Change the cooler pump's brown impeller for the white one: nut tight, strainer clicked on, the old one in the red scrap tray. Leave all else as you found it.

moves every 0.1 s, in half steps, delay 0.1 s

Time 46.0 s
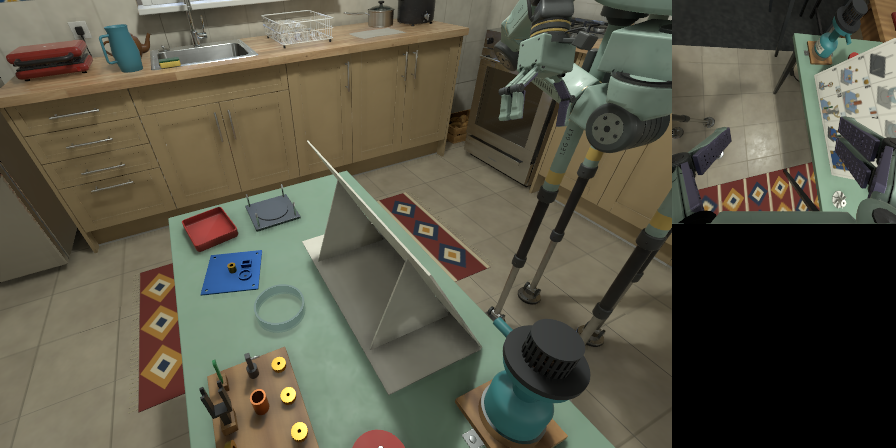C539 R592571410491586450407475473120e623561516

hold
R499500497501496503500
R498500492504490505500
R496500486508482509500
R495500481510474515500
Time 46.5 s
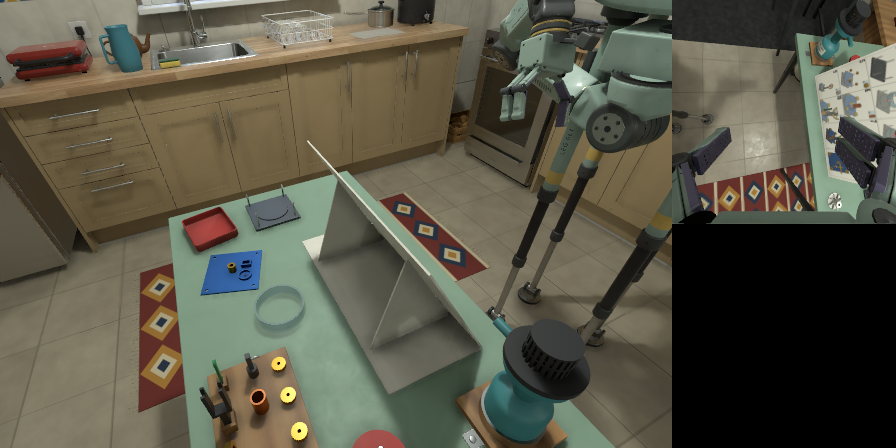C539 R592571409491587452409473468120e622561515

R494500478511470518500
R493502475513466519497
R493502475515466518500
R493500475513468517500
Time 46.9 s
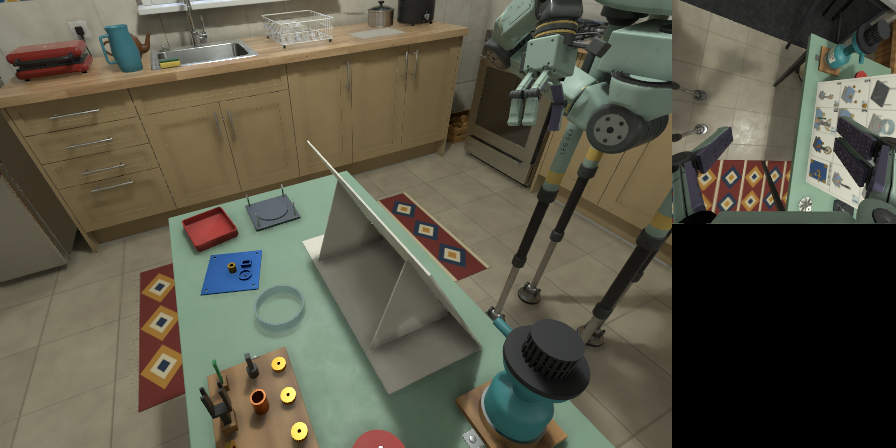C539 R591572404491590457423466446117e613558510

R493498475513468519500
R492500477513468519500e471482470
R492500477513468519500e474480469
R493500475513468519497
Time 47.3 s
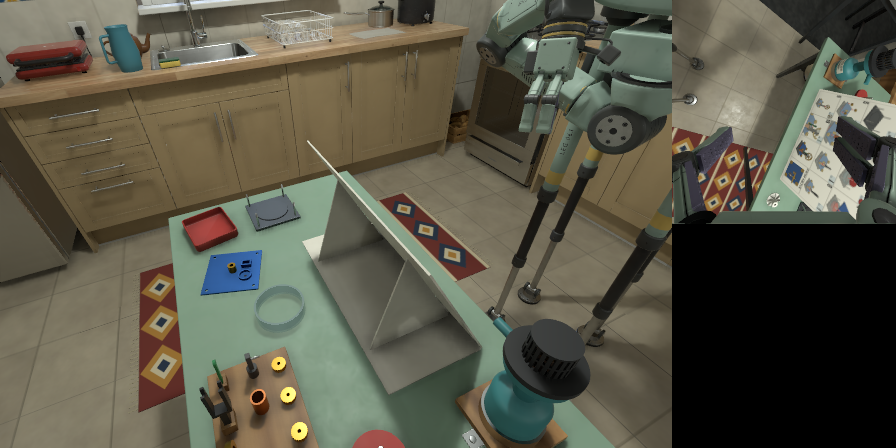C539 R589571399488593464443464427117e605555503

R493500475513466519500
R492502477513466519500
R492500477513468519500
R492500477513468519500
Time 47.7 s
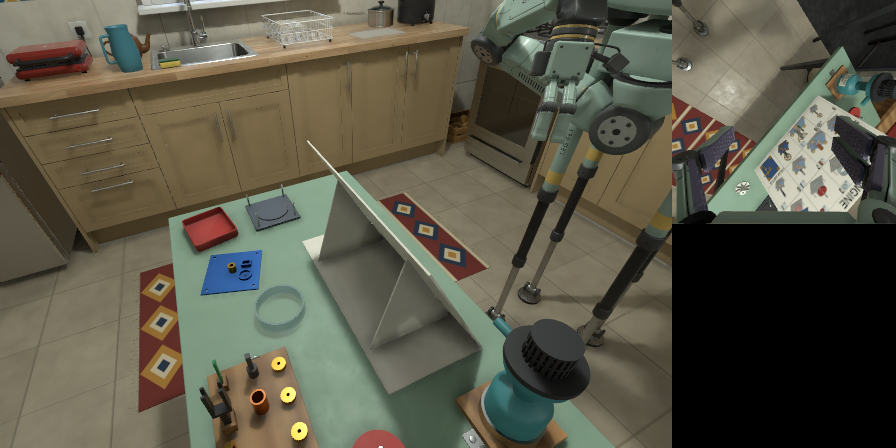C539 R587572394484594469467465412114e599552496

R493500475513466519500
R493500475513468519500
R493500475513468519497
R493500475513468517500e485484469
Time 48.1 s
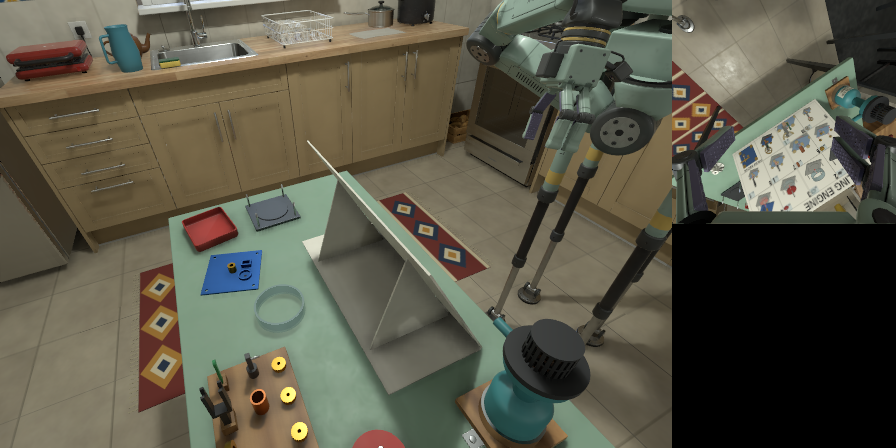C539 R586572389478594474493472404114e594550489

R493500475513468517500
R493498475513468519500
R491500475511466518500
R491500475512464516500
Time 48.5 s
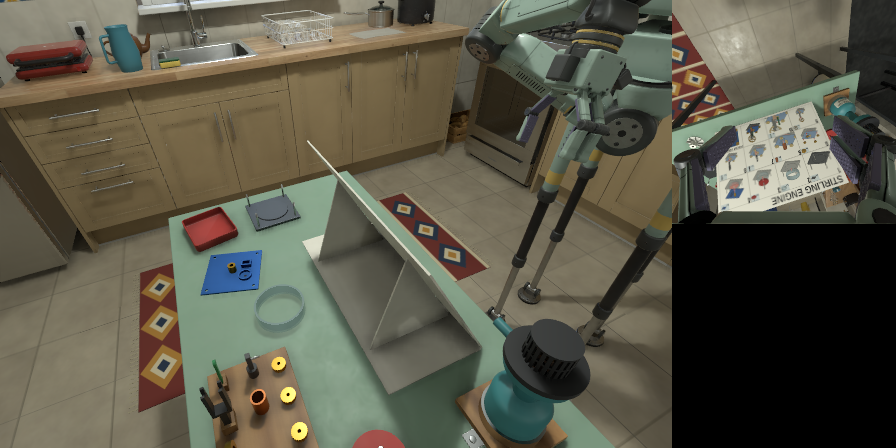C539 R584571384472593477520482404111e590547482

R493500475511464513500
R493500475511464513497
R492500473511464513500e484500475
R492500473509464512496e486500476
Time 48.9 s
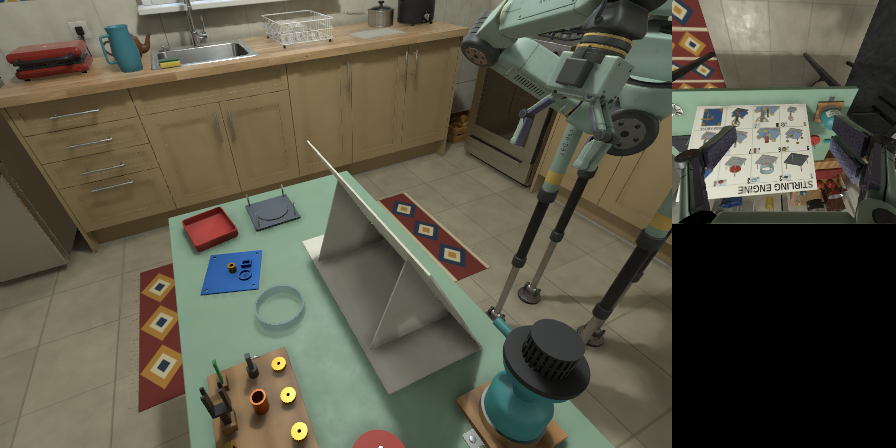C539 R583571379469592477546493412109e586547476

R494500474509464512500e486504476
R491500475510464510500e484506475
R491500475510464510500e486506476
R492500473510462510500
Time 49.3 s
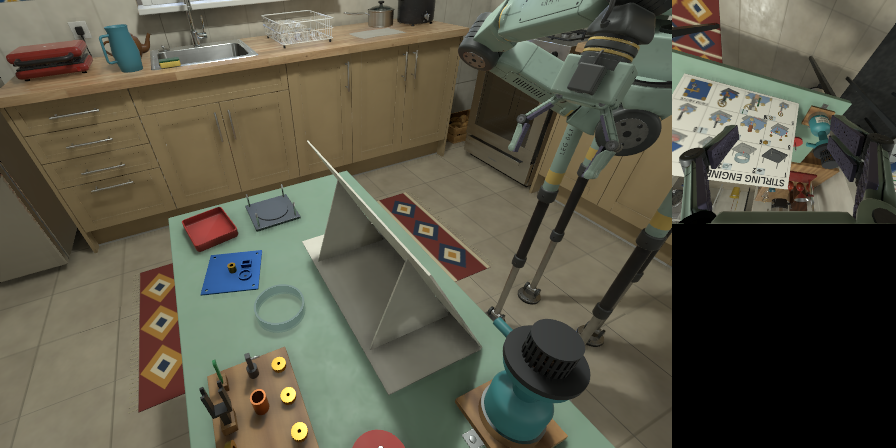C539 R581571373468592476568504426107e583548471

R494500474510464510500
R492498473510464510497
R492500473509464512500
R494500474509464512500
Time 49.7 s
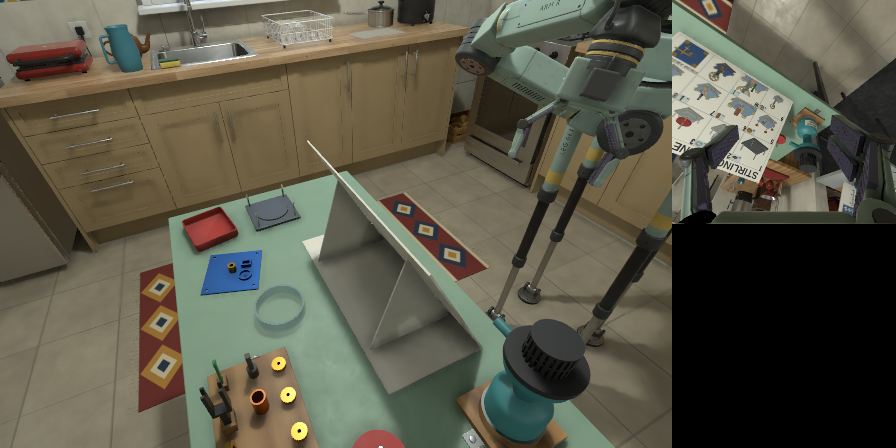C539 R579571367468591474584514448106e580549465

R493500475510464510500e491504479
R492500473510462510500e491504479
R492500473510464510500e492502477
R492500473510462510500
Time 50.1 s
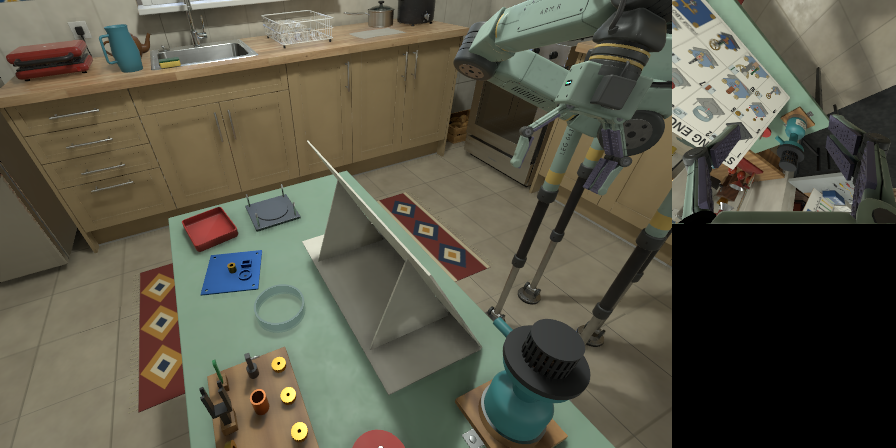C539 R578571362468591473593525474104e578550460

R493500475510464510497
R491500475509464512500
R492500473509464512500
R494500474510464510500
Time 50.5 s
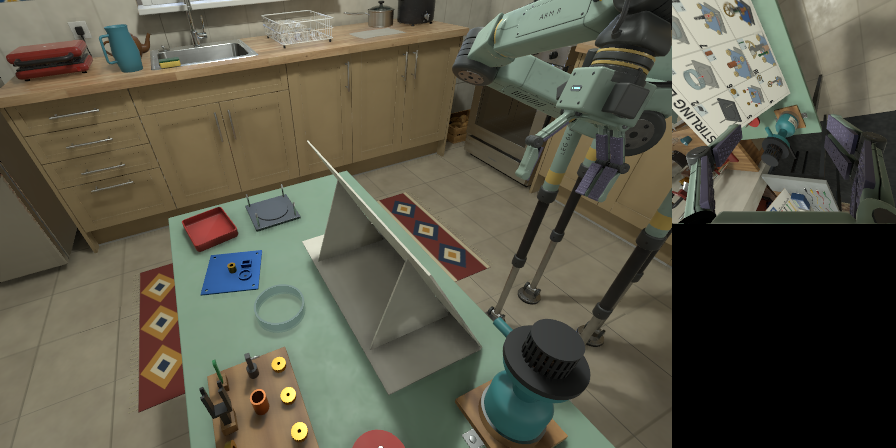C539 R576571356469591471594533502101e576552455

R494500474510464510500e496502479
R494500474510464510500e496500482
R492498473510462510500
R492500473510464510497
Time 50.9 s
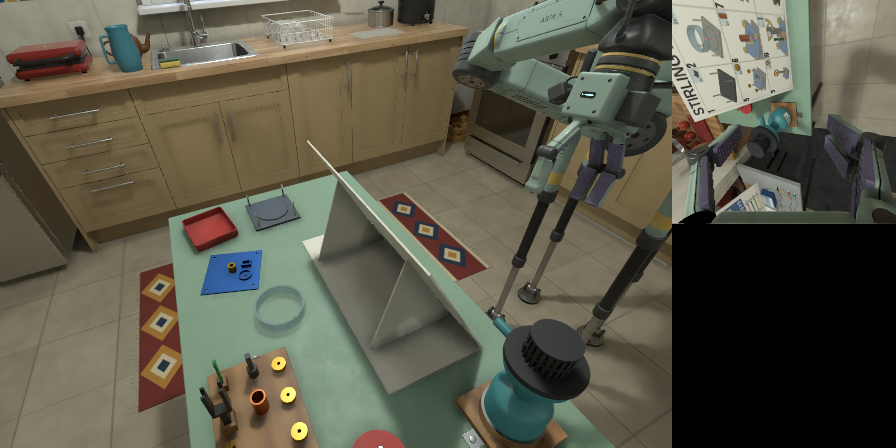C539 R575571351470591470588538529101e574552450

R491500475509464512500
R494500474509464512497
R494500474509464512500
R492500473509464512500e498500478
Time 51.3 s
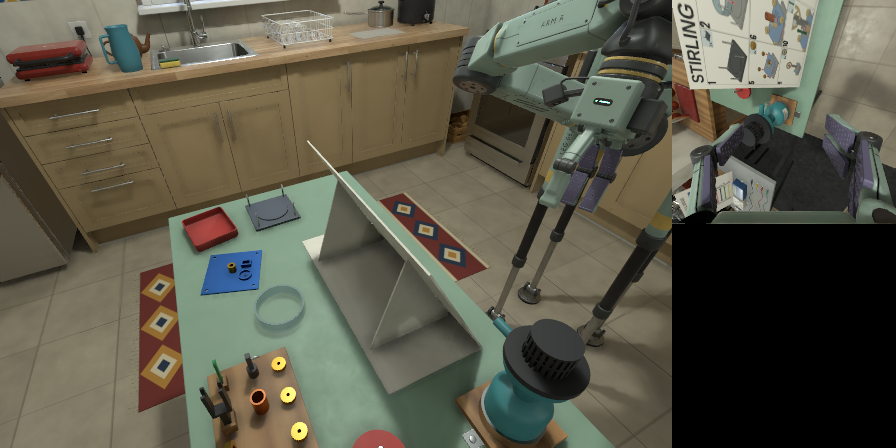C539 R573571345471591469573542554097e573554445

R491500475509466512500e499498481
R493500475509464512500e499498481
R494500474508464514497
R492500473508464514500
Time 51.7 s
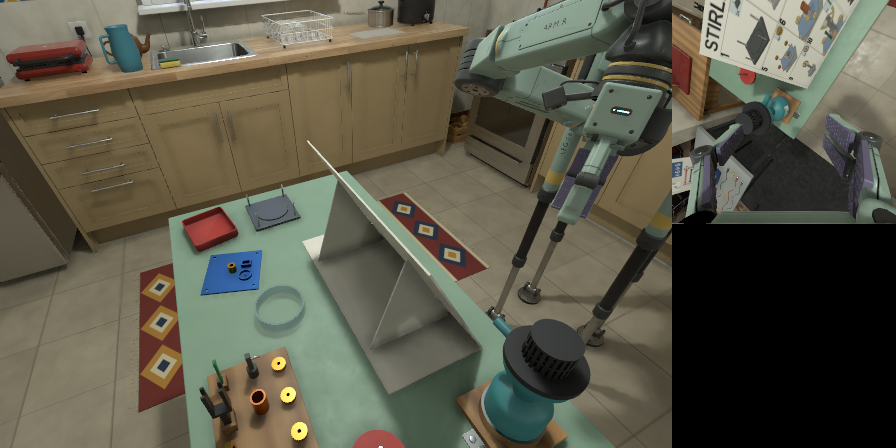C539 R572571340471590468552542574097e573554440

R492500473508464514500
R491500475508466514500
R494500474508466514500
R492500473510464515500
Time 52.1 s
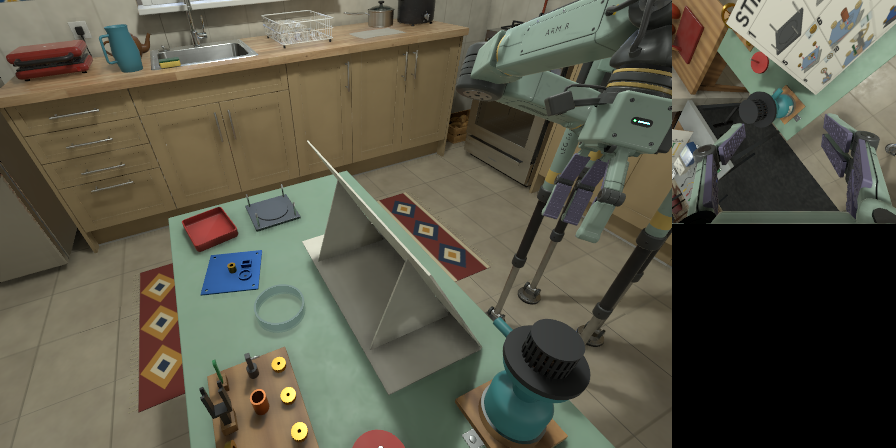C539 R570571334471590467527541587094e572554436

R492500473510464515497e503496483
R493500475508464514500
R494498474508464514500
R492500473508464514500
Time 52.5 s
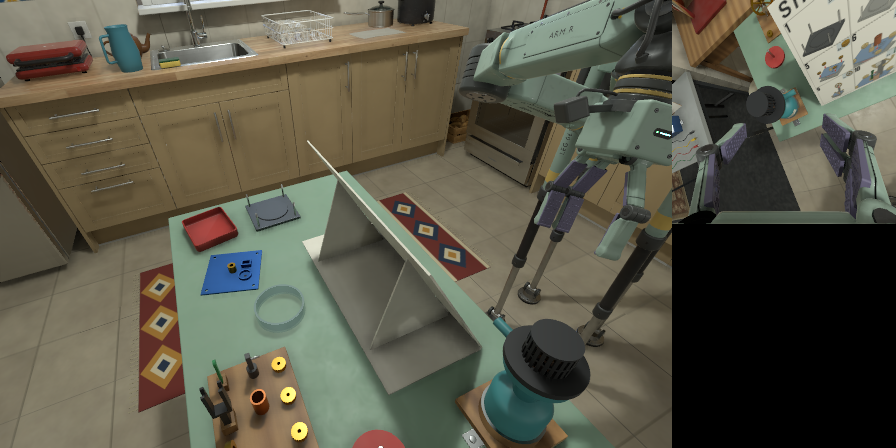C539 R569571329471589465499536593091e573554431

R492500473508464514500
R493500475508464514500
R492500473510464515500
R492500473510464515497e505494480
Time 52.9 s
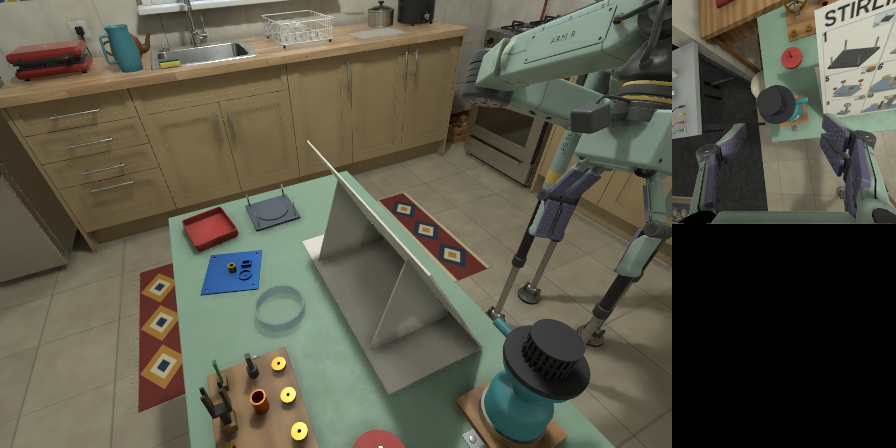C539 R567571323471589464471528591091e573555427

R494500474508464514500e504494484
R493500475508466514500
R493504475508466514500
R492510477510464515500
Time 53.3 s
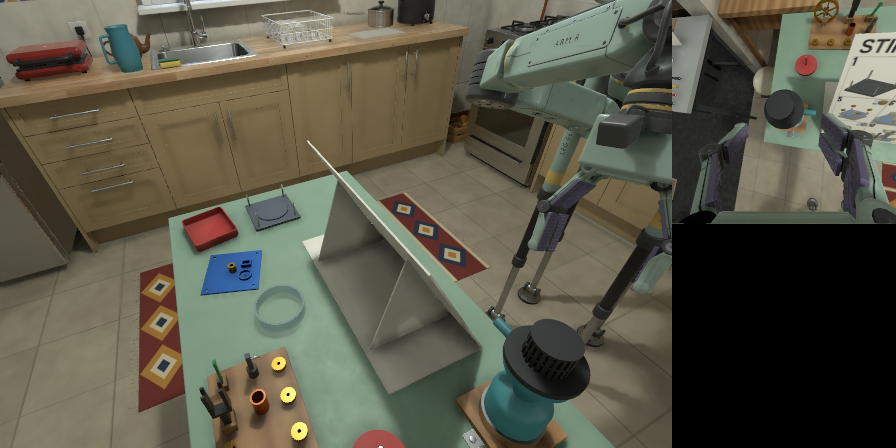C539 R565571317472588463446517582088e573555423

R491518483510466515500
R490524485512466516500
R492522491511472513500
R495516493506480510500
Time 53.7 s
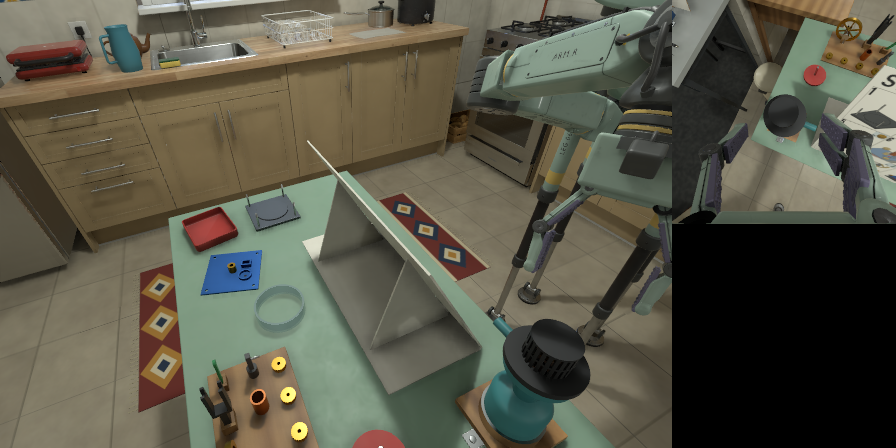C539 R563575314472589463426504567088e573557419

R497510496503488506500
hold
hold
R500500500
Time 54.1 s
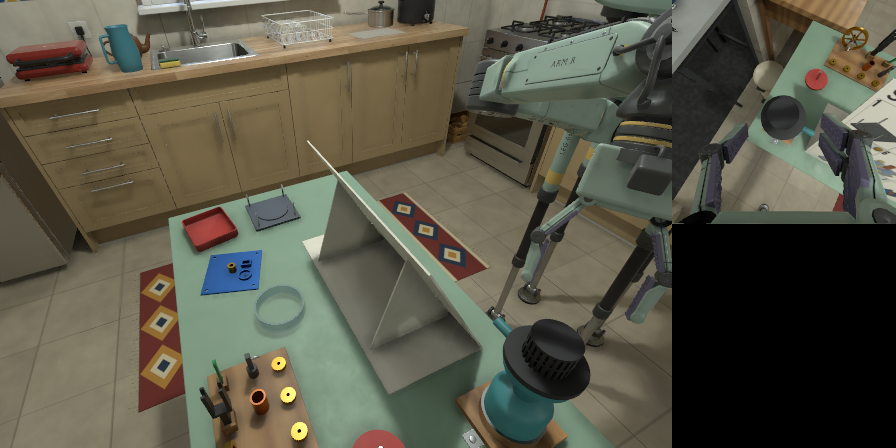C539 R563577313471588463421500561089e573558419

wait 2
R495516493500500500496
R491530488500500500492e497510496
R487542483e497514494
R487542481500500500491e497518494
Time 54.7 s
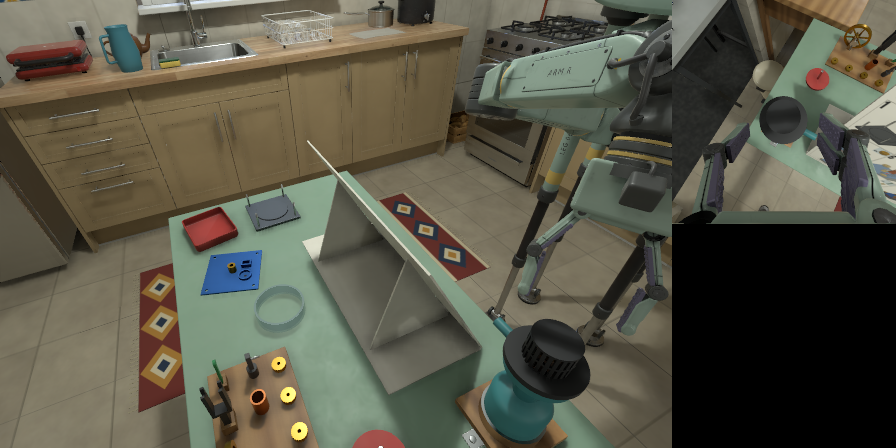C539 R562581311471588463421500561081e573559418

R487542481
R487542481500500500495
R488540484
R489534487
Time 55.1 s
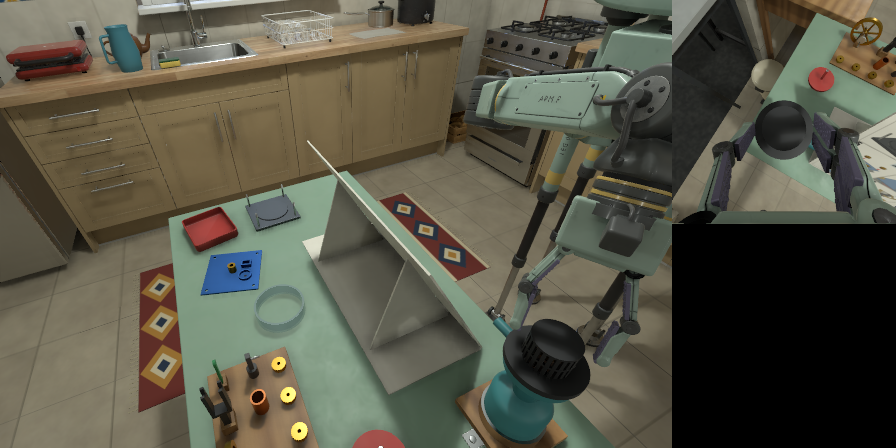C539 R559590307471589463421500561072e572563416

R493520492
hold
hold
hold
R500500500500500500470
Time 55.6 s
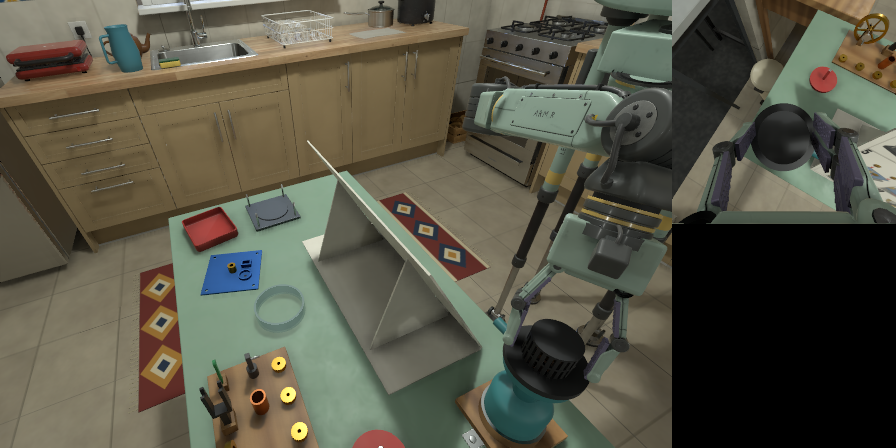C539 R558594306471589463421500561072e572566415

hold
hold
hold
hold
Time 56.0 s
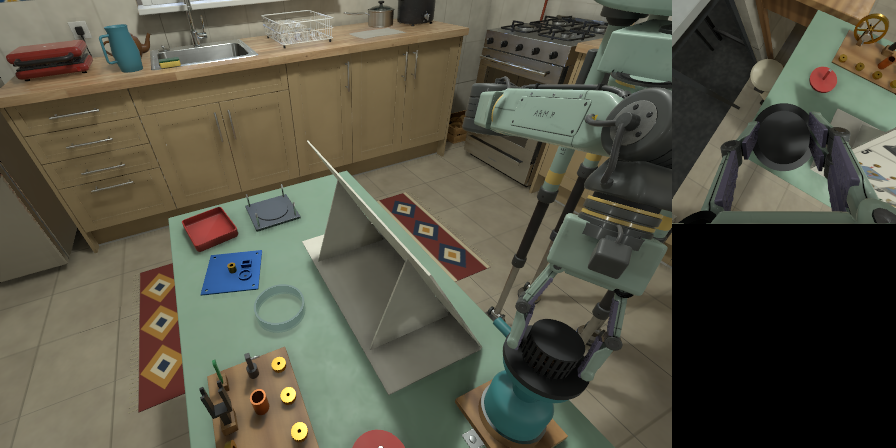C539 R558594306471588463421500561057e572566415

hold
hold
hold
hold
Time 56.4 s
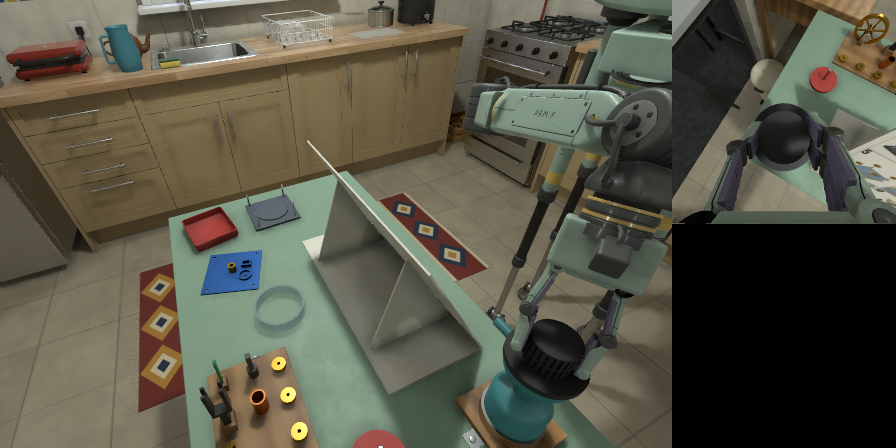C539 R558594306471588463421500561053e572566415

hold
R500478500
R501456503
R501438514500502500500e508466507
R498442531500504500500e504466521
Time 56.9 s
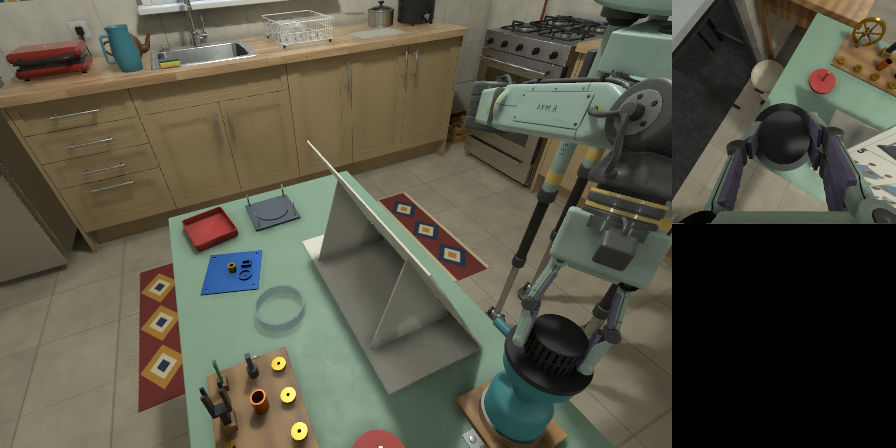C539 R558590306471589463421500561053e572564414

R495464566501510498500e495480554
R494492596501514498500e487496580
R492508612502516497500e486506598
R493512611502516497500e491510594
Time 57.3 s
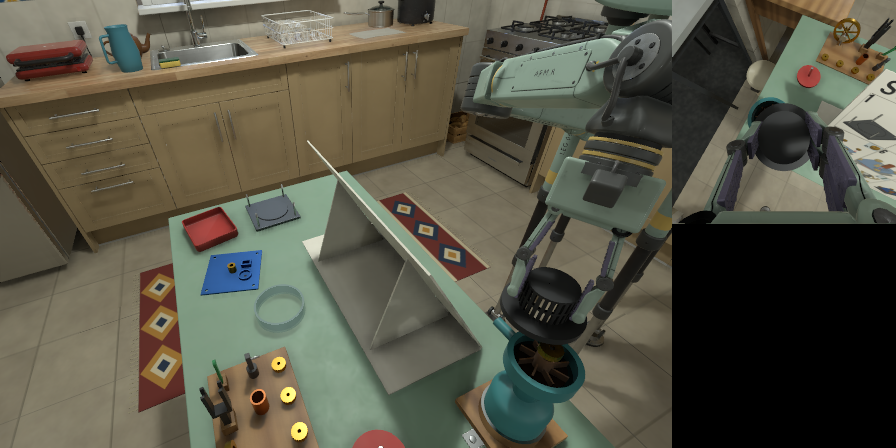C539 R557582319469588465425500566053e571560425

R493512613503516495500e496510597
R494512616505516496500e501514597
R490512616505516496500e507512593
R485514613504518497500e511516594
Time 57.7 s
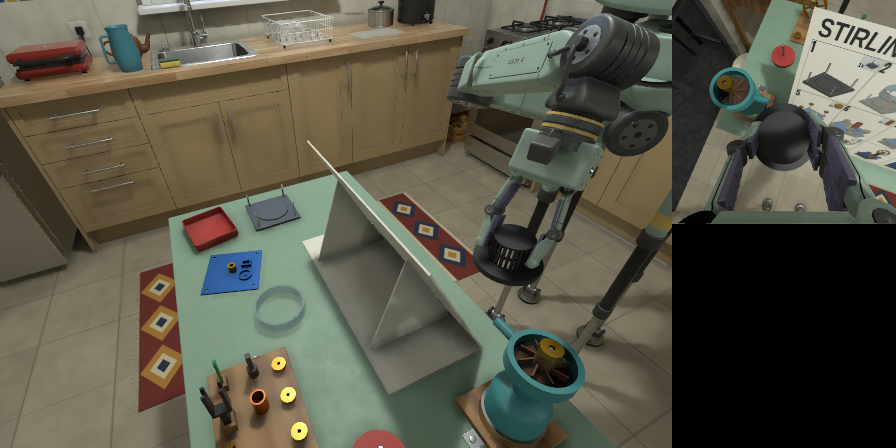C539 R556584342467589469433501574053e571562445

R478514612502518497500e517516592
R473514613502518497500e521520592
R466512609502516497500e525520585
R462514605503516499500e528522580
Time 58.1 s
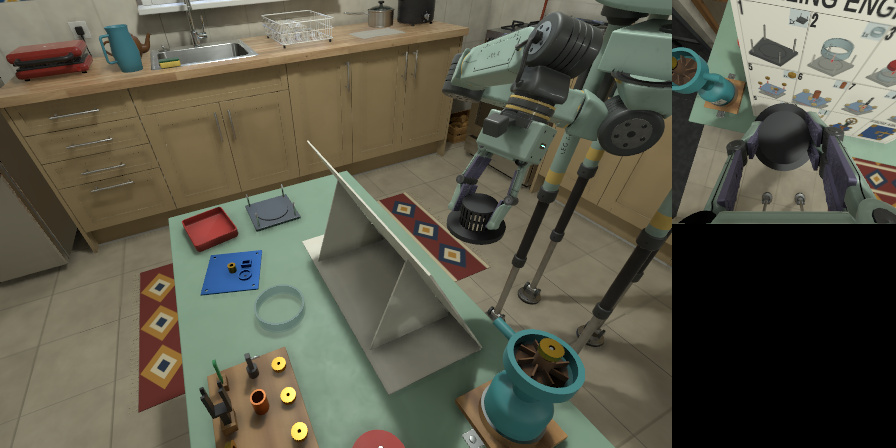C539 R552587366465590475443501582053e574566465

R457514604503516499500e531522575
R454512602503518499500e532522569
R450512601503518499500e534520563
R447512599502518501500e534520558
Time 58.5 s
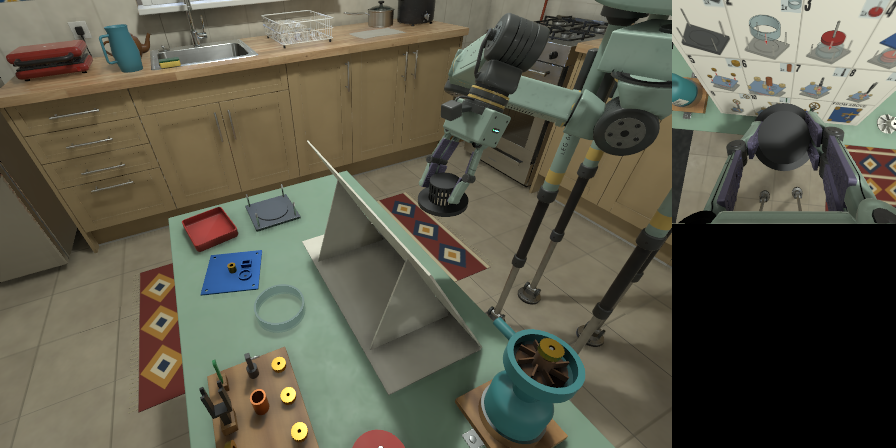C539 R543589388463591480453501588053e581571481

R447512599500516500500e536518555
R447512599501516498500
R441514600502518501500
R440512595502518501500
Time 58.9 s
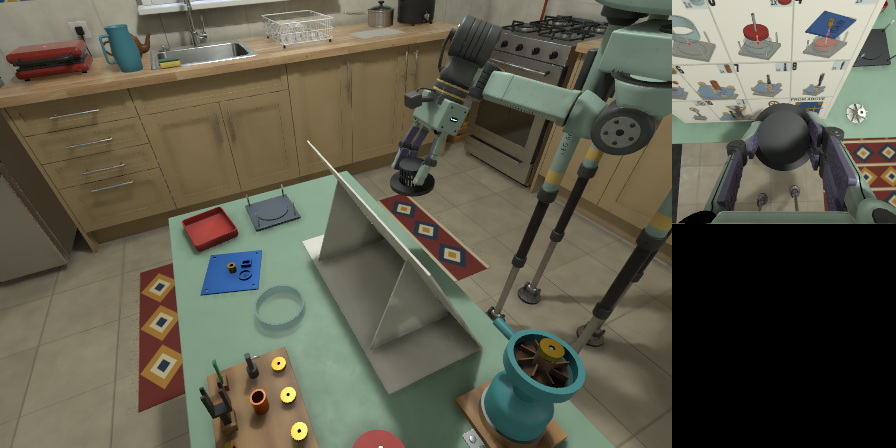C539 R532592409462591485464501593053e588575493

R435512592502516501500e524508527
R431510590502516501500e521506523
R425510584501518503500e513506514
R421512579501518503500e504504505
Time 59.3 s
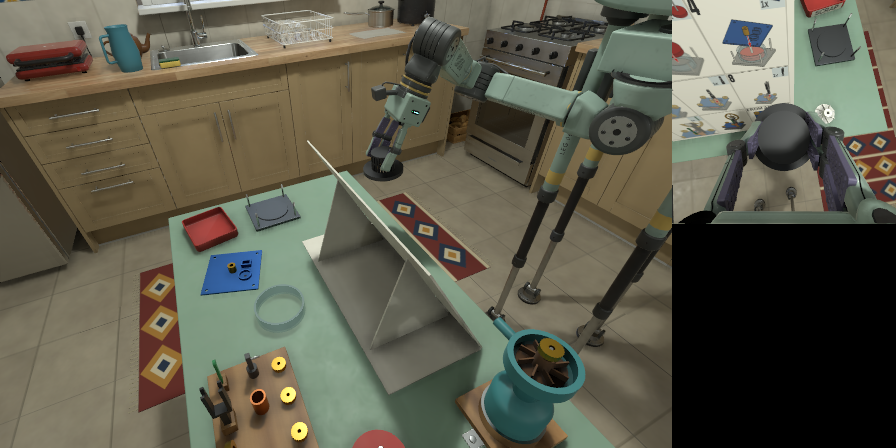C539 R519595428460591490475500597053e593578499

R418512576501516503500e496498495
R416510572501516503500e492498491
R412510570502518505500e486498485
R410510566502518505500e477496476
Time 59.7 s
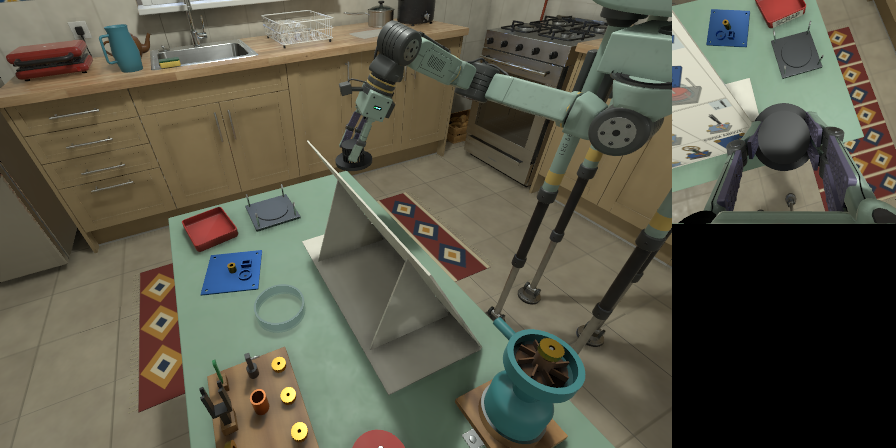C539 R502597445459591495487500599053e593578498

R407514567500518504500e476494473
R411518565500518504500e471500465
R421540559502518505500e474514469
R438568545502518505500e483526481
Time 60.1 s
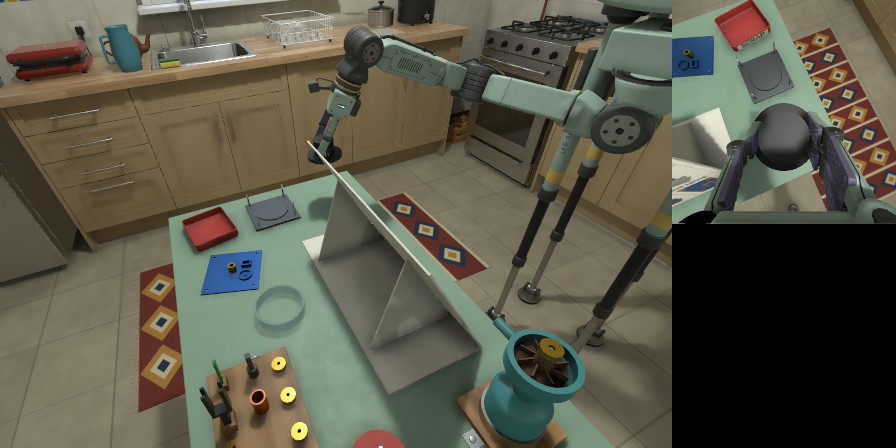C539 R484600459457590500500500600053e587577493

R460590526501518507500
R481602510501516507500
R494610499500512504500
R499602497499508502500
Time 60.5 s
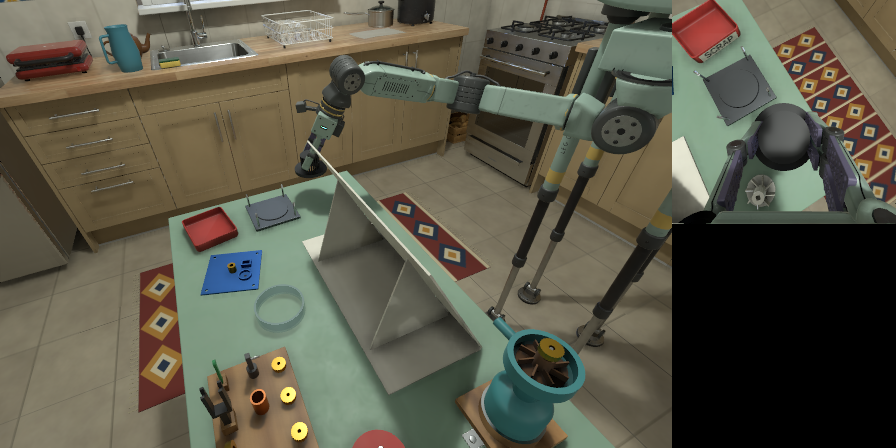C539 R475617466454589506512500599053e585586491

R501578498499506502500
R500552500
R500524500
R500510500
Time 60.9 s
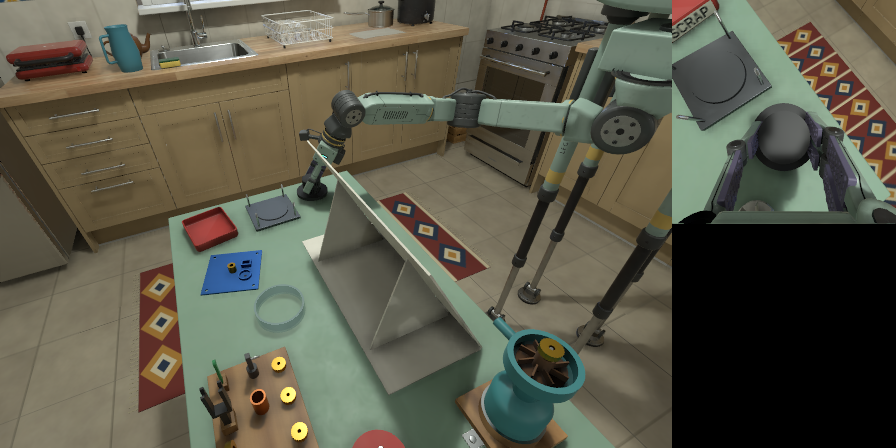C539 R474634466454588508517500599053e587595491

hold
hold
R501500498500500500519
hold
R500500500
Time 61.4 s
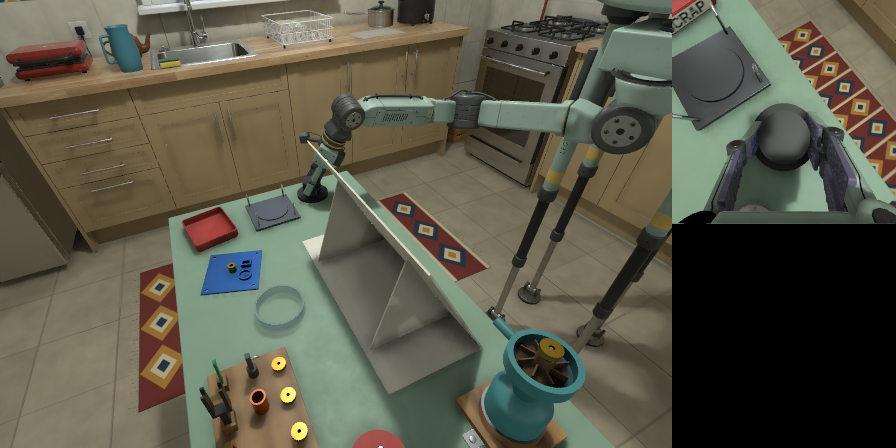C539 R475635466454588508517500599055e587596491

hold
hold
hold
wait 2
R500478500498504499500e496478500
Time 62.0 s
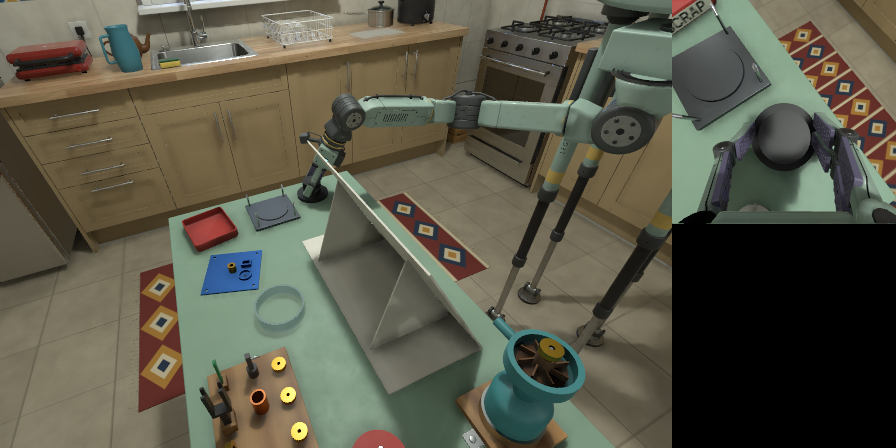C539 R475636466454588508517500599072e587596491

R500452500494510499500
R500420500492516498500
R501402498489522496500
R507390492486526497500
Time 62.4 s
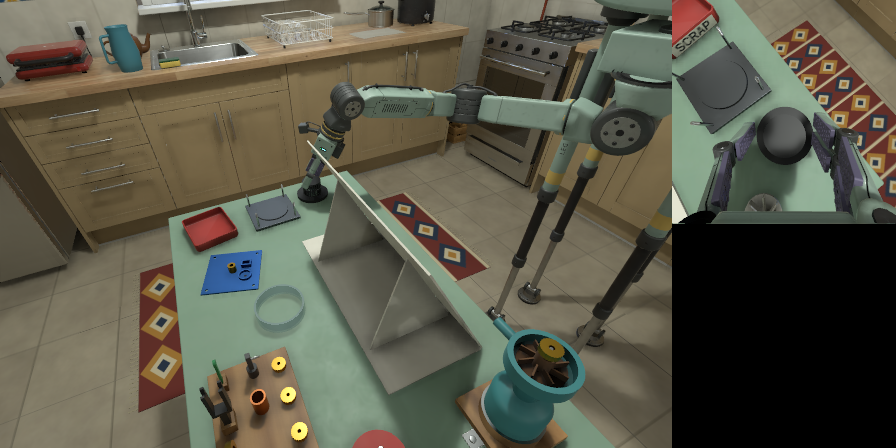C539 R475626466455589508523503597072e586590491

R513392485483528497500
R527408469482530499500e495450493
R539424451482532499497
R554444436479532500500
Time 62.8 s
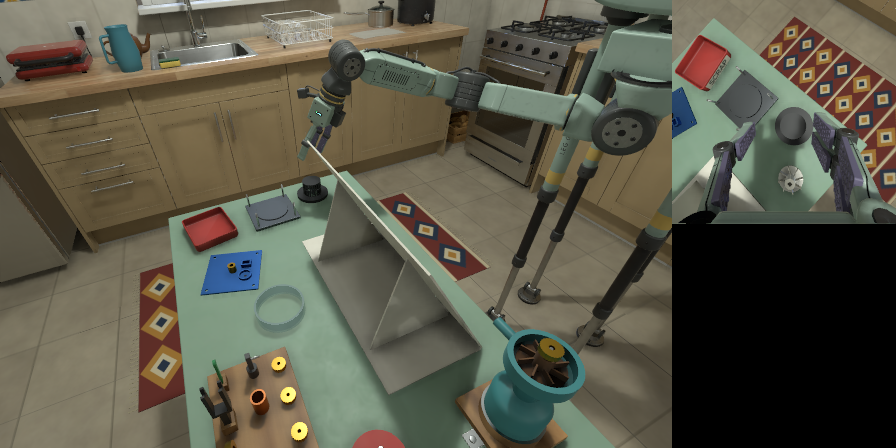C539 R478605462458591506542514589072e583580488

R563456425478534502497
R566466424478534502500
R567468421477532501500e503500504
R567468421477532501500e502496501
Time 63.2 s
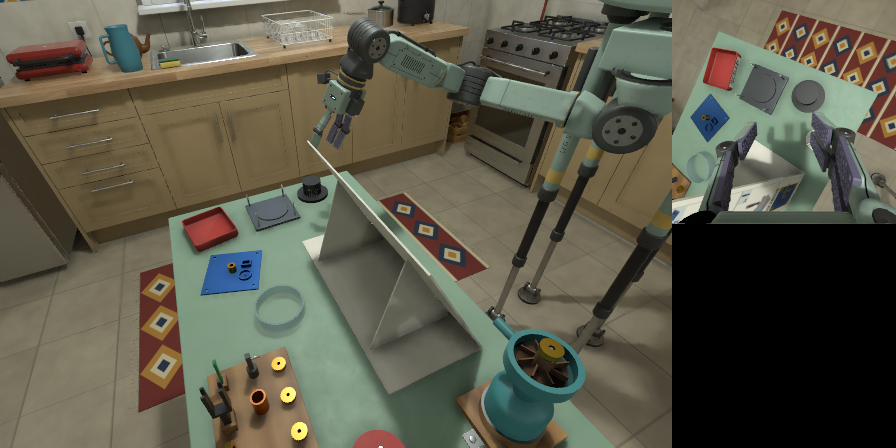C539 R490594448457590503562527574068e585578489

R566468420478532499497e497490494
R563470416478532499500e502470497
R562474415479532497500e501464494
R561478417477532496500e498458487
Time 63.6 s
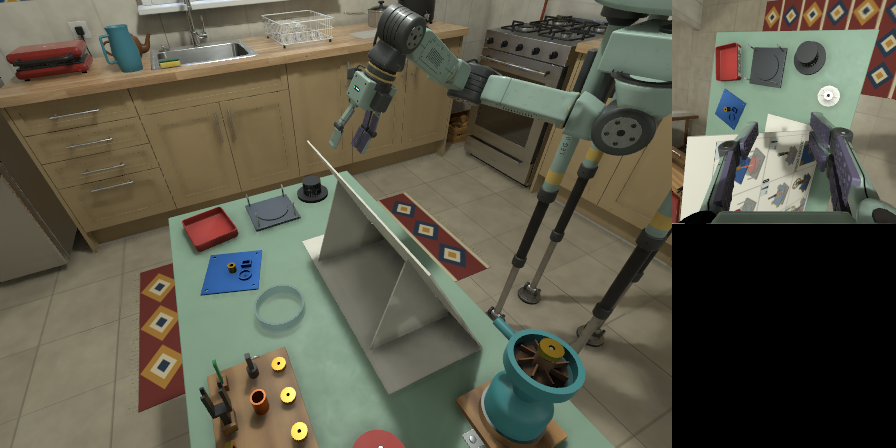C539 R503587431456590498577538552065e585575489

R558482413478532494496e493466480
R556484410476532493500e488472473
R552484408476530493500e490460469
R552486408477530492500e489462466
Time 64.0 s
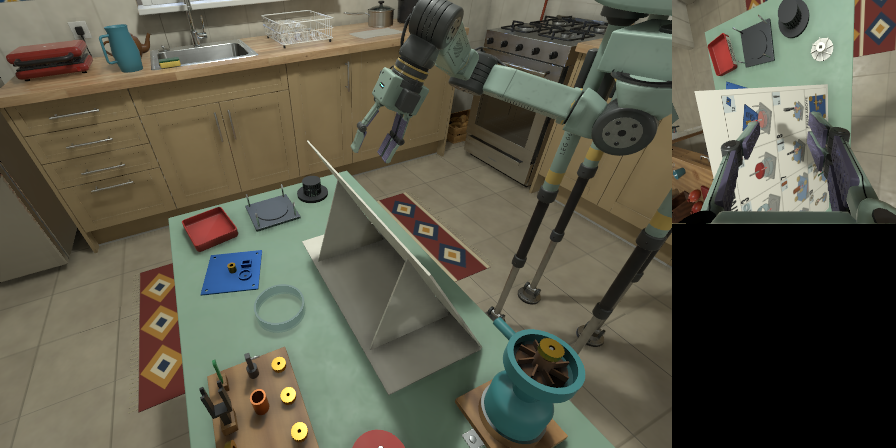C539 R515583413458590494587542526061e584568485

R549488408477530492497e483474461
R549490406475530491500e478486453
R548490407475530491500e477490451
R549490408476530489500e478492449
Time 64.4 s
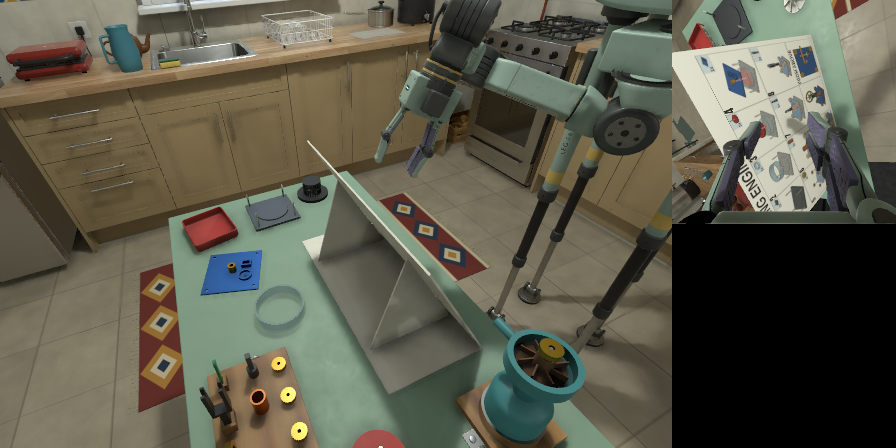C539 R526580393460591488592540498058e581561477

R548490407478530490497e480488445
R546492406478532490500e481488441
R546492402481534489500e480484429
R544496401485534487500e483480419
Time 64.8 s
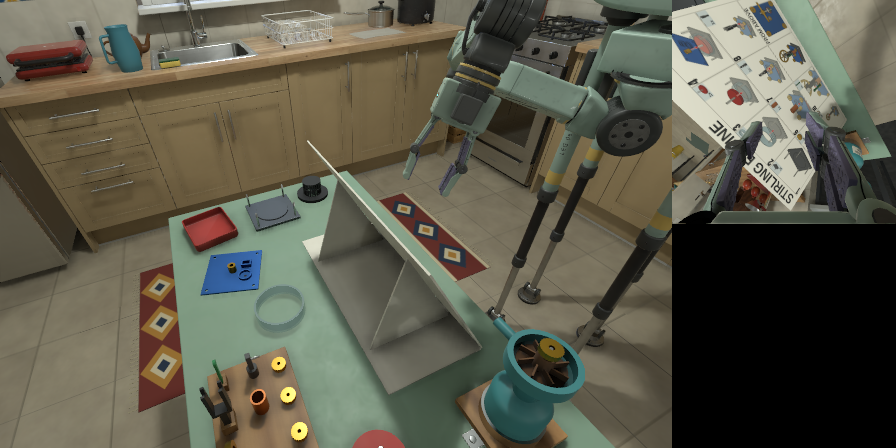C539 R536578374463591482591531472055e576559466

R542498402487534486497e487478413
R539502403493534484500e490480403
R535504405496534482500e494482396
R532508403499534481500e500486390
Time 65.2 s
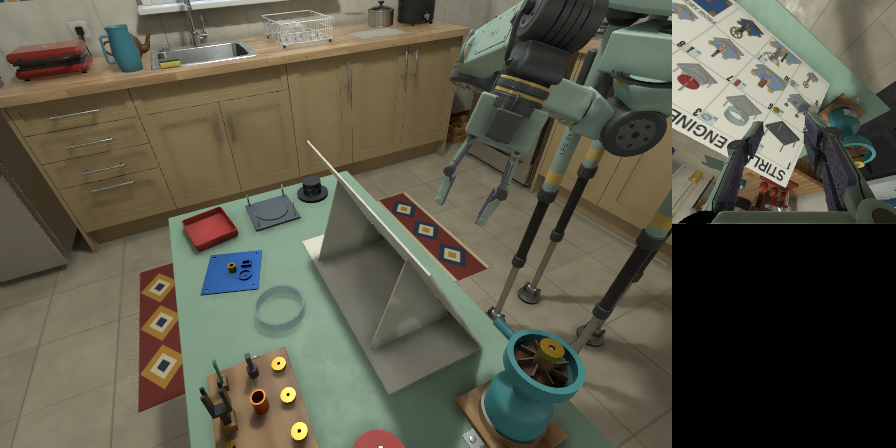C539 R544577353468593483583519448052e573554447

R527510407502532480497e507490387
R525512411505532480500e515492387
R526512409505532480500
R526512409505532480500
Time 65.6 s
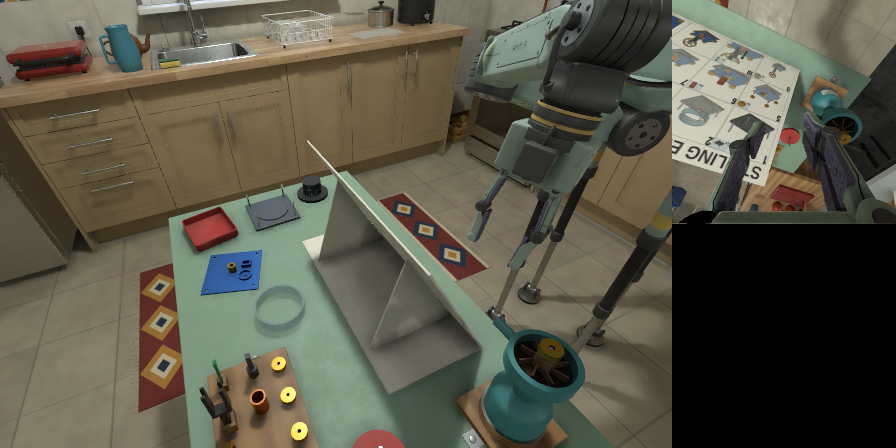C539 R550579333480597491570508429049e574552423

R524510413505530480500
R523512414505530480500
R525516420505528482497
R519528442502520488500
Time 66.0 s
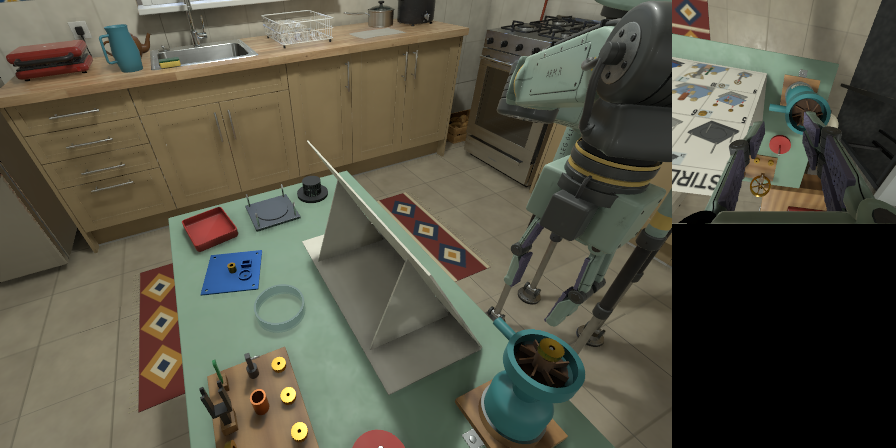C539 R555582315494600498552501415049e582553397

R509534468500512496500
R499524490
R499510497
hold
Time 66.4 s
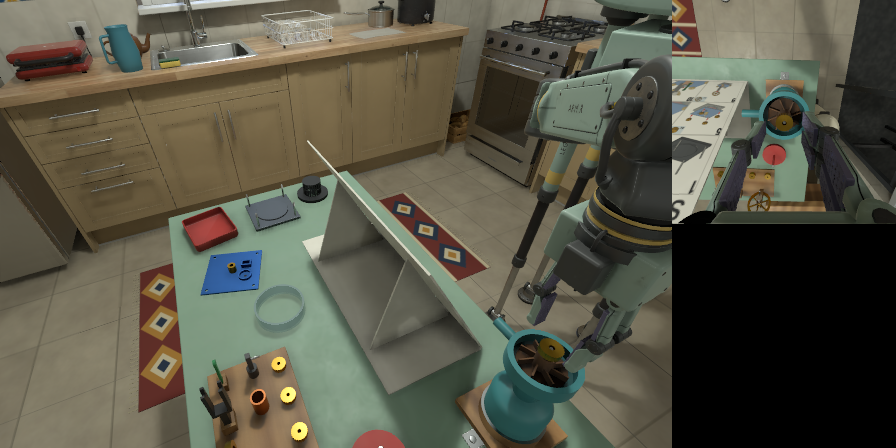C539 R558587306500600500543500410046e588557386

hold
hold
R500512500500500500496
R500524500500500500491e491506508
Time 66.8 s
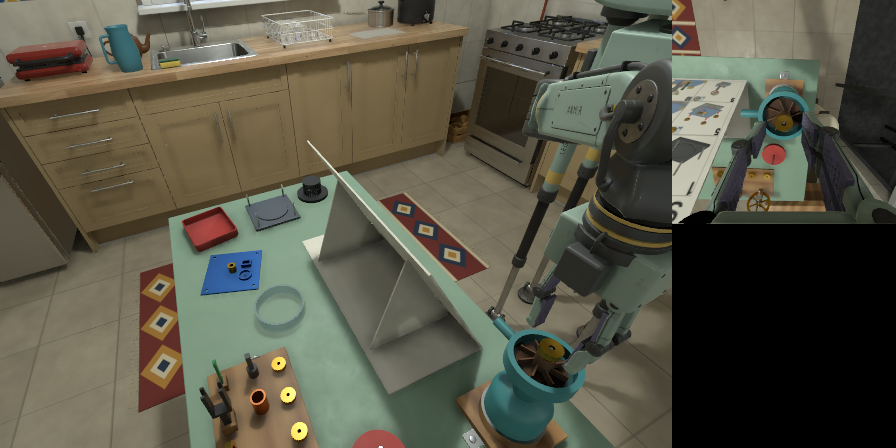C539 R558588306500600500543500410046e587557387

R500530500
R500526500
R500518500
hold
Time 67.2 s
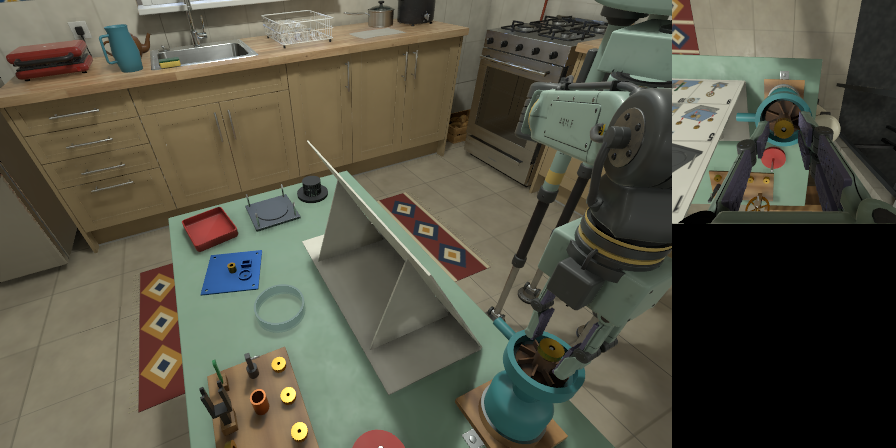C539 R558593306500600500543500410037e585559388

hold
hold
R500500500500500500476
hold
hold
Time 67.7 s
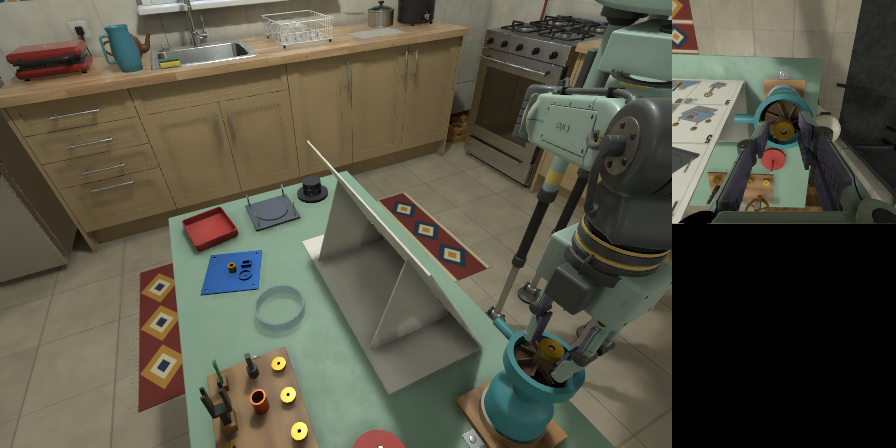C539 R558594306500600500543500410035e585560389

hold
hold
hold
hold
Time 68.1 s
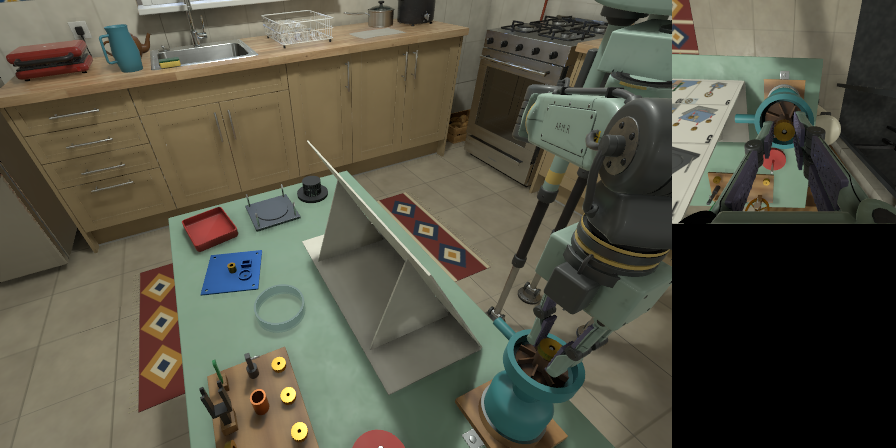C539 R558594306500600500543500410024e585560389

hold
hold
hold
R501500498500458500500
R501500498500416500500
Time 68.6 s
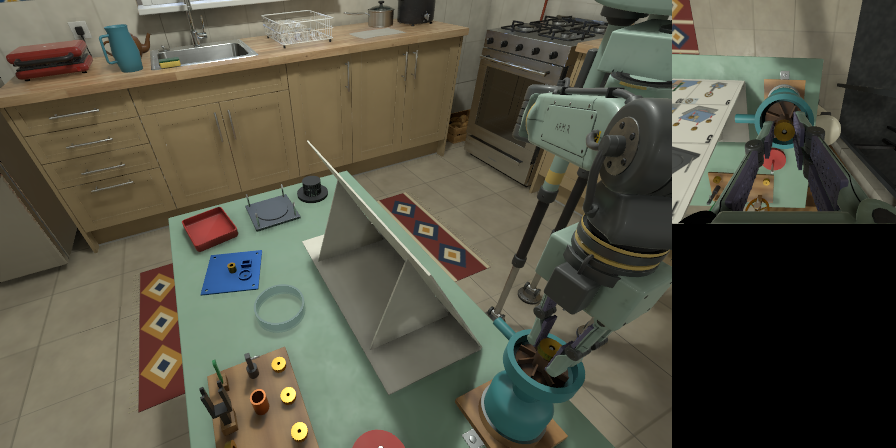C539 R558594306500600500545500411024e585560389

R501500498500394500500e500500496
R501500498500392500500
R501500498500394500500
R501500498500396500500e501498498
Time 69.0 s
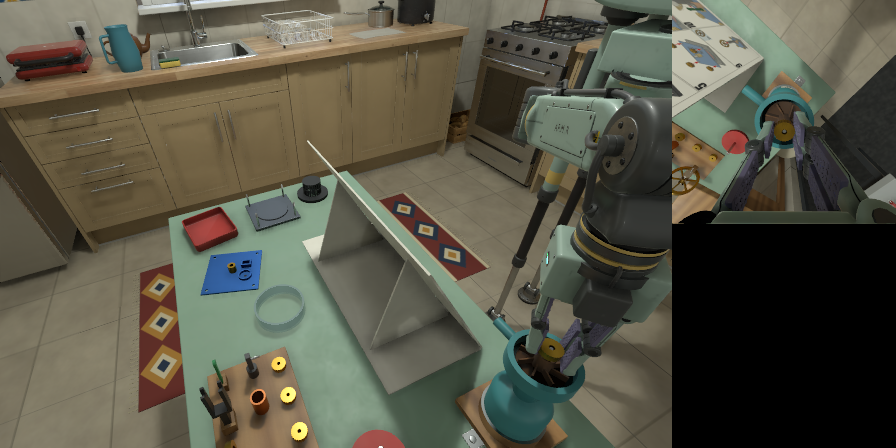C539 R558594306500600500594500465024e585560388

R501500498500394500500
R501500498500394500500
R503500499500394500500
R503500499500394500500e500498496
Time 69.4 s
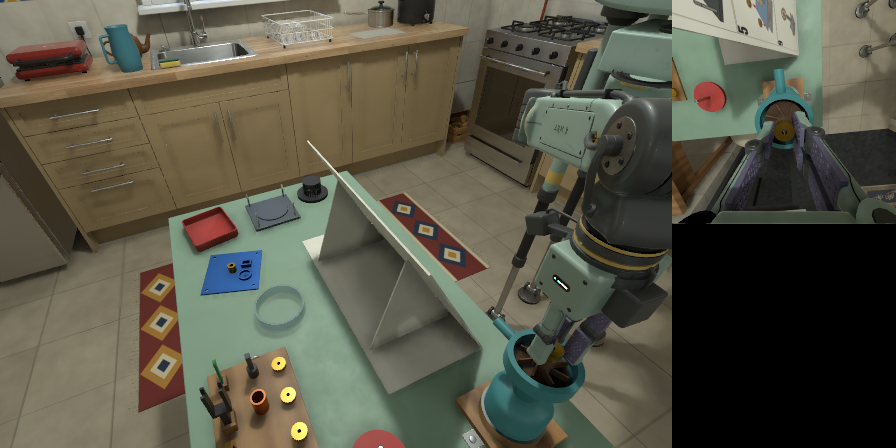C539 R558594306500600500592500539024e585561388

R503500499500396500500
R503500499500394500500
R503500499500394500500e501500498
R503500499500392500500
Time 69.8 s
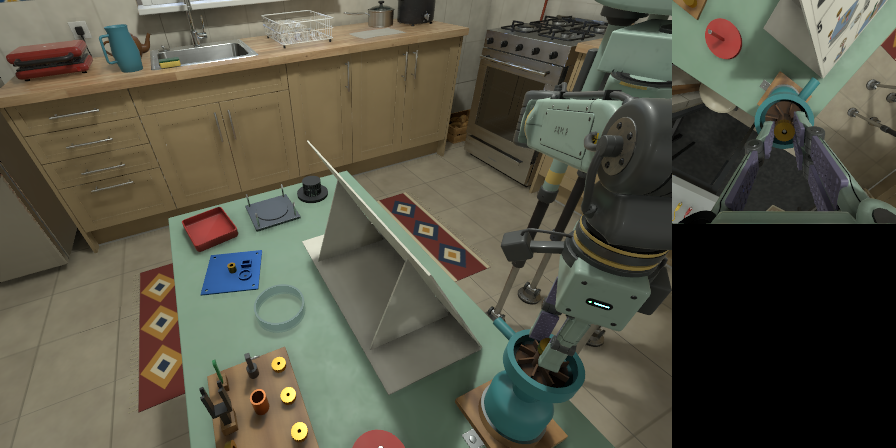C539 R558594306500600500540500592024e585561388

R502500501500394500500
R502500501500394500500e499496502
R502500501500394500500
R502500501500394500500
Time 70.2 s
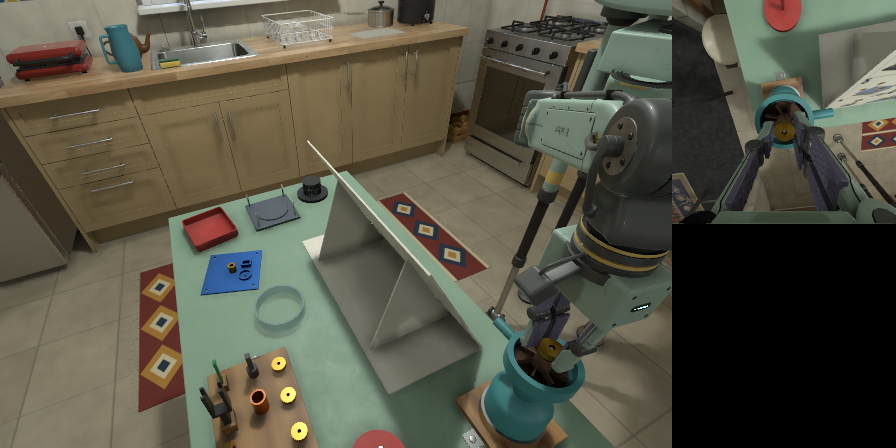C539 R558594306500600500465500594024e585561388

R502500501500396500500
R502500501500400500500
R500500500500436500500
R500500500500476500500
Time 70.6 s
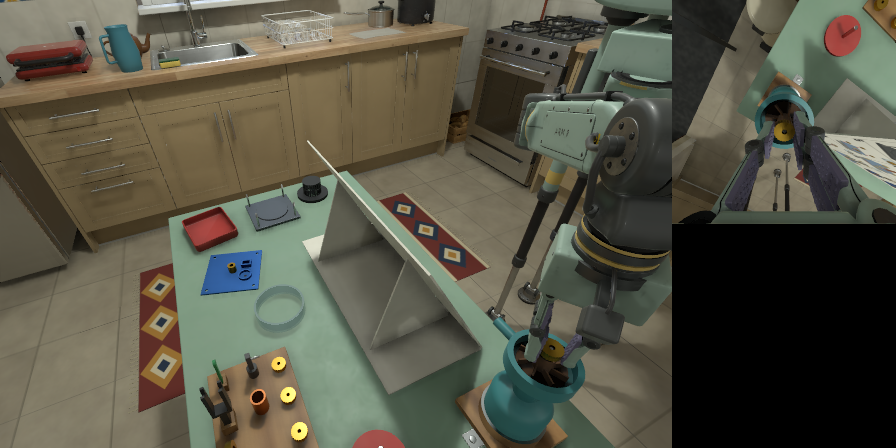C539 R558594306500600500412500548024e585562387

hold
hold
R500500500500502500511
R500500500500512500500e501492503
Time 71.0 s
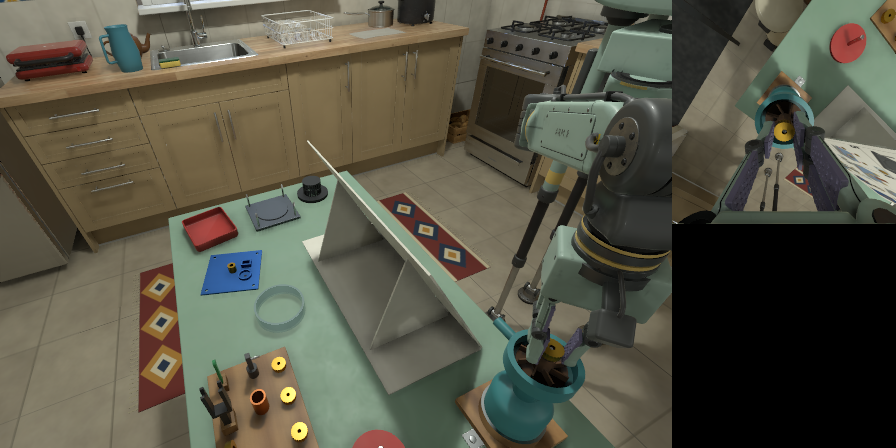C539 R558594306500600500410500544024e585562387

R500500500500550500500
R500498500500590500500
R500500500500610500500
R500500500500614500500e500496504
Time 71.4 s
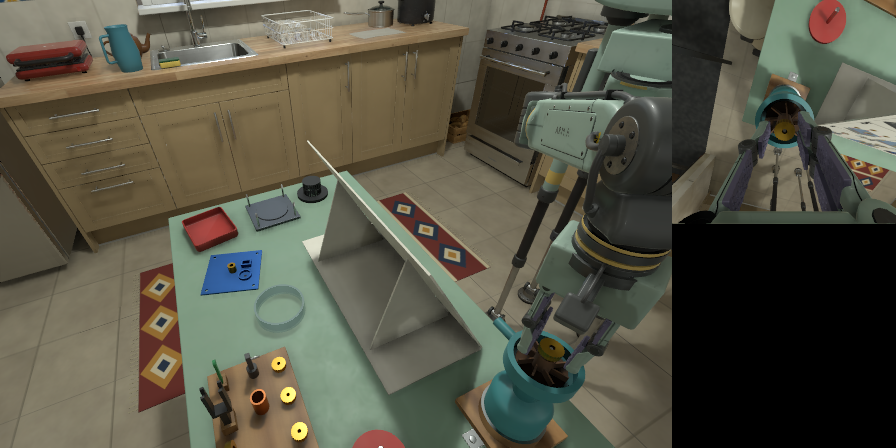C539 R558593306500600500437500578035e585561387

R500500500500618500500
R500500500500618500500
R500500500500616500500e500496500
R500500500500616500500
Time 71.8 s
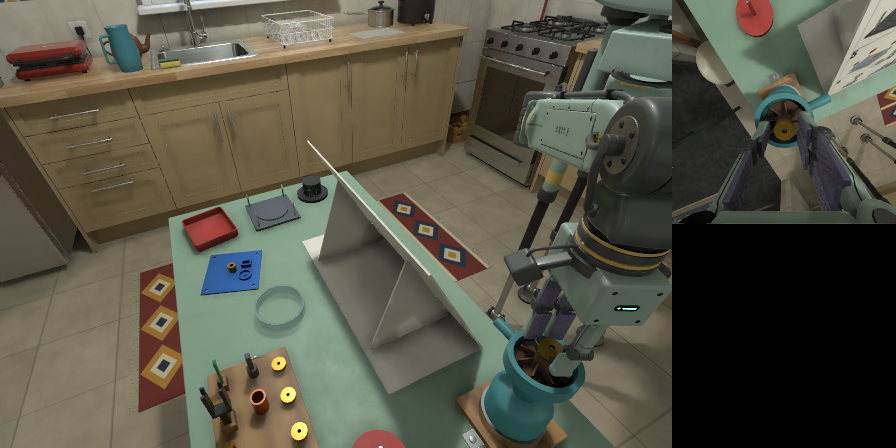C539 R558594306500600500516500599035e585561388

R500498500500618500500
R500500500500614500500e502496501
R500502500500614500500
R499500502500616500500
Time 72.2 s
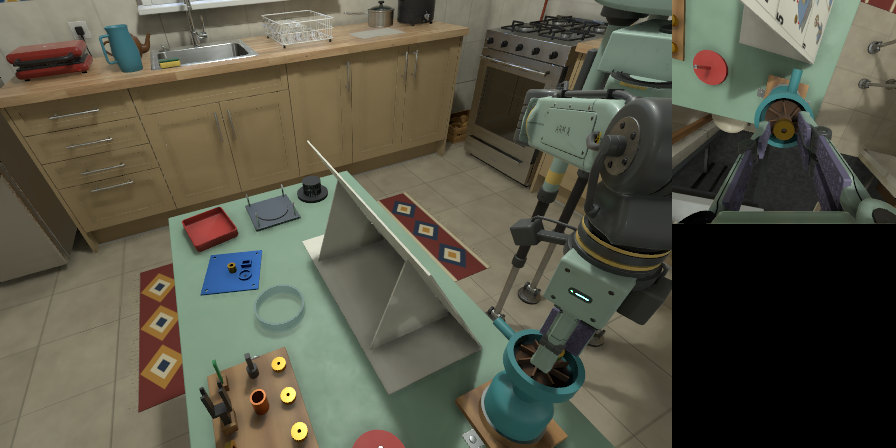C539 R558594306500600500584500554035e585561388

R500500500501616498500e503496499
R500500500500618500500
R500498500500616500500
R500500500500614500500
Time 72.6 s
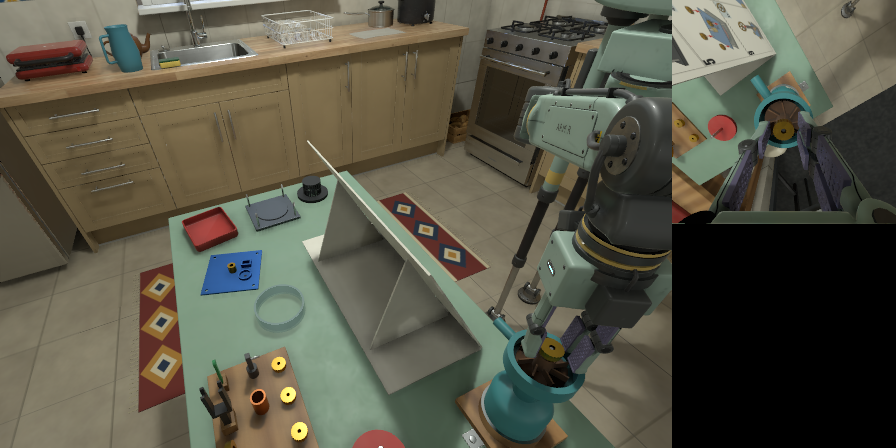C539 R558593306500600500597500474035e585560388

R500500500500618500500e502494501
R500500500500618500500
R500498500500616500500
R500502500500614500500e501496503
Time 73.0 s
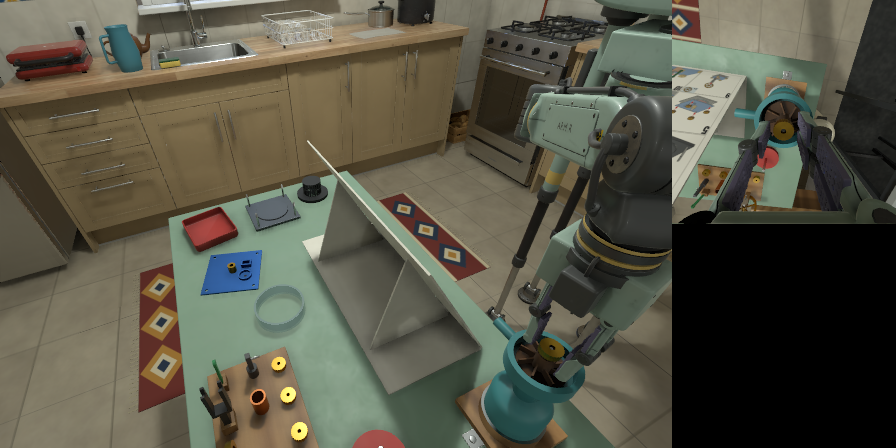C539 R558593306500600500545500411035e585559388

R500502500500618500500
R499500502500616500500
R500500500498616499500e499496502
R501500498498616499500
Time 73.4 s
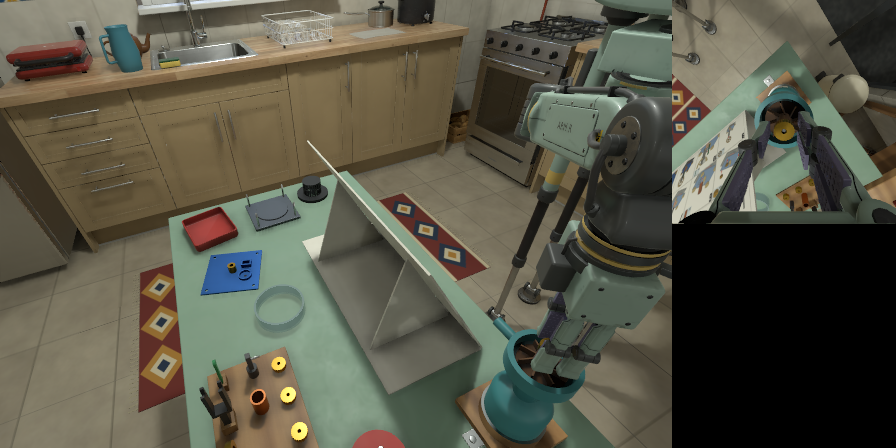C539 R558594306500600500464500407035e585559388

R500498500500616500500
R500500500500616500500e502494501
R500502500500616500500
R500500500500608500479
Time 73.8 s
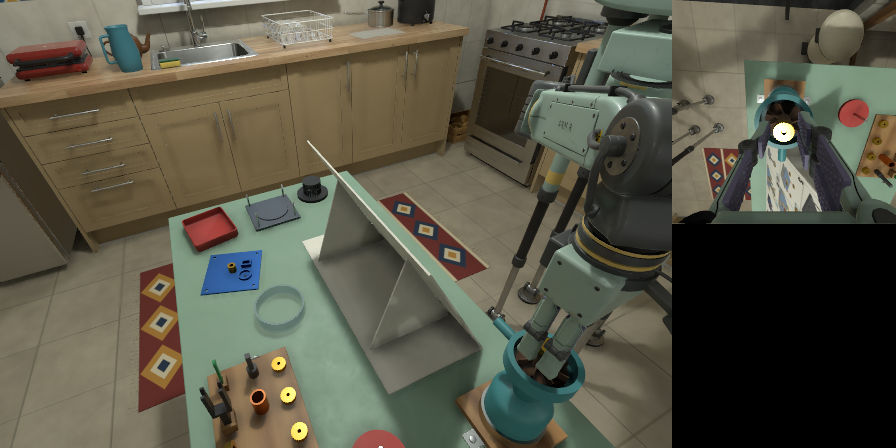C539 R558594306500600500406500465035e585558388

R500500500500566500500
R500500500500518500500
R500500500500456500500
R500498500500412500500e501498503
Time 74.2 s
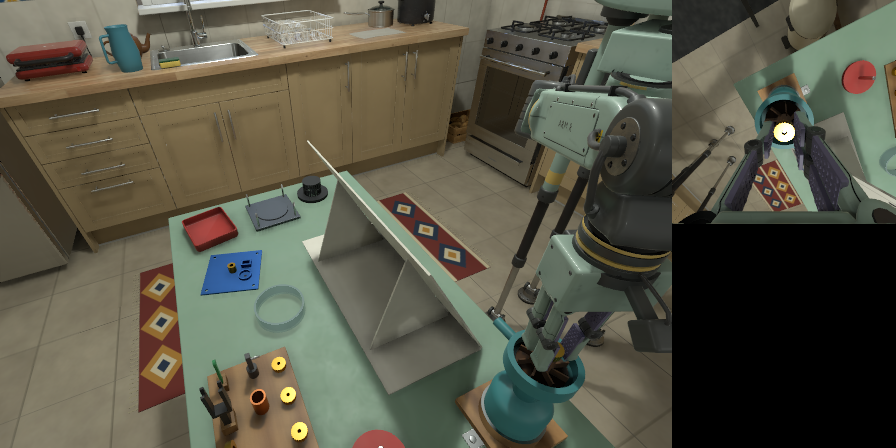C539 R558594306500600500400500499025e585558388

R500498500500390500500
R500498500500386500500
R500498500500384500500e500502500
R500498500500388500500
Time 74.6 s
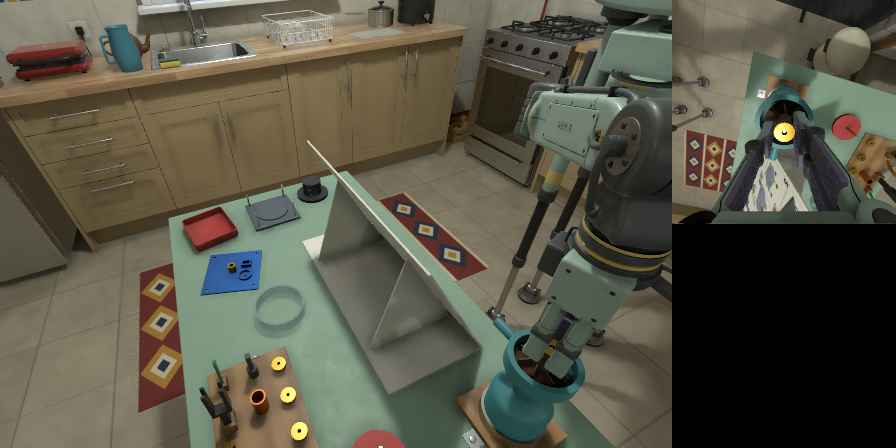C539 R558594306500600500430500429024e585559388

R500498500500386500500
R498498499500386500500e502500501
R498498499500384500500
R498498499500386500500
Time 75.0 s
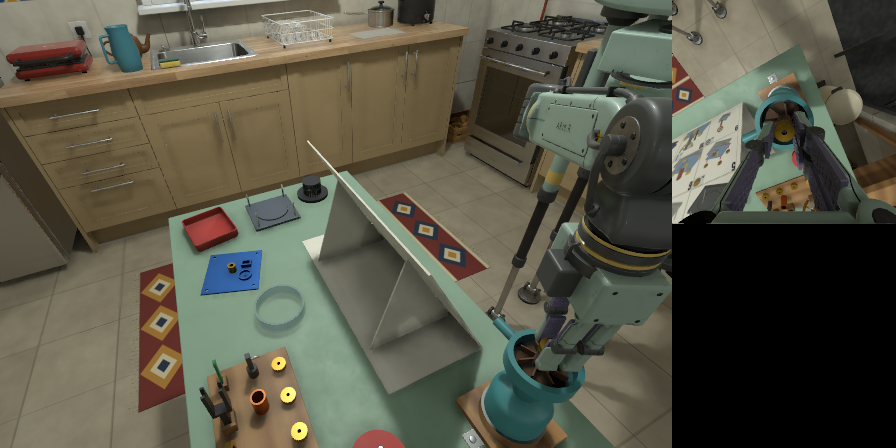C539 R558594306500600500504500400024e585559389

R499498497500386500500
R499498497500388500500e503500499
R499498497500388500500
R501498498500386500500
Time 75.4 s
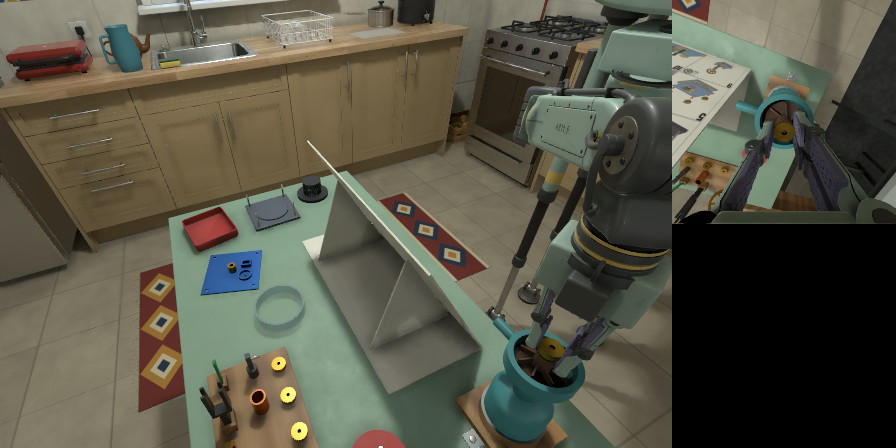C539 R558594307500600500576500434024e585560388

R501498498500386500500e502500497
R501498498500384500500
R501498498500384500500
R501498498500388500500e502498501
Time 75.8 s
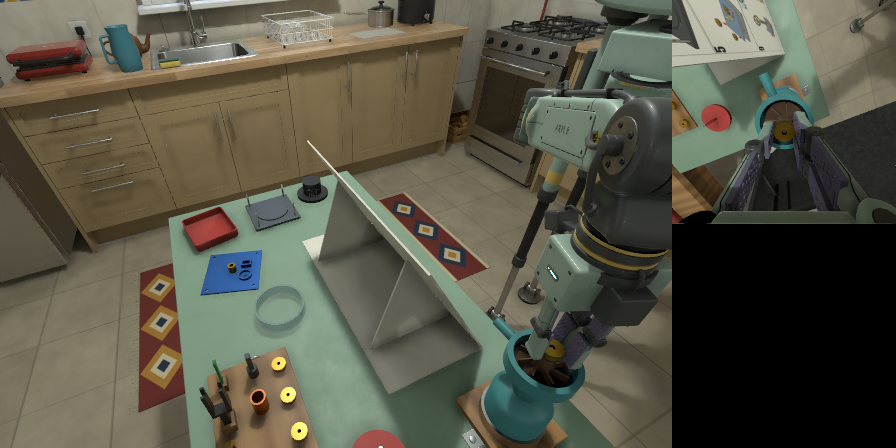C539 R558594307500600500599500511024e585560388

R501498498498388499500
R503498499500388500500
R503498499500384500500e500500500
R503498499500386500500
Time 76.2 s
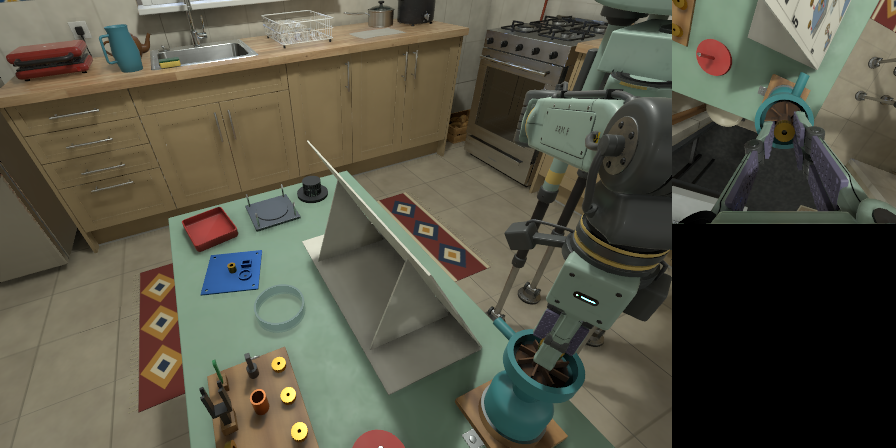C539 R558594306500600500560500580024e585561388

R503498499500388500500
R503498499500388500500e500500500
R503498499500384500500
R502498501501386498500
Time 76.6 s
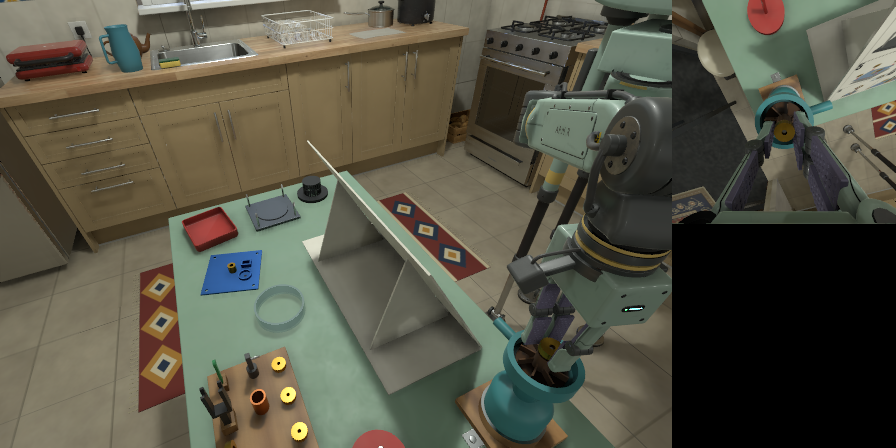C539 R558593306500600500482500598024e585561388

R502498501501386498500e503498499
R502498501500394500500
R502498501500430500500
hold
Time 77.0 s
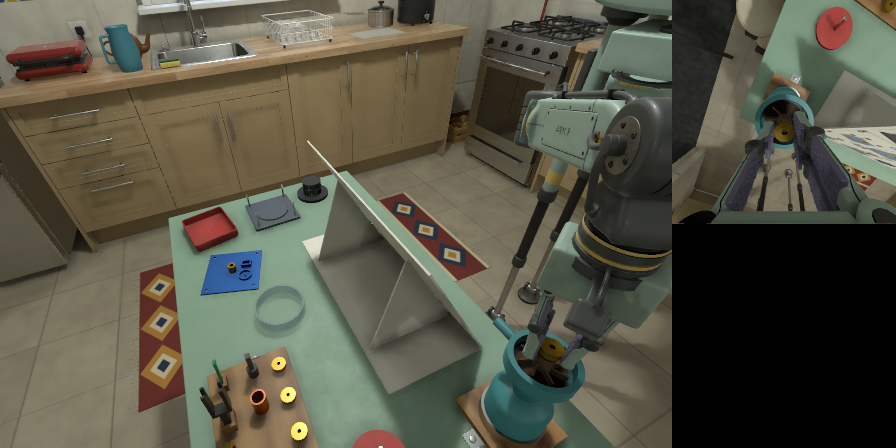C539 R558593306500600500419500558024e585561388

hold
hold
R502498501500502500511
R502498501500510500500
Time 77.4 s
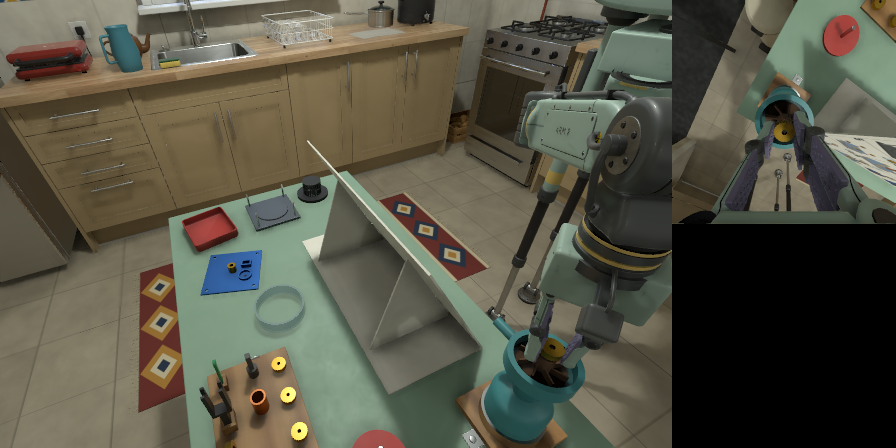C539 R558593306500600500416500555024e585561388

R500498500500548500500
R499500502500588500500e500496500
R500502500501608498500
R500500500500612500500
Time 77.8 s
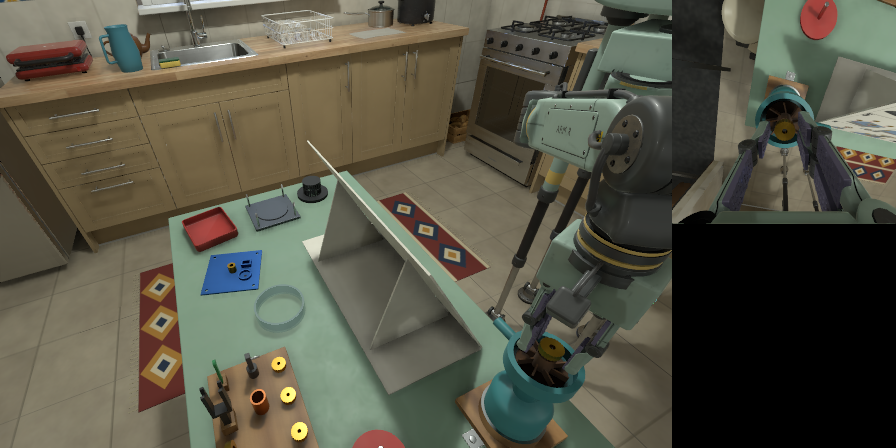C539 R558593306500600500446500584035e585561388

R500500500500614500500e500498500
R499502502500612500500
R500500500500612500500
R501500498500612500500e503496499
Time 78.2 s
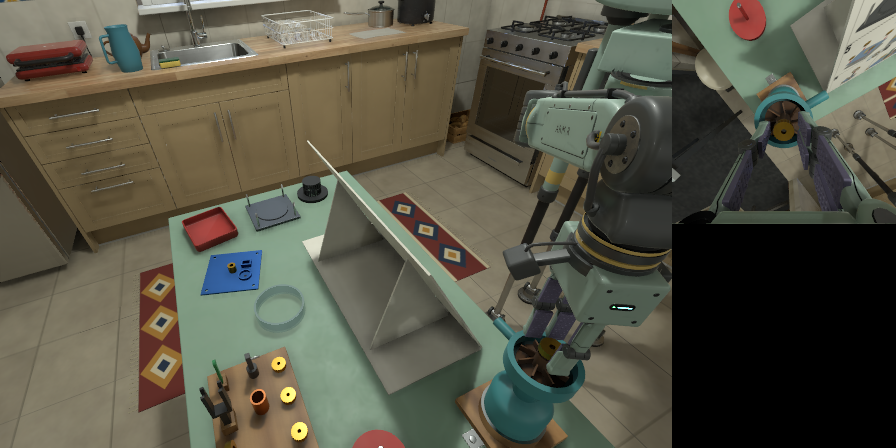C539 R558593306500600500524500597035e585561388

R500500500500614500500
R499500502500614500500
R500500500500614500500e501496503
R501500498500612500500
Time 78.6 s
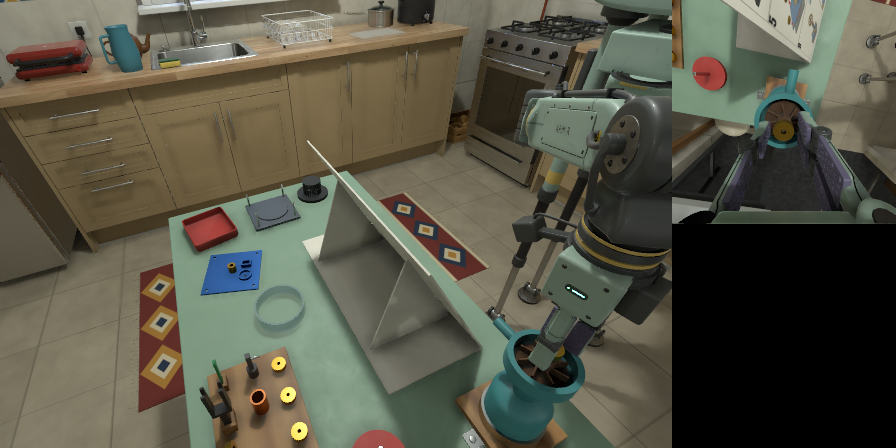C539 R558593306500600500587500549035e585561388

R500498500500612500500
R500500500500612500500e501500503
R500500500500612500500
R500500500500612500500e501494503
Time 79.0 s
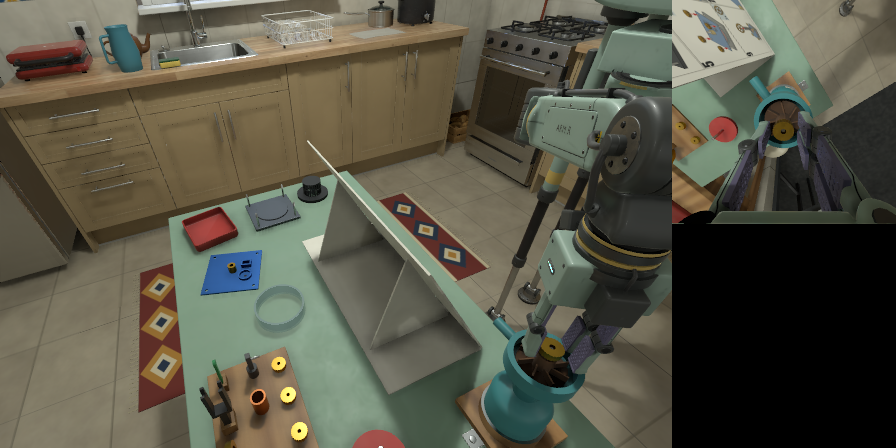C539 R558593306500600500596500471035e585560388

R500500500500614500500
R499500502500614500500
R500500500500612500500e502496501
R500500500500612500500
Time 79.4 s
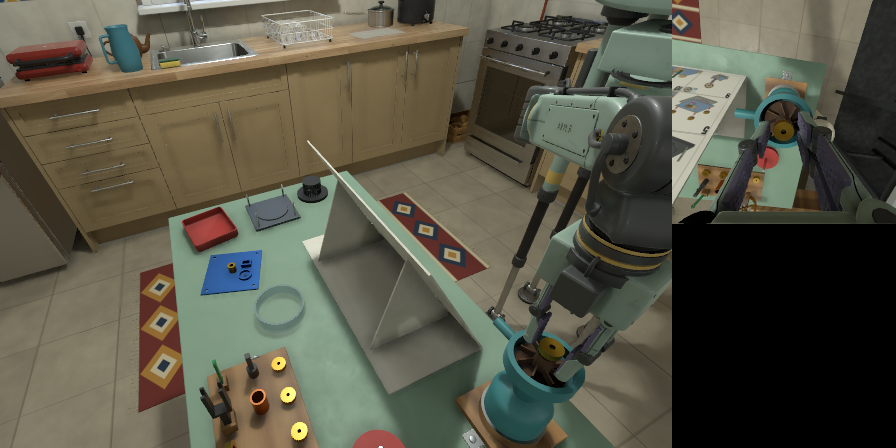C539 R558593306500600500544500410035e585560388

R500498500500612500500
R500500500498612499500e498496503
R500502500500610500500
R500500500500614500500
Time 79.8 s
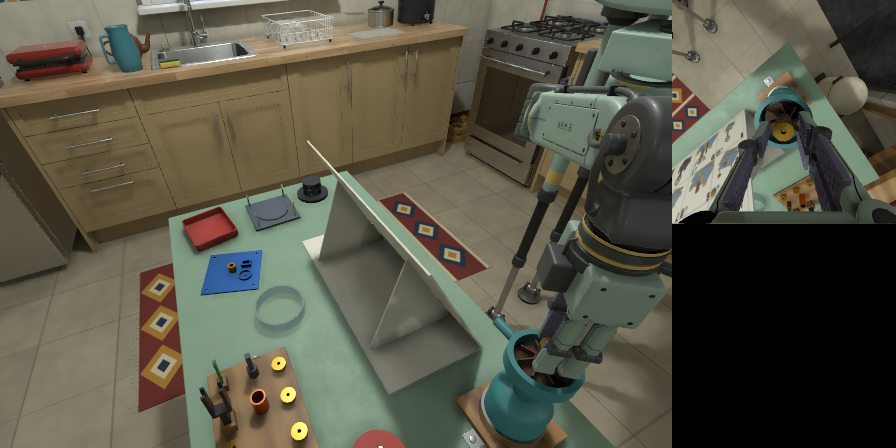C539 R558593306500600500466500406035e585559388

R500500500500614500500e502496501
R500500500500612500500
R500498500500612500500
R501500498500604500479e503494504
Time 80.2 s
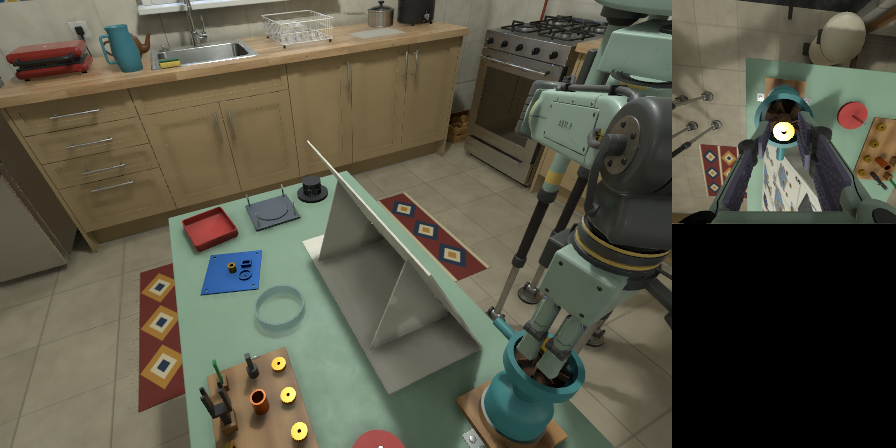C539 R558593306500600500408500460035e586558388

R500500500500566500500
R500500500500516500500
R500500500500456500500
R500500500500412500500
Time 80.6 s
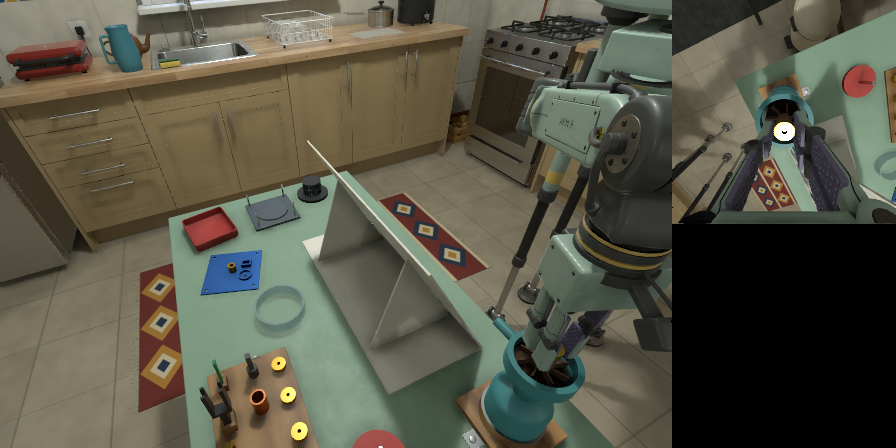C539 R558593306500600500400500493025e586557388

R500500500500392500500
R500500500500388500500e499504502
R500500500500386500500
R500500500500384500500e499500502
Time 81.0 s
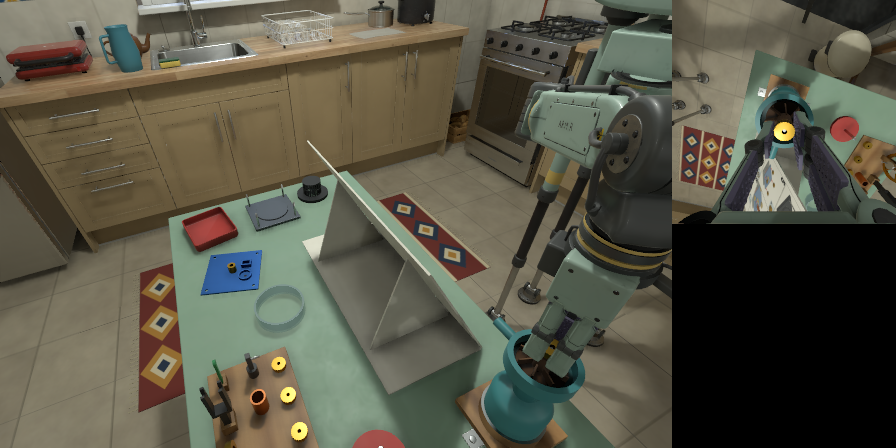C539 R558593306500600500433500426024e585559388

R500500500500384500500
R500500500500386500500
R500500500500388500500e500502500
R501500498500386500500
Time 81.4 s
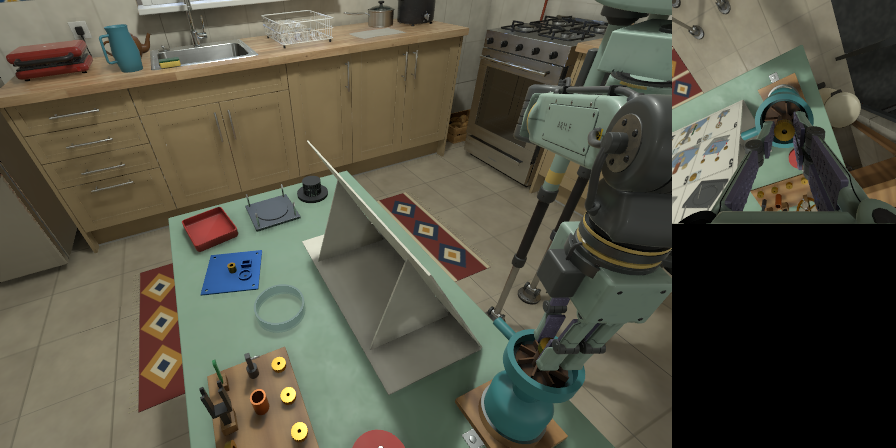C539 R558593306500600500509500400024e585559388

R501500498500386500500
R501500498500386500500e499502497
R501500498500384500500
R501500498500386500500e501498498
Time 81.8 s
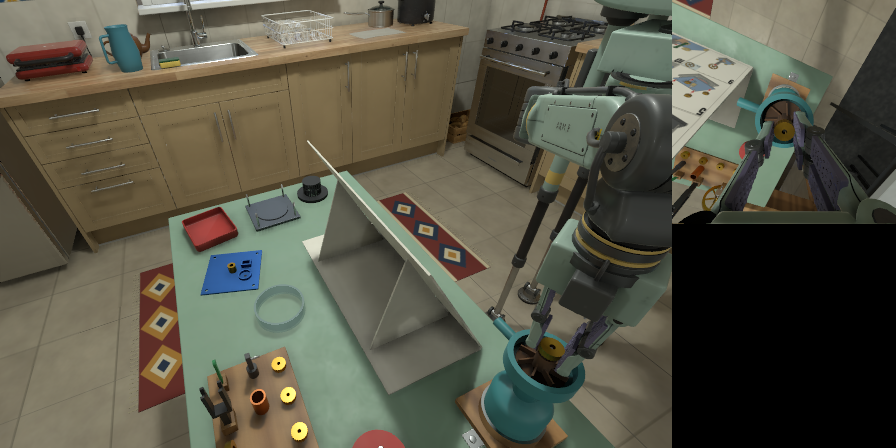C539 R558593307500600500579500439024e585560388

R501500498500386500500
R501500498500388500500
R501500498500388500500e501500498
R501500498500386500500
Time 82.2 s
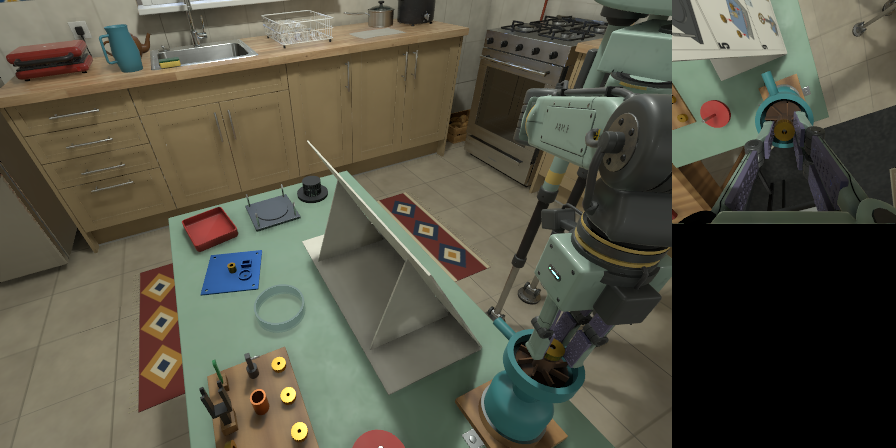C539 R558593306500600500599500517024e585560388

R503500499500388500500
R503500499500384500500e500500500
R503500499500386500500
R503500499500386500500
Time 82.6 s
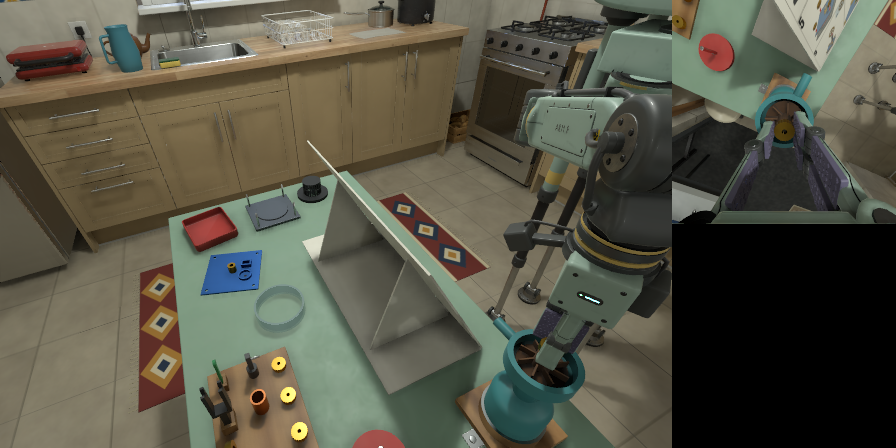C539 R558593306500600500555500583024e585561388

R503500499500386500500e500500500
R503500499500386500500
R502500501500386500500
R502502501500386500500e499500502
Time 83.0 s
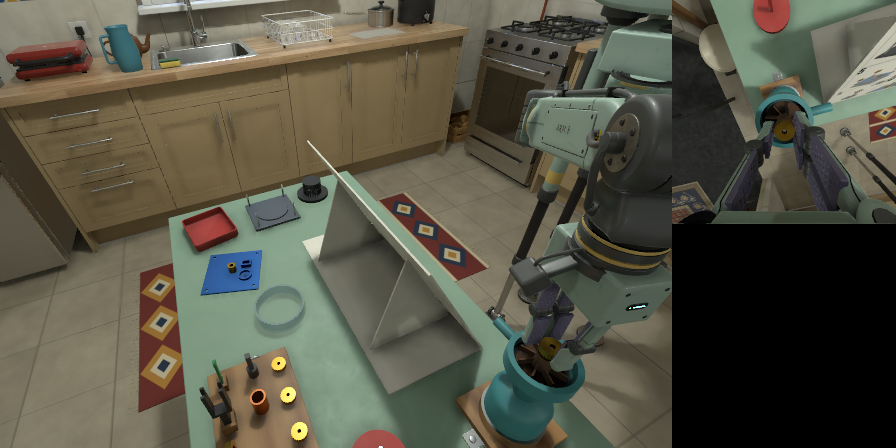C539 R558593306500600500477500597024e585561387

R502502501500388500500
R502502501500396500500
R502502501500430500500
R502502501500470500500
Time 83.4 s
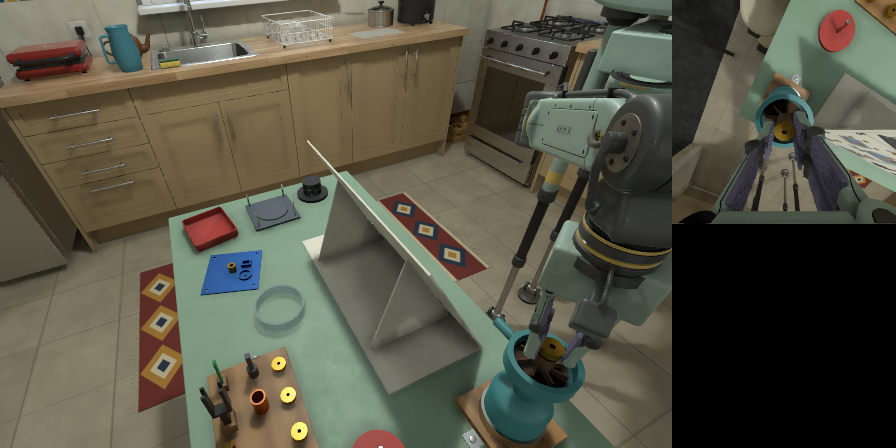C539 R558593306500600500416500554024e585561387

hold
hold
R500502500500504500511
R500502500500512500500
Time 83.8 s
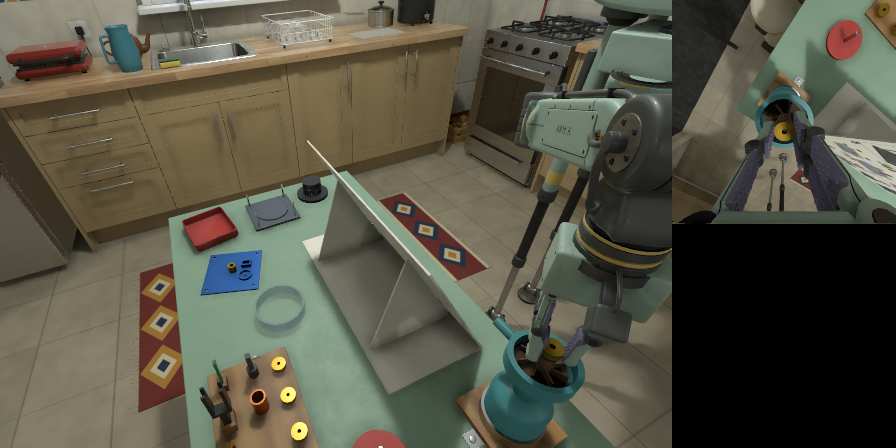C539 R558593306500600500413500549024e585561387

R500500500500550500500e500494500
R499500502500588500500
R499500502500608500500
R500500500500614500500e501498498
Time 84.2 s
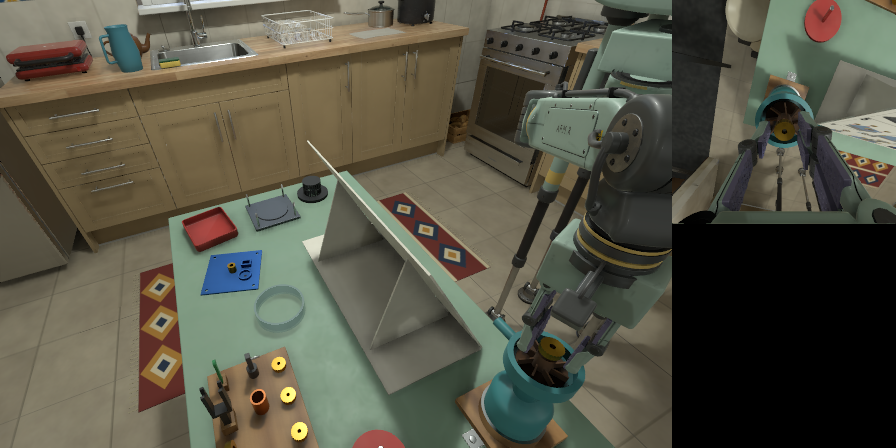C539 R558593306500600500442500582035e585561388

R500500500500614500500
R500498500500616500500
R500500500500612500500e502496501
R500502500500614500500
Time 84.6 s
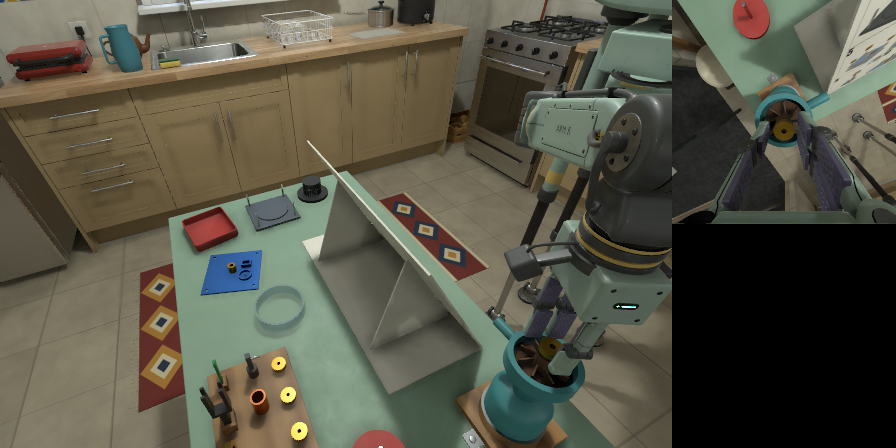C539 R558593306500600500520500598035e585561388

R500500500500614500500
R500498500500612500500e502496501
R500500500500614500500
R500500500500614500500
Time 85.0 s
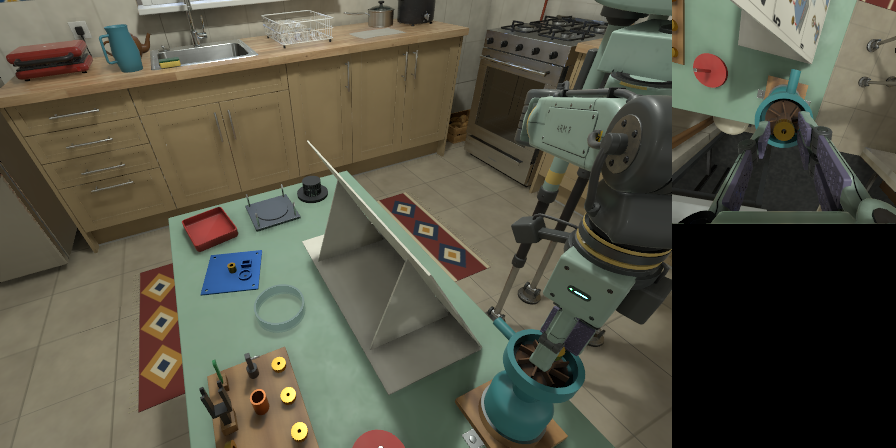C539 R558593306500600500585500552035e585561388

R500500500500614500500e502496501
R501500498500614500500
R500498500500614500500
R500500500498612499500e498498503
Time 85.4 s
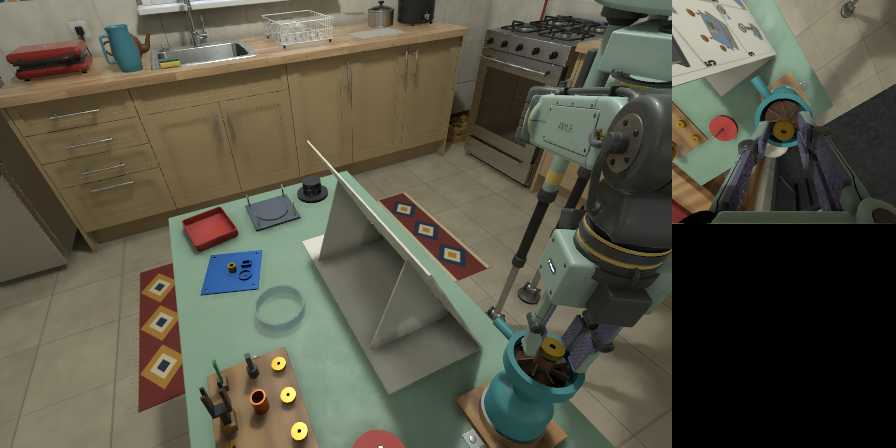C539 R558593306500600500596500473035e585560388

R500502500500614500500
R500500500500612500500
R502500501500616500500e499496502
R500500500500616500500
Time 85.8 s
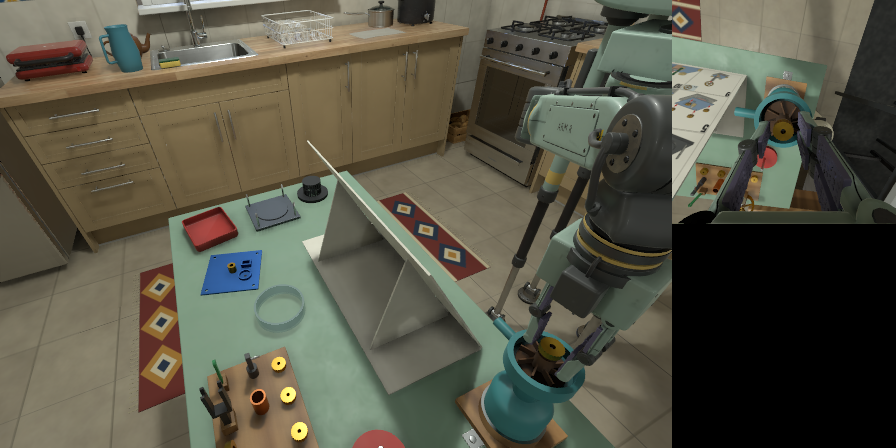C539 R558593306500600500546500411035e585560388

R500500500500612500500
R500502500500612500500e501494503
R500500500500612500500
R499498502500616500500
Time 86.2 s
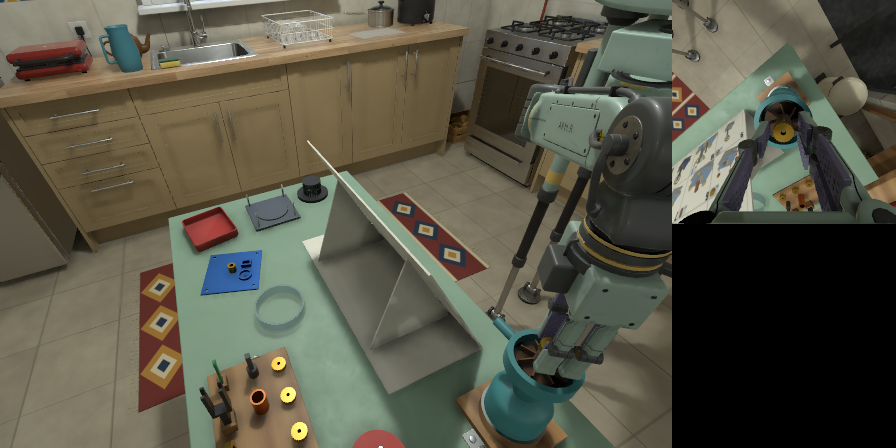C539 R558593306500600500466500406035e585559388

R500500500498614499500e499494502
R500500500500614500500
R500498500500614500500
R500500500500606500478
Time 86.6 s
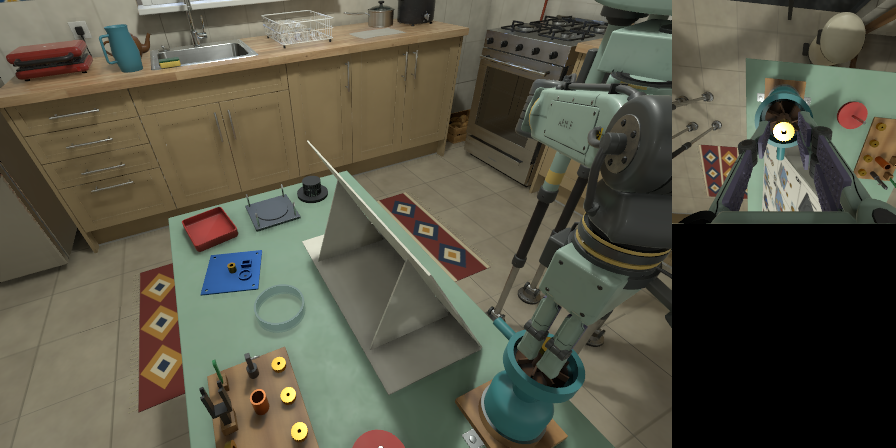C539 R558593306500600500408500461035e586558388

R500502500500566500500
R500500500500516500500
R500500500500456500500e501496503
R500500500500412500500
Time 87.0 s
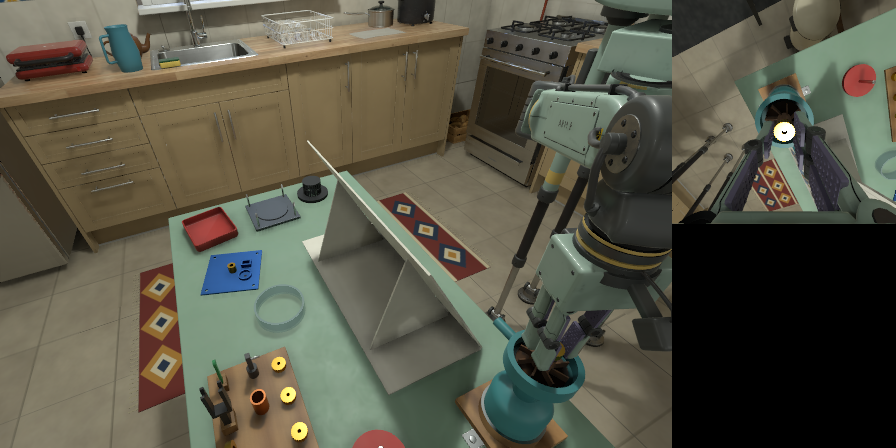C539 R558593306500600500400500494025e586558388

R500500500500390500500
R500500500500386500500e499502502
R500500500500384500500
R500500500500388500500
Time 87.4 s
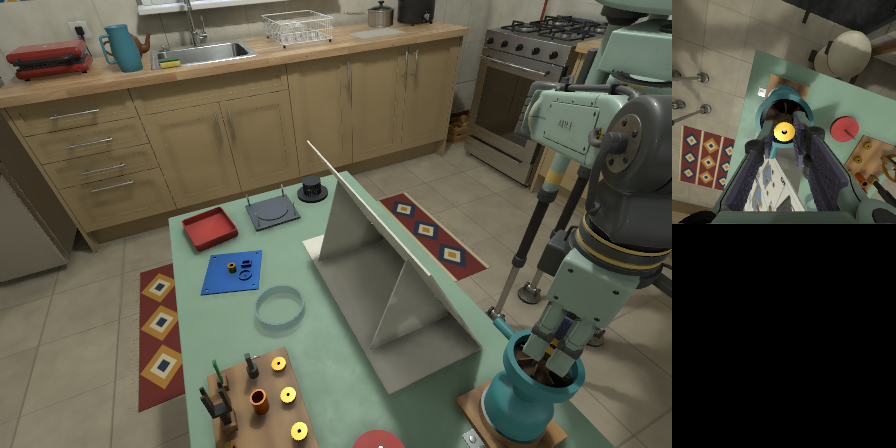C539 R558593306500600500433500425024e585558388

R500500500500388500500e500502500
R500500500500386500500
R501500498500384500500
R501500498500388500500e500500500
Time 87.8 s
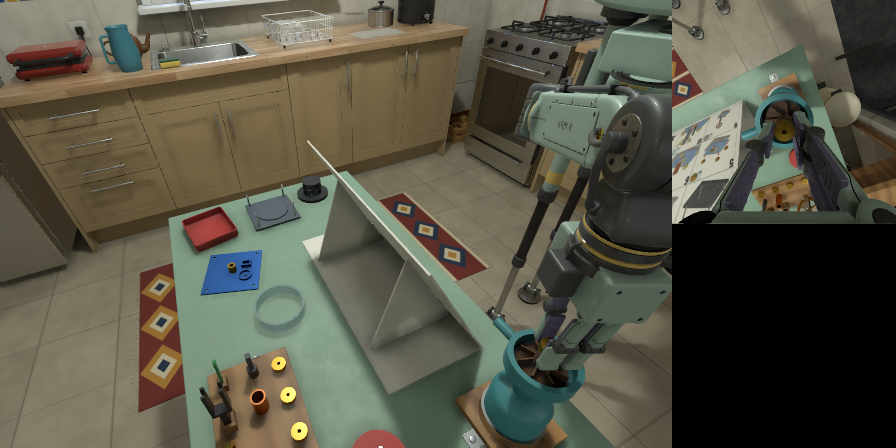C539 R558593306500600500509500400024e585559388

R501500498500386500500
R501500498500386500500
R501500498500386500500
R501500498500386500500e501498498
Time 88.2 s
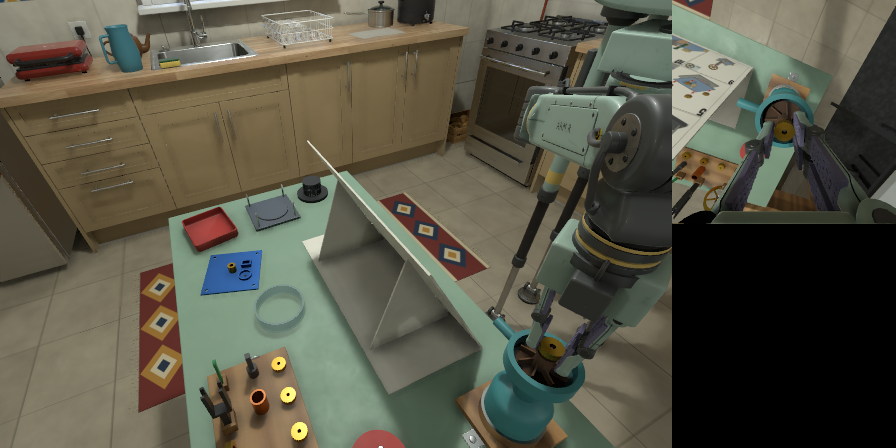C539 R558593306500600500579500439024e585560388

R501500498500388500500
R501500498500384500500
R501500498500386500500
R503500499500388500500e499498497
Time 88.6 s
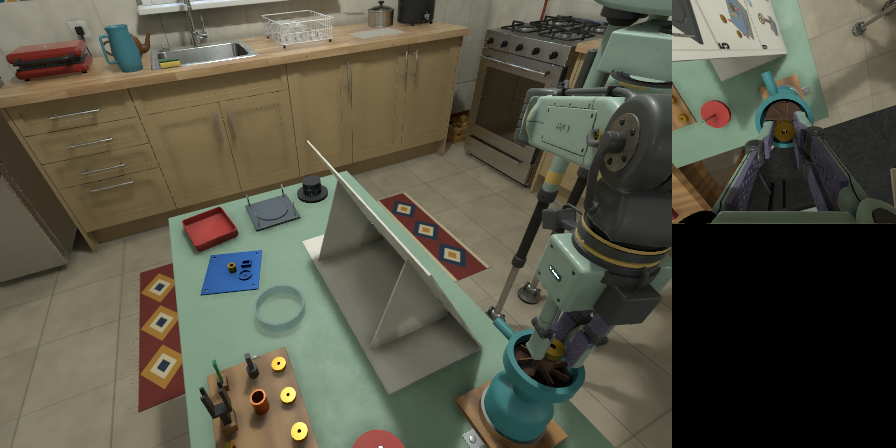C539 R558593306500600500599500516024e585560388

R503500499500388500500
R503500499500384500500
R503500499500386500500e500500496
R503500499500386500500
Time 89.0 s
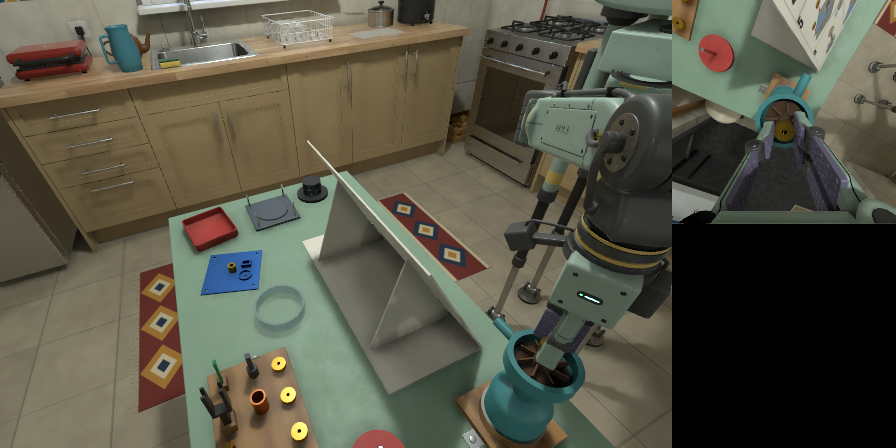C539 R558593306500600500556500583024e585561388

R502500501500386500500
R502500501500386500500e499496497
R502500501500384500500
R502500501500384500500
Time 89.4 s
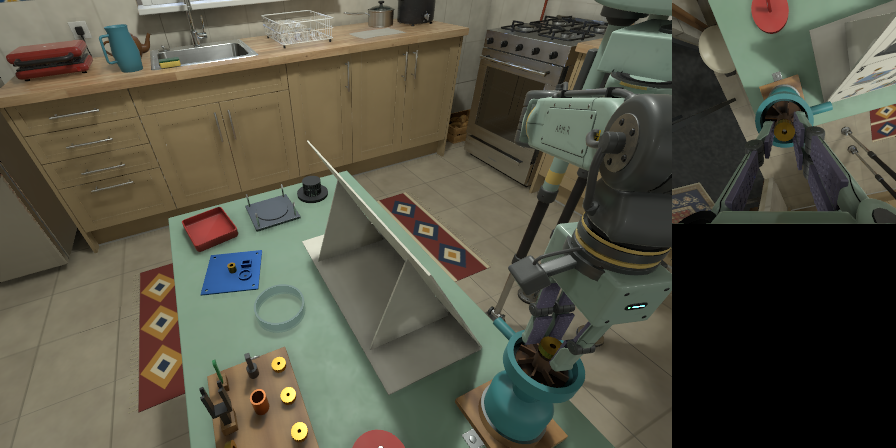C539 R558593306500600500477500597024e585561387

R502500501500388500500
R502500501500394500500e500498500
R500500500500432500500
R500500500500474500500
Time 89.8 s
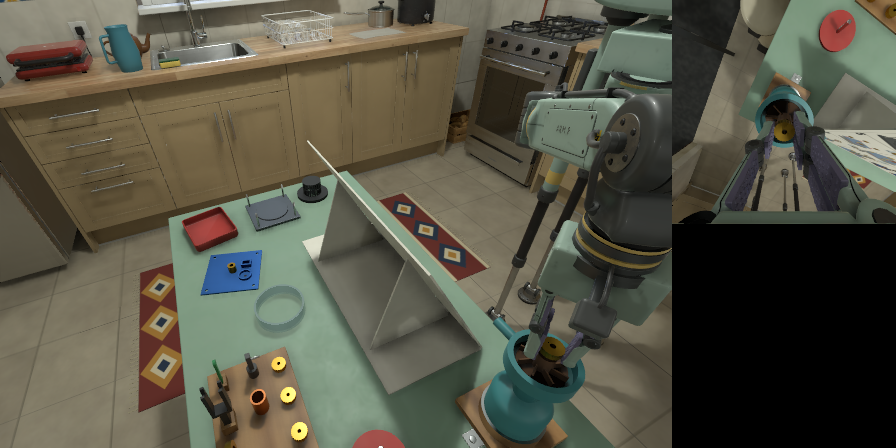C539 R558593306500600500416500555024e585561387

hold
hold
R500500500500502500511
R500500500500510500500
R500500500500548500500
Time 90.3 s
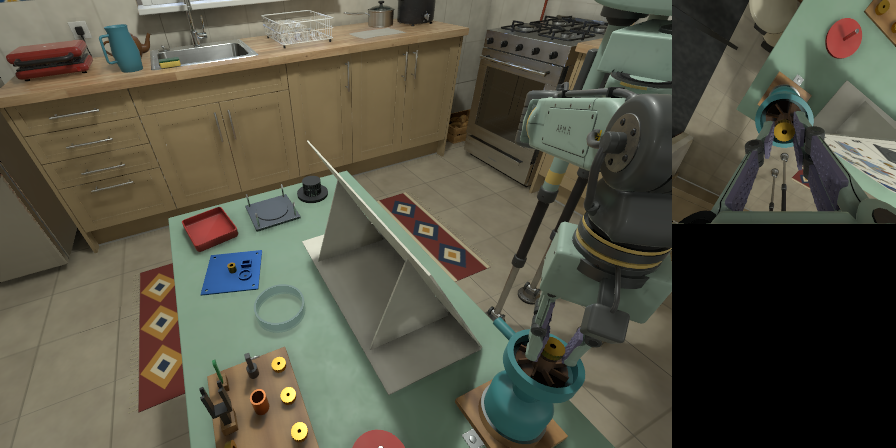C539 R558593306500600500414500551024e585561387

R500498500500588500500
R500500500500610500500e499496502
R500500500500614500500
R499500502500616500500
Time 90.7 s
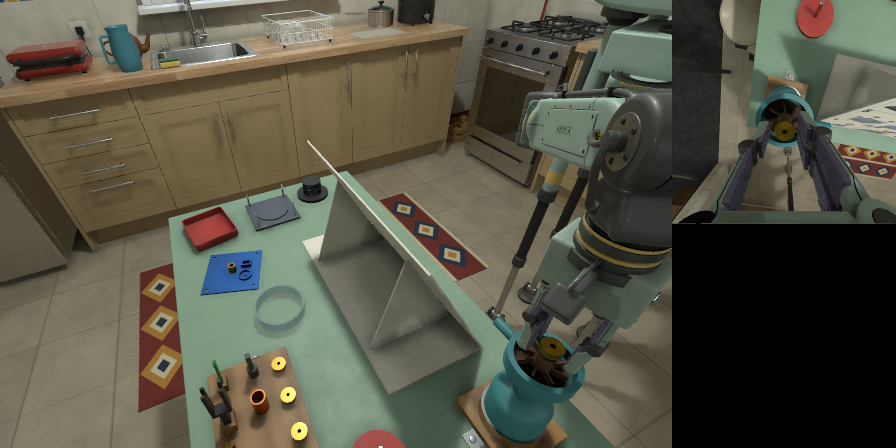C539 R558593306500600500450500587035e585561387

R500500500500616500500e502498501
R500502500500612500500
R500500500500614500500
R500498500500614500500e500496500
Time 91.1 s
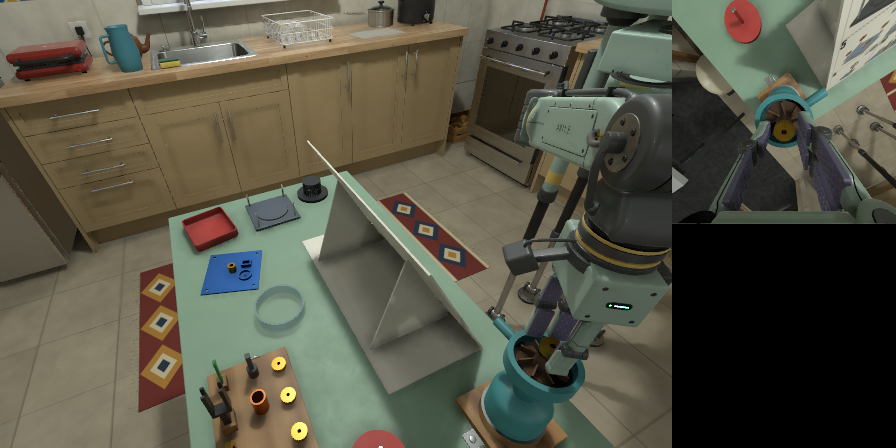C539 R558593306500600500531500595035e585561388

R500500500500612500500
R500500500500614500500
R500500500501612498500e504498497
R500500500500614500500
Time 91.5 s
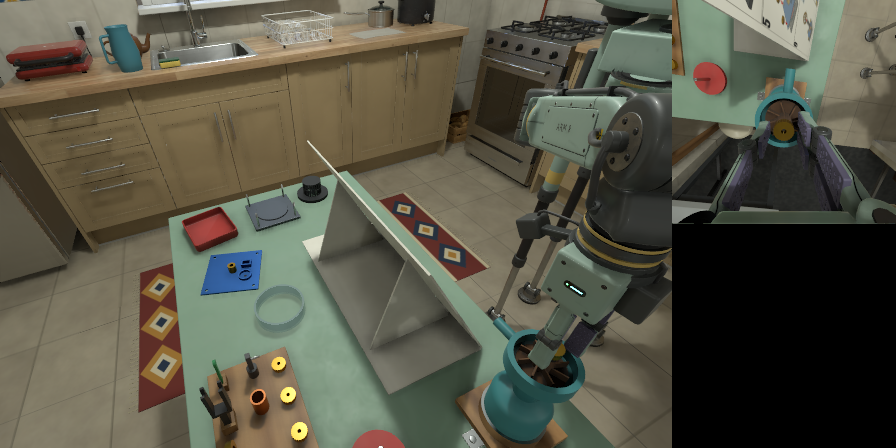C539 R558593306500600500590500543035e585561388

R500500500500614500500e501494503
R500500500500612500500
R500500500500612500500
R503500499500614500500e501496503
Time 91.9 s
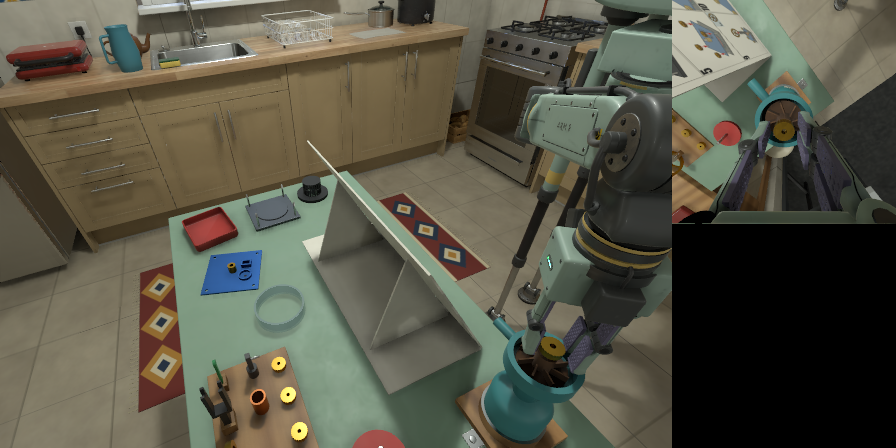C539 R558593306500600500593500463035e585560388

R500500500500612500500
R500498500500614500500
R500502500500614500500e501498503
R500502500500614500500
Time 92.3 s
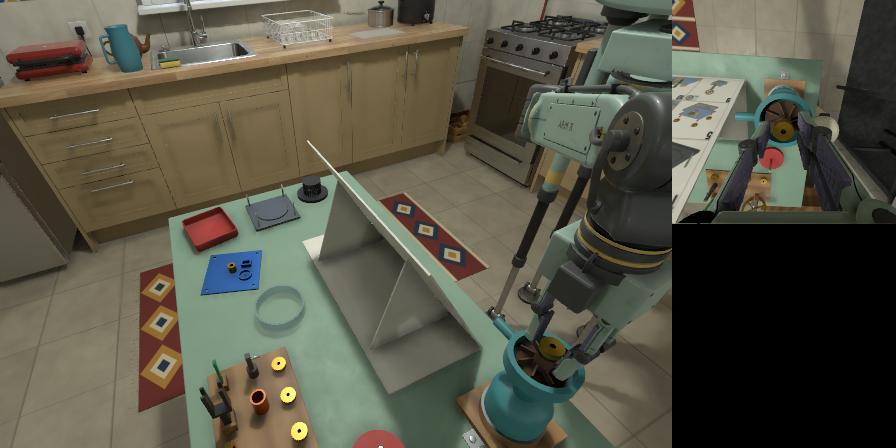C539 R558593306500600500537500407035e585559388

R499500502500614500500
R500498500498614499500e499496502
R500500500500614500500
R500500500500612500500
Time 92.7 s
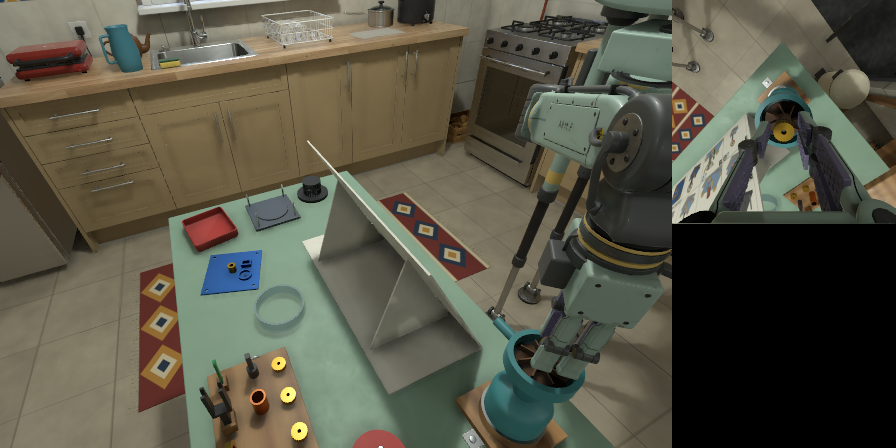C539 R558593306500600500456500410035e585559388

R500500500500612500500e501494503
R500500500500612500500
R500498500500604500479
R501500498500566500500
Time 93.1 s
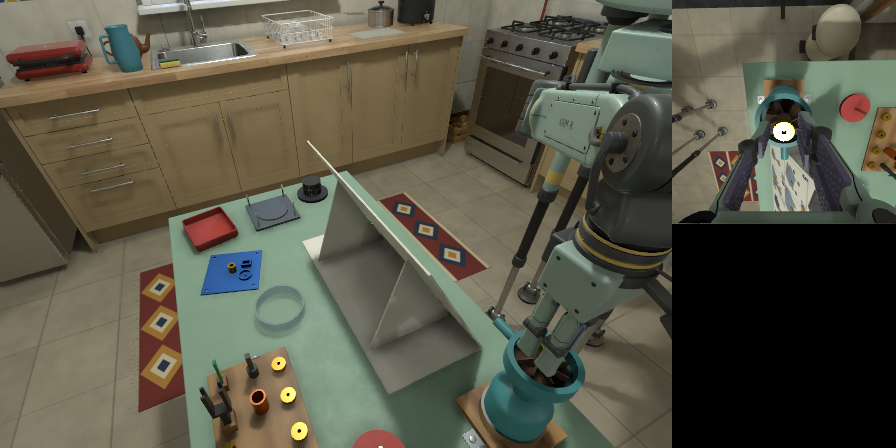C539 R558593306500600500404500471035e586558388

R500500500500516500500
R500500500500456500500e502498505
R500500500500412500500
R500500500500392500500
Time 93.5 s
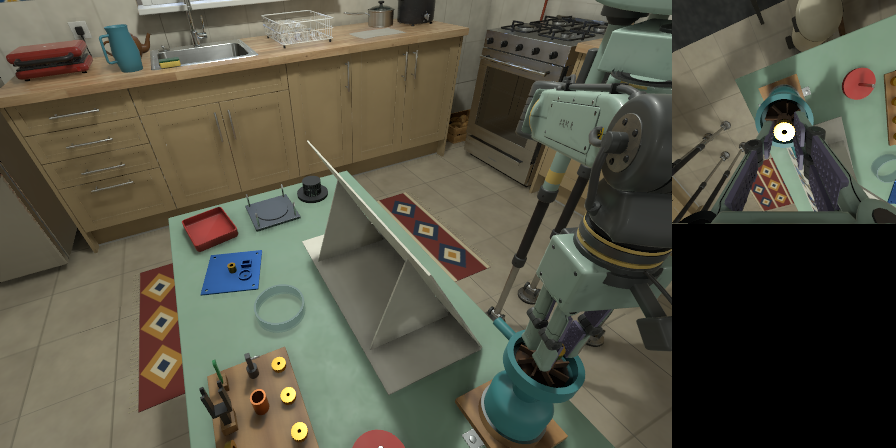C539 R558593306500600500401500486025e586558388

R500500500500388500500e499502502
R500498500500390500500
R500498500500388500500
R500498500500388500500e499500502
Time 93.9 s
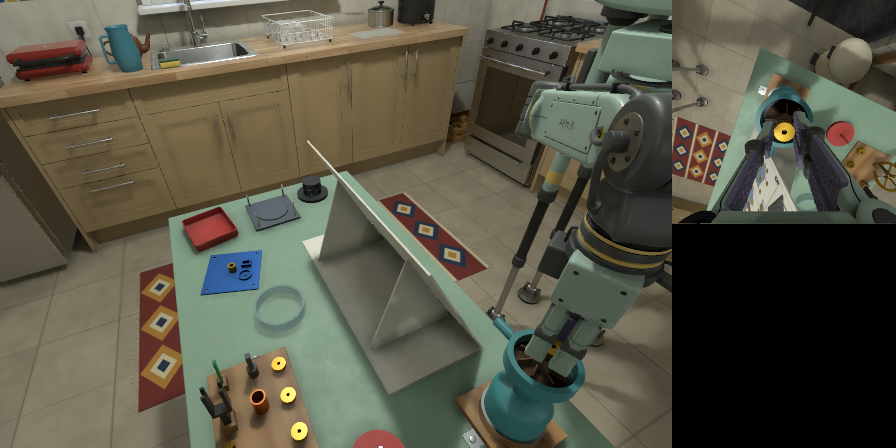C539 R558593306500600500440500420024e586558388

R498498499500388500500
R498498499500388500500
R498498499500390500500
R499498497500388500500e503498499
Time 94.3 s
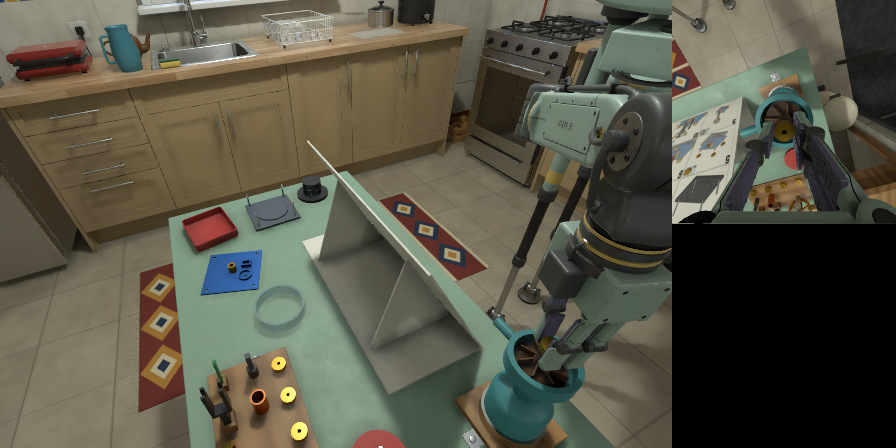C539 R558593306500600500516500401024e585559388

R501498498500388500500
R501498498500390500500
R501498498500388500500
R501496498500386500500e504498497
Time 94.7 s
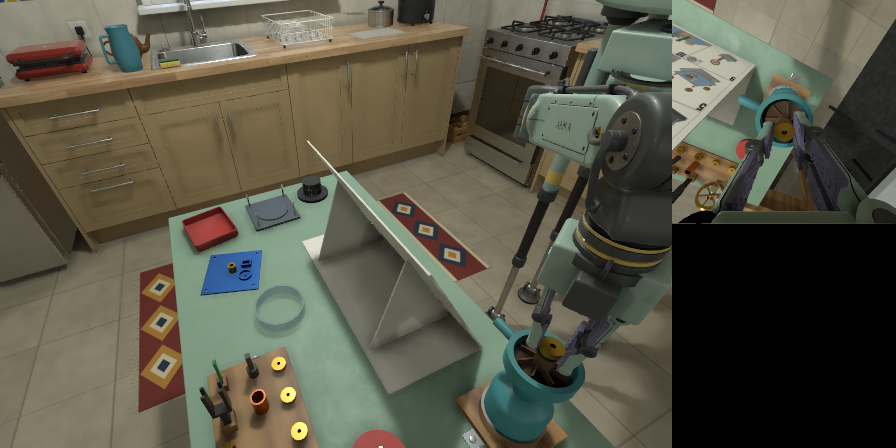C539 R558593307500600500582500443024e585560388

R501496498500386500500
R501496498500388500500
R501496498500388500500e502498497
R501496498500390500500
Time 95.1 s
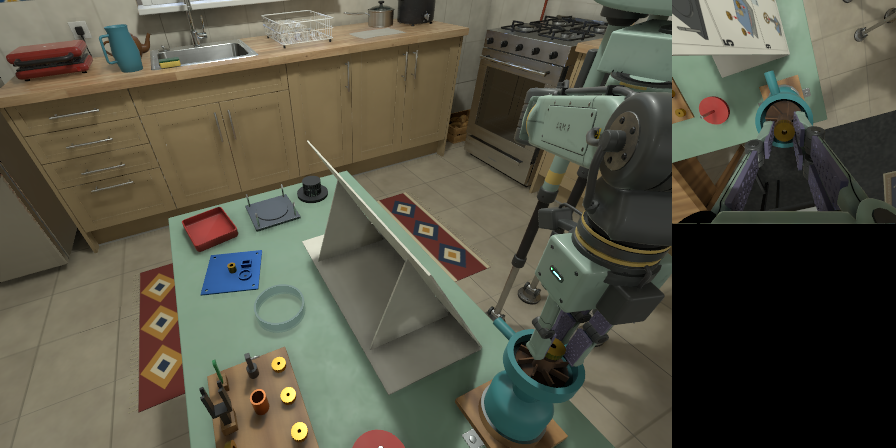C539 R558593306500600500598500522024e585560388

R503496499500388500500
R503496499500386500500e502496497
R503496499500388500500
R503496499500388500500
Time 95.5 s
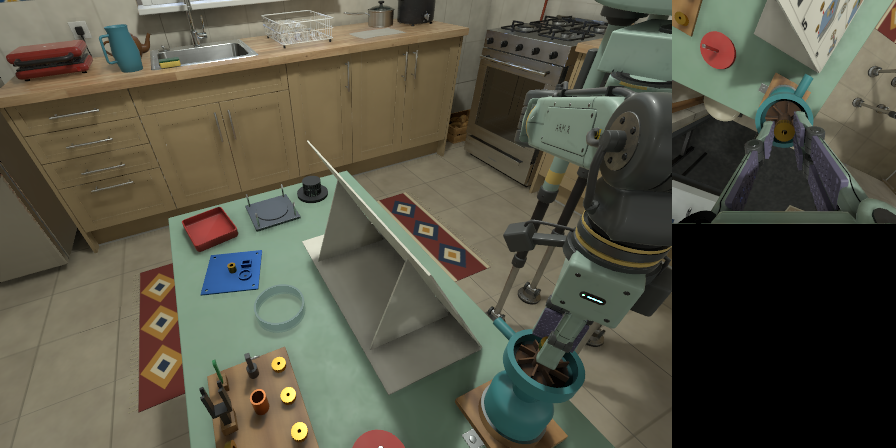C539 R558593306500600500553500585024e585560388

R503498499500388500500
R502500501500386500500e498498499
R502500501500394500500
R500500500500434500500
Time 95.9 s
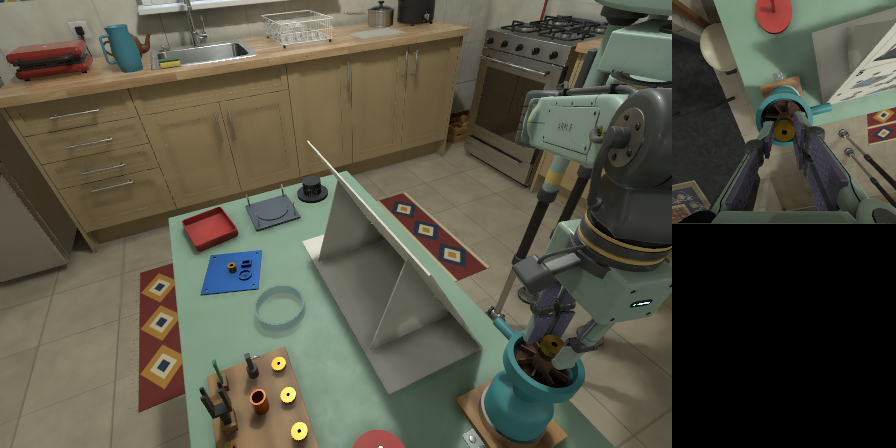C539 R558592306500600500474500597024e585561387

R500500500501476498500
hold
R500500500500500500500
hold
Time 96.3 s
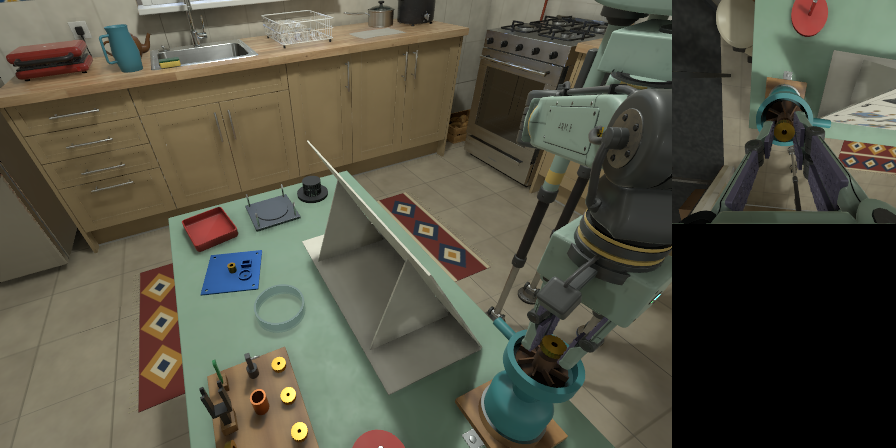C539 R558592306500600500447500585024e586561387

R501496503
R498480508499500502500
R494464519498502503500
R481468549492506509500e463484569
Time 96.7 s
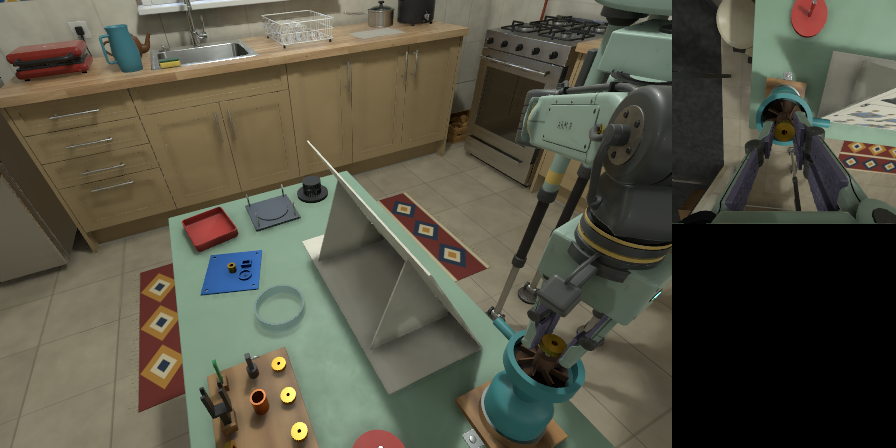C539 R558591306500600499447500585024e585560388

R469486579487510515500e438496621
R462504600483512518500e434510649
R461512606483512518500e447516651
R461512606483512518500e463516647
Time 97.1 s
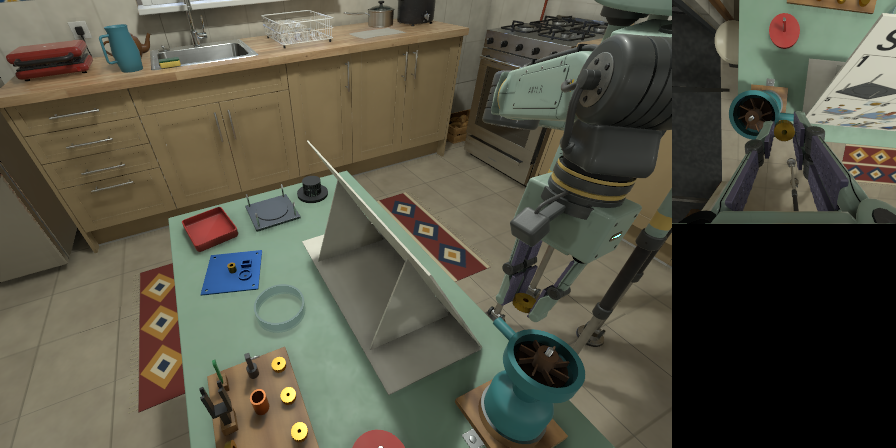C539 R552587321488599492452502588024e575559409

R461512606483514518500
R460512611486514517500
R460512608488512516500
R461512606490512513500e509518615
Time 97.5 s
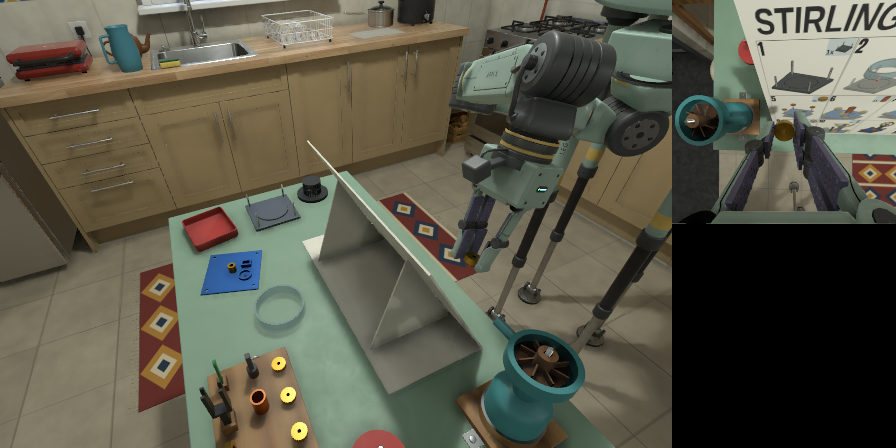C539 R545590344473595481460507591024e570563439

R461512606494514510500
R461512609498514508500
R461512609501514507500
R463512606503514504500e527516582
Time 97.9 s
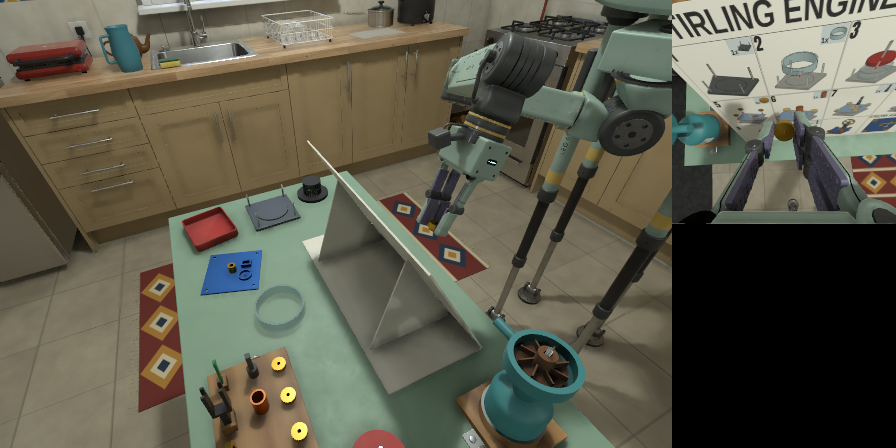C539 R536592366463591479468508594024e573568462

R461512606503514502500e531508575
R460512608503514502500e533510571
R462512607506514501500e533514564
R463512606506514501500e534510558
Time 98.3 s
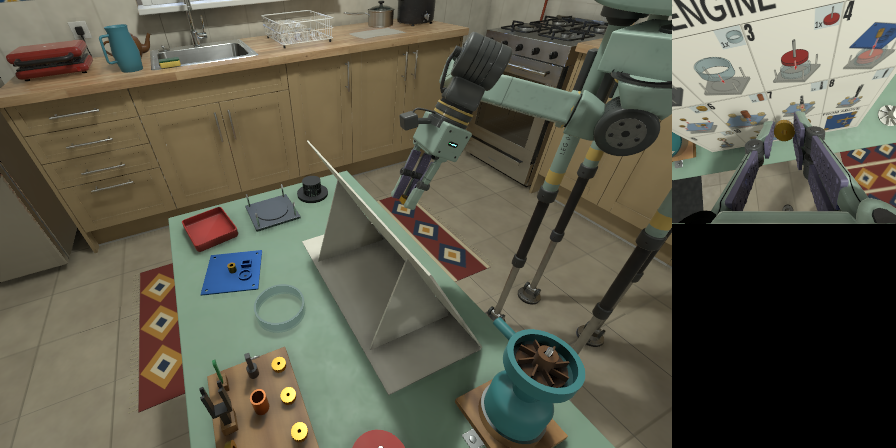C539 R528595389459590485478506597024e579572479

R462512607505514498500e535514556
R461512609505514496500e535512552
R462512607506514494500e531510543
R462514607505514491500e529506537
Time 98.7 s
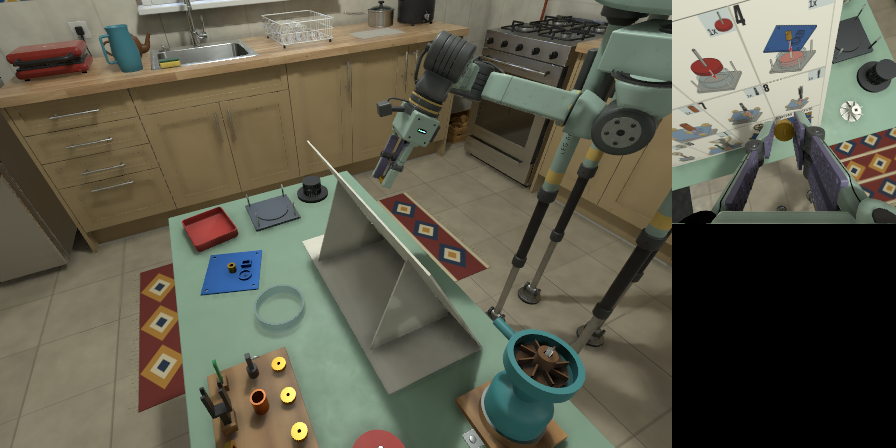C539 R521597412459591492487503599024e586574491

R464512608502514488500
R465512607503512483500
R464512608502512480500
R462512607501514478500e502492501
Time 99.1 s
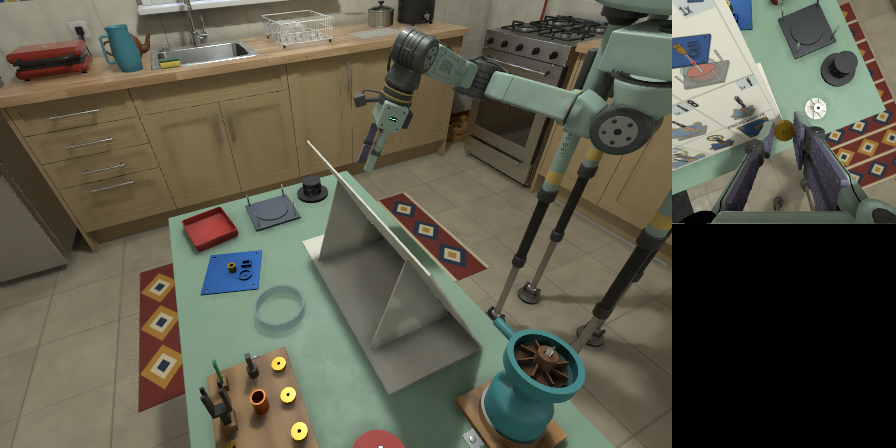C539 R513600435467594497497502600024e591576497

R464512608500514475500e495480493
R466514605501512473500e494462485
R466518605501512473500e488464477
R469536592501514478500
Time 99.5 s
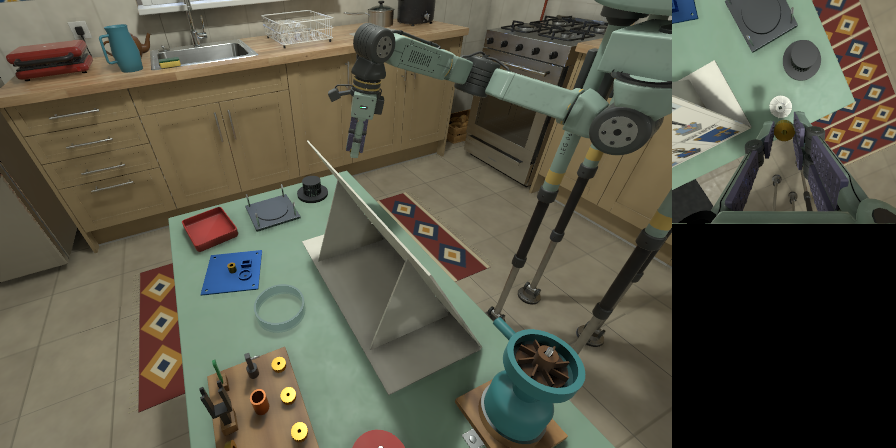C539 R506603457485599499506502600024e591572496

R475562578501516482500
R482592552502514488500
R491608525501512494500e495548504
R497612505501510498500
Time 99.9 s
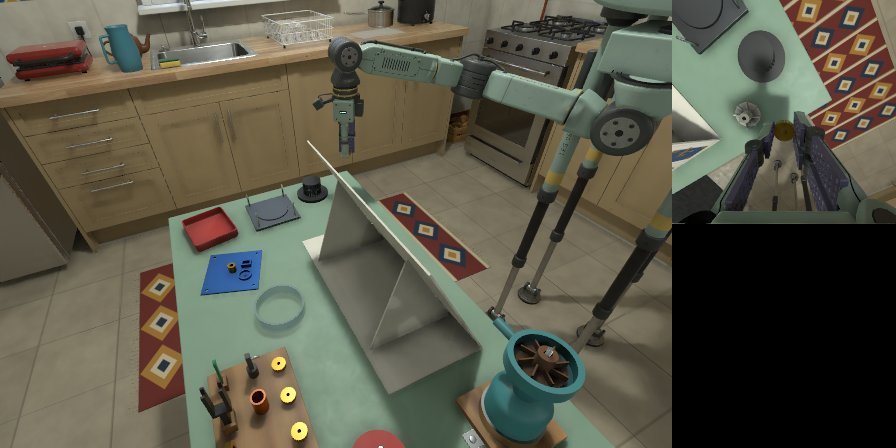C539 R501615474499600499517501599024e587575492

R500602500502508501500
R501584498
R500556500
R500528500
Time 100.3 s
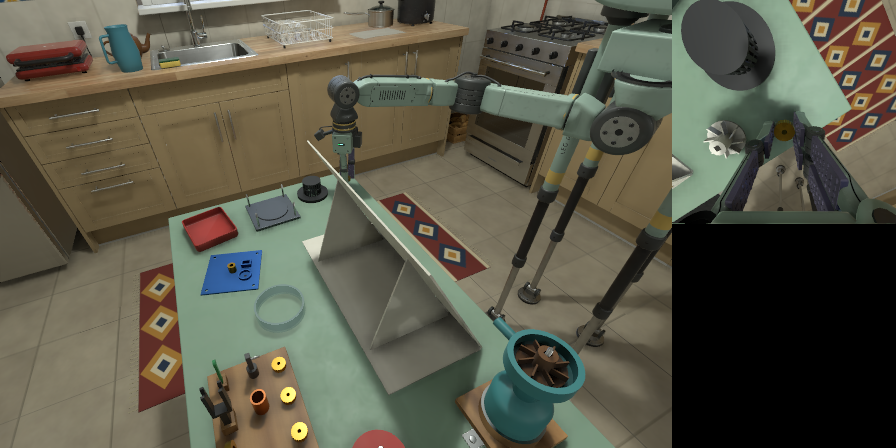C539 R500636475500600500522500597024e588586494

hold
hold
R500500500500500500513
hold
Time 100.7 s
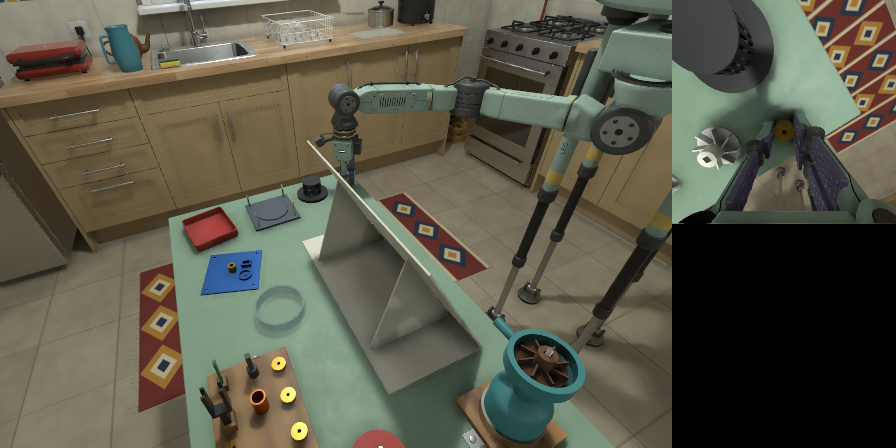C539 R500640475500600500522500597024e588588494

hold
hold
hold
hold
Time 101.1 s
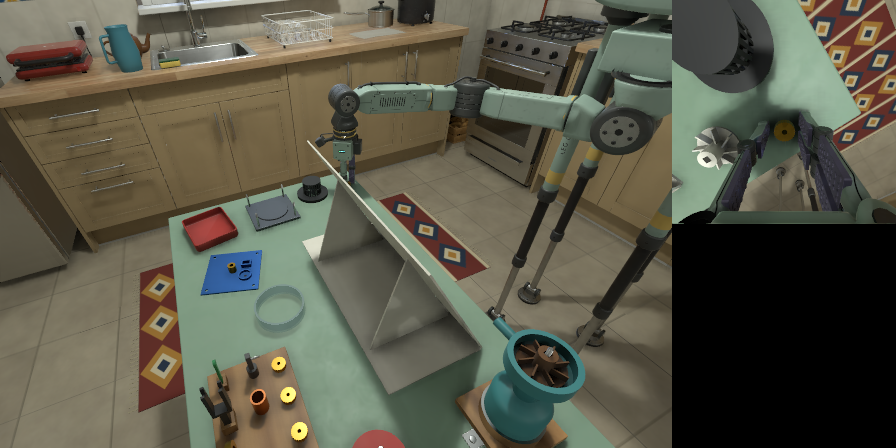C539 R500640475500600500522500597037e588588494

R500478500
R500454500500498500500
R500422500500496500500e497454494
R499404497500496500500e492442489
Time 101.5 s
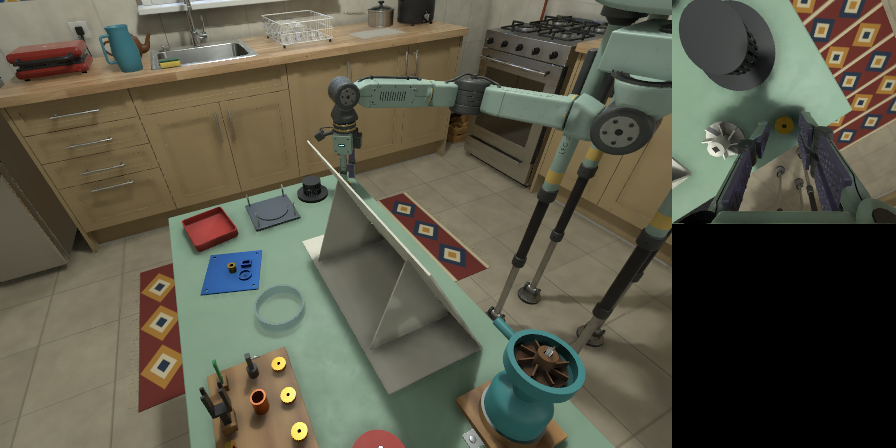C539 R500633475500600500521500598037e588586494

R502390492499494502500e492440489
R505392482500492504500e498444492
R514412459500492509500e511460504
R522428432500492516500e521472516
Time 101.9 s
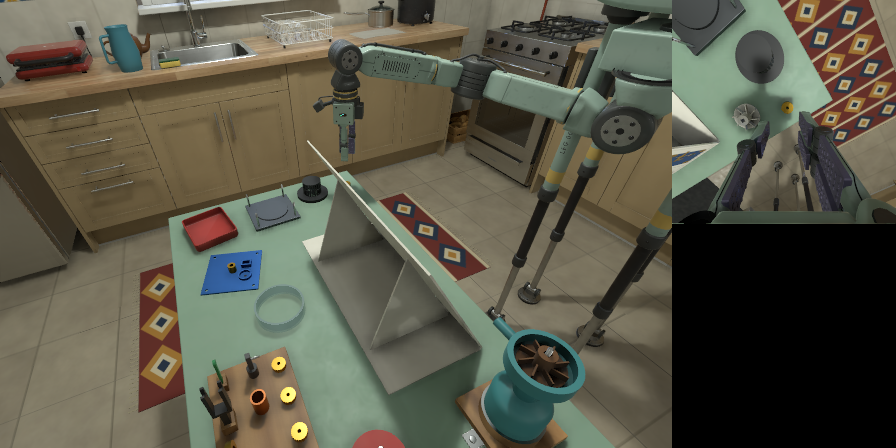C539 R501611472497600500517500599037e588574492

R529452411499492522500e526490526
R534472400499492527500e522500526
R535486393499492527500e518506521
R536488392499492527500e509504512
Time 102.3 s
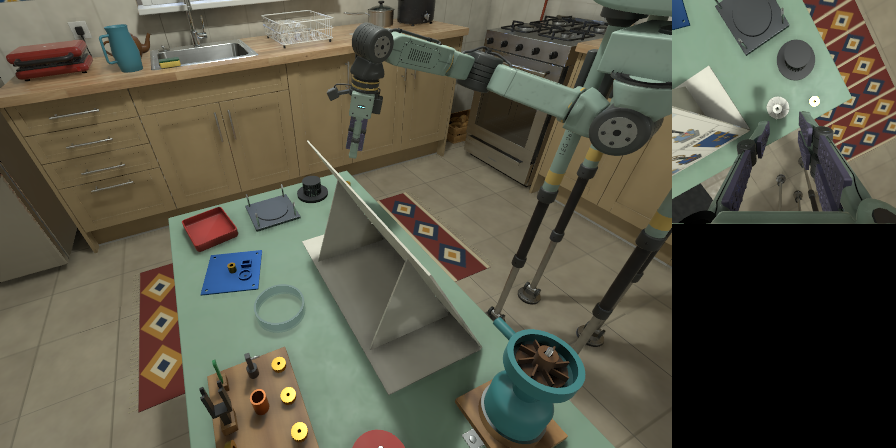C539 R507602453481598500511502599037e592571497

R536490392498490524500e503504504
R537488390495490520500e494502494
R536488392495490518500e487498486
R536488392495490513500e481494478
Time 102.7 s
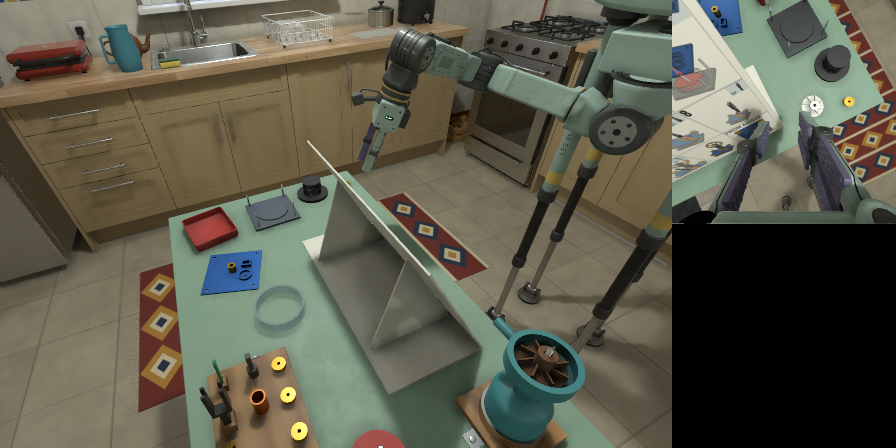C539 R515600431464593497504505600037e593571498

R536490396495492509500e476492470
R535488393494492506500e468492459
R537488394494490503500e466490454
R539488391493488501497e465490448
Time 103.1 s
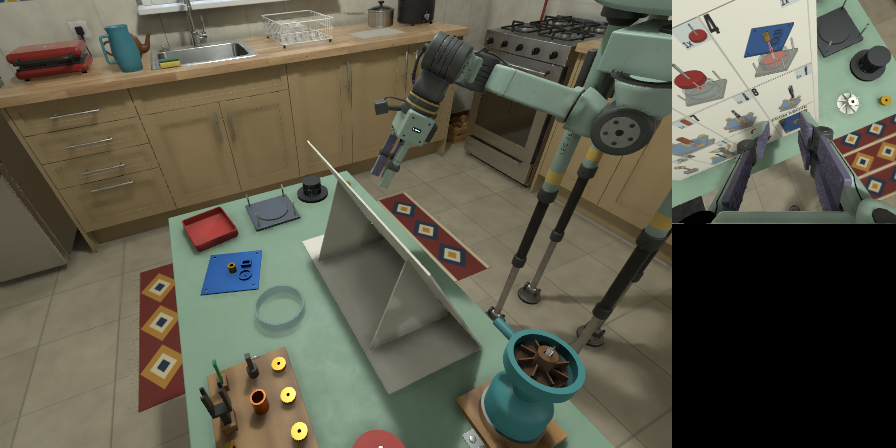C539 R522597408458591492497508600037e588569491

R537488394494490499497e465488444
R537488394494490499500e465490439
R537488394494490499500e467488436
R537488394493490496500e469490432
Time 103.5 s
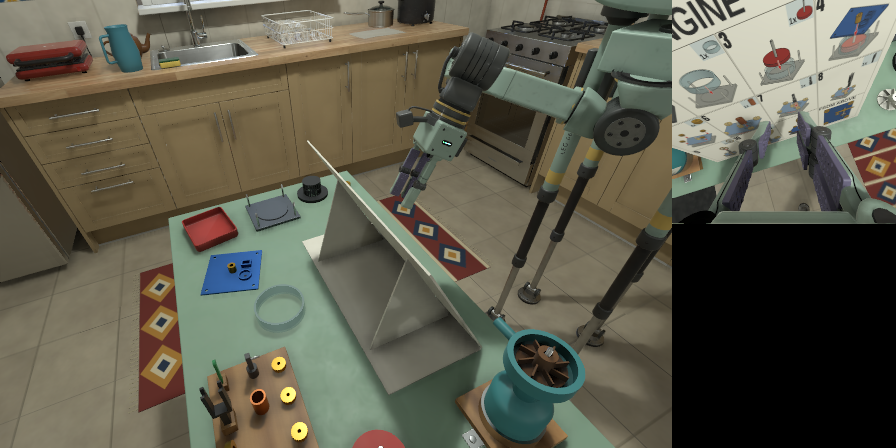C539 R530595386459590485490512599034e580566479

R538488393496490495500e470488423
R538488393497490494500e474484416
R539488394500490491500e478480409
R539488394503490490500e481480400
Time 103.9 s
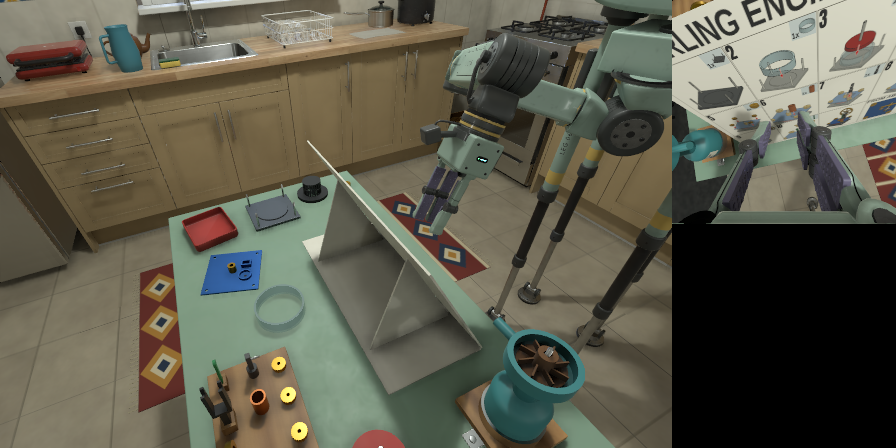C539 R537592363464591480483515597034e574563463

R539488394505492487500e486482391
R538488395508492486500e493484386
R538490395512492484500e502484375
R537490397514492480500e512484369
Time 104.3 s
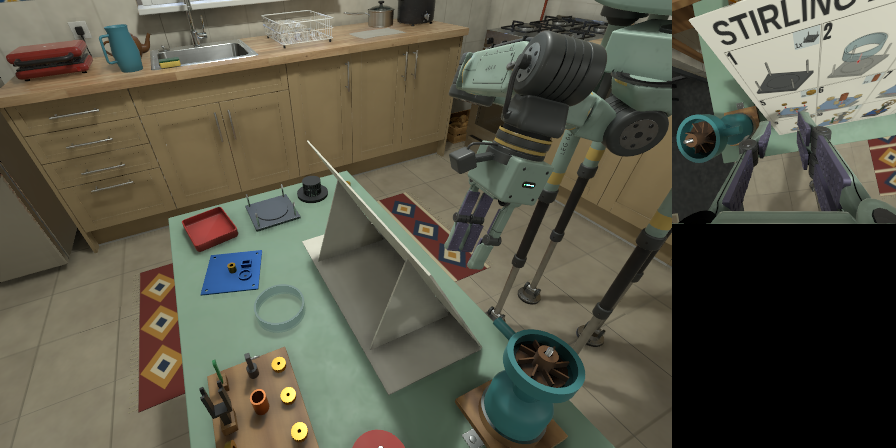C539 R545590341475595483479512597034e571559440

R538488395515492478500e524486360
R538488395515492481500e539490354
R538488400515492481500e553492353
R536490403515492481500e570494351
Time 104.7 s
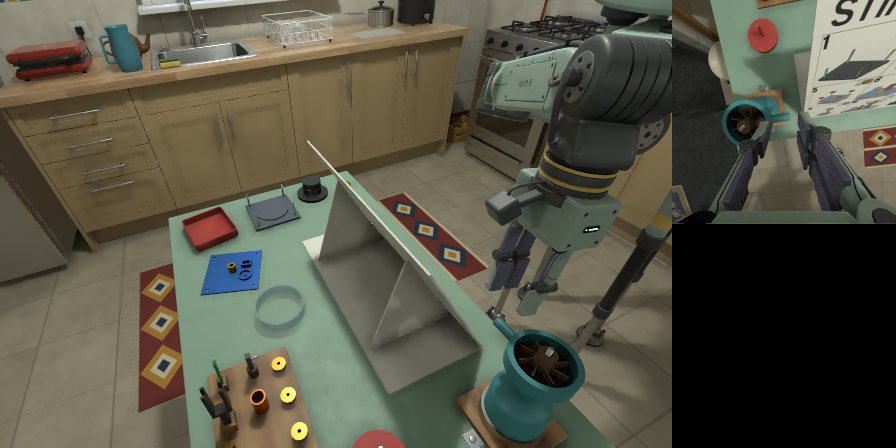C539 R553587319491599493474504597034e576556411

R526514430510494487500
R515542460506496494500
R502554485
R500546496
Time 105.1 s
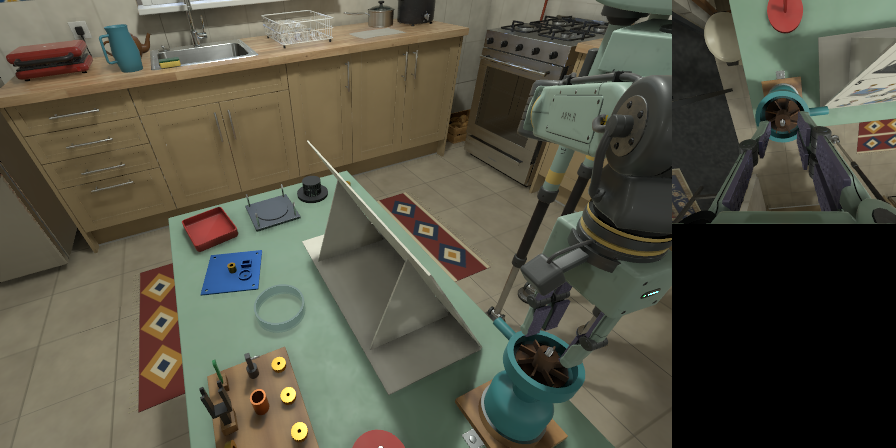C539 R558592307501600500471500596034e586558388

R500528500
R499510502
hold
hold
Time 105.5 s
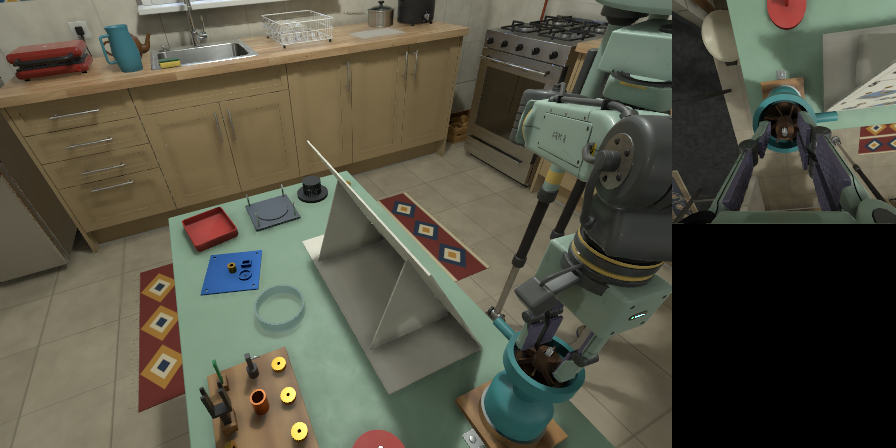C539 R558597306500600500471500596034e584561389

R500500500500500500476
hold
hold
hold
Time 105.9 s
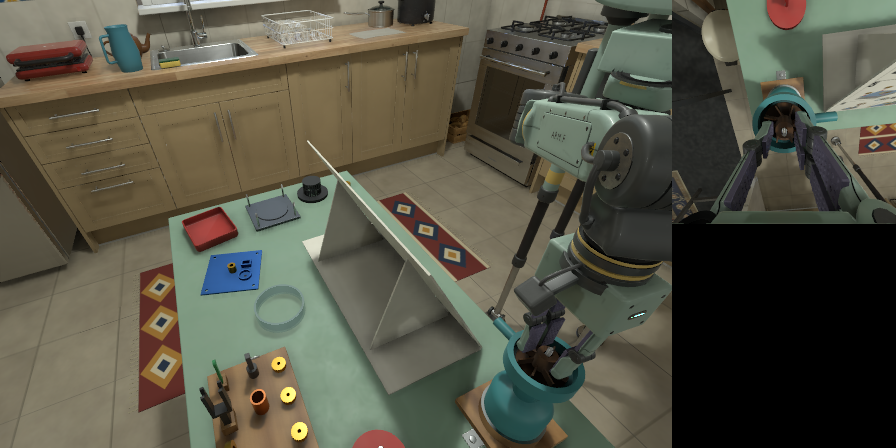C539 R558597306500600500471500596024e584561389

hold
hold
hold
hold
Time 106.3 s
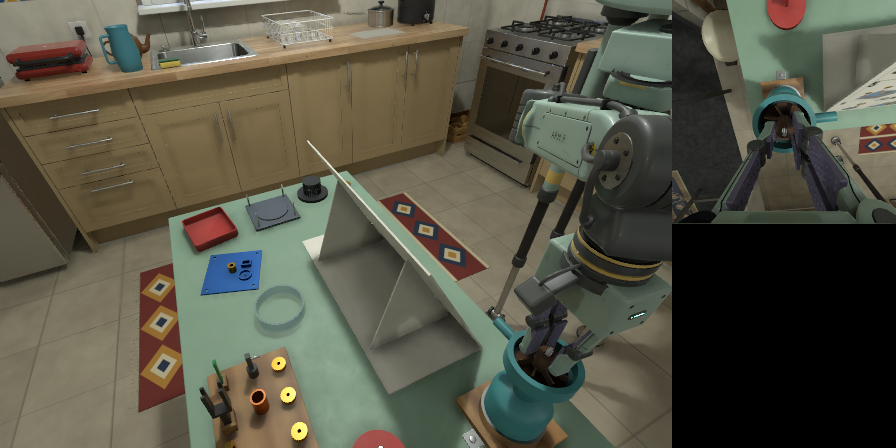C539 R558597306500600500471500596020e584561389

R500480500
R498456499
R500428500
R500416500
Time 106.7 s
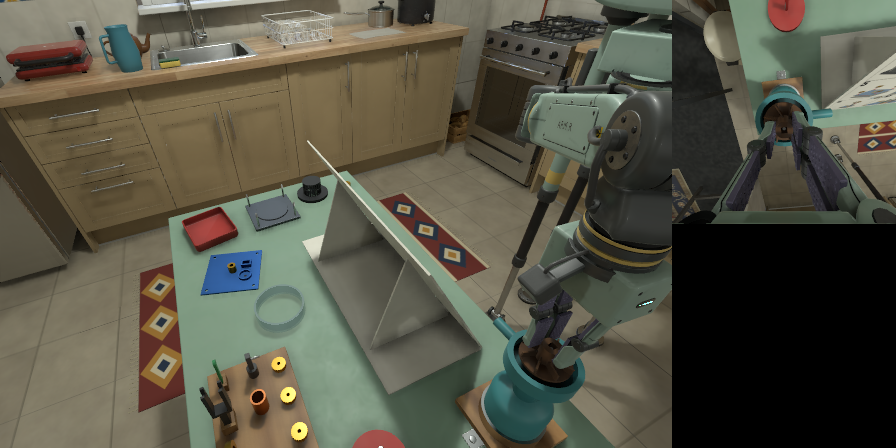C539 R558591306500600500471500596020e585559388

R500424500
R500444500
R500472500
hold
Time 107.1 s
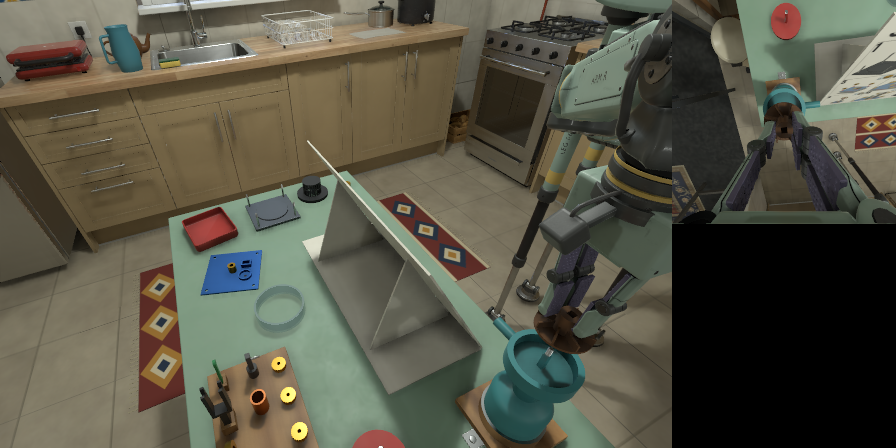C539 R558577306500600500471500596020e593552382

hold
hold
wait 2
B505497500
B513491500
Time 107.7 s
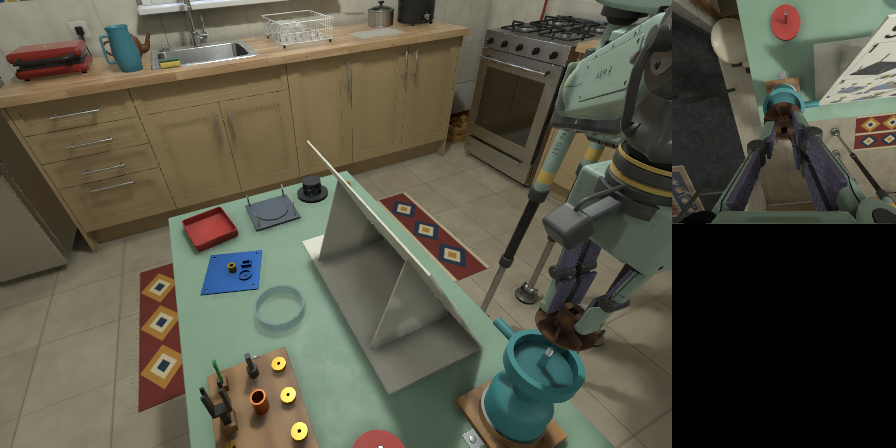C539 R558576306500600500471500596020e594551381

B523483500
B532477500
B541471500
B547467500
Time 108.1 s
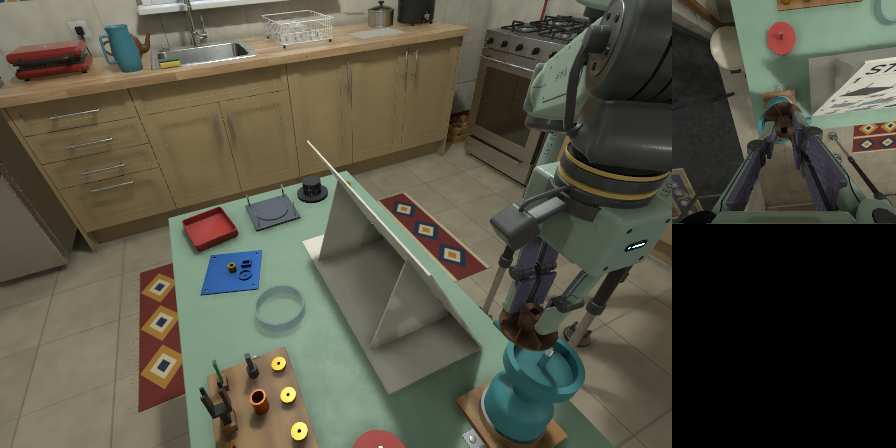C539 R545576306500600500471500596020e584551381

B551464501
B555461501
B556460500
B555460500
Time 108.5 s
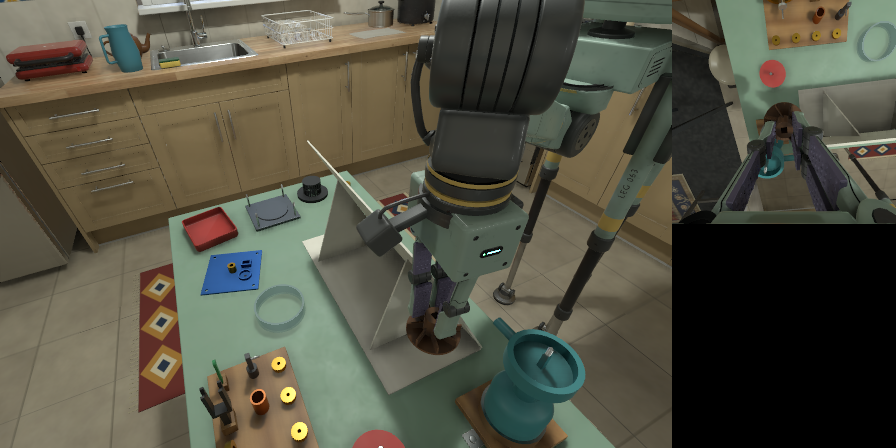C539 R519576306500600500471500596020e558551381

B553462500
B550465501
B544469500
B536474500
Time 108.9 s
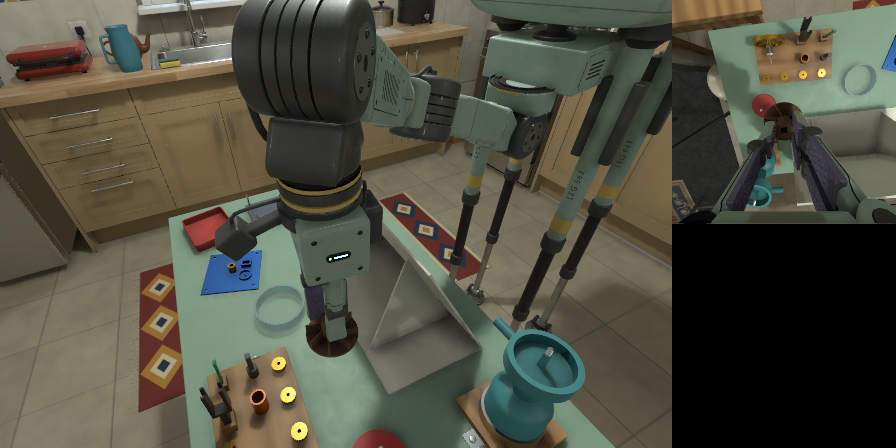C539 R492576306500600500471500596020e531551381

B528480500
B519487500
B509494500
hold
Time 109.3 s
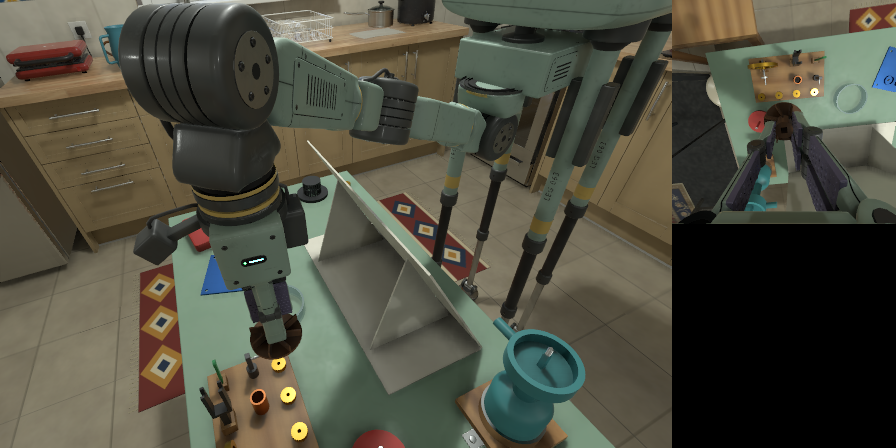C539 R478577306500600500471500596020e515551381

hold
hold
hold
hold
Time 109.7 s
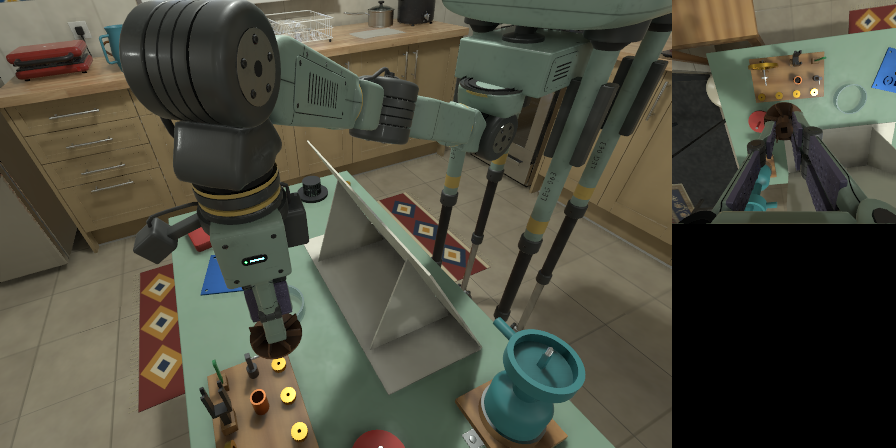C539 R479576306500600500471500596020e515551381

hold
R488504516495502504500
R474508538490504510500
R459512564483506518500
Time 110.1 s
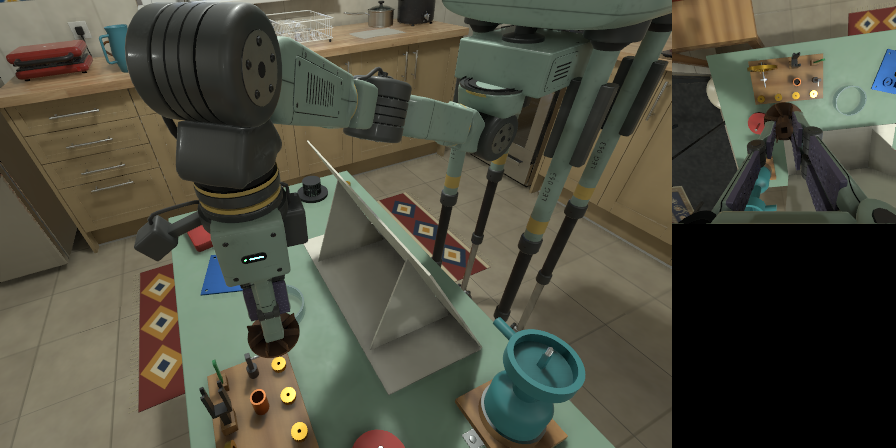C539 R477577308497600498471501596020e512552383

R451514578479506520500e419514647
R447516590478508522500e433516655
R442518594478508522500e450520649
R442518594482508520500e467522635
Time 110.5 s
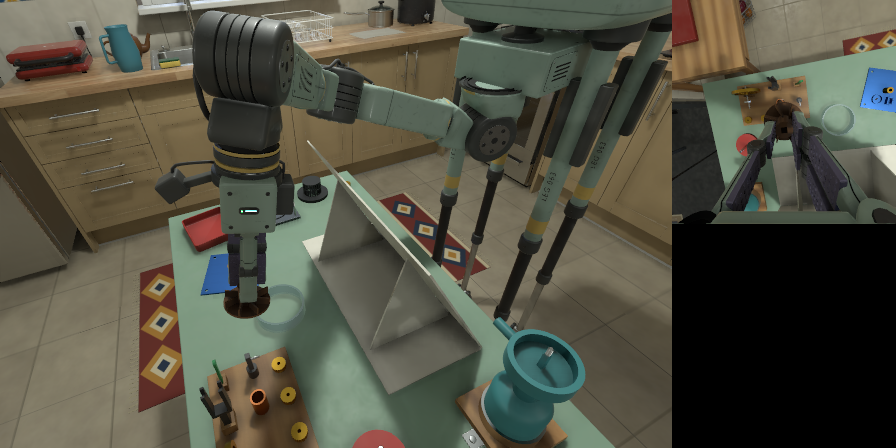C539 R467580324481597484475511596020e496555412

R442518594487510518500
R441516595490510517500
R441518595492510514500e497522606
R442520594494508510500
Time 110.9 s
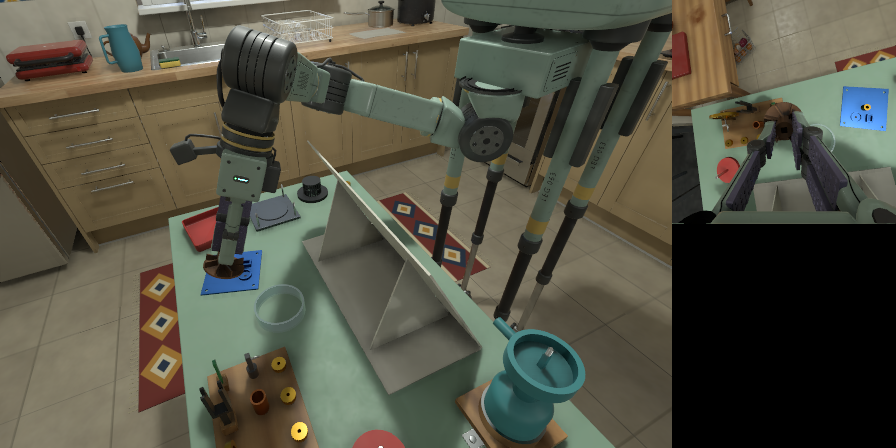C539 R455584344467591477480517596020e491560439

R443520596498510508500
R444518595502510505500
R444518595505510503500e514512565
R444520595506510501500e515508559
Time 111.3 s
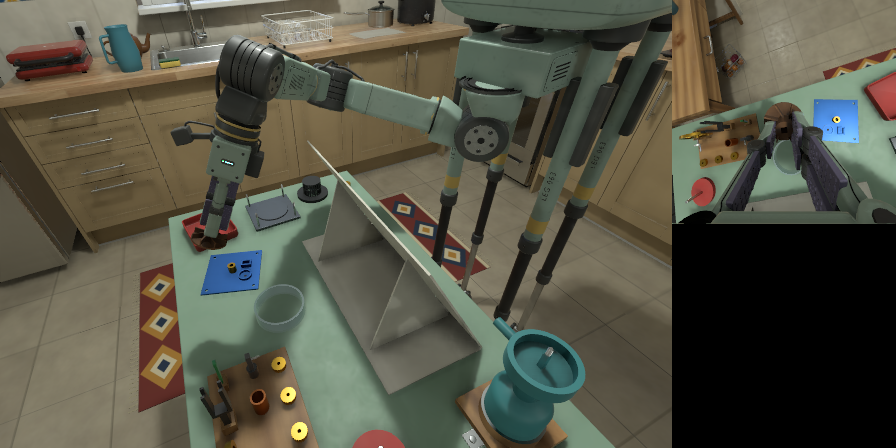C539 R444588364460589478485518597020e492565457

R443520596507510499500e517506556
R443520596507510495500
R445520593508510491500
R448520592508510486500
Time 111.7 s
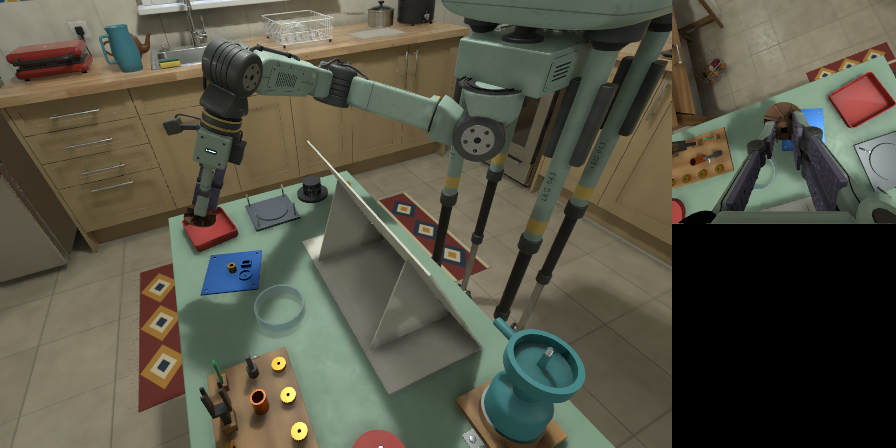C539 R432592384461591485492513599020e495567468

R446520596508510482500e505502512
R446520596509510475500e498496495
R446520596510508471500e495492481
R448524592511508469500
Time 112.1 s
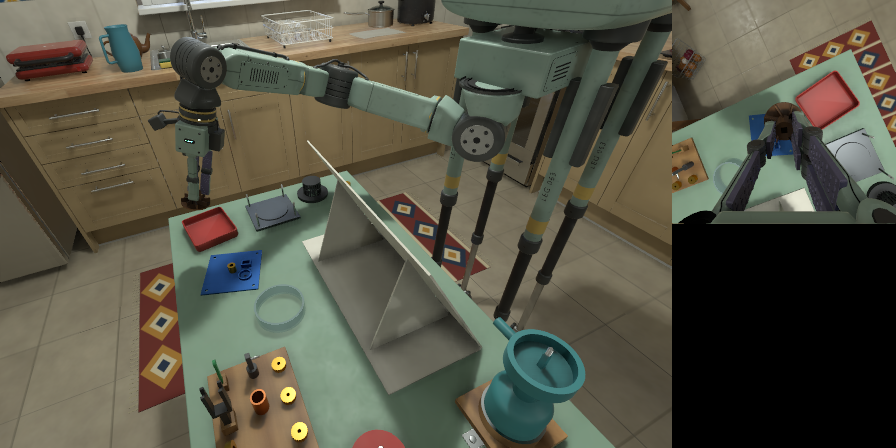C539 R421596404475596492501508600020e496568470

R449532590512510467500
R458554575509510473500
R468578556506510481500
R481594533506508490500
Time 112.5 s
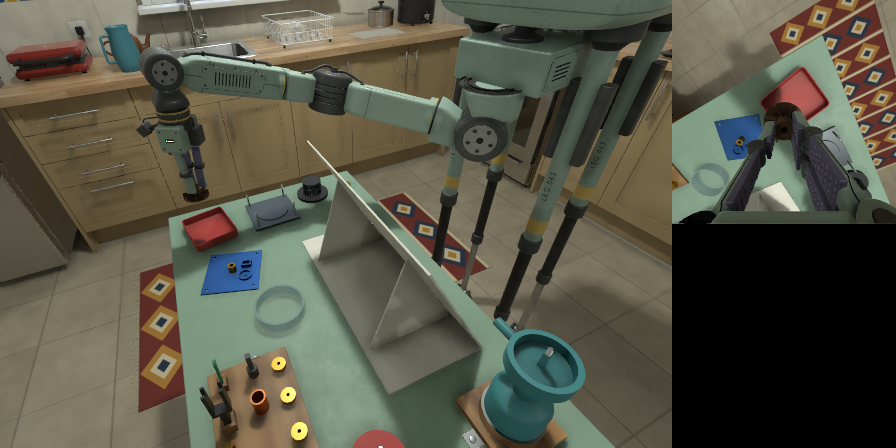C539 R411605421496600498508502600020e492568460

R492598514503508495500e496544507
R499582502
R500558500500504500500
R500532500
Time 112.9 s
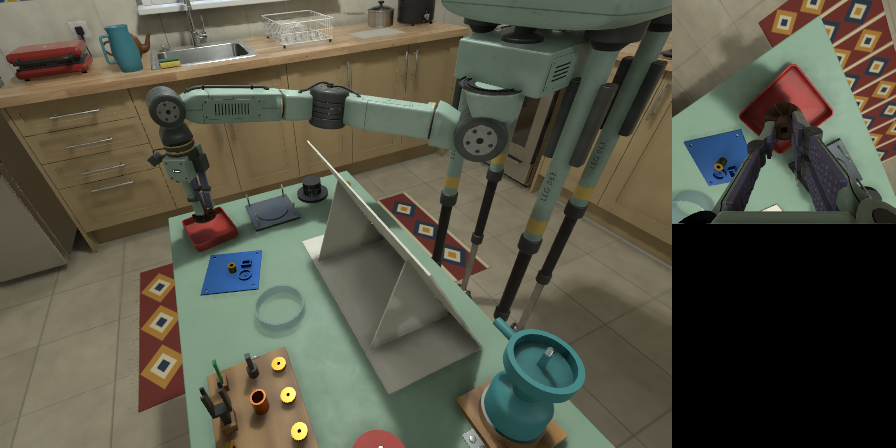C539 R410623424500600500513500599020e491577460

hold
hold
hold
hold
R500520500
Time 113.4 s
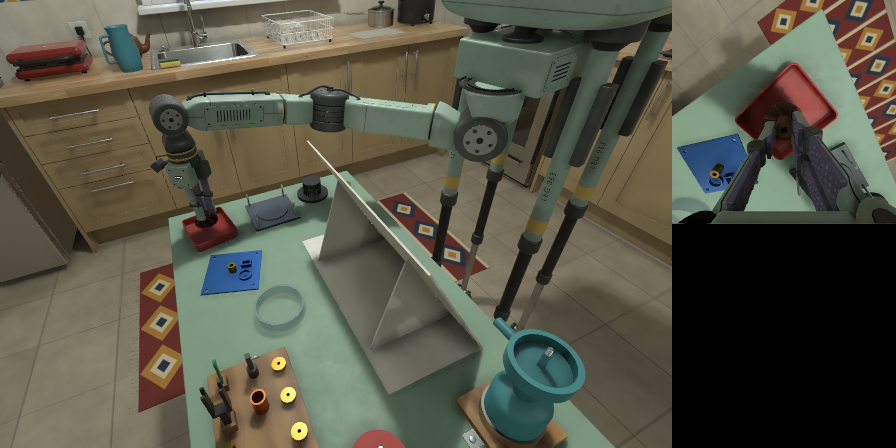C539 R410626425500600500514500599020e491579461

R500538500
R500546500
R498536499
R501520498499500502500
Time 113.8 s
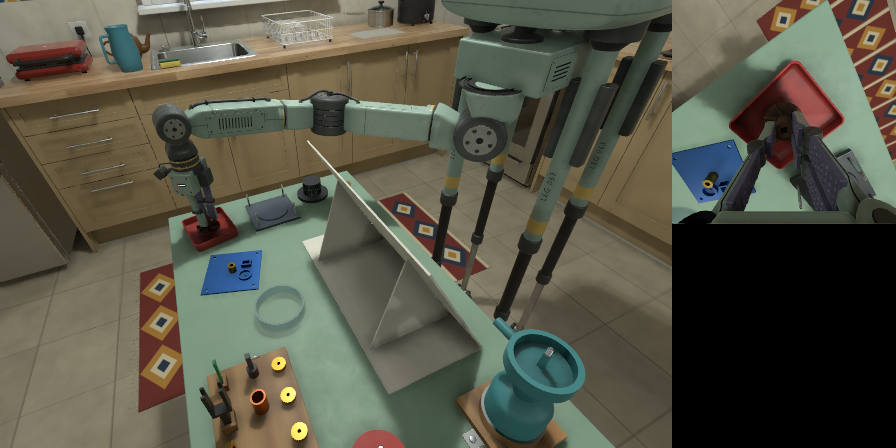C539 R410632425500600500514500599020e491583462

R501508498
R500502500
hold
R500502500500500500513
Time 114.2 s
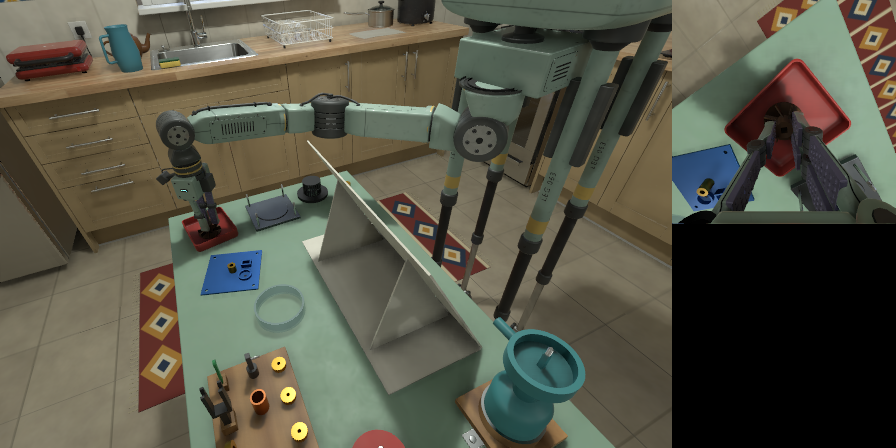C539 R410635424500600500514500599020e491584462

hold
hold
hold
hold
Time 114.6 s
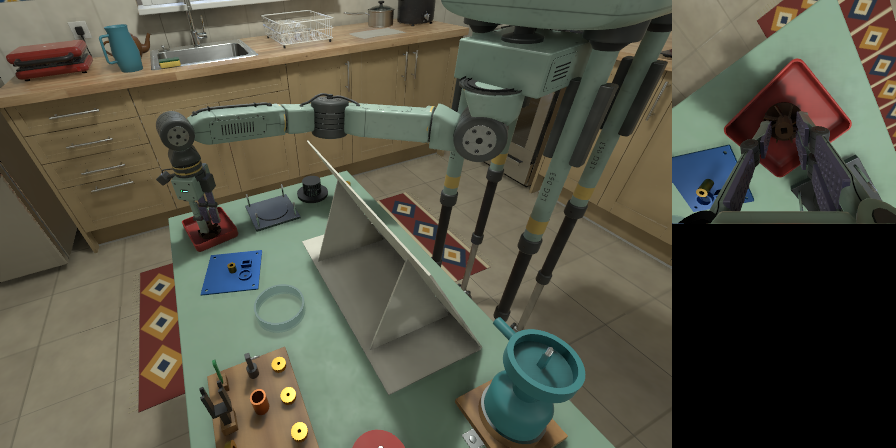C539 R410635424500600500514500599033e491585463

hold
R500478500
R500454500e498472495
R500426500e499454490
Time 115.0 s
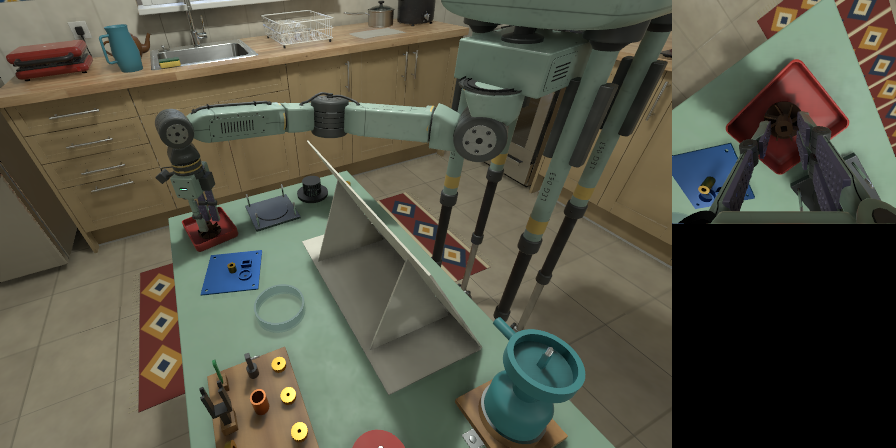C539 R410632424500600500514500599033e491584462

R502408501
R511398504500502504500
R526402508500502512500
R542430515500502521500e535474584
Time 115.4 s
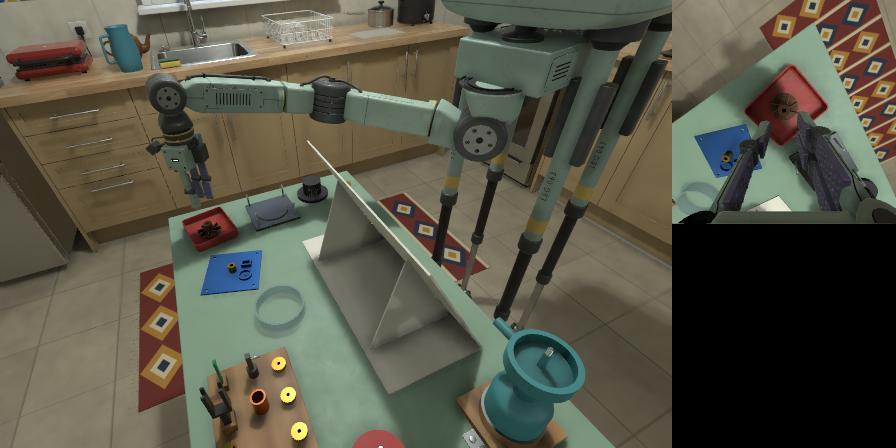C539 R411613425497600500515501599033e492574462

R556458518498502529503e552490615
R571482524497502533503
R580492525499502534500
R592500529498502531500
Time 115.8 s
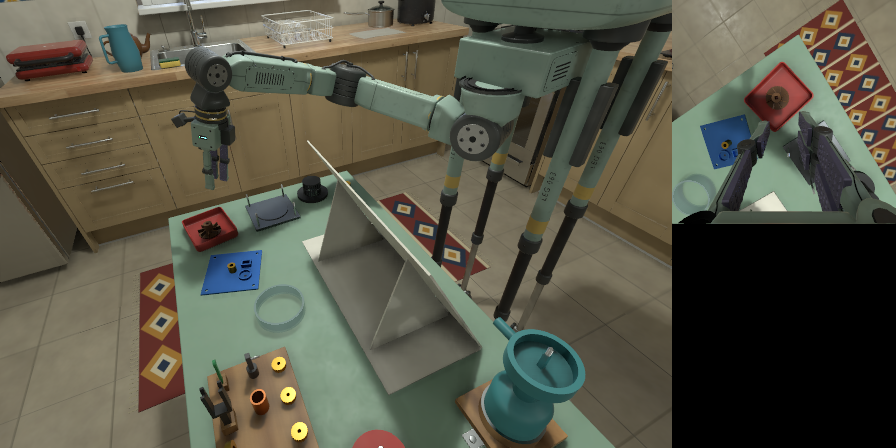C539 R424605429475597500516504599036e502572483

R600502531499502527500e581520596
R601502532500502516500e578514581
R602502530500502509500e570510563
R604502531500502500503e566510554
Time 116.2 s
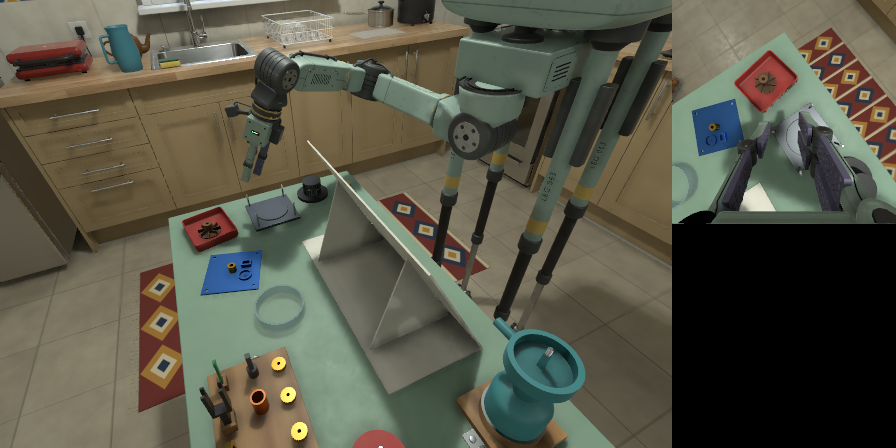C539 R444604435458591501516507598036e518575503

R606502532500502496500e566504546
R604502531501502489500
R606502532502502485500e561494535
R606502532501502478500e566472530
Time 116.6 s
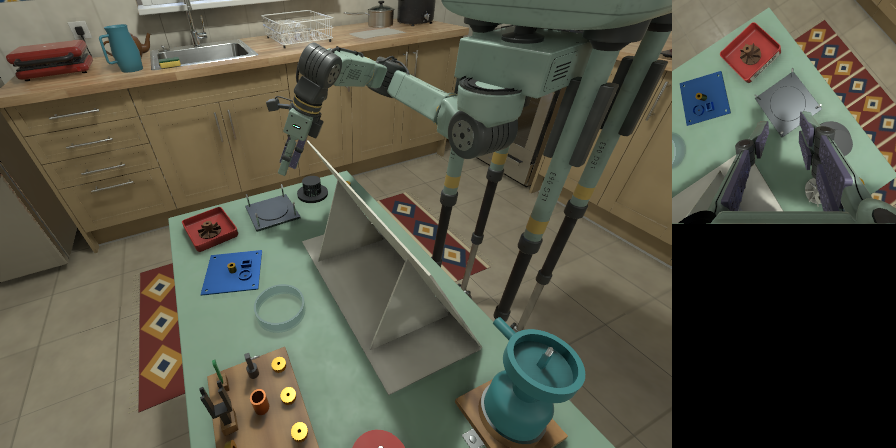C539 R466604441460592502518506598039e532577514

R606502532499502469500e572454527
R603504529497502464500e569452521
R597508527497502461503e566452514
R587530524497502461500e552478513
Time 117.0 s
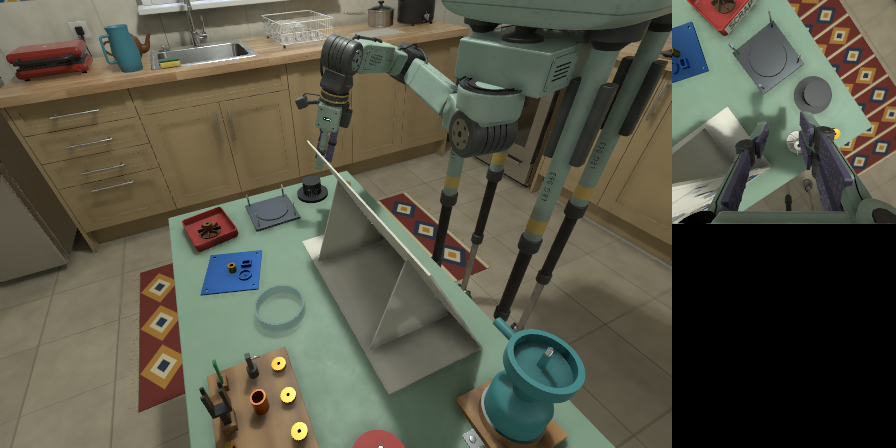C539 R488605448479598502520503598039e547569519

R575556522496502466500e538512514
R551582515498502476500e522540515
R526594508e512548511
R509582500500502496500e503538506
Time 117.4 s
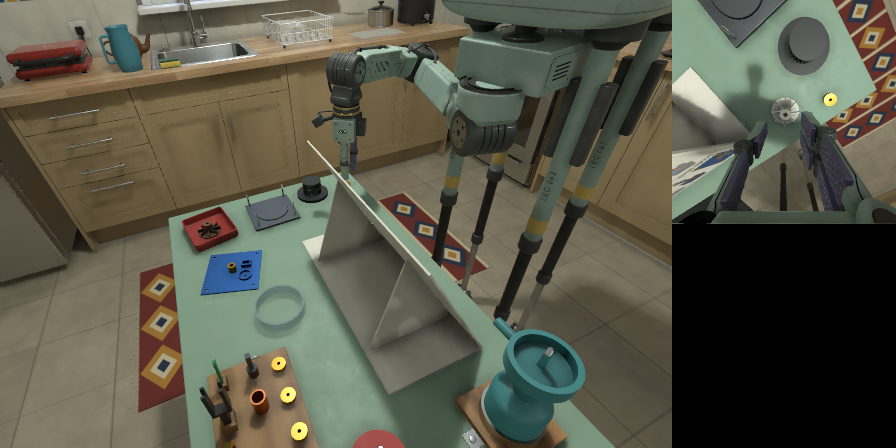C539 R502618452499600500522500598042e556570522

R503560499
R500534500
hold
hold
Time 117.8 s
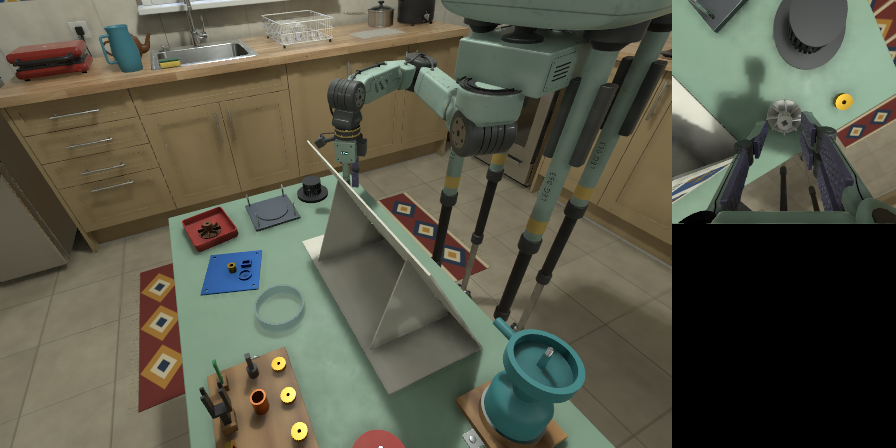C539 R502629452500600500522500597042e556577523

hold
R500500500
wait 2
R500512500500500500495
R500524500500500500491
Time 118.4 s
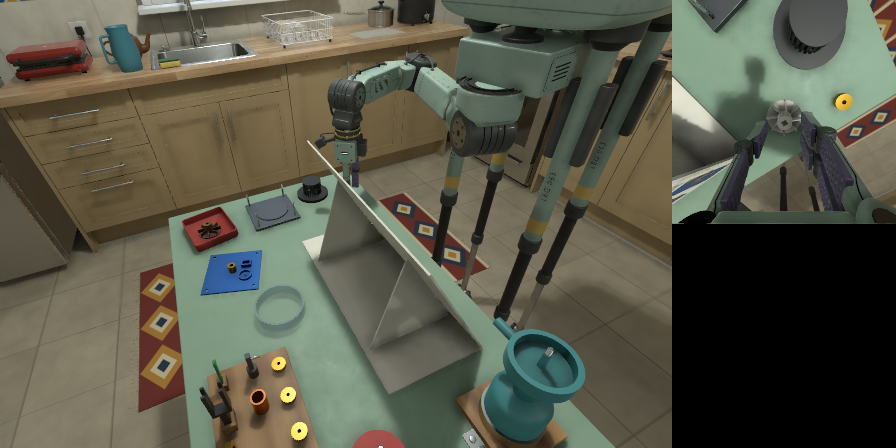C539 R502629452500600500522500597042e556577523

R502530501
R502528501
R500518500
hold
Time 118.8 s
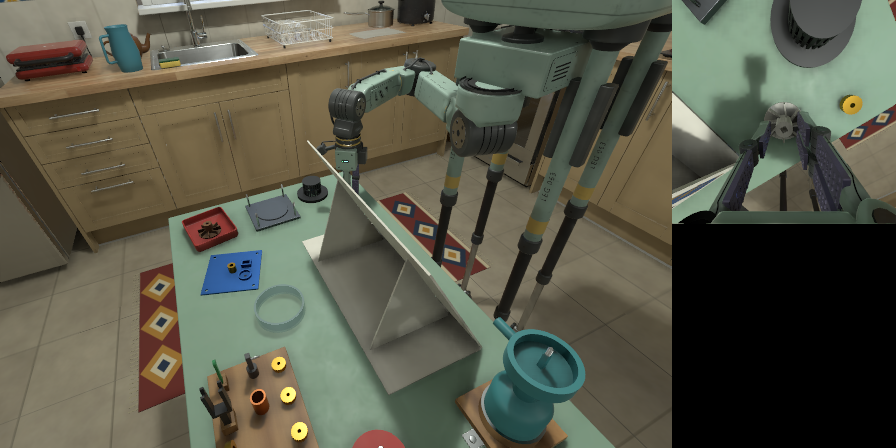C539 R502635452500600500522500597033e557580524

hold
hold
R500500500500500500477
hold
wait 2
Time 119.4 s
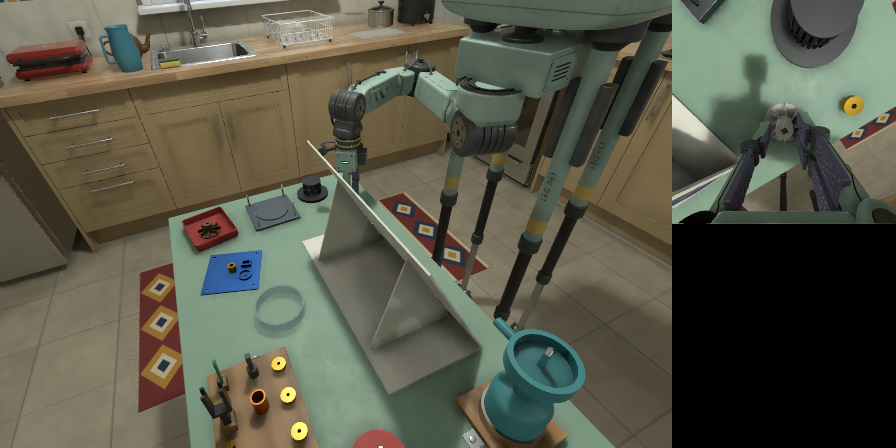C539 R502636452500600500522500597029e557581524

hold
hold
hold
hold
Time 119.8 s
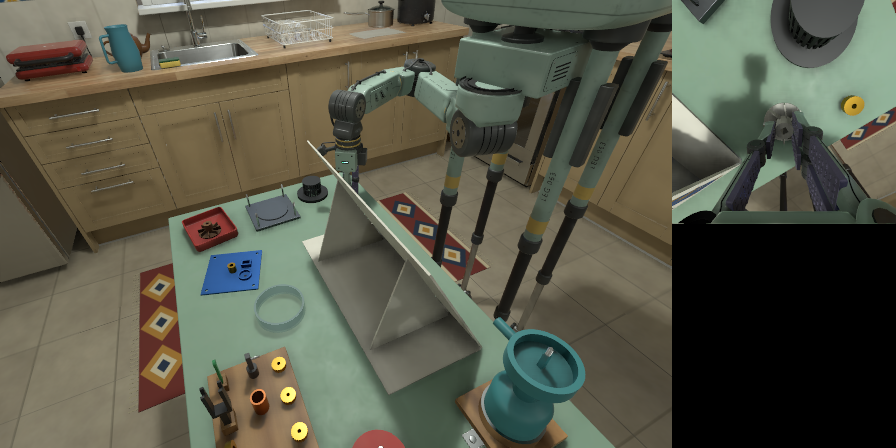C539 R502636452500600500522500597020e557581524

hold
hold
R500476500500496500500
R499450502500492500500e501472498
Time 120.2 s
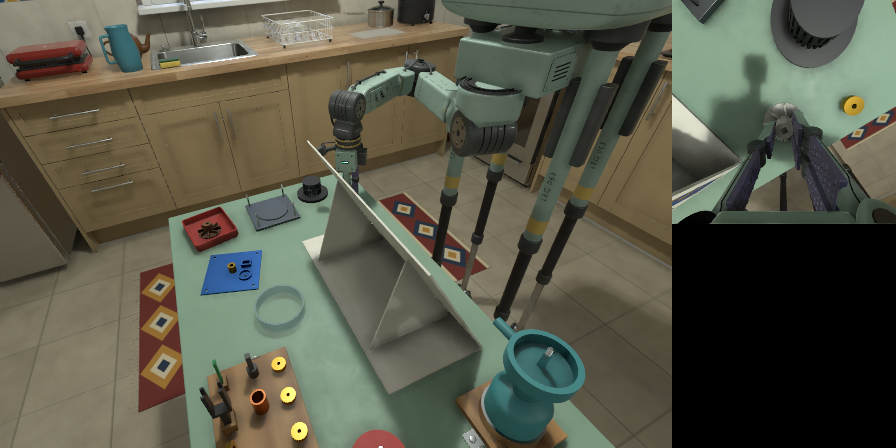C539 R502635452500600500522500598020e557581524

R499422502500488500500e498456495
R500404500500484500500e497454494
R500390500500482500500e503432490
R500386500501482498500e508416486
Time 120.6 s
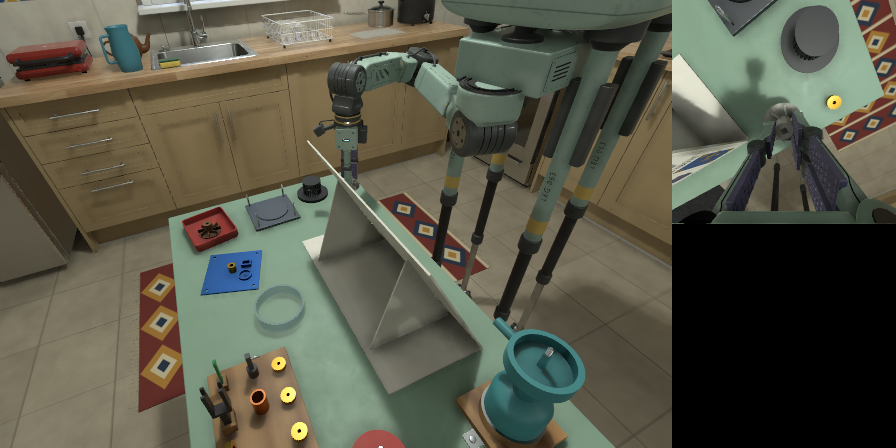C539 R502618452499600500513500599020e557573523

R500384496500480500500e504422481
R501386487501478503500e494442483
R500390472501478507500e482448478
R499394458500476512500e475450475
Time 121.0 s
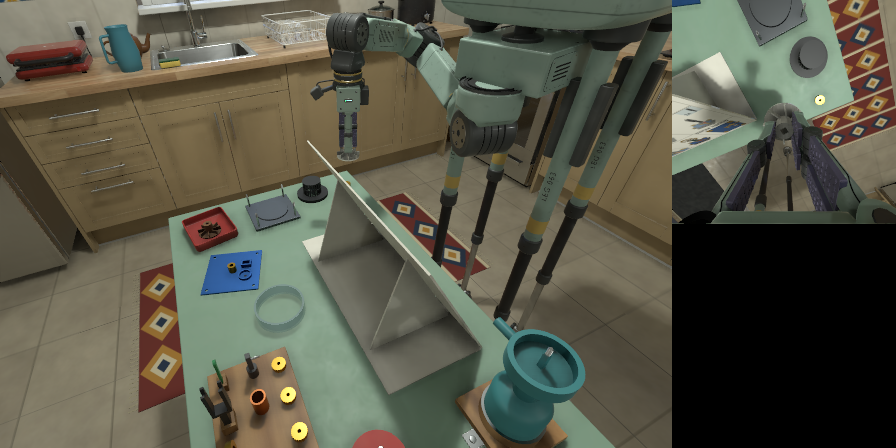C539 R502594450497600500498500600020e557558520

R498400443501474519500e466454471
R497408432502474522500e447466468
R497418420501472523500e427480463
R496430410499472522500e415488456
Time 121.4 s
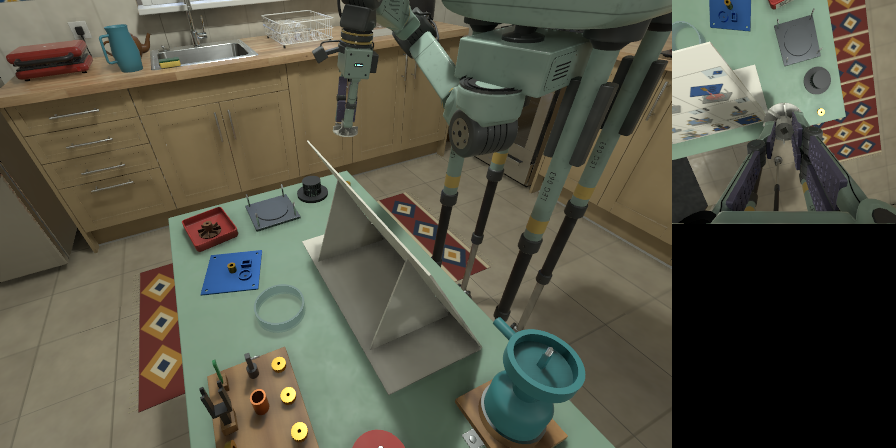C539 R502574438484599500481497598020e550549514

R493446402495472520500e410488447
R493458390495470518500e405490437
R495476387494472515500e404498430
R497488383491472511500e412500425
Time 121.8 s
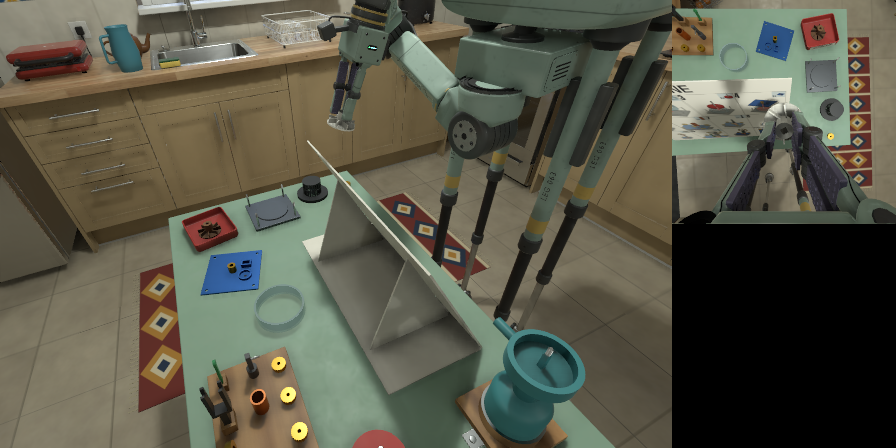C539 R501563417471595493461495592020e532546503

R505492386491472508500
R517492385492472507500
R527494387493472505500
R535496389495472502500
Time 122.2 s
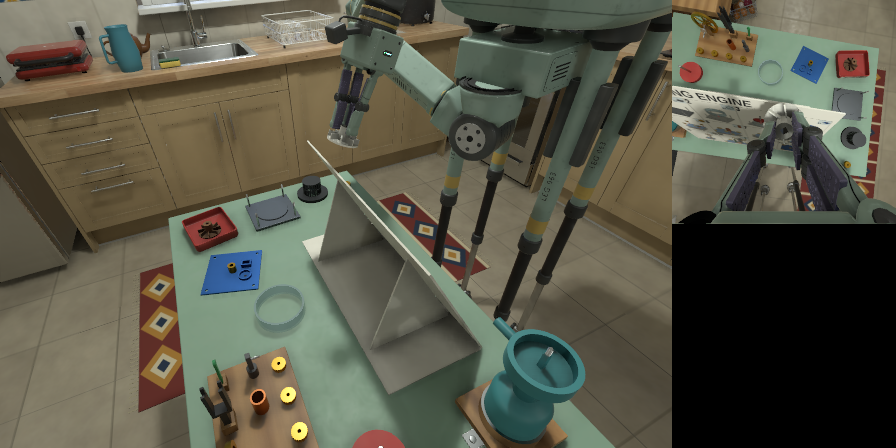C539 R503561393468593483444496583020e516544487

R545494392496472500500
R552494396497472498500
R562494399498472496500e460494397
R566496404501472494500
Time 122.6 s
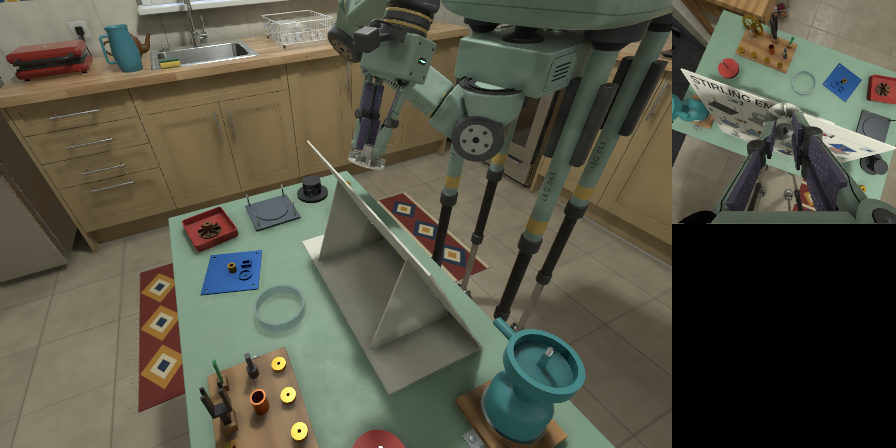C539 R512560371473593475429498570020e507539469

R570496409504472493500e470498386
R574496413504474493500e477500382
R579500414507472492500e491494382
R575508416508472493500e499500380
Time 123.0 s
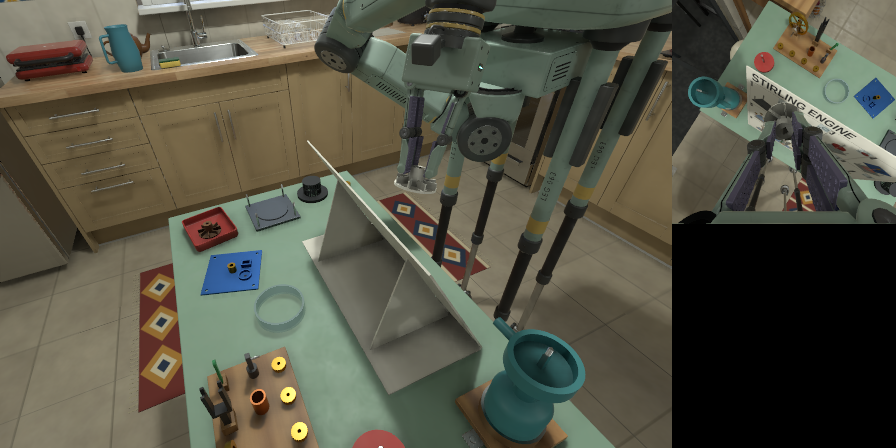C539 R527559352483595473416500555020e501538444

R571518416511474493500e500514374
R565530413513474494500e510516377
R562542411516472495500e521512386
R556550414516472495500e529512392
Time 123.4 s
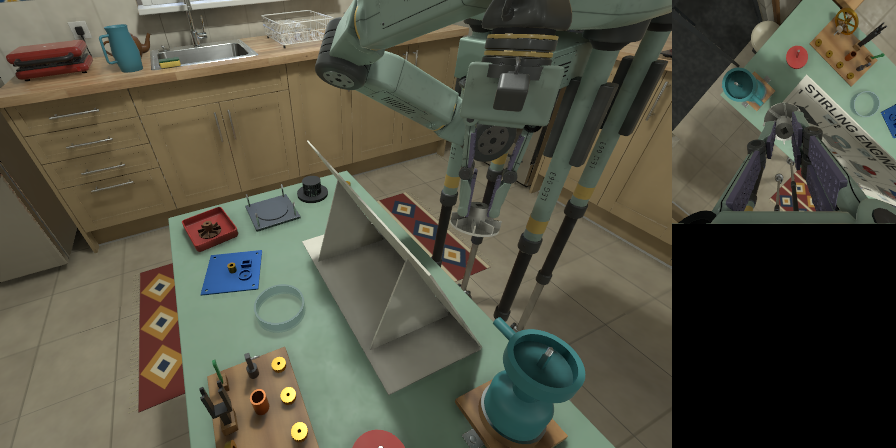C539 R542563334492598481407500537020e502539419

R553554415516474495500e532518394
R547556416516474495500e538524397
R546556418516474495500e543528400
R542556425515476497500e544530410
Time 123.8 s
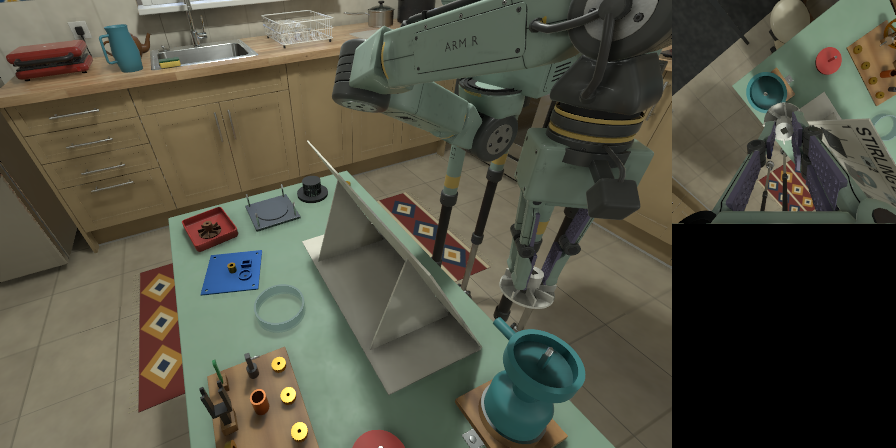C539 R553575316498600494402499518020e509543395

R529552450510484499500e528528442
R514546476e508524474
R502528492498498499500e496514495
hold
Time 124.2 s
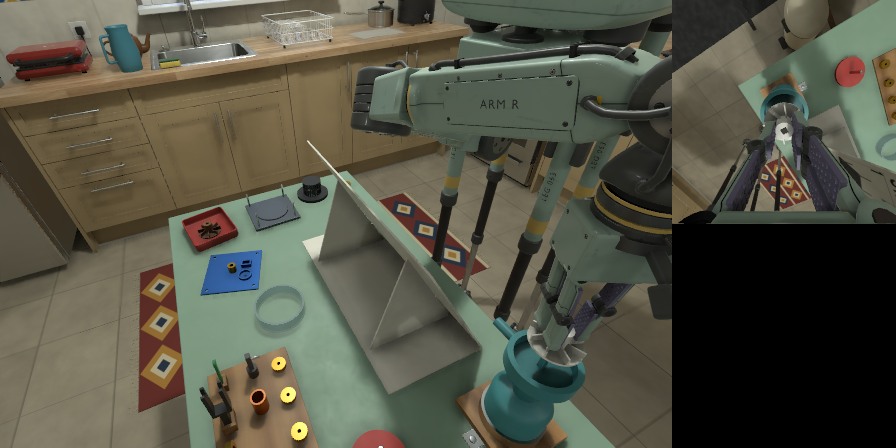C539 R558585306500600500400500509020e515549382

hold
hold
hold
R497506501
R497514501
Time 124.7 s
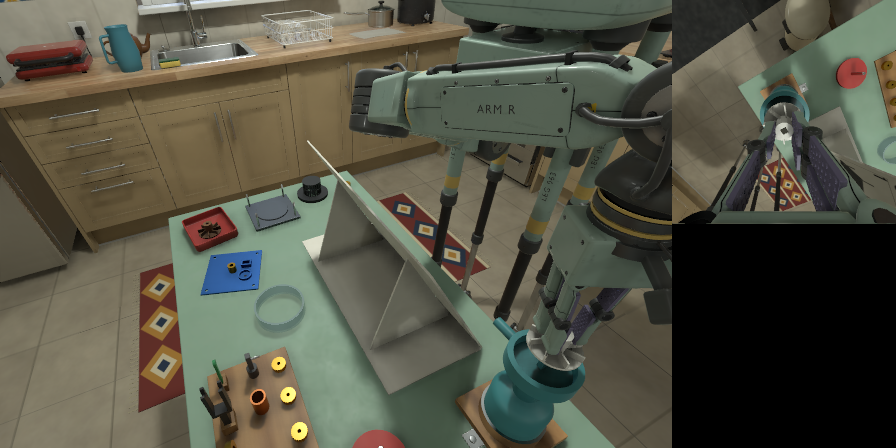C539 R558586306500600499400500508020e515549382

R497520501
R500520500
R500520500
R500518500
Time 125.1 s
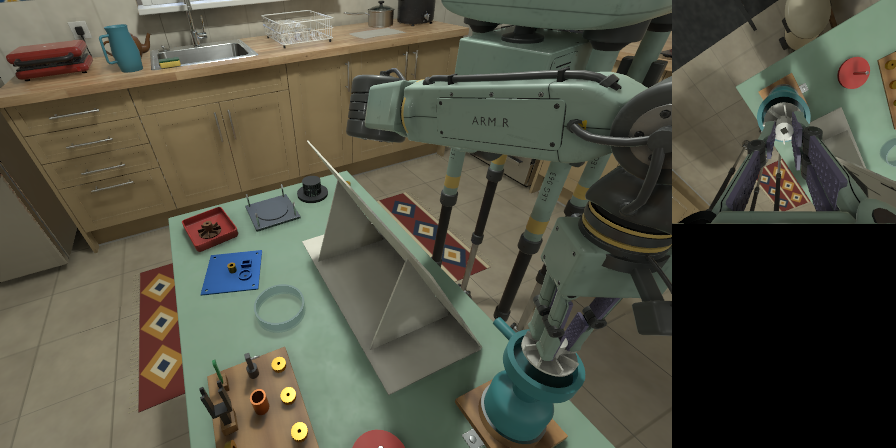C539 R558590306500600500400500508020e514551382

R500510500
R500504500
hold
hold
R500510500
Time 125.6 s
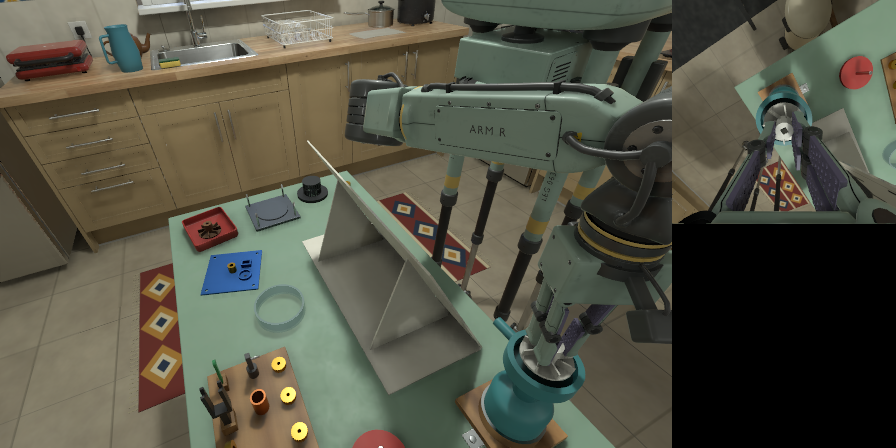C539 R558592306500600499400500508020e513553382

R500520500
R500526500e495508502
R500524500e496504502
R500514500
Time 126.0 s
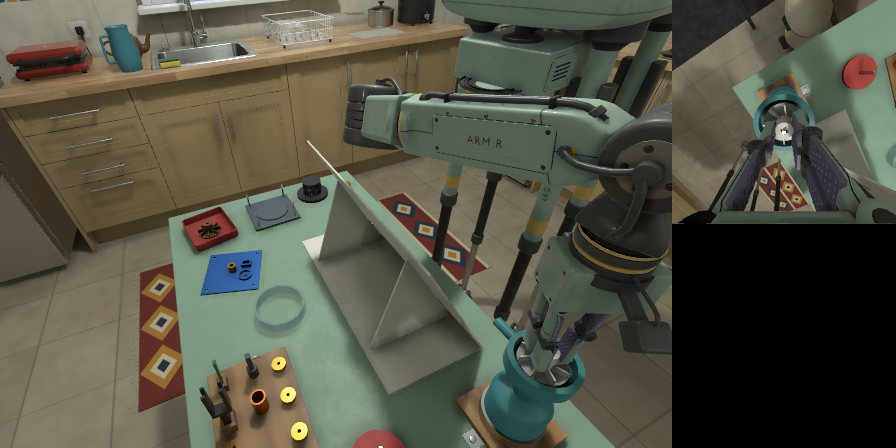C539 R558596306500600500400500508020e512554382

hold
hold
R500502500500500500513
hold
hold
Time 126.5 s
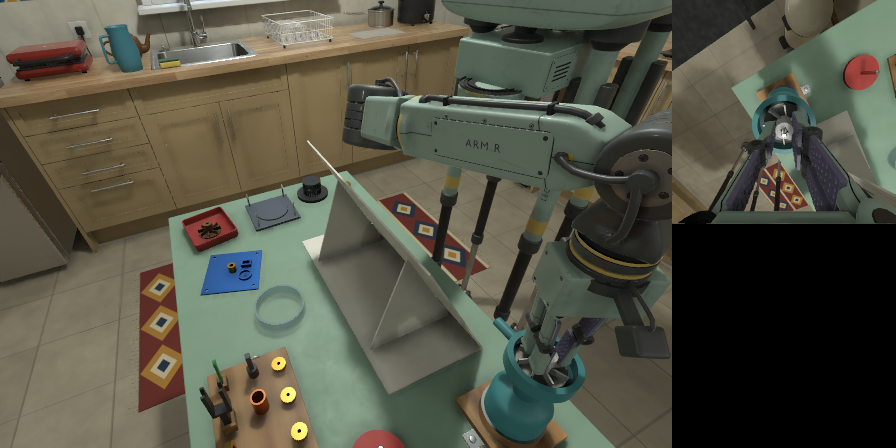C539 R558597306500600499400500508021e512554382

hold
hold
hold
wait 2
R500484500
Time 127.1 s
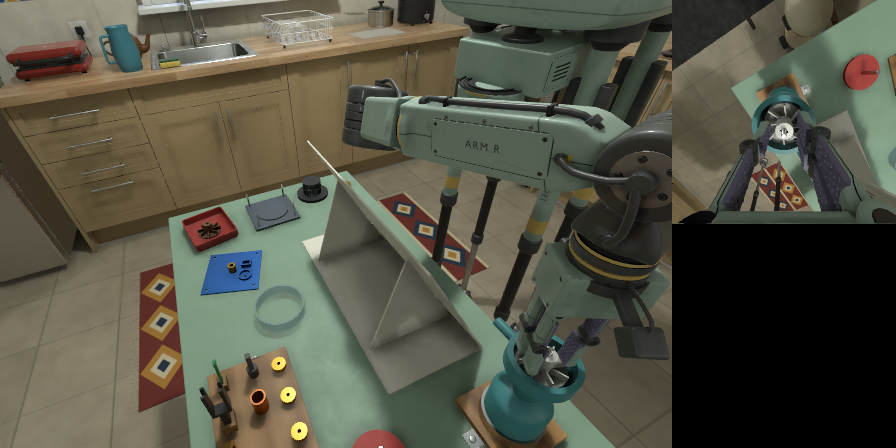C539 R558597306500600499400500508033e512554382

R500470500
R500454500
R500448500
R500452500e514474499
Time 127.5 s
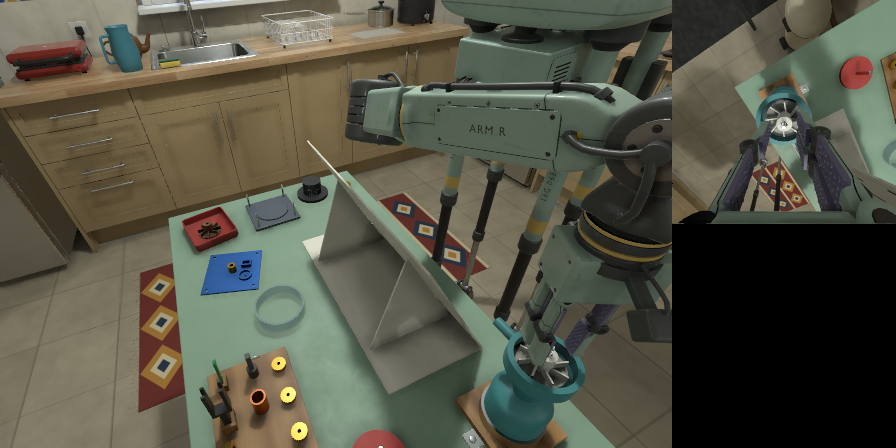C539 R558590306500600499400500508033e513553382

R500464500e512478500
R500480500e507488499
R500494500e503496499
hold
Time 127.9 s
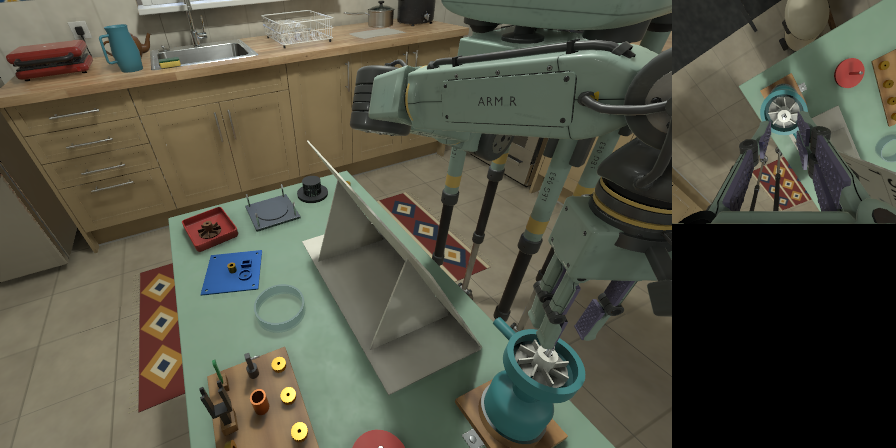C539 R558583306500600500400500508033e515548382

hold
B499500500
B490500500
B475500500
B459500500
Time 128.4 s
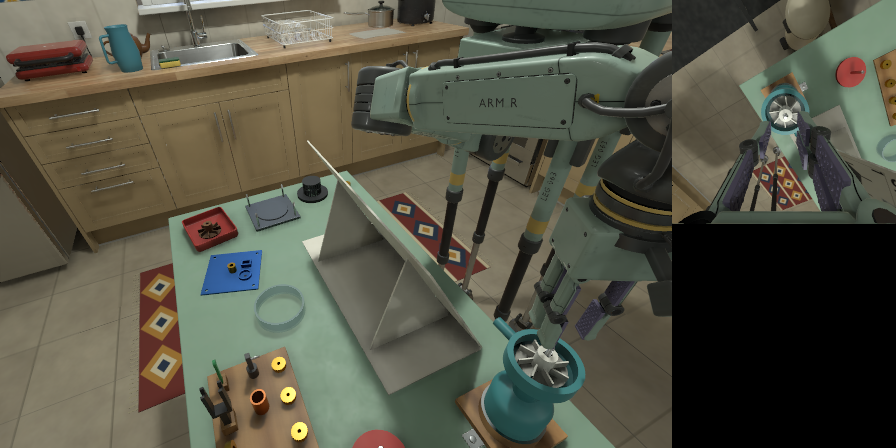C539 R559584307500600500400500508033e516548383

B449500500
B446501500
B452501499
B465500499
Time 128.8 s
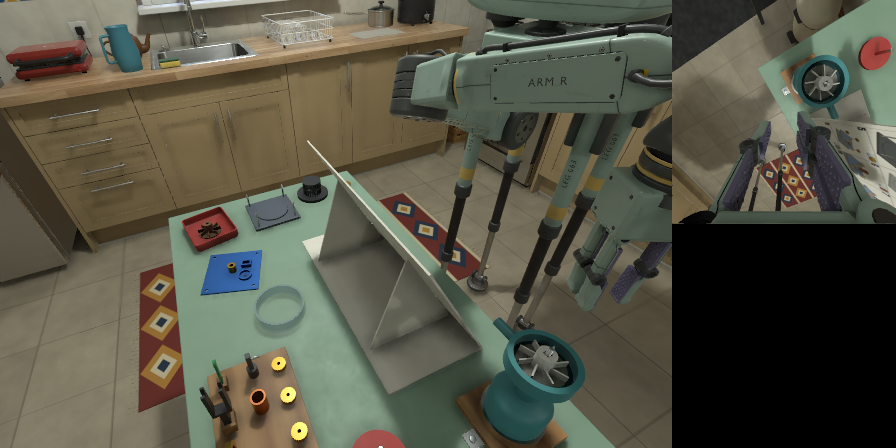C539 R577583320500600499400500508033e532548394

B482500500
hold
hold
hold
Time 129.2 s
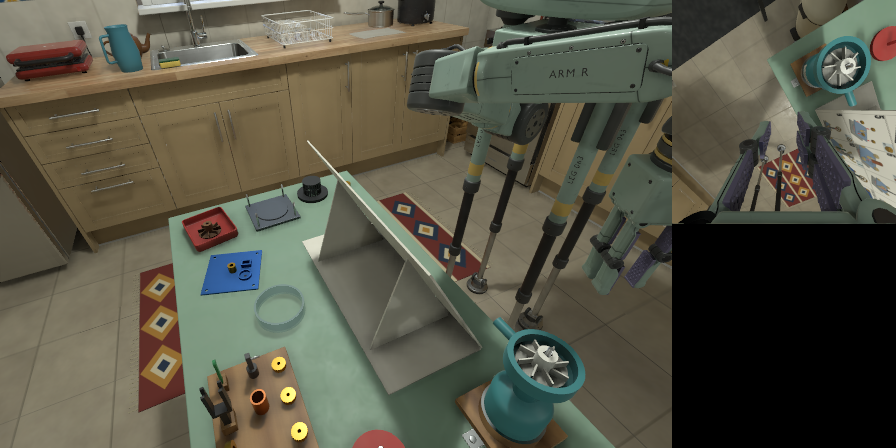C539 R582584324500600499400500508033e540548399

hold
hold
hold
R489502519497504501500
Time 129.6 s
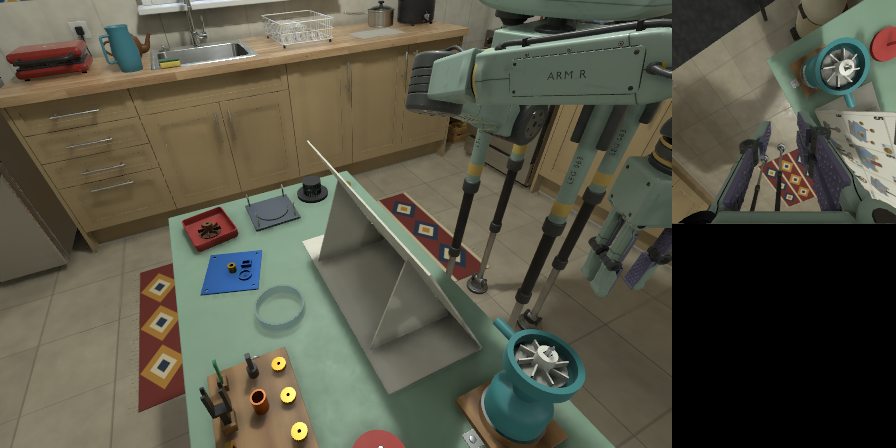C539 R582584323500600500400500508033e539548399

R476504542492508502500
R460508567486514504500e444494583
R452510581482518504503e438496605
R445510593481522505503e437502620
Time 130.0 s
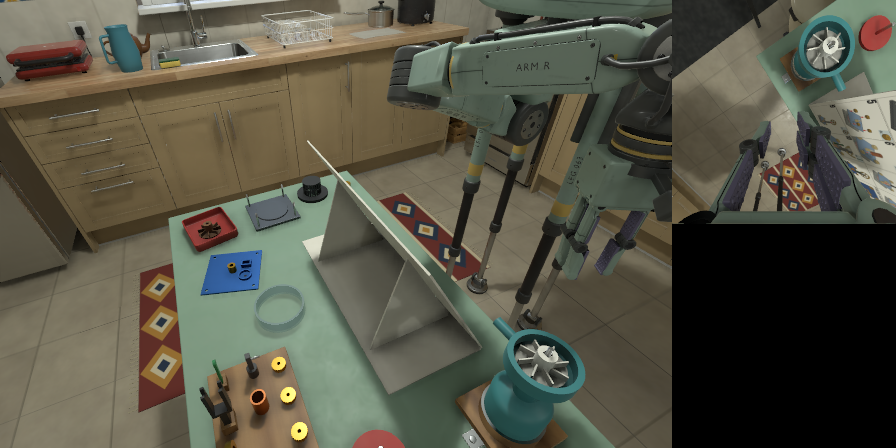C539 R576585333497600492401499516033e533548408

R440510597481522505500e443512626
R440510595483522506500e454514626
R438512594485522506500e465518627
R434512589487522507500e476520624
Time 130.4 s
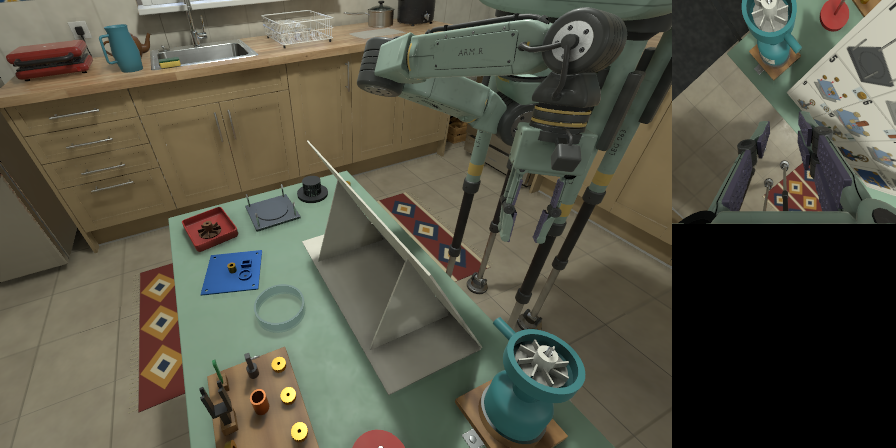C539 R564587353491597479405498531036e521550435

R430512587490522506500e484526617
R426514587493522508500e491528617
R422514585495522509503e501528613
R423512583495522509500e507532610
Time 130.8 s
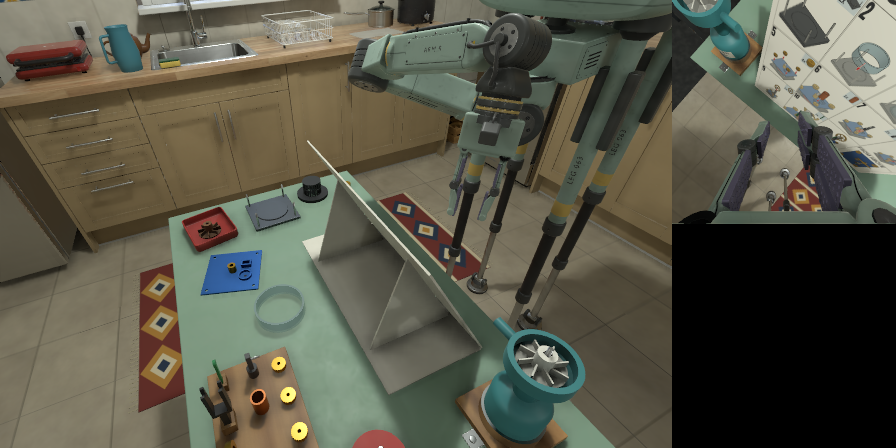C539 R550590372482595473411496546036e517555461

R423512583498522508500e514532605
R426514587501522507500e523530602
R428514590502522505500e528534596
R433514591502522504500e542516600
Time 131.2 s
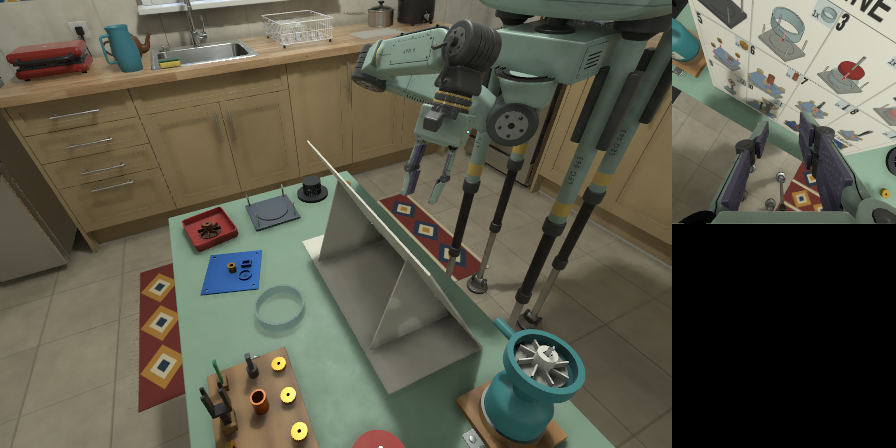C539 R534593390473593474420493559039e520562484

R433514593504524505500e558494604
R437514595505524503503e558502593
R440514597507522499500e551520580
R445514597506522497500e561508576
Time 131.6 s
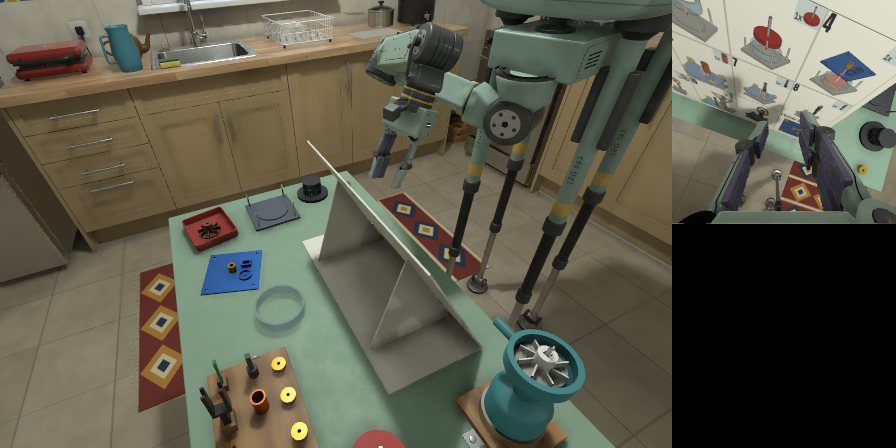C539 R521595409467593481431490572042e531565505

R447514601507524495500e571492574
R454512602508522493500e564498561
R456514606508522491500e557514553
R462514605507522488500e562500549
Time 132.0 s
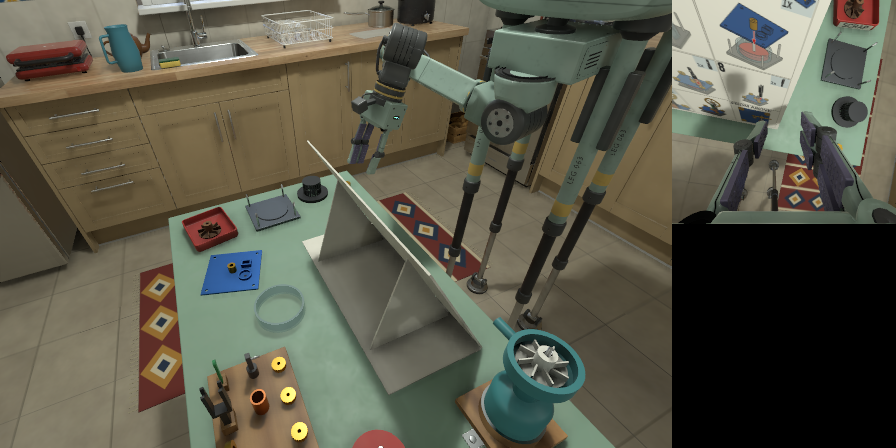C539 R510598431469595491443489581042e544567520

R466516605506522485503e566484542
R470516610505522480500e562490537
R476518608504522477500e547508531
R482524605502522476500e546496524
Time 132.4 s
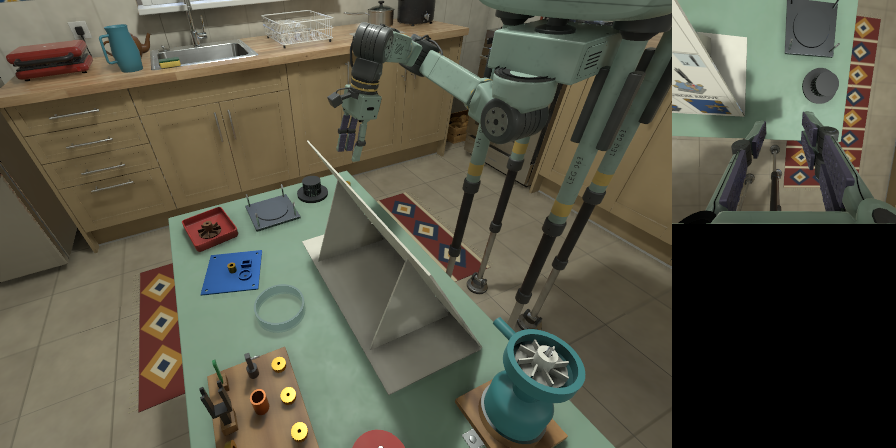C539 R503602454481598498455493589045e557567529

R488536599500522475500e545486518
R491562580500524479500e532506516
R493586553500522484500e514530512
R496602528500520491500e507548513
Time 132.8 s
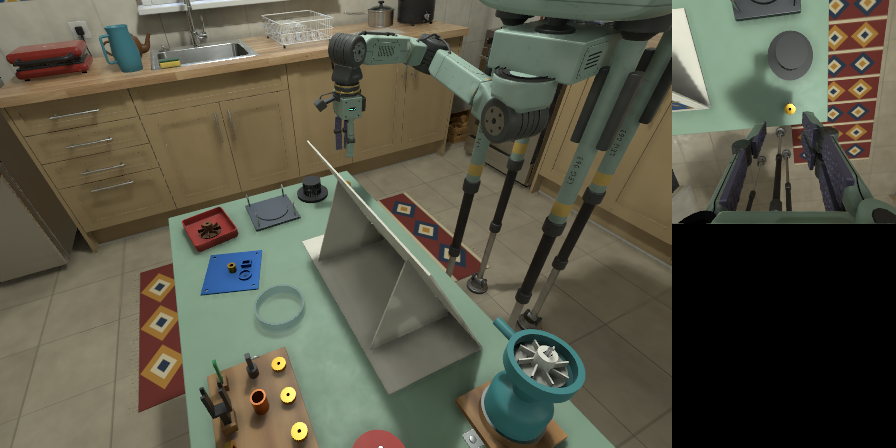C539 R501612473498600500470500595045e566567534

R499602511501518498500e504544509
R500582500502514501500
R501558498502508501500
R499530497
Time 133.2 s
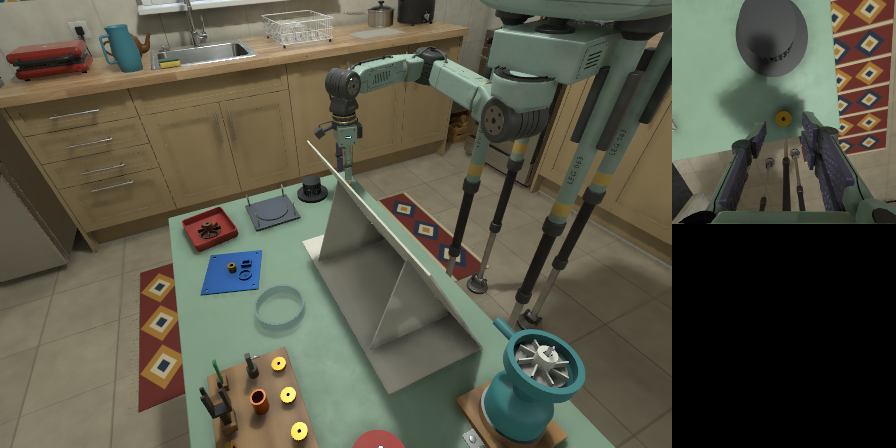C539 R501631475501600500481500598045e567576536

R501510498499502502500
hold
R500498500
hold
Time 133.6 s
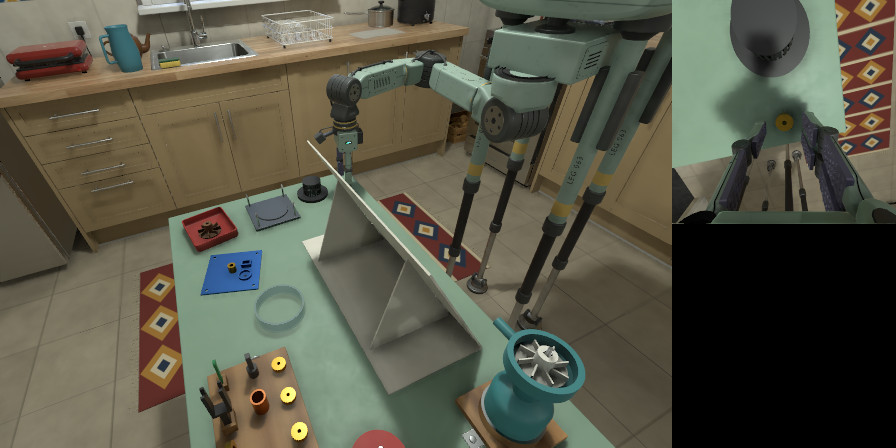C539 R501633475500600500482500598045e567578536

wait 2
R500512500500500500496
R499526502500500500492
R499530502
R500528500
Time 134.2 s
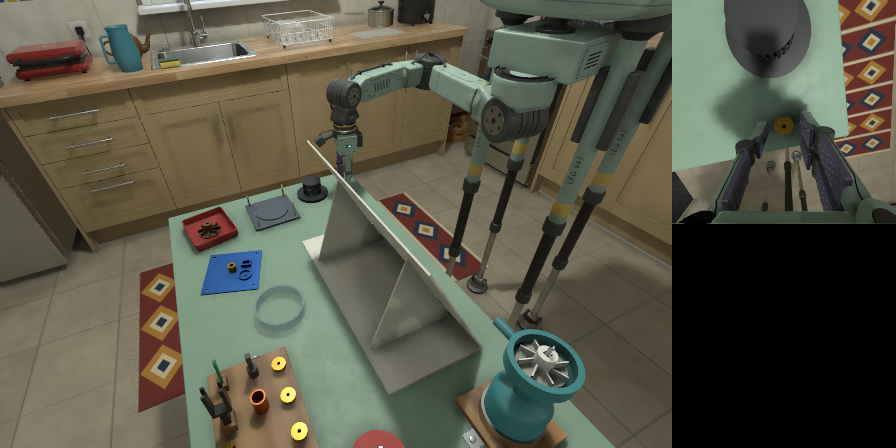C539 R500637475500600500482500598037e567580536

R500516500
hold
hold
R501500498500500500476
hold
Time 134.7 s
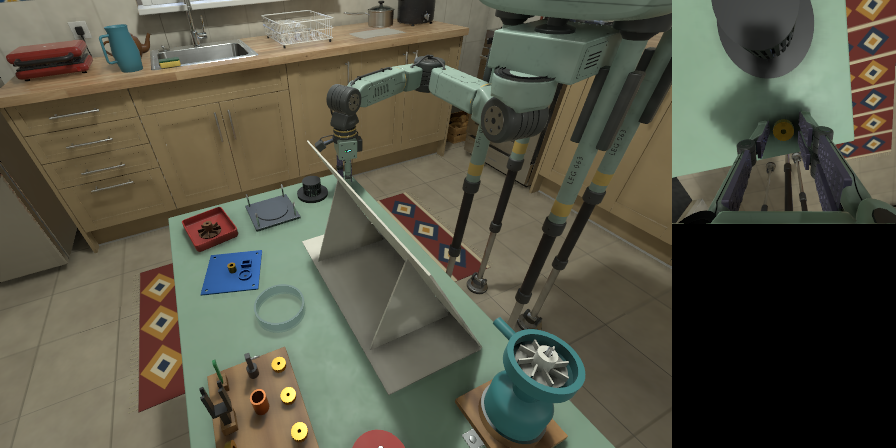C539 R500640475500600500482500598037e567582536

hold
hold
hold
hold
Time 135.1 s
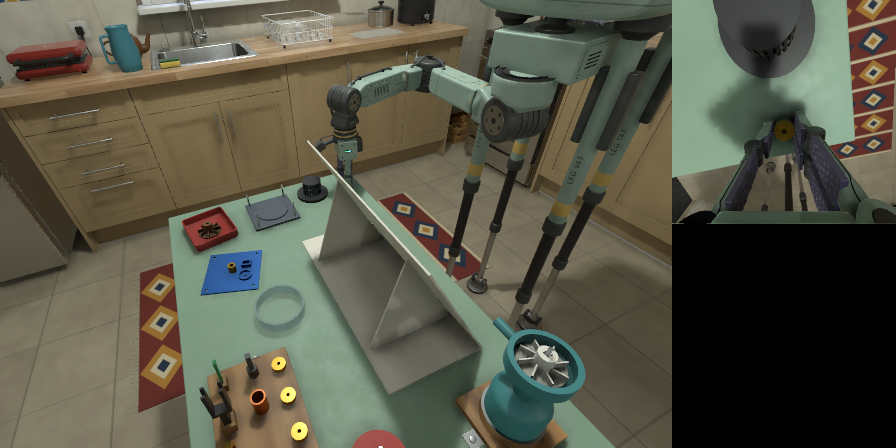C539 R501640475500600500482500598025e567582536

hold
hold
R499478502500498500500
R499452502500494500500e499470497
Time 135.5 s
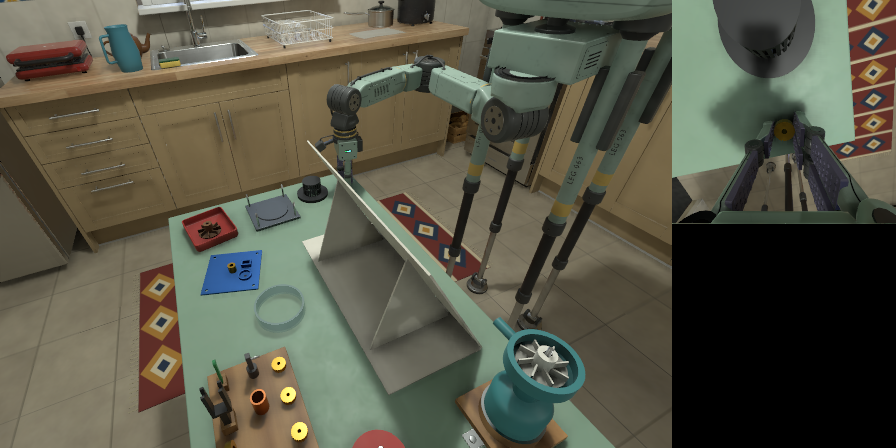C539 R501640475500600500482500598024e567582536

R500422500500492500500e498452495
R501400498500488500500e498446492
R501388494502486501500e496448491
R505390482500486504500e493450487
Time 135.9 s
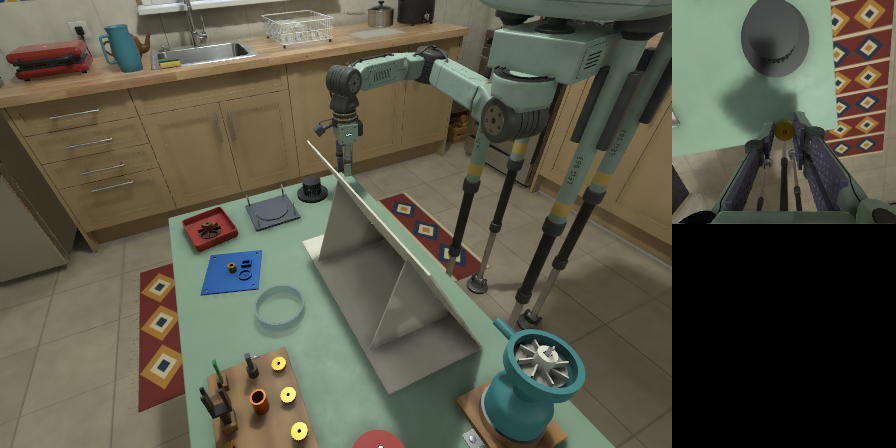C539 R501625475499600500477500597024e567574535

R512408454500484512500e490454485
R518426427499482518500e487464486
R524454408500480525500e483476486
R528472394499480527500e477480484
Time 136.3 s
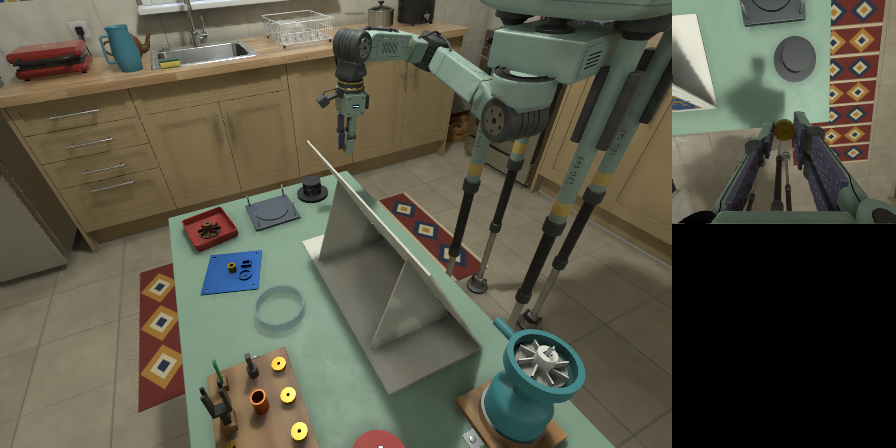C539 R503605466492600500466497594024e566564533

R531482389497482526500e469478478
R533484390494482522500e463476472
R533486390493482517500e453476464
R534486391492482514500e447476456
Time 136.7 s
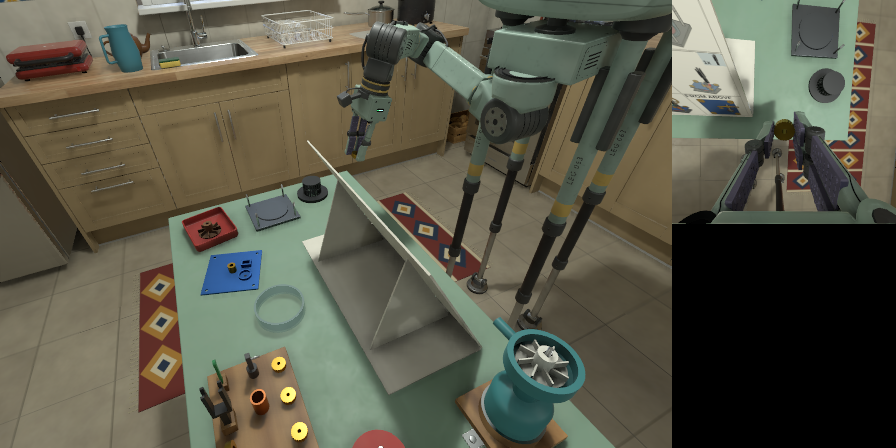C539 R509600444473596497454490588024e559559528

R537486390492480509500e443474450
R538486393493480505500e444474445
R543486391492480502500e430492433
R548486394491480500500e424506427
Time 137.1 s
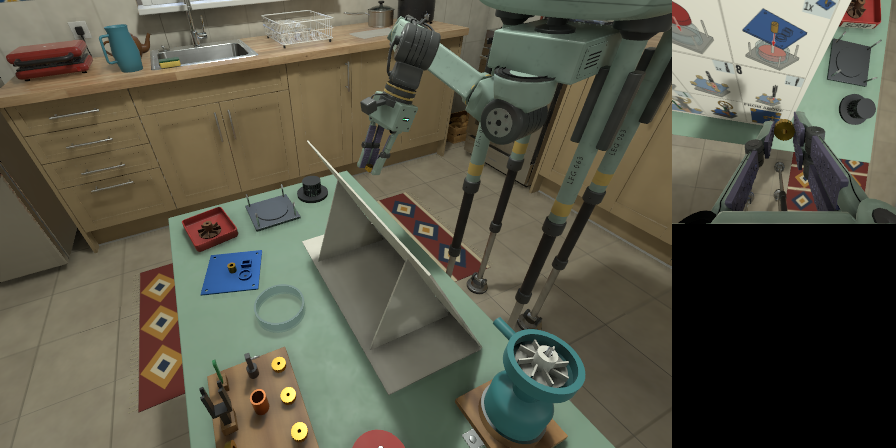C539 R516597421467594488443490582024e548553517

R553486399492480498500
R559484400493480496500e435498412
R565486406496482495500e437504405
R569488410497482494500e448496402
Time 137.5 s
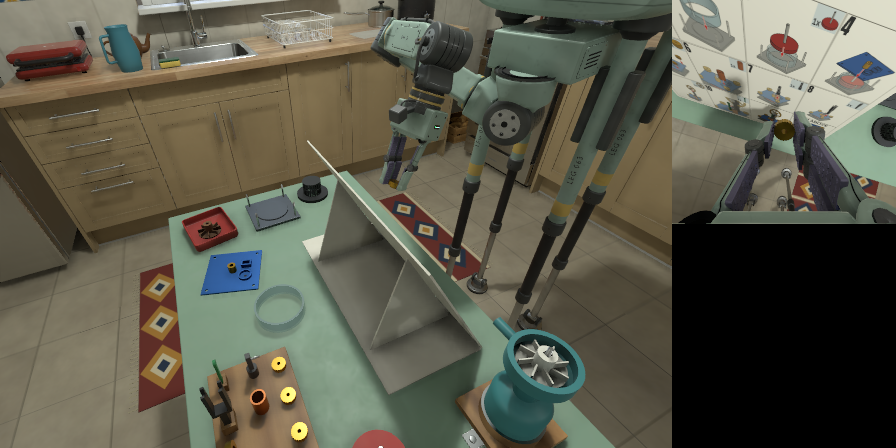C539 R527594399470593479432494573024e533552500

R570486409499480493500e452494390
R568486408500480491500e455502380
R561488401502480492500e467496376
R550490400505480491500e475502369
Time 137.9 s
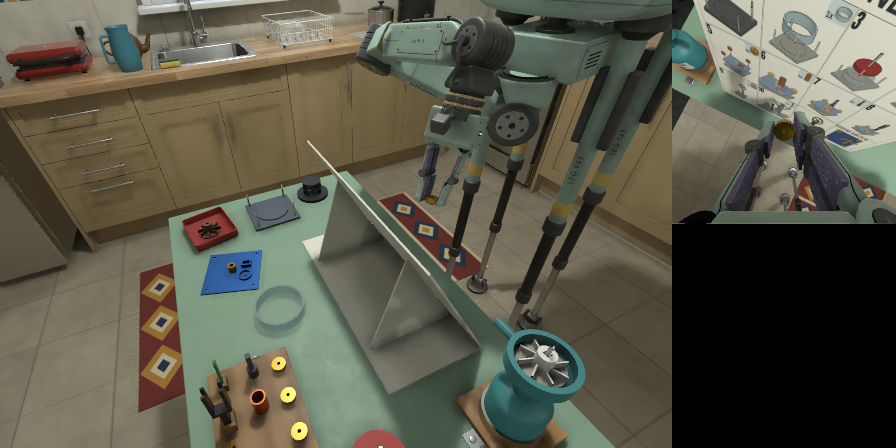C539 R542591380478594475422499563024e522551477

R541488395508480493500e482510361
R532492391510482494500e495504366
R525492388513482493500e511492371
R518492391513482493500e522490379
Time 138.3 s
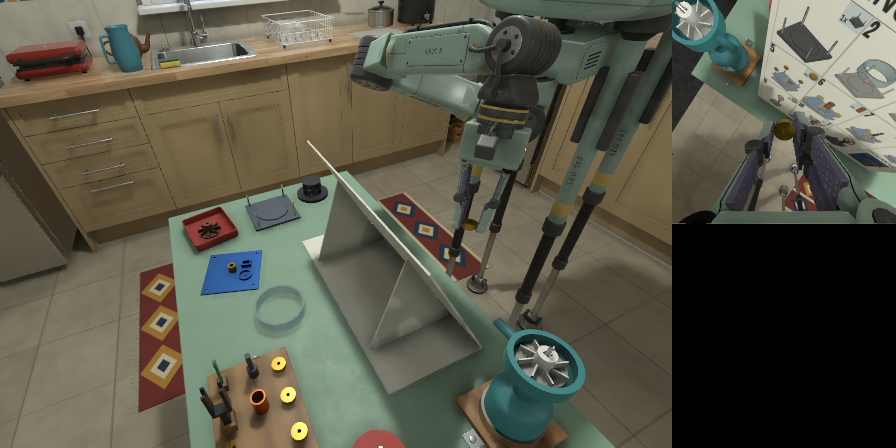C539 R551589358487597479414499552024e518552448

R516492390512482495500e530496382
R516492387512482495500e540498380
R515492389512482495500e550500383
R515492389512484495500e561504383
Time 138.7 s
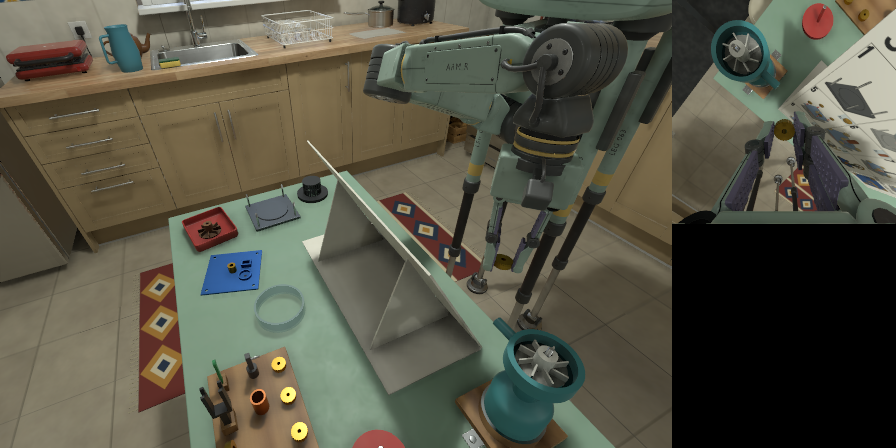C539 R555587334494599489408499540024e525550421

R515492389512484495500e573506383
R511496398511484497500e579508393
R508512429506488497500e557512427
R504528461503494499500
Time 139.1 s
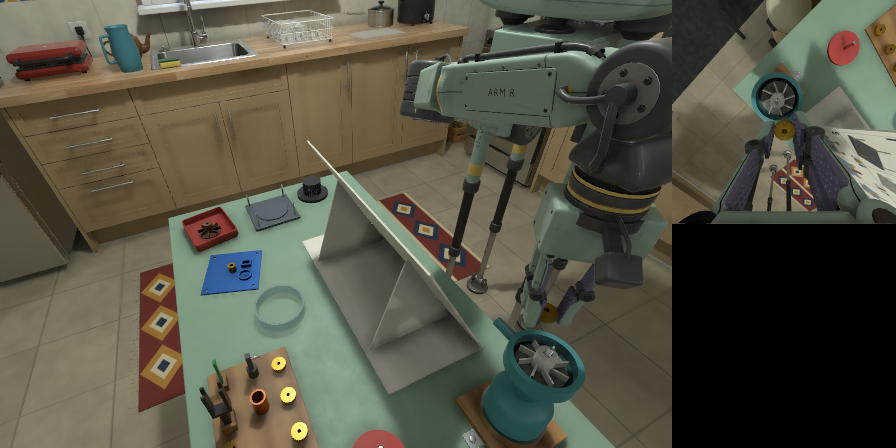C539 R558586311499600499404500528024e540552397

R497522485
hold
hold
hold
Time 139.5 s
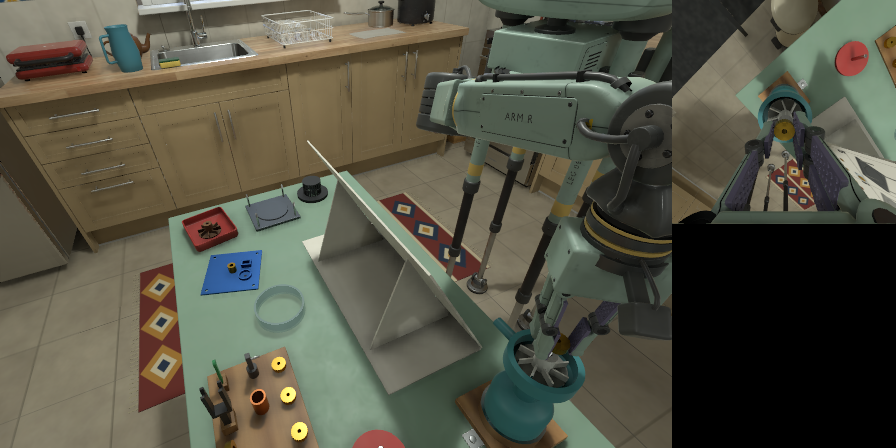C539 R558590306500600500403500526024e543554392

hold
R500500500
R500502500
R498506499
R497512498
R498516499
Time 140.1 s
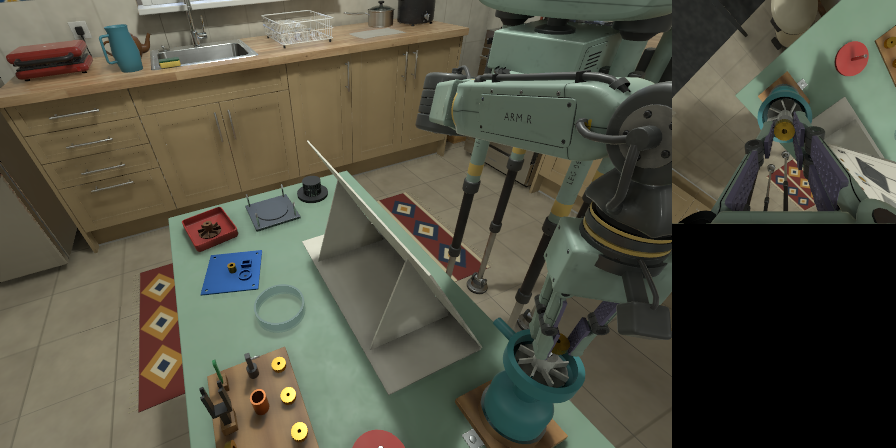C539 R558590306500600500403500526024e543554392

R500516500
R500510500
hold
hold
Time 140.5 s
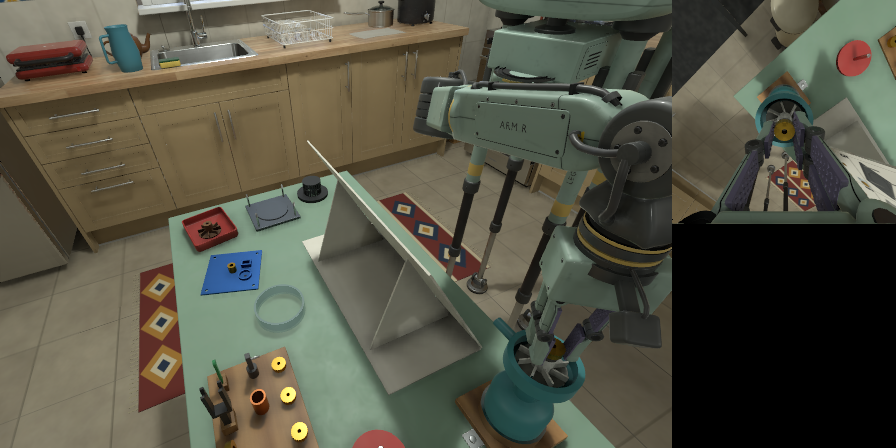C539 R558593306500600500403500526024e542556392

R498504499500544500500
R498504499500588500500e500492504
R498504499500610500500
R498504499500610500500e502486505
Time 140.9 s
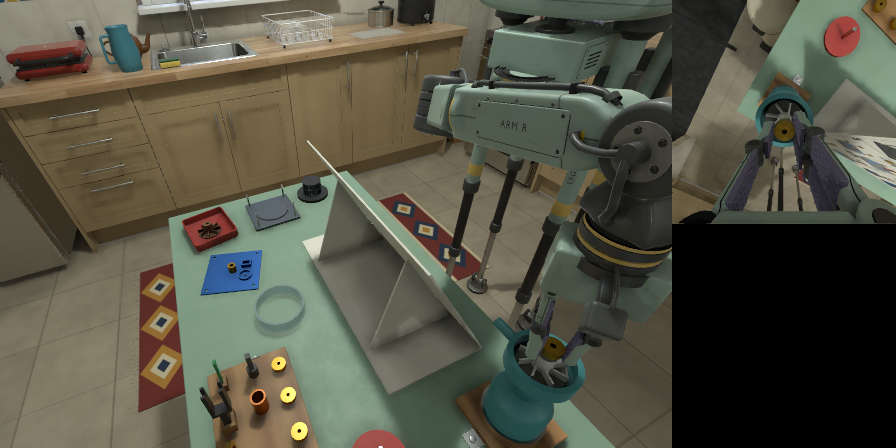C539 R558593306500600500421500561024e542555392

R500504500500610500500
R500504500500612500500e502488505
R500504500500612500500
R500504500500612500500e503486506
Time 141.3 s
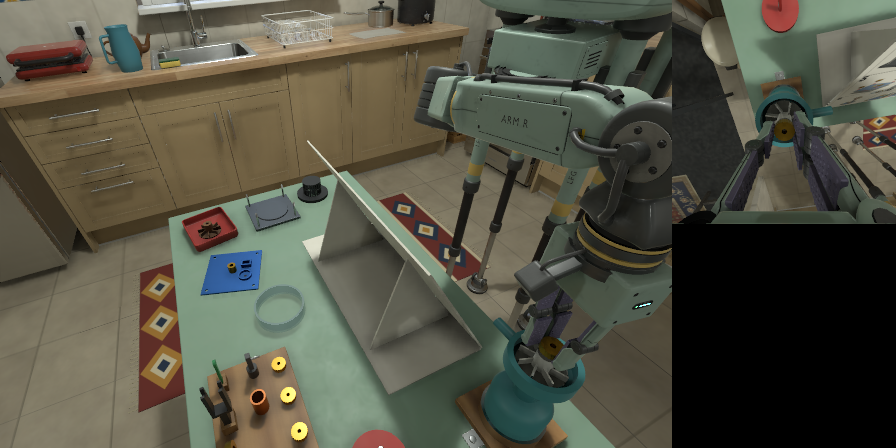C539 R558593306500600500488500599024e543553393

R500504500500610500500
R500504500500610500500e504486505
R500504500500610500500
R500504500500610500500e504484505
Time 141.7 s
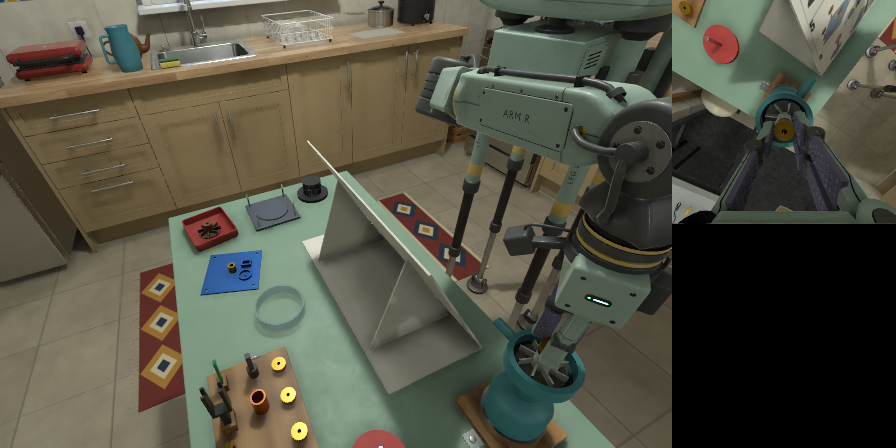C539 R558593306500600500563500578024e544550394

R500504500500610500500
R500504500500610500500e497502501
R500504500500608500500
R500504500500612500500
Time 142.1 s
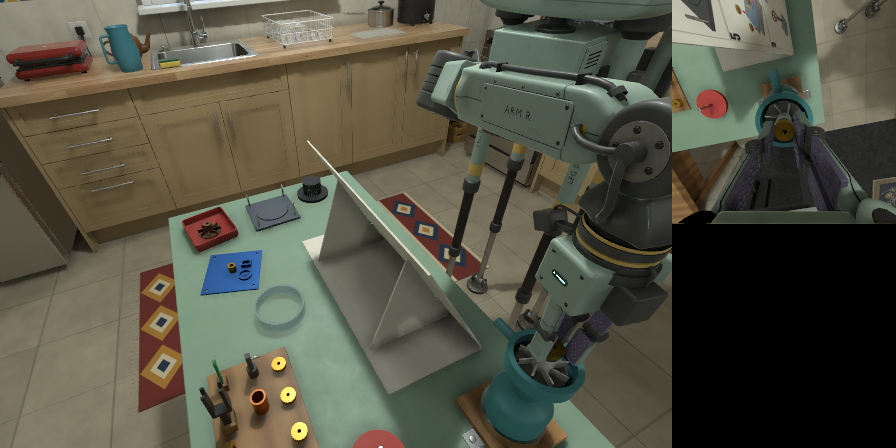C539 R558593306500600500599500510024e544548394

R500504500500612500500
R501504498500610500500
R501504498500608500500
R501504498500610500500e497510498
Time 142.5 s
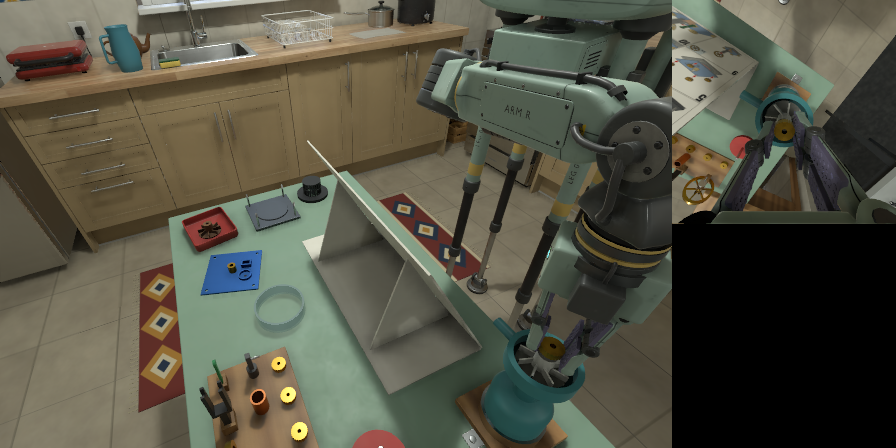C539 R558593306500600500577500437024e544547394

R501504498500612500500
R501504498500612500500
R501504498500612500500
R501504498500608500500e498504499
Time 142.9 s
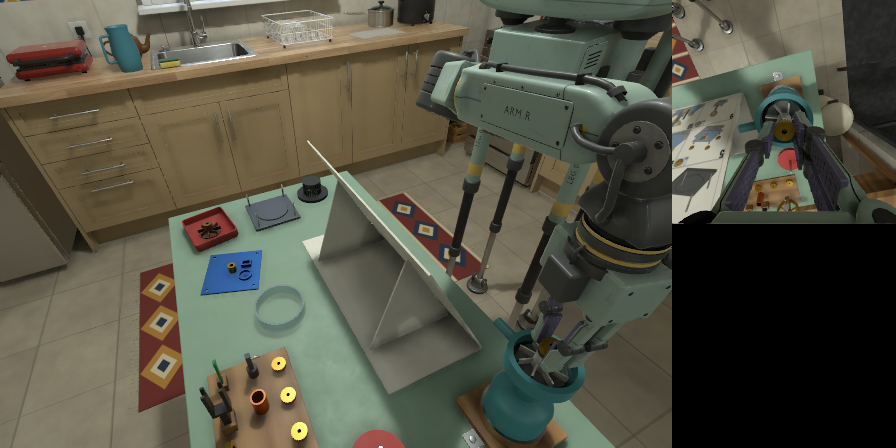C539 R558593306500600500508500400024e544548394

R501504498500610500500
R499504497500610500500
R499504497500610500500e507486504
R499504497500602500500
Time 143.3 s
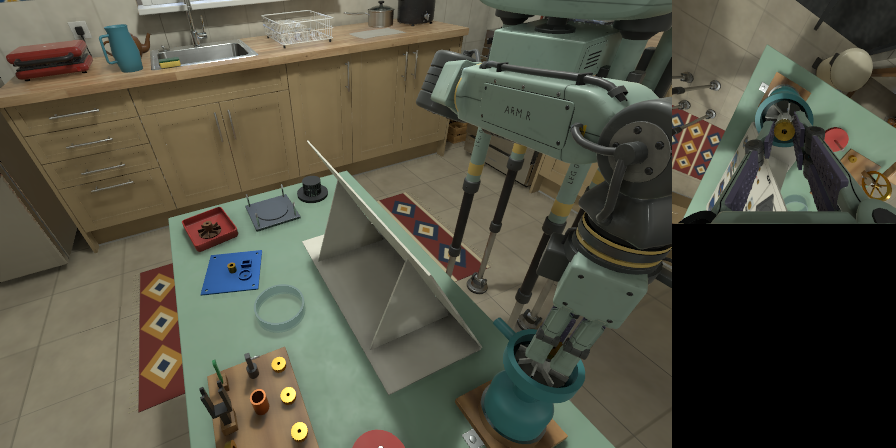C539 R558593306500600500435500424024e544548394

R499504497500566500500
R498504499500526500500
hold
hold
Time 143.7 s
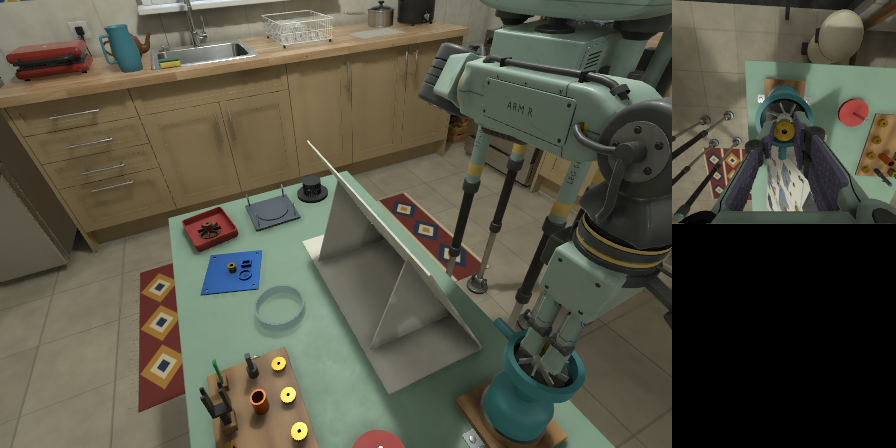C539 R558593306500600500411500455024e545546395

R501504498500498500511
R501502498500488500500
R500500500500450500500e498502499
R500496500500410500500
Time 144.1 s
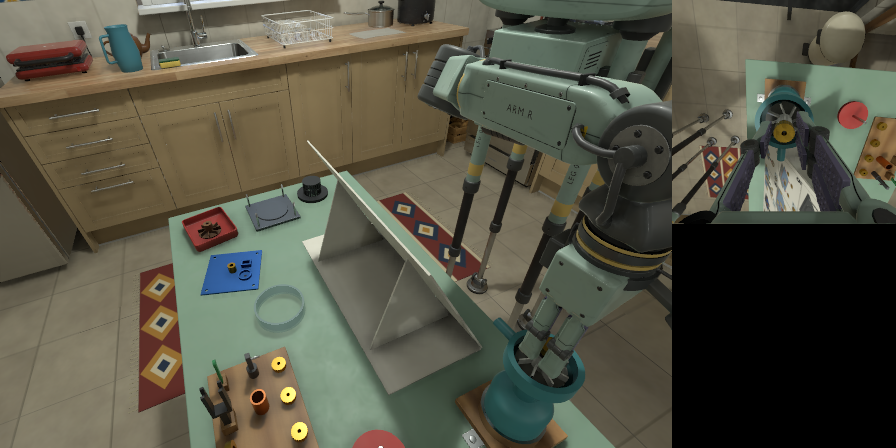C539 R558593306500600500414500449035e545546395

R500498500500390500500
R500500500500384500500e495514497
R500502500500384500500
R500500500500382500500e497512498
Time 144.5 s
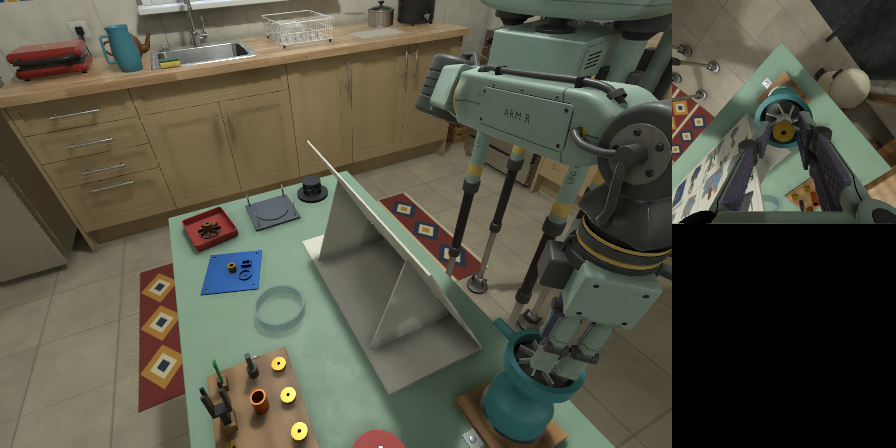C539 R558593306500600500475500403035e544549394

R500500500500382500500
R500500500500386500500
R500500500500386500500e498512496
R500500500500384500500
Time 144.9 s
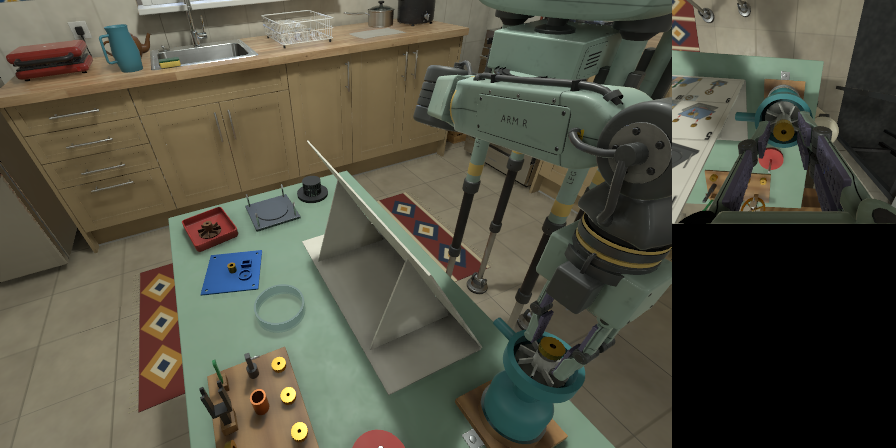C539 R558593306500600500556500417035e543552393

R500500500500384500500e498510496
R500502500500382500500
R500500500499384502500e498510496
R502502501500386500500
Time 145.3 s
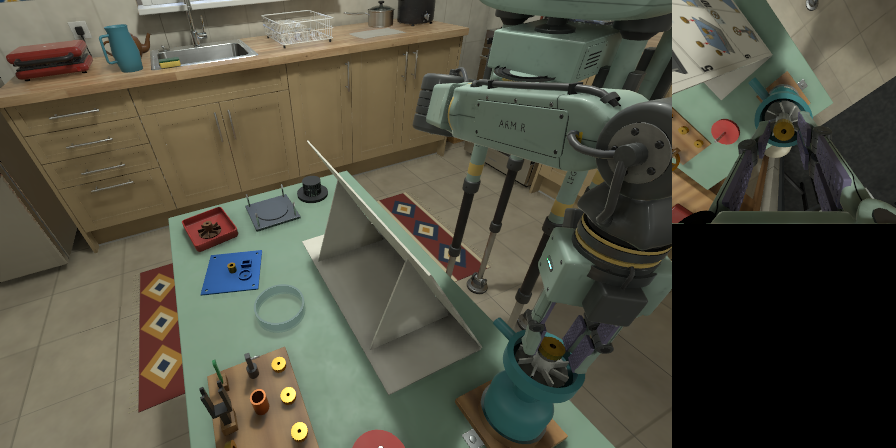C539 R558593306500600500599500486035e542555392

R500500500500384500500e499508497
R500500500500382500500
R500500500499384502500e498504499
R500500500500386500500
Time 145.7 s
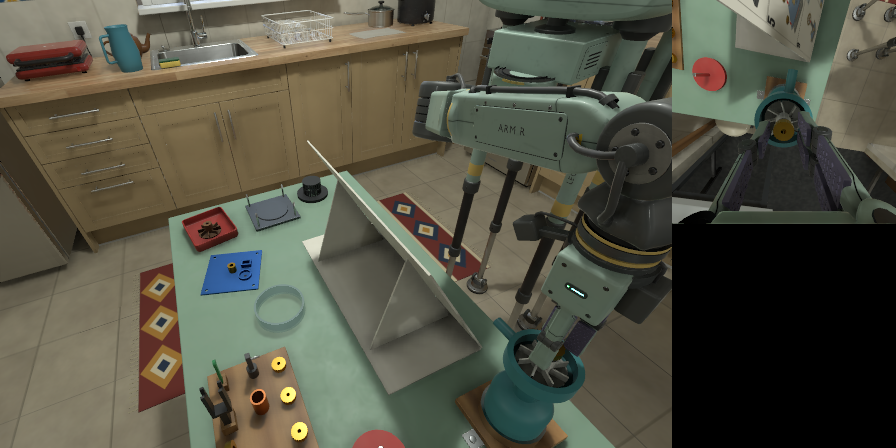C539 R558593306500600500576500564035e542557392

R500500500500386500500
R500500500500386500500e500508496
R500500500500386500500
R500500500500386500500e500502500
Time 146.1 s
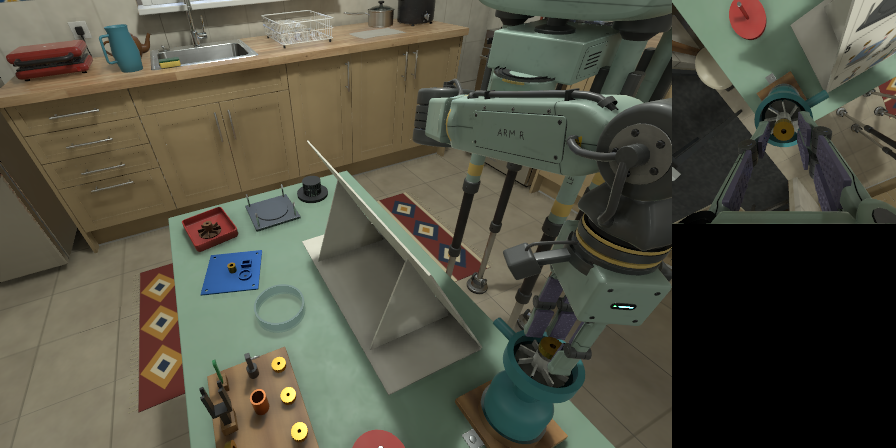C539 R558593306500600500504500600035e542559391

R501502498500384500500
R500500500499382502500
R500500500500386500500e499508497
R500500500500386500500
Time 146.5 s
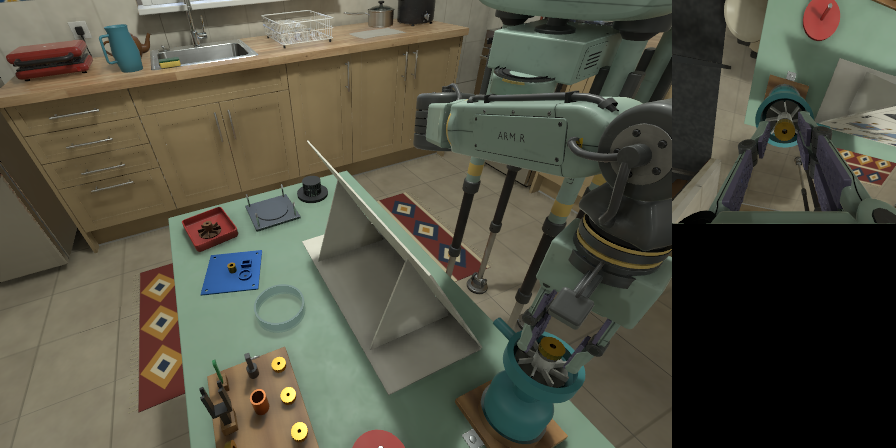C539 R558593306500600500429500570035e542561390

R500500500500384500500e501502498
R500500500500392500479
R500500500500432500500
R500500500500482500500
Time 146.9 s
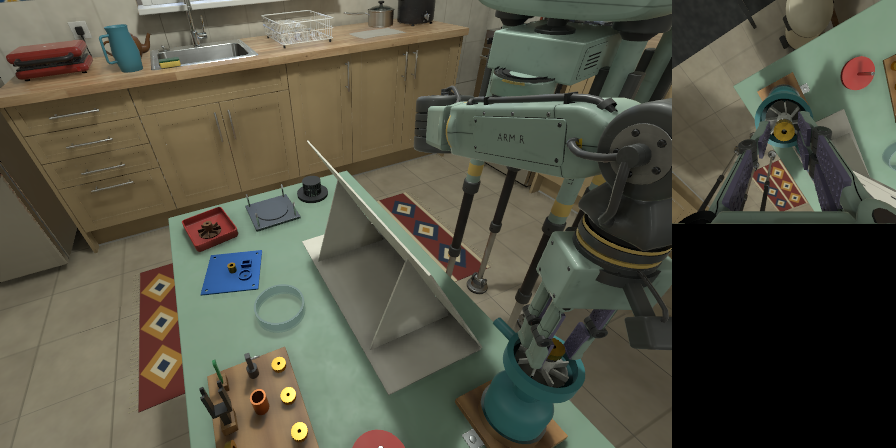C539 R558593306500600500400500499033e542561390

R500502500500544500500
R500500500500590500500e499492506
R500500500500612500500
R500500500500616500500
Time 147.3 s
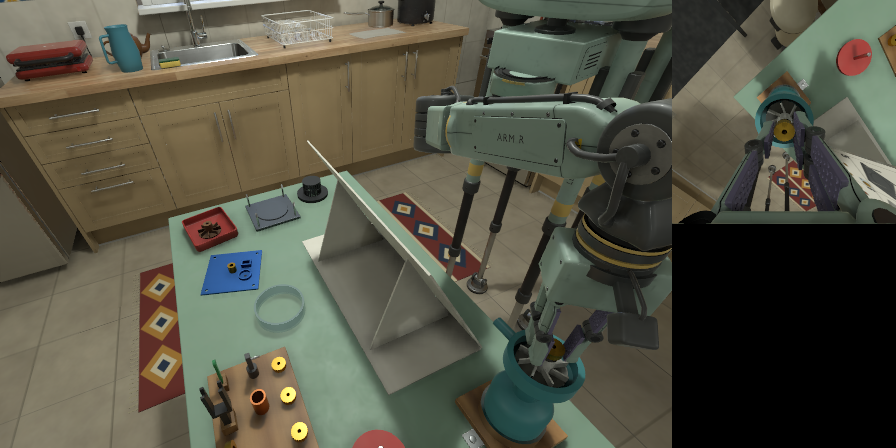C539 R558593306500600500407500537024e542561390

R500500500500614500500e501492503
R502500501500616500500
R502500501500614500500e501490503
R502500501500616500500
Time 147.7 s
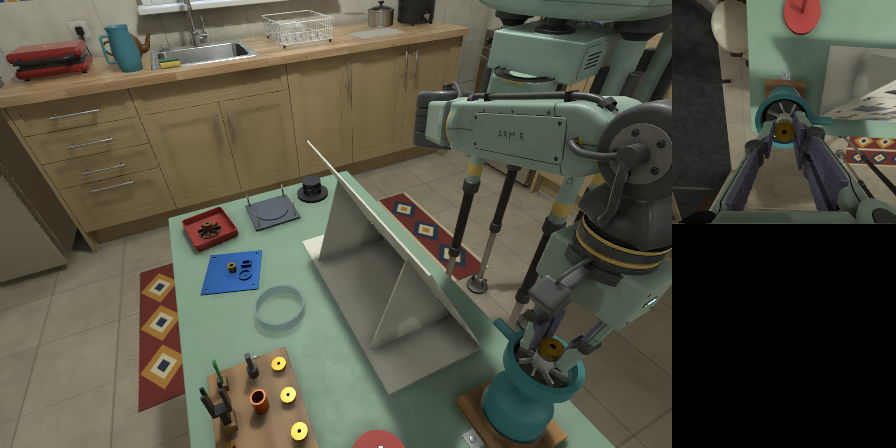C539 R558593306500600500465500594024e542560391

R502500501500616500500e501490503
R502500501501614498500
R502500501500614500500e501490503
R502500501500616500500
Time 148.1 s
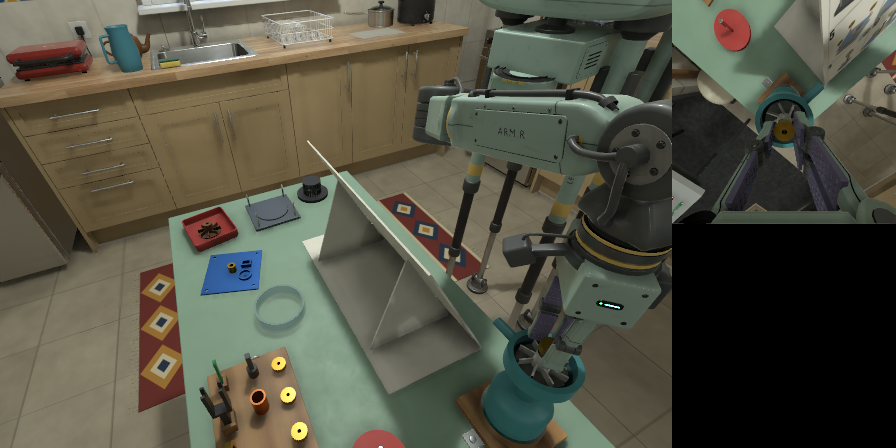C539 R558593306500600500545500589024e542558391

R502500501500616500500e502488504
R502500501500616500500
R503500499498614499500e501490503
R503500499498614499500
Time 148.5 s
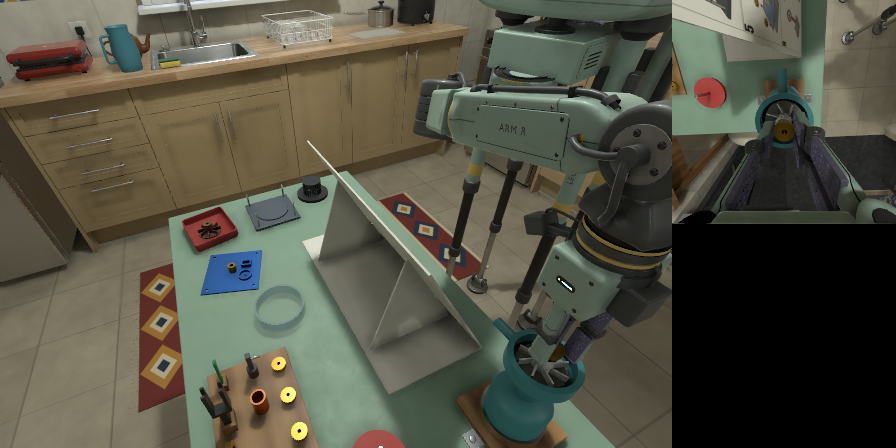C539 R558593306500600500596500526024e542556392

R503500499500616500500e504484505
R503500499500614500500
R503500499498616499500
R503500499498614499500e502486505
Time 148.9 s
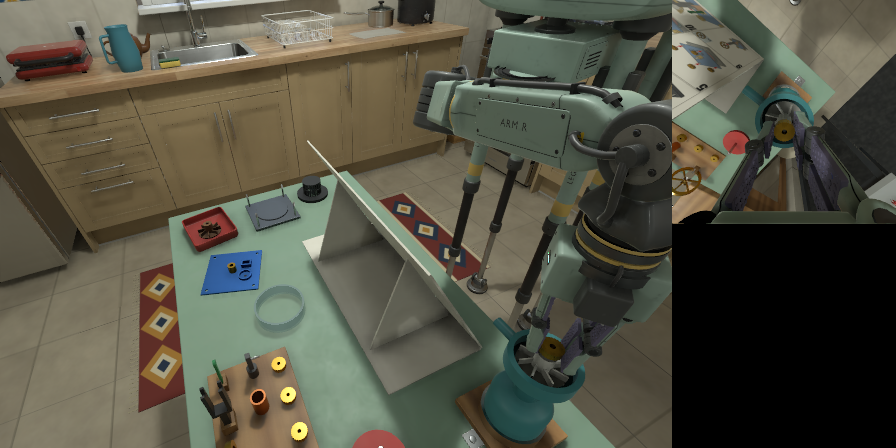C539 R558593306500600500585500447024e542554393

R503500499500616500500
R501500498500618500500
R501500498498614499500e502486504
R501500498500616500500
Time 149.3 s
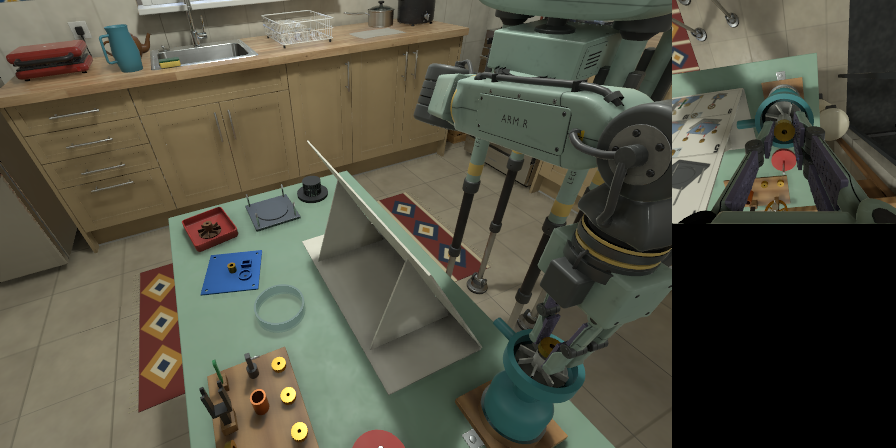C539 R558593306500600500516500401024e543552393

R501500498500614500500e506482506
R501500498500614500500
R501500498500616500500e508482507
R501500498500610500500
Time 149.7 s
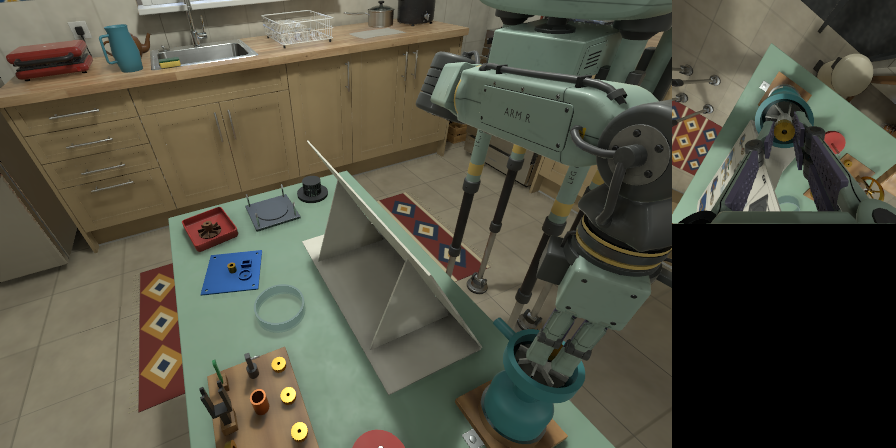C539 R558593306500600500439500421024e544548394

R500500500500572500500
hold
hold
hold
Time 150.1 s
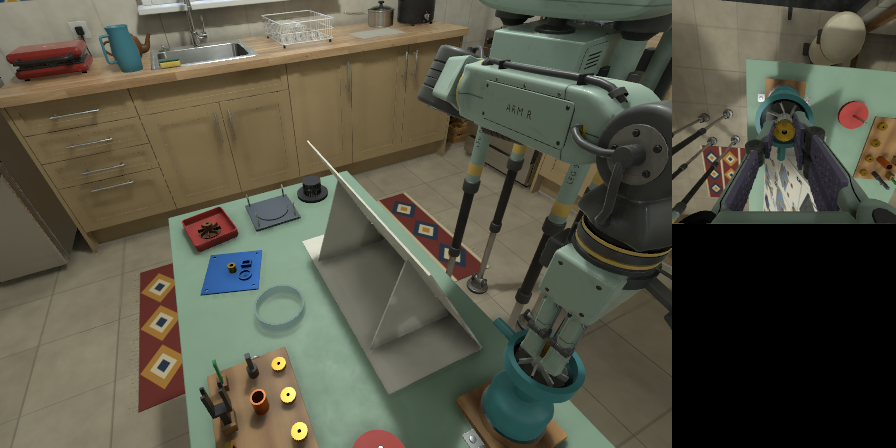C539 R558593306500600500412500452024e545546395

R500500500500498500511
R500500500500490500500
R500500500500452500500
R500500500500410500500e496508500
R500500500500390500500
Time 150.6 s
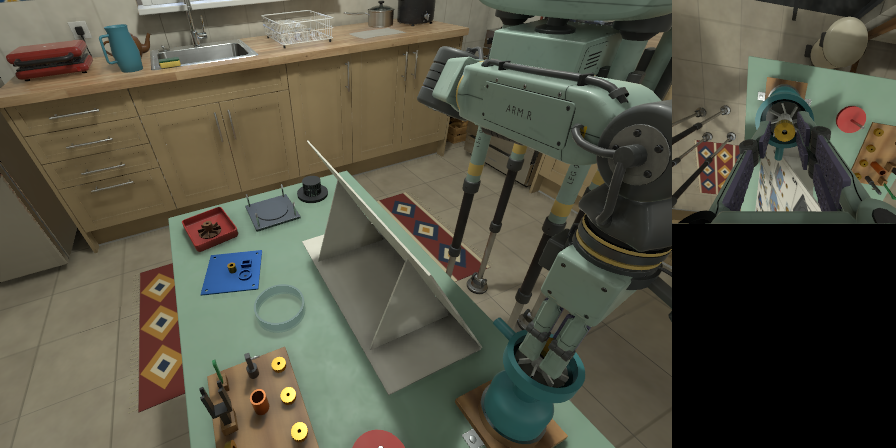C539 R558593306500600500420500440035e545547394

R500500500500386500500
R500500500500384500500e495516497
R498500499500384500500
R500500500500384500500e497512498
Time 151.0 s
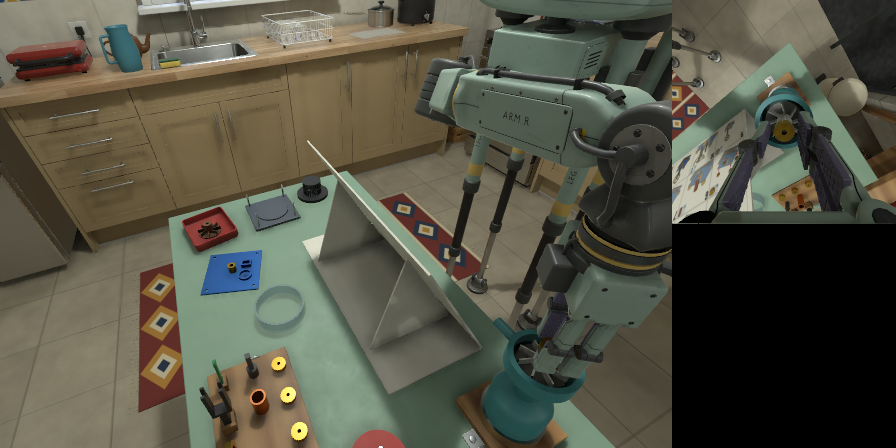C539 R558593306500600500488500401035e543550394

R500502500500384500500
R500500500500386500500e497510498
R500500500500384500500
R500500500500384500500
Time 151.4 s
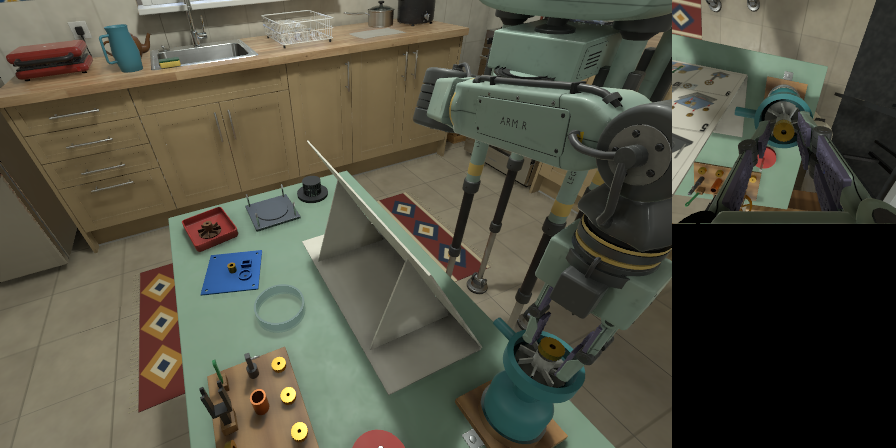C539 R558593306500600500565500424035e543553393

R500500500500386500500e499510497
R501500498500386500500
R500498500500386500500e500508496
R500502500500384500500
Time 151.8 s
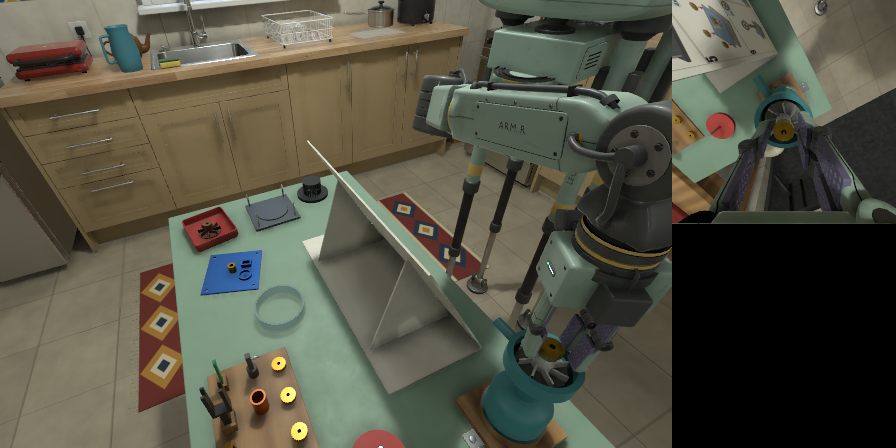C539 R558593306500600500600500498035e542556392

R500502500500384500500e498508499
R500500500500384500500
R500498500499386502500e498506499
R500500500500386500500
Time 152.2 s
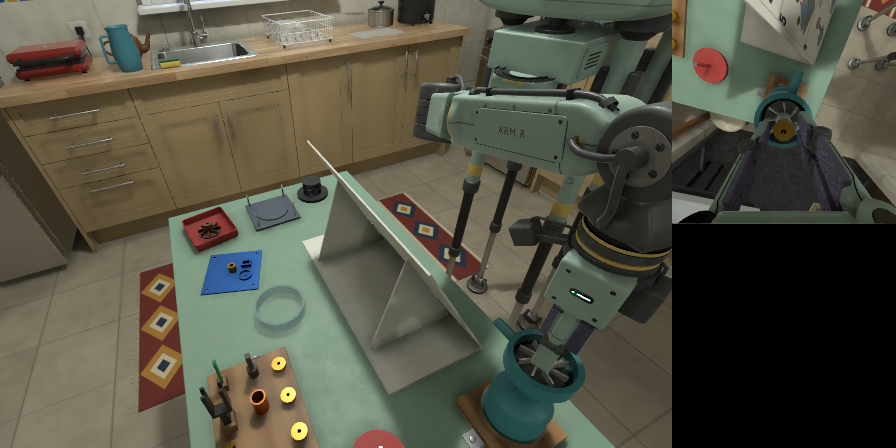C539 R558593306500600500569500573035e542558391

R500500500500386500500e498506499
R500502500500386500500
R500500500500386500500e500504500
R500500500500386500500
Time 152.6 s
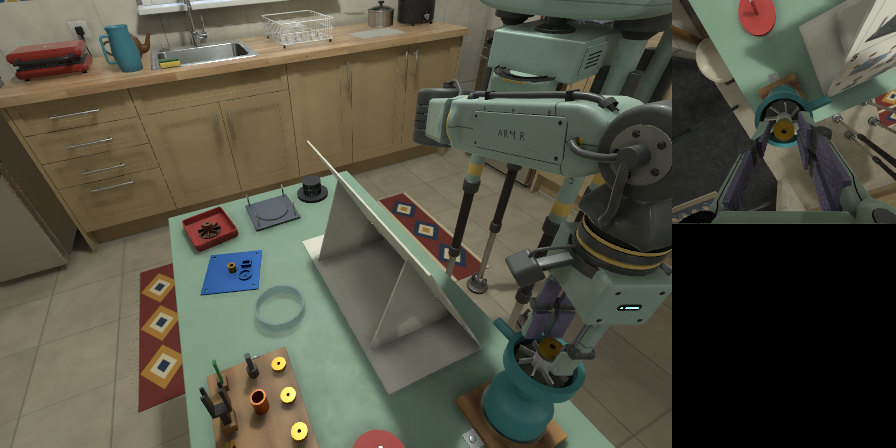C539 R558593306500600500492500600035e541559391

R500500500500384500500
R502500501500386500500e498506499
R501500498500386500500
R500500500500384500500e500502500
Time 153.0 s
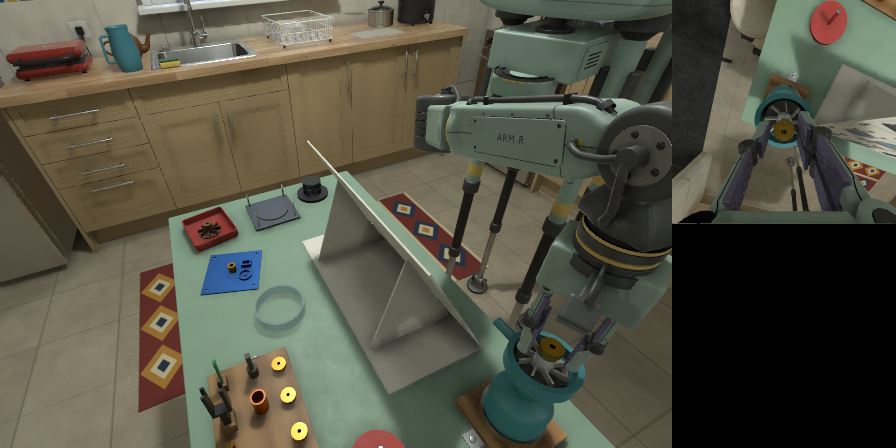C539 R558593306500600500422500562035e541561390

R500502500500390500479
R500500500500432500500
R500500500500486500500
R500500500500546500500
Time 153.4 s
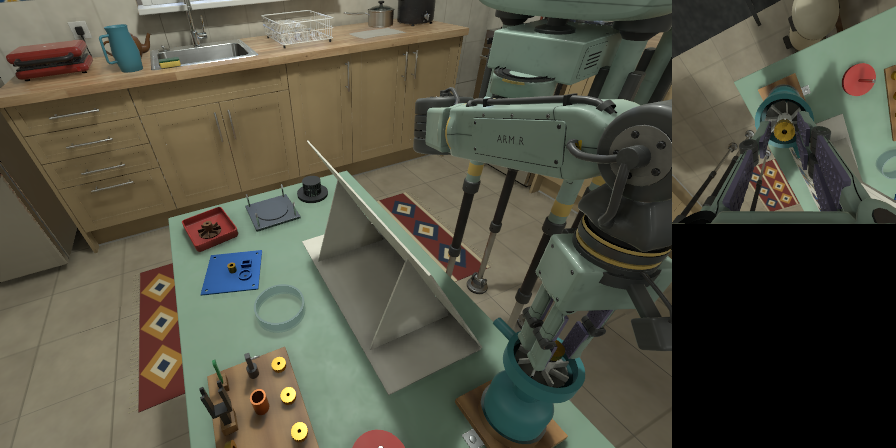C539 R558593306500600500400500496030e541562390

R500500500500590500500e501492503
R500500500500610500500
R500500500500614500500e500490504
R500500500500614500500
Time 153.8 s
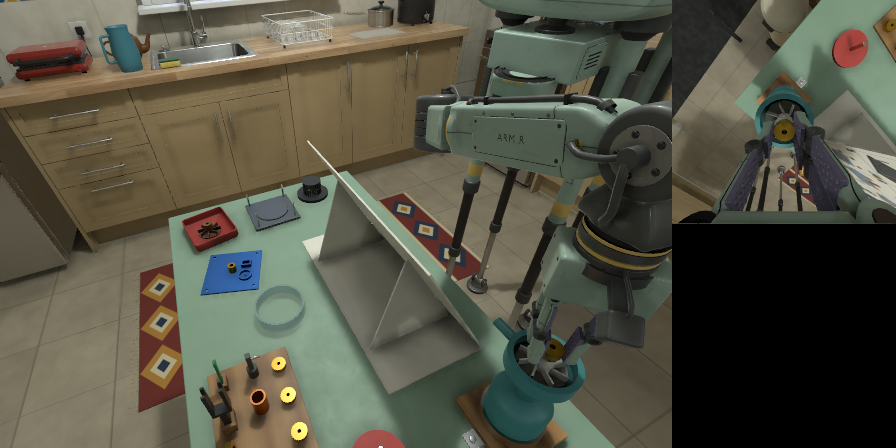C539 R558593306500600500412500547024e541561390

R502500501500618500500
R502500501500618500500e501492503
R502500501500614500500
R502500501500616500500e501490503
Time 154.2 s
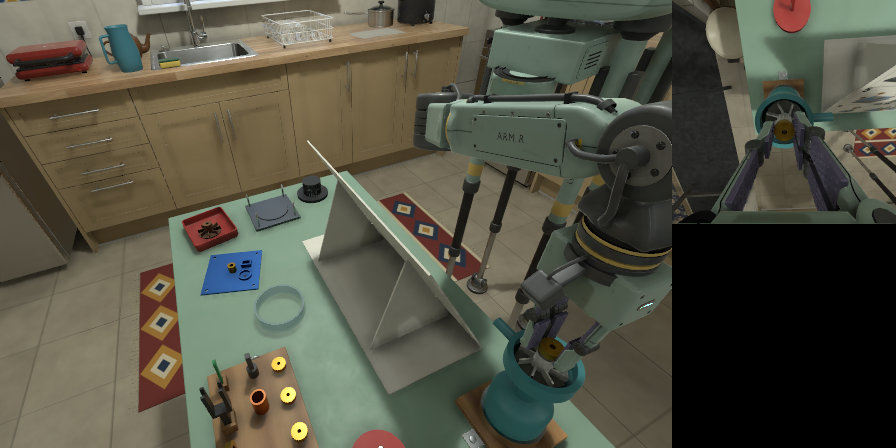C539 R558593306500600500475500597024e541560391

R502500501500614500500
R502500501500614500500e501490503
R502500501500614500500
R502500501500614500500e502488505
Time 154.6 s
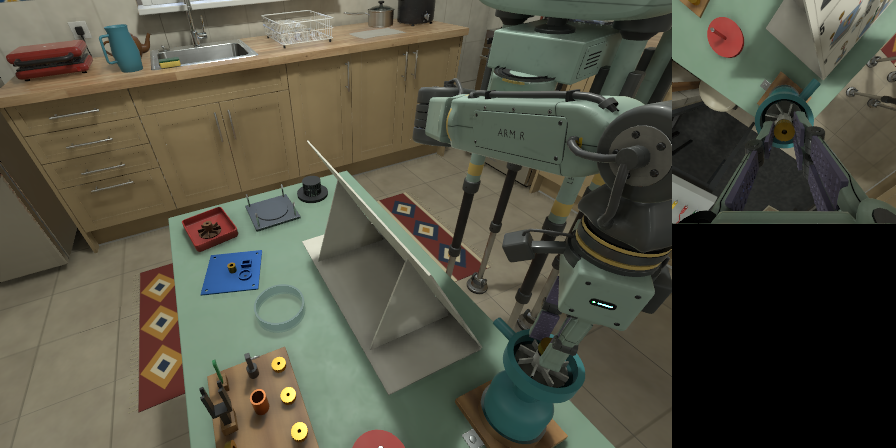C539 R558593306500600500555500584024e542558391

R502500501500616500500
R503500499500616500500e503486506
R503500499500616500500
R503500499500616500500
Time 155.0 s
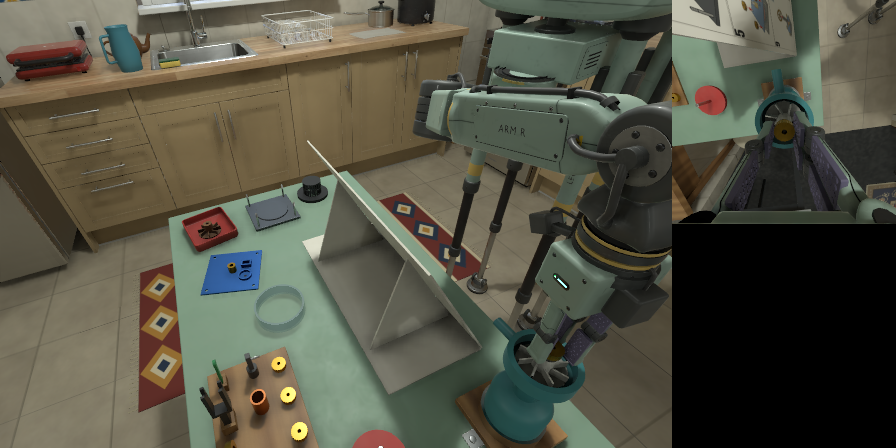C539 R558593306500600500599500516024e542556392

R503500499500614500500e502490505
R503500499500614500500
R503500499500616500500e503484506
R503500499500616500500
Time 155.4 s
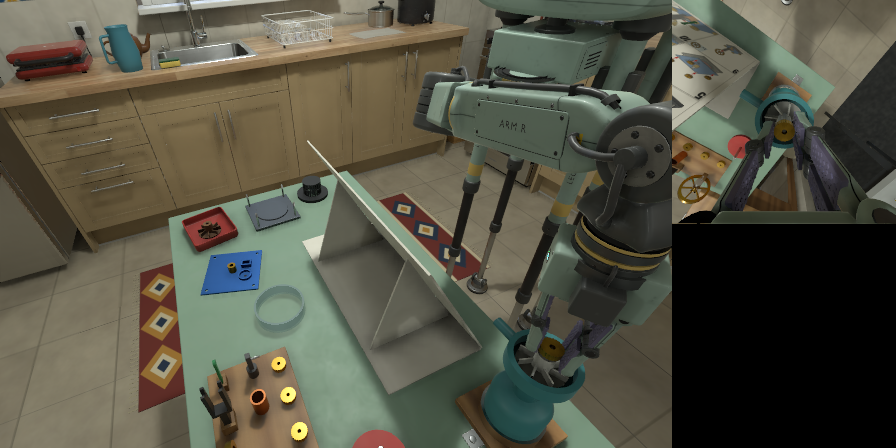C539 R558593306500600500579500438024e542554393

R501500498500616500500
R501500498500614500500e506482506
R501500498499614502500
R501500498499616502500
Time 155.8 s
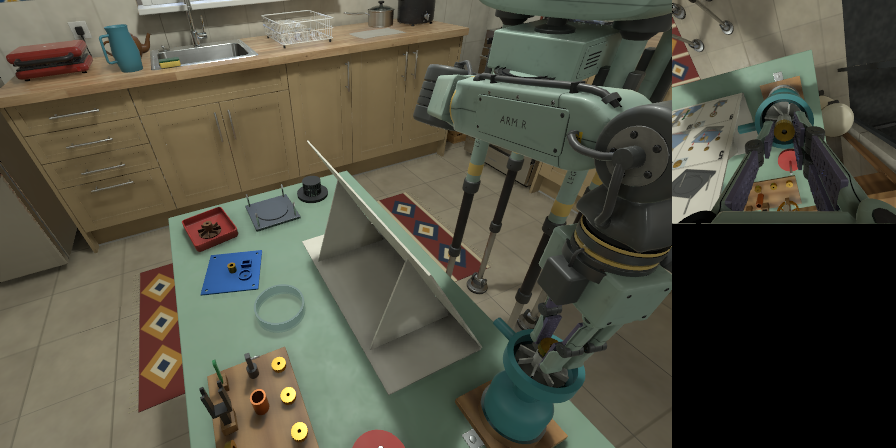C539 R558593306500600500507500400024e543551393

R501500498500616500500e505486503
R501500498500616500500
R501500498500606500500e508482507
R500500500500570500500
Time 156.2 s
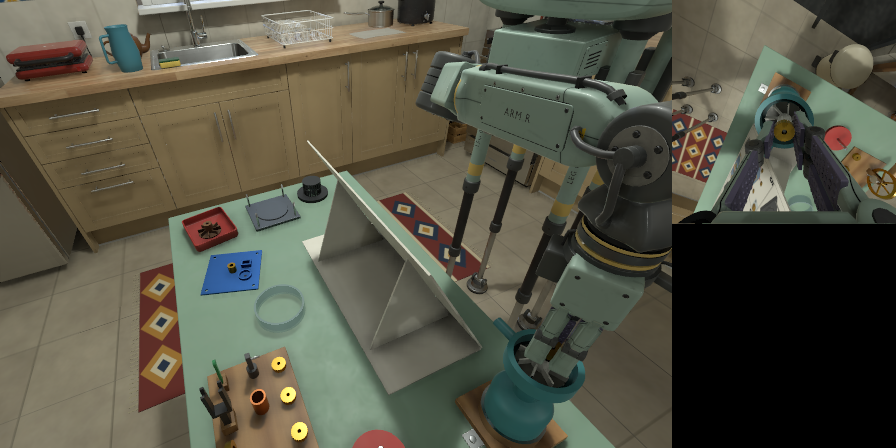C539 R558594306500600500431500428024e544548394

hold
hold
hold
R500500500500498500511
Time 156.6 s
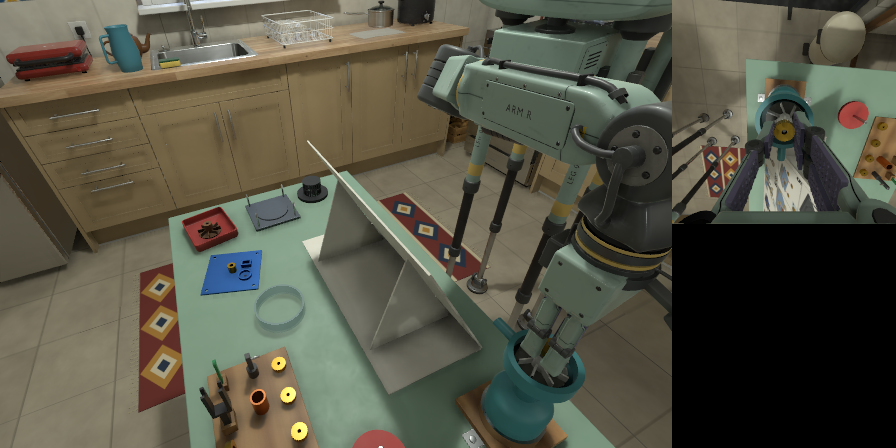C539 R558594306500600500412500452024e545546395

R500500500500490500500
R500500500500450500500
R500500500500410500500
R500500500500390500500e495514497
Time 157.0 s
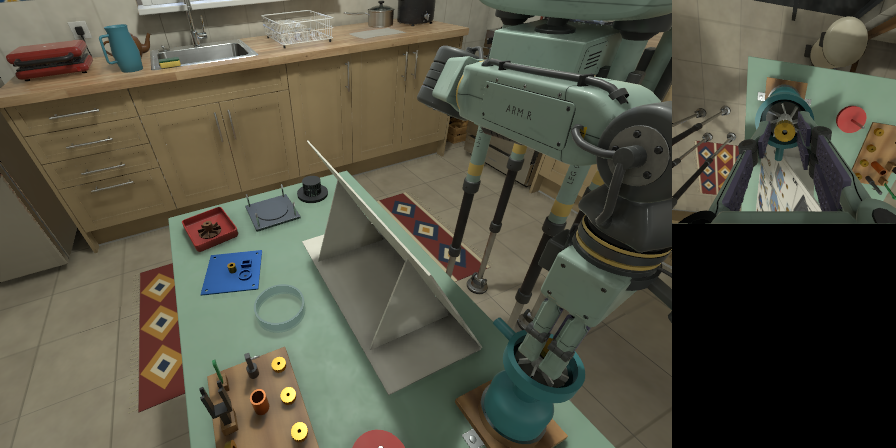C539 R558594306500600500420500440035e545547394

R500500500500388500500
R500500500500384500500e496514495
R500500500500386500500
R500500500500384500500e497512498
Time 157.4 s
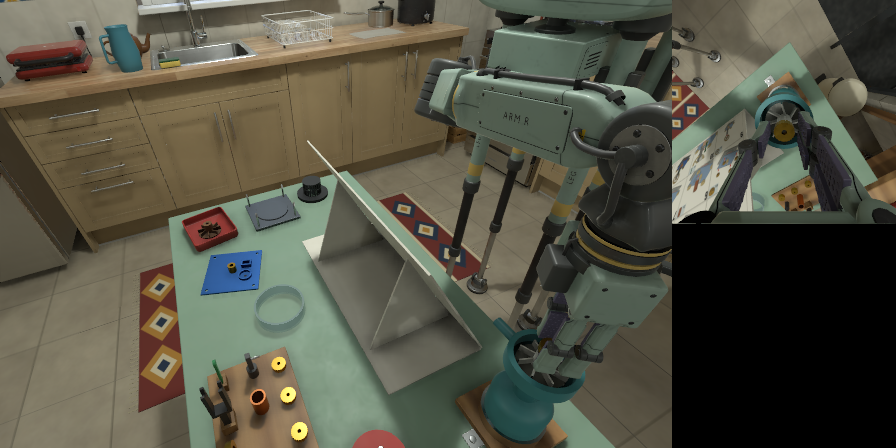C539 R558593306500600500488500401035e543551394

R500500500500386500500
R500500500500384500500e498510496
R500502500500384500500
R500500500500386500500e498510496
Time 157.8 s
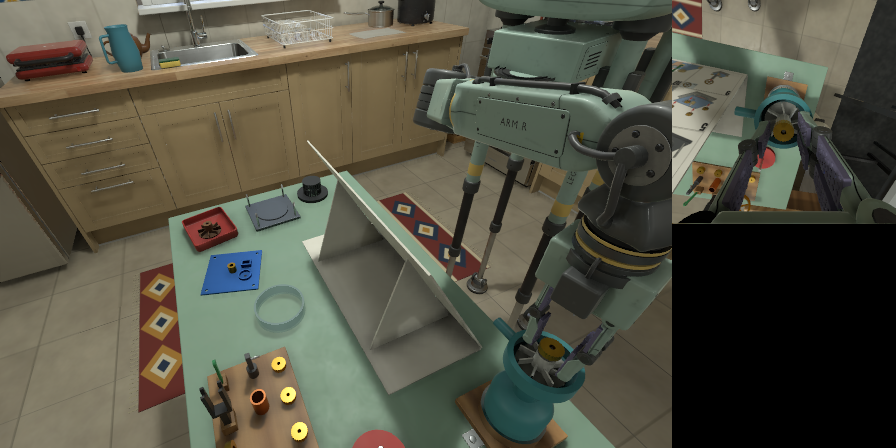C539 R558593306500600500566500425035e542553393

R500500500500386500500
R500500500500386500500e499510497
R500500500500386500500
R500500500500386500500e499508497
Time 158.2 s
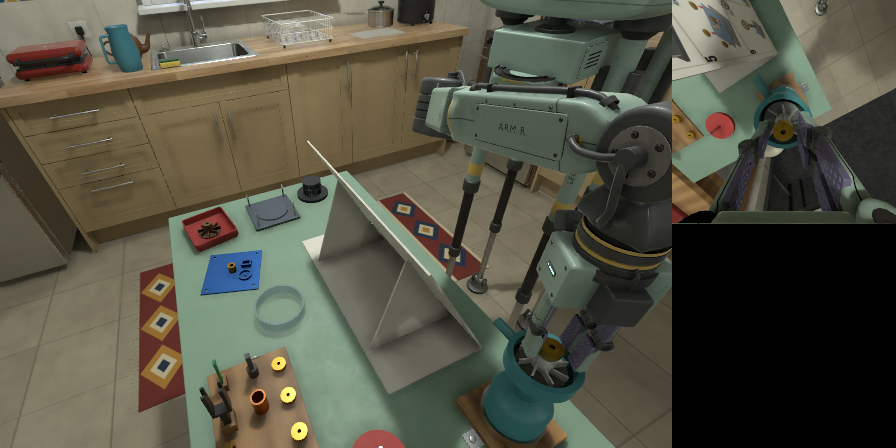C539 R558594306500600500600500499035e542556392

R501500498500386500500
R500500500500386500500e499508497
R500502500500386500500
R500500500499386502500e498506499
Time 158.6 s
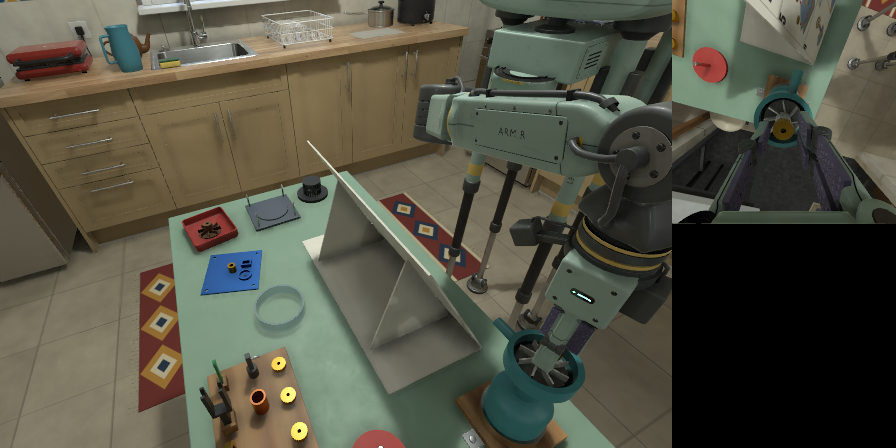C539 R558594306500600500569499573035e542558391

R500500500500386500500
R500500500500384500500e499508497
R500502500500386500500
R500500500500384500500e500504500
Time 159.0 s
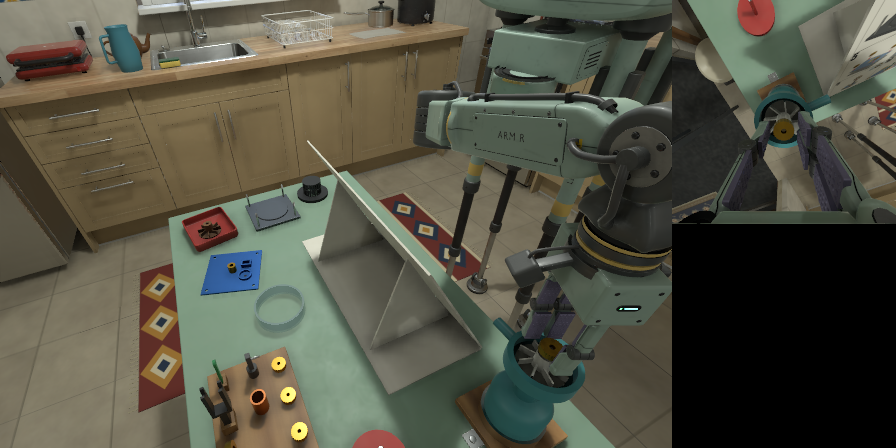C539 R558594306500600500493500600035e542560391

R500500500500384500500
R500498500500386500500e500502500
R500500500500386500500
R500500500500386500500
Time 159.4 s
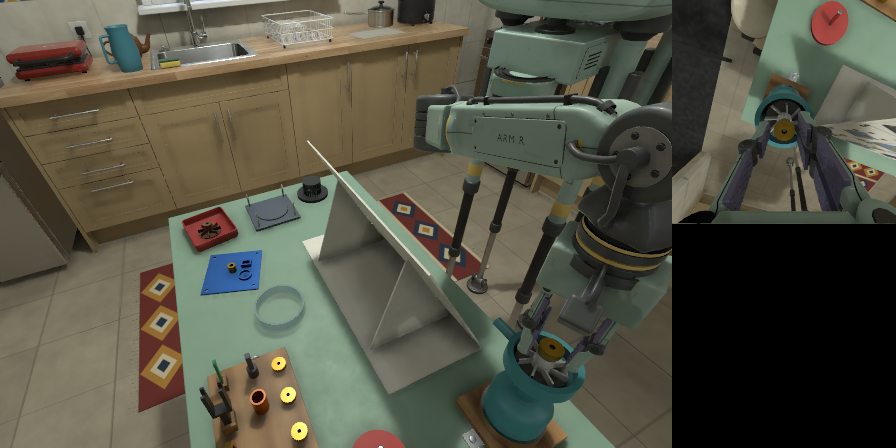C539 R558594306500600500421500561035e541561390

R501502498500392500479e499504502
R500500500500432500500
R500498500500486500500
R500500500500544500500
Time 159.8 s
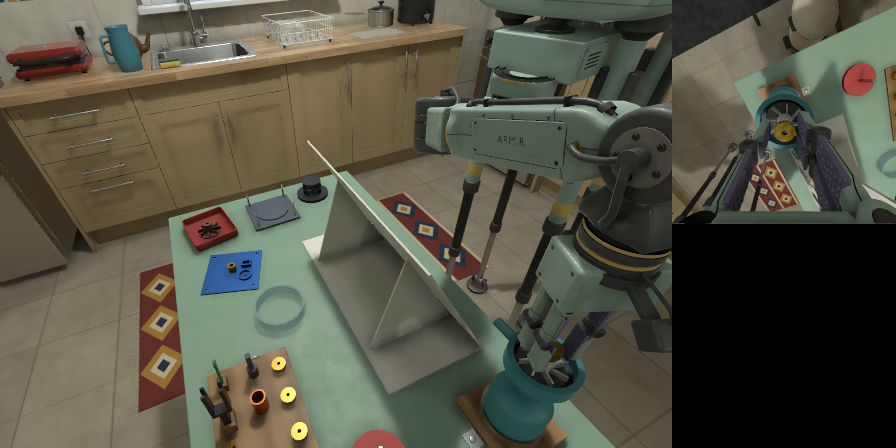C539 R558594306500600500400500496032e541562390

R500502500500590500500
R500502500500612500500e500496500
R500502500500616500500
R500502500500616500500e500490504
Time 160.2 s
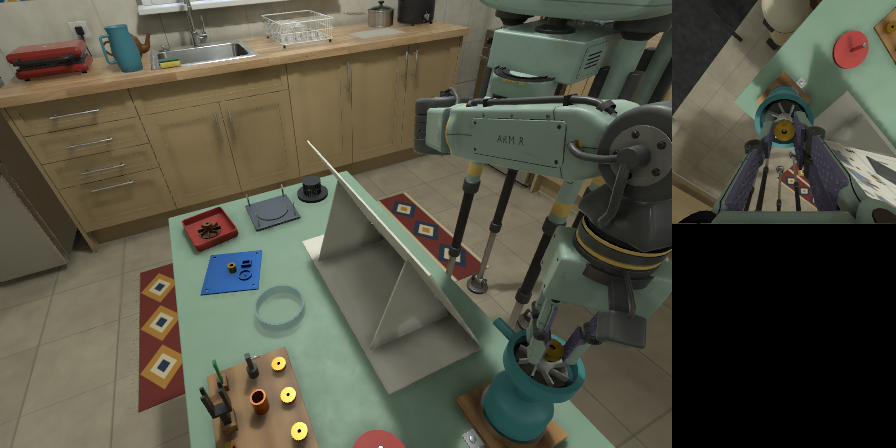C539 R558593306500600500411500546024e541562390

R500502500500614500500
R500502500500618500500e500490504
R500502500500616500500
R502502501500616500500
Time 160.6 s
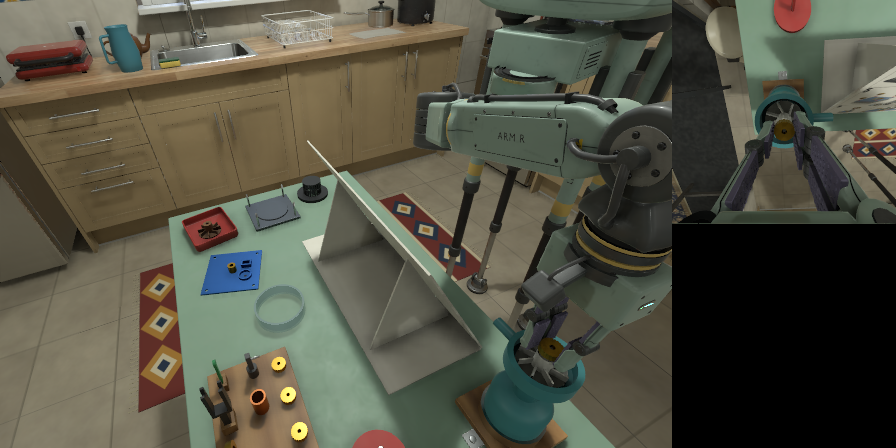C539 R558593306500600500474500597024e542560391

R502502501500616500500e500492504
R502502501500616500500
R502502501500612500500e501492503
R502502501500616500500
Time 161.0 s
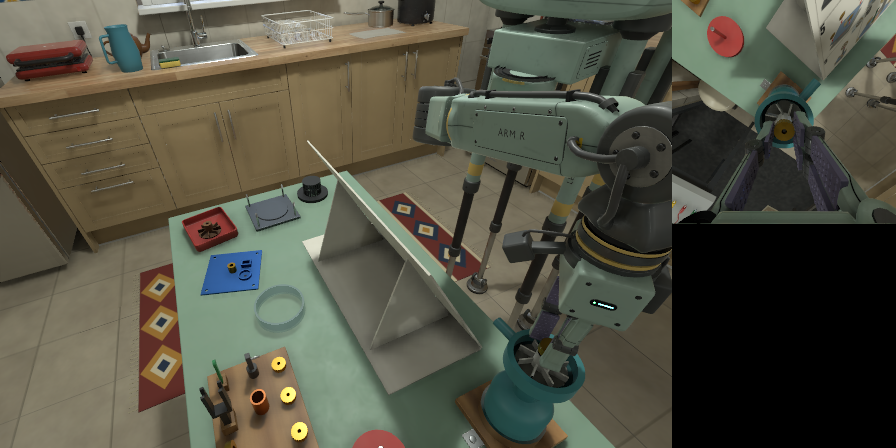C539 R558593306500600500554500584024e542558391

R502502501500614500500e501490503
R502502501500616500500
R502502501500614500500e502486505
R503502499500614500500
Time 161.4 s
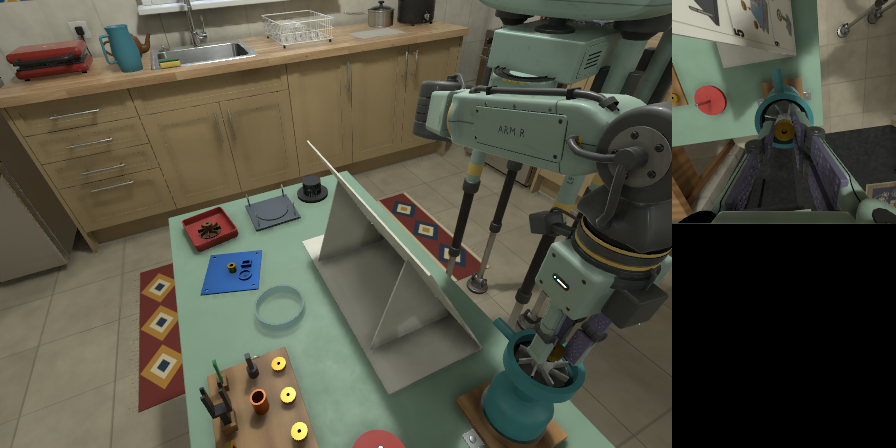C539 R558593306500600500599500516024e542557392

R503502499500616500500
R503502499500614500500e502486505
R503502499500616500500
R503502499500614500500
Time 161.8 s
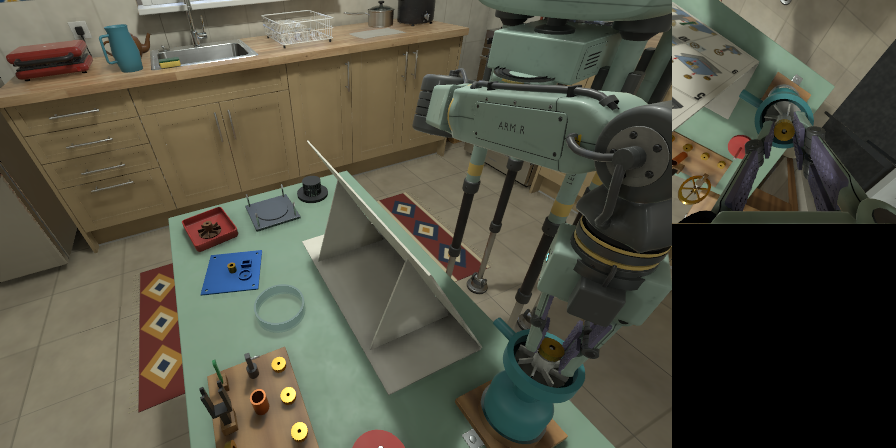C539 R558594306500600500578500438024e542554393

R503502499500614500500e504486505
R503502499500616500500
R503502499500616500500
R501502498500616500500e505484503
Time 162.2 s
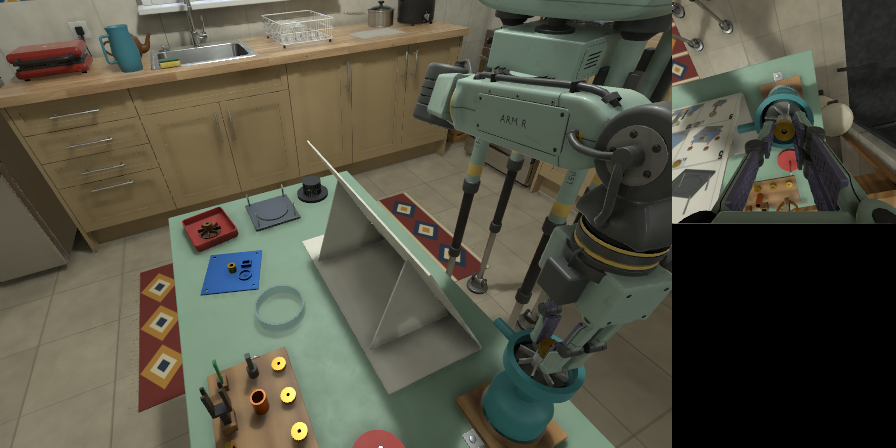C539 R558594306500600500507500400024e543551393

R501502498500614500500
R501502498500614500500e507482504
R501502498500608500500
R501502498500570500500
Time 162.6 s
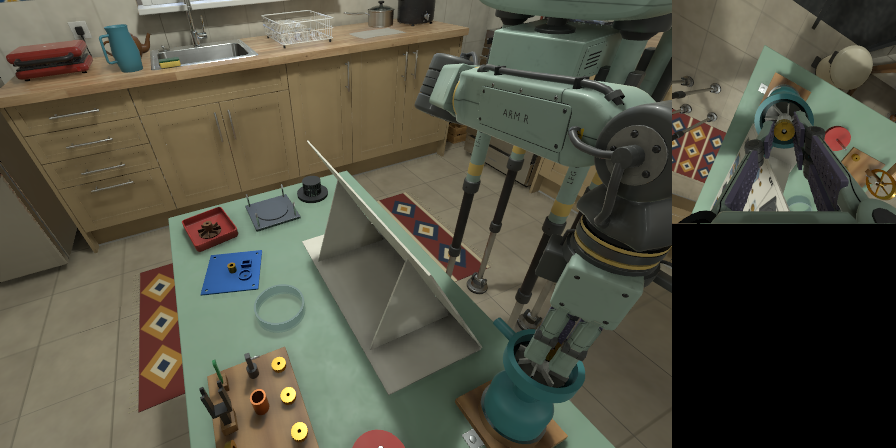C539 R558594306500600500431500427024e544548394

R501502498500528500500
hold
hold
R501502498500496500511
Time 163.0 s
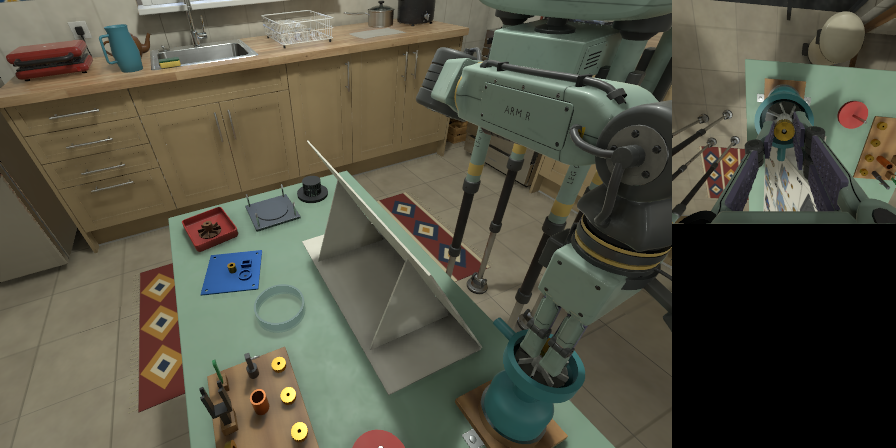C539 R558594306500600500412500453024e544547395

R501502498500488500500
R501502498500450500500e498504499
R500500500500410500500
R499498502500388500500
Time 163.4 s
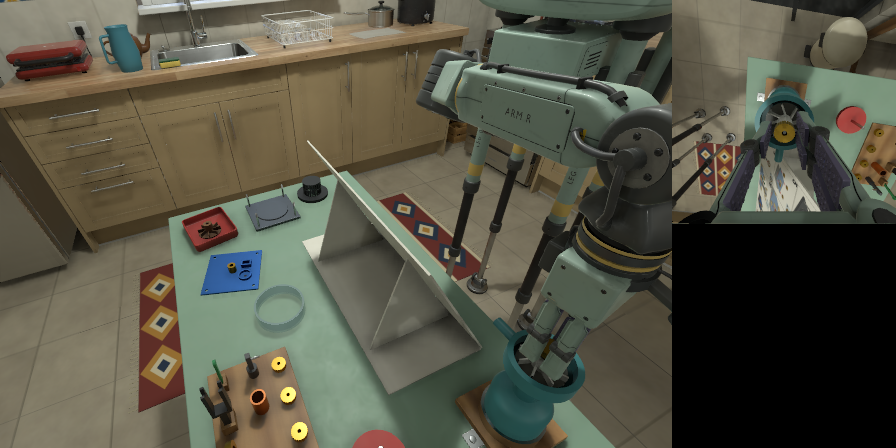C539 R558594306500600500420500440035e544548394

R499500502500384500500e495514497
R500500500500384500500
R500500500500382500500e498512496
R500500500500386500500
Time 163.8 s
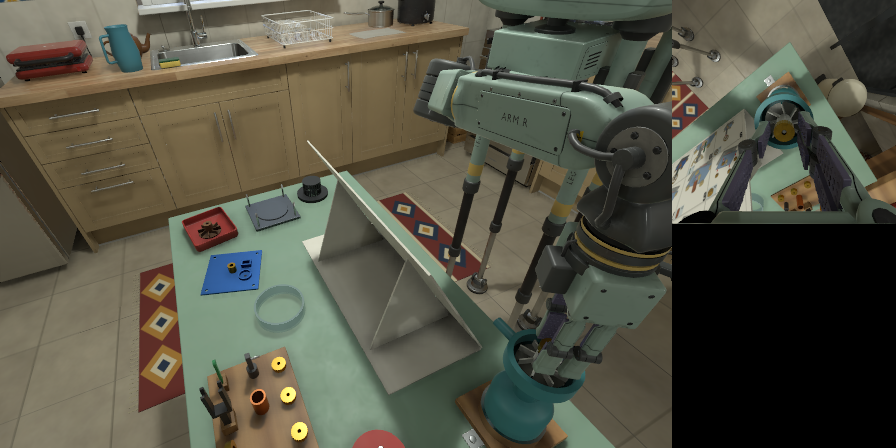C539 R558594306500600500489500401035e543551394

R500500500500388500500e498510496
R500500500500382500500
R500500500499386502500
R500500500499386502500e498510496
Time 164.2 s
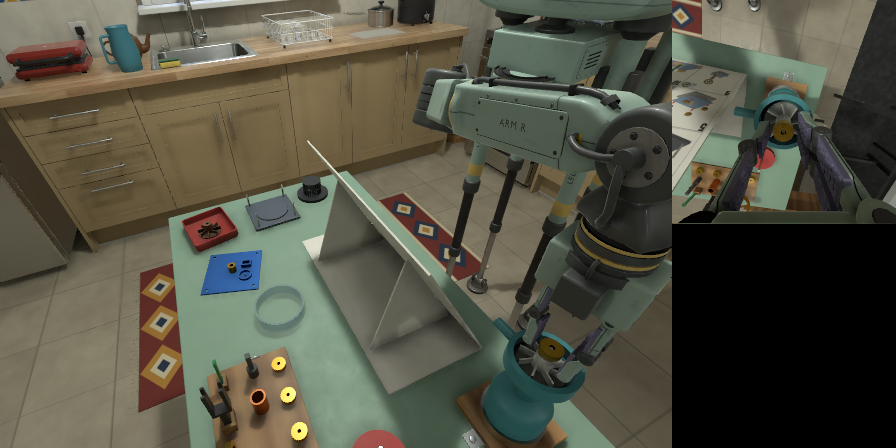C539 R558594306501600500567500425035e542554393

R500502500500386500500
R500500500500386500500e500508496
R500500500500386500500
R500500500500386500500e500506496
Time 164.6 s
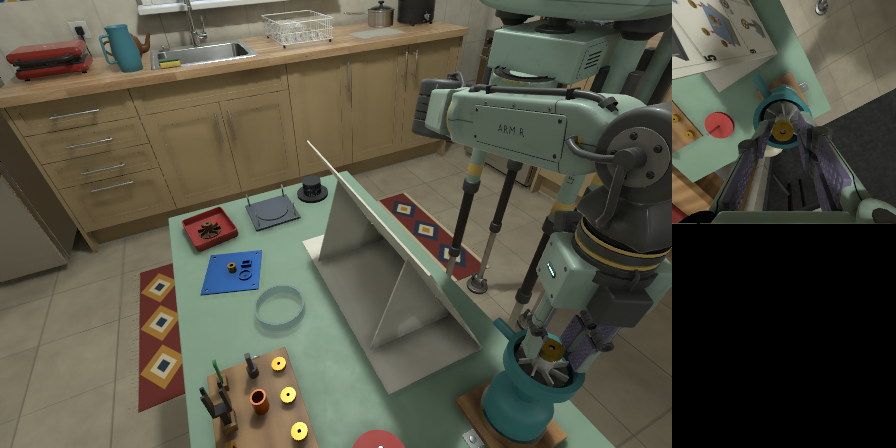C539 R558594306500600500600500499035e542556392

R500500500500382500500
R498500499499386502500
R500500500499384502500e499508497
R500500500500386500500
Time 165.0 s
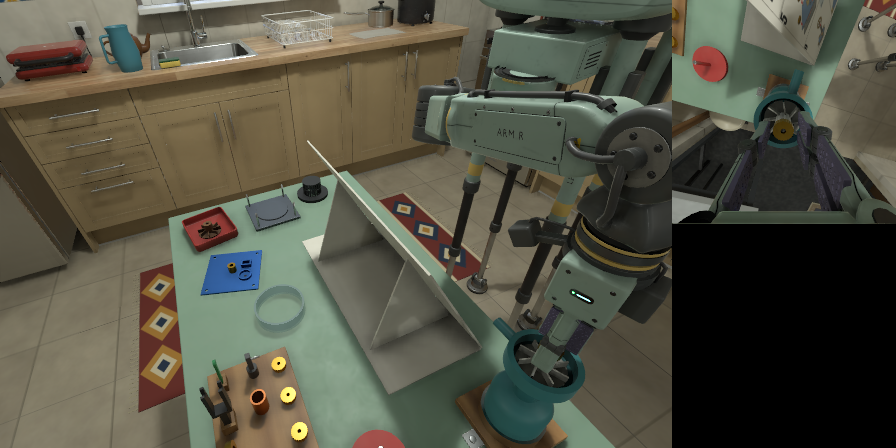C539 R558594306500600500568500574035e541559391

R500500500500384500500e499506497
R500502500500386500500
R500500500500386500500e501504498
R500500500500382500500
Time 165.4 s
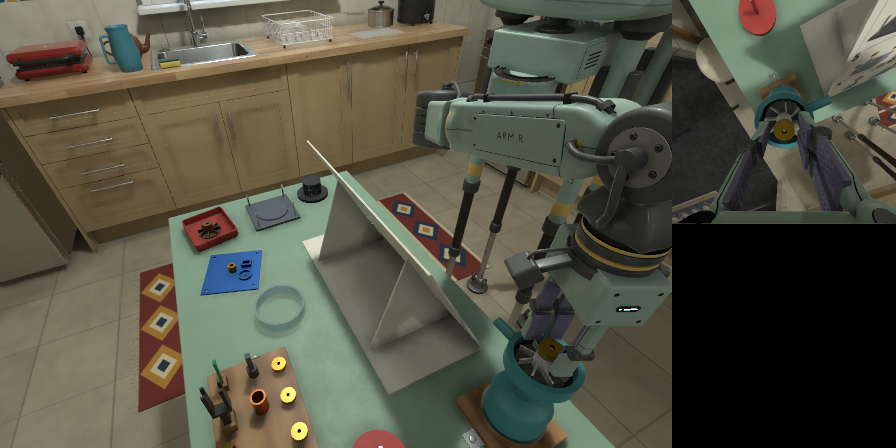C539 R558594306500600500492500600035e541560391

R500500500500382500500e501504498
R500500500500384500500
R500500500499384502500e498504499
R500500500500386500500
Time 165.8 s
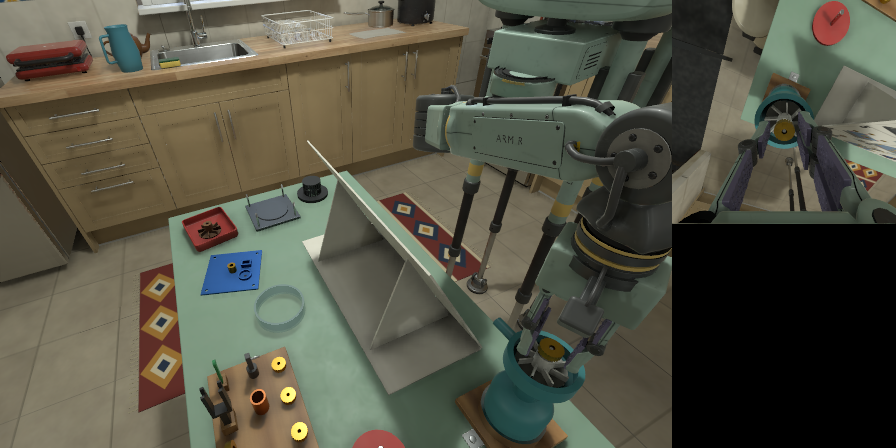C539 R558594306500600500420500560035e541561390

R500500500500392500478e499502502
R500502500500434500500
R500500500500484500500
R500500500500540500500
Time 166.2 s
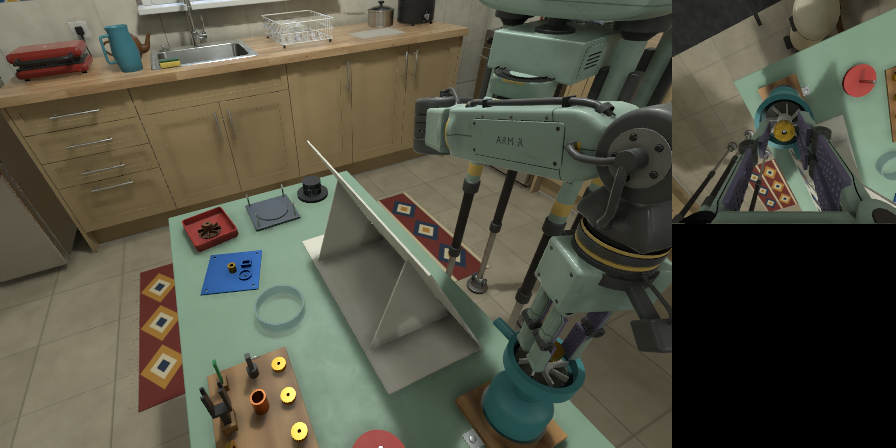C539 R558594306500600500400500495032e541562390

R501500498500582500500e502484505
R500500500500604500500e501472510
R500500500500606500500
R500500500500606500500e502486505
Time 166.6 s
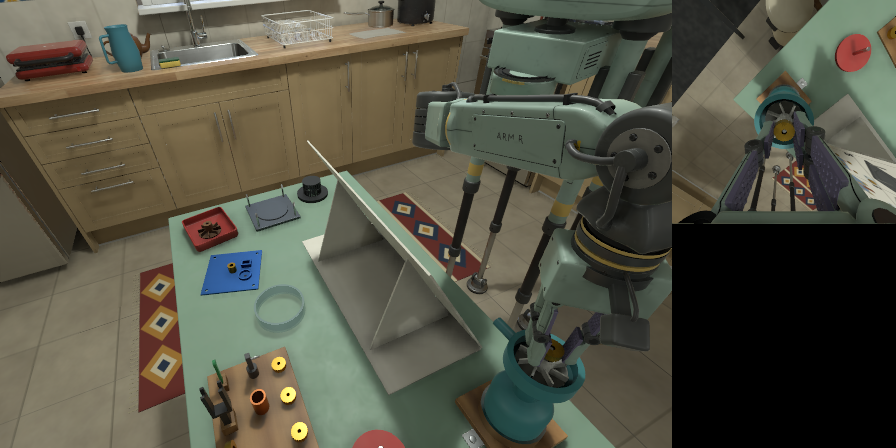C539 R558594306500600500409500541024e541559391

R500500500500606500500
R500500500500608500500
R502500501500606500500e502488501
R502500501500606500500
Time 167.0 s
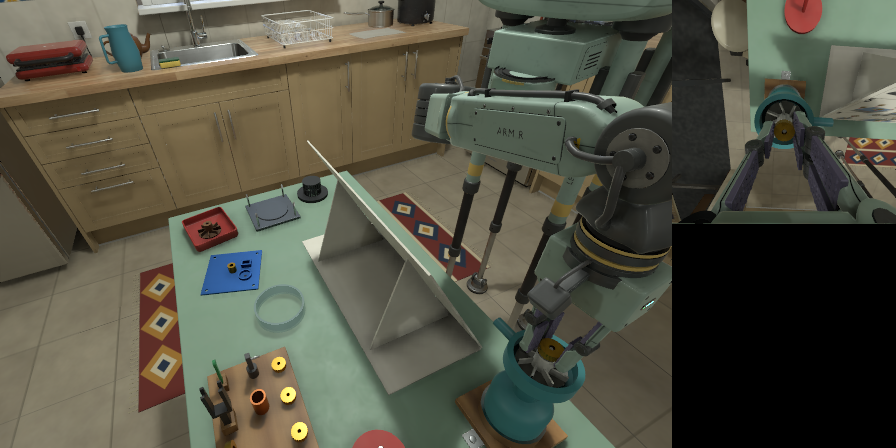C539 R558594306500600500463500593024e541558392

R502500501500606500500e503488499
R502500501500606500500
R502500501500606500500e503486502
R502500501500604500500
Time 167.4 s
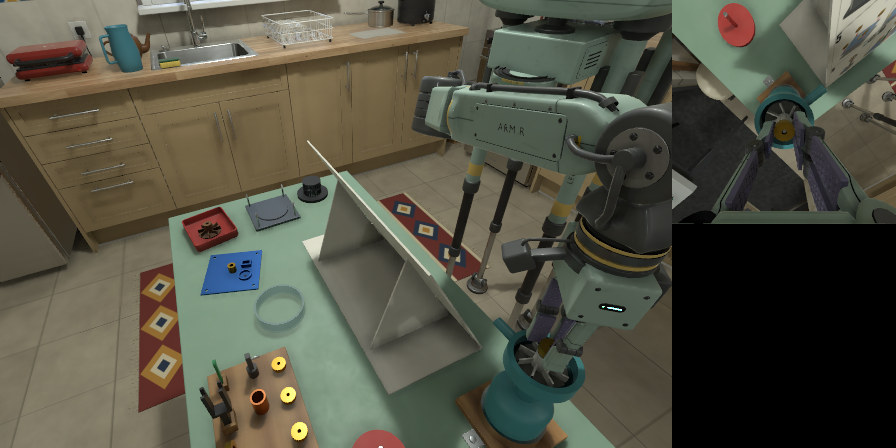C539 R558594306500600500538500593024e542555392

R502500501500604500500
R502500501500606500500
R503500499500600500500
R503500499500568500500
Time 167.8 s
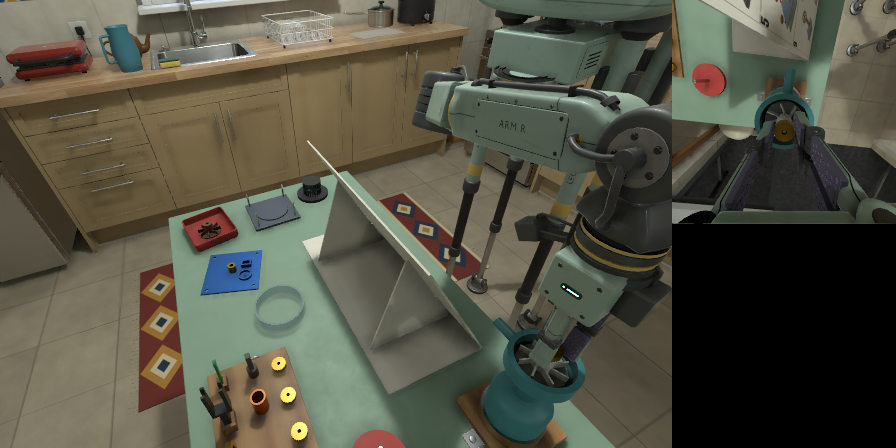C539 R558594306500600500590500543024e542554393

hold
hold
hold
hold
R503498499498518499500
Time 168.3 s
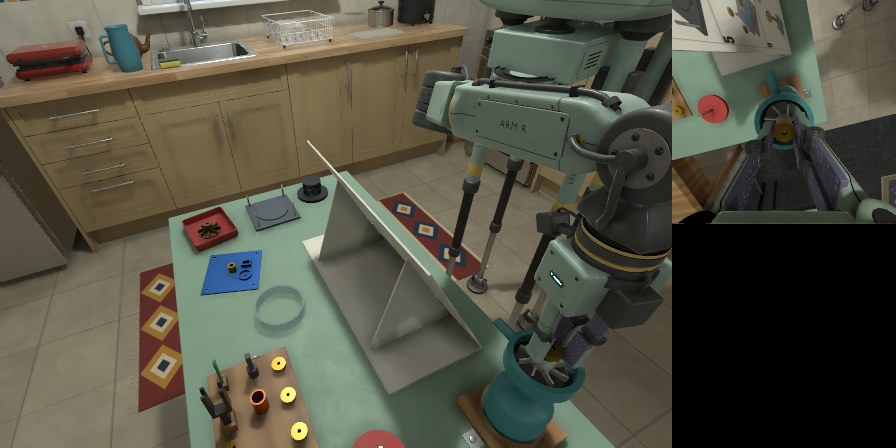C539 R558594306499600500599501514024e542554393

R503498499498532499500e502492501
R503498499500526500500
hold
hold
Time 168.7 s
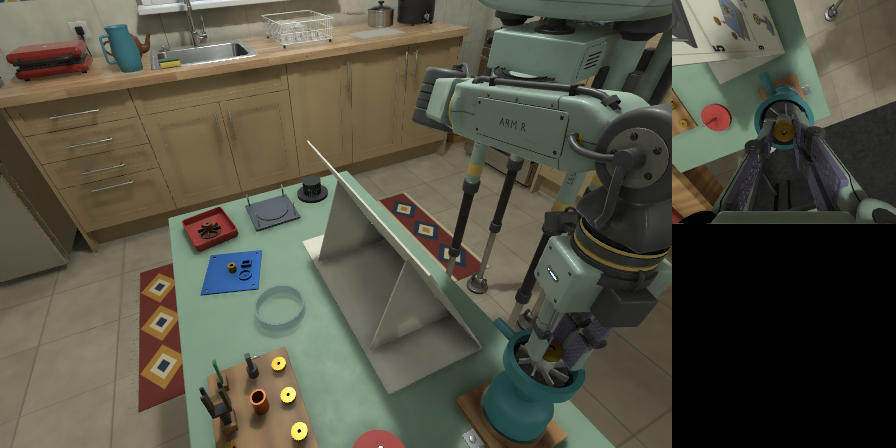C539 R558594306500600500600500500024e543553393

hold
hold
R503498499501502498513
hold
R500500500500500500500
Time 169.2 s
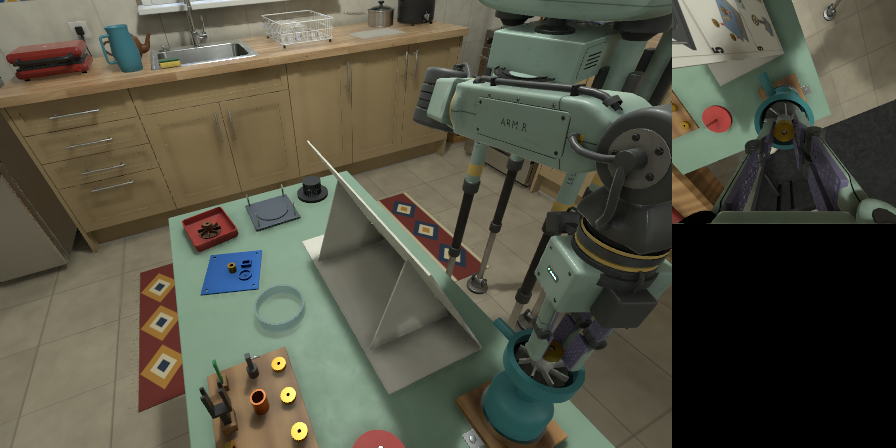C539 R558594306500600500600500498025e543553393

hold
hold
hold
hold
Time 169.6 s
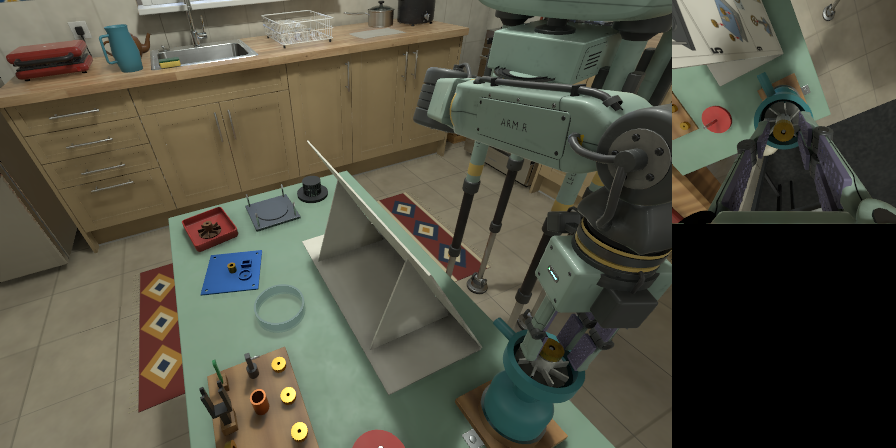C539 R558594306500600500600500498037e543553393

hold
R500476500
R500452504497498501503
R489434528494494506500
R471434555490488510505e466454564
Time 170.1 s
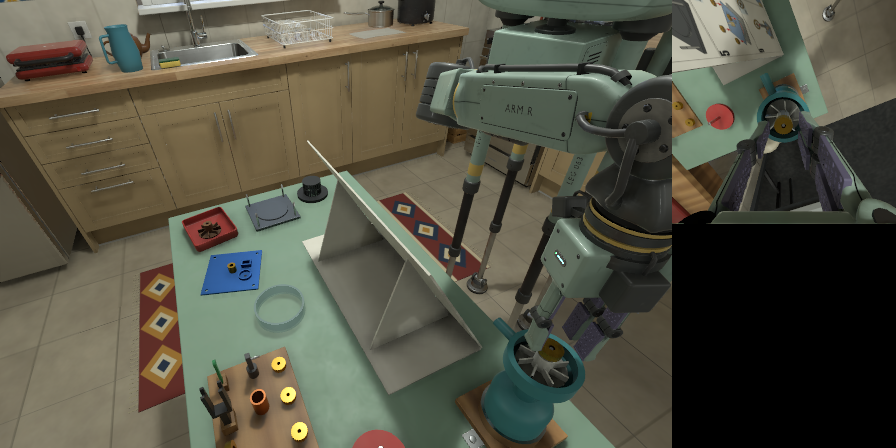C539 R558588307499600499600501500039e544551393

R458440578486482513500e448452597
R452452590484478516503e437470611
R449460598483476518500e437490616
R450462596484476516504e439516608
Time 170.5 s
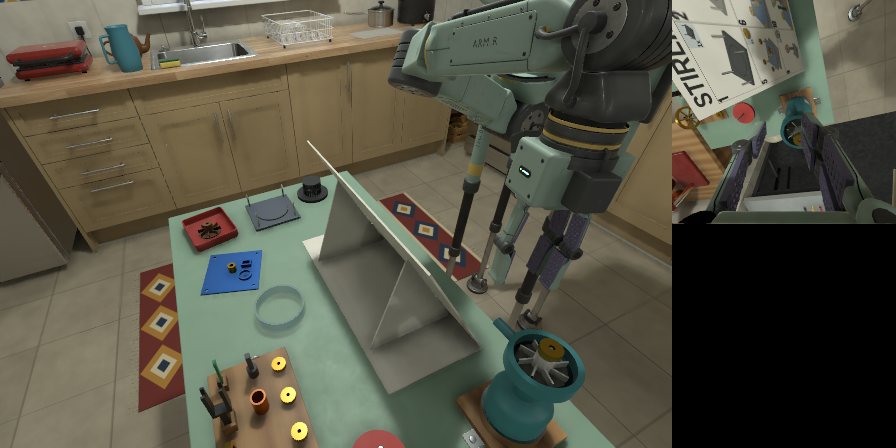C539 R549576324489599488599512512045e534543411

R448462599486476517500e445522609
R448468597488478516504e458516607
R448474599493476517500e467514610
R448478604496476516503e475518610
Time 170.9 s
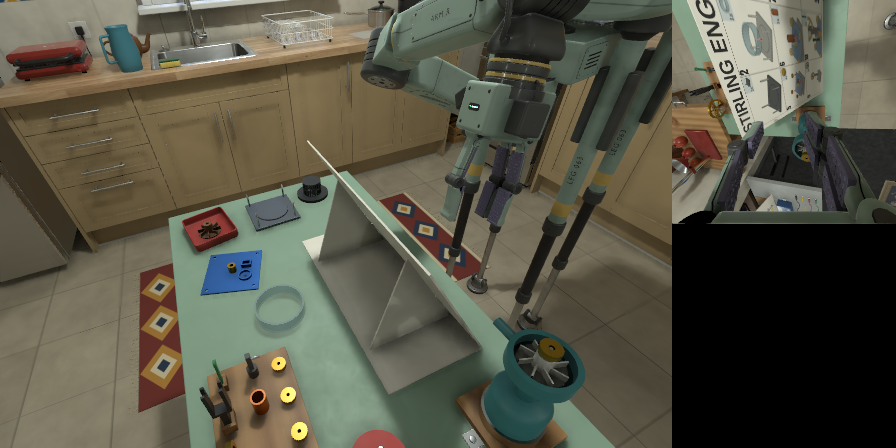C539 R539569344480595474593527526053e523546435

R448486599501478514500e482522600
R446494603507478513504e489526597
R448502604511478513500e495524594
R447506606514480512504e512504605
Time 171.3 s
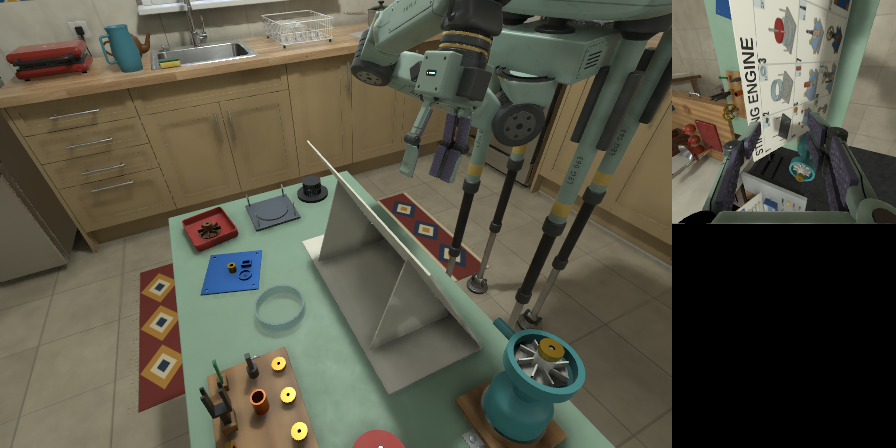C539 R529566366475592471584536541059e519550457

R447508606516480512500e518502602
R448512604519480511503e522506595
R445514605519480511500e533500599
R447514606518480513504e542498600
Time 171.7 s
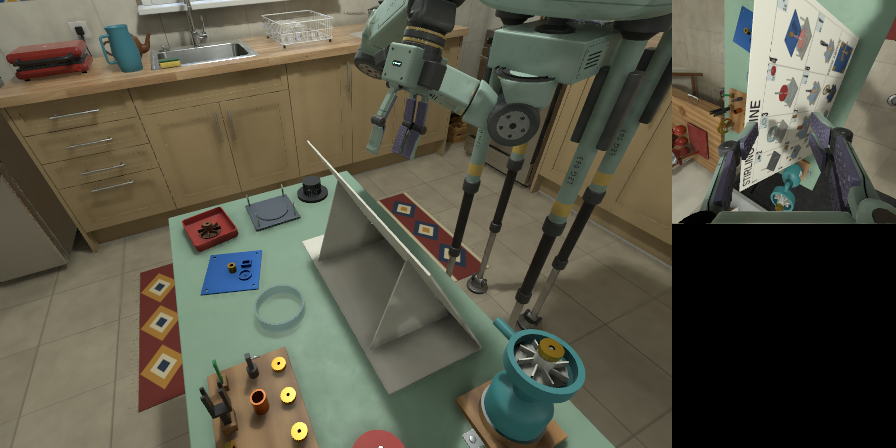C539 R518568388470593477573537557065e522552478

R449516607518480513500e540510592
R448520604519480511503e547508588
R448528599518482508500e549508583
R450532600520482509503e558504581
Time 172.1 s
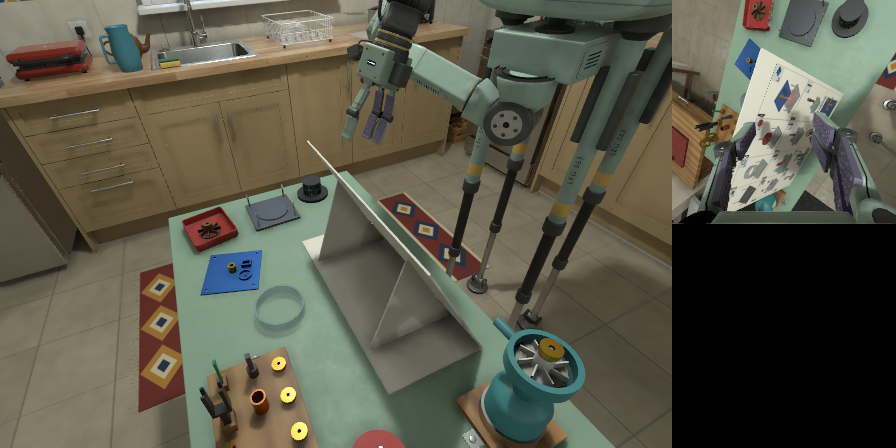C539 R507572410466593484560535572071e531554499

R453538600518480508500e554516572
R452544597518480508504e544534564
R454550593519480506500e547528559
R454554593520480505503e555516554
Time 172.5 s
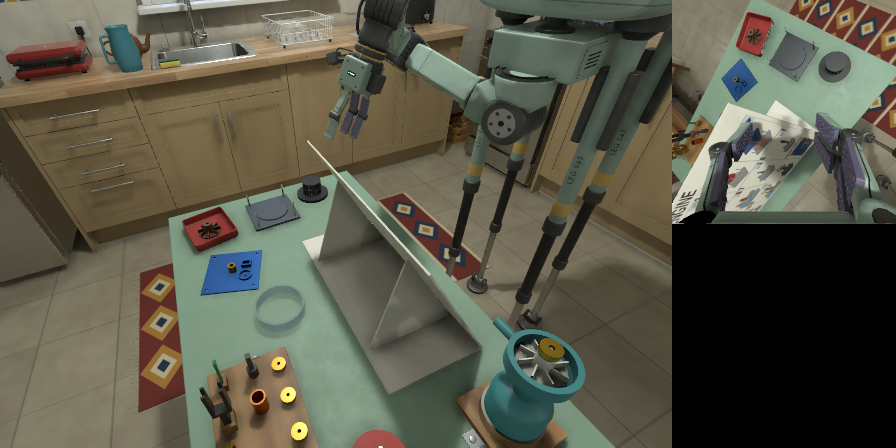C539 R497580430462592491547528584078e542558514

R455556592520480505500e550522549
R455558592520482505503e542536544
R455560592520480505500e537544540
R459562585519480506500e534546533
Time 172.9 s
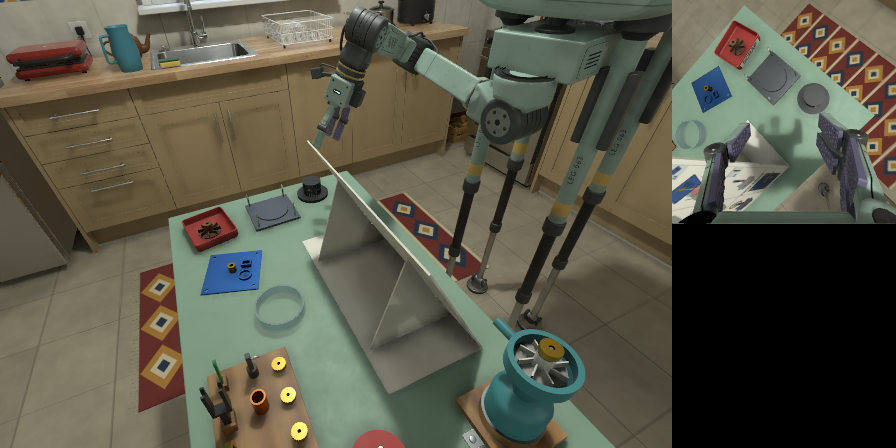C539 R487593450460592499534516593083e552564525

R464576572518480505500e532546529
R472590558517480507500
R481600538515482506500
R490602517512484507500
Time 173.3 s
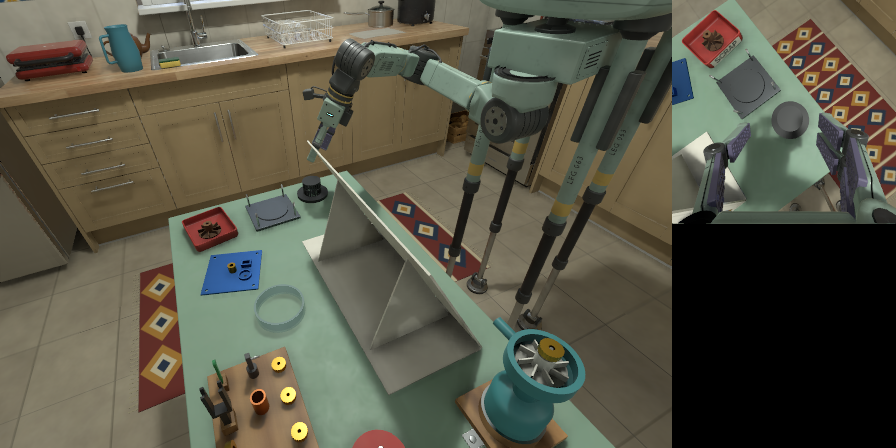C539 R481609464456590504519505598083e559574532

R496584502509488505500e511538509
R500560500504492505500
R501530498502496501500
R501510498500498500500
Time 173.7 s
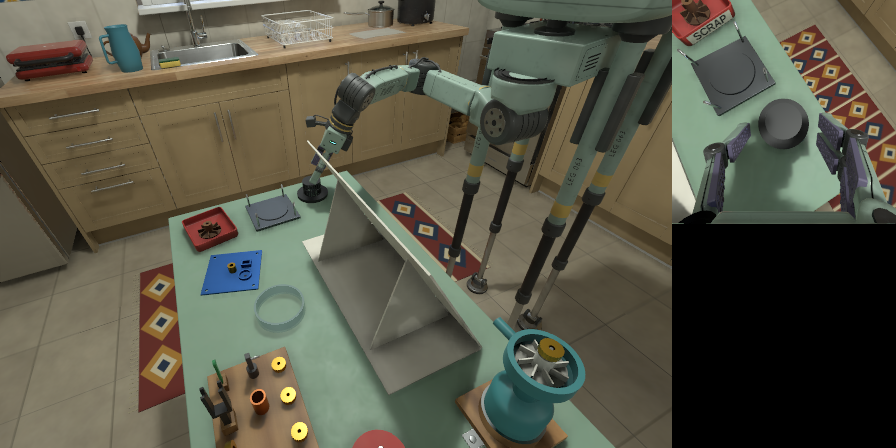C539 R480625466453588505511500599083e562583534

hold
hold
R500500500
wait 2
R493512501500500500497
R486526501500500500493
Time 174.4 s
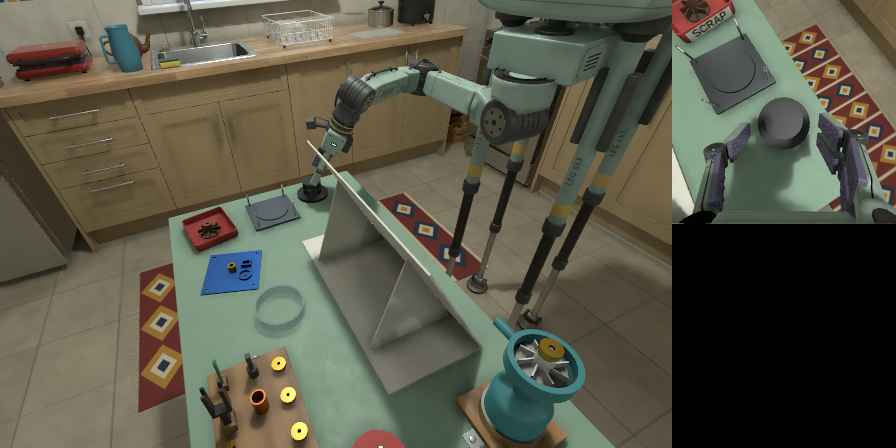C539 R480626466453588505510500599083e562584534

R483534502
R483534502500500500496
R483532502
R486528501
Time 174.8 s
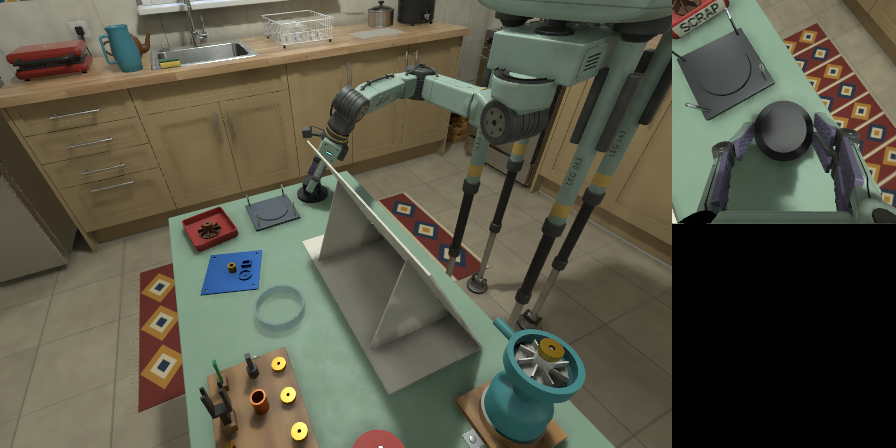C539 R476632466454588505510500599073e561587533

R493518501
R498506499
R500500500
hold
R500500500500500500469
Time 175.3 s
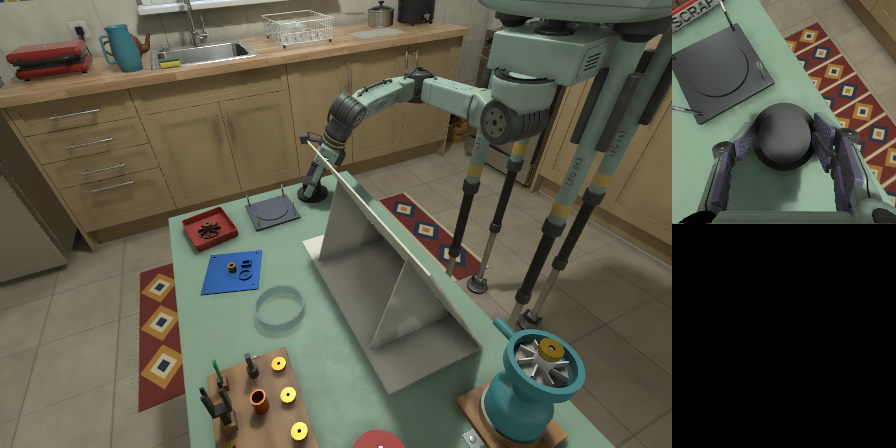C539 R475636466453588505510500599073e560590533

R500500500
hold
hold
hold
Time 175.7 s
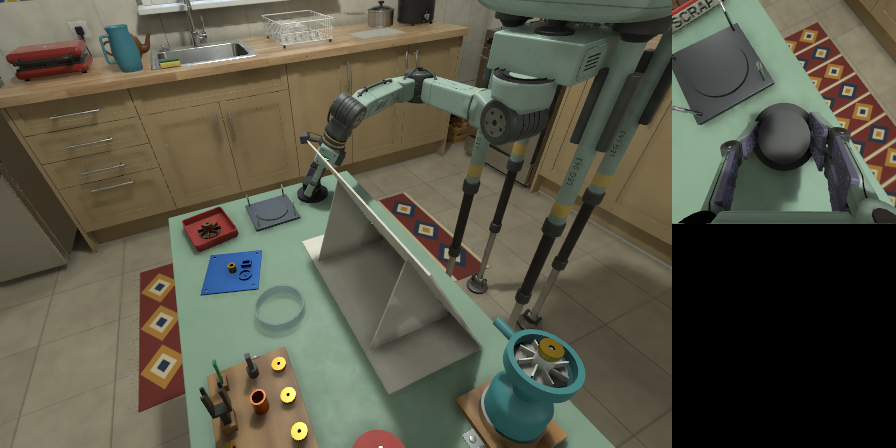C539 R475636466453588505510500599058e560590533

hold
hold
hold
hold
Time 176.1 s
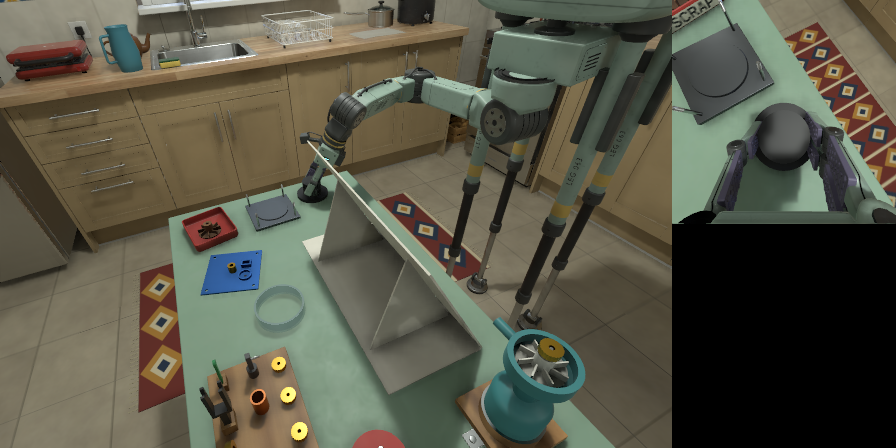C539 R475636466453588505510500599052e560590533

hold
R500478500500498500500
R500454500501494498500
R500424500502490497500
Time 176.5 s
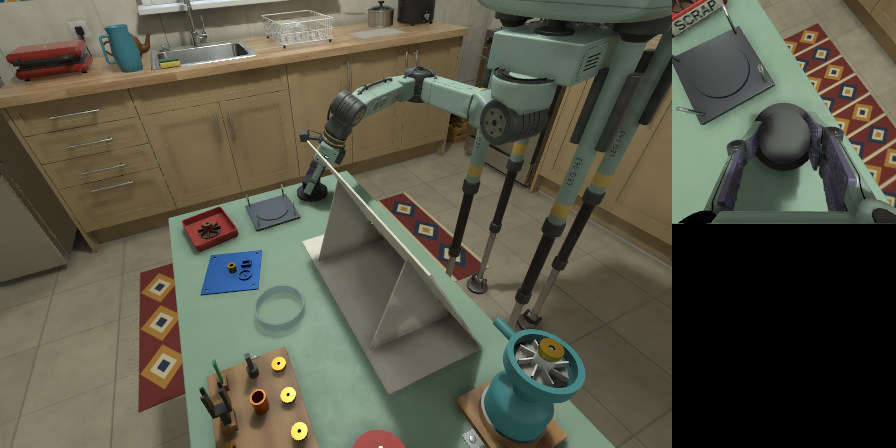C539 R475633466453588504509500600052e560589533

R501406498502488497500e500446500
R505396496500486496500e499442497
R509392489500484496500e497442494
R522400473500480496500e494448490
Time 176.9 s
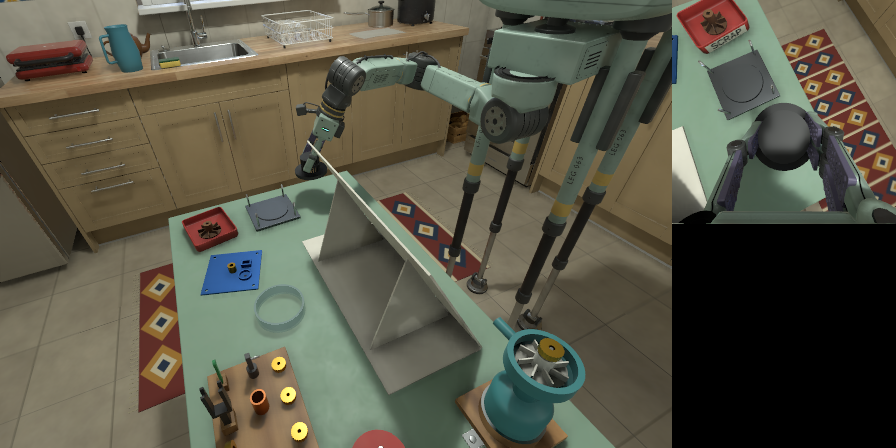C539 R475613465456590501500499600052e560579533

R537414454502478497500
R553432438502478497500
R562452427500480496500
R568462421500480496500e480468479
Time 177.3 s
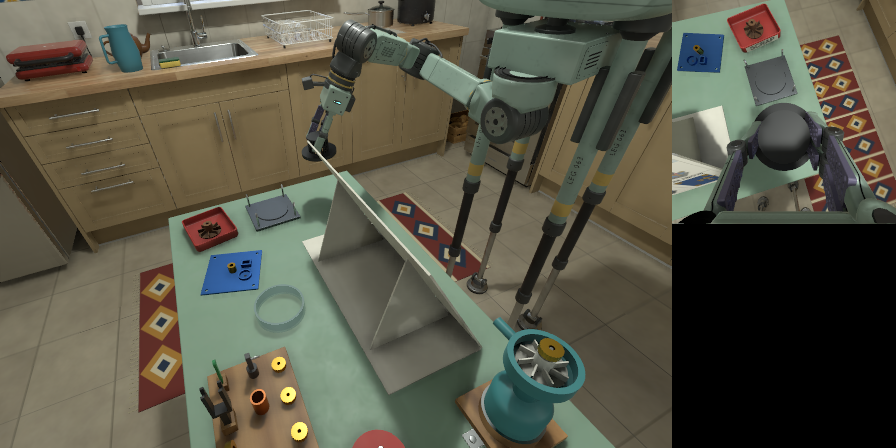C539 R484596455458591495485498599052e558569530

R569466419500478496500e479464477
R570466418500478496500e471466470
R569468415500478496500e468468468
R567472414500478496500e464466461
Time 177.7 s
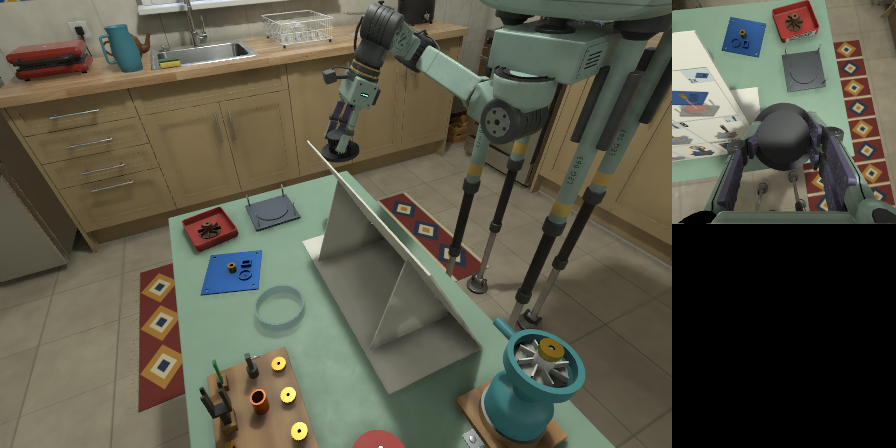C539 R498588438461592490470498595052e553562525

R564474415500480496500e462468458
R562476411498478496500e459470451
R562478406498478496500e458466444
R559482404498478499500e458464440
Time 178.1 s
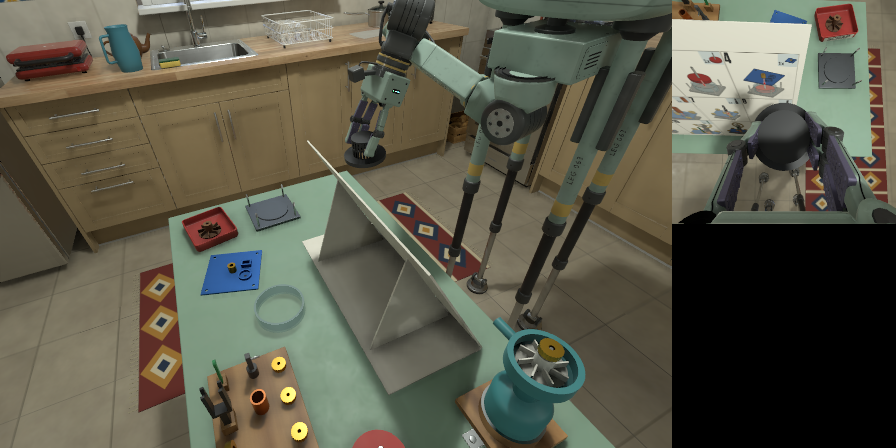C539 R512583420466593484455499589052e545555516

R557484403498478499500e460464433
R552486403498478499500e446482421
R553486402497478498500e438498410
R551488402496480500500e446498408
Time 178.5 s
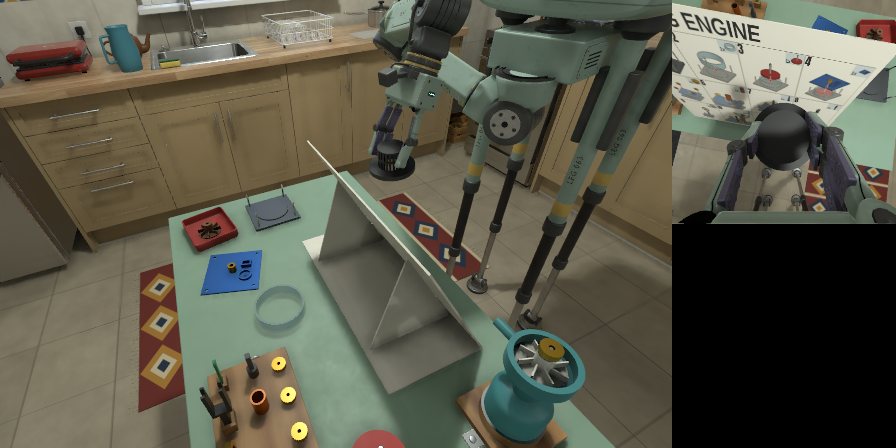C539 R523579400469593479442499581052e536548501

R551488402497478501500e448502397
R552490401497478501500e456498395
R550492400497478501500e469492397
R549492401497478501500e468508390
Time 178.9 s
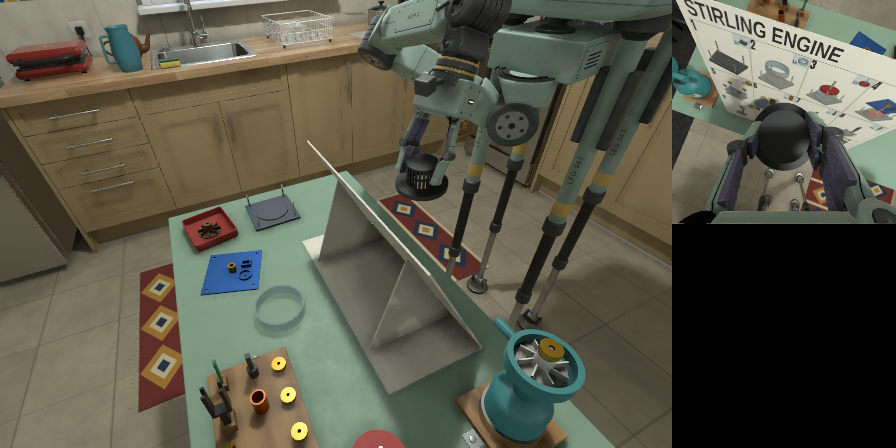C539 R534577379473592473430500572052e525548480

R547494400496478500500
R543500396496480500500
R538500395496480502500e493508395
R537502394496478502500e493522390
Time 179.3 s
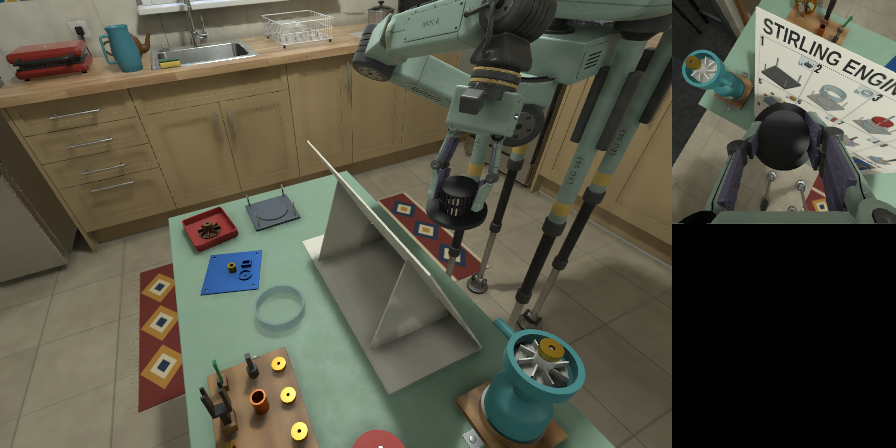C539 R543576357477592468420501560052e520548458

R534508395495478502500
R533510392494478503500
R532512391494480503500
R529512392494480503500e520506420
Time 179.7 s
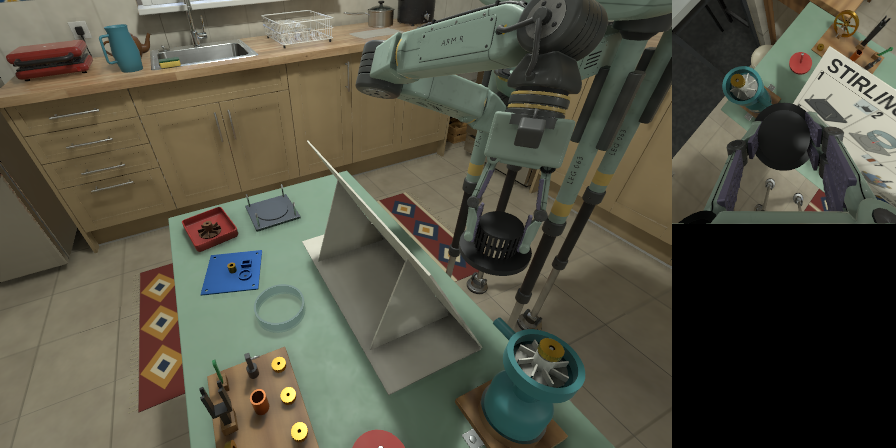C539 R551578335481591462412501547052e520551435

R526514393494478503500e525506422
R524512396493480505500e527508428
R523516407494482503500e524516433
R514524434496488502500e516514456
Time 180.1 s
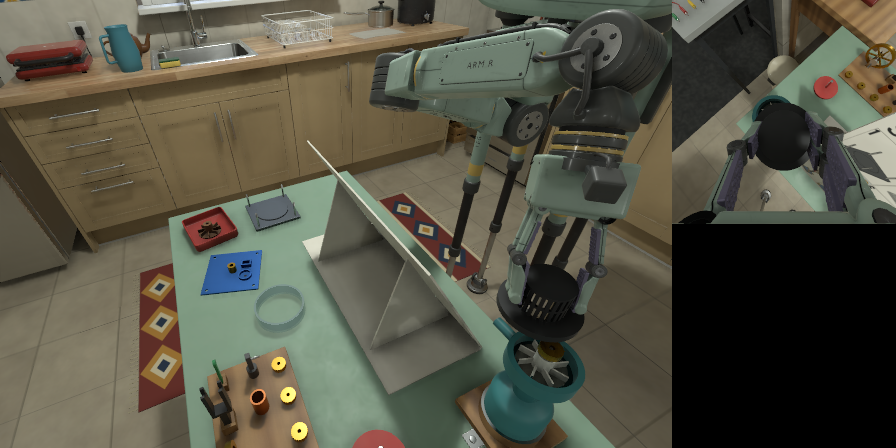C539 R557581313485589457406500533052e525553418

R507532463496492502500
R501522487
hold
hold
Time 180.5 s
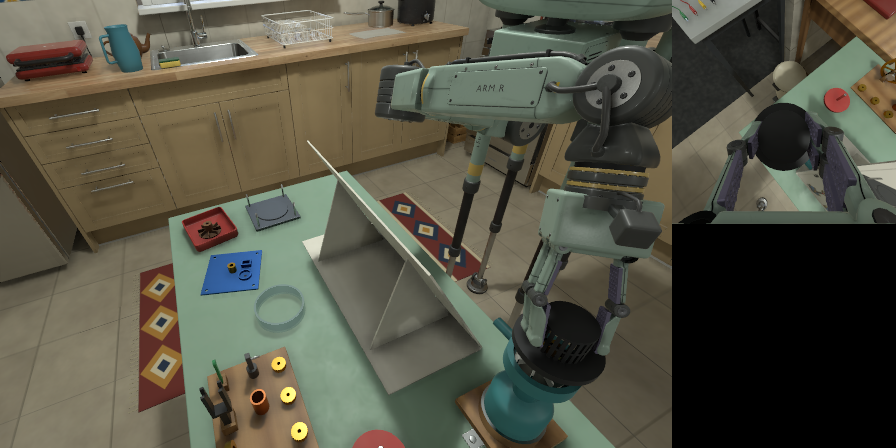C539 R558586306486588455404500529052e527556411

hold
hold
hold
R497500501
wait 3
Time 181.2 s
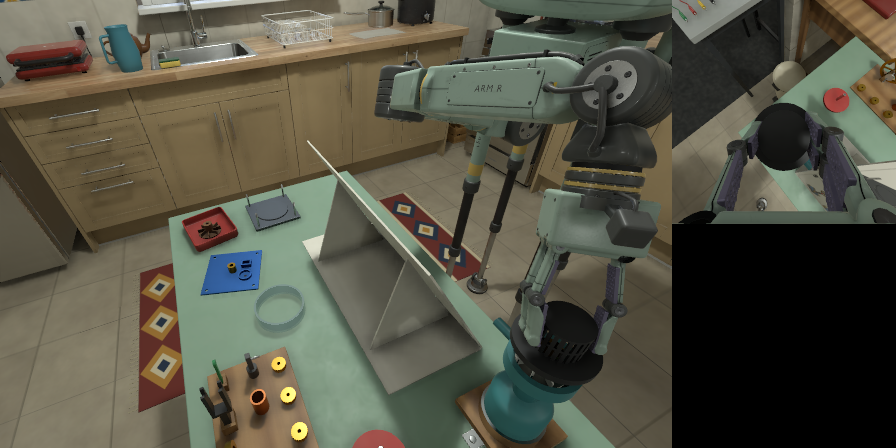C539 R558586306486588455404500529052e527556412

R498518495508500498500
R498534492514500496500
R498538492511500497500
R501528498
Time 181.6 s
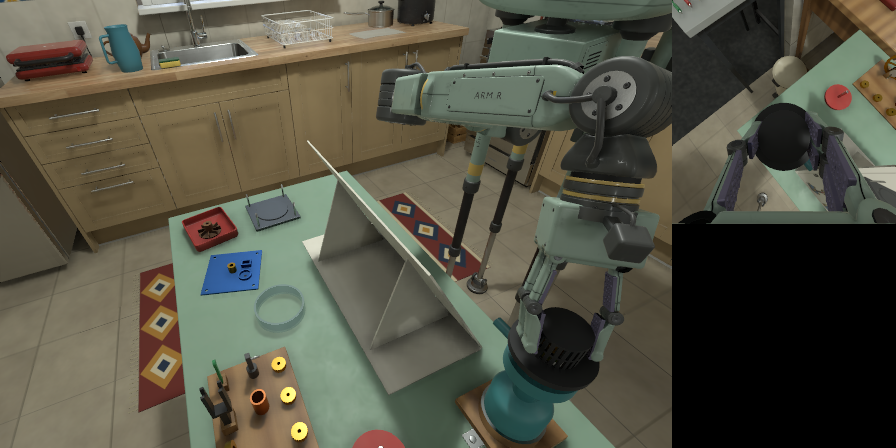C539 R557589305488591459404500529052e528557409

R504516505
R506508506
R503502506
R499502506498500499500
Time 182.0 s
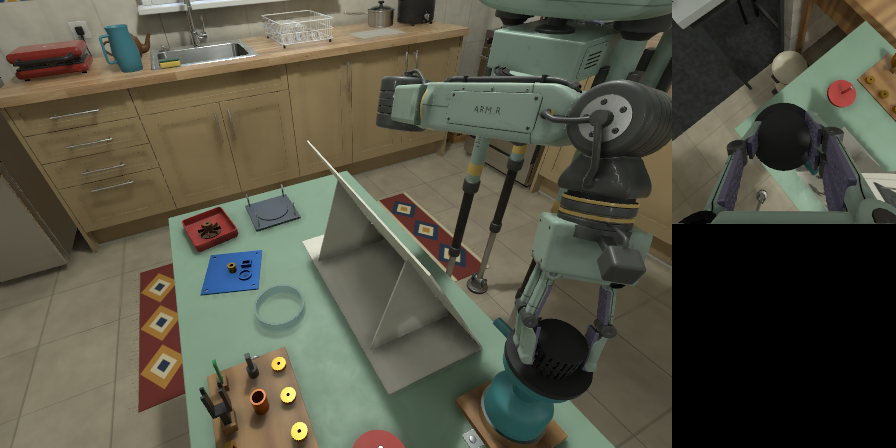C539 R558593305488591461404499529052e528559409

R497502505496500500500
R495502504496500500500
R498502503495500502500
R502502501495500502500
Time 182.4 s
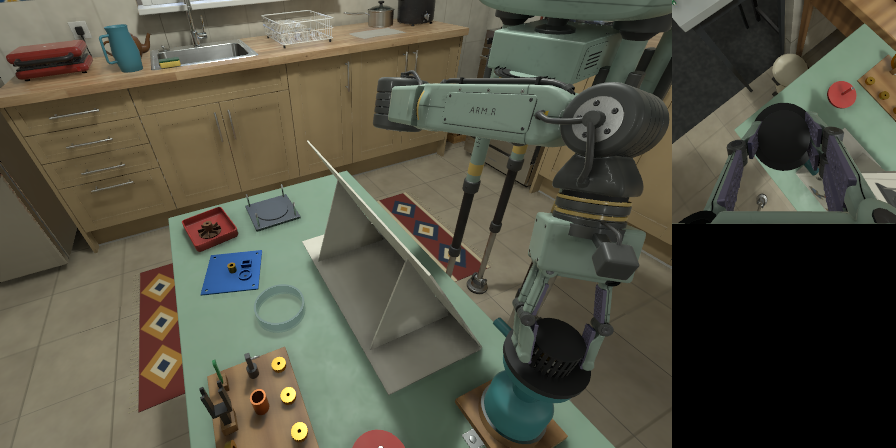C539 R558594306488590458404500528052e526560411

R503502499496500502500
hold
hold
hold
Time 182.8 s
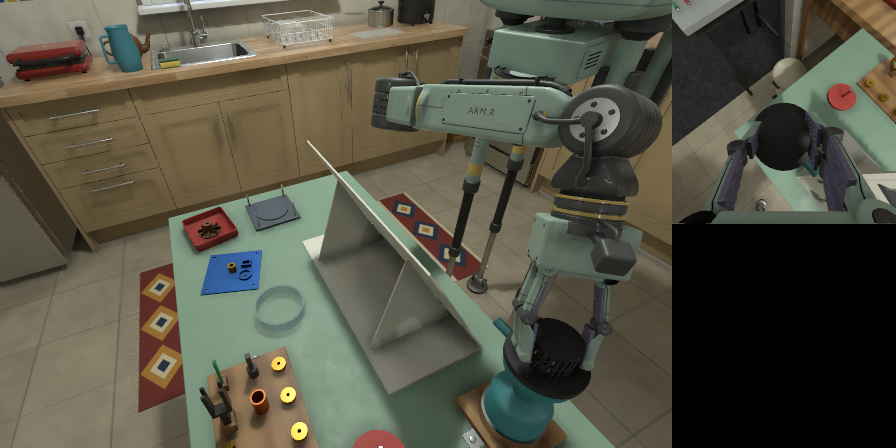C539 R558594306487588455404500528052e525560412

R500508500
R500516500e498500503
R498524499
R498530499
R498530499
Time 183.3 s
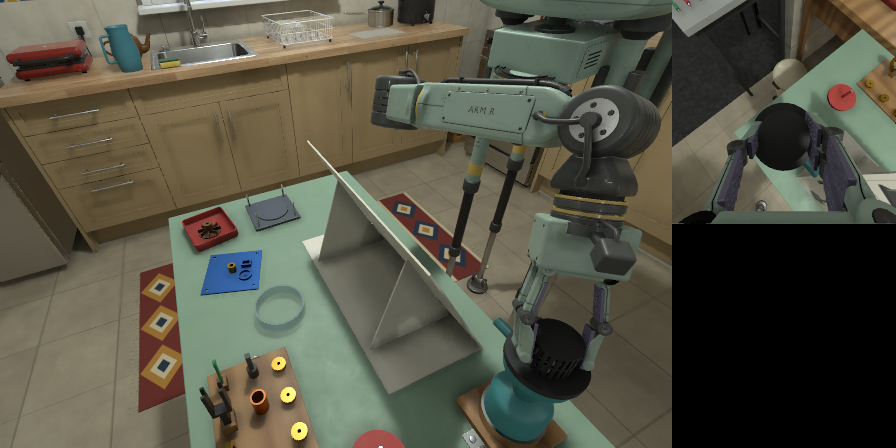C539 R558594306487588454404500528052e525560412

hold
hold
R500520500
R500512500
R500502500
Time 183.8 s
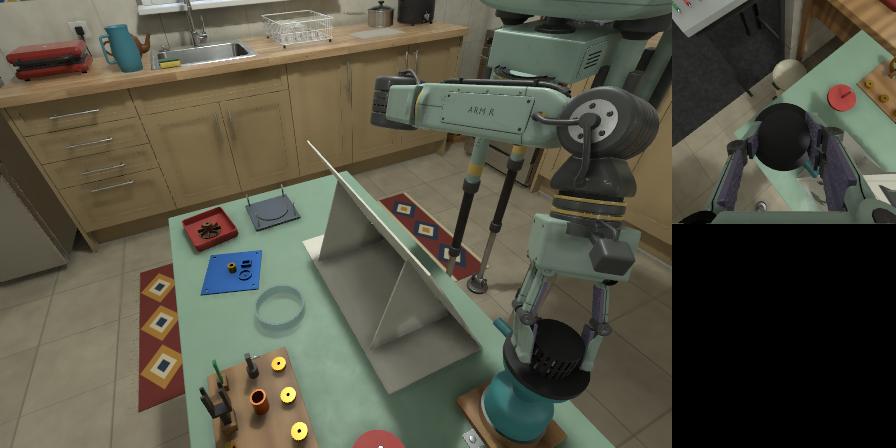C539 R558594306486588454404500528052e525560412

R500496500
R500494500
hold
hold
R500494500500502500520
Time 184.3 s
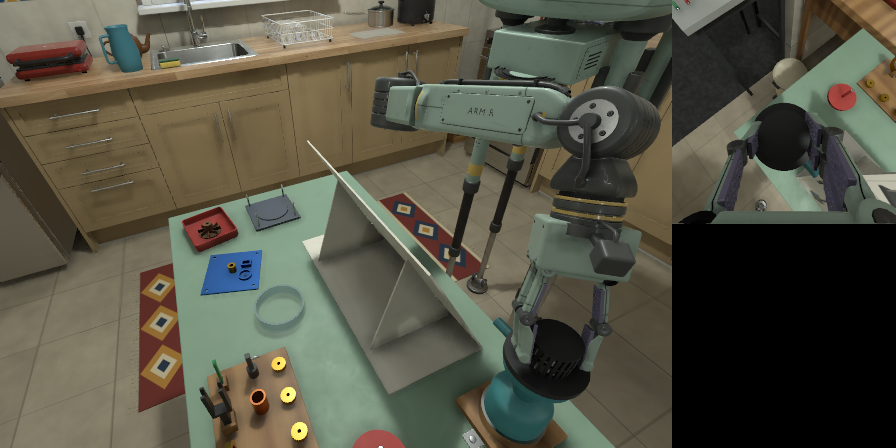C539 R558594306487588455404500528052e525560412

hold
hold
hold
hold
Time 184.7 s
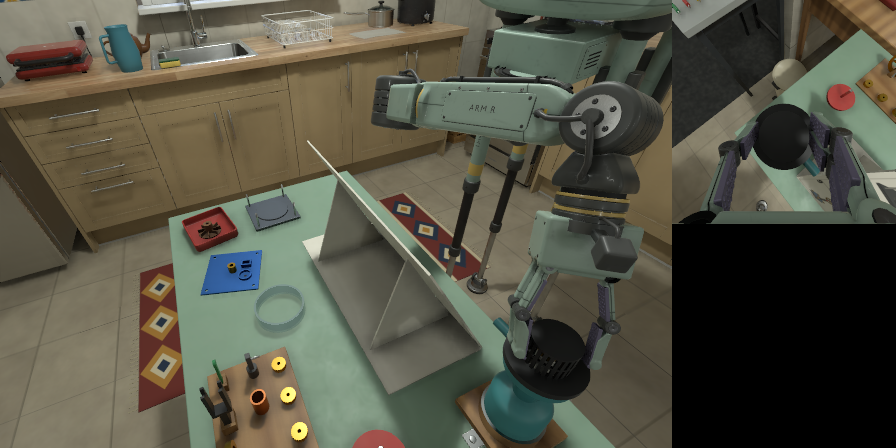C539 R558593306486588455404500529068e526560412

hold
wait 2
R502484508500500500506
R505464519500500500517
R510442535e501468523
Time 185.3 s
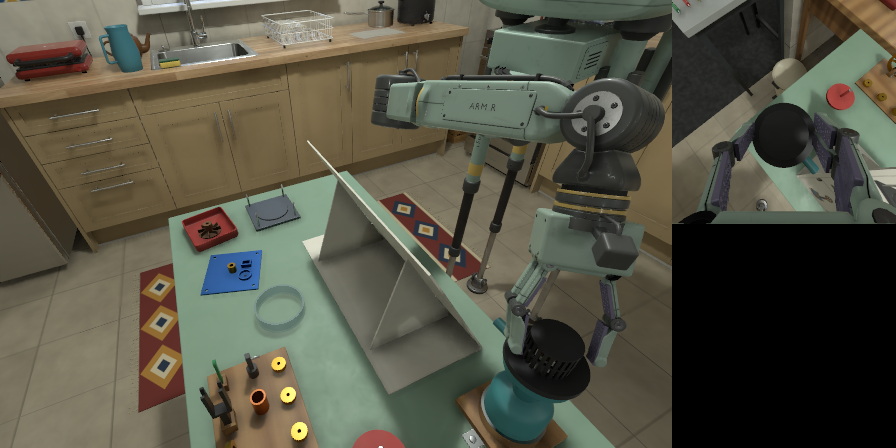C539 R558591307486588455404500529075e526559412

R514432549500500500520e499462530
R517432560e498462536
R519442564502500501508e494482531
R517458555e493494524
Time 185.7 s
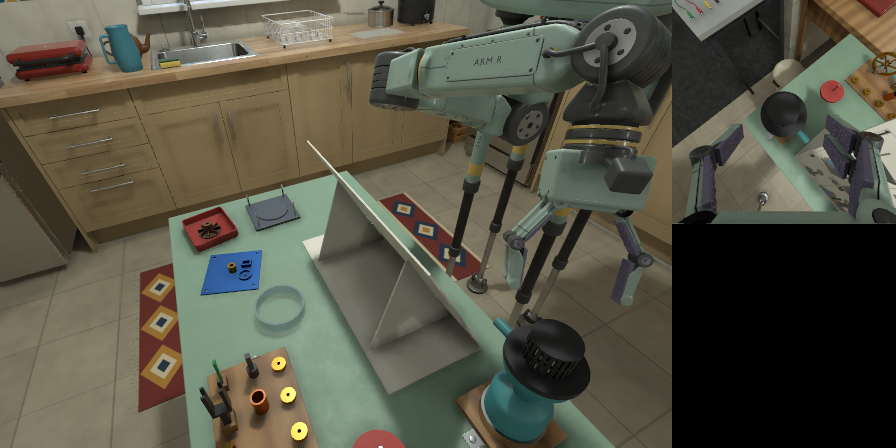C539 R561578318486588454404500529099e525552418

R511474538
R505488519501500498500
hold
R500500500
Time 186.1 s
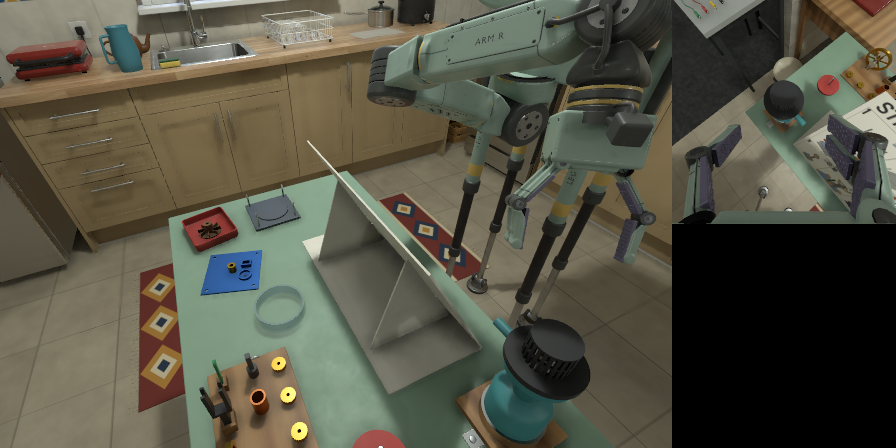C539 R563572325486588455404500529102e524551422

R500500500
hold
hold
hold
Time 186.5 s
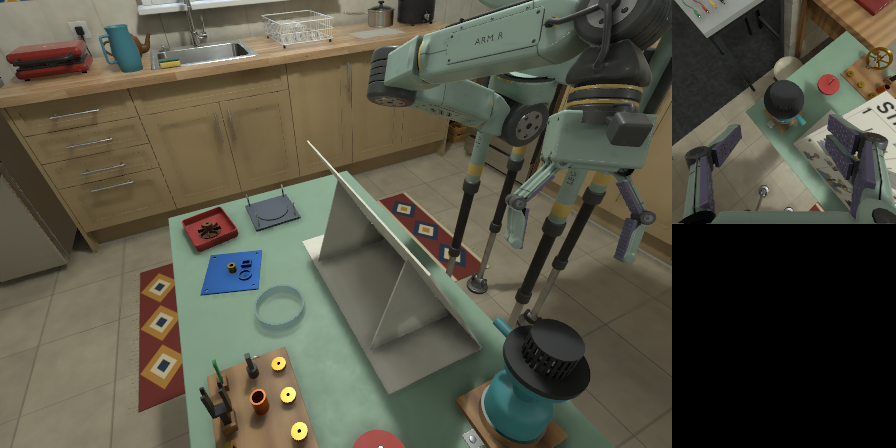C539 R563572325487588455404500529102e524551422

hold
hold
hold
hold
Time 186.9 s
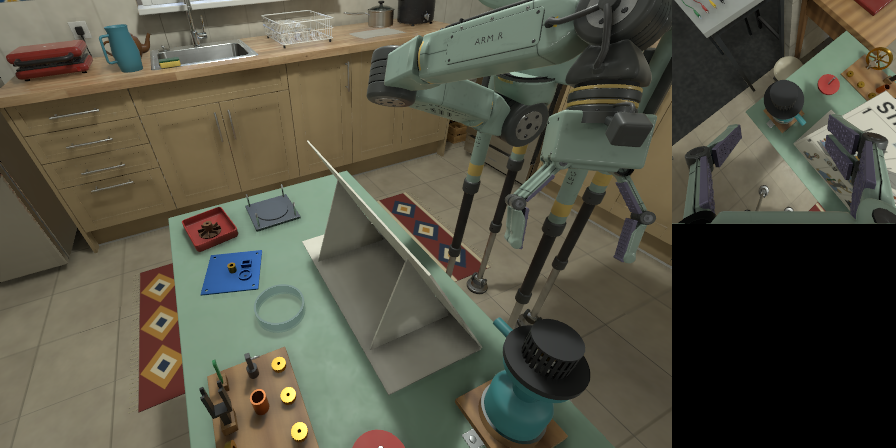C539 R563572325487588455404500529102e524551422

done
